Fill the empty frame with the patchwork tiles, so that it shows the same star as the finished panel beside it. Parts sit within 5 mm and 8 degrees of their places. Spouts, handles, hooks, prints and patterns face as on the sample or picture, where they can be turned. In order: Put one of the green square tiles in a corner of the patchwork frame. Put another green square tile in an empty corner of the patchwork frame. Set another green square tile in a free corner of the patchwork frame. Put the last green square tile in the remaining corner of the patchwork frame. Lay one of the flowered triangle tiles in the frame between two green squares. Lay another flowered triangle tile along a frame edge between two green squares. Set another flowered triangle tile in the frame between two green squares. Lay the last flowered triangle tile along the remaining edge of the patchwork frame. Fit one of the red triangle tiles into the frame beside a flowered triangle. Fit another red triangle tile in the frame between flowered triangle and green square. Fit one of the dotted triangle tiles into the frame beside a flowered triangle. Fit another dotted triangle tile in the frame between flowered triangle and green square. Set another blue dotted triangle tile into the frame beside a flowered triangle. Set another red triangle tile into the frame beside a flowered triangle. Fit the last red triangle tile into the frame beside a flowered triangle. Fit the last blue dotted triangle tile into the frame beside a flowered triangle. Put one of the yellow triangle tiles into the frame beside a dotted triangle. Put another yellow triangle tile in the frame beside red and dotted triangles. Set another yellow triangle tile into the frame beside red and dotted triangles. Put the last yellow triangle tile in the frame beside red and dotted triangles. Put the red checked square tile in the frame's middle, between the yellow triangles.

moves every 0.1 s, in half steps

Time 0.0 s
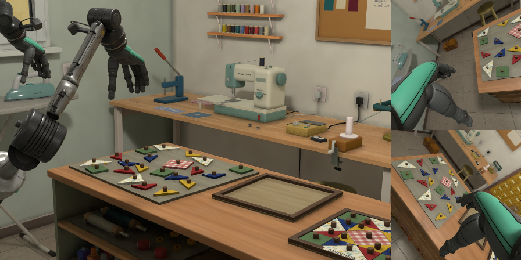C513 R448558625500600500540500592096t515488623i521606624m504606625r487607622l472604602e411571554 L373559695500600500461500408096t515512623i521394624m504394625r487393622l472396602e292558675

hold
R498492497e507500500 L498492497e505500504
R497478492502500499500e520496501 L497476492502500499500e513498508
R497460492e525482497 L497456492e518486505
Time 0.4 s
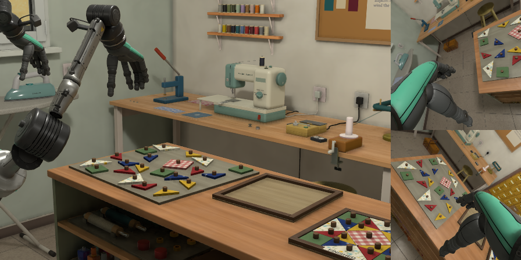C513 R448555624500600501540499592096t515488623i521606624m504606625r487607622l472604602e413571554 L372555694500600501461501408096t515512623i521394624m504394625r487393622l472396602e294558676

R497448492e520464498 L497444492e520474498
R498440494e513450498 L497440495e521468488
R499448498e509452499 L498450501e516468489
R499456503500500500500e507456495 L501458504e512470492
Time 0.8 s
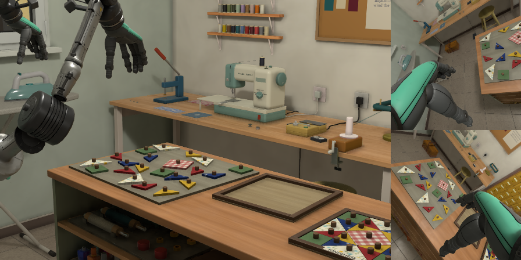C513 R447543623500600501540499592096t515488623i521606624m504606625r487607622l472604602e416561554 L372543693500600501461501408096t515512623i521394624m504394625r487393622l472396602e298552674

R501462504e507458493 L503462505e510470493
R502460503e505456494 L502462503e507468493
R502464503e507458495 L502464503e504468492
R502474506e508466494 L502476506e502474499
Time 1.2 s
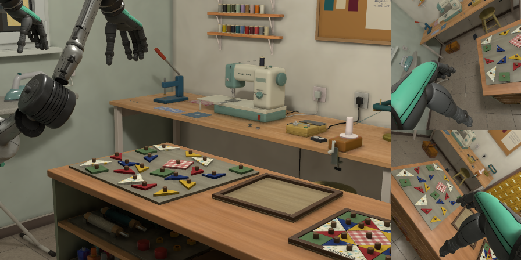C513 R448535624500600501540499592096t515488623i521606624m504606625r487607622l472604602e417552552 L372535694500600501461501408096t515512623i521394624m504394625r487393622l472396602e299545672

R503490508498500501500e510482498 L503492508498500501500e499488506
hold
hold
hold
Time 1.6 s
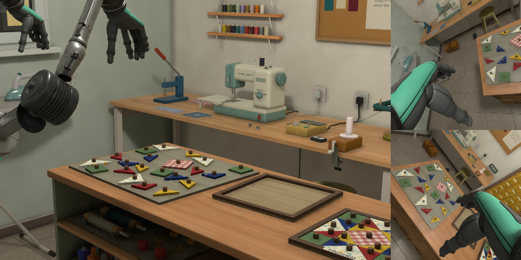C513 R448535625500600500540501592096t515488623i521606624m504606625r487607622l472604602e419550552 L373536695500600500461499408096t515512623i521394624m504394625r487393622l472396602e299543673

R499496498
L498496497
B501498496
B504493489
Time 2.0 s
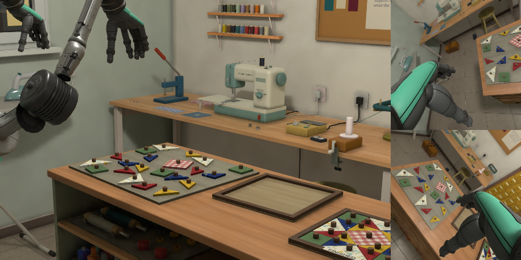C513 R448534624500600500540500591096t515488623i521606624m504606625r487607622l472604602e419550552 L373535695500600500460500408096t515512623i521394624m504394625r487393622l472396602e300543672

B508486479
B512479470
B516473461
B518468452
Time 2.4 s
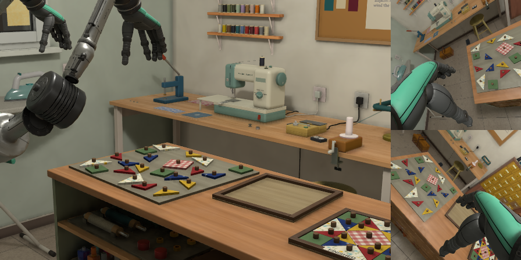C513 R462534611500600500549500587096t515488623i521606624m504606625r487607622l472604602e425550543 L395535689500600500452500412096t515512623i521394624m504394625r487393622l472396602e316543674

B520463444
B523459438
B525454432
B526451426
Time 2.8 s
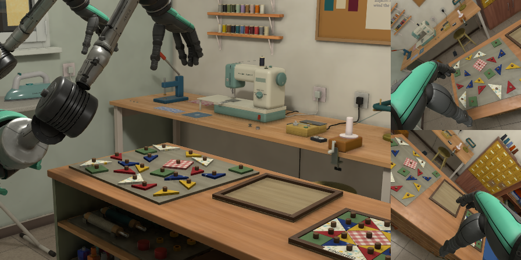C513 R481534586500600500563500578096t515488623i521606624m504606625r487607622l472604602e434550524 L427535674500600500438500422096t515512623i521394624m504394625r487393622l472396602e351543671

B528447422
B529446420
B529444418
B529444417
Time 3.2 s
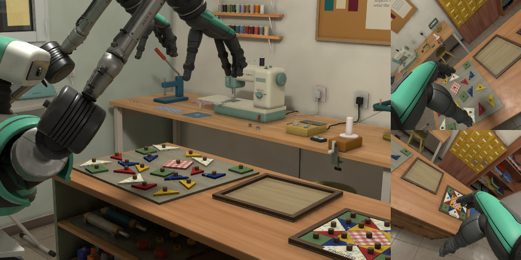C513 R505535540500600500581500559096t515488623i521606624m504606625r487607622l472604602e441550496 L475535639499600500419499441096t515512623i521394624m504394625r487393622l472396602e395543659

B529444417
B529445419
B528447421
B527449425
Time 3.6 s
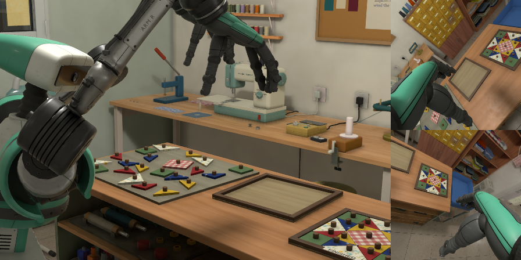C513 R514535494500600500593500538096t515488623i521606624m504606625r487607622l472604602e442550467 L509536598499600500408499462096t515512623i521394624m504394625r487393622l472396602e436543636

B525453430
B523457436
B521462443
B519467450
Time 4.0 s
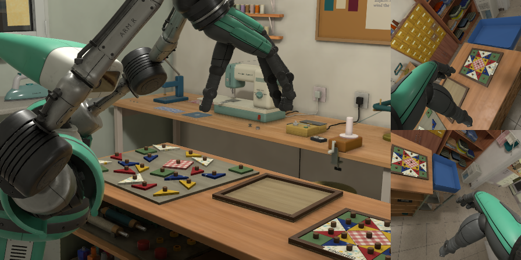C513 R513535458500600500598500520096t515488623i521606624m504606625r487607622l472604602e437550444 L527535561499600501402500479096t515512623i521394624m504394625r487393622l472396602e464543611

B516473458
B512478467
B509484477
B506491486
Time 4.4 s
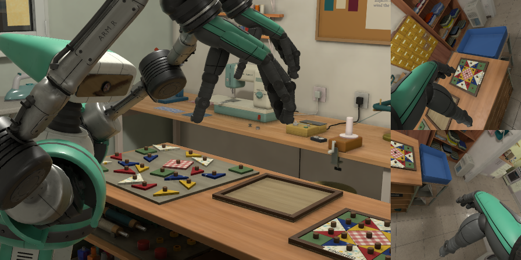C513 R510535441500600500599500511096t515488623i521606624m504606625r487607622l472604602e432550432 L533535542500600501401500488096t515512623i521394624m504394625r487393622l472396602e476543595

hold
hold
hold
hold
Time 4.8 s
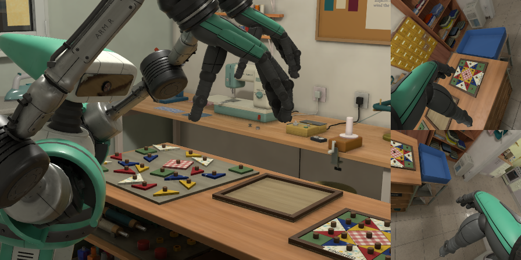C513 R510534442500600500599500511096t515488623i521606624m504606625r487607622l472604602e432550431 L533535542500600500401500488096t515512623i521394624m504394625r487393622l472396602e477543594

hold
hold
hold
hold
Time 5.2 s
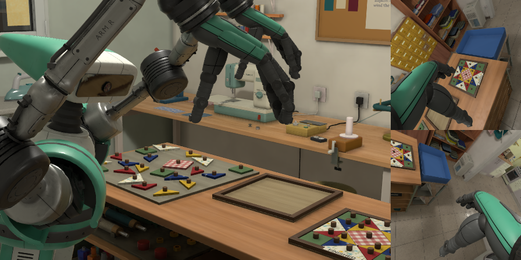C513 R510535441500600500599500511096t515488623i521606624m504606625r487607622l472604602e432550431 L534535541500600500401500488096t515512623i521394624m504394625r487393622l472396602e478543594

hold
hold
hold
Lm500503500
Li498500500m500520498r500513502l500503502
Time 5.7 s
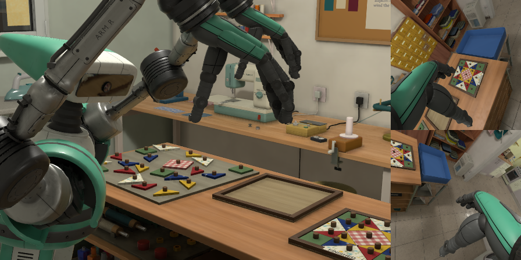C513 R510535441500600500599500511096t515488623i521606624m504606625r487607622l472604602e432550431 L533535542500600500401500488096t515512623i521394624m504394625r487393622l472396602e478543594

Li496500500m500547483r500540494l502524507
Li495500500m502556459r502562468l506556494
Lm502541454r503553450l507562465
Li498500500m502517466r502526453l505540454
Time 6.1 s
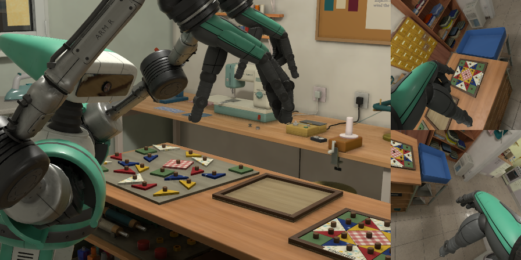C513 R510535441500600500599500511096t515488623i521606624m504606625r487607622l472604602e432550431 L533535542500600500401500488073t515512623i516395624m505453589r489455594l477450598e478543594

Lr501505473l502511463
Lm500501495l500500487
Lt500499500i499501500r500500496l500499494
L500502507t500494501i499507501
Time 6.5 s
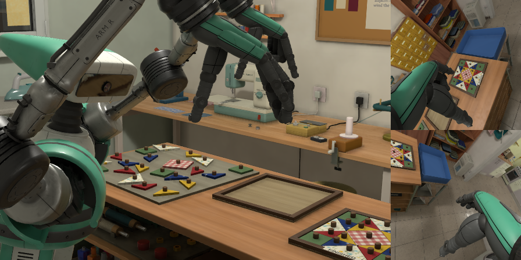C513 R510535441500600500599500511096t515488623i521606624m504606625r487607622l472604602e432550431 L533535542500600500401500488071t515512623i515395624m506457575r490460567l478462562e478543594

L500508517t500488501i500511501e507504527
L500518539499498498500t500484501i500514501e513508557
L499526562t500487500i500514500e512510584
L501536582500496500500t500488500i500513500e505510601
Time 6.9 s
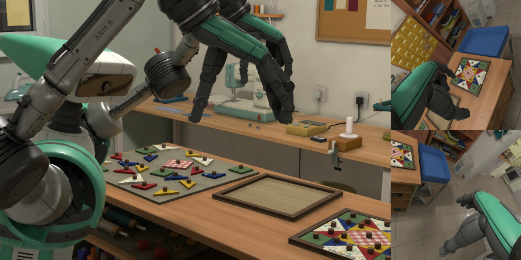C513 R510535441500600500599500511096t515488623i521606624m504606625r487607622l472604602e432550431 L533538547501600500401501487051t515498624i515408625m506457574r490460566l478461560e480545605

L500544595501494502500t500487500i500512500e491508613
L499548600t500486500i500513500e479506617
L499546600498496501500t500488500i500511500e467504613
L499546600500494500500t500492500i500505500e454502605
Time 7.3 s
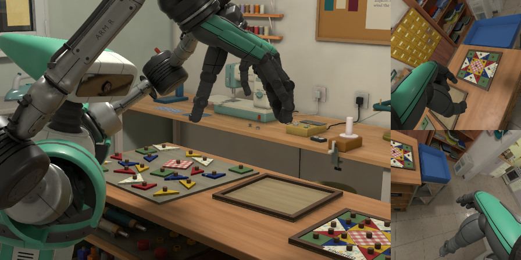C513 R510534441500600500599500511096t515488623i521606624m504606625r487607622l472604602e432550431 L534549570501600500401501484025t515482624i515426625m506457574r490460566l478461560e476546630

L499546600500494500500t500499500i500503500e450506596
L500548602501494502500t500498500i500502500e457522586
L502546601499494503500t500497499i500506499e463534577
L501548599498494501500t500501500i499500500e464542571
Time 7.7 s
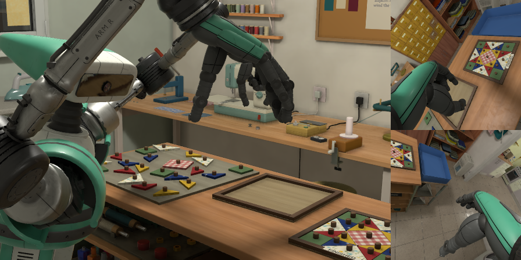C513 R510534441500600500599500511096t515488623i521606624m504606625r487607622l472604602e432550431 L534559591500600500402500480020t515478624i515429625m506457574r490460566l478461560e466551649

L501548599500494500500t500496499i500504499e459544567
L499548600t500489498i501510498m500500498r500499498l501499498
L499546600500494500500t500500501i500500501m500499500r501500500l501500500
L501546599500494500500t500503501i500497501r500500501
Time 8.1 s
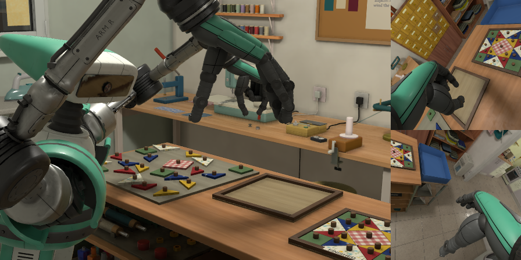C513 R510534441500600500599500511096t515488623i521606624m504606625r487607622l472604602e432550431 L534570613500600499403500476010t515471623i516436624m506457573r490459565l479461558e457560662

L501548599503494501500
L501550599501494502500m500500501
L501548599500494500500
L502548601500494500500
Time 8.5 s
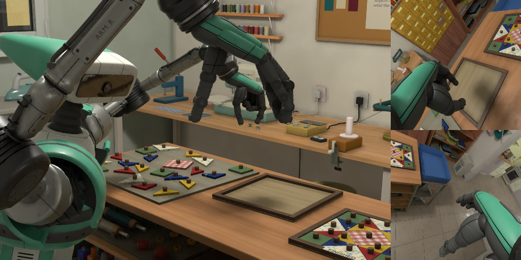C513 R510534441500600500599500511096t515488623i521606624m504606625r487607622l472604602e432550431 L534579631500600500404500472019t515477624i516430625m506456574r490460566l479461560e447569671

L501548599502494499500
L501550599502494499500
L501550599500494500500
L501550599
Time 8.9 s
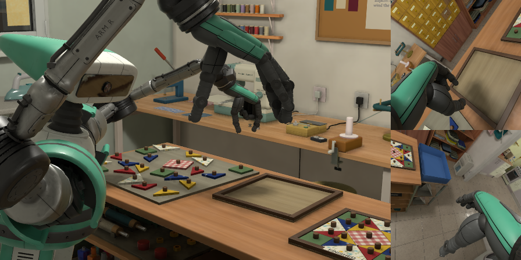C513 R510534441500600500599500511096t515488623i521606624m504606625r487607622l472604602e432550431 L534590653500600500405500468019t515477624i516430625m506456574r490460566l479461560e437576675

L500550598500496500500
L500552598502494499500
L500552598502494499500e473510507
L501552597500494500500e479506505
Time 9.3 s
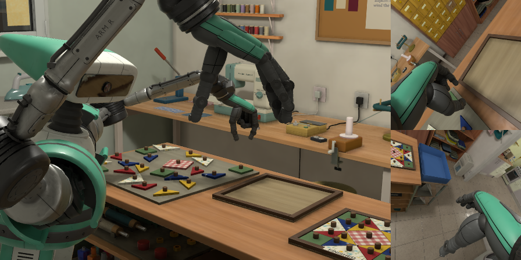C513 R510534441500600500599500511096t515488623i521606624m504606625r487607622l472604602e432550431 L534603676500600500407500464019t515477624i516430625m506456574r490460566l479461560e431580677

L501552597500494500500
L500558595500494500500
L502560594502494499500
L500558585502494499500
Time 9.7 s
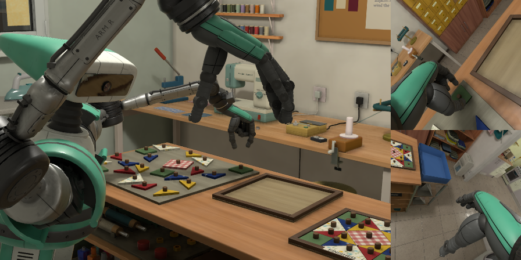C513 R510535441500600500599500511096t515488623i521606624m504606625r487607622l472604602e432550431 L534615697499600500408499461019t515477624i516430625m506456574r490460566l479461560e429582678

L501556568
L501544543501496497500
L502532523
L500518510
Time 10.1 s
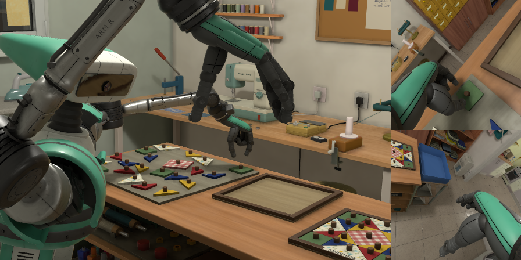C513 R510534441500600500599500511096t515488623i521606624m504606625r487607622l472604602e432550431 L534624707500600500409500458019t515477624i516430625m506456574r490460566l479461560e430584678

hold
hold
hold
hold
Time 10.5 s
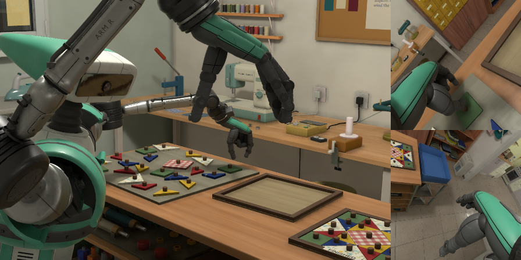C513 R510534441500600500599500511096t515488623i521606624m504606625r487607622l472604602e432550431 L534625708500600500409500458019t515477624i516430625m506456574r490460566l479461560e430584678

hold
L497504499500504500500
L490508502500508500500
L470506506500514500500
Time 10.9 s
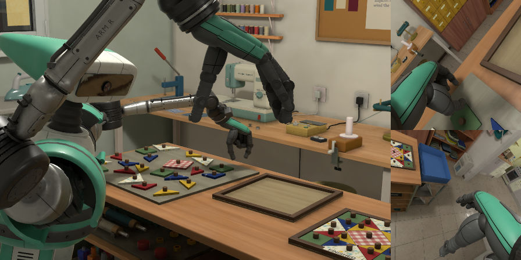C513 R510535441500600500599500511096t515488623i521606624m504606625r487607622l472604602e432550431 L533626708500600500408500461019t515477624i516430625m506456574r490460566l479461560e429584678

L452502509500518500500
L442504511500520500500
L445506512500518500500
L461510507498512501500
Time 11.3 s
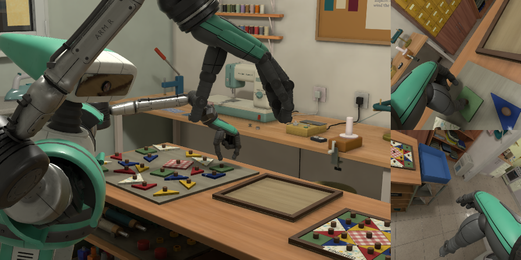C513 R510534441500600500599500511096t515488623i521606624m504606625r487607622l472604602e432550431 L522627710501600501404501473019t515477624i516430625m506456574r490460566l479461560e419584678

L478512503
hold
L498502501
hold
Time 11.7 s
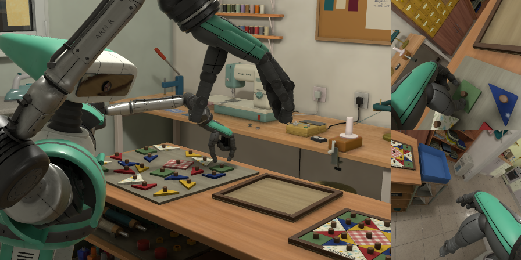C513 R510535441500600500599500511096t515488623i521606624m504606625r487607622l472604602e432550431 L519629710500600500403500475019t515477624i516430625m506456574r490460566l479461560e416585678

hold
L499508498
L499516498
L499518498
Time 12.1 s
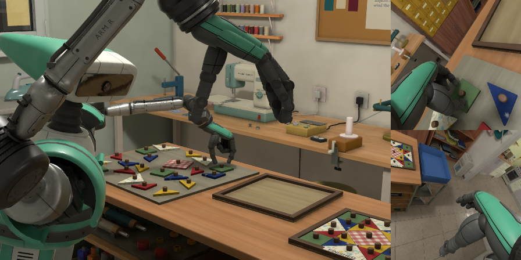C513 R510534441500600500599500511096t515488623i521606624m504606625r487607622l472604602e432550431 L519631710500600500403500475019t515477624i516430625m506456574r490460566l479461560e416585678

L499512498
L500510500
L500508500
L500506500
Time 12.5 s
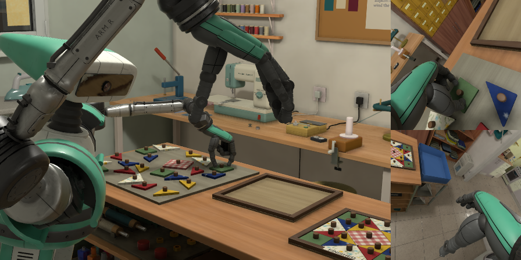C513 R510534441500600500599500511096t515488623i521606624m504606625r487607622l472604602e432550431 L519633710500600500403500475019t515477624i516430625m506456574r490460566l479461560e416585678

hold
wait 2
L501498502t500494500i500505500
L501496502
L501496502
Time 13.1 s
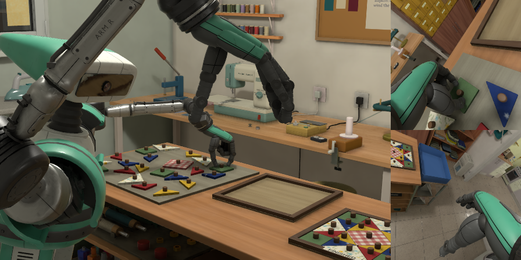C513 R510534441500600500599500511096t515488623i521606624m504606625r487607622l472604602e432550431 L519633710500600500403500475016t515475624i516432626m506456574r490460566l479461560e416585678

Lt500495500i500505500
Lt500496500i500505500
L500500500t500496500i500505500
Lt500495500i500506500
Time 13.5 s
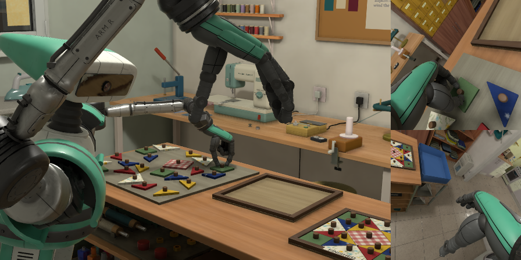C513 R510534441500600500599500511096t515488623i521606624m504606625r487607622l472604602e432550431 L520633711500600500403500475006t515469625i516438626m506456574r490460566l479461560e417585678

Li500505500
Lt499495500i500506500
Lt500497499i501504499
Lt500493497i501508497m500500498r500500498l500499498
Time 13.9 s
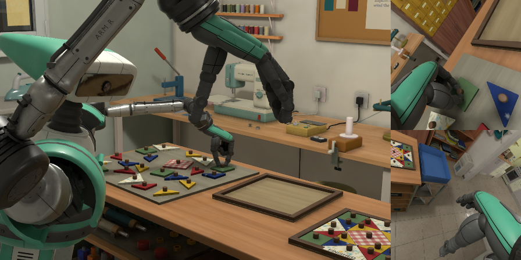C513 R510534441500600500599500511096t515488623i521606624m504606625r487607622l472604602e432550431 L520633711500600500403500475003t515466625i516441626m506456574r490460566l479461560e417585678

L500502500t501491497i502509496m500500497r500500497l500500497
Lt501489497i501510497l501500497
Lm500500497r500500497l501500497
L499494498m500500497r500500497
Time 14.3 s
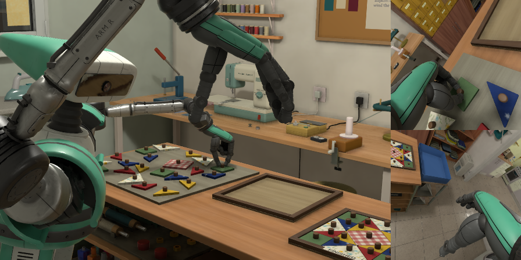C513 R510534441500600500599500511096t515488623i521606624m504606625r487607622l472604602e432550431 L520633711500600500403500475001t515466624i516443626m506456572r490460563l479461557e417585678

L500484500m500500497l500500498
L510472493m500500497r500500497l500500498
L525460480502496499500
L546460461500494500500m500500497r500499497l500499498
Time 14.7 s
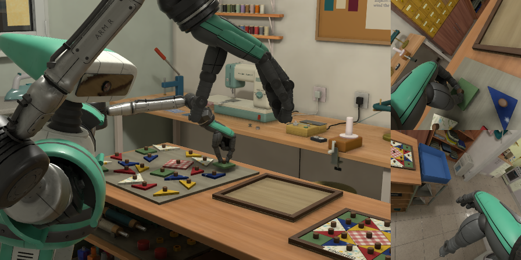C513 R510534441500600500599500511096t515488623i521606624m504606625r487607622l472604602e432550431 L522628709500600500403500474001t515465624i516443626m506456568r490460560l479461554e418584678

L566470444500494500500
L579484435500494500500m500500497r500499498l500499498
L583494433500494500500e568490492
L583500433500492500500m500500497r500499498l500499499
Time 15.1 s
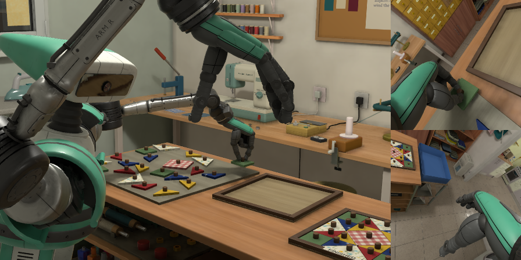C513 R510535441500600500599500511096t515488623i521606624m504606625r487607622l472604602e432550431 L535624698500600500404500470001t515465624i516443626m506456565r490459558l478459552e431584677

L581500434502492499500
L573512437500494500500
L561522448500496500500m500499499r499498499l500499499
L544528465500496500500
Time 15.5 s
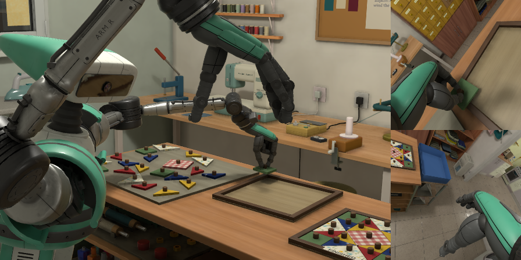C513 R510534441500600500599500511096t515488623i521606624m504606625r487607622l472604602e432550431 L553627683500600500406499466001t515465624i516443626m506456563r490458556l478458551e446583673

L524526481
L507518493
hold
hold
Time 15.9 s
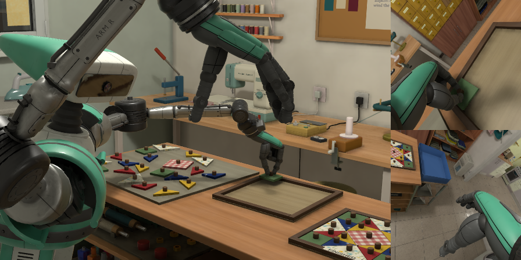C513 R510534441500600500599500511096t515488623i521606624m504606625r487607622l472604602e432550431 L556631680500600500406500465001t515465624i516443626m506455562r490457555l478458550e448584672

hold
hold
L497504499500498500500
L497510499
L497514499500498500500
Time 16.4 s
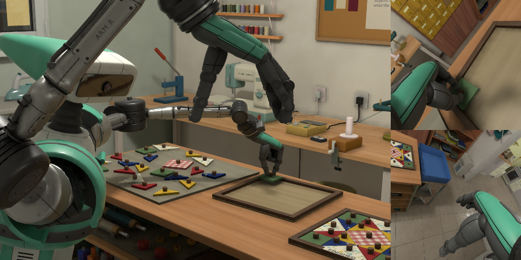C513 R510534441500600500599500511096t515488623i521606624m504606625r487607622l472604602e432550431 L556632680500600500407500464001t515465624i516443626m506455562r490457555l478458550e448584672

L498514501
L499510503
L500506507
L499504506
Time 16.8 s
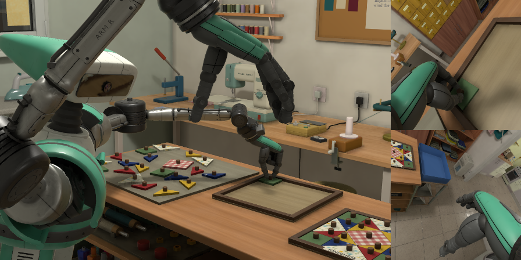C513 R510534441500600500599500511096t515488623i521606624m504606625r487607622l472604602e432550431 L556634681500600500407500463001t515465624i516443626m506455562r490457555l478458550e448585672

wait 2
Lt501493498i501507498
Lt500498499i500502499
Lt500501500i500499500
Lt500501500i500499500
Lt500502500i500498500
L500496500t500502500i500497500
L500488500t500506500i499493500m500500502r500501501l500501501
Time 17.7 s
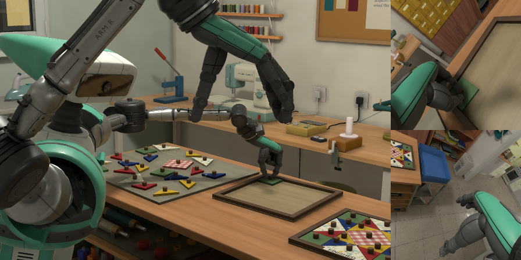C513 R510535441500600500599500511096t515488623i521606624m504606625r487607622l472604602e432550431 L556634681500600500407500463005t515468624i516441626m506455562r490457555l478458550e448585672

L497476502t500510500i499488500r500501502l501503503
L480460509502496499500m500501507r500502506l500501504
L460450520502492499500m500501508r500501504l501502506
L441458545500488500500t500502500m500501507r500501507l501501505
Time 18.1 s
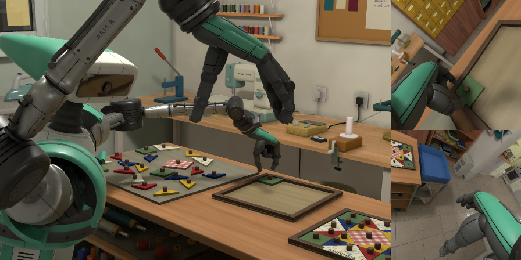C513 R510535441500600500599500511096t515488623i521606624m504606625r487607622l472604602e432550431 L553628683500600501408500461019t515476624i515430626m506456567r490459559l478460554e444583674

L431476570498486501500m500499503l500500503
L434490587498486501500i500501500m500500502r500501504l500500502
L440498595500486500500m500500502r500500502l500500502
L442500596500486500500l501500501
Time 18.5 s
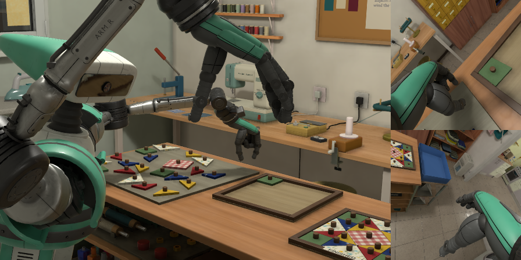C513 R510534441500600500599500511096t515488623i521606624m504606625r487607622l472604602e432550431 L539624698500600500412500452020t515478624i515429626m506456572r490460565l478460558e433584677

L440500595500486500500m500500502r500500501l501500501
L431500587500486500500
L419500573500486500500
L405498542500486500500
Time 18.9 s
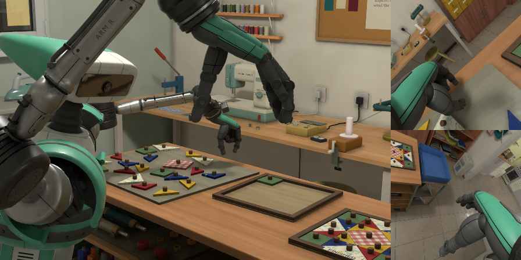C513 R510534441500600500599500511096t515488623i521606624m504606625r487607622l472604602e432550431 L523624719500600500418500442020t515478624i515429626m506456574r490460566l479461559e423584678

L398498507500486500500
L397500474501486502500e397508491
L401500449501486502500e399516485
L408500435498486501500
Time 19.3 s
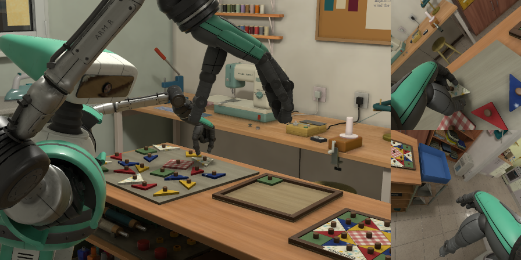C513 R510535441500600500599500511096t515488623i521606624m504606625r487607622l472604602e432550431 L502624716500600501425501434020t515477624i515429626m506456574r490460566l479461559e401586676

L411498431498486501500
L407504433499486503500
L408504437498486501500
L414508453498488501500e425512455
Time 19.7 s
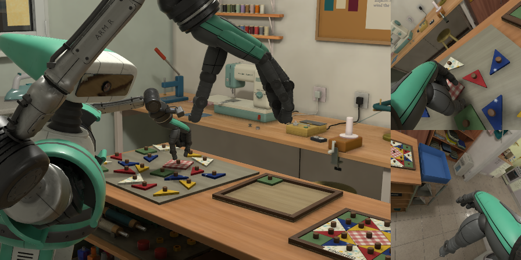C513 R510535441500600500599500511096t515488623i521606624m504606625r487607622l472604602e432550431 L482624702501600501432501427020t515477624i515429626m506456574r490460566l479461559e382587669

L423512470498490501500
L446516486
L471516496
L490510500498500501500
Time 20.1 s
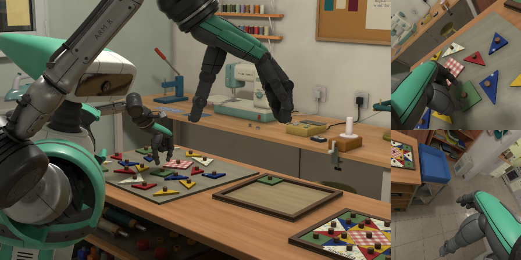C513 R510534441500600500599500511096t515488623i521606624m504606625r487607622l472604602e432550431 L470627698501600501436501424020t515477624i515429626m506456574r490460566l479461559e371589661

hold
hold
L500500500
L500502500t500497500i500505500
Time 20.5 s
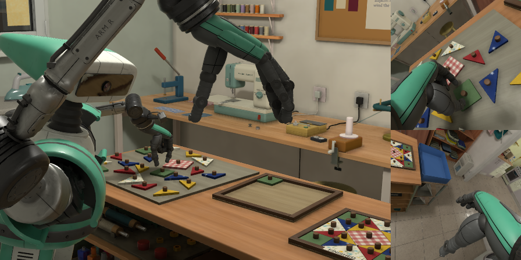C513 R510534441500600500599500511096t515488623i521606624m504606625r487607622l472604602e432550431 L470628698500600500436500423020t515477624i515429626m506456574r490460566l479461559e371589661

L502514503t500495500i500507500
L503526505t500495500i500507500
L502526506t500495500i500507500
L501520504t500495500i501507500
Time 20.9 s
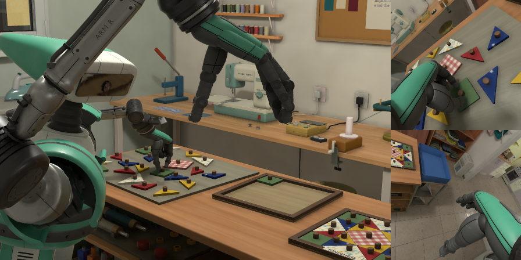C513 R510534441500600500599500511096t515488623i521606624m504606625r487607622l472604602e432550431 L470632699500600500436500423011t515472624i515437626m506456574r490460566l479461559e371589661

L501510502t500495500i501507500
Lt500496500i501508500
Lt500495500i501507500
Lt500498499i500505498
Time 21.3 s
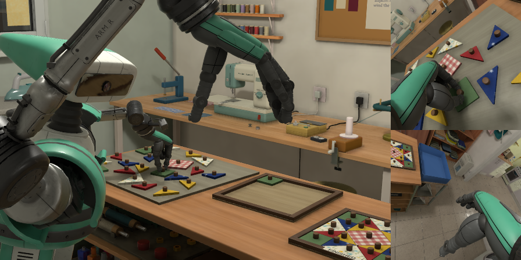C513 R510534441500600500599500511096t515488623i521606624m504606625r487607622l472604602e432550431 L471633699500600500436500423004t515468625i516443627m506456574r490460566l479461559e371589661

Lt500493498i501508497m500500498r500500498l500500499
Lt501490497i502510496m500500497r500500497l501500497
L500498500i501509497
L500488500t502489497i502510497m500500497r500500497
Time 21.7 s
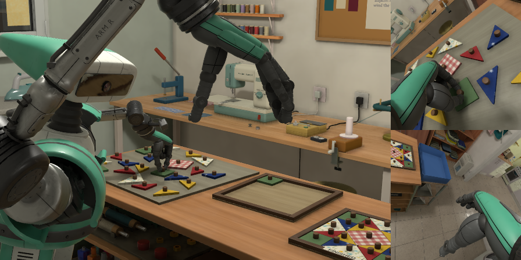C513 R510534441500600500599500511096t515488623i521606624m504606625r487607622l472604602e432550431 L470633699500600500436500423003t515468624i516445626m506456572r490460563l479461557e371589661

L502476496t501490497m500500497r500500497l501500498
L519464482500502500500m500500497l500500498e519504514
L541456464500504500500m500500497r500500497l500500498
L562466445500504500500i501510496m500500497l500500498
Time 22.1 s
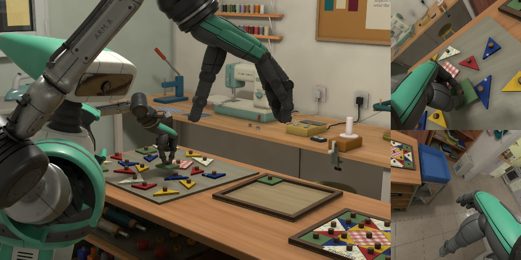C513 R510534441500600500599500511096t515488623i521606624m504606625r487607622l472604602e432550431 L476625694500600500434500424002t515467624i517444626m507456568r490460560l479461555e374589664

L576482430500506500500m500500497r500499497l500499498
L583492423500506500500
L583498423500506500500t502491498m500500497r500499498l500499498
L583500423500506500500
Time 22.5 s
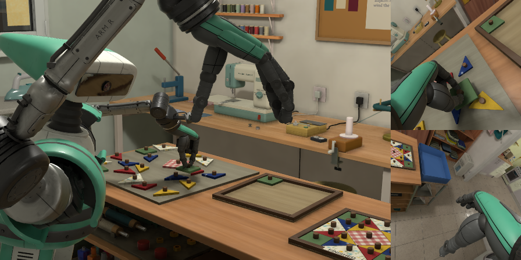C513 R510534441500600500599500511096t515488623i521606624m504606625r487607622l472604602e432550431 L492624680500600500432500427002t515467624i516445626m507456565r490459558l478460553e390586673

L584500425500506500500r500499498l500499498
L584500425500506500500m500499498
L584498425499506498500
L583500423499506498500r499498499
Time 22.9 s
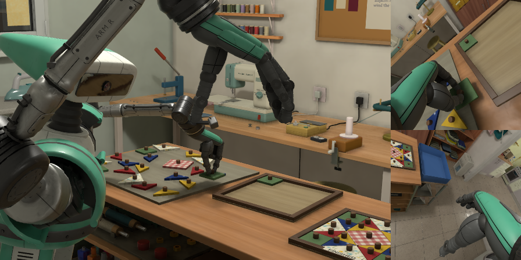C513 R510534441500600500599500511096t515488623i521606624m504606625r487607622l472604602e432550431 L510624664500600500429500430002t515467624i516445626m507455563r490458556l478459551e412584678

L580504425500506500500
L571514434
L558524447500504500500e574498490
L538528467
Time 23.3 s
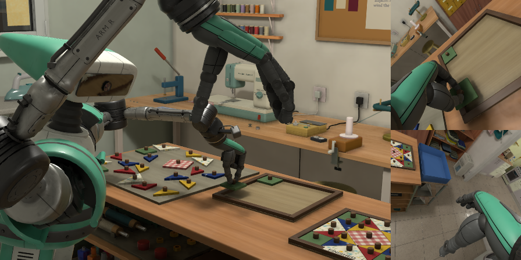C513 R510535441500600500599500511096t515488623i521606624m504606625r487607622l472604602e432550431 L526628649499600500426500433002t515467624i516445626m507455562r489457556l478459551e433584677

L516522484
L504514495
hold
L498500501
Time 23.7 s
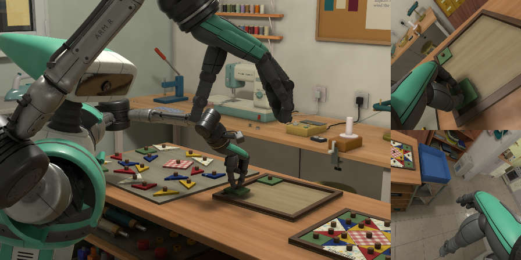C513 R510534441500600500599500511096t515488623i521606624m504606625r487607622l472604602e432550431 L527630647500600500426500433002t515467624i516445626m507455562r489457556l478459551e436584676

hold
hold
L497504499500494500500
L494510499500490500500
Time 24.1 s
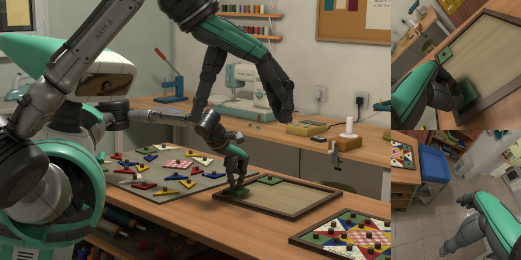C513 R510534441500600500599500511096t515488623i521606624m504606625r487607622l472604602e432550431 L527631647500600500428500431002t515467624i516445626m507455562r489457556l478459551e436584676

L496514498
L497514499500498500500
L496512501
L493506500
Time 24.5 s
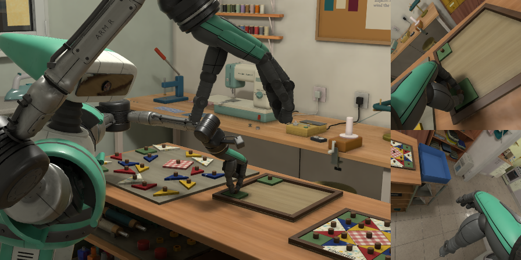C513 R510535441500600500599500511096t515488623i521606624m504606625r487607622l472604602e432550431 L526634647500600500429500430002t515467624i516445626m507455562r489457556l478459551e436585676

L494502499
hold
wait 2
L500500500t501495499i501504499
Lt500501500i500501500
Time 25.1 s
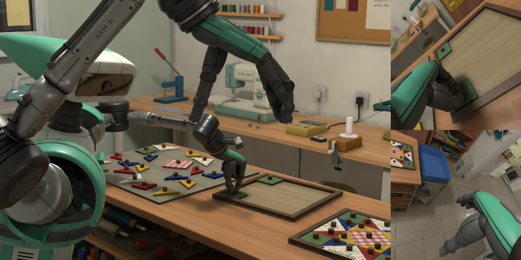C513 R510534441500600500599500511096t515488623i521606624m504606625r487607622l472604602e432550431 L525634647500600500429500430003t515467624i516445626m507455562r489457556l478459551e435585676

Li500499500
L500500500t500502500i500499500
L500498500t500502500i500498500
L500496500t500503500i499497500
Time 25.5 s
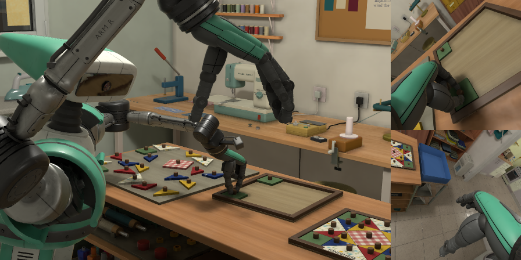C513 R510534441500600500599500511096t515488623i521606624m504606625r487607622l472604602e432550431 L525634647500600500429500430006t515470625i516443626m507455562r489457556l478459551e436585676

L500486500t500508500i499489500m500501504r500502504l500501503
L498476504500498500500t500509500i499487500r500501503
L491462518500492500500t500506500m500501508r500502507l501502506
L480456538500486500500t500502500m500500505r500500504l501501503
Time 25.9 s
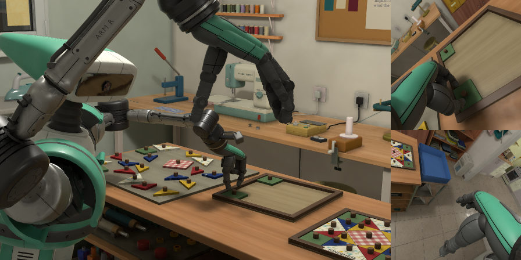C513 R510535441500600500599500511096t515488623i521606624m504606625r487607622l472604602e432550431 L525629649500600500431500428020t515478625i515431626m507456567r490458560l478460554e435584677

L475462569500482500500m500500504r500500504
L476478595500478500500t500499500m500500502r500500502l500500502
L485490608500476500500m500500502r500500502l500500503
L493498609500476500500m499500502r500500502l500500502
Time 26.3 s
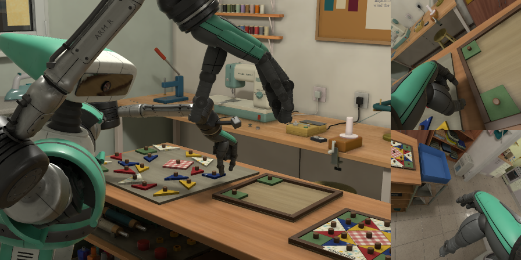C513 R510534441500600500599500511096t515488623i521606624m504606625r487607622l472604602e432550431 L520624667500600500443500418020t515477625i515429626m507456571r490459564l478461558e426584678

L500500609500476500500m499500502l501500502
L503498610500476500500m500500502r500501501
L506498610502476499500m500500502
L506500610502476499500r500501501
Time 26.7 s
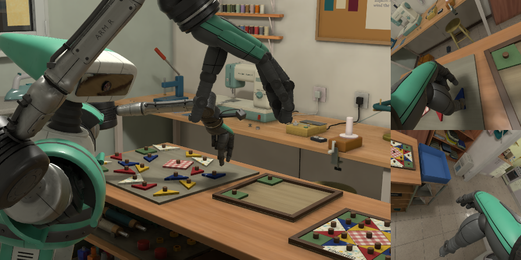C513 R510534441500600500599500511096t515488623i521606624m504606625r487607622l472604602e432550431 L521624690500600499458499409020t515477625i515429626m506456573r490459565l479461559e425584678

L500500609502476499500
L495500608502476499500
L484500606503476501500e513494501
L470500604501476502500e504492499
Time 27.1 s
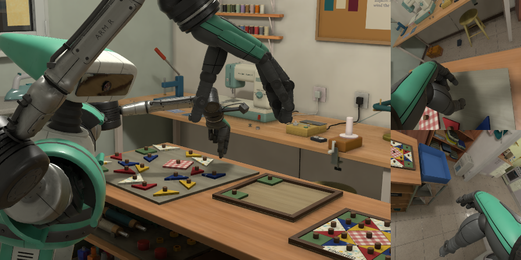C513 R510535441500600500599500511096t515488623i521606624m504606625r487607622l472604602e432550431 L519624713500600500475499403020t515477625i515429626m506456574r490460566l479461559e428584678

L454496598502476499500
L437498588502476499500
L422500576502476499500
L414500565502476499500
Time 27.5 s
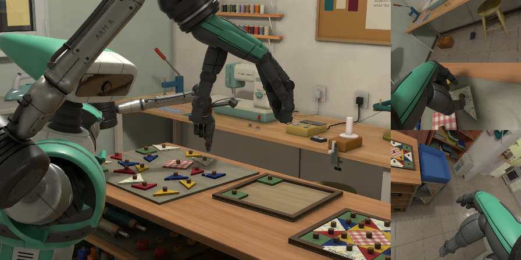C513 R510534441500600500599500511096t515488623i521606624m504606625r487607622l472604602e432550431 L506624732500600500492500400020t515477625i515429626m506456574r490460566l479461559e424584678

L407500555500474500500
L401498547500476500500
L399498543501476502500
L398500542501476502500
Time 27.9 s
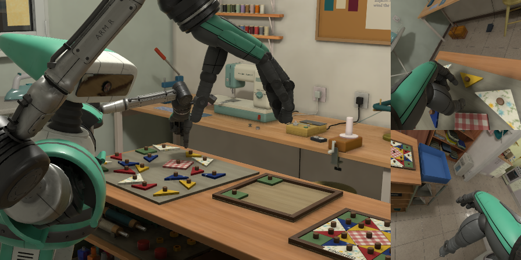C513 R510534441500600500599500511096t515488623i521606624m504606625r487607622l472604602e432550431 L486624743500600500510500401020t515477625i515429626m506456574r490460566l479461559e412584678

L400500542500476500500
L400500545500476500500
L403500550500476500500e468506496
L409502555500476500500e481510496
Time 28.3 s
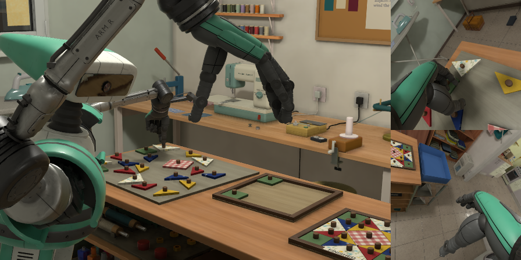C513 R510534441500600500599500511096t515488623i521606624m504606625r487607622l472604602e432550431 L464624753500600500527500404020t515477625i515429626m506456574r490460566l479461559e403585677

L425508557500478500500
L443514554499482503500
L464516539
L483514524
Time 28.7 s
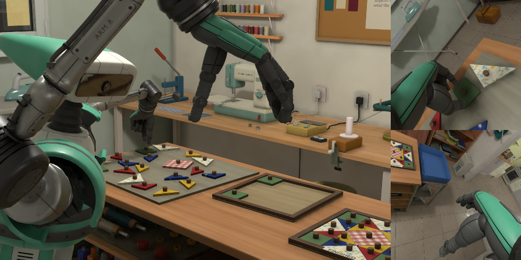C513 R510534441500600500599500511096t515488623i521606624m504606625r487607622l472604602e432550431 L452626763500600499539499408020t515477625i515429626m506456574r490460566l479461559e404585677

L494508509
L498502501502500499500
L500500500
hold
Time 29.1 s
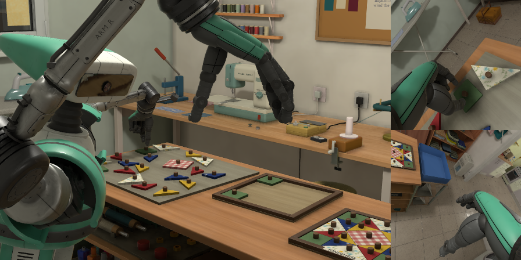C513 R510534441500600500599500511096t515488623i521606624m504606625r487607622l472604602e432550431 L450628765500600500539500408020t515477625i515429626m506456574r490460566l479461559e404585677

L502502499t500496500i500506500
L501514502t500494500i500508500
L501526502i500508499
L501526502t500495500i500508499
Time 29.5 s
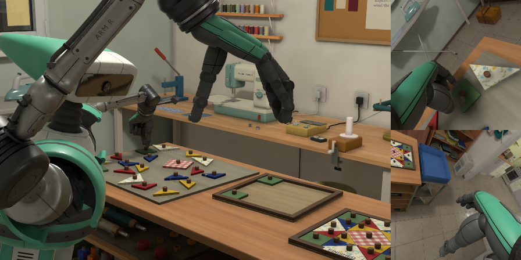C513 R510534441500600500599500511096t515488623i521606624m504606625r487607622l472604602e432550431 L451630765500600500539500408011t515472625i515436626m506456574r490460566l479461559e404585677

L498520501t500495500i501507500
L498510501t500495500
Lt500495500i501505500
L500500500t500499500i501507500
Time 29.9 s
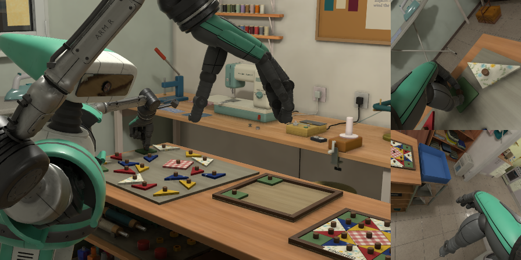C513 R510534441500600500599500511096t515488623i521606624m504606625r487607622l472604602e432550431 L451633765500600500539500408005t515468625i516442626m506456574r490460566l479461559e404586677

Lt500496498i500506498
Lt501492497i501509496m500500497r500500498l500500498
Lt501489497i501509496r500500497
L502498499m500500497l501500497
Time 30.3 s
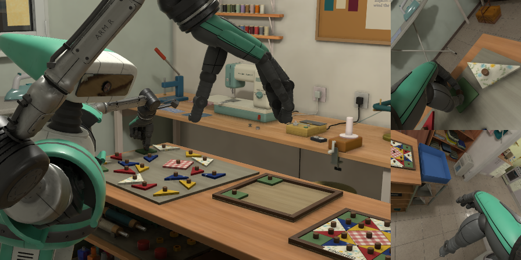C513 R510534441500600500599500511096t515488623i521606624m504606625r487607622l472604602e432550431 L451633765500600500539500408003t515468624i516444625m506456573r490460565l479461559e404586677

L502488499m500500497r500500497
L503476498500502500500m500500497r500500497l501499497
L519464485500508500500m500500497
L537456469500514500500m500500497r500500497l500500498
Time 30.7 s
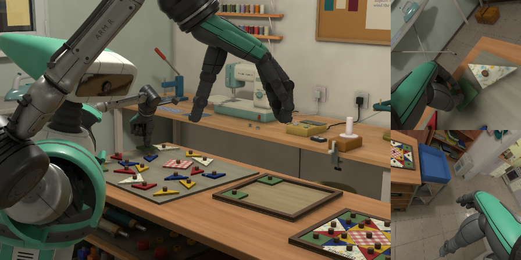C513 R510534441500600500599500511096t515488623i521606624m504606625r487607622l472604602e432550431 L452630765500600500538500408002t515467624i516444626m506456569r490460561l479460555e404585677

L560464449500520500500m500500497r500499497l500500498
L575480436500524500500
L583492430500526500500m500500497r500499497l500499498
L586496431500524500500
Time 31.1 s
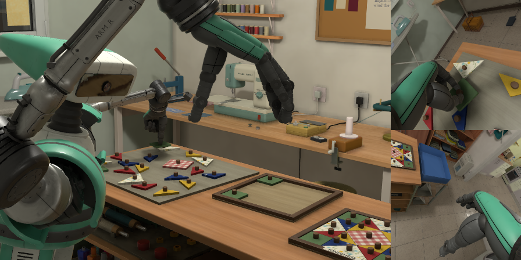C513 R510534441500600500599500511096t515488623i521606624m504606625r487607622l472604602e432550431 L467624752500600501521501402002t515467624i516444626m506456566r490459558l478460553e403585677

L586498431500524500500
L585500429498526501500m500499498r500499499l500499499
L585500429498526501500
L585500429499524498500
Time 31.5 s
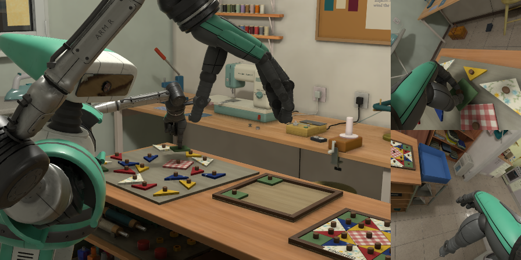C513 R510534441500600500599500511096t515488623i521606624m504606625r487607622l472604602e432550431 L483624739499600500505500400002t515467624i516444626m506455564r490458557l478459552e408584678

L585500429499524498500
L583500430500524500500
L586498431500526500500
L586498431499526498500
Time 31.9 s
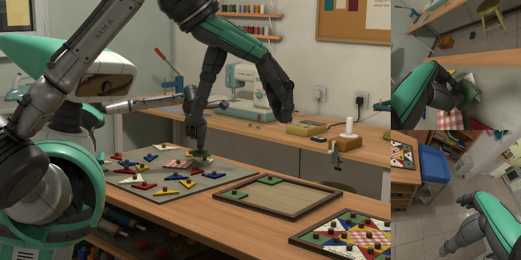C513 R510534441500600500599500511096t515488623i521606624m504606625r487607622l472604602e432550431 L501624724500600501487501401002t515466624i516444626m506455563r490458556l478458551e416584678

L585500429499524498500
L583500430500524500500
L583498430500524500500e558492496
L585498429500526500500
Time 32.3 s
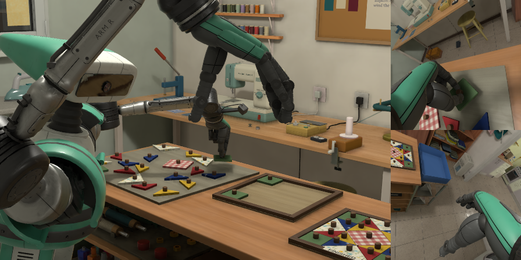C513 R510534441500600500599500511096t515488623i521606624m504606625r487607622l472604602e432550431 L522624707500600500467500406002t515466624i516444626m506455563r490458556l478458551e428584678

L584496432500526500500
L583500430500524500500
L586500431499524498500
L585500429499524498500
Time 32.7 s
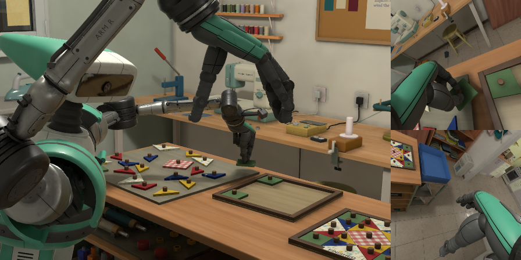C513 R510534441500600500599500511096t515488623i521606624m504606625r487607622l472604602e432550431 L540624692500600500450500413002t515466624i516444626m506455563r490458556l478458551e442583674

L583500430500526500500
L583498430502526499500
L585498429501524497500e569492462
L585500429499524498500
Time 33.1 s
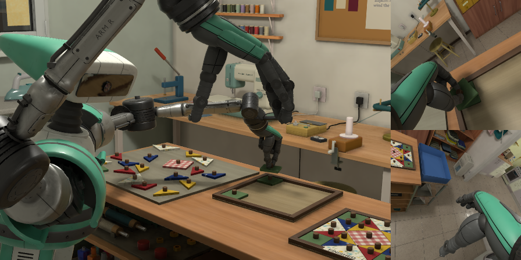C513 R510534441500600500599500511096t515488623i521606624m504606625r487607622l472604602e432550431 L558624677499600500435500424002t515466624i516444626m506455563r490458556l478458551e457582667

L586498431499524498500
L584500432500524500500
L583502430502524499500
L581506431501524497500
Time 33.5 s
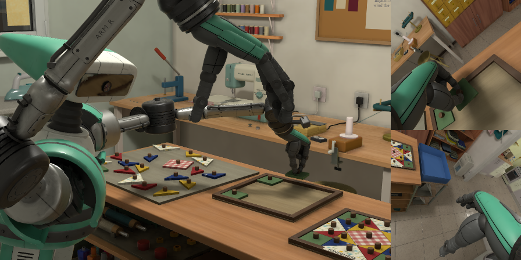C513 R510534441500600500599500511096t515488623i521606624m504606625r487607622l472604602e432550431 L576624662499600500423499437002t515466624i516444626m506455563r490458556l478458551e472582655

L571516441501522497500
L557526453499518498500
L537528472500510500500
L516524489
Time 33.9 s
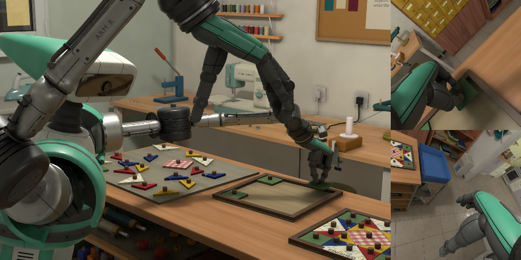C513 R510535441500600500599500511096t515488623i521606624m504606625r487607622l472604602e432550431 L589629652499600500415499447002t515466624i516444626m506455563r490458556l478458551e483584640

L503514498501500497500
L500504500
hold
hold
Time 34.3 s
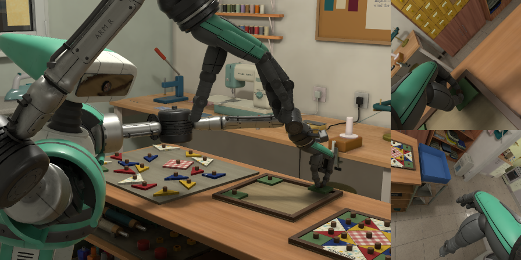C513 R510534441500600500599500511096t515488623i521606624m504606625r487607622l472604602e432550431 L589631652500600500415500447002t515466624i516444626m506455563r490458556l478458551e483585640

L499504498
L498508497
L496512498
L497514499
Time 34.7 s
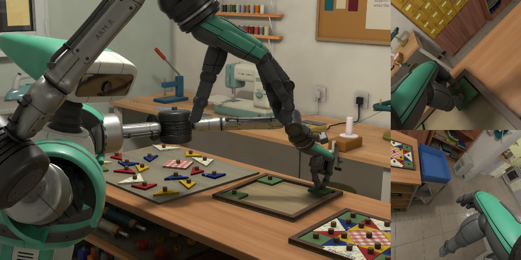C513 R510535441500600500599500511096t515488623i521606624m504606625r487607622l472604602e432550431 L589632651500600500415500447002t515466624i516444626m506455563r490458556l478458551e483586641

L503512501
L507508500
hold
hold
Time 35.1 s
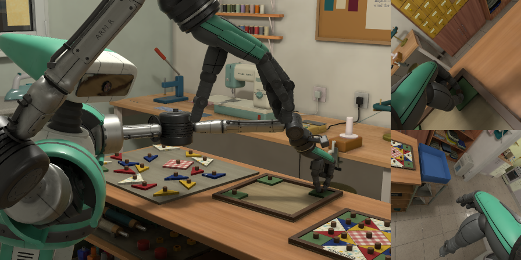C513 R510535441500600500599500511096t515488623i521606624m504606625r487607622l472604602e432550431 L590634651500600500415500447002t515466624i516444626m506455563r490458556l478458551e483587639

L500498500
hold
hold
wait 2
Lt500496499i501505499
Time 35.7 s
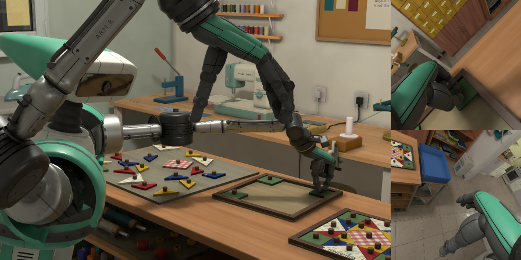C513 R510535441500600500599500511096t515488623i521606624m504606625r487607622l472604602e432550431 L590634651500600500415500447002t515466624i516444626m506455563r490458556l478458551e483587639

L500500500t500501500i500501500
Li500499500
Lt500502500i500498500
Lt500502500i499497500
L498496501t500503500i499497500
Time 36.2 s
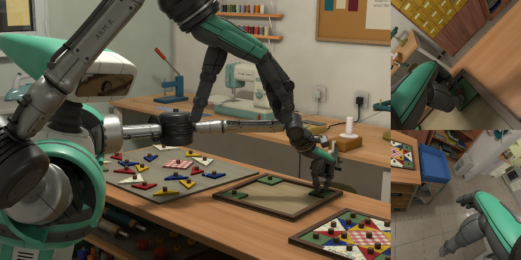C513 R510534441500600500599500511096t515488623i521606624m504606625r487607622l472604602e432550431 L590634651500600500415500447006t515469624i516442626m506455563r490458556l478458551e484587639

L498486501t500507500i499489499m500502503r500501504l501502502
L497474502t500509500i499487499m500501503l501502503
L480460506500504500500t500506500i499490500m500501507r500503504l501502506e481478535
L456454514500510500500m500500505r500501505
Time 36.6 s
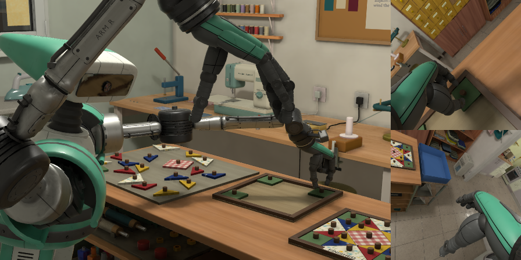C513 R510535441500600500599500511096t515488623i521606624m504606625r487607622l472604602e432550431 L589629651500600500414500448019t515477625i515430625m506456567r490460560l479461554e482584642

L425462525500516500500i500499500m500500503l500501503
L404476533500520500500m500500502r500499503l500500502
L391488536498520501500m500500502r500500502l500500502
L390496535498520501500r500500502
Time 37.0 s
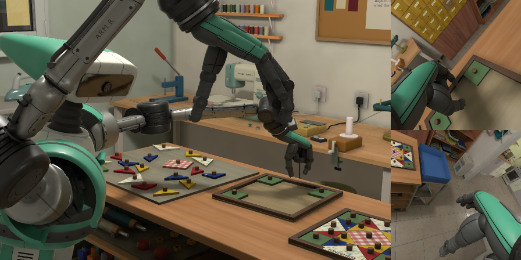C513 R510534441500600500599500511096t515488623i521606624m504606625r487607622l472604602e432550431 L573624657501600501409501458020t515478625i515429625m506456570r490460564l479461558e464583663

L390500535499520503500m500500502e393500567
L390500535499520503500m500500502e389498555
L390500535498522501500m500500502
L390500535498522501500m500500502
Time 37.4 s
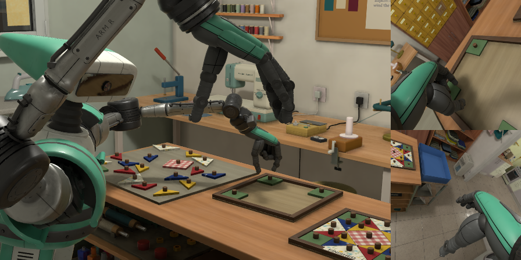C513 R510534441500600500599500511096t515488623i521606624m504606625r487607622l472604602e432550431 L550624664501600501404501471020t515478625i515429625m506457572r490460566l479461559e440584675

L390502535498520501500
L393500535498520501500
L391500536499520503500
L390500535501520502500
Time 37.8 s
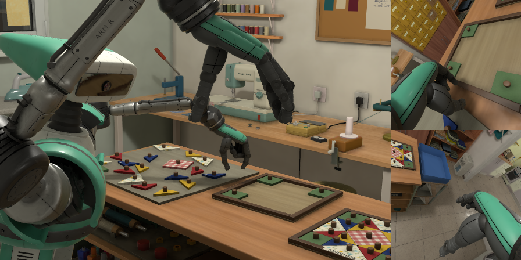C513 R510535441500600500599500511096t515488623i521606624m504606625r487607622l472604602e432550431 L528624671501600500401501486020t515478625i515429625m507457574r490460566l479461559e416584678

L390500535500520500500e392504488
L391500536498522501500
L391500536498522501500
L391500536499520503500
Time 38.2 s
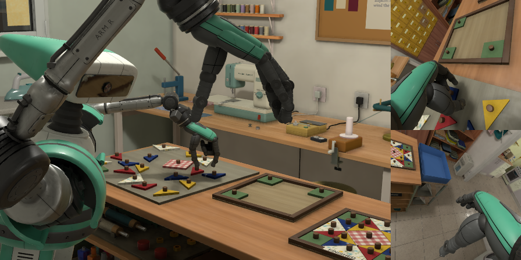C513 R510534441500600500599500511096t515488623i521606624m504606625r487607622l472604602e432550431 L502624679501600500400501503020t515478625i515429625m507457574r490460566l479461559e394585674

L390500535499520503500e416512463
L391500536500520500500e427520461
L393500535500522500500e433520459
L391500536499522503500e440516459
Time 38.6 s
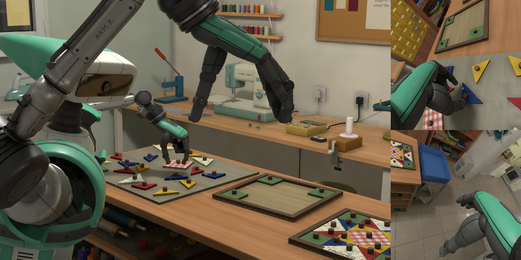C513 R510534441500600500599500511096t515488623i521606624m504606625r487607622l472604602e432550431 L479624686501600501401501517020t515478625i515429625m507457574r490460566l479461559e377588666

L391500536499520503500e447516459
L391500536498520501500e457518462
L391500536498520501500
L391498536500520500500
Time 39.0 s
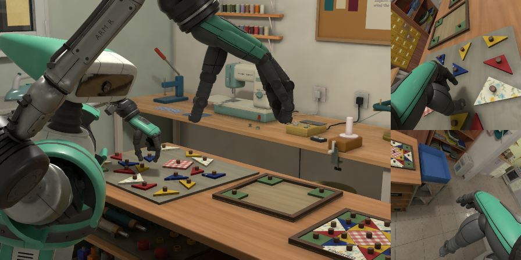C513 R510534441500600500599500511096t515488623i521606624m504606625r487607622l472604602e432550431 L456624693501600500405501531020t515478625i515429625m507457574r490460566l479461559e367591657

L390500538501520502500
L390500538501520502500
L391500536499522503500
L393502535499520503500
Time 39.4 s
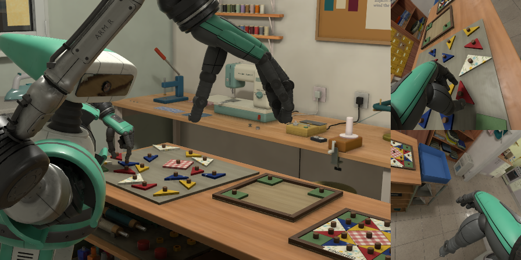C513 R510534441500600500599500511096t515488623i521606624m504606625r487607622l472604602e432550431 L433624701501600500411500545020t515478625i515429625m507457574r490460566l479461559e362592652

L404506533498518501500
L419512527500516500500
L445516519
L469516512
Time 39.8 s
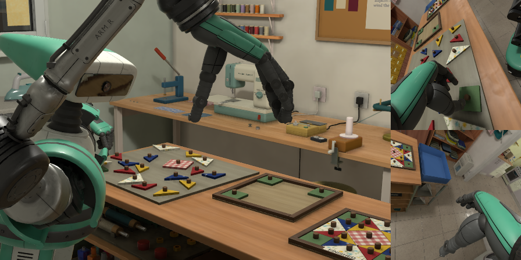C513 R510534441500600500599500511096t515488623i521606624m504606625r487607622l472604602e432550431 L416626706501600500416501554020t515478625i515429625m507457574r490460566l479461559e361592650

L489510505
hold
L500500500
hold
L500502500t500497500i500502500
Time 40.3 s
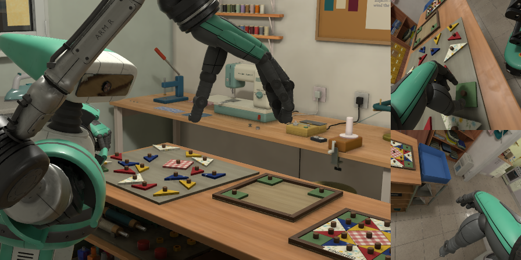C513 R510534441500600500599500511096t515488623i521606624m504606625r487607622l472604602e432550431 L415628707501600500416500554020t515478625i515429625m507457574r490460566l479461559e361593650

L503512501t500494500i500504500
L504524499i500504500
L504524499t500495500i500504500e502516499
L502520499t500495500i500504500
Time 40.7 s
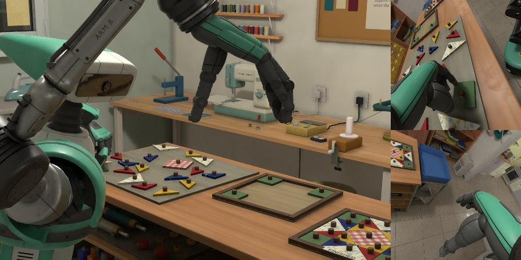C513 R510534441500600500599500511096t515488623i521606624m504606625r487607622l472604602e432550431 L416632707500600500416500554013t515472625i515432625m507457574r490460566l479461559e361594650

L500510500i500504500
Lt500496500i500505500
Lt500495500i500505500
Lt500495500i500505500
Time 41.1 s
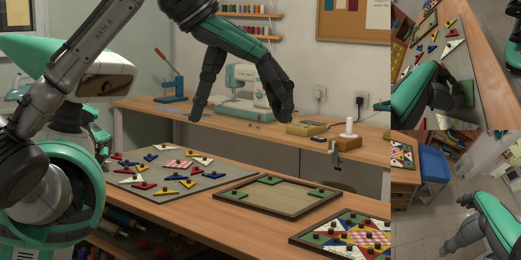C513 R510534441500600500599500511096t515488623i521606624m504606625r487607622l472604602e432550431 L416633707500600500416500554005t515467625i515437625m507457574r490460566l479461559e361595650

Lt500495500i500505500
Lt500499500i500502500
L500498500t501495498i501505498m500500499
L500490500t501491497i501509497m500500497r500500497l501500497
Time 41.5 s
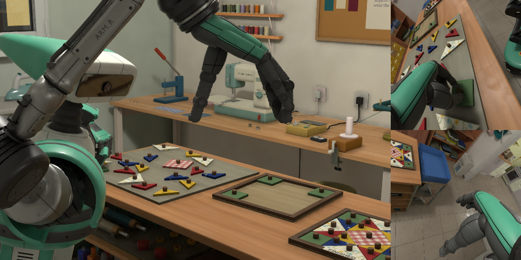C513 R510534441500600500599500511096t515488623i521606624m504606625r487607622l472604602e432550431 L416633707500600500416500554002t515465625i515440626m507457574r490460566l479461559e361595650

L503478498i501508497
L523464487500498500500m500500497
L544456472m500500497r500500497l501500497
L568466458500496500500m500500497
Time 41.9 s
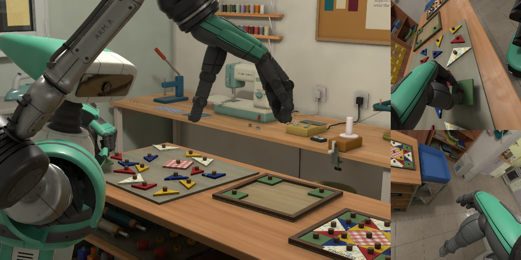C513 R510534441500600500599500511096t515488623i521606624m504606625r487607622l472604602e432550431 L422625703500600500415500553001t515464624i516441625m507456570r491460562l479461555e361593650

L584482446498494501500m500500497r500500497
L594492442500494500500t500491497m500500497r500500497l500500498
L595496441500496500500
L595500441499496498500m500500497r499499498l500499498
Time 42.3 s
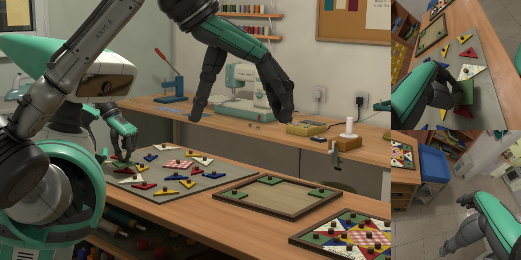C513 R510534441500600500599500511096t515488623i521606624m504606625r487607622l472604602e432550431 L442624691499600500413499550000t515463624i516440625m507456567r491460559l479461553e362593652

L595500441499494498500
L595500441499494498500t501493498i501508498m500500497r499499498l500499499e524496527
L595500441499494498500e529500531
L597500440501494497500
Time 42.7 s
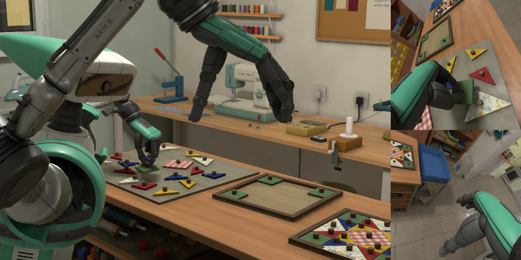C513 R510534441500600500599500511096t515488623i521606624m504606625r487607622l472604602e432550431 L459624680499600500412500547000t515463624i516440625m507456564r490460557l479460552e367591657

L595500441502494499500m500499499r500498499l500499499
L595500441500494500500
L595500441499494498500
L597498443
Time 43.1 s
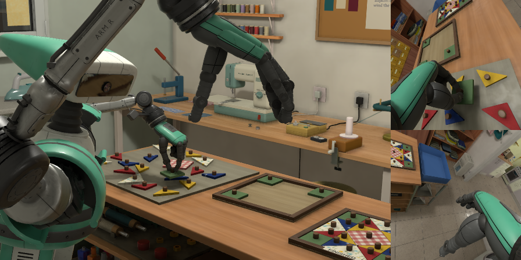C513 R510534441500600500599500511096t515488623i521606624m504606625r487607622l472604602e432550431 L482624666499600500409499543000t515463624i516441625m507455563r490458556l478459551e378588667

L597498443501496497500
L598500442501494497500
L597500440501494497500
L597500443500494500500
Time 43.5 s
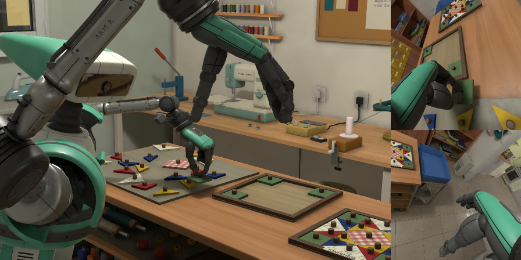C513 R510534441500600500599500511096t515488623i521606624m504606625r487607622l472604602e432550431 L500624655500600500408500540000t515463624i516441625m507455563r490458556l478459551e396585675

L597498443502494499500
L597500443501494497500
L597498443501494497500
L597498443499494498500
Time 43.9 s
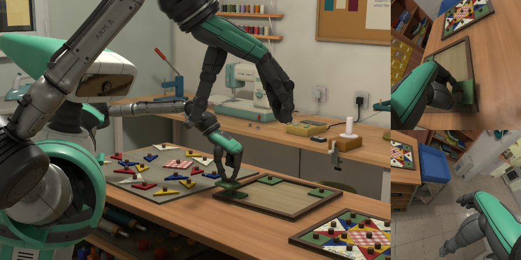C513 R510534441500600500599500511096t515488623i521606624m504606625r487607622l472604602e432550431 L520624643500600500407500536000t515463624i516441625m507455563r490458556l478459551e419584678

L597498440500494500500e610494490
L598500442502494499500
L597498443502494496500
L597502443501494497500
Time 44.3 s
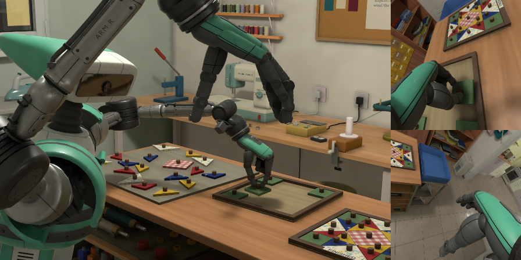C513 R510535441500600500599500511096t515488623i521606624m504606625r487607622l472604602e432550431 L543624628500600500405500532000t515463624i516441625m507455563r490458556l478459551e442583675

L595504444502494499500
L582516450502494499500
L568526460e563500461
L543528478
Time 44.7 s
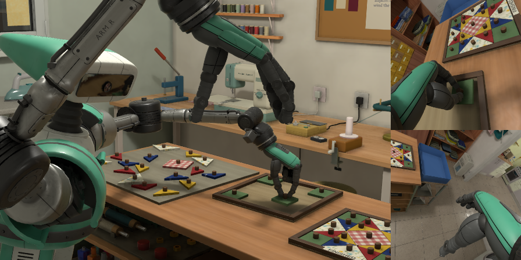C513 R510535441500600500599500511096t515488623i521606624m504606625r487607622l472604602e432550431 L558627619499600500404499529000t515463624i516441625m507455563r490458556l478459551e460584666

L520522491
L507514500
hold
hold
hold
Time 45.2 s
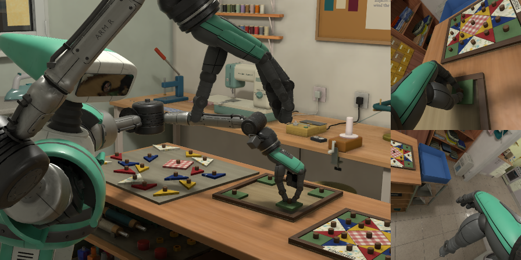C513 R510534441500600500599500511096t515488623i521606624m504606625r487607622l472604602e432550431 L561630618500600500404500529000t515463624i516441625m507455563r490458556l478459551e462584664

L496504501500496500500
L493510500500494500500
L493516500
L497516499
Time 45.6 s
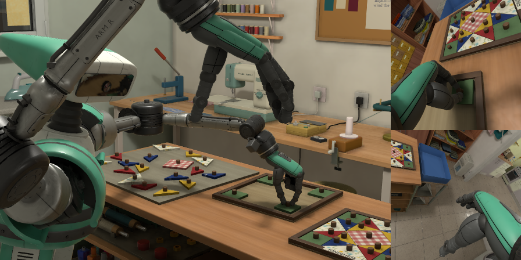C513 R510534441500600500599500511096t515488623i521606624m504606625r487607622l472604602e432550431 L559633618500600500404500527000t515463624i516441625m507455563r490458556l478459551e462585664

L501512497
L500506493
hold
hold
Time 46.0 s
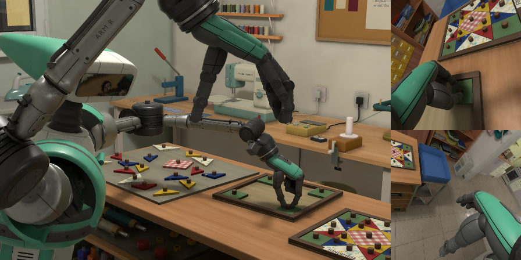C513 R510534441500600500599500511096t515488623i521606624m504606625r487607622l472604602e432550431 L560634617500600500404500526000t515463624i516441625m507455563r490458556l478459551e462585664

hold
L501500497500504500500
L499500496500508500500
hold
hold
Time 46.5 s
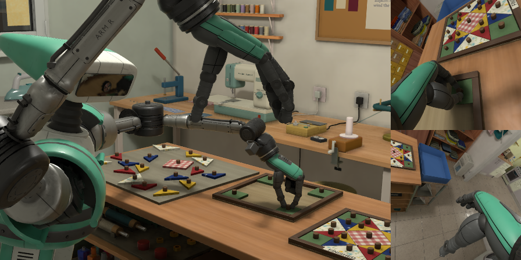C513 R510534441500600500599500511096t515488623i521606624m504606625r487607622l472604602e432550431 L560634616500600500405500530000t515463624i516441625m507455563r490458556l478459551e462586664

Lt501494498i501506498
L499502498t500498499i500502499
Lt500501500i500499500
Lt500501500i500499500
L500498500t500502500i500498500
L500494500t500503500i500498500
L500486500t500507500i499494500m500500502r500501501l500501501
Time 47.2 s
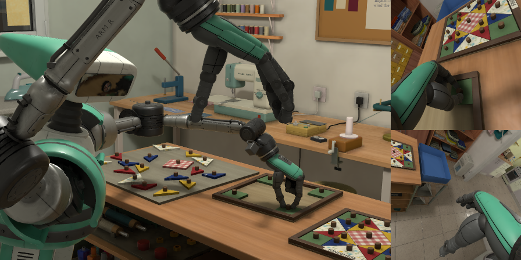C513 R510535441500600500599500511096t515488623i521606624m504606625r487607622l472604602e432550431 L560634616500600500405500530004t515466624i516438625m507455563r490458556l478459551e462586664

L497476502t500511500i499490500r500503503l501502503
L483462514i499492500m500501507r500501506l501502505
L466452528i500496500m500501504r500501505l500501503
L445460550500502500500m499500506l500500502
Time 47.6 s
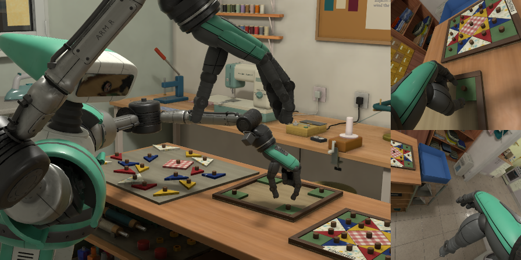C513 R510535441500600500599500511096t515488623i521606624m504606625r487607622l472604602e432550431 L556627619500600500405500530018t515476624i515429625m507456568r490460561l479461555e458584667

L430476571m499500505r500500502l500500502
L426490583m500500502r500500502
L430498588m500500502r500500502
L433500590498502501500m500500502r500500502l501500502
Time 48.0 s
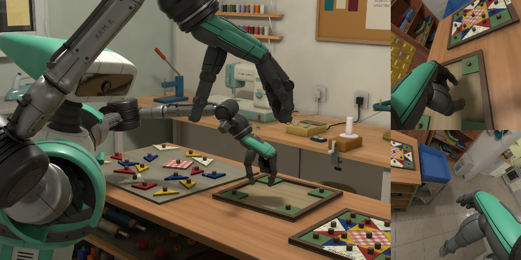C513 R510534441500600500599500511096t515488623i521606624m504606625r487607622l472604602e432550431 L541624635500600500405500530019t515477624i515429625m506456572r490460564l478461557e441584675

L437500592r500500502
L441500594501502502500m500500502
L442500596501502502500r500500501l500500501
L442500596l500500501
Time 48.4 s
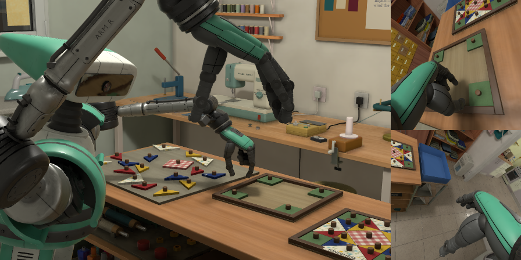C513 R510534441500600500599500511096t515488623i521606624m504606625r487607622l472604602e432550431 L530624653500600500405500532019t515477624i515429625m506457574r490460566l479461559e424584678

L441500594500502500500
L438498594
L435498592e442502497
L431500587e446506496
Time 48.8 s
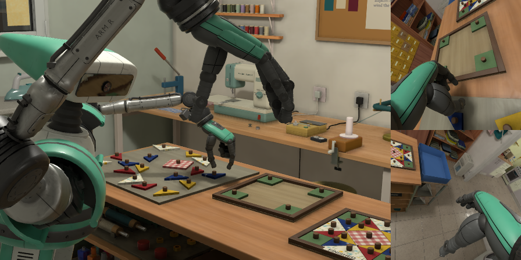C513 R510534441500600500599500511096t515488623i521606624m504606625r487607622l472604602e432550431 L515624675501600500406501533019t515477624i515429625m506457574r490460566l479461559e410584678

L426502583499502503500e447510493
L420498577e446504489
L414500569500502500500
L408500561
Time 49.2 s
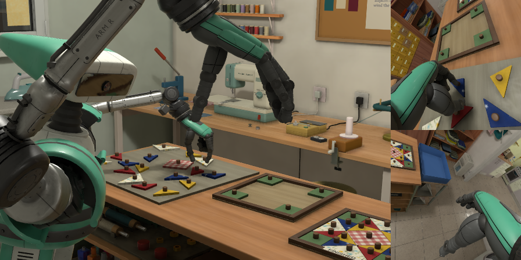C513 R510534441500600500599500511096t515488623i521606624m504606625r487607622l472604602e432550431 L498624692500600500406501534019t515477624i515429625m506457574r490460566l479461559e398585676

L405500556501502502500
L400500550
L398500542
L394498537500502500500
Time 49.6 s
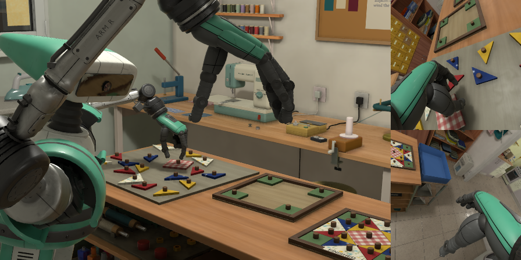C513 R510535441500600500599500511096t515488623i521606624m504606625r487607622l472604602e432550431 L477624702500600500406500535019t515477624i515429625m506457574r490460566l479461559e385586671

L394498532e447514469
L394500530
L393502528499502503500
L392500526
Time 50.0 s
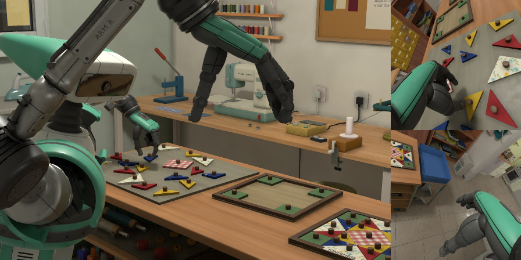C513 R510534441500600500599500511096t515488623i521606624m504606625r487607622l472604602e432550431 L457624708501600500407501535019t515477624i515429625m506457574r490460566l479461559e374588663

L392500526
L394500530500502500500
L395500534
L396500540
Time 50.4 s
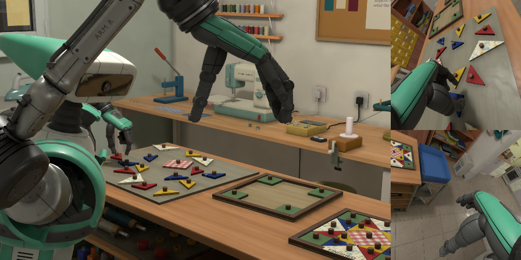C513 R510534441500600500599500511096t515488623i521606624m504606625r487607622l472604602e432550431 L434624714501600500407501537019t515477624i515429625m506457574r490460566l479461559e367589658

L400502542499502503500
L413508543
L431512541
L456516531
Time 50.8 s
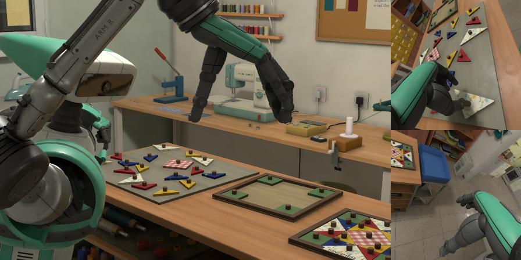C513 R510534441500600500599500511096t515488623i521606624m504606625r487607622l472604602e432550431 L414625723501600500407501538019t515477624i515429625m506457574r490460566l479461559e368588658

L478516518
L492510506
L498502501
hold
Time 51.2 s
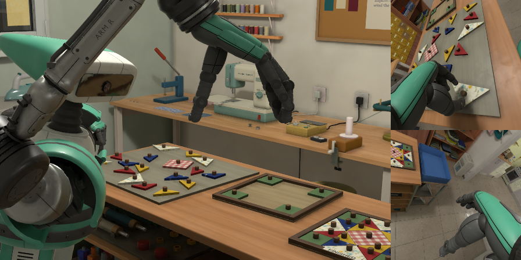C513 R510534441500600500599500511096t515488623i521606624m504606625r487607622l472604602e432550431 L409627726500600500407500538019t515477624i515429625m506457574r490460566l479461559e369588659

hold
L504514502t500496500i500505500
L507526503
L506528501t500496500i500505500
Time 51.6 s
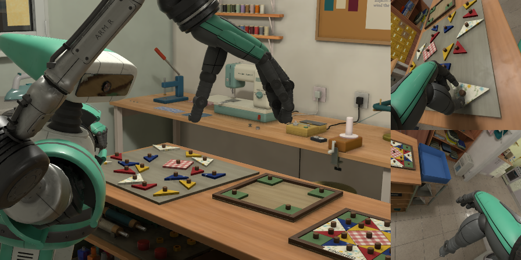C513 R510534441500600500599500511096t515488623i521606624m504606625r487607622l472604602e432550431 L410630726500600500407500538015t515474624i515432625m506457574r490460566l479461559e369589660

L503520501t500496500i500505500
L500510500i500505500
Lt500497500i500505500
L499500498t500497500i501506500
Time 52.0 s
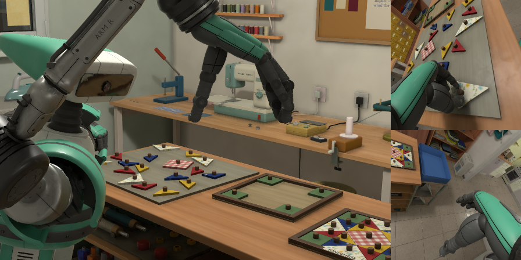C513 R510534441500600500599500511096t515488623i521606624m504606625r487607622l472604602e432550431 L410633726500600500407500538008t515470624i515438626m506456574r490460566l479461559e369590659

Lt500496500i501506500
Li501506500
Lt500496500i501506500
L500498500t500498499i500504498
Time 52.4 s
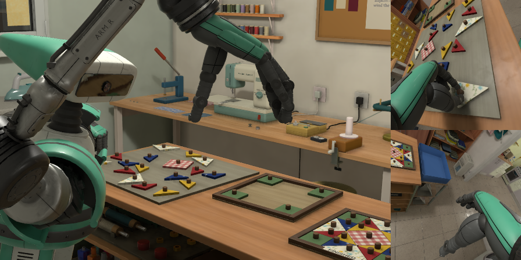C513 R510534441500600500599500511096t515488623i521606624m504606625r487607622l472604602e432550431 L410633726500600500407500538004t515468624i516443626m506456574r490460566l479461559e369590659

L500490500t501493498i501508497m500500497r500499498l500500498
L504478499t501491497i501508496r500500497l501500497
L524464488500498500500t501490497i501508497m500500497
L546458478500496500500m500500497r500500497l501499497
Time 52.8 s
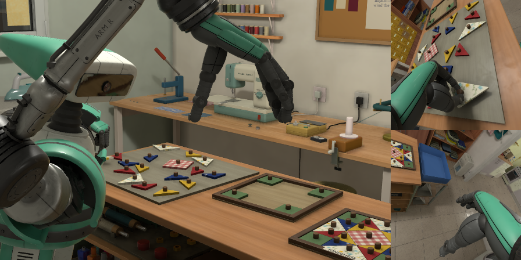C513 R510534441500600500599500511096t515488623i521606624m504606625r487607622l472604602e432550431 L413628725500600500407500537002t515467624i516444625m506456571r490460563l479461557e369589659

L573466471500496500500m500500497r500500497
L593480469499494498500m500500497l500500498
L605492473499494498500m500500497r500500497l500500498
L608498481500494500500
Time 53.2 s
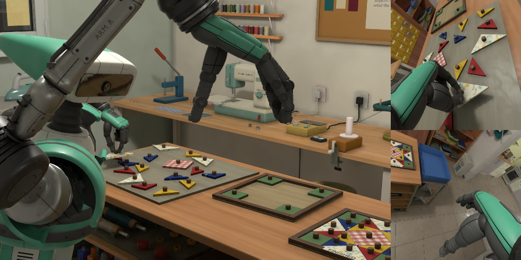C513 R510534441500600500599500511096t515488623i521606624m504606625r487607622l472604602e432550431 L433624719500600500406500533002t515467624i516444625m506456568r490460560l479460554e370588660

L610498487500494500500m500500497r500499497l500499498
L608498491499494498500
L609500495501494497500t500492498m500500497l500499498
L610500497502494499500r499499498
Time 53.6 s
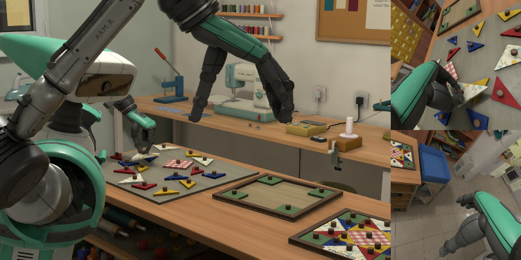C513 R510534441500600500599500511096t515488623i521606624m504606625r487607622l472604602e432550431 L457624717500600500404500529002t515467624i516444625m507456565r491459558l479459552e378587666

L610500497500494500500
L610498497500494500500m500499498l500499499
L610498494502494499500
L610500490502494499500t501493498r500498499
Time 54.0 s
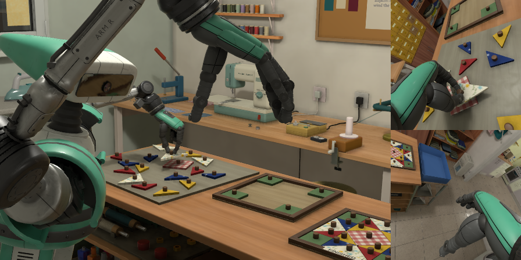C513 R510534441500600500599500511096t515488623i521606624m504606625r487607622l472604602e432550431 L480624716499600500403499525002t515466624i516444625m507455563r490458556l478458551e392585673

L608500484501494497500
L606498478501494497500
L603498470502494499500
L600498462502494499500
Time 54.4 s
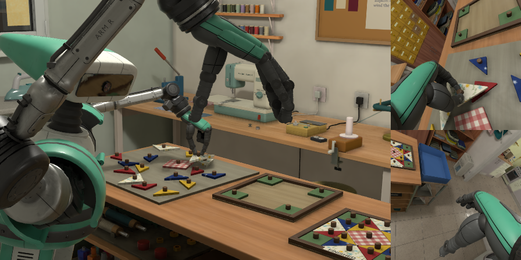C513 R510534441500600500599500511096t515488623i521606624m504606625r487607622l472604602e432550431 L503624711500600500402500521002t515466624i516444625m507455562r490457556l478458551e407584678

L597498450500494500500
L593498441500494500500
L586500431502494499500
L580500425502494499500
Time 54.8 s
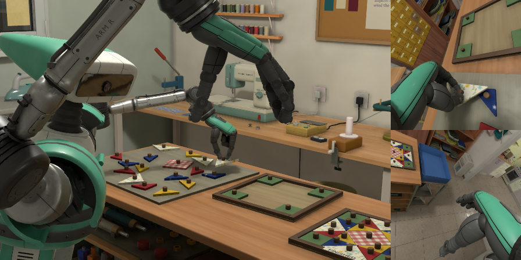C513 R510534441500600500599500511096t515488623i521606624m504606625r487607622l472604602e432550431 L520624700499600500401499517002t515466624i516444625m507455562r490457556l478458551e419584678

L571498419500494500500
L567498414499494498500
L565498411501494497500e544494496
L562500411502494499500e549490493
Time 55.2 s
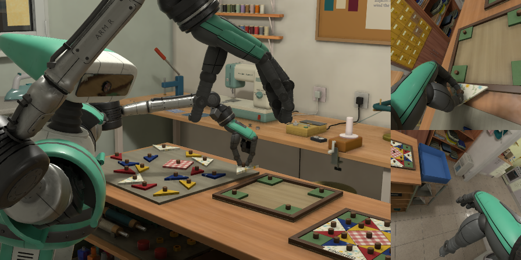C513 R510534441500600500599500511096t515488623i521606624m504606625r487607622l472604602e432550431 L537624680500600500401500512002t515466624i516444625m507455562r490457556l478458551e429584678

L558498408500494500500
L557500407500494500500
L560498407499494498500
L561498409499494498500
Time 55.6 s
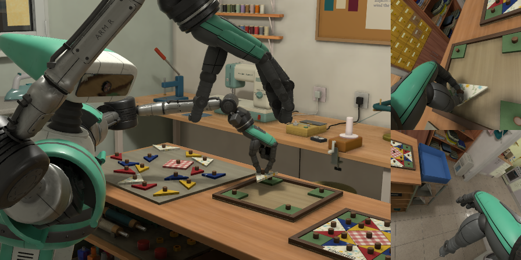C513 R510534441500600500599500511096t515488623i521606624m504606625r487607622l472604602e432550431 L550624660500600500400500508002t515466624i516444625m507455562r490457556l478458551e441583675

L565500411500494500500
L567500414500494500500e575488465
L572502418500494500500
L575504426502494499500
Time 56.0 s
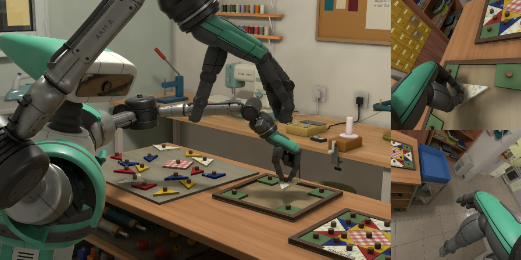C513 R510534441500600500599500511096t515488623i521606624m504606625r487607622l472604602e432550431 L563624644500600500400500504002t515466624i516444625m507455562r490457556l478458551e457581667

L570516439500494500500
L560526456
L539528475501498497500
L518524490501498497500
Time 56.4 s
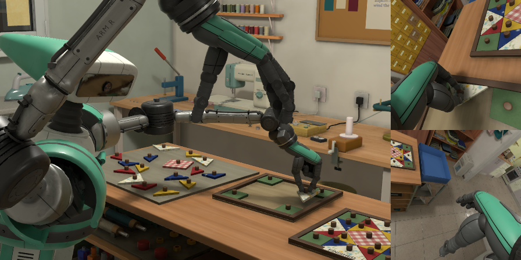C513 R510535441500600500599500511096t515488623i521606624m504606625r487607622l472604602e432550431 L575629634499600500400499501002t515466624i516444625m507455562r490457556l478458551e470583658

L504514499
hold
hold
hold
L499504498500504500500
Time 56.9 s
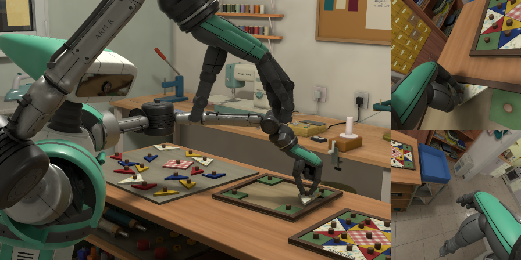C513 R510534441500600500599500511096t515488623i521606624m504606625r487607622l472604602e432550431 L576631634500600500400500500002t515466624i516444625m507455562r490457556l478458551e470584657

L496508498500506500500
L496512498
L499514498
L502512496
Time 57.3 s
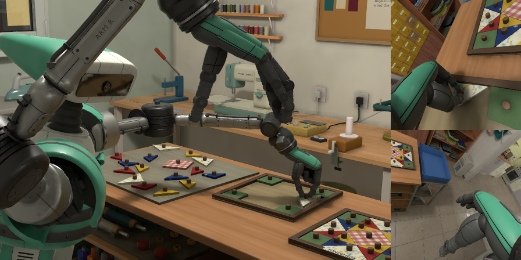C513 R510534441500600500599500511096t515488623i521606624m504606625r487607622l472604602e432550431 L576633633500600500400500503002t515466624i516444625m507455562r490457556l478458551e470585658

L504508495
hold
hold
hold
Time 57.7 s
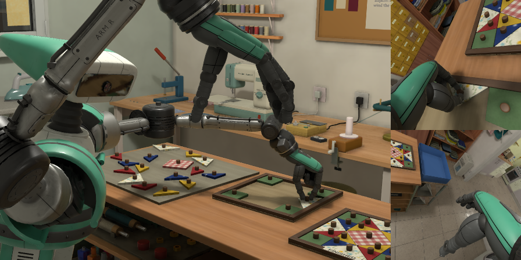C513 R510535441500600500599500511096t515488623i521606624m504606625r487607622l472604602e432550431 L576634633500600500400500503002t515466624i516444625m507455562r490457556l478458551e470585657

hold
hold
L500498500
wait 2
Lt501496499i501504499
L500500500t501500500i500501500
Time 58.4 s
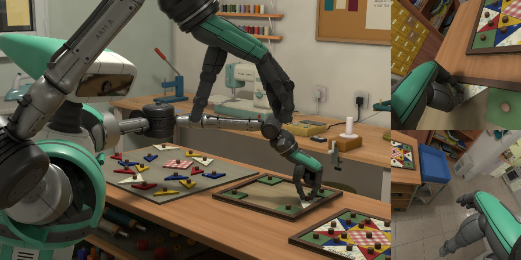C513 R510534441500600500599500511096t515488623i521606624m504606625r487607622l472604602e432550431 L576634633500600500400500503002t515466624i516444625m507455562r490457556l478458551e470585657

Lt500501500i500499500
Lt500502500i500498500
L498498501t500502500i500498500
L498494501t500503500i500497500
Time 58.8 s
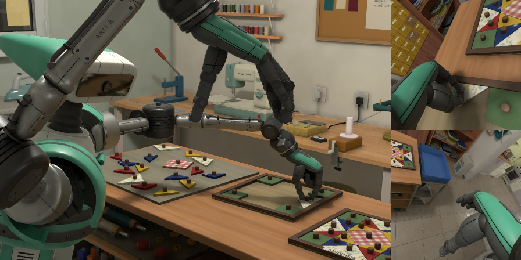C513 R510535441500600500599500511096t515488623i521606624m504606625r487607622l472604602e432550431 L576634633500600500400500503005t515468624i516442625m507455562r490457556l478458551e470585657

L500486500t500508500i499489500m500501504r500502504l500501503
L497476502t500509500i499488500
L488462518500498500500t500506500m500501508r500502507l501502506
L476452539500496500500m500500505r500500504l500501503
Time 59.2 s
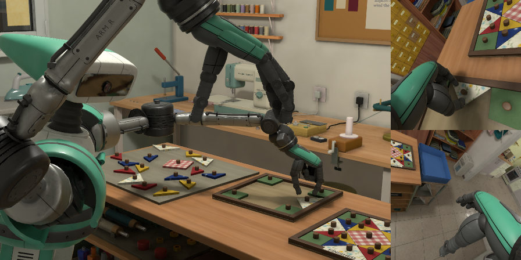C513 R510535441500600500599500511096t515488623i521606624m504606625r487607622l472604602e432550431 L575629634500600500400500502018t515477624i515431625m507456567r490459560l478459554e469584658

L462460565500494500500m500500506r500500504l500500503e461482535
L452476589500492500500m500501504r500500502l500500502e445488543
L451492602500492500500r500500502e444498542
L454498602500492500500m499500502r500500502
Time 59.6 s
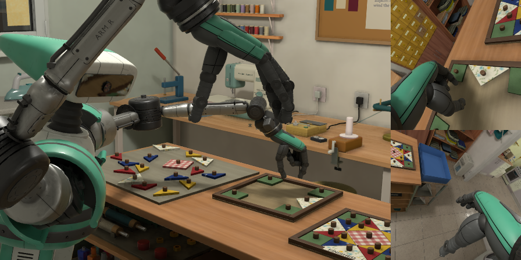C513 R510534441500600500599500511096t515488623i521606624m504606625r487607622l472604602e432550431 L566624651501600500400501497019t515477624i515429625m507457573r490459564l478460558e459581666

L457500603500492500500l501500501
L458500605499492503500r500501501
L455500604501492502500r500501501
L453498601500492500500l500501501
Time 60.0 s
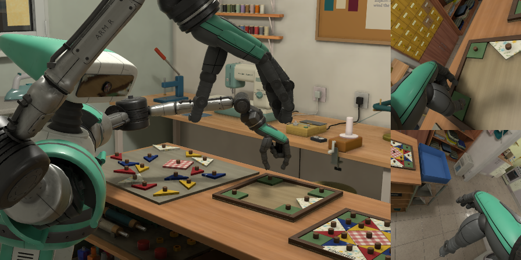C513 R510534441500600500599500511096t515488623i521606624m504606625r487607622l472604602e432550431 L558624671500600500400500492019t515477624i515429625m506457574r490459565l479460558e449583672

L446500598500492500500
L438500594500492500500
L431498589500492500500e442494518
L427498585500492500500
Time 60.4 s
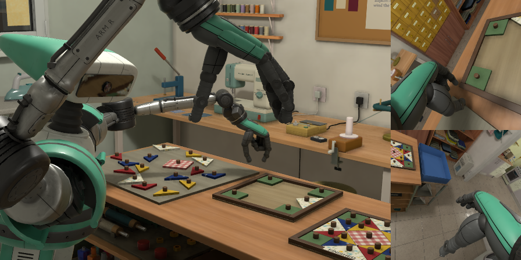C513 R510534441500600500599500511096t515488623i521606624m504606625r487607622l472604602e432550431 L546624691500600500401500486019t515477624i515429625m506457574r490460566l478461559e437583676

L421498579500492500500
L418500574501492502500
L415500574501492502500
L415500574500492500500
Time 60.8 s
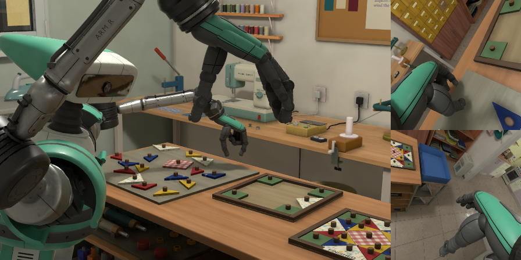C513 R510534441500600500599500511096t515488623i521606624m504606625r487607622l472604602e432550431 L529624708500600500402500480019t515477624i515429625m506457574r490460566l478461559e424584678

L416500575500492500500
L420502575500494500500
L431506570500494500500
L445512560500494500500
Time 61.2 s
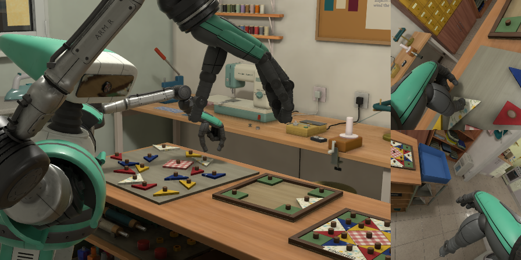C513 R510534441500600500599500511096t515488623i521606624m504606625r487607622l472604602e432550431 L510624725501600500403501474019t515477624i515429625m506457574r490460566l478461559e414585678

L466516543
L483516524
L494510509
hold
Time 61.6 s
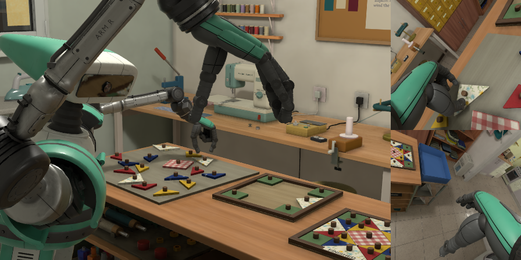C513 R510534441500600500599500511096t515488623i521606624m504606625r487607622l472604602e432550431 L505627732501600500404501473019t515477624i515429625m506457574r490460566l478461559e413585678

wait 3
L500500500
hold
L502500499
hold
hold
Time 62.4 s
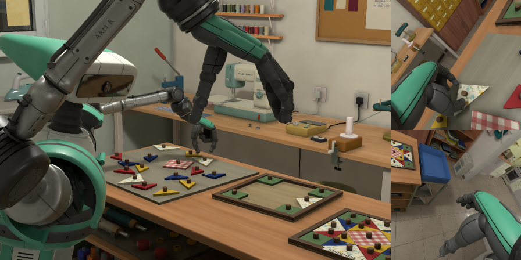C513 R510534441500600500599500511096t515488623i521606624m504606625r487607622l472604602e432550431 L505627732501600500404501473019t515477624i515429625m506457574r490460566l478461559e413585678

hold
L501514502t500496501i500505500
L504528502
L504530502t500496500i500505500
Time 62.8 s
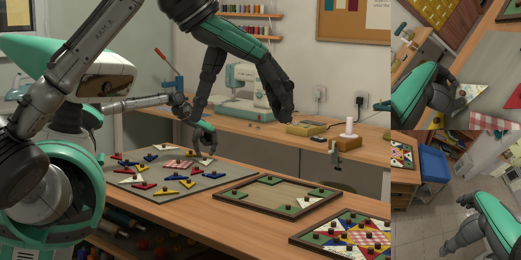C513 R510534441500600500599500511096t515488623i521606624m504606625r487607622l472604602e432550431 L505630732500600500404501473015t515475625i515432626m506457574r490460566l478461559e414585678

L501522502t500495500i500505500
L500512500t500495500i500505500
Li500506500
Lt500495500i500506500
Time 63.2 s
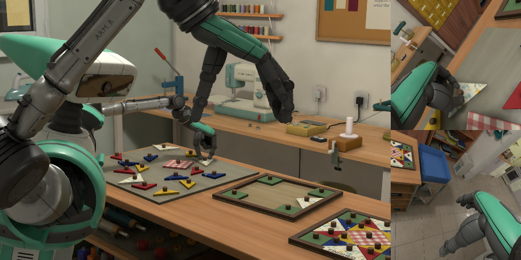C513 R510534441500600500599500511096t515488623i521606624m504606625r487607622l472604602e432550431 L506633732501600500404501473007t515469625i516439626m506457574r490460566l478461559e414585678

Lt500495500i500506500
Lt500494500i501506500
Lt500498499i501503499
L500498500t500494497i501507497m500500499r500500499l501500499
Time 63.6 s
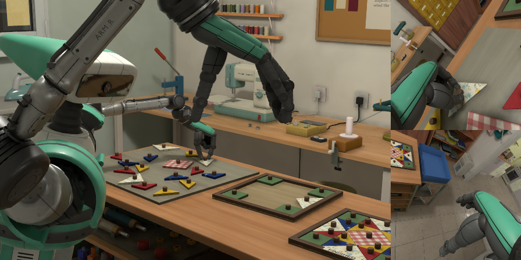C513 R510534441500600500599500511096t515488623i521606624m504606625r487607622l472604602e432550431 L506633732501600500404501473003t515467625i516442626m506457574r490460566l478461559e414585678

L500490500t500491496i501509496m501500497r500500497l501500497
L502476496500498500500t501490497
L508462477500496500500m500500497r500500497
L520456455500494500500m500500497r500500497l501500498
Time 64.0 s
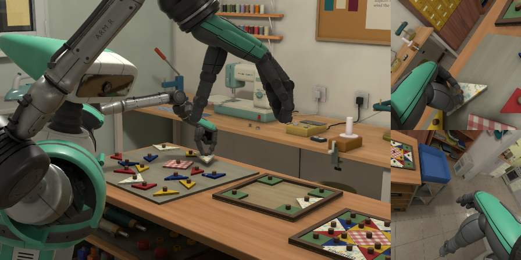C513 R510534441500600500599500511096t515488623i521606624m504606625r487607622l472604602e432550431 L507629730501600500404501472002t515466624i516443625m507456571r490460563l479461557e413585678

L535464432498490501500m500500497l501499498
L550478414499490503500
L560492407501490502500m500500497r500500497l500500498
L564498409500490500500
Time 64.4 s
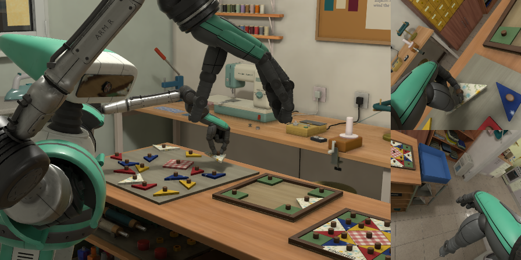C513 R510534441500600500599500511096t515488623i521606624m504606625r487607622l472604602e432550431 L518624711500600501407500464001t515466624i516443625m507456568r490460560l479460554e414584678

L562500411499488498500m500500497l500500498
L561500409499488498500m500500497r500499498l500499498
L558500404500488500500
L551498401498490501500e548496499
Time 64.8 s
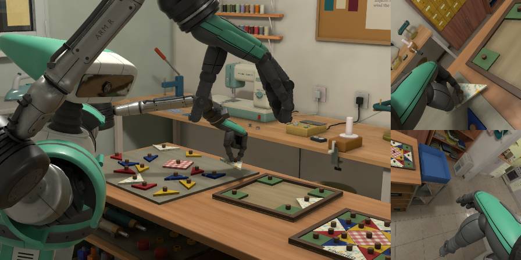C513 R510534441500600500599500511096t515488623i521606624m504606625r487607622l472604602e432550431 L529624694500600500410500457001t515466624i516443625m507456565r490460558l479460552e423585678

L541498398498490501500m500499498r499499499l500499499e544492496
L533498397500490500500
L522502392500488500500
L517500391500488500500r500498499
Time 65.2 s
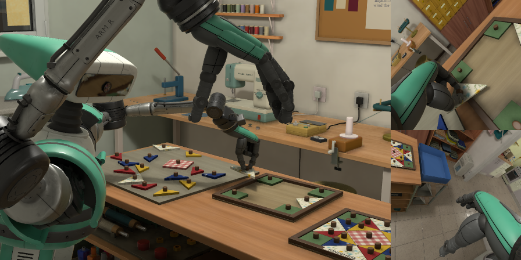C513 R510535441500600500599500511096t515488623i521606624m504606625r487607622l472604602e432550431 L537624672500600500413500450001t515465624i516443625m507455563r490459557l478459551e432584677

L511500390500490500500
L508500389500490500500
L510502391498488501500e558492482
L515506395498488501500
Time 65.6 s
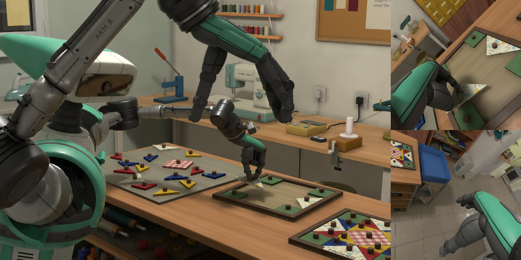C513 R510534441500600500599500511096t515488623i521606624m504606625r487607622l472604602e432550431 L539624646500600500419500442001t515465624i516443625m507455563r490457556l478459551e443583674

L517514408500490500500
L518526427500494500500
L512528455500496500500
L505524479
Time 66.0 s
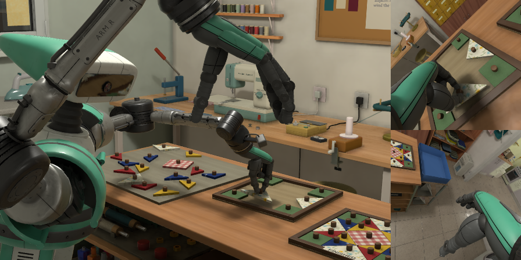C513 R510535441500600500599500511096t515488623i521606624m504606625r487607622l472604602e432550431 L543629632500600501421500438001t515465624i516443625m507455563r490457556l478459551e454584669

L501514494
hold
hold
hold
L499504498500496500500
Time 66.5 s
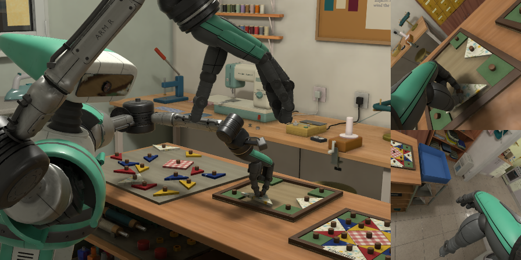C513 R510534441500600500599500511096t515488623i521606624m504606625r487607622l472604602e432550431 L543631632500600500422500438001t515465624i516443625m507455563r490457556l478459551e455585669

L501508497500494500500
L501512497
L499514498500498500500t502492498
L496512498
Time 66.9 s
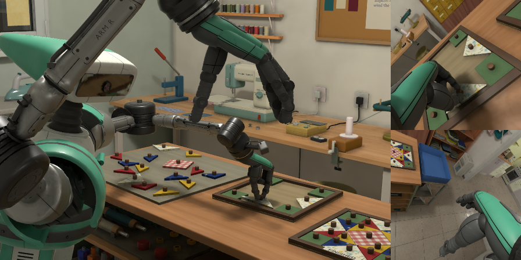C513 R510535441500600500599500511096t515488623i521606624m504606625r487607622l472604602e432550431 L543634631500600500423500436001t515465624i516443625m507455563r490457556l478459551e456586668

L495508496
hold
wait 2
L500500500t501496499i501504499
L500502500t500501500i500501500
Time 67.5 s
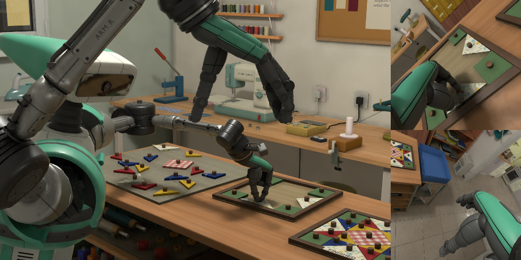C513 R510534441500600500599500511096t515488623i521606624m504606625r487607622l472604602e432550431 L542634631500600500423500436001t516465624i516443625m507455563r490457556l478459551e456586668

Li500499500
Lt500502500i500498500
L499498498t500502500i499497500
L500494500t500503500i499497500
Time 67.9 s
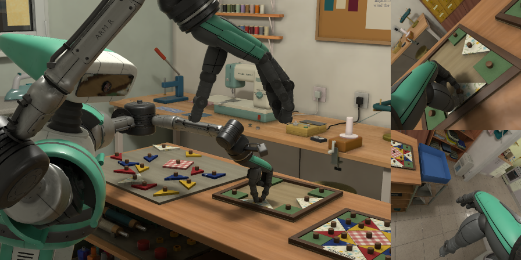C513 R510535441500600500599500511096t515488623i521606624m504606625r487607622l472604602e432550431 L542634631500600500423500436005t516468624i516441625m507455563r490457556l478459551e456586668

L500486500t500508500i499490500m500502503r500501502l500500502
L498478504t500509500i500489500m500502505r500502506l500501503
L490464517500496500500i500491500m500501507r500501505l501502506e489482505
L482452537500492500500m500500504r500501503
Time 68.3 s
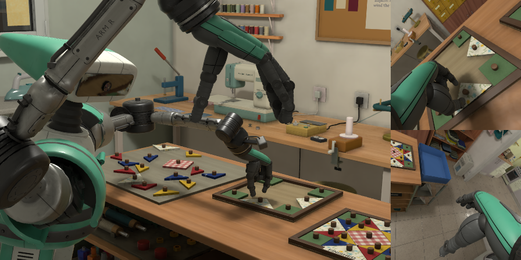C513 R510534441500600500599500511096t515488623i521606624m504606625r487607622l472604602e432550431 L541628633500600500425500434018t515476624i515430625m507457569r490459561l479460555e455584669

L472458565500490500500m500499506r500500502l500500503
L468476590500488500500r500500502l500500502
L470490604500488500500r500500502l500500502
L472498607500488500500m499500502r500500502
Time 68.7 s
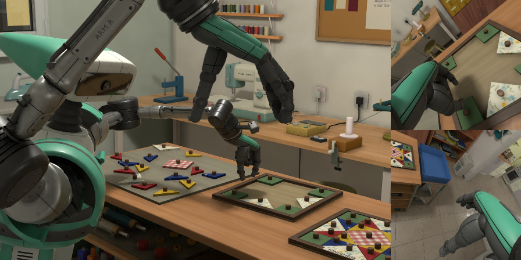C513 R510534441500600500599500511096t515488623i521606624m504606625r487607622l472604602e432550431 L535624652500600500430500428020t515477624i515429625m507456573r490459563l479461558e443583674

L478500608500486500500r500500502
L481500606500486500500l500500501
L482500607500488500500
L482498607500488500500r500501501
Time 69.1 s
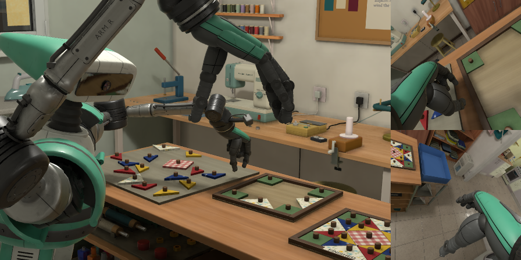C513 R510535441500600500599500511096t515488623i521606624m504606625r487607622l472604602e432550431 L530624675500600500437500422020t515477624i516429625m506456574r490459565l478461559e433584677

L480498609500486500500
L479500607502486499500
L474500606502488499500
L470498604502488499500
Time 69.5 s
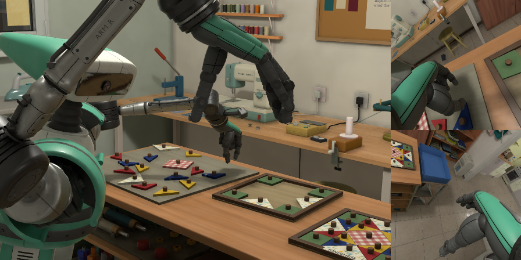C513 R510535441500600500599500511096t515488623i521606624m504606625r487607622l472604602e432550431 L525624698500600500445500416020t515477624i516429625m506456574r490460566l478461559e427584678

L461498602500486500500
L454500598500486500500
L447500595502488499500
L439500591503488501500
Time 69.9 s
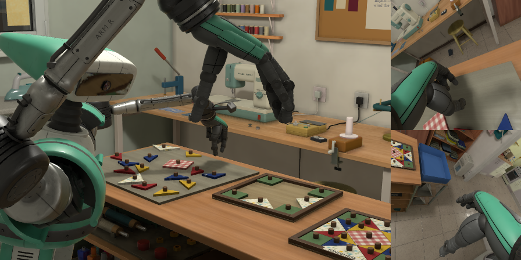C513 R510534441500600500599500511096t515488623i521606624m504606625r487607622l472604602e432550431 L515624719500600500453500412020t515477624i516429625m506456574r490460566l478461559e421584678

L434500587500486500500
L431498582500486500500
L427498580500488500500e467504498
L423500578502488499500e466506500
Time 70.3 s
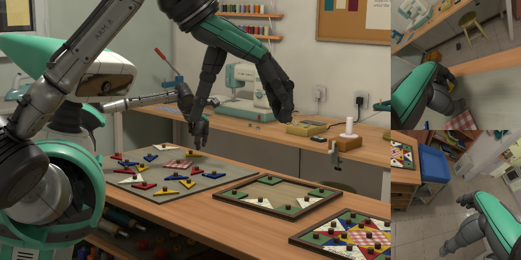C513 R510535441500600500599500511096t515488623i521606624m504606625r487607622l472604602e432550431 L500624736500600499462499408020t515477624i516429625m506456574r490460566l478461559e414584678

L423500575502486499500e470504499
L423496575500486500500e477500499
L423498578500488500500e484500499
L424500580501488502500e490500500
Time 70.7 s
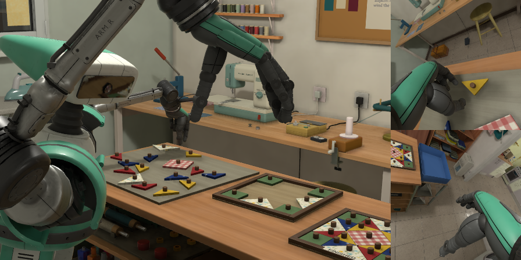C513 R510534441500600500599500511096t515488623i521606624m504606625r487607622l472604602e432550431 L485624751500600499470500405020t515477624i516429625m506456574r490460566l478461559e409584678

L428502582501486502500e504500502
L435504582500486500500
L445510575500488500500
L458512566503492501500
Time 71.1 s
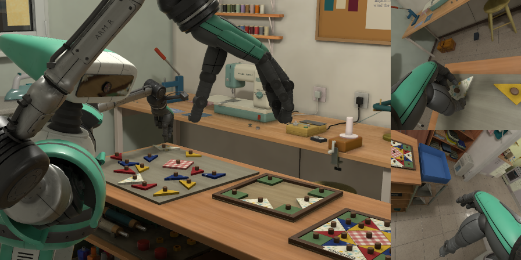C513 R510535441500600500599500511096t515488623i521606624m504606625r487607622l472604602e432550431 L471625768500600499479499402020t515477624i516429625m506456574r490460566l478461559e412584678

L473516545503496501500
L487516524
L497510509
L499502503
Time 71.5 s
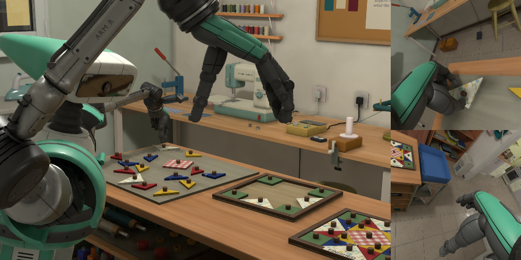C513 R510534441500600500599500511096t515488623i521606624m504606625r487607622l472604602e432550431 L467628774500600500481500402020t515477624i516429625m506456574r490460566l478461559e417584678

hold
hold
L501512502t500495500i500505500
L499524503
L499526503
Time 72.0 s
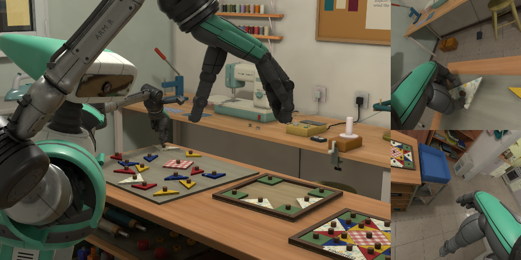C513 R510534441500600500599500511096t515488623i521606624m504606625r487607622l472604602e432550431 L467630775500600500481500402015t515474624i516432625m506456574r490460566l478461559e417585678

L499520503t500496500i500505500
L500510500t500496500i500505500
Li500505500
Lt499496500i500505500
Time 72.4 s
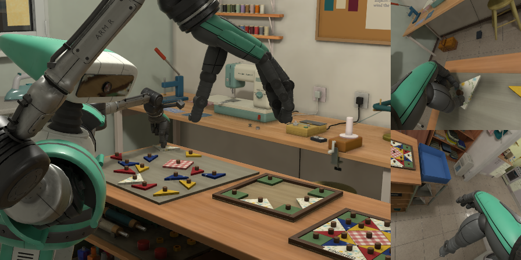C513 R510534441500600500599500511096t515488623i521606624m504606625r487607622l472604602e432550431 L467633775500600500481500402009t516470624i516437626m506456574r490460566l478461559e417585678

L500500500t499496500i500505500
Li500505500
Lt500496500i500506500
L500498500t501497499i501504499
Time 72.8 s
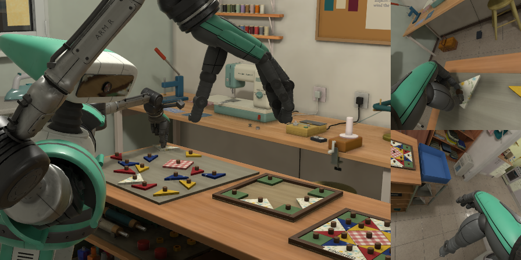C513 R510534441500600500599500511096t515488623i521606624m504606625r487607622l472604602e432550431 L467633775500600500481500402003t515467625i516442626m506456574r490460566l478461559e417585678

L500488500t501493498i501508497m500500497r500500498l501500498
L504476495t501491497i502508496r500500497
L520462479500502500500t501489497i502509497m501500497l501500497
L538456459500504500500m501500497r500500497
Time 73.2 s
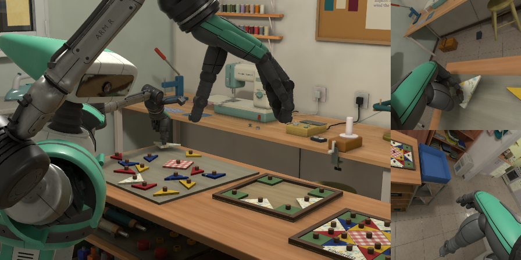C513 R510534441500600500599500511096t515488623i521606624m504606625r487607622l472604602e432550431 L468630774500600500481500402002t515466624i516443625m506456572r490460564l479461558e416585678

L558466440500506500500i501509497m500500497r500500497l501500498
L572480425500508500500t501491498m500500497l500500498
L579494418498508501500i501510497m500500497r500500497l500500498
L579498418498508501500
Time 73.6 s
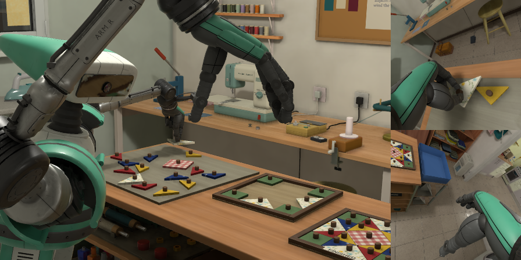C513 R510534441500600500599500511096t515488623i521606624m504606625r487607622l472604602e432550431 L483624758500600501475500403001t515466624i516443625m506456568r490460560l479460555e413584678

L581500417500508500500m500500497r500499497l500499498
L579498418500508500500
L579500418497508499500m500500497l500499498
L579500418497508499500
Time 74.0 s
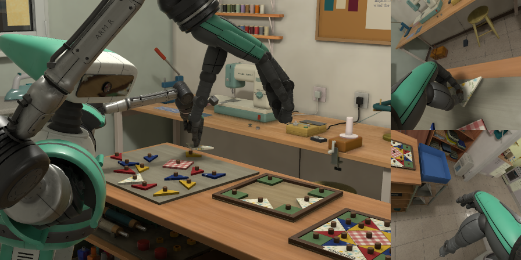C513 R510534441500600500599500511096t515488623i521606624m504606625r487607622l472604602e432550431 L500624741500600500470500405001t515465624i517443626m507456565r490459558l479459553e417584678

L579500418500508500500m500499498r499499499l500499498
L579498418500508500500e546496500
L581500417498508501500e552492498
L579498418499508498500r500499499
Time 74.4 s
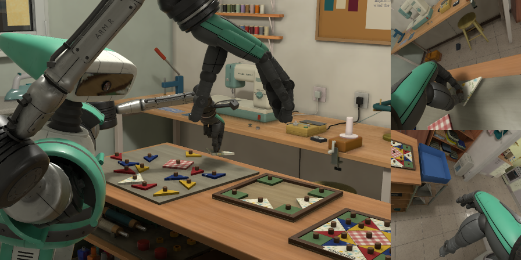C513 R510534441500600500599500511096t515488623i521606624m504606625r487607622l472604602e432549431 L518624723500600500464500407001t515465624i517444626m507455563r490458557l478459551e426584678

L579500418500508500500
L579500418500508500500
L579500418500508500500
L579498418499508498500
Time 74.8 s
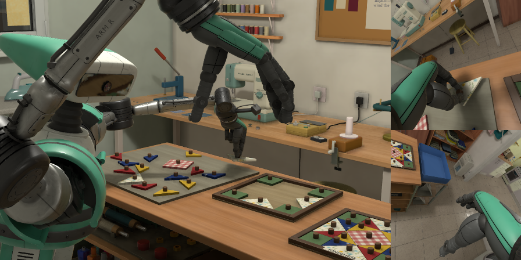C513 R510534441500600500599500511096t515488623i521606624m504606625r487607622l472604602e432550431 L535624706500600500459500409001t515465624i517444626m507455563r490458556l478458551e439584675

L579498418500508500500e572492474
L579500418500508500500e573490469
L581498417500506500500
L579498418499506498500
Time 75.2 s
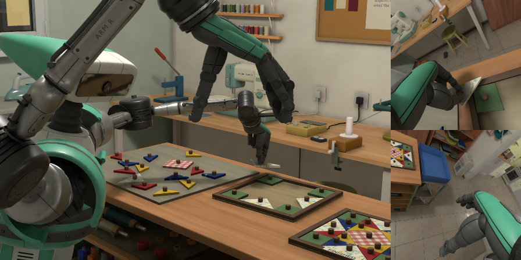C513 R510534441500600500599500511096t515488623i521606624m504606625r487607622l472604602e432550431 L550624691500600500454500411001t515465624i517444626m507455563r490458556l478458551e455582669

L579502418500508500500
L577504422500508500500
L569516428500508500500
L555526442
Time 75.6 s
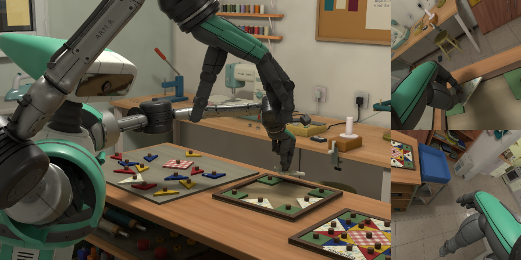C513 R510535441500600500599500511096t515488623i521606624m504606625r487607622l472604602e432550431 L568625672499600500449499414001t515465624i517444626m507455563r490458556l478458551e470583657

L535528463501504497500
L517524483501502497500
hold
L500504500
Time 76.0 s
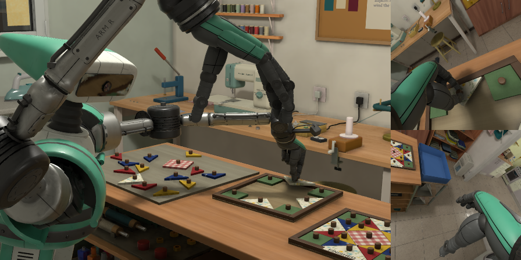C513 R510534441500600500599500511096t515488623i521606624m504606625r487607622l472604602e432550431 L573630667500600500448500415001t515465624i517444626m507455563r490458556l478458551e474585652

hold
hold
L501502497500496500500
L501508494500492500500e509494492
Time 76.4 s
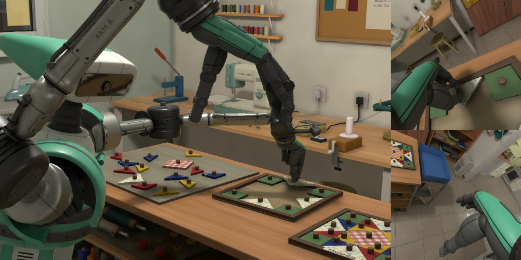C513 R510534441500600500599500511096t515488623i521606624m504606625r487607622l472604602e432550431 L573631667500600500449500414001t515465624i517444626m507455563r490458556l478458551e475585652

L499514496
L500514500500496500500
L502512503
L503508505
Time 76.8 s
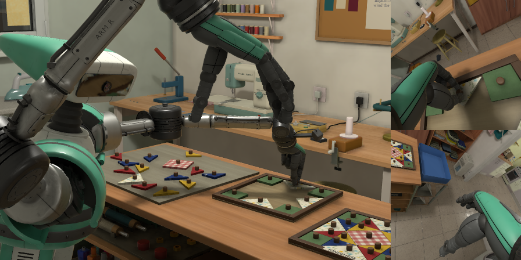C513 R510534441500600500599500511096t515488623i521606624m504606625r487607622l472604602e432550431 L574634667500600500452500412001t515465624i517444626m507455563r490458556l478458551e476585651

Lt502491497i501508497r500499500
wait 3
Lt501494498i500506498
L500500500t500498499i500502499
Lt500501500i500499500
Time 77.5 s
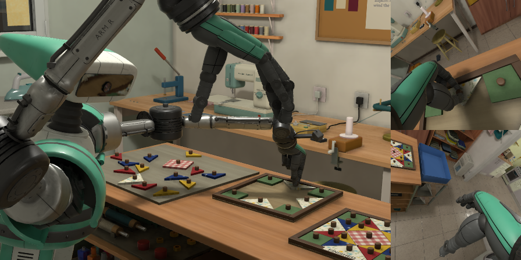C513 R510534441500600500599500511096t515488623i521606624m504606625r487607622l472604602e432550431 L574634667500600500452500412001t515465624i516444625m507455563r490457556l478458551e476585651

Lt500501500i500498500
L500498500t500502500i500498500
L500496500t500502500i500497500
L500486500t500506500i499494500m500500502r500501501l500501501
L496476501500502500500t500510500i499489500m500499504r500500503
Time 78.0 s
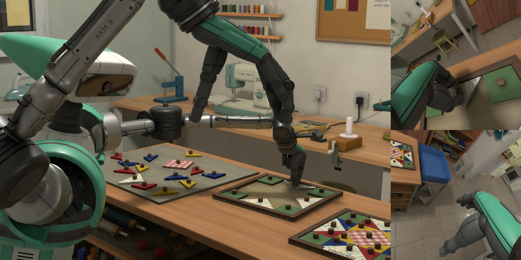C513 R510535441500600500599500511096t515488623i521606624m504606625r487607622l472604602e432550431 L574633667500600500452500412007t515469624i516439625m507455563r490457556l478459551e476585651

L478462503500514500500t500508500i499490500m500501506r500501504l500501504
L456454511500526500500m500501503r500501503
L436460523500532500500m500503505r500503504l501501506
L421474533500536500500m500501505r500502504
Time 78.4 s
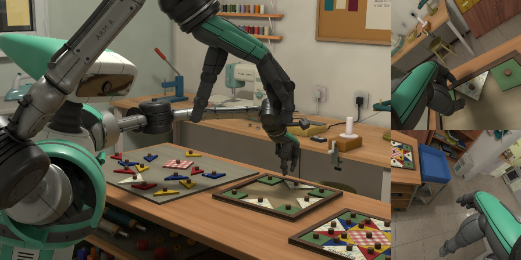C513 R510535441500600500599500511096t515488623i521606624m504606625r487607622l472604602e432550431 L568626668500600500441500419019t515477624i515430625m507456568r490458560l478460554e466583661

L415490542500540500500m500500505l501501504
L417498548498540501500m500500502r500500502
L421500555498540501500m500499502r500500502
L424500555500538500500r500500502l500500501
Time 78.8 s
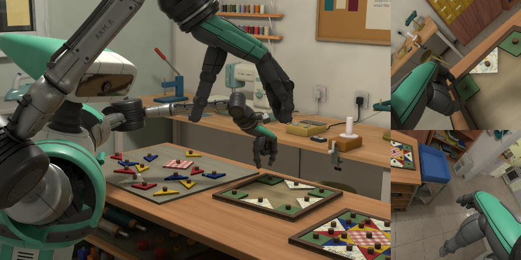C513 R510534441500600500599500511096t515488623i521606624m504606625r487607622l472604602e432550431 L549624679500600500419500442019t515477624i515429625m507457573r490460564l479461559e444584674

L425500557500538500500
L422500556498538501500
L421500555498540501500
L419500549500540500500
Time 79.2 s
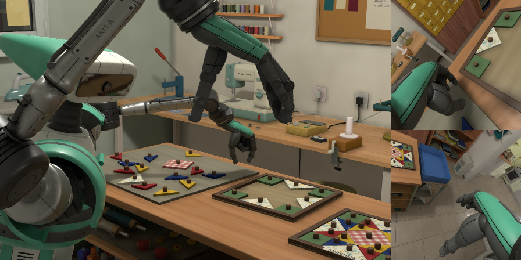C513 R510534441500600500599500511096t515488623i521606624m504606625r487607622l472604602e432550431 L534624689500600500407500463020t515477624i515429625m507456575r490460566l479461560e425584678

L416498541500538500500
L412500532500538500500
L408500518500540500500
L407500506501540502500e425506491
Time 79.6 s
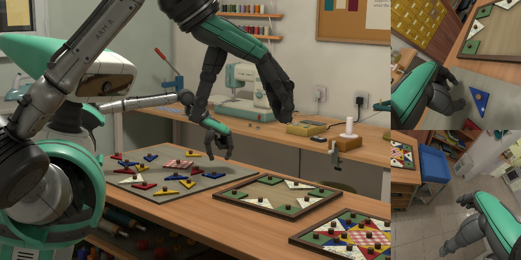C513 R510534441500600500599500511096t515488623i521606624m504606625r487607622l472604602e432550431 L516624697501600500400501491020t515477624i515429625m507456575r490460566l479461560e408584678

L407500492499538503500e432510486
L409500481498540501500e431510482
L410502472499540503500e435508480
L413500466499540503500
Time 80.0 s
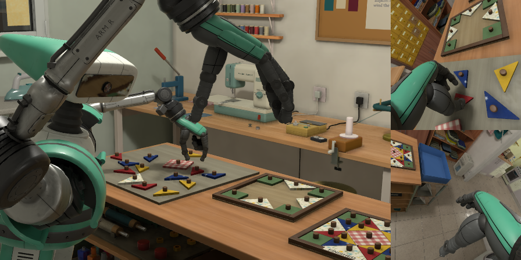C513 R510535441500600500599500511096t515488623i521606624m504606625r487607622l472604602e432550431 L497624695501600500402501519020t515477624i515429625m507456575r490460566l479461560e393586674

L414500460499540503500
L414502457499540503500
L414500457498538501500
L414500460498538501500e452516470
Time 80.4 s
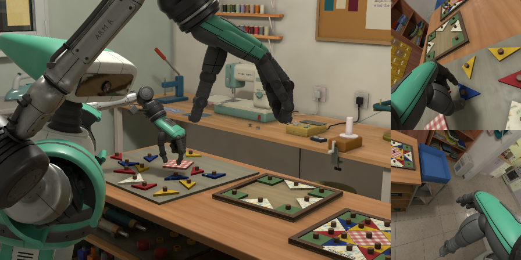C513 R510534441500600500599500511096t515488623i521606624m504606625r487607622l472604602e432550431 L479624686501600501411500546020t515477624i515429625m507456575r490460566l479461560e381587668

L413502466499540503500e454518469
L412504471499540503500e459514470
L415508479499538503500e462508470
L422514489499532503500e469510473
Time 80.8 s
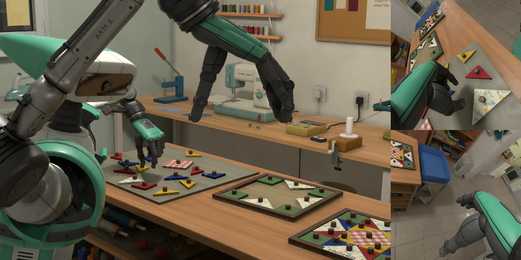C513 R510534441500600500599500511096t515488623i521606624m504606625r487607622l472604602e432550431 L458624679501600500430501571020t515477624i515429625m507456575r490460566l479461560e371590661

L444518497499520503500
L468518500
hold
L497504499
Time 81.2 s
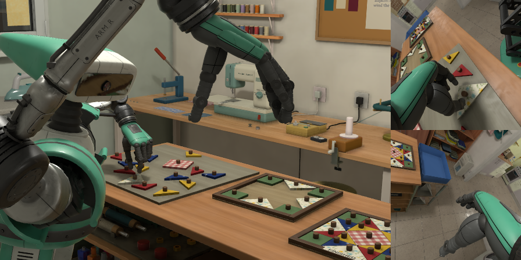C513 R510534441500600500599500511096t515488623i521606624m504606625r487607622l472604602e432550431 L450627678501600500437501577020t515477624i515429625m507456575r490460566l479461560e367591657

hold
hold
L501514502t500498500i500503500
L501526502t500495500i500505500
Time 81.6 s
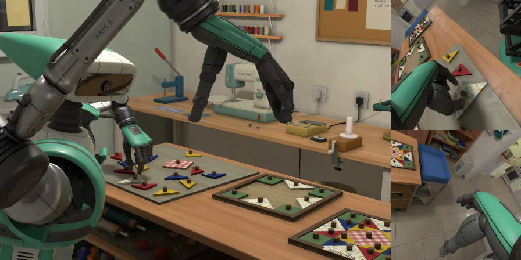C513 R510534441500600500599500511096t515488623i521606624m504606625r487607622l472604602e432550431 L450630678500600500436500577018t515476624i515431626m507456575r490460566l479461560e367591657

L500528500i500505500
L500520500t500496500i500505500
L500510500t500496500i500505500
Lt500496500i500505500
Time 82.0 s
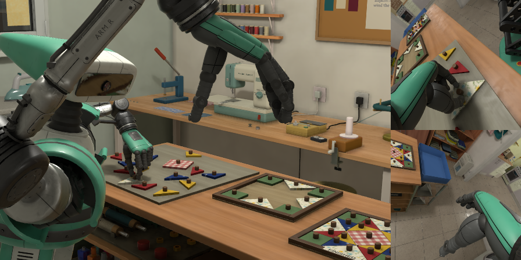C513 R510534441500600500599500511096t515488623i521606624m504606625r487607622l472604602e432550431 L450633678500600500436500577010t515471624i515437626m507456575r490460566l479461560e367592657

Lt500496500i500506500
Lt500496500i501506500
Lt500496500i501506500
Lt500496500
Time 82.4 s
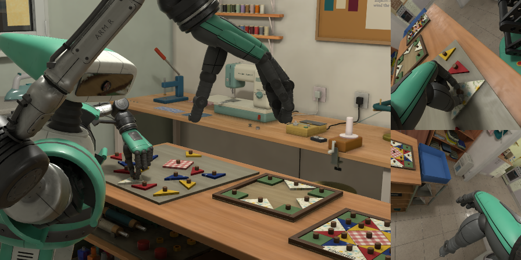C513 R510534441500600500599500511096t515488623i521606624m504606625r487607622l472604602e432550431 L450633678500600500436500577004t515468624i516442626m507456575r490460566l479461560e367592657

L500498500t500497499i500505498m500500499
L500490500t500493497i501509496m500500497r500499498l500500498
L504480499t501492497r500500497l501500497
L521466495500502500500t501490497i501509497m500500497
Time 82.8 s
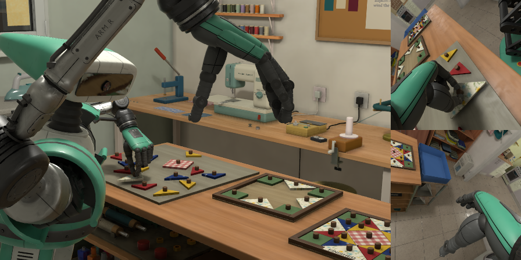C513 R510534441500600500599500511096t515488623i521606624m504606625r487607622l472604602e432550431 L450631678500600500436500577003t515467624i516444625m507456572r490460564l479461558e367591657

L543458492500504500500m500500497r500500497l501499497
L570466488500506500500m500500497r500500497
L592478485500506500500m500500497l500500498
L603490484500506500500m500500497r500500497l500500498e577492551
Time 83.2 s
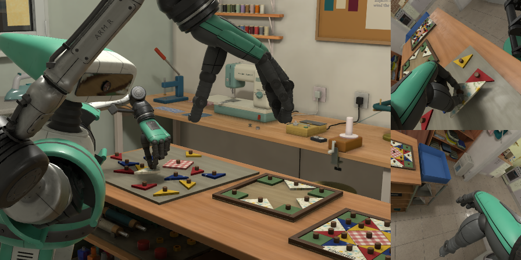C513 R510534441500600500599500511096t515488623i521606624m504606625r487607622l472604602e432550431 L467624676500600500440500580002t515467624i516444625m507456569r490460561l479460555e377589666

L605496483500506500500e587494549
L604498481500506500500m500500497r500499497l500499498
L604498481501506497500
L604500481501506497500m500500497l500499498
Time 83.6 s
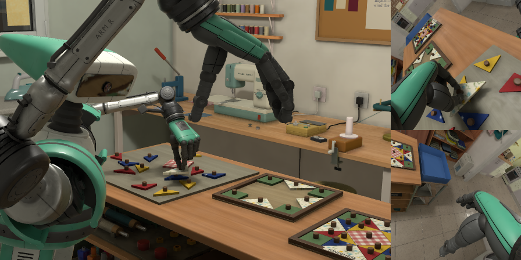C513 R510534441500600500599500511096t515488623i521606624m504606625r487607622l472604602e432550431 L489624672500600500444500583002t515466624i516444625m507456565r490459558l479459553e396587675

L605500483500504500500m500500497r499499499
L605500483500504500500
L605500483502506499500
L602500483501506497500m500499499r500499499l500499499
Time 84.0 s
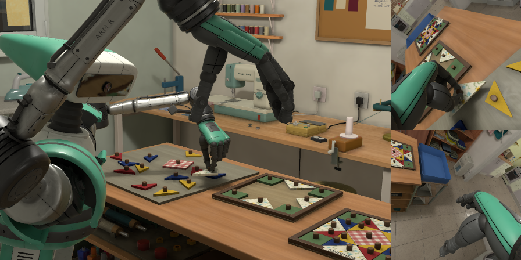C513 R510534441500600500599500511096t515488623i521606624m504606625r487607622l472604602e432550431 L512624668499600500447500585002t515466624i516444625m507456563r490459557l478459552e418584678

L602500483501506497500
L603502484502506499500e602488483
L602506485502506499500
L587516488
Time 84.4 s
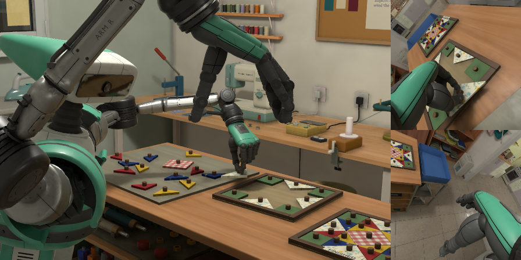C513 R510535441500600500599500511096t515488623i521606624m504606625r487607622l472604602e432550431 L533625664499600499451500587002t515466624i516444625m507455562r490458556l478458551e441582675

L568528489502504499500
L541528496
L519522499
L504512502
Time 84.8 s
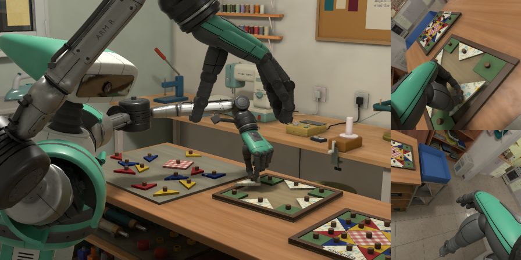C513 R510534441500600500599500511096t515488623i521606624m504606625r487607622l472604602e432550431 L541630663499600500452500588002t515466624i516444625m507455562r490458556l478458551e452584671

hold
hold
hold
L497506499499494498500
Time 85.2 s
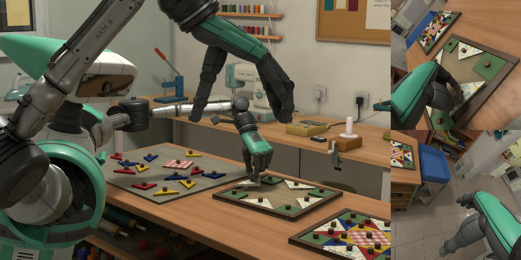C513 R510534441500600500599500511096t515488623i521606624m504606625r487607622l472604602e432550431 L541631663500600500452500588002t515466624i516444625m507455562r490458556l478458551e451584671

L496510501499492498500
L496514501500494500500t502492498i501507498r500499500
L498514501
L498512501
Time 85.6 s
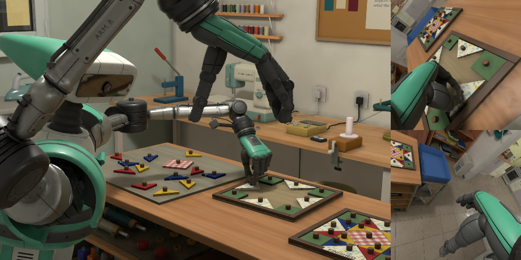C513 R510534441500600500599500511096t515488623i521606624m504606625r487607622l472604602e432550431 L540634664500600500448500586002t516465624i516444626m507455562r490457556l478458551e449585672

L497508502
L495502503
L497500502
hold
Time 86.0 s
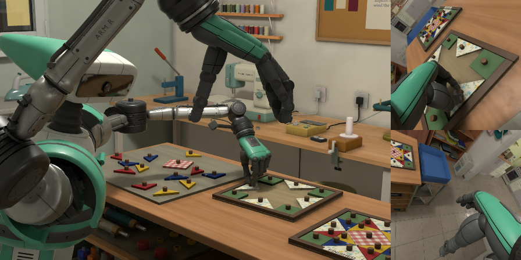C513 R510534441500600500599500511096t515488623i521606624m504606625r487607622l472604602e432550431 L540634664500600500448500586001t516465624i516444626m507455562r490457556l478458551e449585672

hold
Lt501494499i501506498
L500502500t500498499i500502499
Lt500501500i500499500
L500500500i500498500
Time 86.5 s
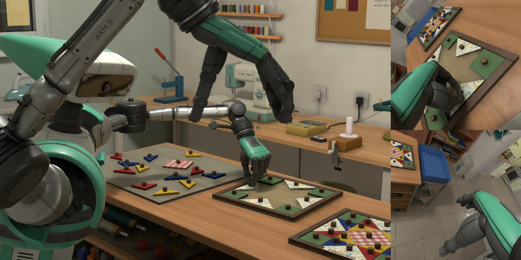C513 R510534441500600500599500511096t515488623i521606624m504606625r487607622l472604602e432550431 L540634664500600500449500586003t516467624i516443625m507455562r490457556l478458551e449585672

L500498500t500502500i500498500
L500496500t500502500i499497500
L500488500t500506500i499493500m500500502r500501501l500501501
L497478499t500511500i499488500m500503504r500502504
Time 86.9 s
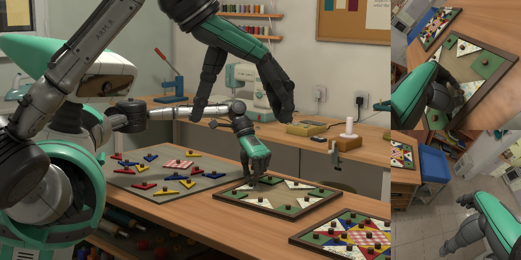C513 R510534441500600500599500511096t515488623i521606624m504606625r487607622l472604602e432550431 L540633664500600500449500586010t515471624i515438625m507455563r490458557l478459551e449585672

L483464500t500508500m500502507r500501503l501502505
L463454499m499501504r500502507l501501503
L432458501500502500500m499500506r500501505l501501506
L407472499m500500503r500500504
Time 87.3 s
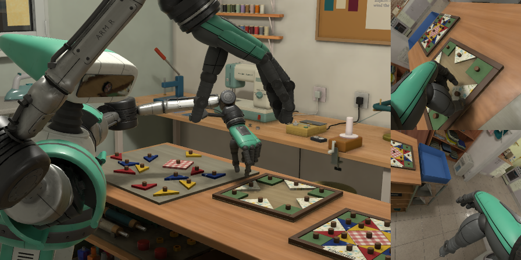C513 R510535441500600500599500511096t515488623i521606624m504606625r487607622l472604602e432550431 L530625664500600500449500586019t515477624i515429625m506457570r490460563l479460556e441583675

L395488500500502500500m500500502r500500502l500501504
L392496499498502501500m500500502r500500502l500500502
L392500499498502501500m500500502
L393500496498504501500l500500501
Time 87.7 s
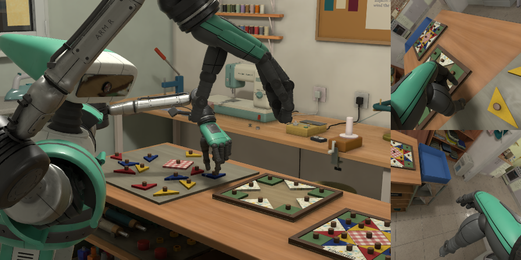C513 R510534441500600500599500511096t515488623i521606624m504606625r487607622l472604602e432550431 L507624664501600500450500587020t515477624i515429625m506457572r490460566l479461559e418584679

L393500496m500499502e401510494
L392502499499502503500e402514485
L392502499499502503500e404514477
L392500499e406512470
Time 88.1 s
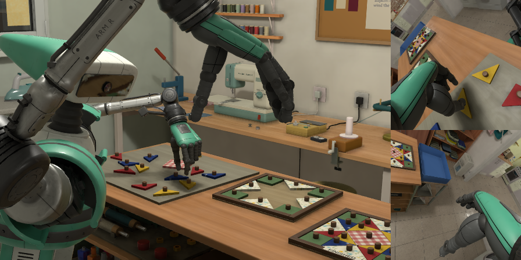C513 R510534441500600500599500511096t515488623i521606624m504606625r487607622l472604602e432550431 L487624663501600501452500587020t515477624i515429625m506456574r490460566l478461560e397587675

L392502499498504501500e405514461
L396504497e410514455
L407510499e422514454
L425510501499502503500e438510460
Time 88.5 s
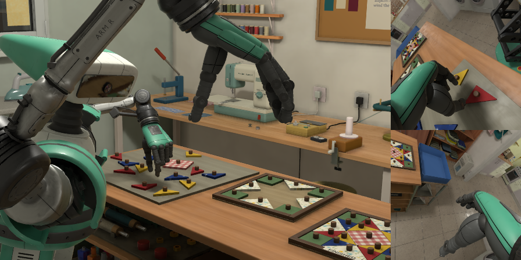C513 R510534441500600500599500511096t515488623i521606624m504606625r487607622l472604602e432550431 L464625663501600500453500588020t515477624i515429625m506456574r490460566l478461560e378590666

L450516501
L473516499
L490510500
L498504501500500500500
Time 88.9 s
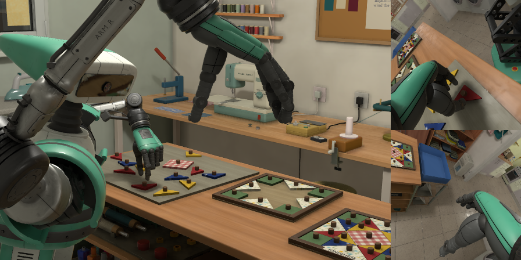C513 R510535441500600500599500511096t515488623i521606624m504606625r487607622l472604602e432550431 L458628662500600500454500589020t515477624i515429625m506456574r490460566l478461560e372591662

L500500500
hold
L500500500t500498500i500503500
L502512499t500496500i500505500
L503524498i500506500
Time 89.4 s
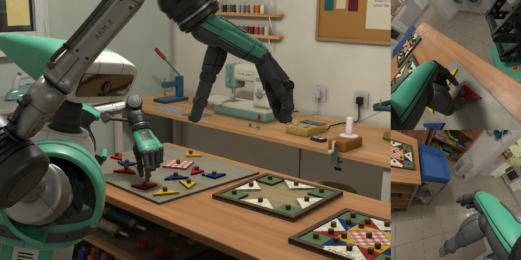C513 R510534441500600500599500511096t515488623i521606624m504606625r487607622l472604602e432550431 L459629662500600500454500589016t515475624i515432626m506456574r490460566l478461560e372591662

L502526496t499496500i500506500
L501518497i500506500
L499510498t500497500i501506500
Lt500497500i501506500
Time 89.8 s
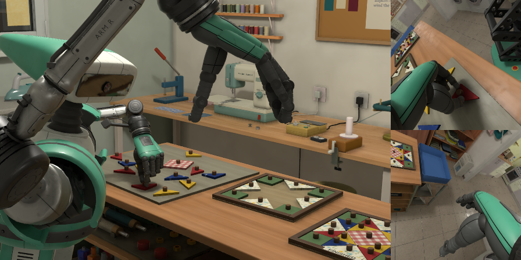C513 R510534441500600500599500511096t515488623i521606624m504606625r487607622l472604602e432550431 L459633662500600500454500589010t515472624i515438626m506456574r490460566l478461560e372590662

Lt500496500i501506500
Lt500496500i500506500
Lt500496500i500506500
Lt500499500i500503499
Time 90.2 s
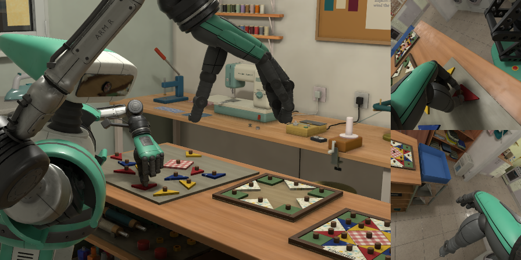C513 R510534441500600500599500511096t515488623i521606624m504606625r487607622l472604602e432550431 L459633662500600500454500589004t515469625i516444627m506456574r490460566l478461560e372590662

L501498502t500495498i501507497m500500499r500500499l501500499
L501490502t501492497i502509496m500500497r500500497l501500497
L503480501t501491497i501508497
L519468496500502500500t501490498i501508498m500500497r500500497
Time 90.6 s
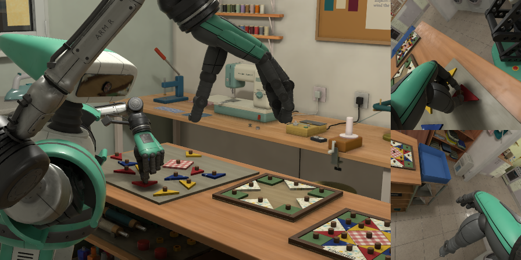C513 R510534441500600500599500511096t515488623i521606624m504606625r487607622l472604602e432550431 L460630662500600500454500589003t515469624i516445625m506456571r490460563l479461557e372590662

L541460493m500500497r500500497l501500497
L572466491500504500500t501491498i501509497m500500497
L591480491500504500500t501492498m500500497r500500497
L601492488500504500500m500500497r500500497l500500498
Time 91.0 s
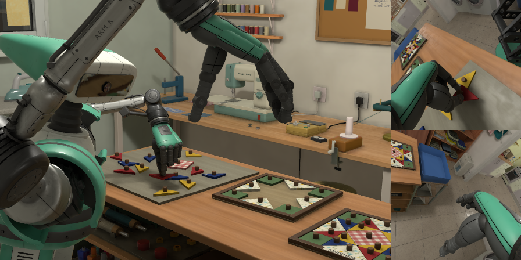C513 R510534441500600500599500511096t515488623i521606624m504606625r487607622l472604602e432550431 L473624660500600500456500590002t515468624i516445626m506456568r490460560l480461555e385588670

L603496487
L603498487500504500500m500500497r500499497l500500498
L603500487
L603500487501504497500
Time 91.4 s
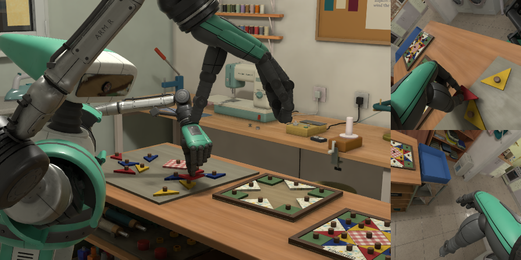C513 R510534441500600500599500511096t515488623i521606624m504606625r487607622l472604602e432550431 L497624657499600500458500591002t515468624i516445626m507456565r491459557l479461552e406585677

L603500487501504497500m500499498r499499499l500499499
L603500487
L604500489502502499500e605490493
L602502490502504499500r500498499l500499499e603486484
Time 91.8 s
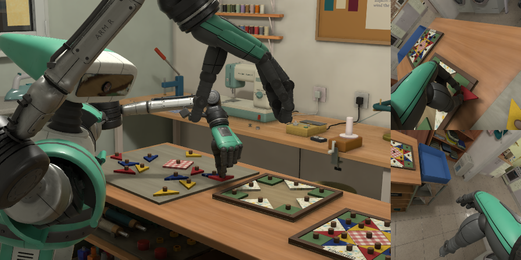C513 R510534441500600500599500511096t515488623i521606624m504606625r487607622l472604602e432550431 L520624655499600500461500592003t515468624i516446626m507455563r490459556l479460552e428584678

L600506489501504497500e599488478
L585518490
L566528493502502499500
L539528497
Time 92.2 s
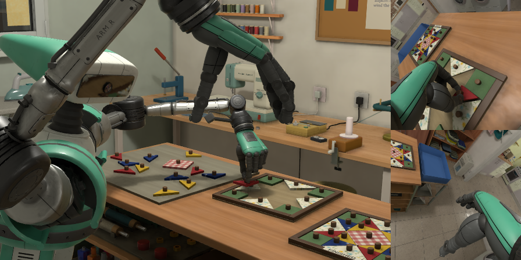C513 R510535441500600500599500511096t515488623i521606624m504606625r487607622l472604602e432550431 L535627653499600500463500593002t515468624i516446625m507455563r490457556l478459551e447582673

L517522500
L506510501
L500504500
hold
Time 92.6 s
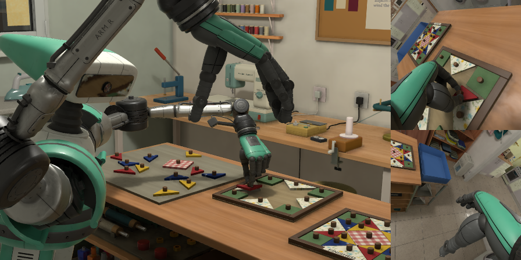C513 R510534441500600500599500511096t515488623i521606624m504606625r487607622l472604602e432550431 L537631652500600500463500593002t515468624i516446625m507455563r490457556l478459551e449583672

hold
L498504501499498498500
L496508501499496498500
L497512499
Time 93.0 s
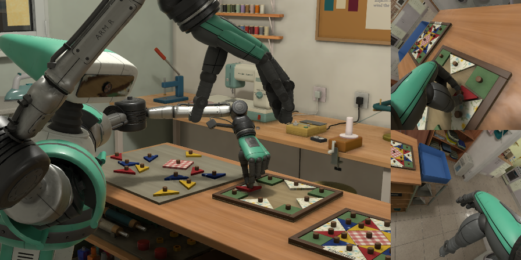C513 R510535441500600500599500511096t515488623i521606624m504606625r487607622l472604602e432550431 L537632653500600500462500592002t515467624i516446625m507455563r490457556l478459551e448584672

L497514499
L496512501
L492508503
L492502503
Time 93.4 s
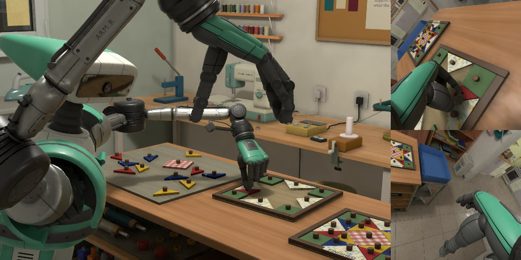C513 R510535441500600500599500511096t515488623i521606624m504606625r487607622l472604602e432550431 L536634653500600500461500592002t515467624i516446625m507455563r490457556l478459551e447584673

L496500501
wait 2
L500500500t501496499i501504499
Lt500499500i500499500
L500502500t500501500
Lt500502500i500498500
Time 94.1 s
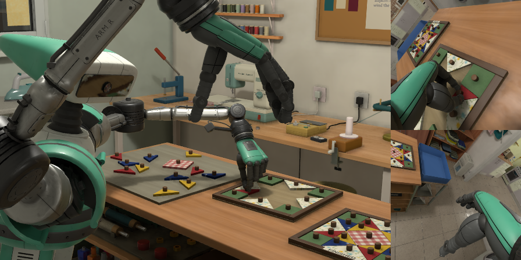C513 R510534441500600500599500511096t515488623i521606624m504606625r487607622l472604602e432550431 L536634653501600500461500592004t515469624i516444626m507455563r490457556l478459551e447585673

L500498500t500503500i500498500
L500494500t500503500i499497500
L500486500t500508500i498488500m500502503r500501504l500500502
L497478502t500509500i499486500m500501503l500501503
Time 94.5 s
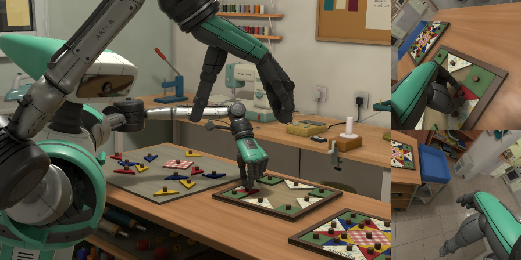C513 R510534441500600500599500511096t515488623i521606624m504606625r487607622l472604602e432550431 L536633653500600500461500592013t515474624i515438626m507456565r490458558l478459552e447584673

L482464510500496500500t500506500m500501507r500502507l501502506
L462454519500492500500t500501500r500501504l500501504
L435460533500490500500r500500503
L416474544500488500500m500500502r500500502l500500502
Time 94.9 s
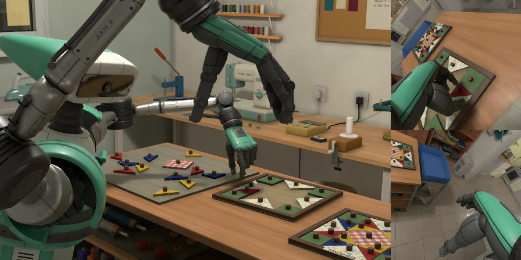C513 R510535441500600500599500511096t515488623i521606624m504606625r487607622l472604602e432550431 L528625657501600500457500590020t515477624i515429626m507456570r490459563l478460556e438583676

L406490551499486503500m500500502
L403496550499486503500m500500502r500500502
L403500550500486500500m500500502r500500502l501500502
L403500550500486500500m500500502
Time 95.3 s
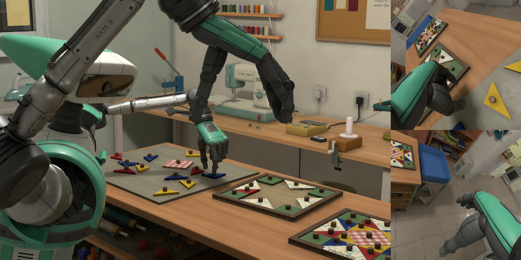C513 R510535441500600500599500511096t515488623i521606624m504606625r487607622l472604602e432550431 L505624669501600500447500585020t515477624i515429626m507457573r490459565l479461559e416585678

L403500550498486501500r500501501
L403500550498486501500e412512486
L404500552501486502500e418516479
L404500552501486502500e425516476
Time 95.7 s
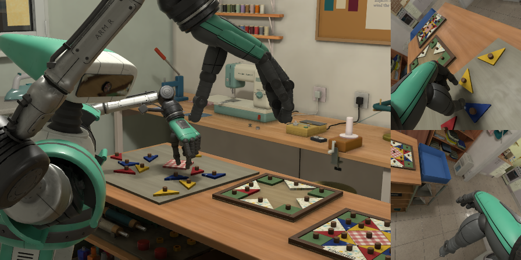C513 R510534441500600500599500511096t515488623i521606624m504606625r487607622l472604602e432550431 L485624679501600501438500578020t515477624i515429626m507457574r490460566l479461559e397587675

L403500550499488503500
L403498550498488501500
L403500550500486500500
L404500552500486500500
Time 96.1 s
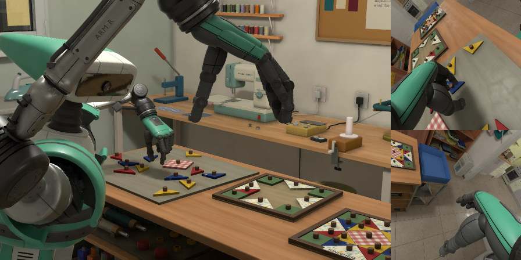C513 R510535441500600500599500511096t515488623i521606624m504606625r487607622l472604602e432550431 L464624690501600500431501572020t515477624i515429626m507457574r490460566l479461559e382589668

L404500552499486503500
L408502549499486503500
L418508543501488502500e467512474
L430514536500490500500e476512480
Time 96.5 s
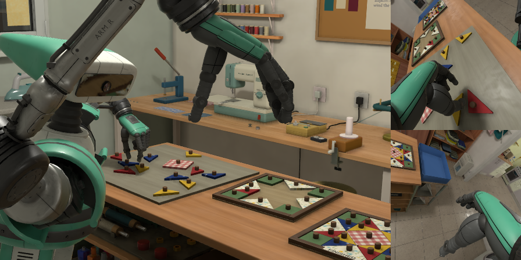C513 R510534441500600500599500511096t515488623i521606624m504606625r487607622l472604602e432550431 L445625700501600500424500565020t515477624i515429626m507457574r490460566l479461559e372591662

L454516525
L476516514
L492510506
L498502501501500502500
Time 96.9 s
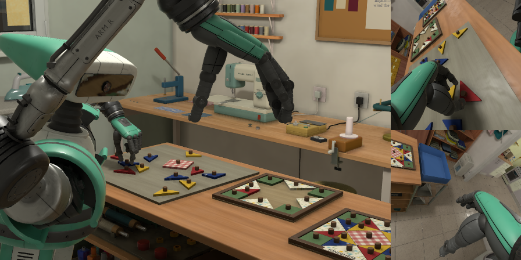C513 R510534441500600500599500511096t515488623i521606624m504606625r487607622l472604602e432550431 L440628703500600500423501564020t515477624i515429626m507457574r490460566l479461559e370592660

hold
hold
L503512501t501498500i500504500
L504526499t500495500i500506500
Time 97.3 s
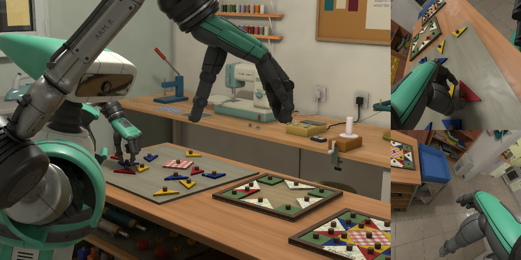C513 R510534441500600500599500511096t515488623i521606624m504606625r487607622l472604602e432550431 L441629703500600500423500564018t515476624i515430626m507457574r490460566l479461559e370591660

L504528499i500506500
L502520499t500496500i500506500
L502510499t500496500i500506500
Li500506500
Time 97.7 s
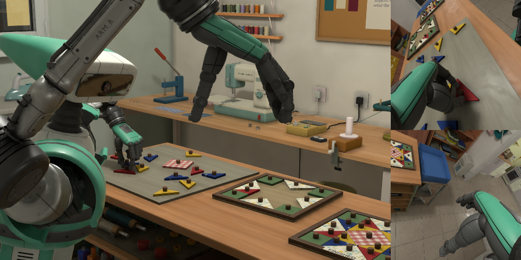C513 R510534441500600500599500511096t515488623i521606624m504606625r487607622l472604602e432550431 L441633702500600500423500564009t515471624i515438626m507457574r490460566l479461559e370592660

Lt500496500i501506500
Lt500496500i501506500
Lt500496500i501506500
Lt500499500i500503499
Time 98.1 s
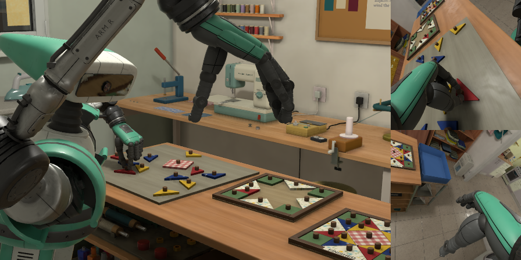C513 R510534441500600500599500511096t515488623i521606624m504606625r487607622l472604602e432550431 L441633702500600500423500564004t515468625i516443627m507457574r490460566l479461559e370592660

L500498500t501496499i501506498r500500499l500500499
L500488500t501491497i502509496m500500497r500500497l500500497
L503476498
L524464488500496500500t500490497i501509497m500500497r500500497
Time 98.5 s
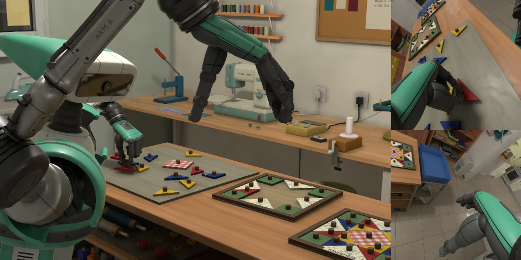C513 R510534441500600500599500511096t515488623i521606624m504606625r487607622l472604602e432550431 L442630702500600500423500564002t515467624i517444625m507456571r490460563l479461557e370592660

L550458477500494500500m500500497r500500497l501499498
L578466468500494500500m500500497l501499498
L596482460500492500500m500500497r500500497l501499498
L606494456500492500500t501491498m500500497r500500497l500500498
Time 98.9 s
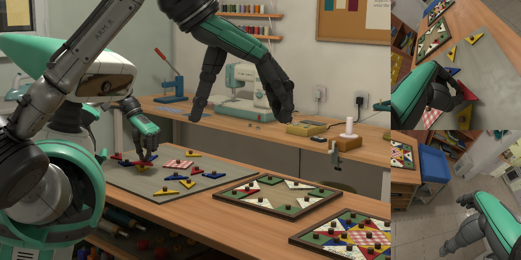C513 R510534441500600500599500511096t515488623i521606624m504606625r487607622l472604602e432550431 L456624696500600500420500560002t515467624i516444626m507456568r490460561l479460555e375590664

L605498454500492500500e542496529
L605500454499492498500m500500497r500499497l500500498e548496530
L605498454501492497500e552492530
L605500454502492499500e559492529
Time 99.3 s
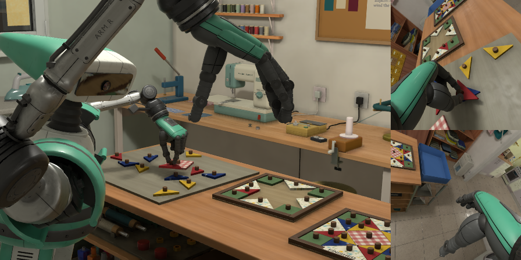C513 R510534441500600500599500511096t515488623i521606624m504606625r487607622l472604602e432550431 L481624685500600500416500555001t515466624i516444626m507456565r491459557l479460552e385588671

L606500456500490500500m500499498r499499499l500499499
L606498456499490498500
L604498457501492497500
L603500455501492497500r500498499l500499499
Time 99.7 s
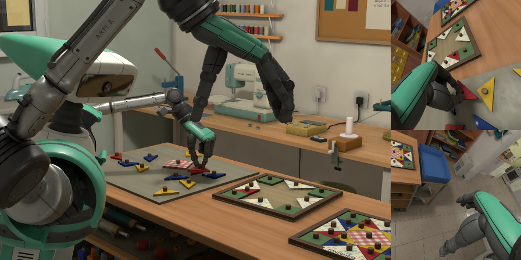C513 R510534441500600500599500511096t515488623i521606624m504606625r487607622l472604602e432550431 L504624676500600500413500550002t515466624i516444626m507455563r490458556l478459552e401586676

L605500454501490497500
L606500456500490500500
L606498456500492500500
L606500456502492499500
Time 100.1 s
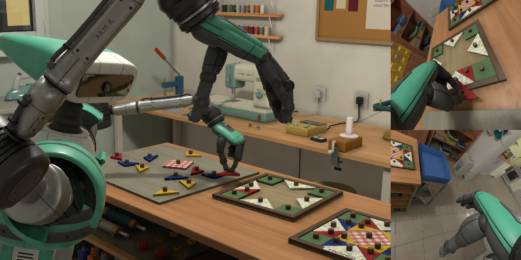C513 R510534441500600500599500511096t515488623i521606624m504606625r487607622l472604602e432550431 L523624667499600499411499545002t515466624i516444626m507455563r490457556l478458551e421584678

L606500456501492497500e595490490
L604498457501490497500
L605496459502490499500
L606500456502492499500
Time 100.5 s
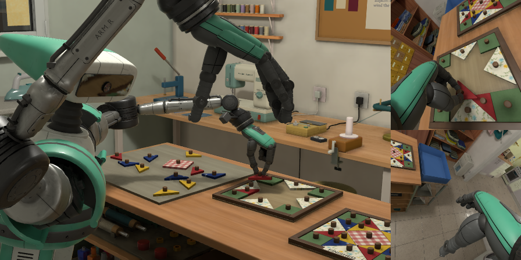C513 R510534441500600500599500511096t515488623i521606624m504606625r487607622l472604602e432550431 L548624656499600499408499538001t515466624i516444626m507455563r490457556l478458551e442582675

L606500456502492499500
L604502457502490499500
L602506458501490497500e596492438
L591516463501492497500
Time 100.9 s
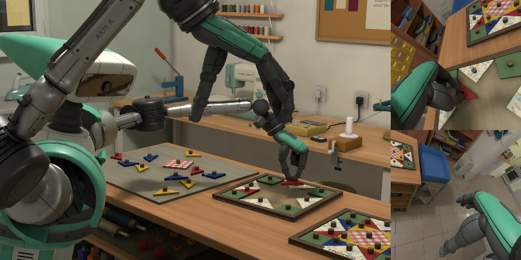C513 R510534441500600500599500511096t515488623i521606624m504606625r487607622l472604602e432550431 L570625647499600499405500533001t515466624i516444626m507455563r490457556l478458551e463582663

L575524472502494499500
L547530484502496499500
L523524494
L507514503
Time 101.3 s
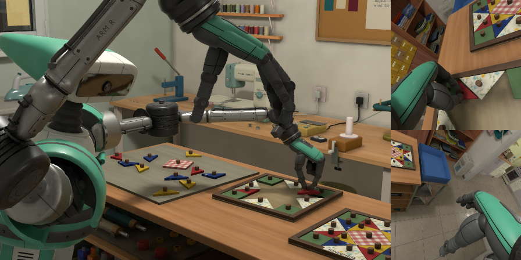C513 R510535441500600500599500511096t515488623i521606624m504606625r487607622l472604602e432550431 L579630643499600500405500531001t515466624i516444626m507455563r490457556l478458551e473583654

hold
hold
hold
hold
hold
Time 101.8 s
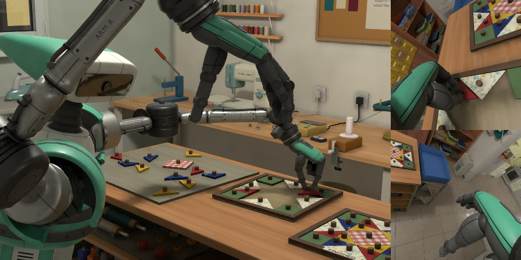C513 R510535441500600500599500511096t515488623i521606624m504606625r487607622l472604602e432550431 L579630644500600500405500531001t515466624i516444626m507455563r490457556l478458551e473584654

hold
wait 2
L499504503
L498510504500502500500
L497514502
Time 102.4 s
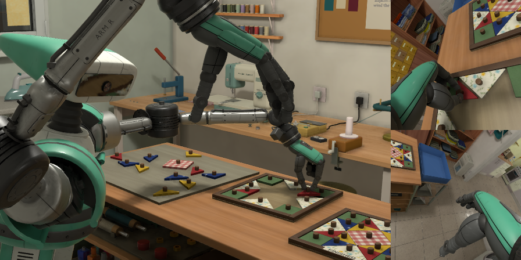C513 R510535441500600500599500511096t515488623i521606624m504606625r487607622l472604602e432550431 L579632644500600500405500531001t515466624i516444626m507455563r490457556l478458551e473584654

L500516500
L503512498
L507508495
L505502497
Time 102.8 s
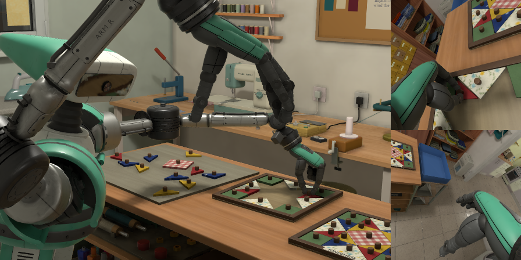C513 R510534441500600500599500511096t515488623i521606624m504606625r487607622l472604602e432550431 L580634644500600500405500531001t515466624i516445625m507455563r490457556l478458551e474585653

hold
hold
L500500500t502494498i501506498
Lt500498499i500502499
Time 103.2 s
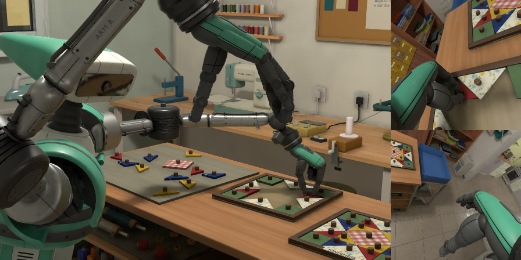C513 R510534441500600500599500511096t515488623i521606624m504606625r487607622l472604602e432550431 L580634644500600500405500531002t515466624i516445626m507455563r490457556l478458551e474585653

L500502500t500501500i500499500
L500500500t500501500i500499500
L500498500t500502500i500498500
L500496500t500502500i500497500
L500486500t500506500i499492500m500500502r500501501l500501501
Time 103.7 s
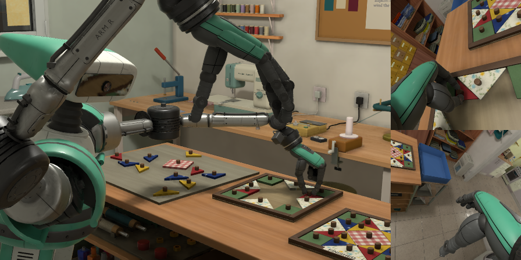C513 R510535441500600500599500511096t515488623i521606624m504606625r487607622l472604602e432550431 L580634644500600500405500531005t515469624i516442625m507455563r490457556l478458551e474585653

L497474502t500510500i499487500m500501505r500501502
L479460512t500508500m500501504r500502506l501502505
L458452524t500504500m499501507r500501504l500501503
L430460539r500502507l501502506e431480562
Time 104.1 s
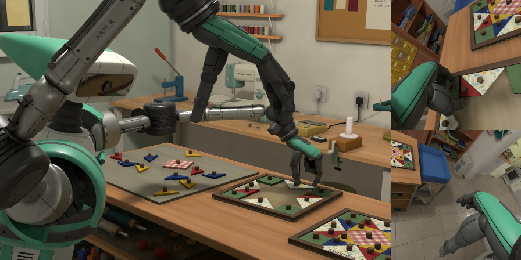C513 R510535441500600500599500511096t515488623i521606624m504606625r487607622l472604602e432550431 L577628645500600500405500531019t515477624i515430626m507456567r490459559l478460554e470583657

L410476550500502500500m500500502r500501505
L401492557m500500502l501501504
L401498557m500500502r500500502
L399500555
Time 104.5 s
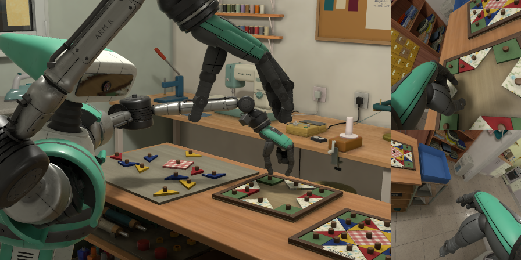C513 R510534441500600500599500511096t515488623i521606624m504606625r487607622l472604602e432550431 L559624656501600500405501532020t515477624i515429626m506457572r490460565l479461559e450582671

L399500555m500500502
L398500556498502501500
L399500558
L399502558499502503500
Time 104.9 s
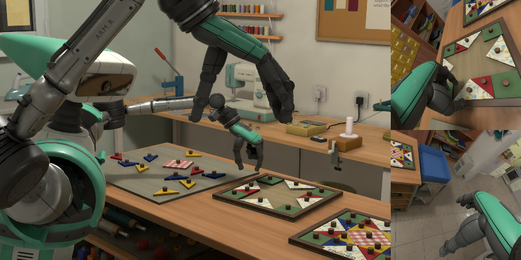C513 R510535441500600500599500511096t515488623i521606624m504606625r487607622l472604602e432550431 L538623667501600500405501532019t515477624i515429626m506457574r490460566l479461559e429584678

L401502557
L401500557
L401500557500502500500
L399500555e417512492
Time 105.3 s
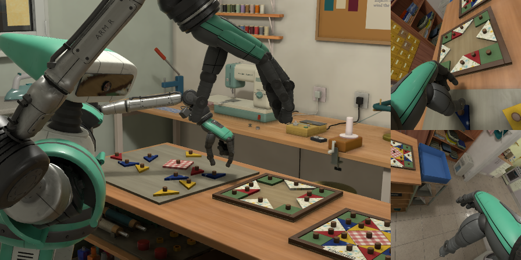C513 R510535441500600500599500511096t515488623i521606624m504606625r487607622l472604602e432550431 L514624681501600500406501533019t515477624i515429626m506457574r490460566l479461559e410584678

L399500555
L401500557
L402498558499502503500
L401500557
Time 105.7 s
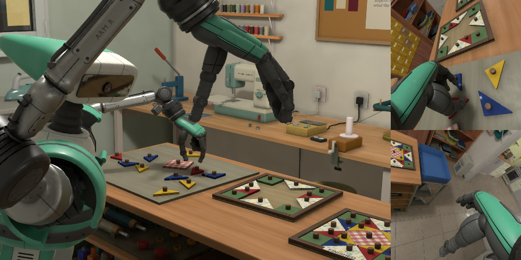C513 R510534441500600500599500511096t515488623i521606624m504606625r487607622l472604602e432550431 L493624693501600500406500534019t515477624i515429626m506457574r490460566l479461559e394586674

L401500554e445512477
L401500557500502500500e448516475
L401500557e458512478
L401502557e464508479
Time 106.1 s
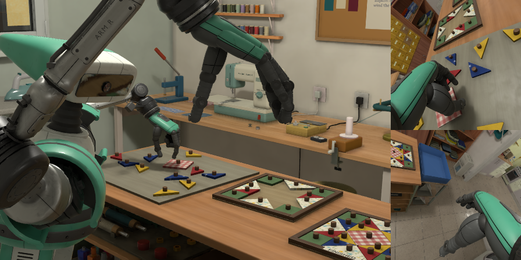C513 R510535441500600500599500511096t515488623i521606624m504606625r487607622l472604602e432550431 L471624704501600500406501535019t515477624i515429626m506457574r490460566l479461559e382589669

L402498556e470506482
L402500556
L404500554
L413506550501502502500
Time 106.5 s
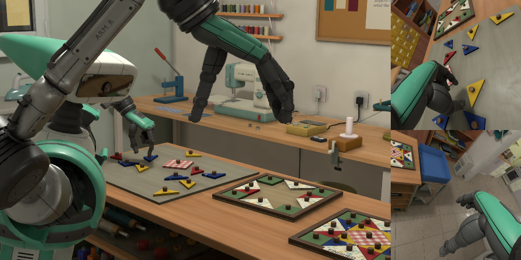C513 R510535441500600500599500511096t515488623i521606624m504606625r487607622l472604602e432550431 L453624715501600500406501535019t515477624i515429626m506457574r490460566l479461559e377590665

L426514541
L451518527
L474516515
L490510507
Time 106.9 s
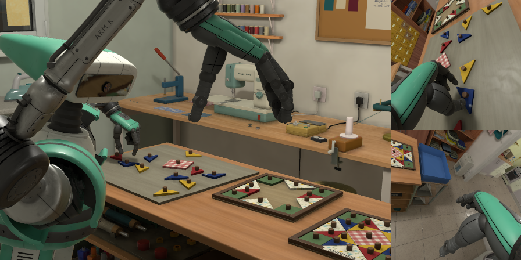C513 R510534441500600500599500511096t515488623i521606624m504606625r487607622l472604602e432550431 L439627723501600500407500536019t515477624i515429626m506457574r490460566l479461559e376590664

hold
hold
hold
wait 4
L503512498t500496500i500505500
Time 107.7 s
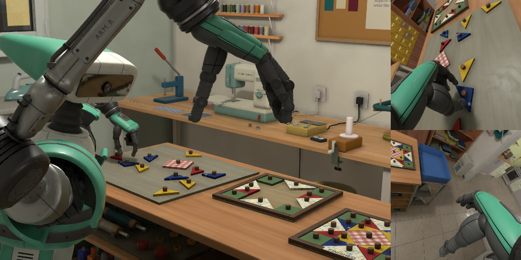C513 R510534441500600500599500511096t515488623i521606624m504606625r487607622l472604602e432550431 L438628723500600500407500536019t515477624i515429626m506457574r490460566l479461559e376590664

L505526497
L503528498t500496500i500506500
L502520499t500496500i500506500
L502510499t500496500i500506500
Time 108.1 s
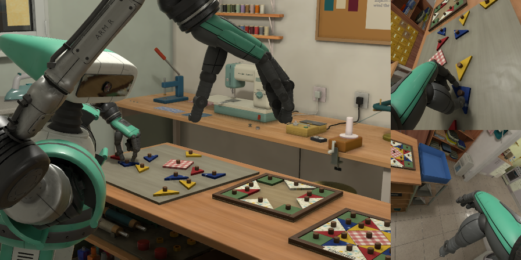C513 R510534441500600500599500511096t515488623i521606624m504606625r487607622l472604602e432550431 L439632722500600500407500536013t515473624i515434626m506457574r490460566l479461559e375592664

Li500506500
L500500500t500496500i501506500
Lt500496500i501506500
Lt500496500i501506500
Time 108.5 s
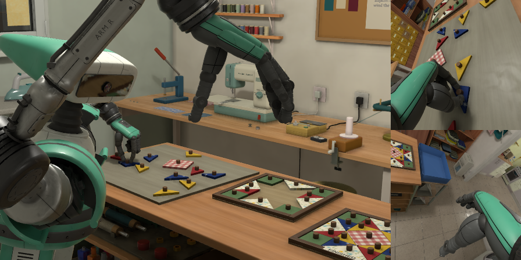C513 R510534441500600500599500511096t515488623i521606624m504606625r487607622l472604602e432550431 L439633722500600500407500536005t515469624i516441626m506457574r490460566l479461559e375592664

Lt500499500i500503499
L500498500t500495498i501506497m500500499r500500499l500500499
L500490500t500492497i501509496m500500497r500500497l500500497
L503478498500496500500t501491497l501500497
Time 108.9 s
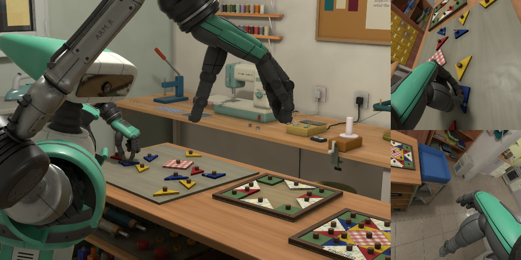C513 R510534441500600500599500511096t515488623i521606624m504606625r487607622l472604602e432550431 L439633722500600500407500536003t515468624i516444625m506457574r490460565l479461559e375591664

L520466491500486500500m500500497r500500497
L540458484500474500500m500500497r500500497l501499497
L564464480498468501500m500500497
L578478480499464498500m500500497r500500497
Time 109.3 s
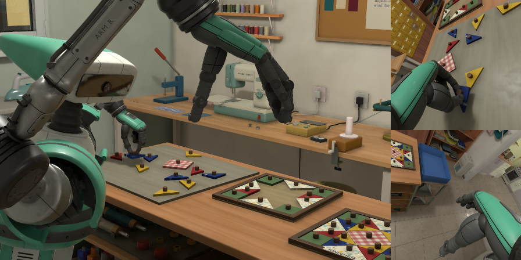C513 R510534441500600500599500511096t515488623i521606624m504606625r487607622l472604602e432550431 L445626720500600500403500523002t515467624i516444625m506457570r490460561l479461555e374589664

L587490486499464498500m500500497r500500497l500500498e510496508
L590496489500464500500e520494515
L590500493500464500500m500500497r499499498l500499498
L590500496502462499500
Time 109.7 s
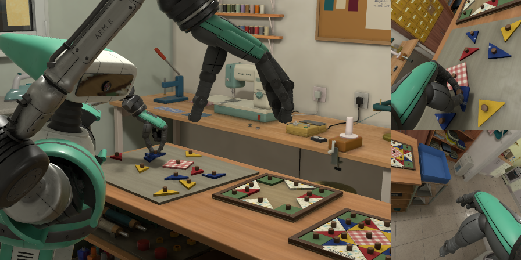C513 R510534441500600500599500511096t515488623i521606624m504606625r487607622l472604602e432550431 L466624717499600500400499494002t515467624i516444625m506456566r490460558l479460552e378587667

L591500495502462499500
L590500493500462500500m500499498r500499499l500499499
L589500492499464498500
L590500489502464499500
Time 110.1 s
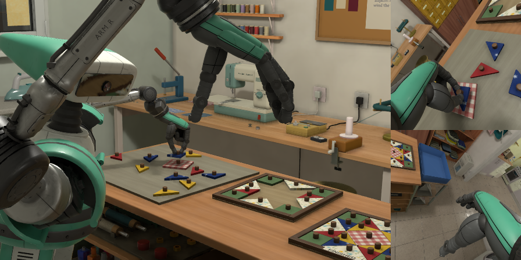C513 R510534441500600500599500511096t515488623i521606624m504606625r487607622l472604602e432550431 L485624716500600499406499467002t515467624i516444625m507455564r490459557l479459551e388583672

L588500483502462499500i501507498m500499499r500499499
L587498474502462499500
L583498465500462500500
L580500457500462500500
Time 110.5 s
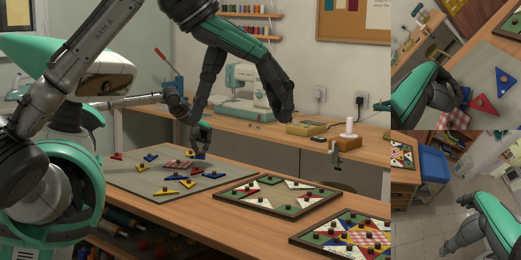C513 R510534441500600500599500511096t515488623i521606624m504606625r487607622l472604602e432550431 L502624712500600500416500446003t515467624i516444625m507455563r490458556l478458551e402582676

L572500450500462500500
L568498443502462499500
L564500438502462499500
L564500434500464500500
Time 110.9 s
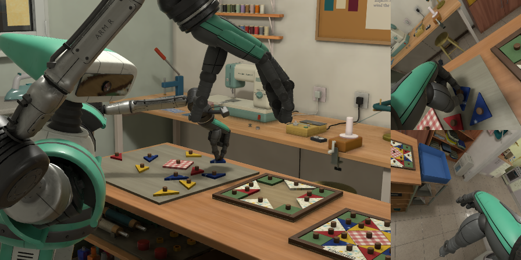C513 R510534441500600500599500511096t515488623i521606624m504606625r487607622l472604602e432550431 L517624701500600500434500425002t515467624i516445625m507454563r490458556l478458551e418584678

L561498433500464500500
L560498432500462500500e591506488
L560500432500462500500e594500481
L561500433500464500500
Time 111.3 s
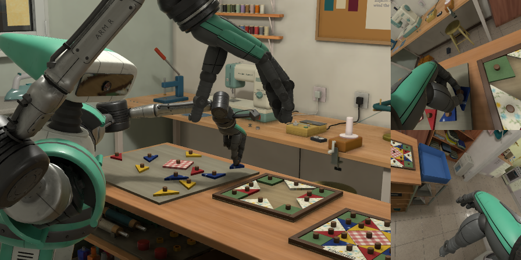C513 R510534441500600500599500511096t515488623i521606624m504606625r487607622l472604602e432550431 L530624687500600500457500410002t515467624i516445625m507454563r490458556l478458551e437585676

L563502437500464500500
L567506442500464500500
L563518451500466500500
L554528462500472500500
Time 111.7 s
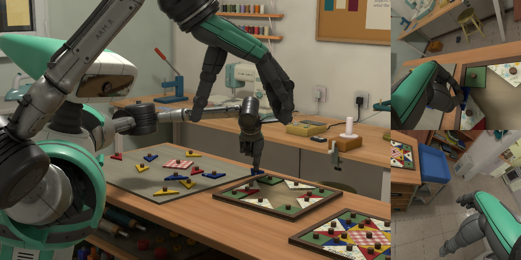C513 R510534441500600500599500511096t515488623i521606624m504606625r487607622l472604602e432550431 L546626672500600500485500401002t515467624i516445625m507454563r490458556l478458551e459587667

L536528478500484500500
L518522490500494500500
L503512498
hold
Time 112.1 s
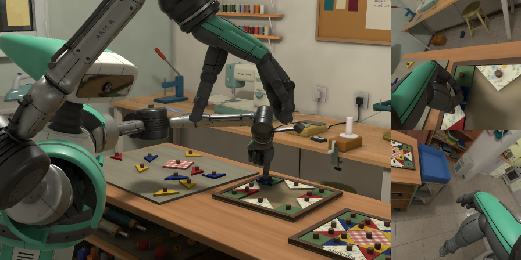C513 R510535441500600500599500511096t515488623i521606624m504606625r487607622l472604602e432550431 L551630669499600500493500400002t515467624i516445625m507454563r490458556l478458551e465588662

hold
hold
L500504500500492500500
L498508501500486500500
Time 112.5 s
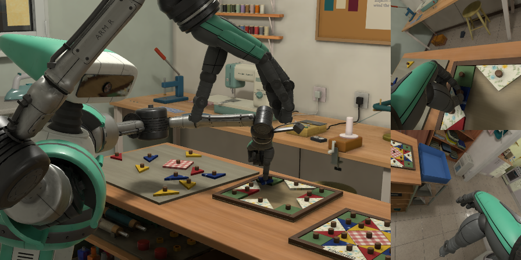C513 R510534441500600500599500511096t515488623i521606624m504606625r487607622l472604602e432550431 L550631669500600500495500400002t515467624i516445625m507454563r490458556l478458551e465588661

L499512498500490500500
L499514498
L498512504
L497508509
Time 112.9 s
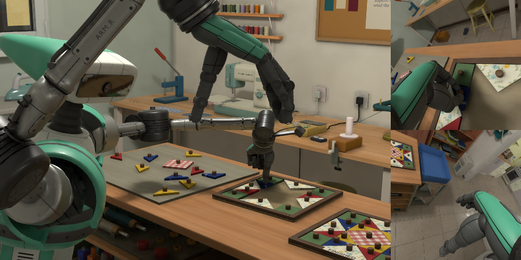C513 R510535441500600500599500511096t515488623i521606624m504606625r487607622l472604602e432550431 L550634670500600500499500400002t515467624i516445625m507454563r490458556l478458551e466590661

L496502508
hold
hold
hold
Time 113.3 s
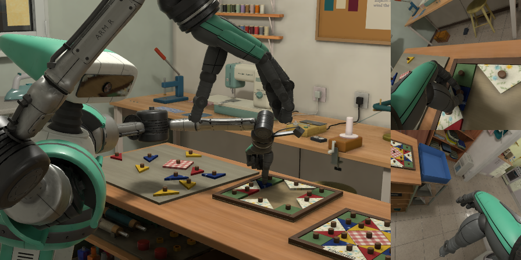C513 R510534441500600500599500511096t515488623i521606624m504606625r487607622l472604602e432550431 L550634670500600500499500400002t515467624i516445625m507454563r490458556l478458551e465590661

L499500498500492500500
L499500498500486500500
L499500498
hold
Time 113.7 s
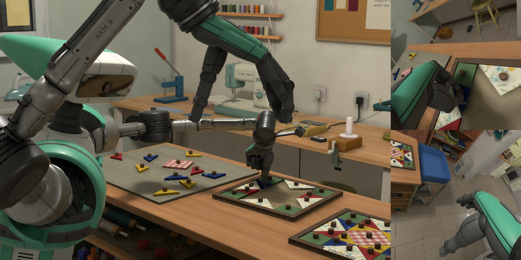C513 R510535441500600500599500511096t515488623i521606624m504606625r487607622l472604602e432550431 L550634670500600500505500400002t515467623i516445625m507454563r490458556l478458551e467590660

hold
hold
hold
Lt501496499i501503499
L500500500t499500500i500501500
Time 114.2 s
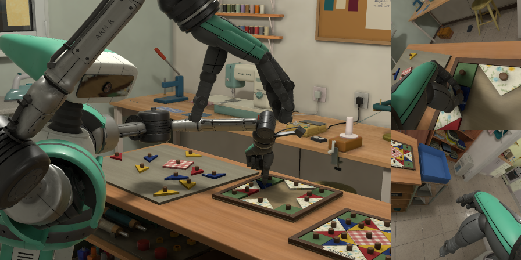C513 R510534441500600500599500511096t515488623i521606624m504606625r487607622l472604602e432550431 L549634670500600500505500400002t515467624i516445625m507454563r490458556l478458551e467590660

Lt500501500i500499500
Lt500502500i500498500
Lt500502500
L498496501t500503500i499497500
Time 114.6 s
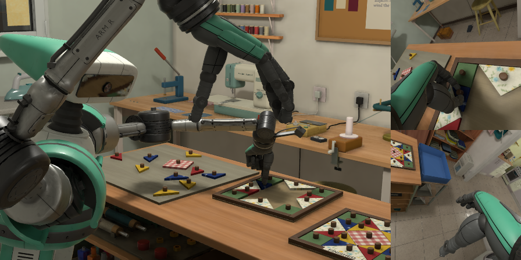C513 R510534441500600500599500511096t515488623i521606624m504606625r487607622l472604602e432550431 L549634670500600500505500400006t515469624i516442625m507454563r490458556l478458551e467590660

L498486501t500509500i499489500m500502503r500500503l500500502
L497476502i499488500m500501504r500501504l500501503
L485464510500504500500i499490500m500501507r500503505l501502506e483480514
L470456523500510500500t500501501m500500504r500501505
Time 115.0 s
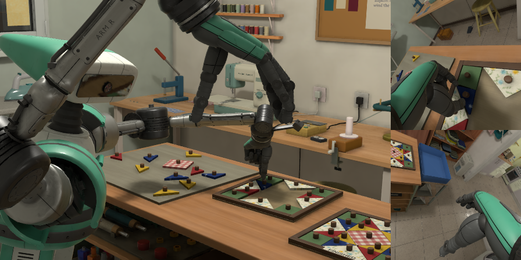C513 R510535441500600500599500511096t515488623i521606624m504606625r487607622l472604602e432550431 L547628672500600501503501400019t515477624i515431625m507456568r490460561l479460555e465588661

L445462540499516498500i500498500m500502505r500501505l500500503
L425476557500520500500m500501504r500499503l500500502
L414488565500520500500r500500502l500500502
L414496565498520501500r500500502l500501502
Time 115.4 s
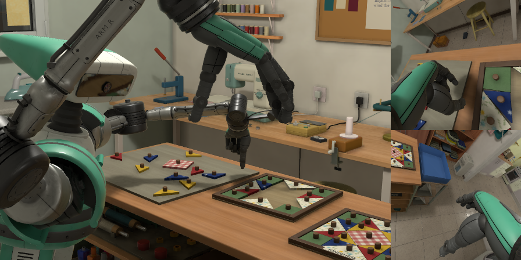C513 R510534441500600500599500511096t515488623i521606624m504606625r487607622l472604602e432550431 L532624684500600500489500401019t515477625i515429625m507457573r490460565l479460558e448586672

L415498564498520501500m500499502
L416500565500520500500t500501500
L415500566500520500500
L414498565500520500500
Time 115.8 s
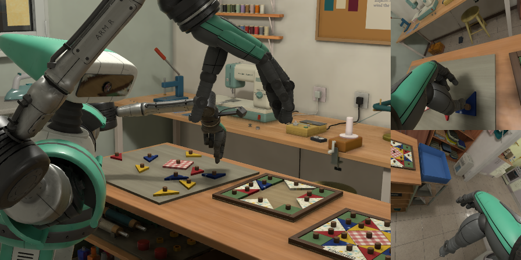C513 R510535441500600500599500511096t515488623i521606624m504606625r487607622l472604602e432550431 L516624696500600500476500403020t515477625i515429625m507456574r490460566l478461559e425585678

L415498564500520500500
L415500564500520500500
L415500566500520500500e405494486
L415500566500520500500
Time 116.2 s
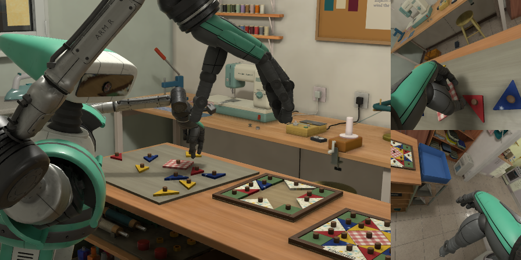C513 R510534441500600500599500511096t515488623i521606624m504606625r487607622l472604602e432550431 L495624711500600500460500408020t515478625i515429625m507456574r490460566l478461559e403583677

L416498565500520500500
L414500565501520502500
L414500565500520500500
L415500564500520500500e446506474
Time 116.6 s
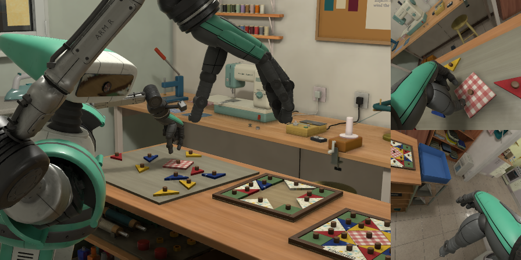C513 R510534441500600500599500511096t515488623i521606624m504606625r487607622l472604602e432550431 L477624725500600500447500415020t515478625i515429625m507456574r490460566l478461559e387582671

L416500565500520500500
L418502564500520500500
L425506557500518500500
L440512547500514500500
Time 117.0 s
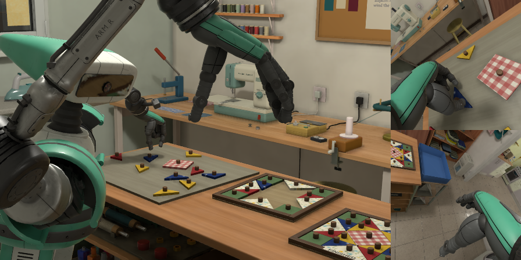C513 R510534441500600500599500511096t515488623i521606624m504606625r487607622l472604602e432550431 L461625738500600499436500423020t515478625i515429625m507456574r490460566l478461559e379583667

L460516530
L480516516503502501500
L492510506
hold
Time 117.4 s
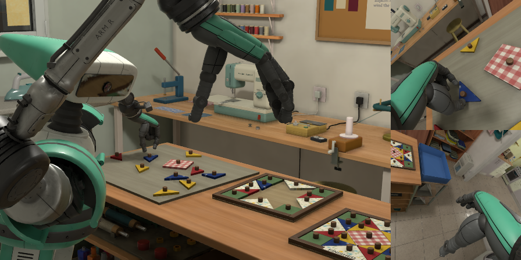C513 R510534441500600500599500511096t515488623i521606624m504606625r487607622l472604602e432550431 L456628741500600500434500425020t515478625i515429625m507456574r490460566l478461559e378584666

hold
hold
L499512503t501493500i500505500
L501524504
L501526504t500494500i500505500
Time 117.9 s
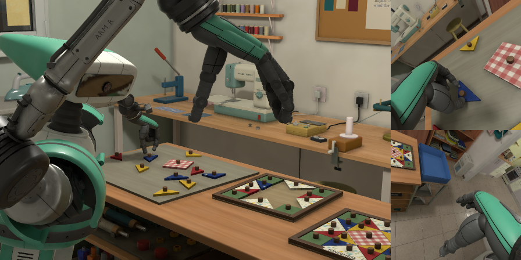C513 R510534441500600500599500511096t515488623i521606624m504606625r487607622l472604602e432550431 L456630741500600500434500425014t515473625i515432626m507456574r490460566l478461559e378584666

L499520503t500494500i500505500
L499512503i500505500
L500504500t500495500i500505500
Lt500494500i501506500
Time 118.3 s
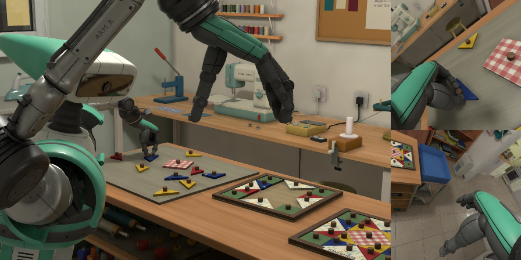C513 R510534441500600500599500511096t515488623i521606624m504606625r487607622l472604602e432550431 L456633742500600500434500425006t515468625i515437626m507456574r490460566l478461559e378585666

Lt500494500i501505500
Lt500498500i500502500
Lt500495498i500505498m500500499r500500499
L500498500t500491496i501510496m500500497r500500497l501500497
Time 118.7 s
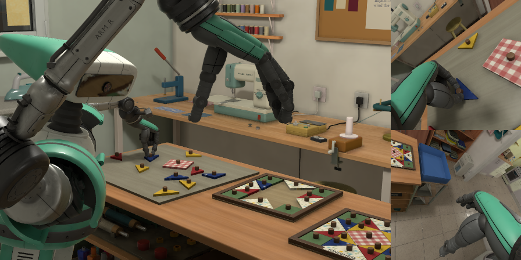C513 R510534441500600500599500511096t515488623i521606624m504606625r487607622l472604602e432550431 L456633742500600501434501425002t515465625i516440626m507456574r490460566l478461559e378584666

L500488500
L505476497t501490497m500500497r500500497e500504500
L519464482500498500500i501508498m500500497r500500497l501499497
L540458463498496501500m500500497r500500497
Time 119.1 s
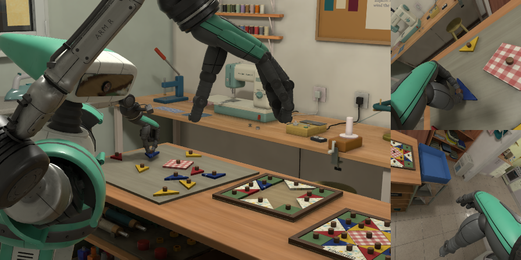C513 R510534441500600500599500511096t515488623i521606624m504606625r487607622l472604602e432550431 L457630741500600500435500424001t515465624i516442625m507456571r490460563l479461557e378585667

L564468446498494501500m500500497r500500497
L583480437500492500500i502509497m500500497r500500497l500500498
L593492438500492500500
L597498443500492500500m500500497r500499497l500500498
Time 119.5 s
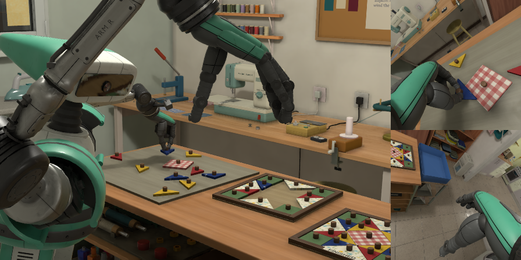C513 R510535441500600500599500511096t515488623i521606624m504606625r487607622l472604602e432550431 L474624728500600500439500421000t515464624i516442625m507456567r491460559l479460553e384582670

L599500446500492500500e561506528
L600500448500492500500t502491497m500500497l500499499
L602498447500494500500
L601498445500494500500m500499498r499499499l500499499
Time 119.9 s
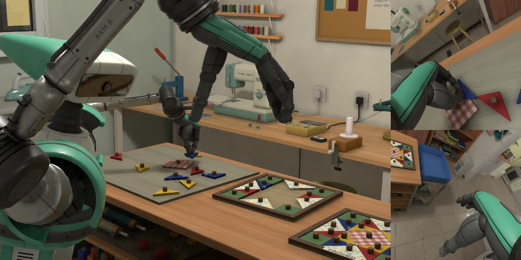C513 R510534441500600500599500511096t515488623i521606624m504606625r487607622l472604602e432550431 L496624717500600500443500418000t515464624i517442625m507456564r491459557l479459552e399583676

L597500443500492500500
L595500441499492498500
L591500435499492498500r500498499l500499500
L586500428500492500500
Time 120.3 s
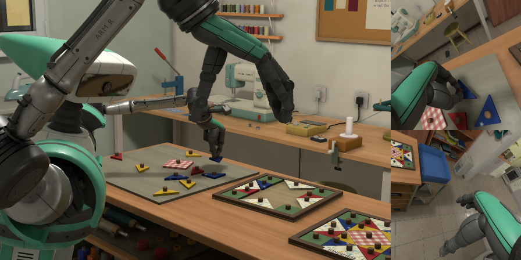C513 R510534441500600500599500511096t515488623i521606624m504606625r487607622l472604602e432550431 L516624704500600500448500414000t515463624i517442625m507455563r490458556l478459551e418584678

L580498423502492499500
L574498414502492499500
L567500410500492500500e582500485
L562500406500494500500
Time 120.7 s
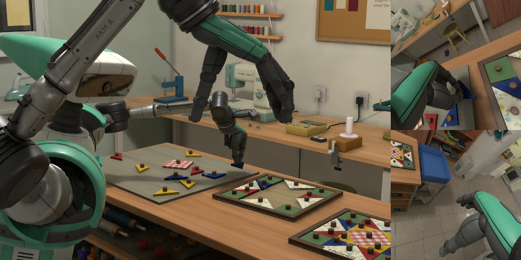C513 R510534441500600500599500511096t515488623i521606624m504606625r487607622l472604602e432550431 L532624686500600500454500411000t515463624i517442625m507455563r490457556l478458551e436586676

L556498402500494500500
L551500399500492500500
L549500398498492501500
L546500398498492501500e580498457
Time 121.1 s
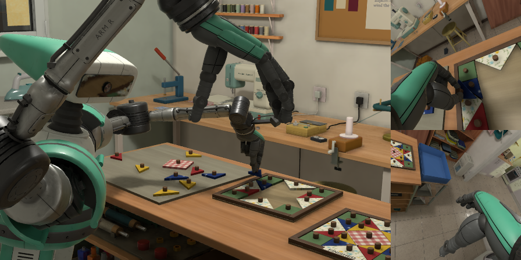C513 R510534441500600500599500511096t515488623i521606624m504606625r487607622l472604602e432550431 L544624665500600500458500409000t515463624i517442625m507455563r490457556l478458551e453586670

L547498399500492500500e576496452
L550498400500492500500e578496444
L555502401500494500500e578498434
L558504404500494500500t503492498
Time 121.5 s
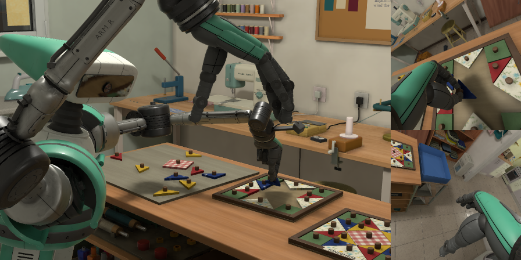C513 R510534441500600500599500511096t515488623i521606624m504606625r487607622l472604602e432550431 L555624644500600500464500407000t515463624i517442625m507455563r490457556l478458551e469586658

L553514419500494500500
L546526436500494500500
L533528463
L517524483
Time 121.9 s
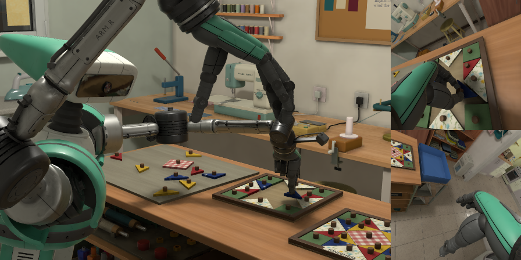C513 R510535441500600500599500511096t515488623i521606624m504606625r487607622l472604602e432550431 L564628630499600500467500405000t517464624i517442625m507455563r490457556l478458551e480587644

L505514497
hold
hold
hold
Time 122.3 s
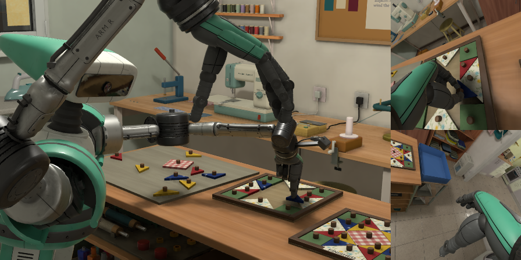C513 R510534441500600500599500511096t515488623i521606624m504606625r487607622l472604602e432550431 L565630629500600500467500405000t517464624i517442625m507455563r490457556l478458551e481588644

L497500495
L493504493500502500500
L494506495500504500500
L496506498
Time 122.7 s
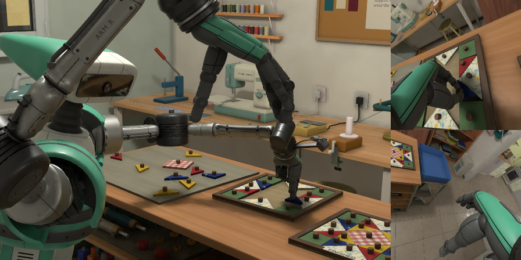C513 R510535441500600500599500511096t515488623i521606624m504606625r487607622l472604602e432550431 L564631628500600500466500406000t517464624i517442625m507455563r490457556l478458551e480589644

L499510498500502500500
L500514500t500491497
L502512496
L503506493
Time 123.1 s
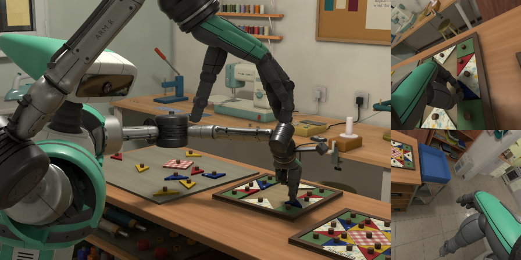C513 R510535441500600500599500511096t515488623i521606624m504606625r487607622l472604602e432550431 L564633628500600500465500406000t517463624i517442625m507455563r490457556l478458551e480590644

L503502493
hold
hold
hold
Lt501496499i500504499
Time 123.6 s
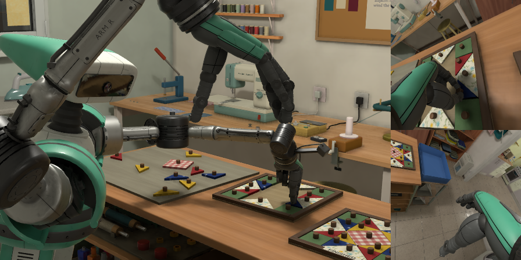C513 R510534441500600500599500511096t515488623i521606624m504606625r487607622l472604602e432550431 L565634627500600500465500406000t516463624i517442625m507455563r490457556l478458551e481590644

L500502500t499500500i500501500
Lt500501500i500499500
L498500501t500502500i500498500
L497498499t500502500i500498500
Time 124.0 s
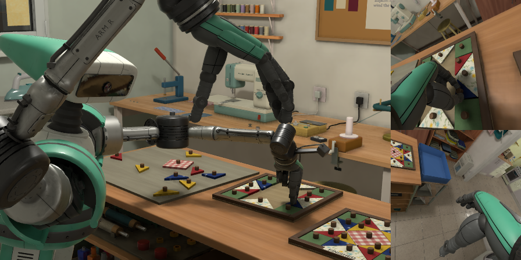C513 R510534441500600500599500511096t515488623i521606624m504606625r487607622l472604602e432550431 L565634627500600500465500406003t516465625i516440625m507455563r490457556l478458551e481590644

L500494500t500503500i500497500
L500486500t500509500i500492500m500502503r500502504l501502502
L497478502500502500500t500510500i499491500m500501503r500501503l500501503
L487464514500508500500i499492500m500502508r500502507l501502505e484480523
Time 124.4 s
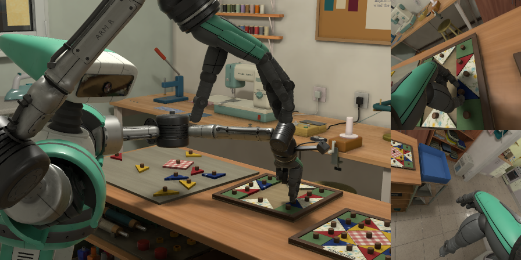C513 R510535441500600500599500511096t515488623i521606624m504606625r487607622l472604602e432550431 L565632627500600500465500406010t516471625i516435625m507456564r490458558l478459552e481589644

L474454530500516500500t499505500m499501507r500500504l500501504
L456460552499526498500m499500506r500500504
L440476571500532500500m499499504r500500502l500500502
L433488583500534500500r500500502
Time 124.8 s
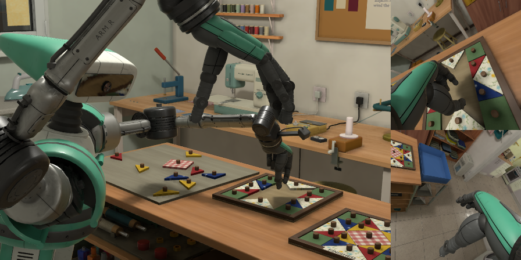C513 R510535441500600500599500511096t515488623i521606624m504606625r487607622l472604602e432550431 L556624637500600500449500414020t515477625i515429626m506457572r490459563l478460557e469586658

L432496584500534500500r500500502l500500502
L431500582500534500500r500500502
L432498581500532500500r500501501
L432500581498532501500r500501501
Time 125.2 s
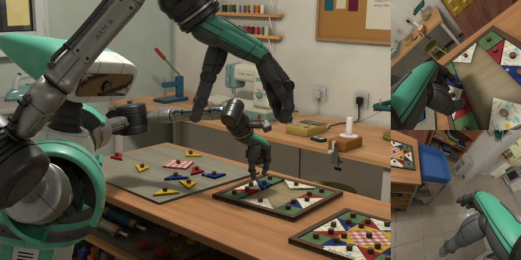C513 R510534441500600500599500511096t515488623i521606624m504606625r487607622l472604602e432550431 L544624652501600500431501427020t515478625i516429626m506457574r490459565l478460559e447587673

L431500582498534501500l501501501
L431500582501534502500
L431498582500534500500
L432500581500534500500
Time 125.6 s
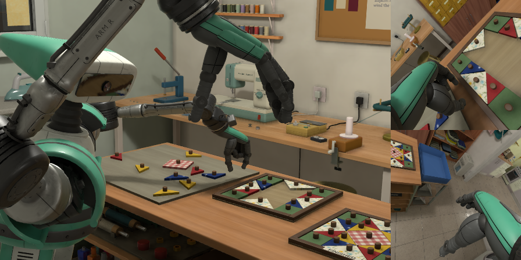C513 R510534441500600500599500511096t515488623i521606624m504606625r487607622l472604602e432550431 L529624670500600500416500446020t515478625i516429626m506457574r490460566l479461560e423585678

L434502580500532500500
L441508570500528500500e427494497
L451512559500522500500e447500493
L469516539500514500500
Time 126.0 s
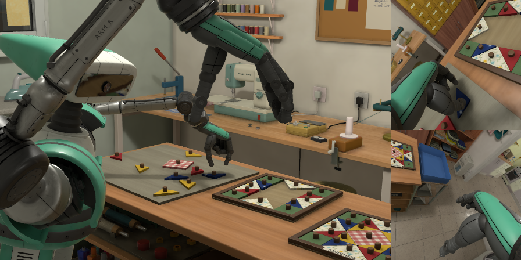C513 R510534441500600500599500511096t515488623i521606624m504606625r487607622l472604602e432550431 L514625687501600500405501468020t515478625i516429626m506457574r490460566l479461560e406583677

L483516521
L493510507
hold
L500500500
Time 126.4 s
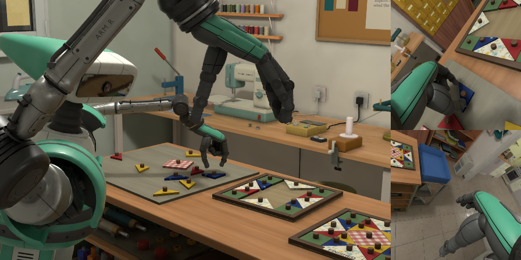C513 R510534441500600500599500511096t515488623i521606624m504606625r487607622l472604602e432550431 L512628690500600500405500470020t515478625i516429626m506457574r490460566l479461560e404583677

hold
L500502500t500496500i499503500
L503514501t500494500i499505500
L504526502i500505500
L504528502t500495500i500506500
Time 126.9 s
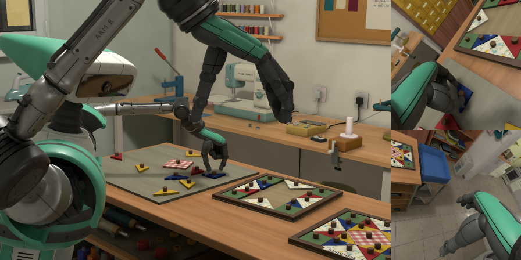C513 R510534441500600500599500511096t515488623i521606624m504606625r487607622l472604602e432550431 L513631690500600500405500470013t515472625i515433626m506457574r490460566l479461560e405583677

L501520502t500495500i500506500
L498510501i500506500
Lt500495500i501506500
L500500500t500495500i501506500
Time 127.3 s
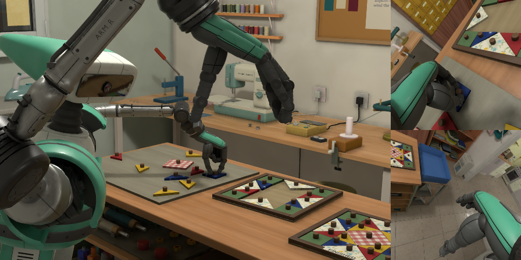C513 R510534441500600500599500511096t515488623i521606624m504606625r487607622l472604602e432550431 L513633690500600500405500470004t515467625i516440626m506456574r490460566l479461560e405583677

Lt500495500i501506500
Lt500498499i500503499
Lt501494497i501507497m500500499r500500499l500499499
L500498500t501491496i501509496m501500497r500500497l501500497
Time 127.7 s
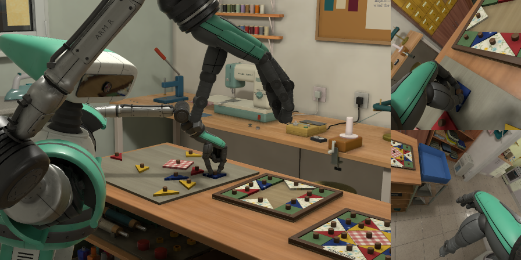C513 R510534441500600500599500511096t515488623i521606624m504606625r487607622l472604602e432550431 L513633690500600500405500470002t515466624i516442625m506456574r490460566l479461559e405583677

L500488500t501490497
L503474498m500500497r500500497l501500497
L525462490m500500497r500500497l500500497
L552456484m500500497
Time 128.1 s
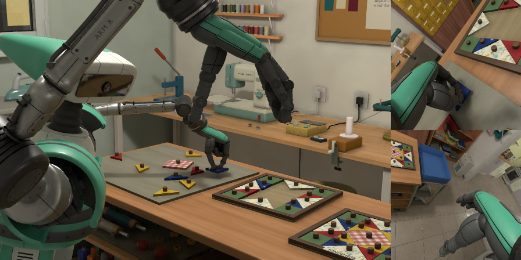C513 R509534441500600500599500511096t515488623i521606624m504606625r487607622l472604602e432550431 L516627689500600500405500470001t515465624i516442625m506456570r490460562l479461555e407583678

L581466480m500500497r500500497l500500498
L602482483m500500497r500500497l500499498
L613492485
L614498482500498500500m500500497r500499497l500499498e613504485
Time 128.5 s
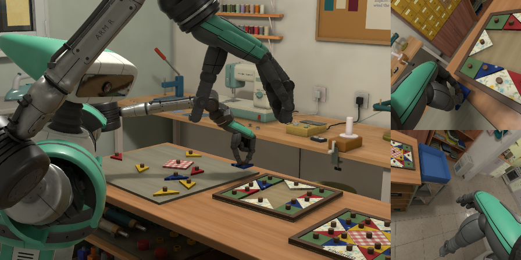C513 R510535441500600500599500511096t515488623i521606624m504606625r487607622l472604602e432550431 L538624685500600499405499470001t515465624i516442625m507456567r491460559l479460553e427586678

L609498471
L604498457
L594500439m500499498r499499499l500499499
L585500426
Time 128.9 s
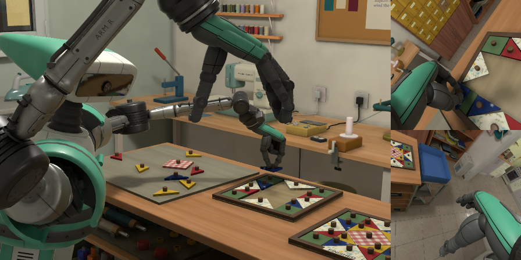C513 R510535441500600500599500511096t515488623i521606624m504606625r487607622l472604602e432550431 L559624675499600499405499469001t515465624i516443625m507455564r490459557l478459552e450586671

L579500418
L576504416m500500499r500498499l500499499
L569514430
L558526447e556500454
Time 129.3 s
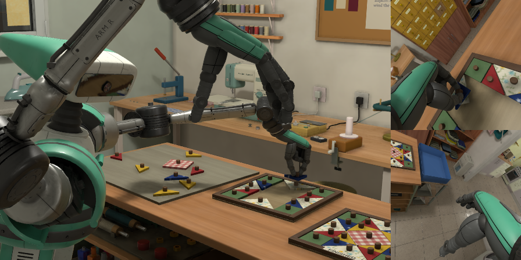C513 R510535441500600500599500511096t515488623i521606624m504606625r487607622l472604602e432550431 L575626659499600500405499469001t515465624i516443625m507455563r490457556l478458551e466587661

L540530470
L520524486
L506514498
hold
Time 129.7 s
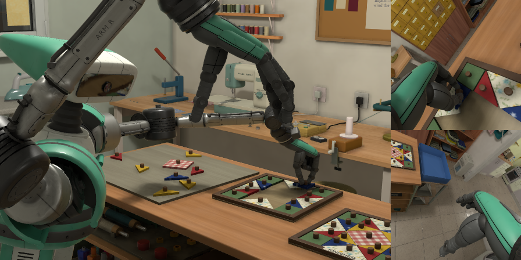C513 R510534441500600500599500511096t515488623i521606624m504606625r487607622l472604602e432550431 L579630656500600500405500469001t515465624i516443625m507455563r490457556l478458550e471587656

hold
hold
L496504498500498500500
L493510497
L494514499
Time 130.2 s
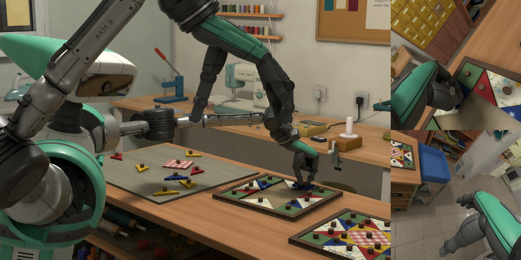C513 R510535441500600500599500511096t515488623i521606624m504606625r487607622l472604602e432550431 L578632656500600500405500468001t515465624i516443625m507455563r490457556l478458550e470588657

L498514501
L502510503
L508508504
hold
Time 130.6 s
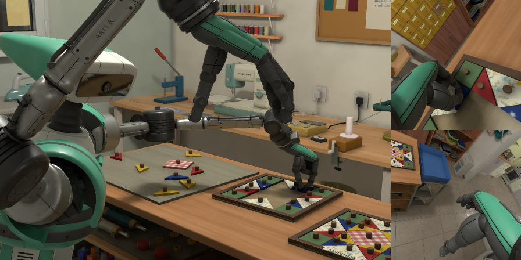C513 R510534441500600500599500511096t515488623i521606624m504606625r487607622l472604602e432550431 L579634656500600500405500468001t516465624i516443625m507455563r490457556l478458550e471589657

hold
hold
Lt500494498i501506498
L500500500t500498500i500502500
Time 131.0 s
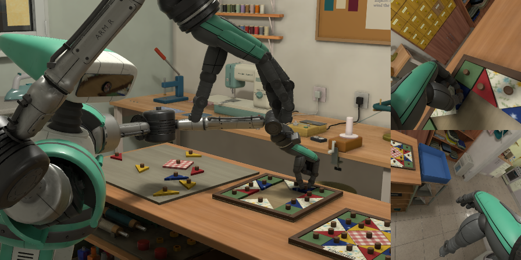C513 R510534441500600500599500511096t515488623i521606624m504606625r487607622l472604602e432550431 L579634656500600500405500468001t516465624i516443625m507455563r490457556l478458550e471589656

Lt500501500i500499500
Lt500501500i500499500
L498498501t500502500i500498500
L498494501t500502500i500498500
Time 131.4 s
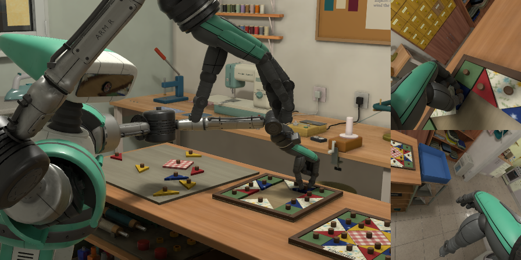C513 R510535441500600500599500511096t515488623i521606624m504606625r487607622l472604602e432550431 L579634657500600500405500468004t515466624i516441625m507455563r490457556l478458550e471589656

L500486500t500506500i499494500m500500502r500501501l500501501
L498478501t500510500i499490500m500499504r500501502l501503503
L484464509m500501507r500502506l500501504
L466454521500502500500i500494500m500501504r500501504l501502504
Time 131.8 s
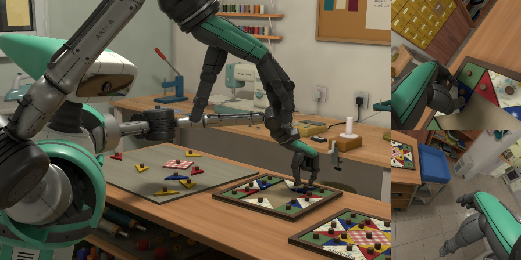C513 R510535441500600500599500511096t515488623i521606624m504606625r487607622l472604602e432550431 L578630657500600500405500468017t515475624i515432625m507455567r490458558l478460553e470587657

L442460540500504500500m500503505r500501507l501501505
L424476555500504500500m500501504r500501505l501501504
L415490564500504500500m500501504l500500503
L415496566498506501500r500500502
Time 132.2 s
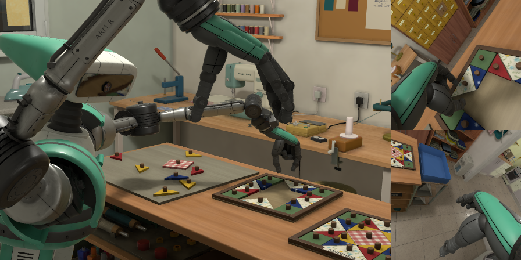C513 R510534441500600500599500511096t515488623i521606624m504606625r487607622l472604602e432550431 L563624668501600501404501471019t515477624i515430625m507457572r490460565l479461558e456587668

L416500565498506501500m499499502r500500501l500500501e412494542
L415500564
L411500562500504500500
L409500558500506500500
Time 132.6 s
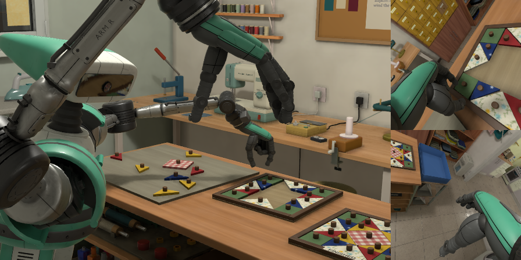C513 R510535441500600500599500511096t515488623i521606624m504606625r487607622l472604602e432550431 L548624679501600500404501473019t515477624i515429625m506457574r490460566l479461559e437586676

L407500552499506503500l500500501
L405498546499504503500
L402500541498504501500
L401500540500504500500
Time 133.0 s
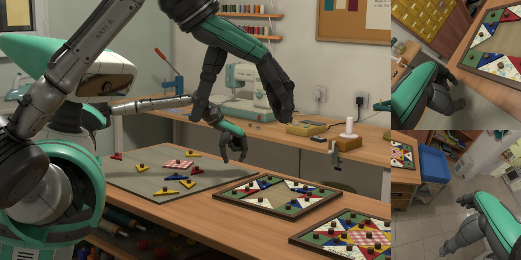C513 R510535441500600500599500511096t515488623i521606624m504606625r487607622l472604602e432550431 L525624691500600500403500477019t515477624i515429625m506456574r490460566l478461560e417584678

L401500540500504500500
L403504538498504501500
L416508537498504501500e428498484
L432514532499504503500
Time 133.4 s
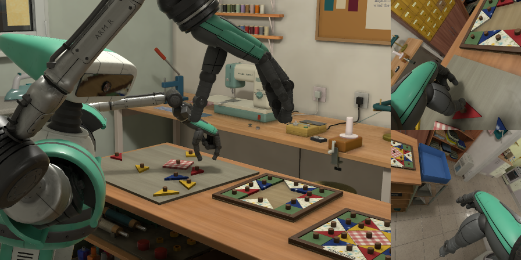C513 R510534441500600500599500511096t515488623i521606624m504606625r487607622l472604602e432550431 L505625699501600500402501480019t515477624i515429625m506456574r490460566l478461560e399582676

L457516522
L476516512
L491508504500500500500
hold
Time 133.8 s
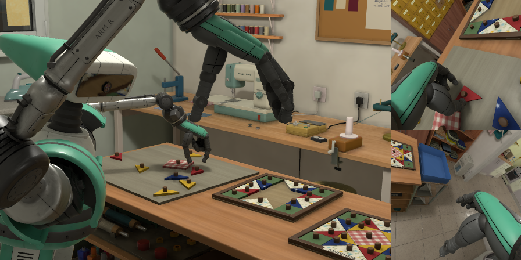C513 R510534441500600500599500511096t515488623i521606624m504606625r487607622l472604602e432550431 L498628702500600500402500481019t515477624i515429625m506456574r490460566l478461560e394582674

L500500500
hold
L500502500t500498500i500503500
L503514501t500495500i500505500
L504526502
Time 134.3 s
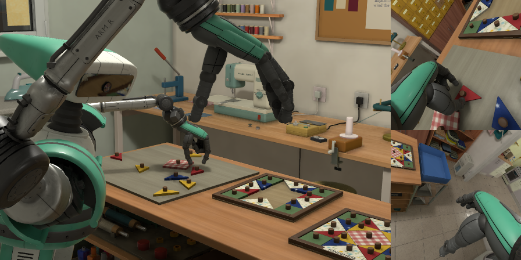C513 R510534441500600500599500511096t515488623i521606624m504606625r487607622l472604602e432550431 L498630703500600500402500481015t515474624i516432626m506456574r490460566l478461560e394582674

L504526502t500496500i500505500
L501520502t500496500i500505500
Li500505500
L500504500t499496500i500506500
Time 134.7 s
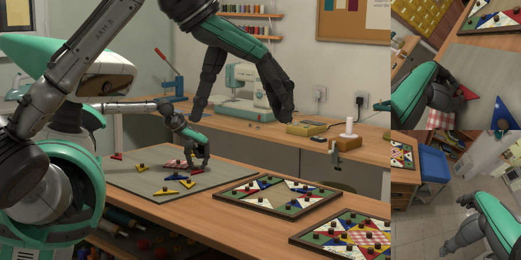C513 R510534441500600500599500511096t515488623i521606624m504606625r487607622l472604602e432550431 L499633703500600500402500481009t516470624i516437626m506456574r490460566l478461560e395582675

Lt499496500i500506500
Li500506500
Lt500501500i501506500
Lt501498500i501504499
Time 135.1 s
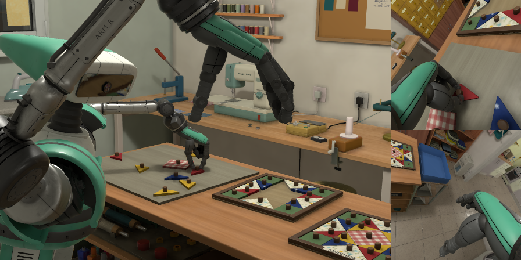C513 R510534441500600500599500511096t515488623i521606624m504606625r487607622l472604602e432550431 L499633703500600500402500481005t515469625i516443626m506456574r490460566l478461560e395582675

L500498500t501493498i501507497m500500498r500500498l501500498
L500490500t501489497i501507497m501500497r500500497
L503478498l501499497
L516464484t501490497i502509497m500500497r500500497l501500497
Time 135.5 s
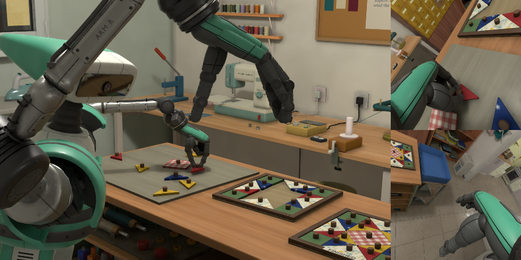C513 R510534441500600500599500511096t515488623i521606624m504606625r487607622l472604602e432550431 L499630702500600500402500481002t515467624i516443626m507456572r490460563l479461557e395582675

L534456472500498500500m500500497r500500497
L562464467500496500500t501491498i501509497m500500497r500500497l500500498
L588478466500496500500m500500497r500500497l500500498
L603492473
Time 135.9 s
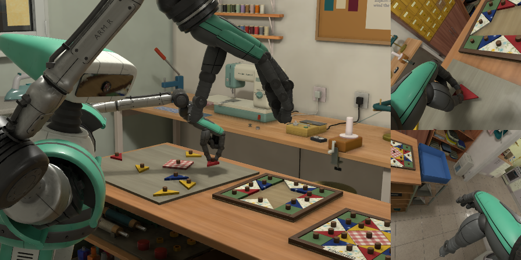C513 R510534441500600500599500511096t515488623i521606624m504606625r487607622l472604602e432550431 L514624695500600500402500479002t515466624i516444625m506456568r490460560l479461554e405583677

L607498482500496500500m500500497r500499497l500499498
L605500486
L605498486502496499500
L604498479502496499500m500500497r499499498l500499498e600504486
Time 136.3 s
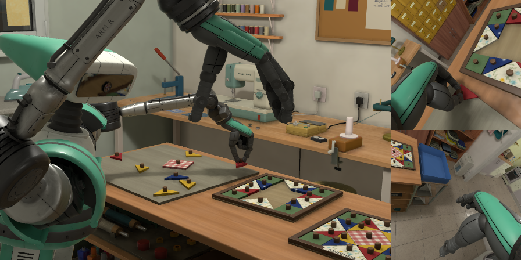C513 R510534441500600500599500511096t515488623i521606624m504606625r487607622l472604602e432550431 L534624693499600499403499477002t515466624i516444625m506456566r491459558l479460553e427586678

L603498470502496499500
L590496450502496499500
L570500429502496499500m500499499r500498499l500499499
L543498412501496497500
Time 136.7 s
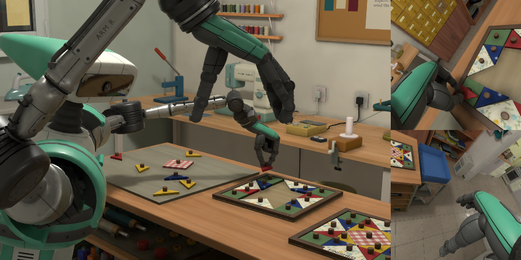C513 R510535441500600500599500511096t515488623i521606624m504606625r487607622l472604602e432550431 L554624680499600500403499474002t515466624i516444625m507455563r490457556l478458551e446586673

L518498400501496497500
L497498395502496499500
L486500395500496500500
L480500394500496500500e502494499
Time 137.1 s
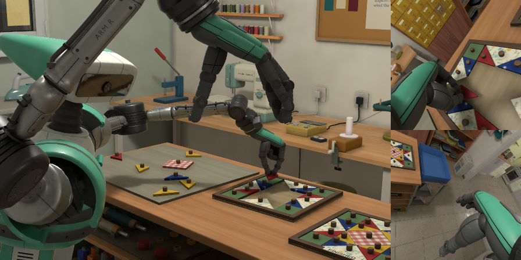C513 R510534441500600500599500511096t515488623i521606624m504606625r487607622l472604602e432550431 L554624658501600500404501471002t515466624i516444625m507455563r490457556l478458551e448587672

L480500394498496501500
L488502394498496501500
L494510397
L506518413500498500500
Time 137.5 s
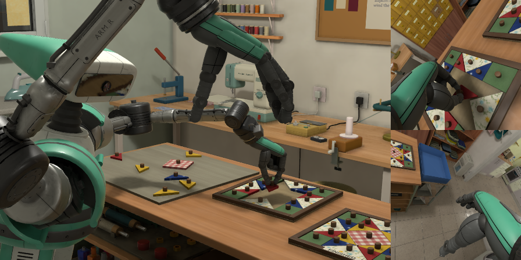C513 R510535441500600500599500511096t515488623i521606624m504606625r487607622l472604602e432550431 L552625636500600500405500469002t515466624i516444625m507455563r490457556l478458551e452586670

L515526434500498500500
L513528459
L508522480
L504512495
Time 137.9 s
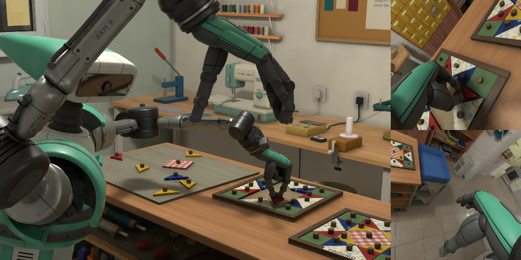C513 R510535441500600500599500511096t515488623i521606624m504606625r487607622l472604602e432550431 L554630628500600500405500468002t515466624i516444625m507455563r490457556l478458551e458588667

hold
hold
hold
L497504499500496500500
L494510499500492500500e500496500
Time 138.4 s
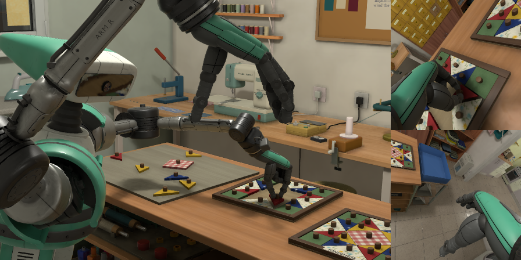C513 R510534441500600500599500511096t515488623i521606624m504606625r487607622l472604602e432550431 L554631628500600500406500467002t515466624i516444625m507455563r490457556l478458551e458589666

L494514499
L497514499
L497512495
L497506492
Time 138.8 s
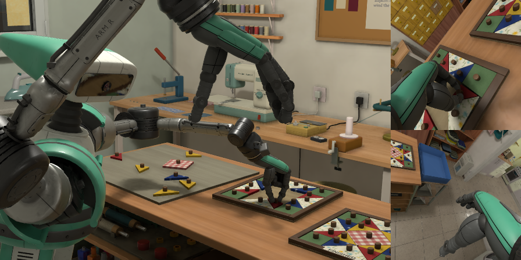C513 R510535441500600500599500511096t515488623i521606624m504606625r487607622l472604602e432550431 L553634628500600500407500465002t515466624i516444625m507455563r490457556l478458551e458589666

L497502492
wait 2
L500500500
Lt501494498i501506498
Lt500498499i500502499
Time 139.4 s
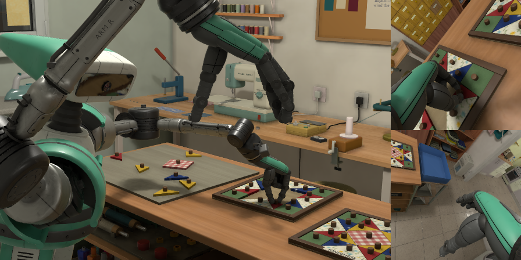C513 R510534441500600500599500511096t515488623i521606624m504606625r487607622l472604602e432550431 L553634627500600500406500465002t515466624i516444625m507455563r490457556l478458551e459589666

L500502500t500501500i500499500
Lt500501500i500499500
L500500500t500502500i500498500
L500498500t500502500i499497500
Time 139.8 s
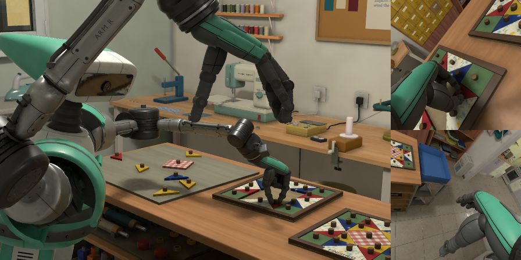C513 R510534441500600500599500511096t515488623i521606624m504606625r487607622l472604602e432550431 L553635627500600500406500465005t515468624i516443625m507455563r490457556l478458551e459589666

L500496500t500506500i499492500m500500502r500501501l500501501
L500486500t500510500i499486500m500499504r500501502
L497476502t500508500i499489500m500501505r500502506l501502505
L484460516m500502507r500501504l501501504
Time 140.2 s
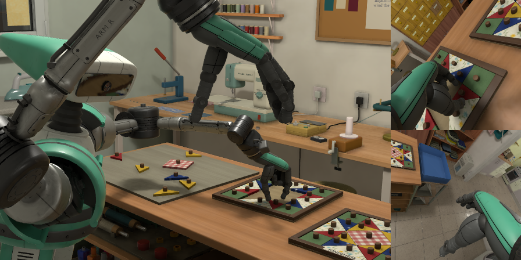C513 R510535441500600500599500511096t515488623i521606624m504606625r487607622l472604602e432550431 L553632627500600500406500465019t515476624i515431625m507455567r490458558l478459552e459588666

L467450533500502500500r500502507l501501506
L444460556m500501505r500501505
L428478572500504500500r500501505l500501504
L422492581r500500502l500500502
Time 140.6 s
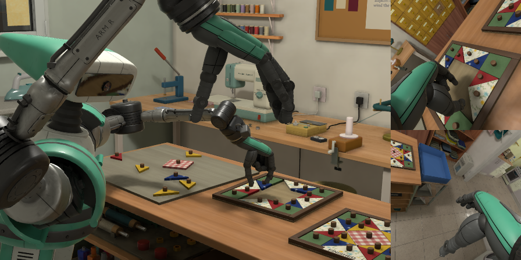C513 R510534441500600500599500511096t515488623i521606624m504606625r487607622l472604602e432550431 L540624639501600500406501467020t514478624i515429625m507457573r490460565l479461559e446586673

L422498584499504503500m499500502l500500501
L424500584499506503500
L426498583500506500500
L424498584500504500500
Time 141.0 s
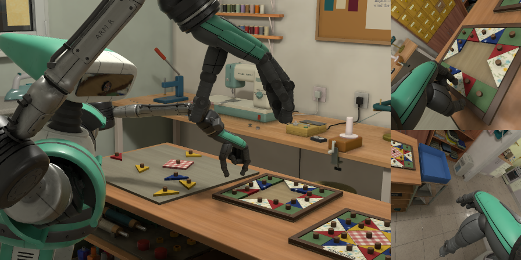C513 R510535441500600500599500511096t515488623i521606624m504606625r487607622l472604602e432550431 L526624655500600500405500470020t514478624i515429625m506457574r490460566l478461559e423585678

L423500585500504500500
L424500584e404496491
L423500582501504502500
L423500582499504503500
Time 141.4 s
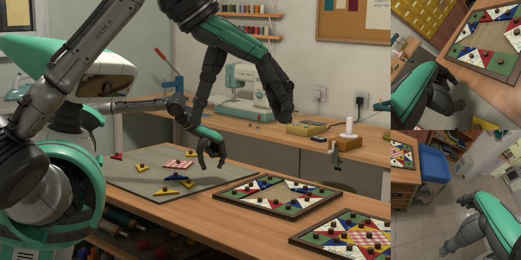C513 R510535441500600500599500511096t515488623i521606624m504606625r487607622l472604602e432550431 L508624675500600500404500473020t514478624i515429625m506457574r490460566l478461559e402583677

L423500582498504501500
L421500579500504500500
L418500579500504500500e437506473
L417500577501504502500
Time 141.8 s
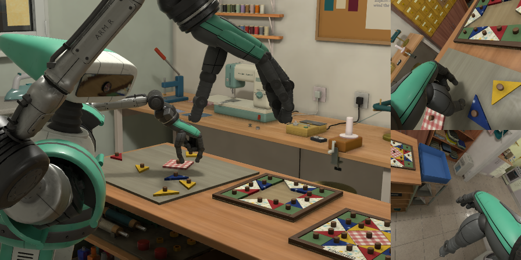C513 R510534441500600500599500511096t515488623i521606624m504606625r487607622l472604602e432550431 L490624692500600500403500475020t514478624i515429625m506457574r490460566l478461559e386583671

L417498577500504500500
L415500574500504500500
L414500572501506502500
L413500570e471516479
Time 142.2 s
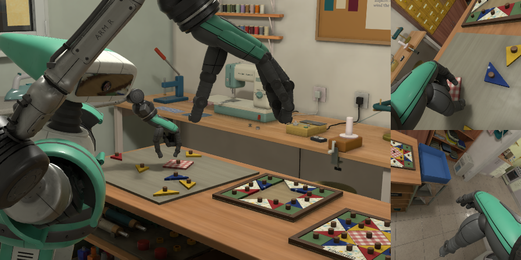C513 R510535441500600500599500511096t515488623i521606624m504606625r487607622l472604602e432550431 L472624707500600500402500479020t514478624i515429625m506457574r490460566l478461559e376584665

L413498570500504500500
L411500572500504500500
L411500572501504502500
L413500570501504502500
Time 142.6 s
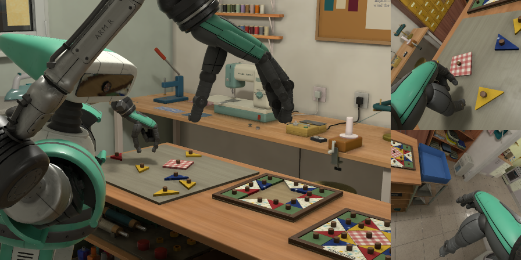C513 R510534441500600500599500511096t515488623i521606624m504606625r487607622l472604602e432550431 L455624721500600500402500481020t514478624i515429625m506457574r490460566l478461559e372587662

L413500570500504500500
L414500572500506500500
L415500571
L426506566501504502500
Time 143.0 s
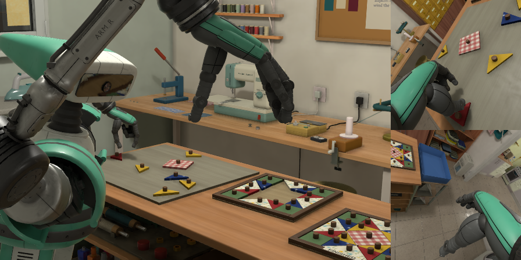C513 R510534441500600500599500511096t515488623i521606624m504606625r487607622l472604602e432550431 L435624737501600500401501485020t514478624i515429625m506457574r490460566l478461559e373588663

L438514555
L459516538
L476516522
L491510508
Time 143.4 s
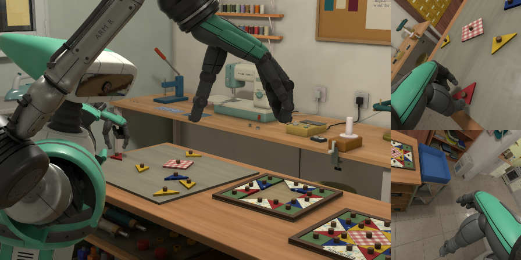C513 R510534441500600500599500511096t515488623i521606624m504606625r487607622l472604602e432550431 L427628745500600500401500486020t514478624i515429625m506457574r490460566l478461559e378588666

hold
hold
L503512501t500498500i500503500
L502524503t500495500i500505500
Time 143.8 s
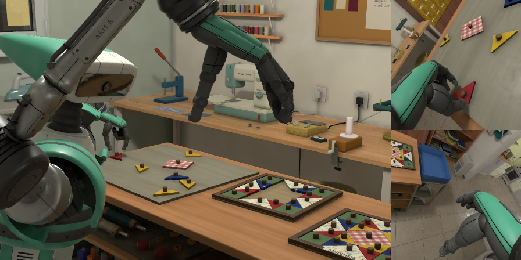C513 R510534441500600500599500511096t515488623i521606624m504606625r487607622l472604602e432550431 L427629745500600500401500486020t514478624i515429625m506457574r490460566l478461559e378589666

L502526503i500505500
L501520502t500496500i500505500
L503510501t500496500i500505500
Li500505500
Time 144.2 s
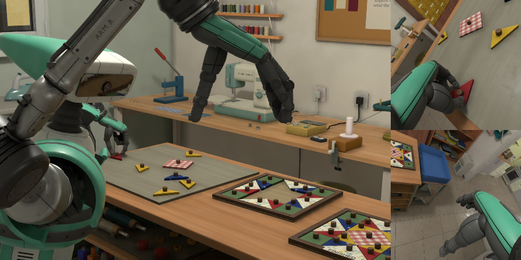C513 R510534441500600500599500511096t515488623i521606624m504606625r487607622l472604602e432550431 L428633745500600500401500486010t515472624i515436626m506457574r490460566l478461559e378590666

L500500500t500496500i500506500
Lt500496500i500506500
Li501506500
Lt500496500i501506500
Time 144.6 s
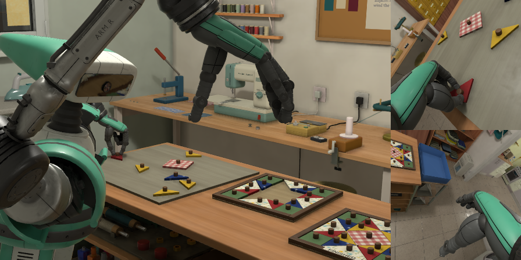C513 R510534441500600500599500511096t515488623i521606624m504606625r487607622l472604602e432550431 L427633745500600500401500486004t515468624i516442626m506457575r490460566l478461559e378590666

L500496500t501500500i500503499
L500488500t501495499i501506498m500500499r500500499
L503478498t501491497i501509496m501500497r500500497l501500497
L523466487500502500500i501507497
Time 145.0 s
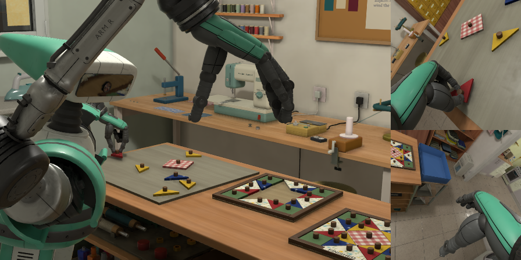C513 R510534441500600500599500511096t515488623i521606624m504606625r487607622l472604602e432550431 L428630745500600500401500486002t515468624i516444625m506457573r490460564l479461558e378589666

L543458475t500490497i501508497m500500497r500500497
L568466460m500500497r500500497l501500498
L586480452m500500497l500500498
L594492447498502501500t501492498m500500497r500500497l500500498
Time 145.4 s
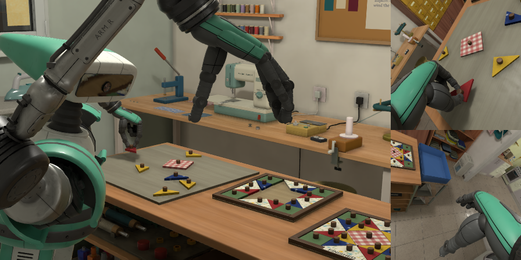C513 R510534441500600500599500511096t515488623i521606624m504606625r487607622l472604602e432550431 L444624736500600500401500487002t515467624i516444625m506457569r490460561l479461555e377588666

L594498447m500500497r500500497l500500498
L596500446499502498500e514500510
L596498446m500500497r500499498l500499498e517504510
L596498446
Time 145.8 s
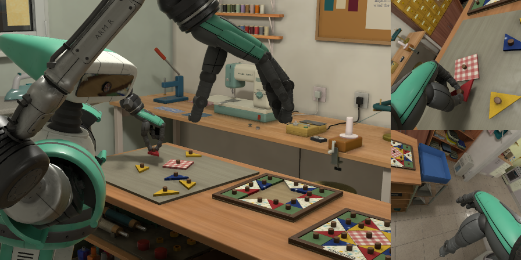C513 R510534441500600500599500511096t515488623i521606624m504606625r487607622l472604602e432550431 L462624726500600500401500488001t515466624i516444625m506456567r491460558l479460553e380587667

L594500447500502500500m500500497r499499498l500499498
L594500447
L596498446
L596498446501502497500m500499498r500498499l500499499
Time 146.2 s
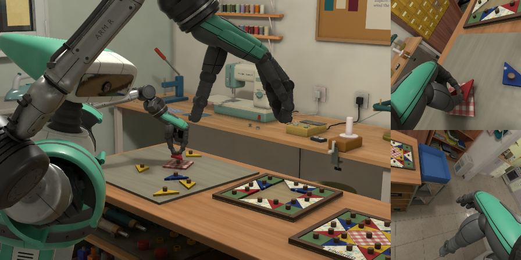C513 R510534441500600500599500511096t515488623i521606624m504606625r487607622l472604602e432550431 L485624713499600500401499489001t515466624i516444625m507456564r490459557l478459551e387585672

L594500447
L594500447500502500500
L596500448500502500500
L597498447
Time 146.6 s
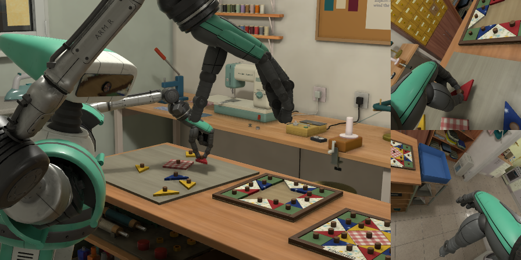C513 R510534441500600500599500511096t515488623i521606624m504606625r487607622l472604602e432550431 L505624702500600500400500490002t515466624i516444625m507455563r490457556l478458551e400584676

L596498446
L594498447500502500500
L594500447
L594500447501502497500
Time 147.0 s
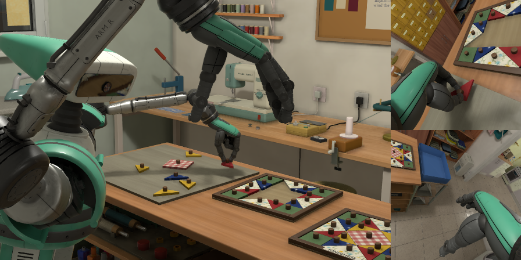C513 R510534441500600500599500511096t515488623i521606624m504606625r487607622l472604602e432550431 L526624691499600500400499492001t515466624i516444625m507455563r490457556l478458551e417584678

L594500447501502497500
L594498447e591498491
L596498446500502500500e595494483
L596500446e591494476
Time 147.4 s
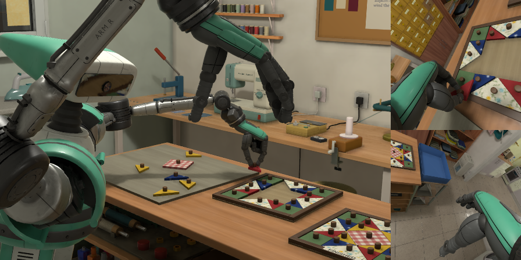C513 R510534441500600500599500511096t515488623i521606624m504606625r487607622l472604602e432550431 L546624679499600499400499493001t515466624i516444625m507455563r490457556l478458551e436584676

L593506448502502499500
L581516456
L563526464
L538528478
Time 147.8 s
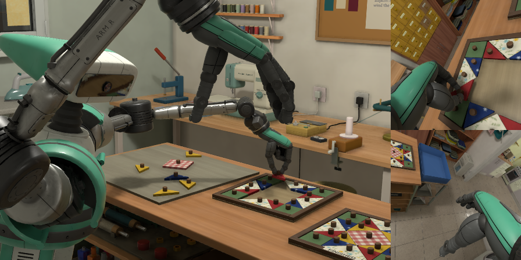C513 R510535441500600500599500511096t515488623i521606624m504606625r487607622l472604602e432550431 L562628670499600500400499494001t515466624i516444625m507455563r490457556l478458551e453585670

L518522490
L504514499
L500506500
hold
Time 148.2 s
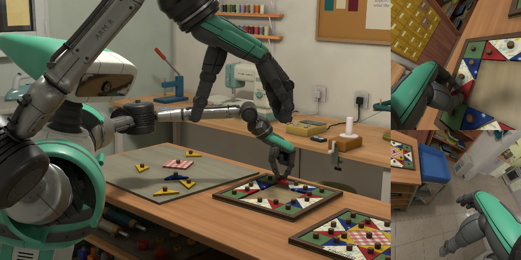C513 R510534441500600500599500511096t515488623i521606624m504606625r487607622l472604602e432550431 L563631670500600500400500494001t515466624i516444625m507455563r490457556l478458551e455586669

hold
L497504499500498500500
L494508499
L494514499500498500500
L498514501
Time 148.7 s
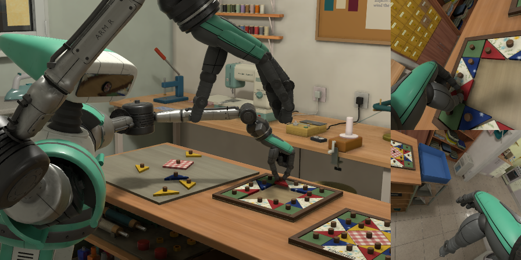C513 R510534441500600500599500511096t515488623i521606624m504606625r487607622l472604602e432550431 L563632670500600500400500493001t515466624i516444625m507455563r490457556l478458551e454586669

L501512504
L501508509
hold
hold
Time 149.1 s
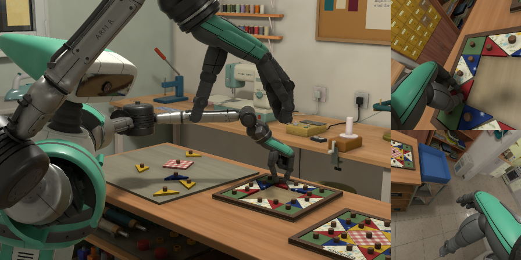C513 R510534441500600500599500511096t515488623i521606624m504606625r487607622l472604602e432550431 L563634671500600500400500492001t515466624i516444625m507455563r490457556l478458551e454587669

L500498500
hold
Lt501494498i501505498
L500500500t500498500i500502500
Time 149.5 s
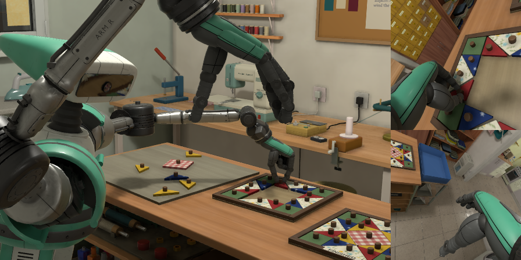C513 R510534441500600500599500511096t515488623i521606624m504606625r487607622l472604602e432550431 L563634671500600500400500492001t515466624i516444625m507455563r490457556l478458551e455587669

Lt500501500i500499500
L500502500t500502500i500499500
L500500500t500502500i500498500
L500498500t500502500i500498500
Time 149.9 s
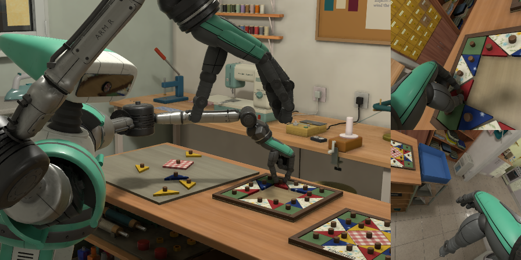C513 R510534441500600500599500511096t515488623i521606624m504606625r487607622l472604602e432550431 L563635671500600500400500492004t515468624i516442625m507455563r490457556l478458551e455587669

L500494500t500506500i499493500m500500502r500501501l500501501
L500486500t500510500i499488500r500503503
L496476501t500507500m500501507r500502506l500501504
L479462508500502500500t500504500m500501504l501501503
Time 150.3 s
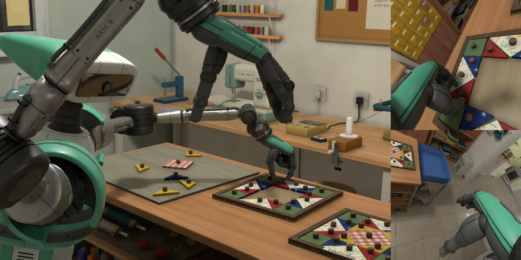C513 R510535441500600500599500511096t515488623i521606624m504606625r487607622l472604602e432550431 L563632671500600500400500492017t515476624i515432625m507456565r490460559l478459552e454586669

L458454520500504500500m500501507r500500503l501501506
L439462545500506500500m500502504r500500502
L426478566500508500500m500501504r500500502l500501504
L428490582498510501500m500500502r500500502l500500502
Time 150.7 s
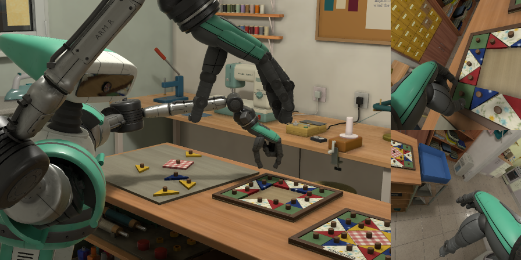C513 R510534441500600500599500511096t515488623i521606624m504606625r487607622l472604602e432550431 L551624679500600501400500496018t515477624i515429625m507458572r490460563l479461558e443585674

L431498587498510501500r500500502
L431500587500508500500m500499501r500500502
L426500583500508500500m499499501r500500502
L414498565500510500500
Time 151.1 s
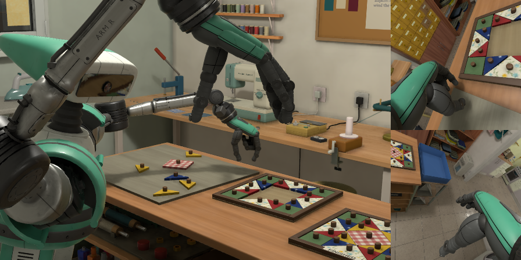C513 R510535441500600500599500511096t515488623i521606624m504606625r487607622l472604602e432550431 L538624695500600500400500502019t515477624i515429625m507457573r490460565l478461559e432585677

L402500544500510500500
L396498509500508500500m500500501
L395500478498508501500
L399500456499508503500e394494491
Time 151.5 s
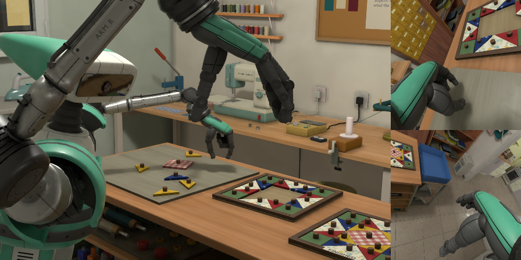C513 R510534441500600500599500511096t515488623i521606624m504606625r487607622l472604602e432550431 L515624701501600500400501510019t515477624i515429625m506457574r490460566l478461559e412583678

L404500445499508503500e397500481
L404500442498510501500e402504475
L404504445498510501500
L411508459498508501500
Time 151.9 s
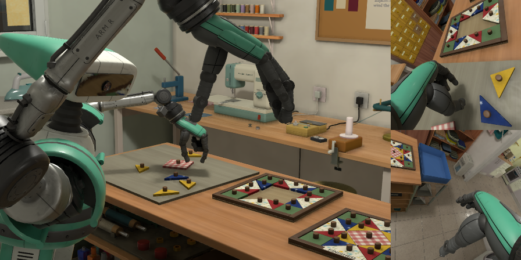C513 R510534441500600500599500511096t515488623i521606624m504606625r487607622l472604602e432550431 L494624689501600501401501516019t515477624i515429625m506457574r490460566l478461559e390584673

L422514476498506501500
L447518490
L472516498
L488510501
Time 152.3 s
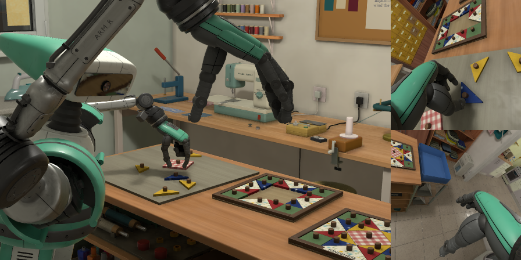C513 R510534441500600500599500511096t515488623i521606624m504606625r487607622l472604602e432550431 L482627686501600501402501519019t515477624i515429625m506457574r490460566l478461559e379584667

hold
L500500500
hold
L501502502t500498500i500503500
L504514502t500496500i500505500
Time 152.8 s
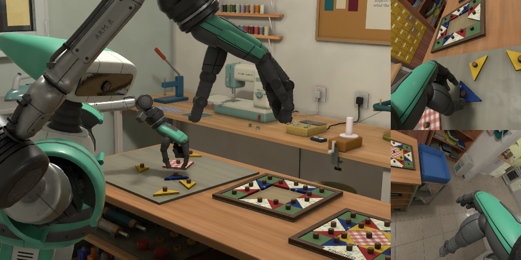C513 R510534441500600500599500511096t515488623i521606624m504606625r487607622l472604602e432550431 L482628687500600500402500519018t515476624i515430626m506457574r490460566l478461559e379584667

L504526502i500505500
L504526502t500496500i500506500
L503520501t500497500i500506500
L500510500t500497500i500506500
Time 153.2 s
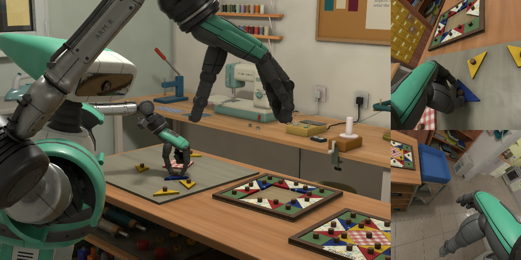C513 R510534441500600500599500511096t515488623i521606624m504606625r487607622l472604602e432550431 L482633687500600500402500519010t515472624i515437626m506457574r490460566l478461559e380584668

Lt500497500i500506500
Lt500496500i501506500
Li501506500
Lt500496500i501506500
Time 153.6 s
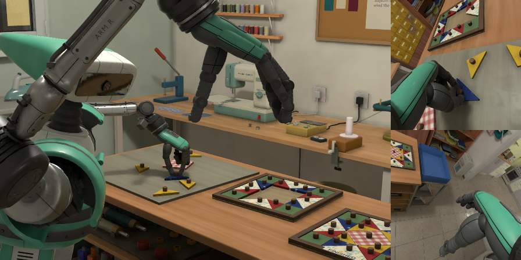C513 R510534441500600500599500511096t515488623i521606624m504606625r487607622l472604602e432550431 L482633687500600500402500519004t515469624i516443626m506457574r490460566l478461559e380584668

Lt500499500i500503499
L500498500t500494498i501507497m500500498r500500499l500500499
L500490500t501491497i502509496m500500497r500500497l501500497
L505478497
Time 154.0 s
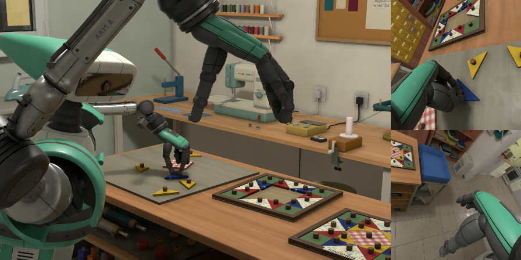C513 R510534441500600500599500511096t515488623i521606624m504606625r487607622l472604602e432550431 L482632687500600500402500519003t515468624i517445625m506457572r490460564l479461557e380584668

L520464484500502500500t501490497i501509497m500500497r500500497
L541458472500504500500t501491498m500500497r500500497l501500498
L565466460500506500500m500500497l500500498
L585480451m500500497r500500497l500500498
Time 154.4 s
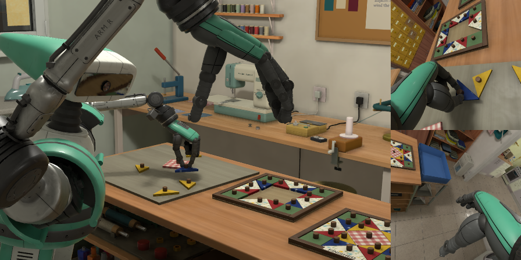C513 R510534441500600500599500511096t515488623i521606624m504606625r487607622l472604602e432550431 L490625681500600500402500521002t515468624i516445625m506457569r490460561l479460555e386583671

L596492448500504500500m500500497r500500497l500500498
L597498447500506500500
L591498442500506500500m500500497r500499498l500499498
L585500434500504500500
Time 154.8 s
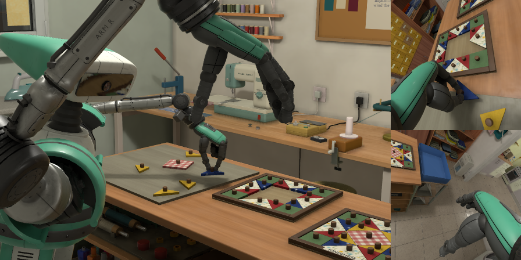C513 R510534441500600500599500511096t515488623i521606624m504606625r487607622l472604602e432550431 L513624668499600500403499525002t515467624i516445625m506456566r490460558l479460553e405583677

L580498425499504498500
L575500422501506497500m500499498r499499499l500499499
L572502418502506499500
L568504419500504500500
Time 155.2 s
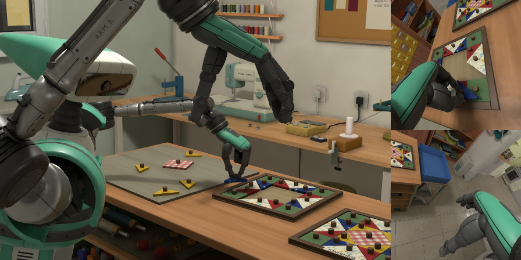C513 R510534441500600500599500511096t515488623i521606624m504606625r487607622l472604602e432550431 L527624654500600500404500529002t515467624i516445625m506455564r490459557l478459552e423585678

L561514431499504498500m500499499r500499499l500499499
L550526446e556504490
L532528468
L514522485
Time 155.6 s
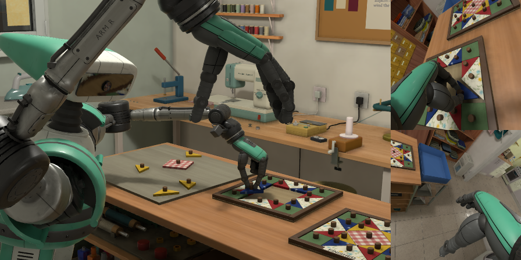C513 R510535441500600500599500511096t515488623i521606624m504606625r487607622l472604602e432550431 L538629641500600500405500531002t515467624i516445625m506454563r490458556l478458551e436586676

L503514498
L500504500
hold
hold
L498504501500506500500
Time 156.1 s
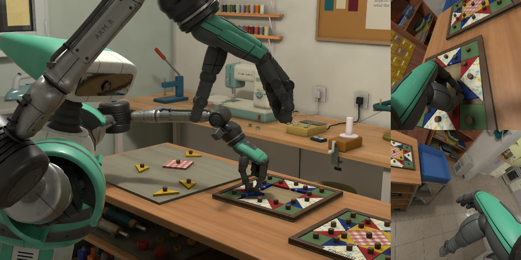C513 R510534441500600500599500511096t515488623i521606624m504606625r487607622l472604602e432550431 L539631641500600500405500530002t515467624i516445625m506454563r490458556l478458551e436586676

L497508502500510500500
L497514502
L497514499
L493512497
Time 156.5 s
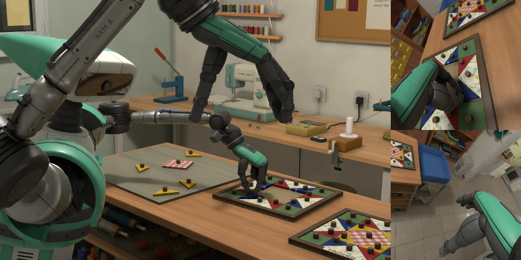C513 R510534441500600500599500511096t515488623i521606624m504606625r487607622l472604602e432550431 L538633641500600500406500535002t515467624i516445625m506454563r490458556l478458551e436587676

L492506496
L493504497
hold
hold
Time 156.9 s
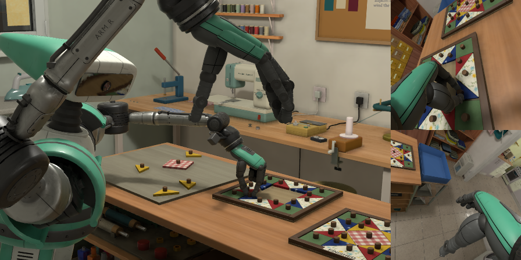C513 R510534441500600500599500511096t515488623i521606624m504606625r487607622l472604602e432550431 L537634641500600500406500535002t515467624i516445625m506454563r490458556l478458551e435587677

hold
Lt500496499i500504499
L500500500t500501500i500501500
Li500499500
Lt500502500i500498500
L500498500t500502500i500497500
L500496500t500503500i499497500
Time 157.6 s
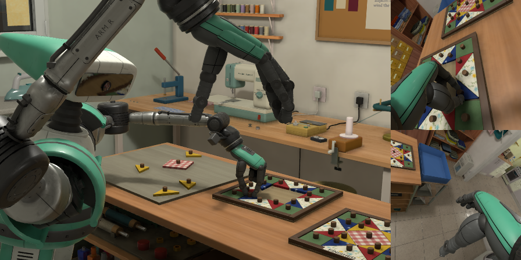C513 R510534441500600500599500511096t515488623i521606624m504606625r487607622l472604602e432550431 L537634641500600500406500535005t515469624i516444626m506454563r490458556l478458551e435587677

L500486500t500508500i499488499m500502503r500501504l500502503
L497476502500502500500t500509500i499487500m500501504l500501503
L484462516500508500500t500506500m500501507r500503505l501502506
L472452537500516500500t500502500m500500504r500501505l500501504
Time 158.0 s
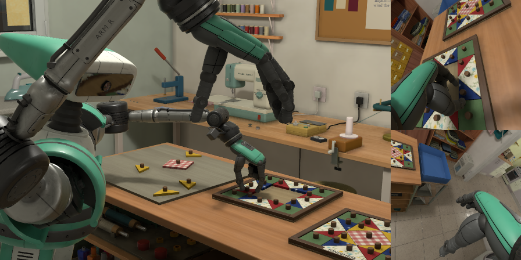C513 R510535441500600500599500511096t515488623i521606624m504606625r487607622l472604602e432550431 L536630642500600500407500537019t515478624i515431625m506456567r490460560l478459554e434586677

L467460569500522500500r500500504l500500503
L468478595500526500500m500500502r500499503l500500502
L465492607500528500500r500500502
L459498602500528500500m500500502r500500502
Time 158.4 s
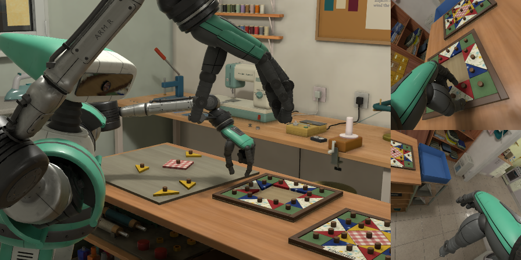C513 R510534441500600500599500511096t515488623i521606624m504606625r487607622l472604602e432550431 L530624657500600500414501551020t515478624i515429626m506456570r490460564l478460558e427585678

L434500573501526502500m500500502l501500501
L408500539501526502500m500500502
L392500506500528500500m500500502
L390502486500528500500m500500502l500501501e412494496
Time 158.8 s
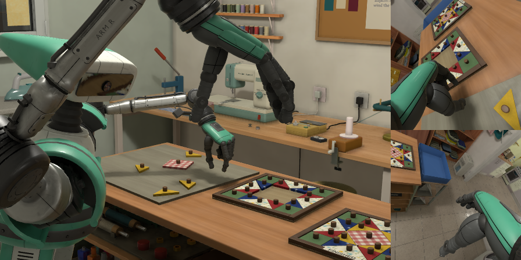C513 R510534441500600500599500511096t515488623i521606624m504606625r487607622l472604602e432550431 L511624670501600500427501568020t515478624i515429626m506456573r490460566l479460559e413583678

L399508485501524502500
L417514492501520502500
L445516502499514503500
L469516504
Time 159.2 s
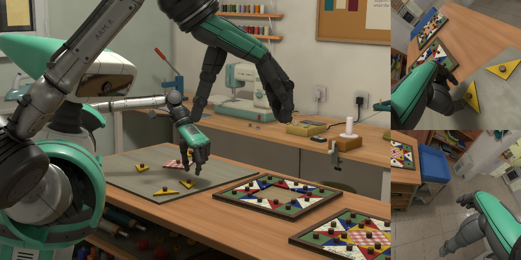C513 R510534441500600500599500511096t515488623i521606624m504606625r487607622l472604602e432550431 L494626668501600500438500578020t515478624i515429626m506456574r490460566l479461560e399582676

L488512504
hold
L500500500
hold
L500500500t500498500i500504500
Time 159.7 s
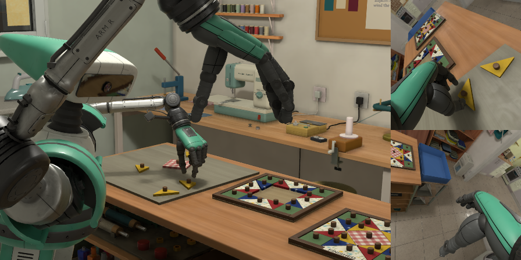C513 R510534441500600500599500511096t515488623i521606624m504606625r487607622l472604602e432550431 L492628669500600500438500579020t515478624i515429626m506456574r490460566l479461560e398582676

L502512499t500495500i500506500
L503524498i500506500
L502526499t500496500i500506500
L500520500t500496500i501506500
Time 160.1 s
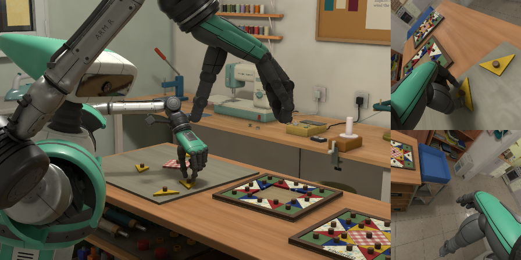C513 R510534441500600500599500511096t515488623i521606624m504606625r487607622l472604602e432550431 L493631669500600500438500579013t515473624i515435626m506456574r490460566l479461560e399582676

L499510498t500496500i501506500
Lt500496500i501506500
L500500500t499496500i500506500
Lt499496500i500506500
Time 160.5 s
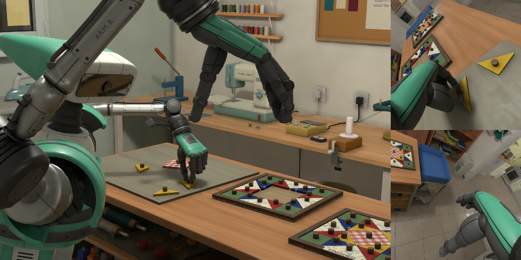C513 R510534441500600500599500511096t515488623i521606624m504606625r487607622l472604602e432550431 L492633668500600500438500579005t515469624i516442626m506456574r490460566l479461560e399582676

Lt500499500i500503499
Lt501495498i501506497m500500499r500500499l500500499
L500498500t501491497i502509496m500500497r500500497l501500497
L500488500500498500500
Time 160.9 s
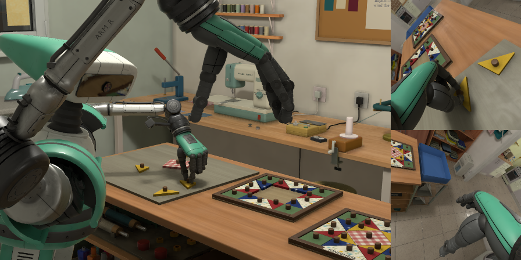C513 R510534441500600500599500511096t515488623i521606624m504606625r487607622l472604602e432550431 L492633669500600500438500579003t515468624i516444625m506456573r490460565l479461559e399582676

L506476501500494500500m500500497r500500497
L525464507500484500500m500500497r500500497l501499497
L546460514500474500500m500500497
L563468532500466500500m500500497r500500497
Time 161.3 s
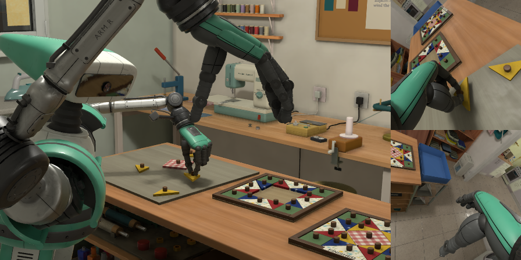C513 R510534441500600500599500511096t515488623i521606624m504606625r487607622l472604602e432550431 L496627670500600500432500573002t515468624i517444625m507456569r490460562l479460555e401582676

L570480549500462500500m500500497r500500497l500500498
L568492560500462500500
L566498564502462499500m500500497r500499497l500500498
L568498563501462497500
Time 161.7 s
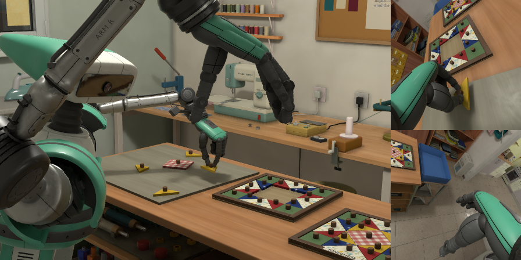C513 R510534441500600500599500511096t515488623i521606624m504606625r487607622l472604602e432550431 L512624682499600500413500549002t515467624i517445625m507456566r490460558l479460553e412583678

L573498556502462499500
L580500535502460499500t502492498m500499498r499499499l500499499
L585500510502460499500
L580500479502462499500
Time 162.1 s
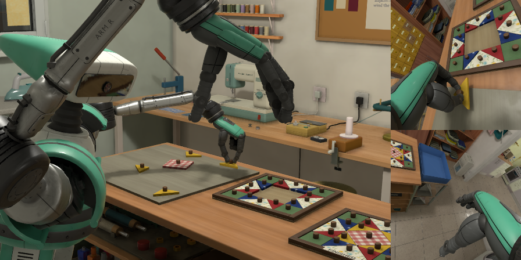C513 R510534441500600500599500511096t515488623i521606624m504606625r487607622l472604602e432550431 L528624689500600499403500523002t515467624i517445625m507455563r490459557l479459551e425585678

L572500450502462499500r500498499l500499499e543496495
L563500432502460499500
L556498427502460499500
L555502425502462499500
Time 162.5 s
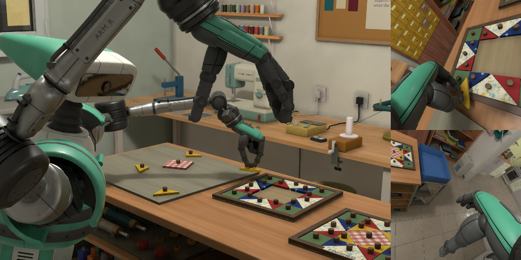C513 R510534441500600500599500511096t515488623i521606624m504606625r487607622l472604602e432550431 L542624677500600500400500495002t516467624i517445625m507455563r490457556l478458551e435585677

L557506428500462500500
L558516440500464500500
L557524456500468500500
L540528477500480500500
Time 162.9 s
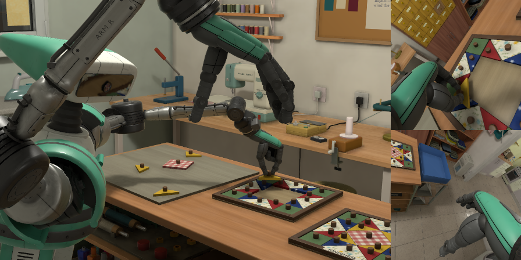C513 R510535441500600500599500511096t515488623i521606624m504606625r487607622l472604602e432550431 L555627665500600500405500469002t516467624i517445625m507455563r490457556l478458551e448586672

L520524491
L506514501
L500504500
hold
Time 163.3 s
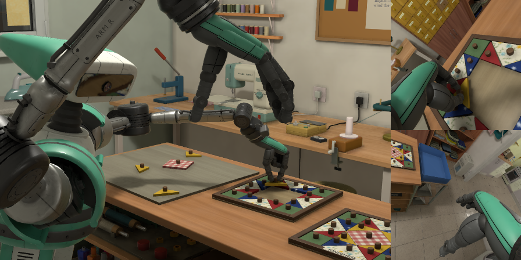C513 R510534441500600500599500511096t515488623i521606624m504606625r487607622l472604602e432550431 L558631664500600500406500466002t516467624i517445625m507455563r490457556l478458551e451587671

hold
L498504501500492500500
L497508502500486500500
L496514501
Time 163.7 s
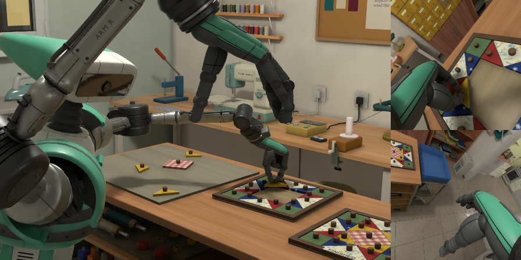C513 R510534441500600500599500511096t515488623i521606624m504606625r487607622l472604602e432550431 L557631664500600500408500461002t516467624i517445625m507455563r490457556l478458551e451587671

L497516499
L499512503
L500506507
hold
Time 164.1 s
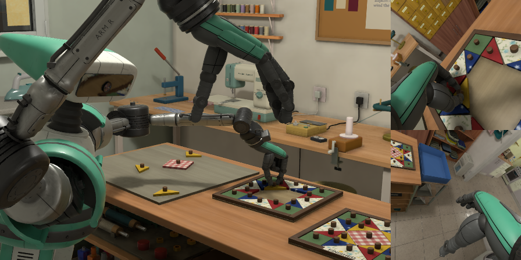C513 R510534441500600500599500511096t515488623i521606624m504606625r487607622l472604602e432550431 L557634664500600500408500461002t516467624i517445625m507455563r490457556l478458551e450588671

hold
hold
L500500500t501496499i500504499
Lt500499500i500501500
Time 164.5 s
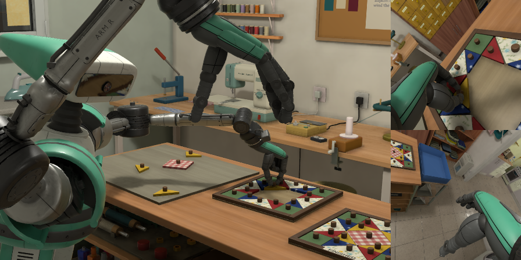C513 R510534441500600500599500511096t515488623i521606624m504606625r487607622l472604602e432550431 L557634665500600500408500461002t516467624i516444625m507455563r490457556l478458551e450588671

Lt500501500i500499500
Lt500502500i500499500
Lt500502500i500498500
L500496500t500503500i500497500
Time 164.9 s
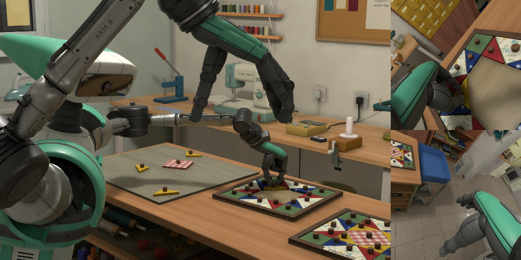C513 R510534441500600500599500511096t515488623i521606624m504606625r487607622l472604602e432550431 L557634665500600500408500461006t515469624i516442626m507455563r490457556l478458551e450588671

L500486500t500508500i499489500m500502503r500501504l500501503
L497476502t500509500i499488500m500502505
L487462516500498500500t500506500i499490500m500501508r500502507l501502506
L475454534500494500500l500501503
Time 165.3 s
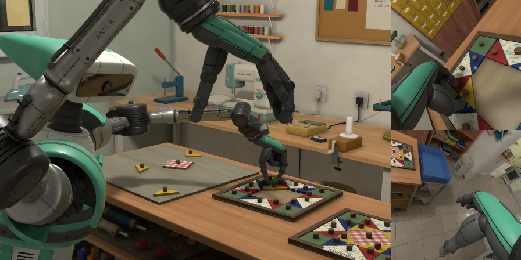C513 R510535441500600500599500511096t515488623i521606624m504606625r487607622l472604602e432550431 L555628667500600500409500460019t515477624i516431626m507457569r490459561l478460555e450587672

L460462562500494500500m500499506r500500503
L449478584500494500500m500500502r500500502l500500502e446488520
L444490595500492500500m500500502r500500502
L447496595500492500500m500500501
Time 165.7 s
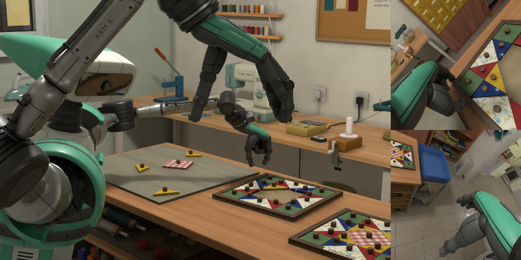C513 R510534441500600500599500511096t515488623i521606624m504606625r487607622l472604602e432550431 L545624684500600500411500455019t515477624i515430626m507457573r490459565l478460558e439585675

L448502597500492500500r500500502l500500502
L448500597500492500500r500501501
L444498595500492500500
L440498593500492500500l501500501
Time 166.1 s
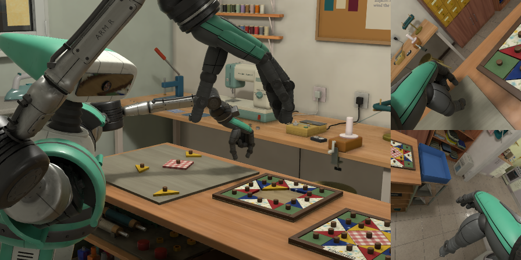C513 R510535441500600500599500511096t515488623i521606624m504606625r487607622l472604602e432550431 L533624705500600500414500450020t515477624i515430626m507457574r490460566l478460559e430585678

L438500589500492500500
L436500586500494500500
L432500584500494500500
L426500583500492500500
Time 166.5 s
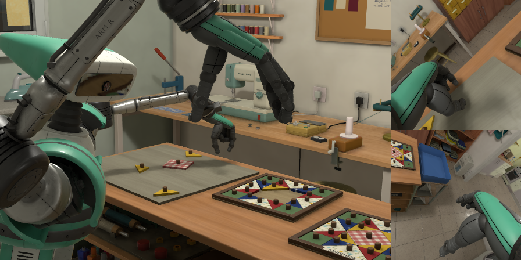C513 R510534441500600500599500511096t515488623i521606624m504606625r487607622l472604602e432550431 L521624721500600500416500446020t515477624i515430626m507457574r490460566l479460560e421584678

L424498580500492500500
L424498580500492500500
L425500578501492502500
L428502579501492502500
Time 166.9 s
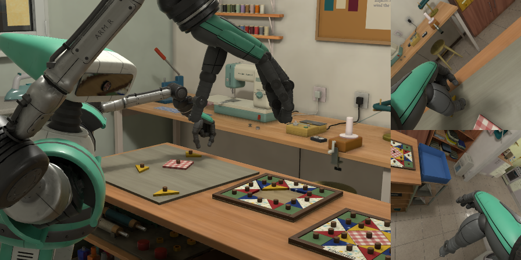C513 R510534441500600500599500511096t515488623i521606624m504606625r487607622l472604602e432550431 L503624740500600500420500441020t515477624i515430626m507457574r490460566l479460560e414583678

L437508571502494499500
L449514560502494499500
L465516541
L484514523
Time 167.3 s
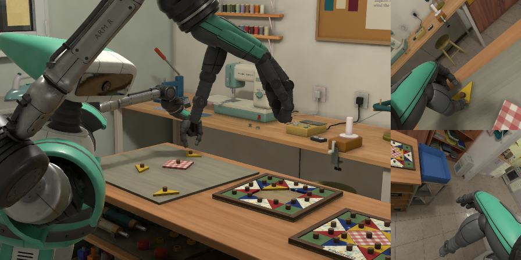C513 R510534441500600500599500511096t515488623i521606624m504606625r487607622l472604602e432550431 L493627750500600500422500438020t515477624i515430626m507457574r490460566l479460560e413583678

L494510509
hold
hold
hold
L501512502t500496500i500505500
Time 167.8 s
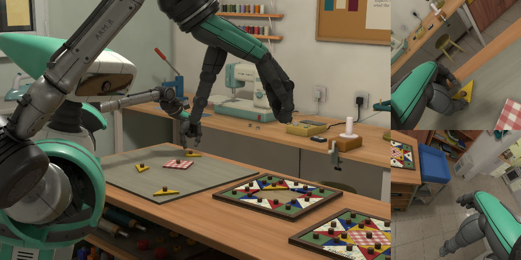C513 R510534441500600500599500511096t515488623i521606624m504606625r487607622l472604602e432550431 L493628752500600500422500438020t515477624i515430626m507457574r490460566l479460560e414584678

L502524503
L502526503t500496500i500505500
L499520503t500497500i500506500
Lt500497500i500505500
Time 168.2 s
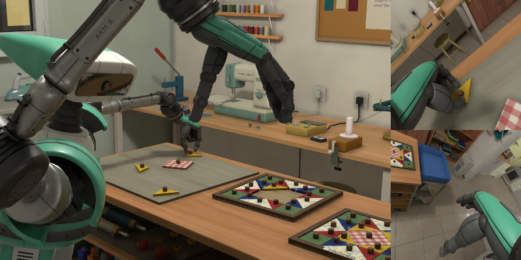C513 R510534441500600500599500511096t515488623i521606624m504606625r487607622l472604602e432550431 L493632752500600500422500438013t515473624i516435626m507457574r490460566l479460560e414584678

L500502500t499497500i500506500
Lt499496500i500506500
Lt500496500i501506500
Lt500496500i501506500
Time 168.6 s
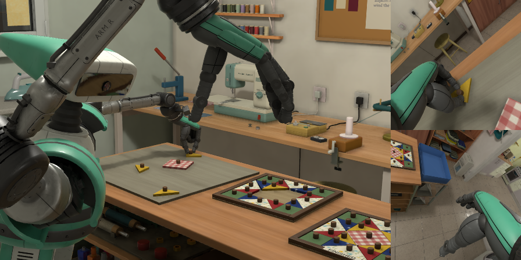C513 R510534441500600500599500511096t515488623i521606624m504606625r487607622l472604602e432550431 L493633752500600501422500438005t515469624i516442626m507456574r490460566l479460560e414584678

Lt500501500
L500498500t501496499i501506498l500500499
L500488500t501492497i501509496m500500497r500500497l500500497
L502476496500498500500t501490497
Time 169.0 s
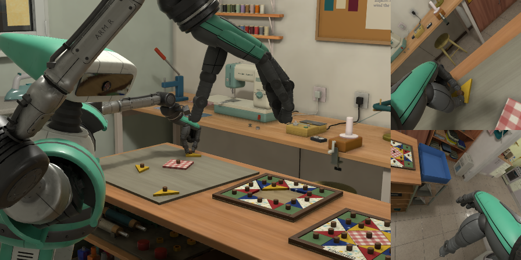C513 R510534441500600500599500511096t515488623i521606624m504606625r487607622l472604602e432550431 L493632752500600500422500438004t515469624i516445626m507456573r490460565l479460559e414584678

L513464476500494500500t501489497i501508497m500500497r500500497
L524458454500488500500t501490498m500500497r500500497l501499498
L537466428498484501500t501491498m500500497r500500497l501499498
L548480411498482501500i502509497m500500497l501499498
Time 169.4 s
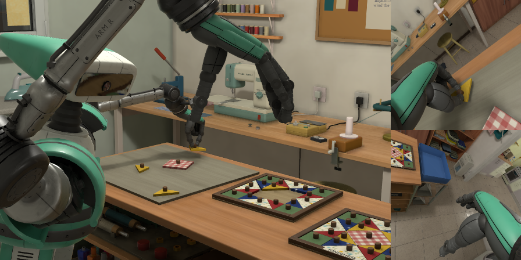C513 R510534441500600500599500511096t515488623i521606624m504606625r487607622l472604602e432550431 L498625743500600500427500432002t515467624i516444626m507456569r490460561l479460556e411583678

L553492405500482500500m500500497r500500497l500500498
L554498402500480500500
L555500401500480500500m500500497r500499497l500500498
L554500402497482499500
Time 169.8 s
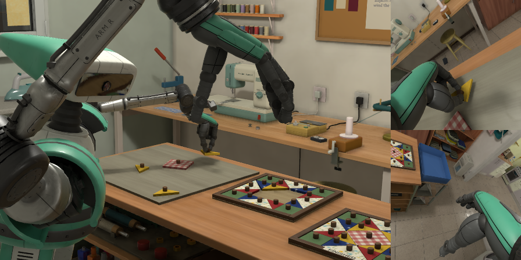C513 R510534441500600500599500511096t515488623i521606624m504606625r487607622l472604602e432550431 L509624723500600501437501422002t515467624i517445626m507456566r490460559l479460553e412583678

L554500402497482499500m500500497l500499498
L554500402498480501500
L554500402500480500500m500499498r499499499
L555500404500480500500
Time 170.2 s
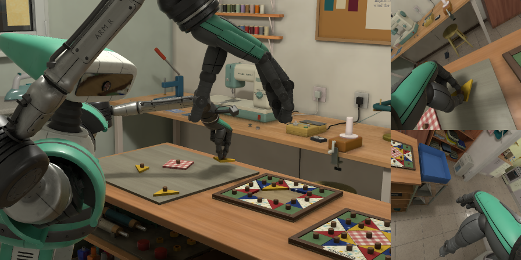C513 R510534441500600500599500511096t515488623i521606624m504606625r487607622l472604602e432550431 L519624704500600500447500415002t515467624i517445625m507456563r490459557l478459552e423585678

L555498404498482501500e576508491
L554500402498482501500r500498499
L554498402500482500500
L554502402500480500500
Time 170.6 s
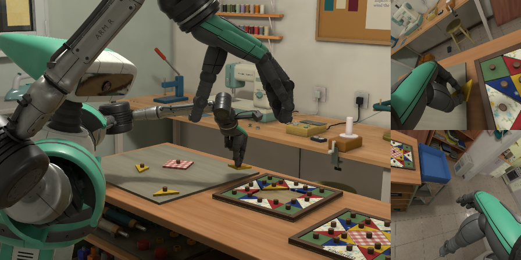C513 R510534441500600500599500511096t515488623i521606624m504606625r487607622l472604602e432550431 L531624684500600500459500409002t515467624i517445625m507455562r490458556l478458551e439587675

L555500404500480500500
L554500402498482501500
L554498402498482501500e588500448
L554498402500482500500
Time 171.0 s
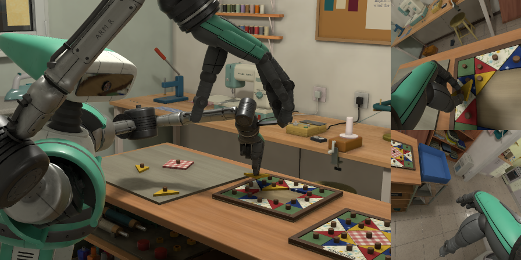C513 R510534441500600500599500511096t515488623i521606624m504606625r487607622l472604602e432550431 L544624660500600500474500403002t515467624i517445625m507455562r490457556l478459551e459589666

L552500403500482500500
L552506406500482500500
L547516416500482500500
L538526432500486500500
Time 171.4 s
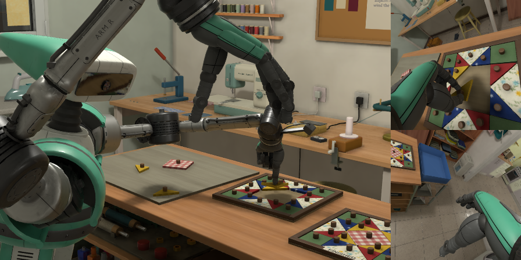C513 R510535441500600500599500511096t515488623i521606624m504606625r487607622l472604602e432550431 L555625641500600500488500401002t515467624i517445625m507455562r490457556l478459551e475590651

L522528458
L509524482
L502514496
hold
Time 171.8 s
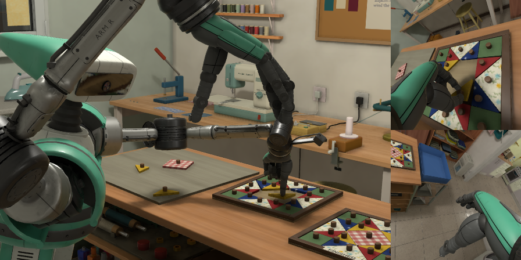C513 R510535441500600500599500511096t515488623i521606624m504606625r487607622l472604602e432550431 L558630635500600500491500400002t515467624i517445625m507455562r490457556l478459551e479592645

hold
hold
L500500500500494500500e503494498
L498502501500490500500e505494494
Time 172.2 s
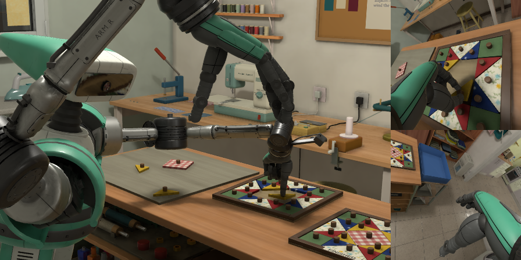C513 R510535441500600500599500511096t515488623i521606624m504606625r487607622l472604602e432550431 L558631635500600500493500400002t515467624i517445625m507455562r490457556l478459551e479592645

L500504500500490500500t502492498
L500506500500490500500
L500512500
L500514500
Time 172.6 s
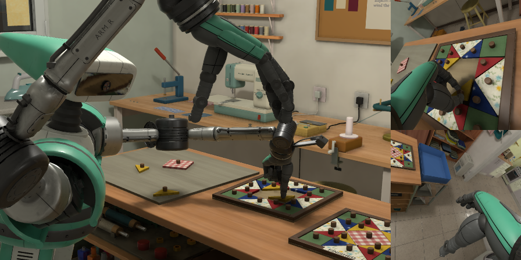C513 R510535441500600500599500511096t515488623i521606624m504606625r487607622l472604602e432550431 L558632635500600500499500400002t516467624i517445625m507455562r490457556l478459551e480592643

L499512496
L500506493
hold
L499500498
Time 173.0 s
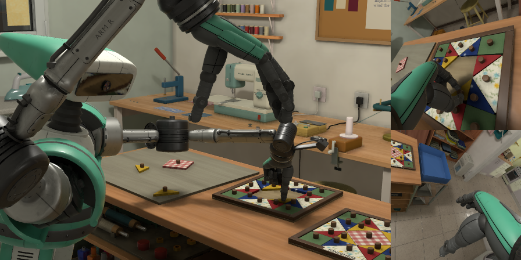C513 R510535441500600500599500511096t515488623i521606624m504606625r487607622l472604602e432550431 L558634634500600500498500400002t516467624i517445625m507455562r490457556l478459551e481593643

hold
hold
hold
L500500500t501494498i500506498
Lt500498499i500502499
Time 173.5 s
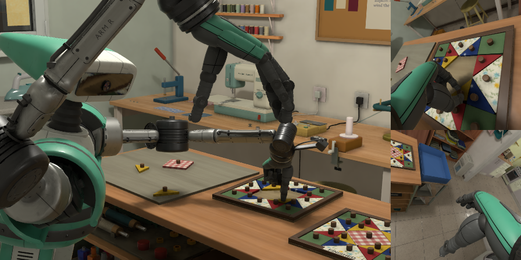C513 R510534441500600500599500511096t515488623i521606624m504606625r487607622l472604602e432550431 L558634634500600500498500400002t516467624i517445625m507455562r490457556l478459551e480593643

Lt500501500i500499500
Lt500501500
L500498500t500502500i500498500
L500494500t500502500i500498500
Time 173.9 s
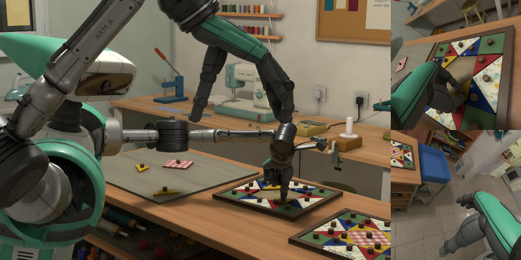C513 R510534441500600500599500511096t515488623i521606624m504606625r487607622l472604602e432550431 L558634634500600500498500400005t516469624i517443625m507455562r490457556l478459551e481593643

L500486500t500506500i499492500m500500502r500501501l500501501
L497476502t500510500i499487500r500501502l500501504
L481462515t500508500i499488500m500501507r500502506l500501503e489480522
L463454531t500503500m500501504r500501504l501502504e473466545
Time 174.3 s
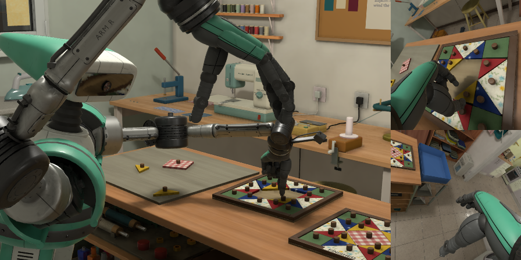C513 R510535441500600500599500511096t515488623i521606624m504606625r487607622l472604602e432550431 L556628636500600500498500400020t515478624i516431625m507456567r490459560l478460554e480591645

L444462553i499497500m499500506l501501505e454466566
L432478574m499500506r500502503e436476576
L431492587r500502503e426478576
L436498593m500500502r500501503e425484567
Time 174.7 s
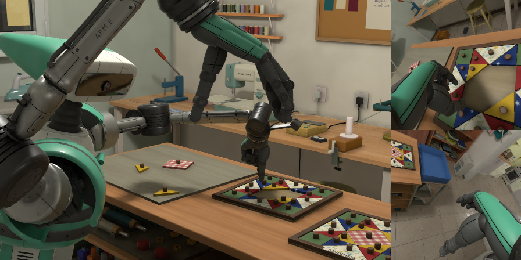C513 R510534441500600500599500511096t515488623i521606624m504606625r487607622l472604602e432550431 L542624651500600500498500400020t516477624i515429626m506456573r490461563l479461559e467585660

L438500594m500500501r500500502l500500501e423494558
L440498595500498500500m500500501e420498550
L438498594r500499501
L435500592r500499501
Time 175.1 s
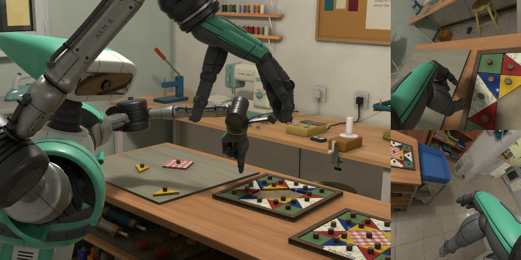C513 R510534441500600500599500511096t515488623i521606624m504606625r487607622l472604602e432549431 L531624669500600500499500400019t516477624i515429626m506457574r490461565l478461560e450584671

L430500588
L422500581
L415498571
L408498561
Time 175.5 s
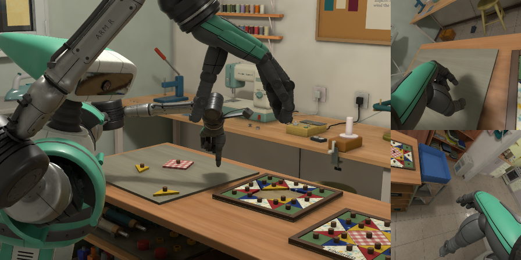C513 R510534441500600500599500511096t515488623i521606624m504606625r487607622l472604602e432550431 L512624688500600500499500400019t516477624i515429626m506457574r490460566l478461560e431584677

L400500550501498502500
L396500543
L393498535
L391498529e393498482
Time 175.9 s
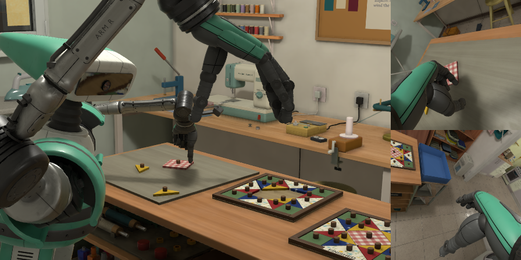C513 R510534441500600500599500511096t515488623i521606624m504606625r487607622l472604602e432549431 L493624696500600500500500400019t516477624i515429626m506457574r490460566l478461560e408583678

L392500526e389502473
L392500526
L392500531500498500500
L396502536
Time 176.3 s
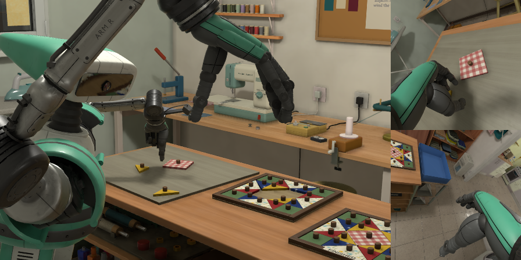C513 R510534441500600500599500511096t515488623i521606624m504606625r487607622l472604602e432550431 L470624702500600500500500400019t516477624i515429626m506457574r490460566l478461560e384583670

L410508538e423504452
L427512536e445506460
L453516527
L474516515
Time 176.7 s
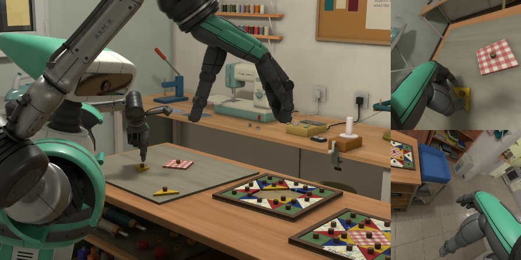C513 R510534441500600500599500511096t515488623i521606624m504606625r487607622l472604602e432550431 L454626709500600500500500400019t516477624i515429626m506457574r490460566l478461560e371583661

L490510507
hold
L498500501
hold
L500502500t499499501i500503500
L499514503t499496501i500505500
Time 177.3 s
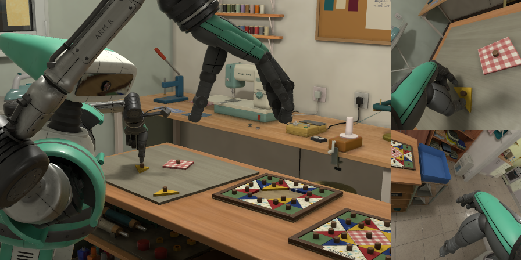C513 R510534441500600500599500511096t515488623i521606624m504606625r487607622l472604602e432550431 L453628710500600500501500400019t515477624i515429626m506457574r490460566l478461560e370583660

L497524507i500506500
L497526507t500494500i500506500
L498520501t500494500i500506500
L500510500t500494500i500506500
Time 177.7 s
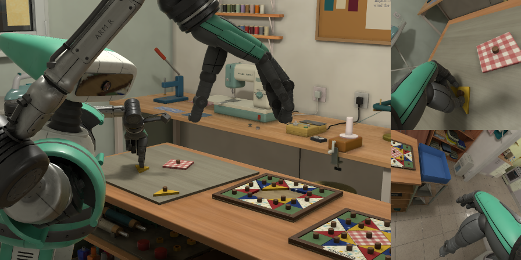C513 R510534441500600500599500511096t515488623i521606624m504606625r487607622l472604602e432550431 L452633711500600500501500400011t515472625i515435626m506457574r490460566l478461560e370583660

Lt500494500i500506500
Lt500494500i501506500
Lt500494500i501506500
Lt500496499i500504499
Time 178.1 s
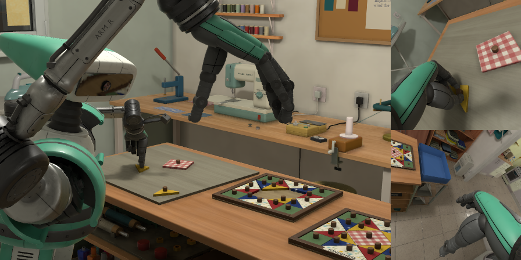C513 R510534441500600500599500511096t515488623i521606624m504606625r487607622l472604602e432550431 L452633711500600500501500400003t515466625i516441626m506456574r490460566l478461560e370583660

Lt501492497i501508497m500500498r500500498l500500498
L500500500t501490496i502510496m500500497r500500497l501500497
L500490500
L503476498t501489497i502510497m500500497r500500497l501499497
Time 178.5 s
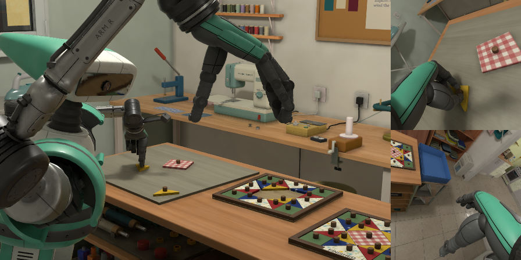C513 R510534441500600500599500511096t515488623i521606624m504606625r487607622l472604602e432550431 L452632711500600500501500400001t515466624i516442626m506456571r490460563l479461557e370583660

L524462488500502500500m500500497r500500497
L548456479m500500497l500500498e538504530
L577466471500504500500m500500497r500500497l500500498e560504544
L596480467500504500500e580502552
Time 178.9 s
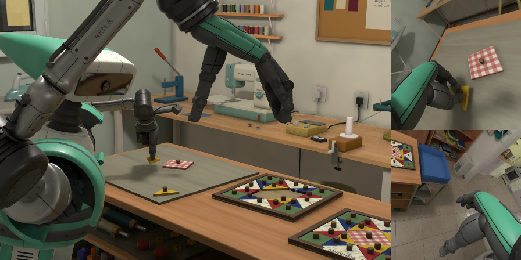C513 R510534441500600500599500511096t515488623i521606624m504606625r487607622l472604602e432550431 L462625707500600500499500400001t515465625i517442626m506456568r490460560l479460555e377583666

L607494465498506501500i501510497m500500497r500499497l500499498
L609496468500506500500
L609500471m500500497l500499498
L609500471500504500500m500500497r499499499l500499498
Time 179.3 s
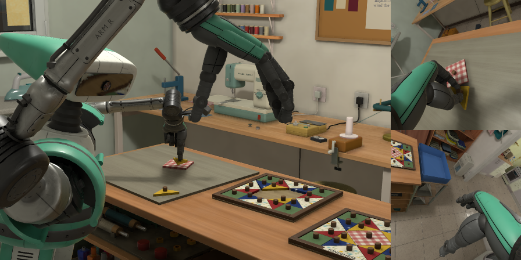C513 R510534441500600500599500511096t515488623i521606624m504606625r487607622l472604602e432550431 L485624700500600500496500400000t515465625i516443626m506456565r490459557l478459553e398583676

L609500471500506500500
L608498469
L606500463501504497500m500499499r500499499
L604500457501506497500
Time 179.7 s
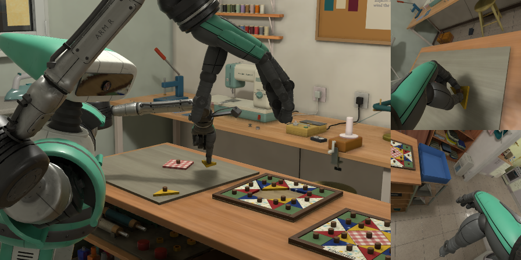C513 R510534441500600500599500511096t515488623i521606624m504606625r487607622l472604602e432550431 L511624692500600500492500400000t515465625i516443626m506455563r490458556l478458551e421584678

L601498452500506500500
L597498447500506500500e598500480
L594500439e595496473
L591498435501504497500
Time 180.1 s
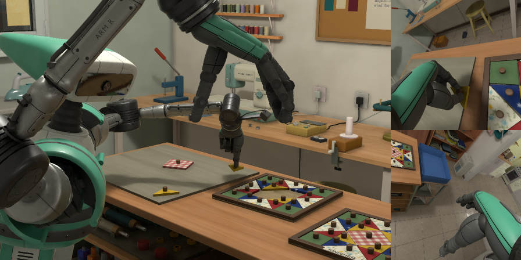C513 R510534441500600500599500511096t515488623i521606624m504606625r487607622l472604602e432550431 L531624680499600500488500401000t515464625i516443626m506455563r490458556l478458551e443585674

L589498431502506499500
L587500430500506500500
L586500428499504498500
L586500428501504497500
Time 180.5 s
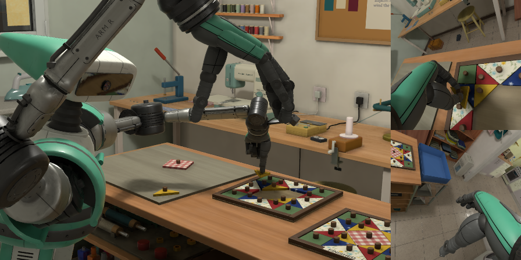C513 R510535441500600500599500511096t515488623i521606624m504606625r487607622l472604602e432550431 L550624665499600500485499401000t515464625i516443626m506455563r490458556l478458551e462585664

L587500430502506499500e580492430
L586504435502506499500e579490421
L580514447e566498420
L566524459499504498500e552504427
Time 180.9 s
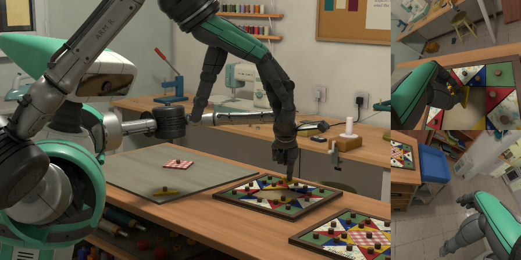C513 R510535441500600500599500511096t515488623i521606624m504606625r487607622l472604602e432550431 L568626652499600500482500402000t515464625i516443626m506455563r490458556l478458551e478584647

L542528476
L520524491
L506514501
L501506502
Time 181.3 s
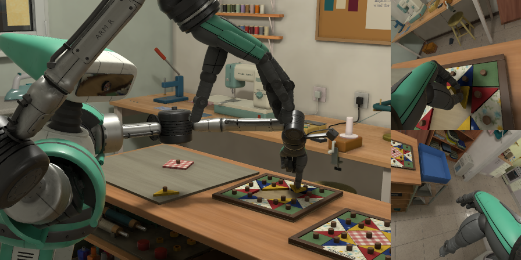C513 R510534441500600500599500511096t515488623i521606624m504606625r487607622l472604602e432550431 L572630650500600500481500402000t515464625i516443626m506455563r490458556l478458551e483586640

Lt502490497r500499500
hold
hold
L497504499500494500500
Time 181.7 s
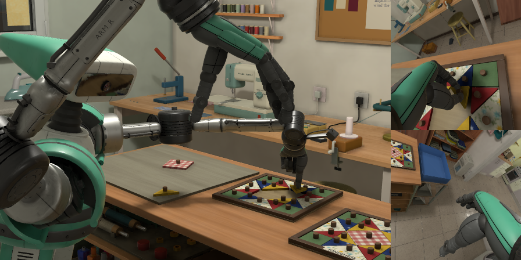C513 R510535441500600500599500511096t515488623i521606624m504606625r487607622l472604602e432550431 L572631650500600500481500402000t516464625i516443626m506455563r490457556l478458551e483586640

L498508497500488500500
L499514496500490500500
L501514497
L504512502
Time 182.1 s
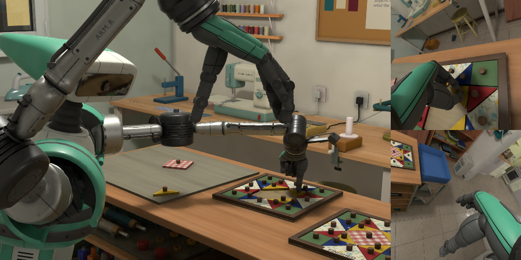C513 R510535441500600500599500511096t515488623i521606624m504606625r487607622l472604602e432550431 L572633649500600500486500401000t516464625i516443626m506455563r490457556l478458551e484587638

L507506503
hold
hold
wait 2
L500500500t501495499i501505499
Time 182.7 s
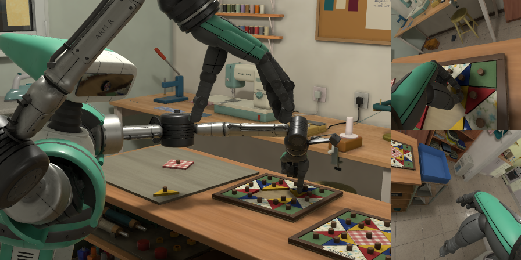C513 R510534441500600500599500511096t515488623i521606624m504606625r487607622l472604602e432550431 L573634650500600500486500401000t516464625i516443626m506455563r490457556l478458551e484587637

L500502500t500501500i500501500
Li500499500
Lt500501500i500498500
L500500500t500502500i499497500
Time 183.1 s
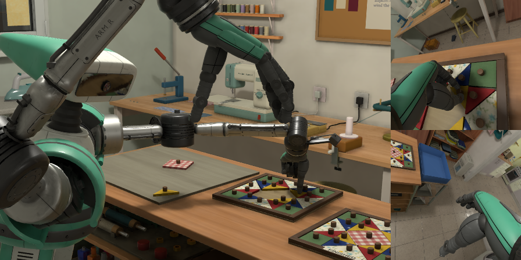C513 R510534441500600500599500511096t515488623i521606624m504606625r487607622l472604602e432550431 L573634650500600500486500401003t515466625i516442626m506455563r490457556l478458551e484587637

L500496500t500503500i499497500
L500486500t500508499i499490499m500501504r500502503l500501503
L497476499500502500500t500510500i499487499r500503504
L488466501500514500500i500490500m500501508r500502507l501502506
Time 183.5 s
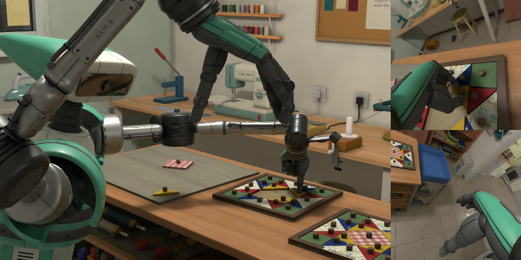C513 R510535441500600500599500511096t515488623i521606624m504606625r487607622l472604602e432550431 L573633650500600500486500401010t515471624i515436626m506456564r490458558l478459552e484586637

L475460503500526500500m500500505
L459464507500534500500m500500506r500500504l500500503
L449476506500538500500i500501500m500500502r500500502l500500502
L445486509500538500500m500500502r500500502l500500502e433496578
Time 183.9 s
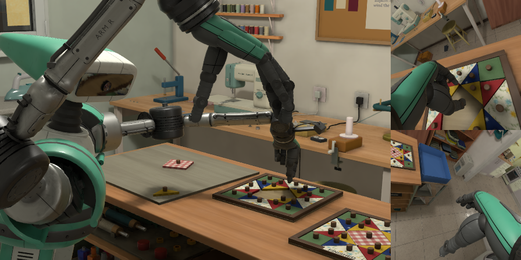C513 R510535441500600500599500511096t515488623i521606624m504606625r487607622l472604602e432550431 L567625650500600500467500406020t515477625i516428626m506456572r490460564l478460557e475585652

L445492512500538500500m500500502r500500502e431496570
L444496514498538501500e428500562
L444498514498538501500e427502556
L445500516500538500500
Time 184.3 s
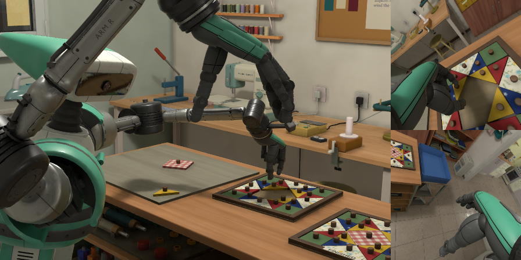C513 R510534441500600500599500511096t515488623i521606624m504606625r487607622l472604602e432550431 L554624653500600500439500421020t515478625i515429626m506456574r490460566l478460559e459585666

L447500518500538500500
L447498518498538501500
L447500518498538501500
L445498516500538500500
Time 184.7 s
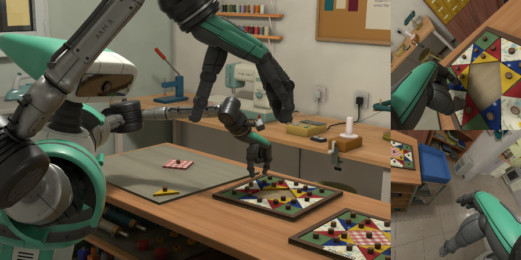C513 R510534441500600500599500511096t515488623i521606624m504606625r487607622l472604602e432550431 L542624657500600500419500441020t515478625i515429626m506456574r490460566l478460559e443585674

L445500516500538500500
L446500513500538500500
L446500510500538500500
L444498507498538501500
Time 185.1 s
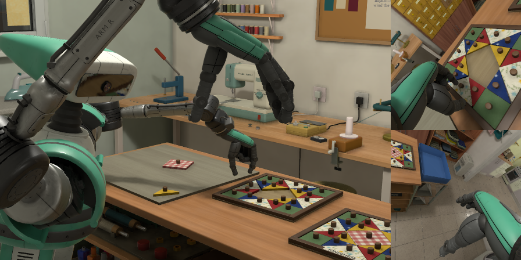C513 R510534441500600500599500511096t515488623i521606624m504606625r487607622l472604602e432550431 L532624659501600501407501462020t515478625i515429626m506456574r490460566l478460559e427585678

L442500504498538501500
L442500501500538500500
L444500497500538500500
L445500494499538503500
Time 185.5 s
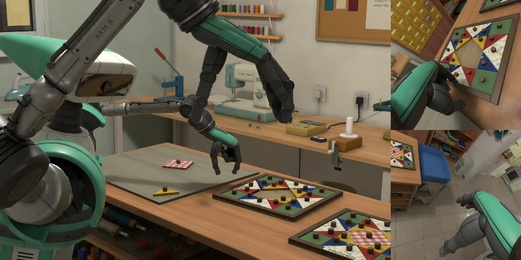C513 R510534441500600500599500511096t515488623i521606624m504606625r487607622l472604602e432550431 L520624660501600500401501490020t515478625i515429626m506456574r490460566l478460559e412584678

L445500492499538503500
L444500490500538500500
L445500487500540500500
L446500486498540501500e462504490
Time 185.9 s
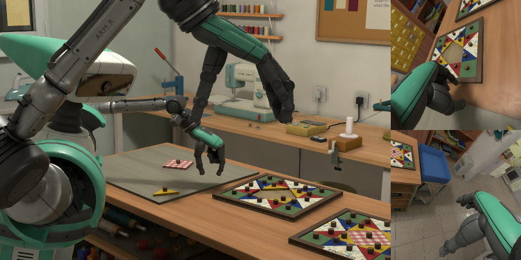C513 R510534441500600500599500511096t515488623i521606624m504606625r487607622l472604602e432550431 L507624657501600501402500521020t515478625i515429626m506456574r490460566l478460559e400582676

L446500486498538501500
L445498484500538500500
L445500484501538502500
L448500485501538502500
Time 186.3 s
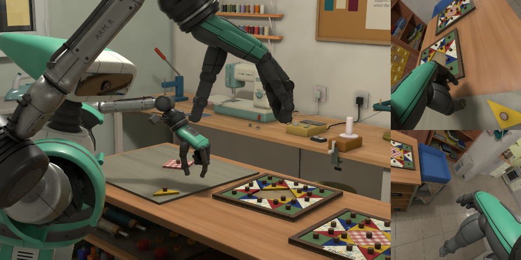C513 R510534441500600500599500511096t515488623i521606624m504606625r487607622l472604602e432550431 L495624654501600500412500547020t515478625i515429626m506456574r490460566l478460559e392583674

L446502486498538501500
L445502487498540501500
L444502490500540500500
L445508492501538502500e478512489
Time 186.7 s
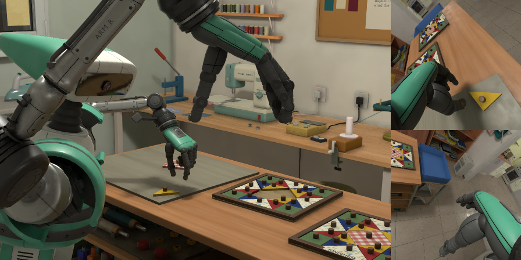C513 R510534441500600500599500511096t515488623i521606624m504606625r487607622l472604602e432550431 L485624651501600500427501568020t515478625i515429626m506456574r490460566l478460559e386584671

L448512495499534503500
L462514497498522501500
L476514500
L488510501501502502500
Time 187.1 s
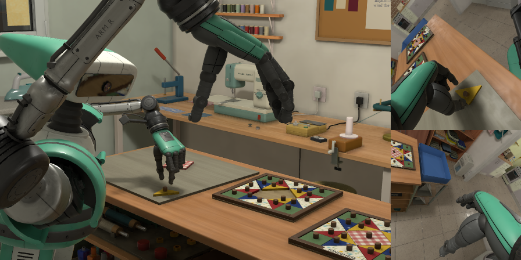C513 R510534441500600500599500511096t515488623i521606624m504606625r487607622l472604602e432550431 L475627650501600499442501581020t515478625i515429626m506456574r490460566l478460559e381585668

L496504501
hold
hold
L502514499t500493500i500507500
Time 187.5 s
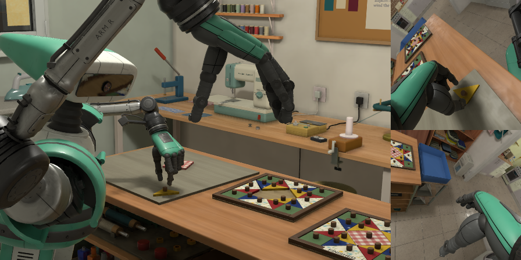C513 R510534441500600500599500511096t515488623i521606624m504606625r487607622l472604602e432550431 L475628650500600500442500581020t515478625i515429626m506456574r490460566l478460559e381585668

L503526498
L503528498i500507500
L502520499t500494499i500507499
L499510498t499495500i500507500
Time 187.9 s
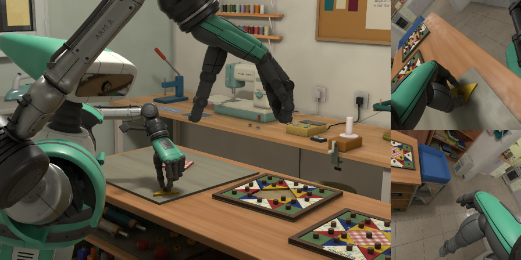C513 R510534441500600500599500511096t515488623i521606624m504606625r487607622l472604602e432550431 L475633650500600500442500581009t515471625i516437626m506456574r490460566l478460559e381585668

Li500506500
L500500500t500496500i501505500
Lt500499499i500503499
Lt501495498i501506498r500500499
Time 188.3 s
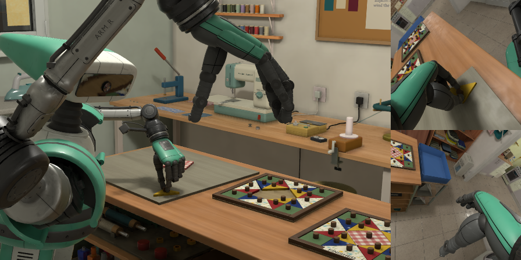C513 R510534441500600500599500511096t515488623i521606624m504606625r487607622l472604602e432550431 L475633650500600500442500581003t515467625i516442626m506456574r490460566l478460559e381585668

Lt501490497i502510497m500500497r500500497l500500498
L500498500l501500497
L500488500500498500500m500500497r500500497
L503478501500494500500m500500497r500500497l501499498
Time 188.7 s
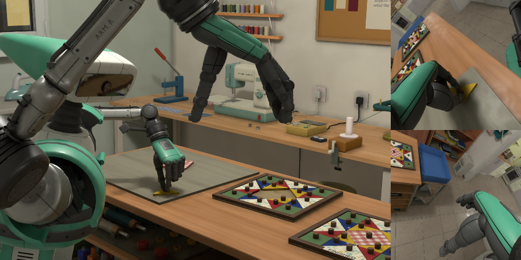C513 R510534441500600500599500511096t515488623i521606624m504606625r487607622l472604602e432550431 L475632650500600500442500581002t515466624i517443626m506456571r490460563l479460557e381585668

L517468500500484500500t501492498m500500497r500500497l500500498
L535462498500472500500m500500497r500500497l500500498
L552468498500466500500
L562478498499464498500m500500497r500499497l500499498
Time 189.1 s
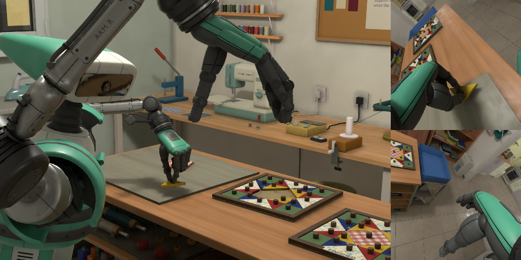C513 R510534441500600500599500511096t515488623i521606624m504606625r487607622l472604602e432550431 L482626650500600500428500570002t515466624i517443626m506456568r490460560l479460554e384584670

L567488498499464498500
L567494498500464500500
L567498498500464500500m500500497r499499498l500499498
L567500498501462497500
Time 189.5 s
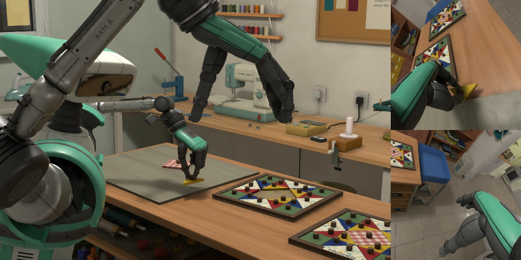C513 R510534441500600500599500511096t515488623i521606624m504606625r487607622l472604602e432550431 L494624649499600500414500551001t515466624i517444626m506456566r490459558l479459553e394582674

L567500498501462497500
L567500498502464499500i500508497m500499499r500499499
L569500498500464500500
L569500498500462500500
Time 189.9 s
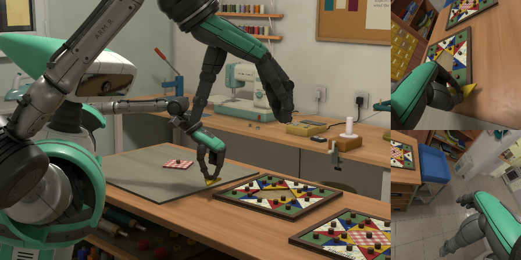C513 R510534441500600500599500511096t515488623i521606624m504606625r487607622l472604602e432550431 L509624649500600500404500527001t515466624i516444626m507456563r490458556l478458551e406583677

L568500499502462499500
L565500499502464499500
L567498498502464499500
L568500499502462499500e574504498
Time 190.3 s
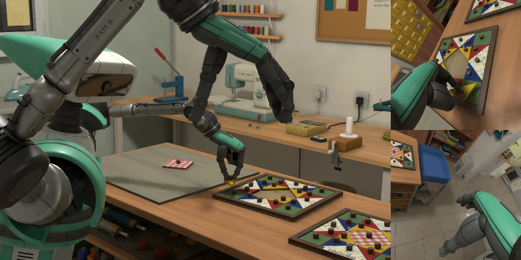C513 R510534441500600500599500511096t515488623i521606624m504606625r487607622l472604602e432550431 L525624648500600500400500497002t515466624i516444625m507455563r490458556l478458551e422585678

L568504499502462499500
L565508499502464499500
L561520497500466500500
L555526498500468500500
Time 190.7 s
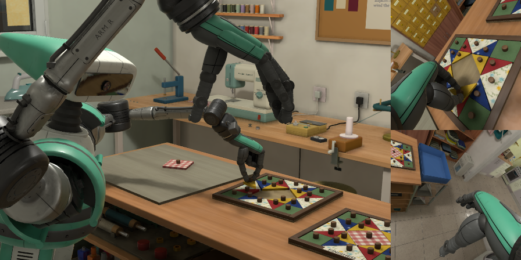C513 R510535441500600500599500511096t515488623i521606624m504606625r487607622l472604602e432550431 L537625648500600500404500473001t515466624i516444625m507455563r490458556l478458551e437586676

L536526499502480499500
L517522500502492499500
L504512502
hold
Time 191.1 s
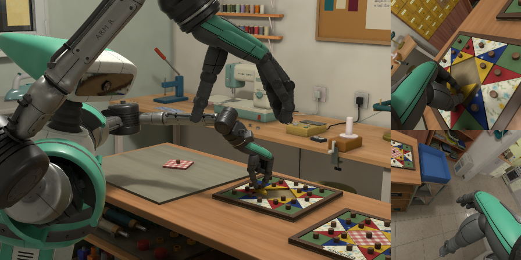C513 R510534441500600500599500511096t515488623i521606624m504606625r487607622l472604602e432550431 L544631648500600500408500462001t515466624i516444625m507455563r490458556l478458551e443587674

hold
hold
L499504498500498500500
L498510497500496500500t502492498i501507498r500499500
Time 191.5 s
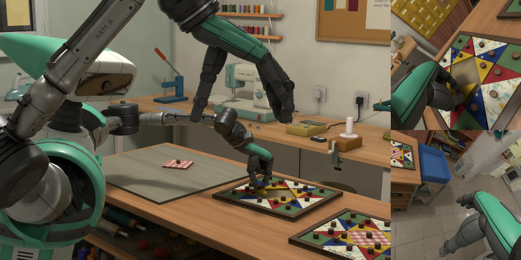C513 R510534441500600500599500511096t515488623i521606624m504606625r487607622l472604602e432550431 L544631648500600500408500461001t515466624i516444625m507455563r490458556l478458551e443588674

L498514497
L499516498
L497512499
L493508500
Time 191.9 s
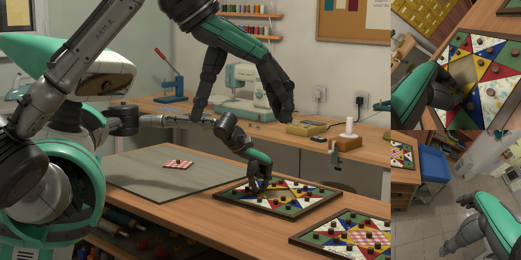C513 R510535441500600500599500511096t515488623i521606624m504606625r487607622l472604602e432550431 L543634648500600500408500460001t516465624i516443626m507455563r490457556l478458551e443588674

hold
hold
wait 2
L497500499500502500500
L494500499500504500500
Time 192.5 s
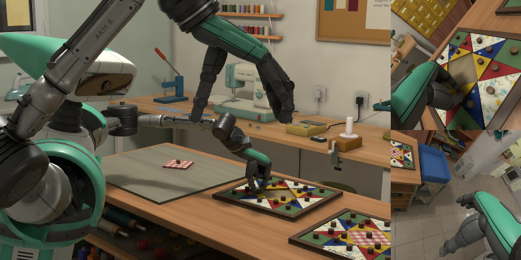C513 R510535441500600500599500511096t515488623i521606624m504606625r487607622l472604602e432550431 L543634648500600500408500461001t516465624i516443626m507455563r490457556l478458551e442588674

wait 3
Lt500496499i501504499
L500502500t500499500i500501500
Lt500501500i500499500
Lt500502500i499498500
L500500500t500502500i499498500
L500496500t500503500i499497500
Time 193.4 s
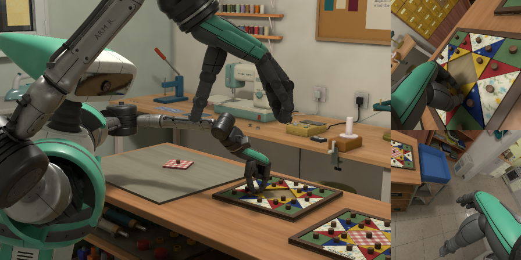C513 R510535441500600500599500511096t515488623i521606624m504606625r487607622l472604602e432550431 L542634648500600500408500462004t516468625i516442626m507455563r490457556l478458551e442588675

L500486500t500508500i499489499m500502503r500502503l501502502
L498474504t500510500i499486499m500502505r500503504l501503503
L486460519t500507500i500490500m500501507r500502506l500502506
L474454543i500496500
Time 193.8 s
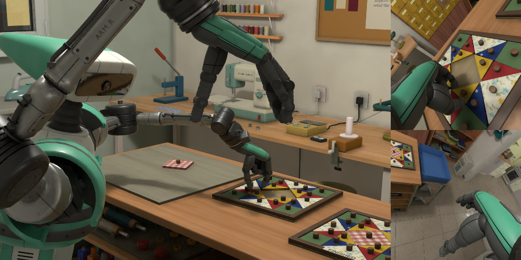C513 R510535441500600500599500511096t515488623i521606624m504606625r487607622l472604602e432550431 L541630649500600500408500462019t515477625i515429625m507457568r490460560l479461554e440587675

L468462573m500499506r500500503l500500503
L468478598500502500500m500500502r500500502l501500502
L472492610m500500502r500500502
L478498612m500500502r500500502l501500502
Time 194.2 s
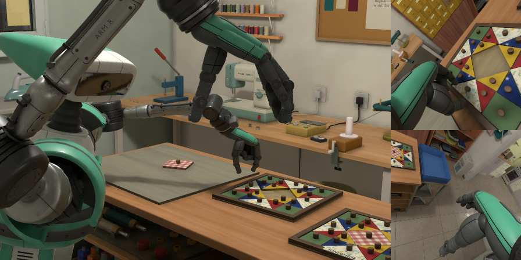C513 R510534441500600500599500511096t515488623i521606624m504606625r487607622l472604602e432550431 L535624668500600500407500462020t515477625i515429625m507457572r490460564l479461558e429585678

L478498612r500500502
L472498610r500500502l500500501
L455500604
L441500597500502500500
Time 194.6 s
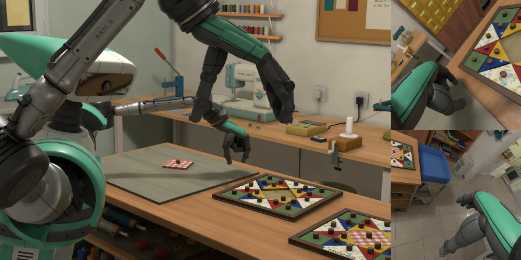C513 R510535441500600500599500511096t515488623i521606624m504606625r487607622l472604602e432550431 L528624691500600500407500463020t515477625i515429625m507457574r490460566l479461559e421584678

L423500582
L410498567e424494496
L401500554e418498491
L398500546
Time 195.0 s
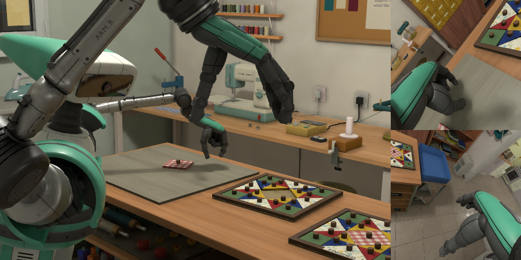C513 R510535441500600500599500511096t515488623i521606624m504606625r487607622l472604602e432550431 L510624706500600500407500463020t515477625i515429625m507457574r490460566l479461560e405583677

L395498546
L395504546501502502500
L412506549
L431514548
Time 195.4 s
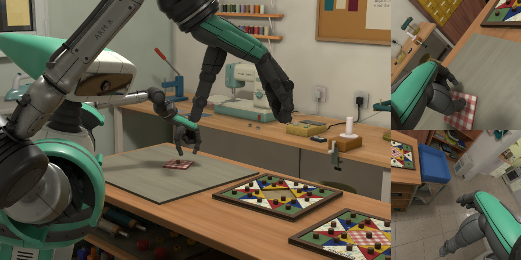C513 R510534441500600500599500511096t515488623i521606624m504606625r487607622l472604602e432550431 L489625716500600501407501464020t515477625i515429625m507457574r490460566l479461560e390582673

L457516537498500501500
L477516523
hold
hold
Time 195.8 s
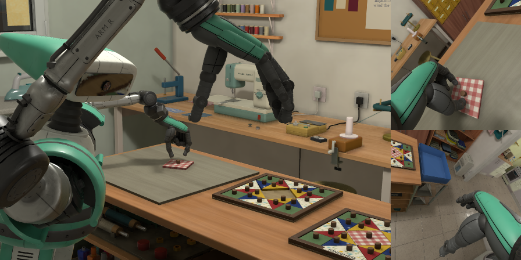C513 R510534441500600500599500511096t515488623i521606624m504606625r487607622l472604602e432550431 L482628722500600500407500464020t515477625i515429625m507457574r490460566l479461560e387582672

L500500500
hold
L500502500t500497500i500502500
L501512502t500494500i500504500
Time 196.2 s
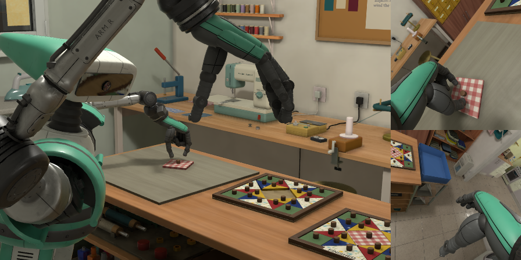C513 R510534441500600500599500511096t515488623i521606624m504606625r487607622l472604602e432550431 L482628722500600500407500464019t515477625i515429625m507457574r490460566l479461560e387582672

L503524505i500504500
L503526505t500495500i500505500
L503520501t500495500i500505500
L502510499i500505500
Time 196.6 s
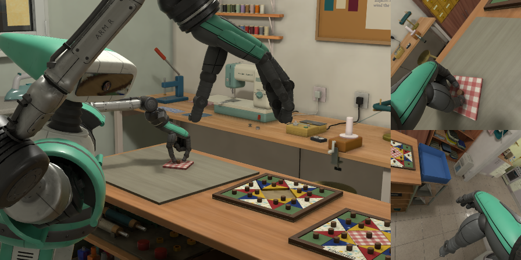C513 R510534441500600500599500511096t515488623i521606624m504606625r487607622l472604602e432550431 L483633722500600500407500464009t516469625i515435625m507457574r490460566l479461560e388582672

Lt499496500i500505500
Lt499495500i500505500
Lt500495500i501505500
Lt500495500i501505500
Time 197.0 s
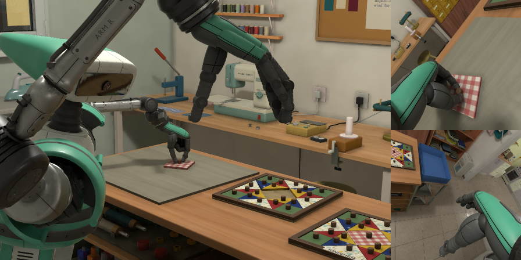C513 R510534441500600500599500511096t515488623i521606624m504606625r487607622l472604602e432550431 L483633722500600500407500464003t515466625i515440626m507457574r490460566l479461560e388582672

Lt500497499i500503499
Lt501493497i501507497m500500498r500500498l500499498
L500490500t501491497i501509497m500500497r500500497l501500497
L502478496t501490497i502509497
L515464483500496500500m500500497r500500497l501499497
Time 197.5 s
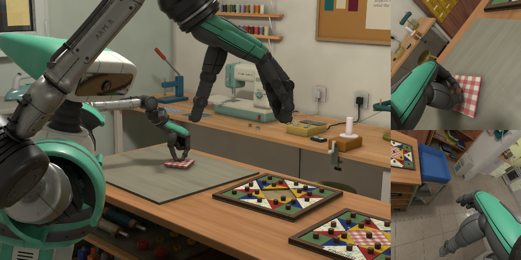C513 R510534441500600500599500511096t515488623i521606624m504606625r487607622l472604602e432550431 L483631722500600500407500464001t515465624i516441625m507456572r490460563l479461557e388582672

L530458467500494500500m500500497r500500497l501500497e511502505
L548464443500492500500m500500497
L560478425500490500500m500500497r500500497l500500498
L562490413500488500500
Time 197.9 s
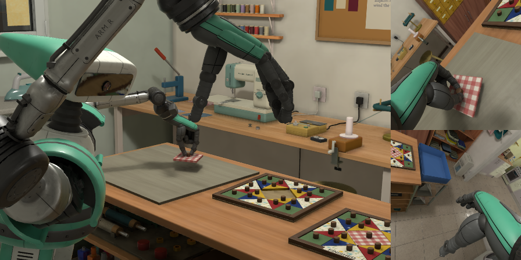C513 R510534441500600500599500511096t515488623i521606624m504606625r487607622l472604602e432550431 L492624711500600500409500459001t515464624i516441625m507456568r490460560l479461554e391582673

L562496411500488500500m500500497r500499497l500500498
L559500410500490500500
L562500411500490500500m500500497l500499498
L564500414499490498500r499499498
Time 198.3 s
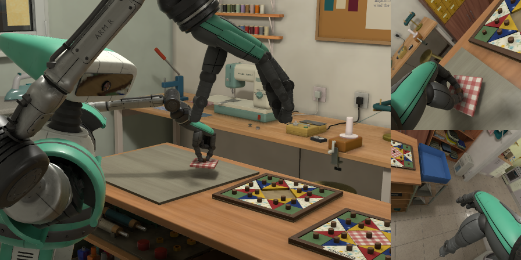C513 R510534441500600500599500511096t515488623i521606624m504606625r487607622l472604602e432550431 L506624692500600501413500452000t515464624i516441625m507456565r491459558l479460552e399581676

L569498418499490498500
L575500422498490501500m500499498r499499499l500499499
L578500426498488501500
L584500432500488500500
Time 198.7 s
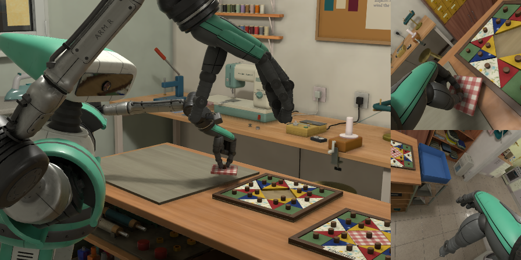C513 R510534441500600500599500511096t515488623i521606624m504606625r487607622l472604602e432550431 L519624677500600500416499446001t515464624i517441625m507456563r490458556l478459551e417584678

L588498437502490499500
L590498440500490500500e610510482
L589498443500490500500e608502474
L589500443502490499500
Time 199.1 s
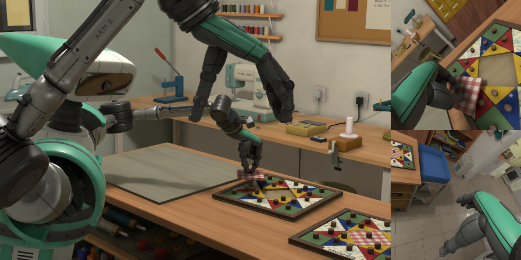C513 R510534441500600500599500511096t515488623i521606624m504606625r487607622l472604602e432550431 L540624662499600500421499438001t515464624i517441625m507455562r490458556l478459551e440586675

L585508441502490499500
L573516444499490498500
L556524454499492498500
L531526471
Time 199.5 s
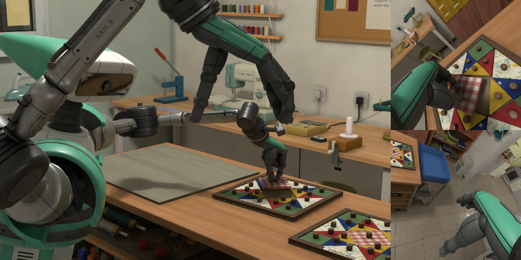C513 R510535441500600500599500511096t515488623i521606624m504606625r487607622l472604602e432550431 L556627651500600500426499433001t515464624i517441625m507455562r490458556l478459551e458588666

L513522486
L502514496t502492498r500499499
hold
hold
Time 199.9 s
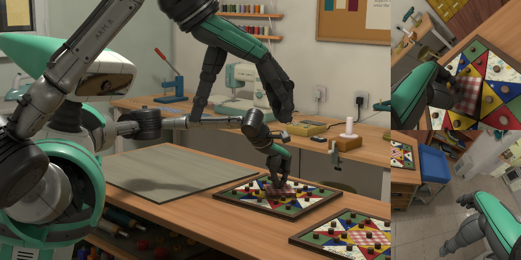C513 R510534441500600500599500511096t515488623i521606624m504606625r487607622l472604602e432550431 L558631649500600500426500433001t516464624i517441625m507455562r490457556l478459551e460590665

L500498500
L500498500500498500500
L499504498500492500500
L497510495500488500500
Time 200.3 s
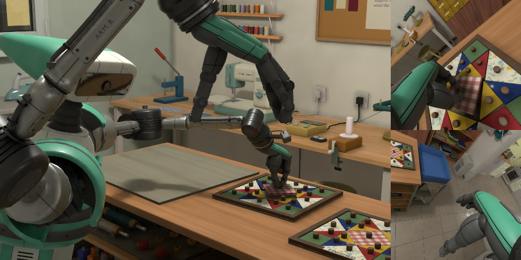C513 R510534441500600500599500511096t515488623i521606624m504606625r487607622l472604602e432550431 L558631649500600500428500431001t516464624i517441625m507455562r490457556l478459551e461590665

L498514497
L497514499
L498512501
L498508501
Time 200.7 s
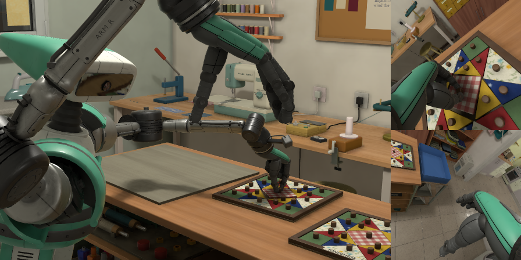C513 R510535441500600500599500511096t515488623i521606624m504606625r487607622l472604602e432550431 L558634648500600500430500429001t516464624i517441625m507455562r490457556l478459551e461591664

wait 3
L500500500t500496499i500504499
Lt500499500i500501500
L500502500t500501500i500499500
Lt500502500i500498500
L500500500t500502500i500498500
L500496500t500503500i500497500
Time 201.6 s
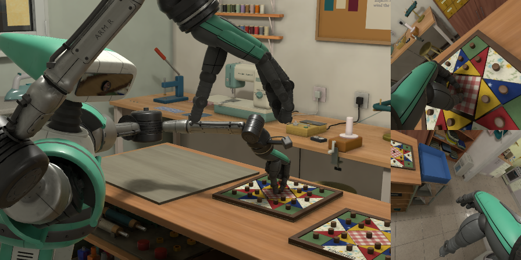C513 R510534441500600500599500511096t515488623i521606624m504606625r487607622l472604602e432550431 L558634648500600500430500429003t516466625i516440625m507455562r490457556l478459551e461591664

L500488500t500511500i499490500m500501504r500501504l500501503
L500476500t500511500i499490500e503484501
L497454499500506500500i499493500m499499507r500502507l501502506
L493434500500512500500m499500506r500501504l501501503
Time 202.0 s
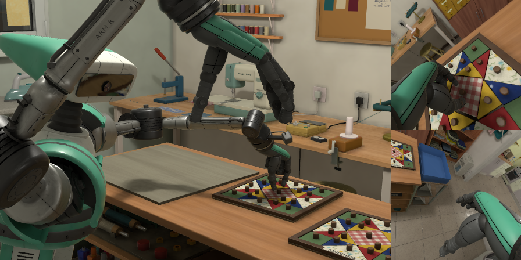C513 R510535441500600500599500511096t515488623i521606624m504606625r487607622l472604602e432550431 L557629648500600500429500430019t515476625i515429626m507456567r490459560l478460554e461588665

L480416499500520500500m500500506r500500502
L464408501500524500500m500500502r500500502l500500502
L442416501500526500500m500500502
L423434502500528500500m500500502r500500502
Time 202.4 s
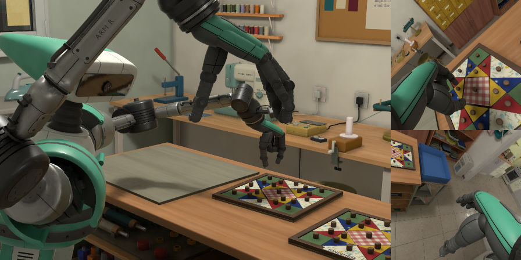C513 R510534441500600500599500511096t515488623i521606624m504606625r487607622l472604602e432550431 L550612648500600500418500442020t515478625i515429626m506456572r490459563l478461557e454584669

L406464502500528500500r500500502l500500502
L399486502500526500500
L406500502499524503500m500500501
L422502500499520503500r500501501l501500501
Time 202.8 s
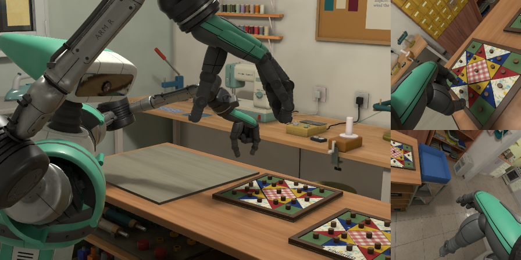C513 R510534441500600500599500511096t515488623i521606624m504606625r487607622l472604602e432550431 L531607649501600500409501459020t515478625i515429626m506456574r490459565l478461559e435583677

L444502500
L466502500
L486500500
hold
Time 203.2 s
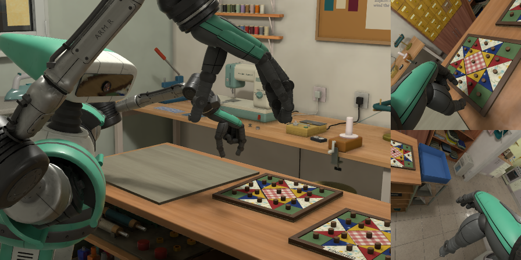C513 R510534441500600500599500511096t515488623i521606624m504606625r487607622l472604602e432550431 L522607649500600500407500463020t515478625i515429626m506456574r490460566l479461560e427583678

hold
hold
hold
hold
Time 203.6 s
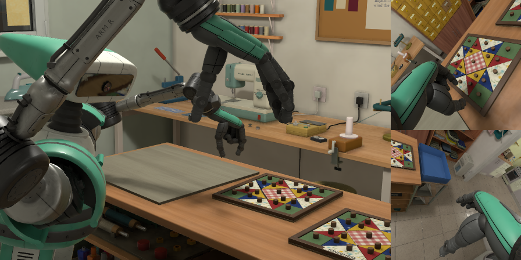C513 R510534441500600500599500511096t515488623i521606624m504606625r487607622l472604602e432550431 L522607649500600500407500463020t515478625i515429626m506456574r490460566l479461560e427583678

hold
hold
hold
hold
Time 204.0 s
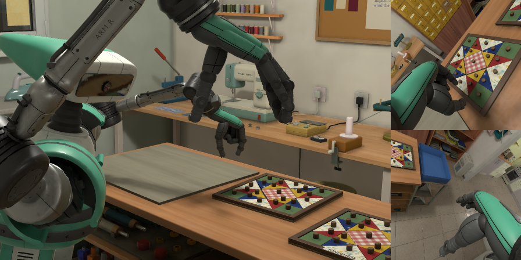C513 R510534441500600500599500511096t515488623i521606624m504606625r487607622l472604602e432550431 L522607649500600500407500463020t515478625i515429626m506456574r490460566l479461560e427583678

done
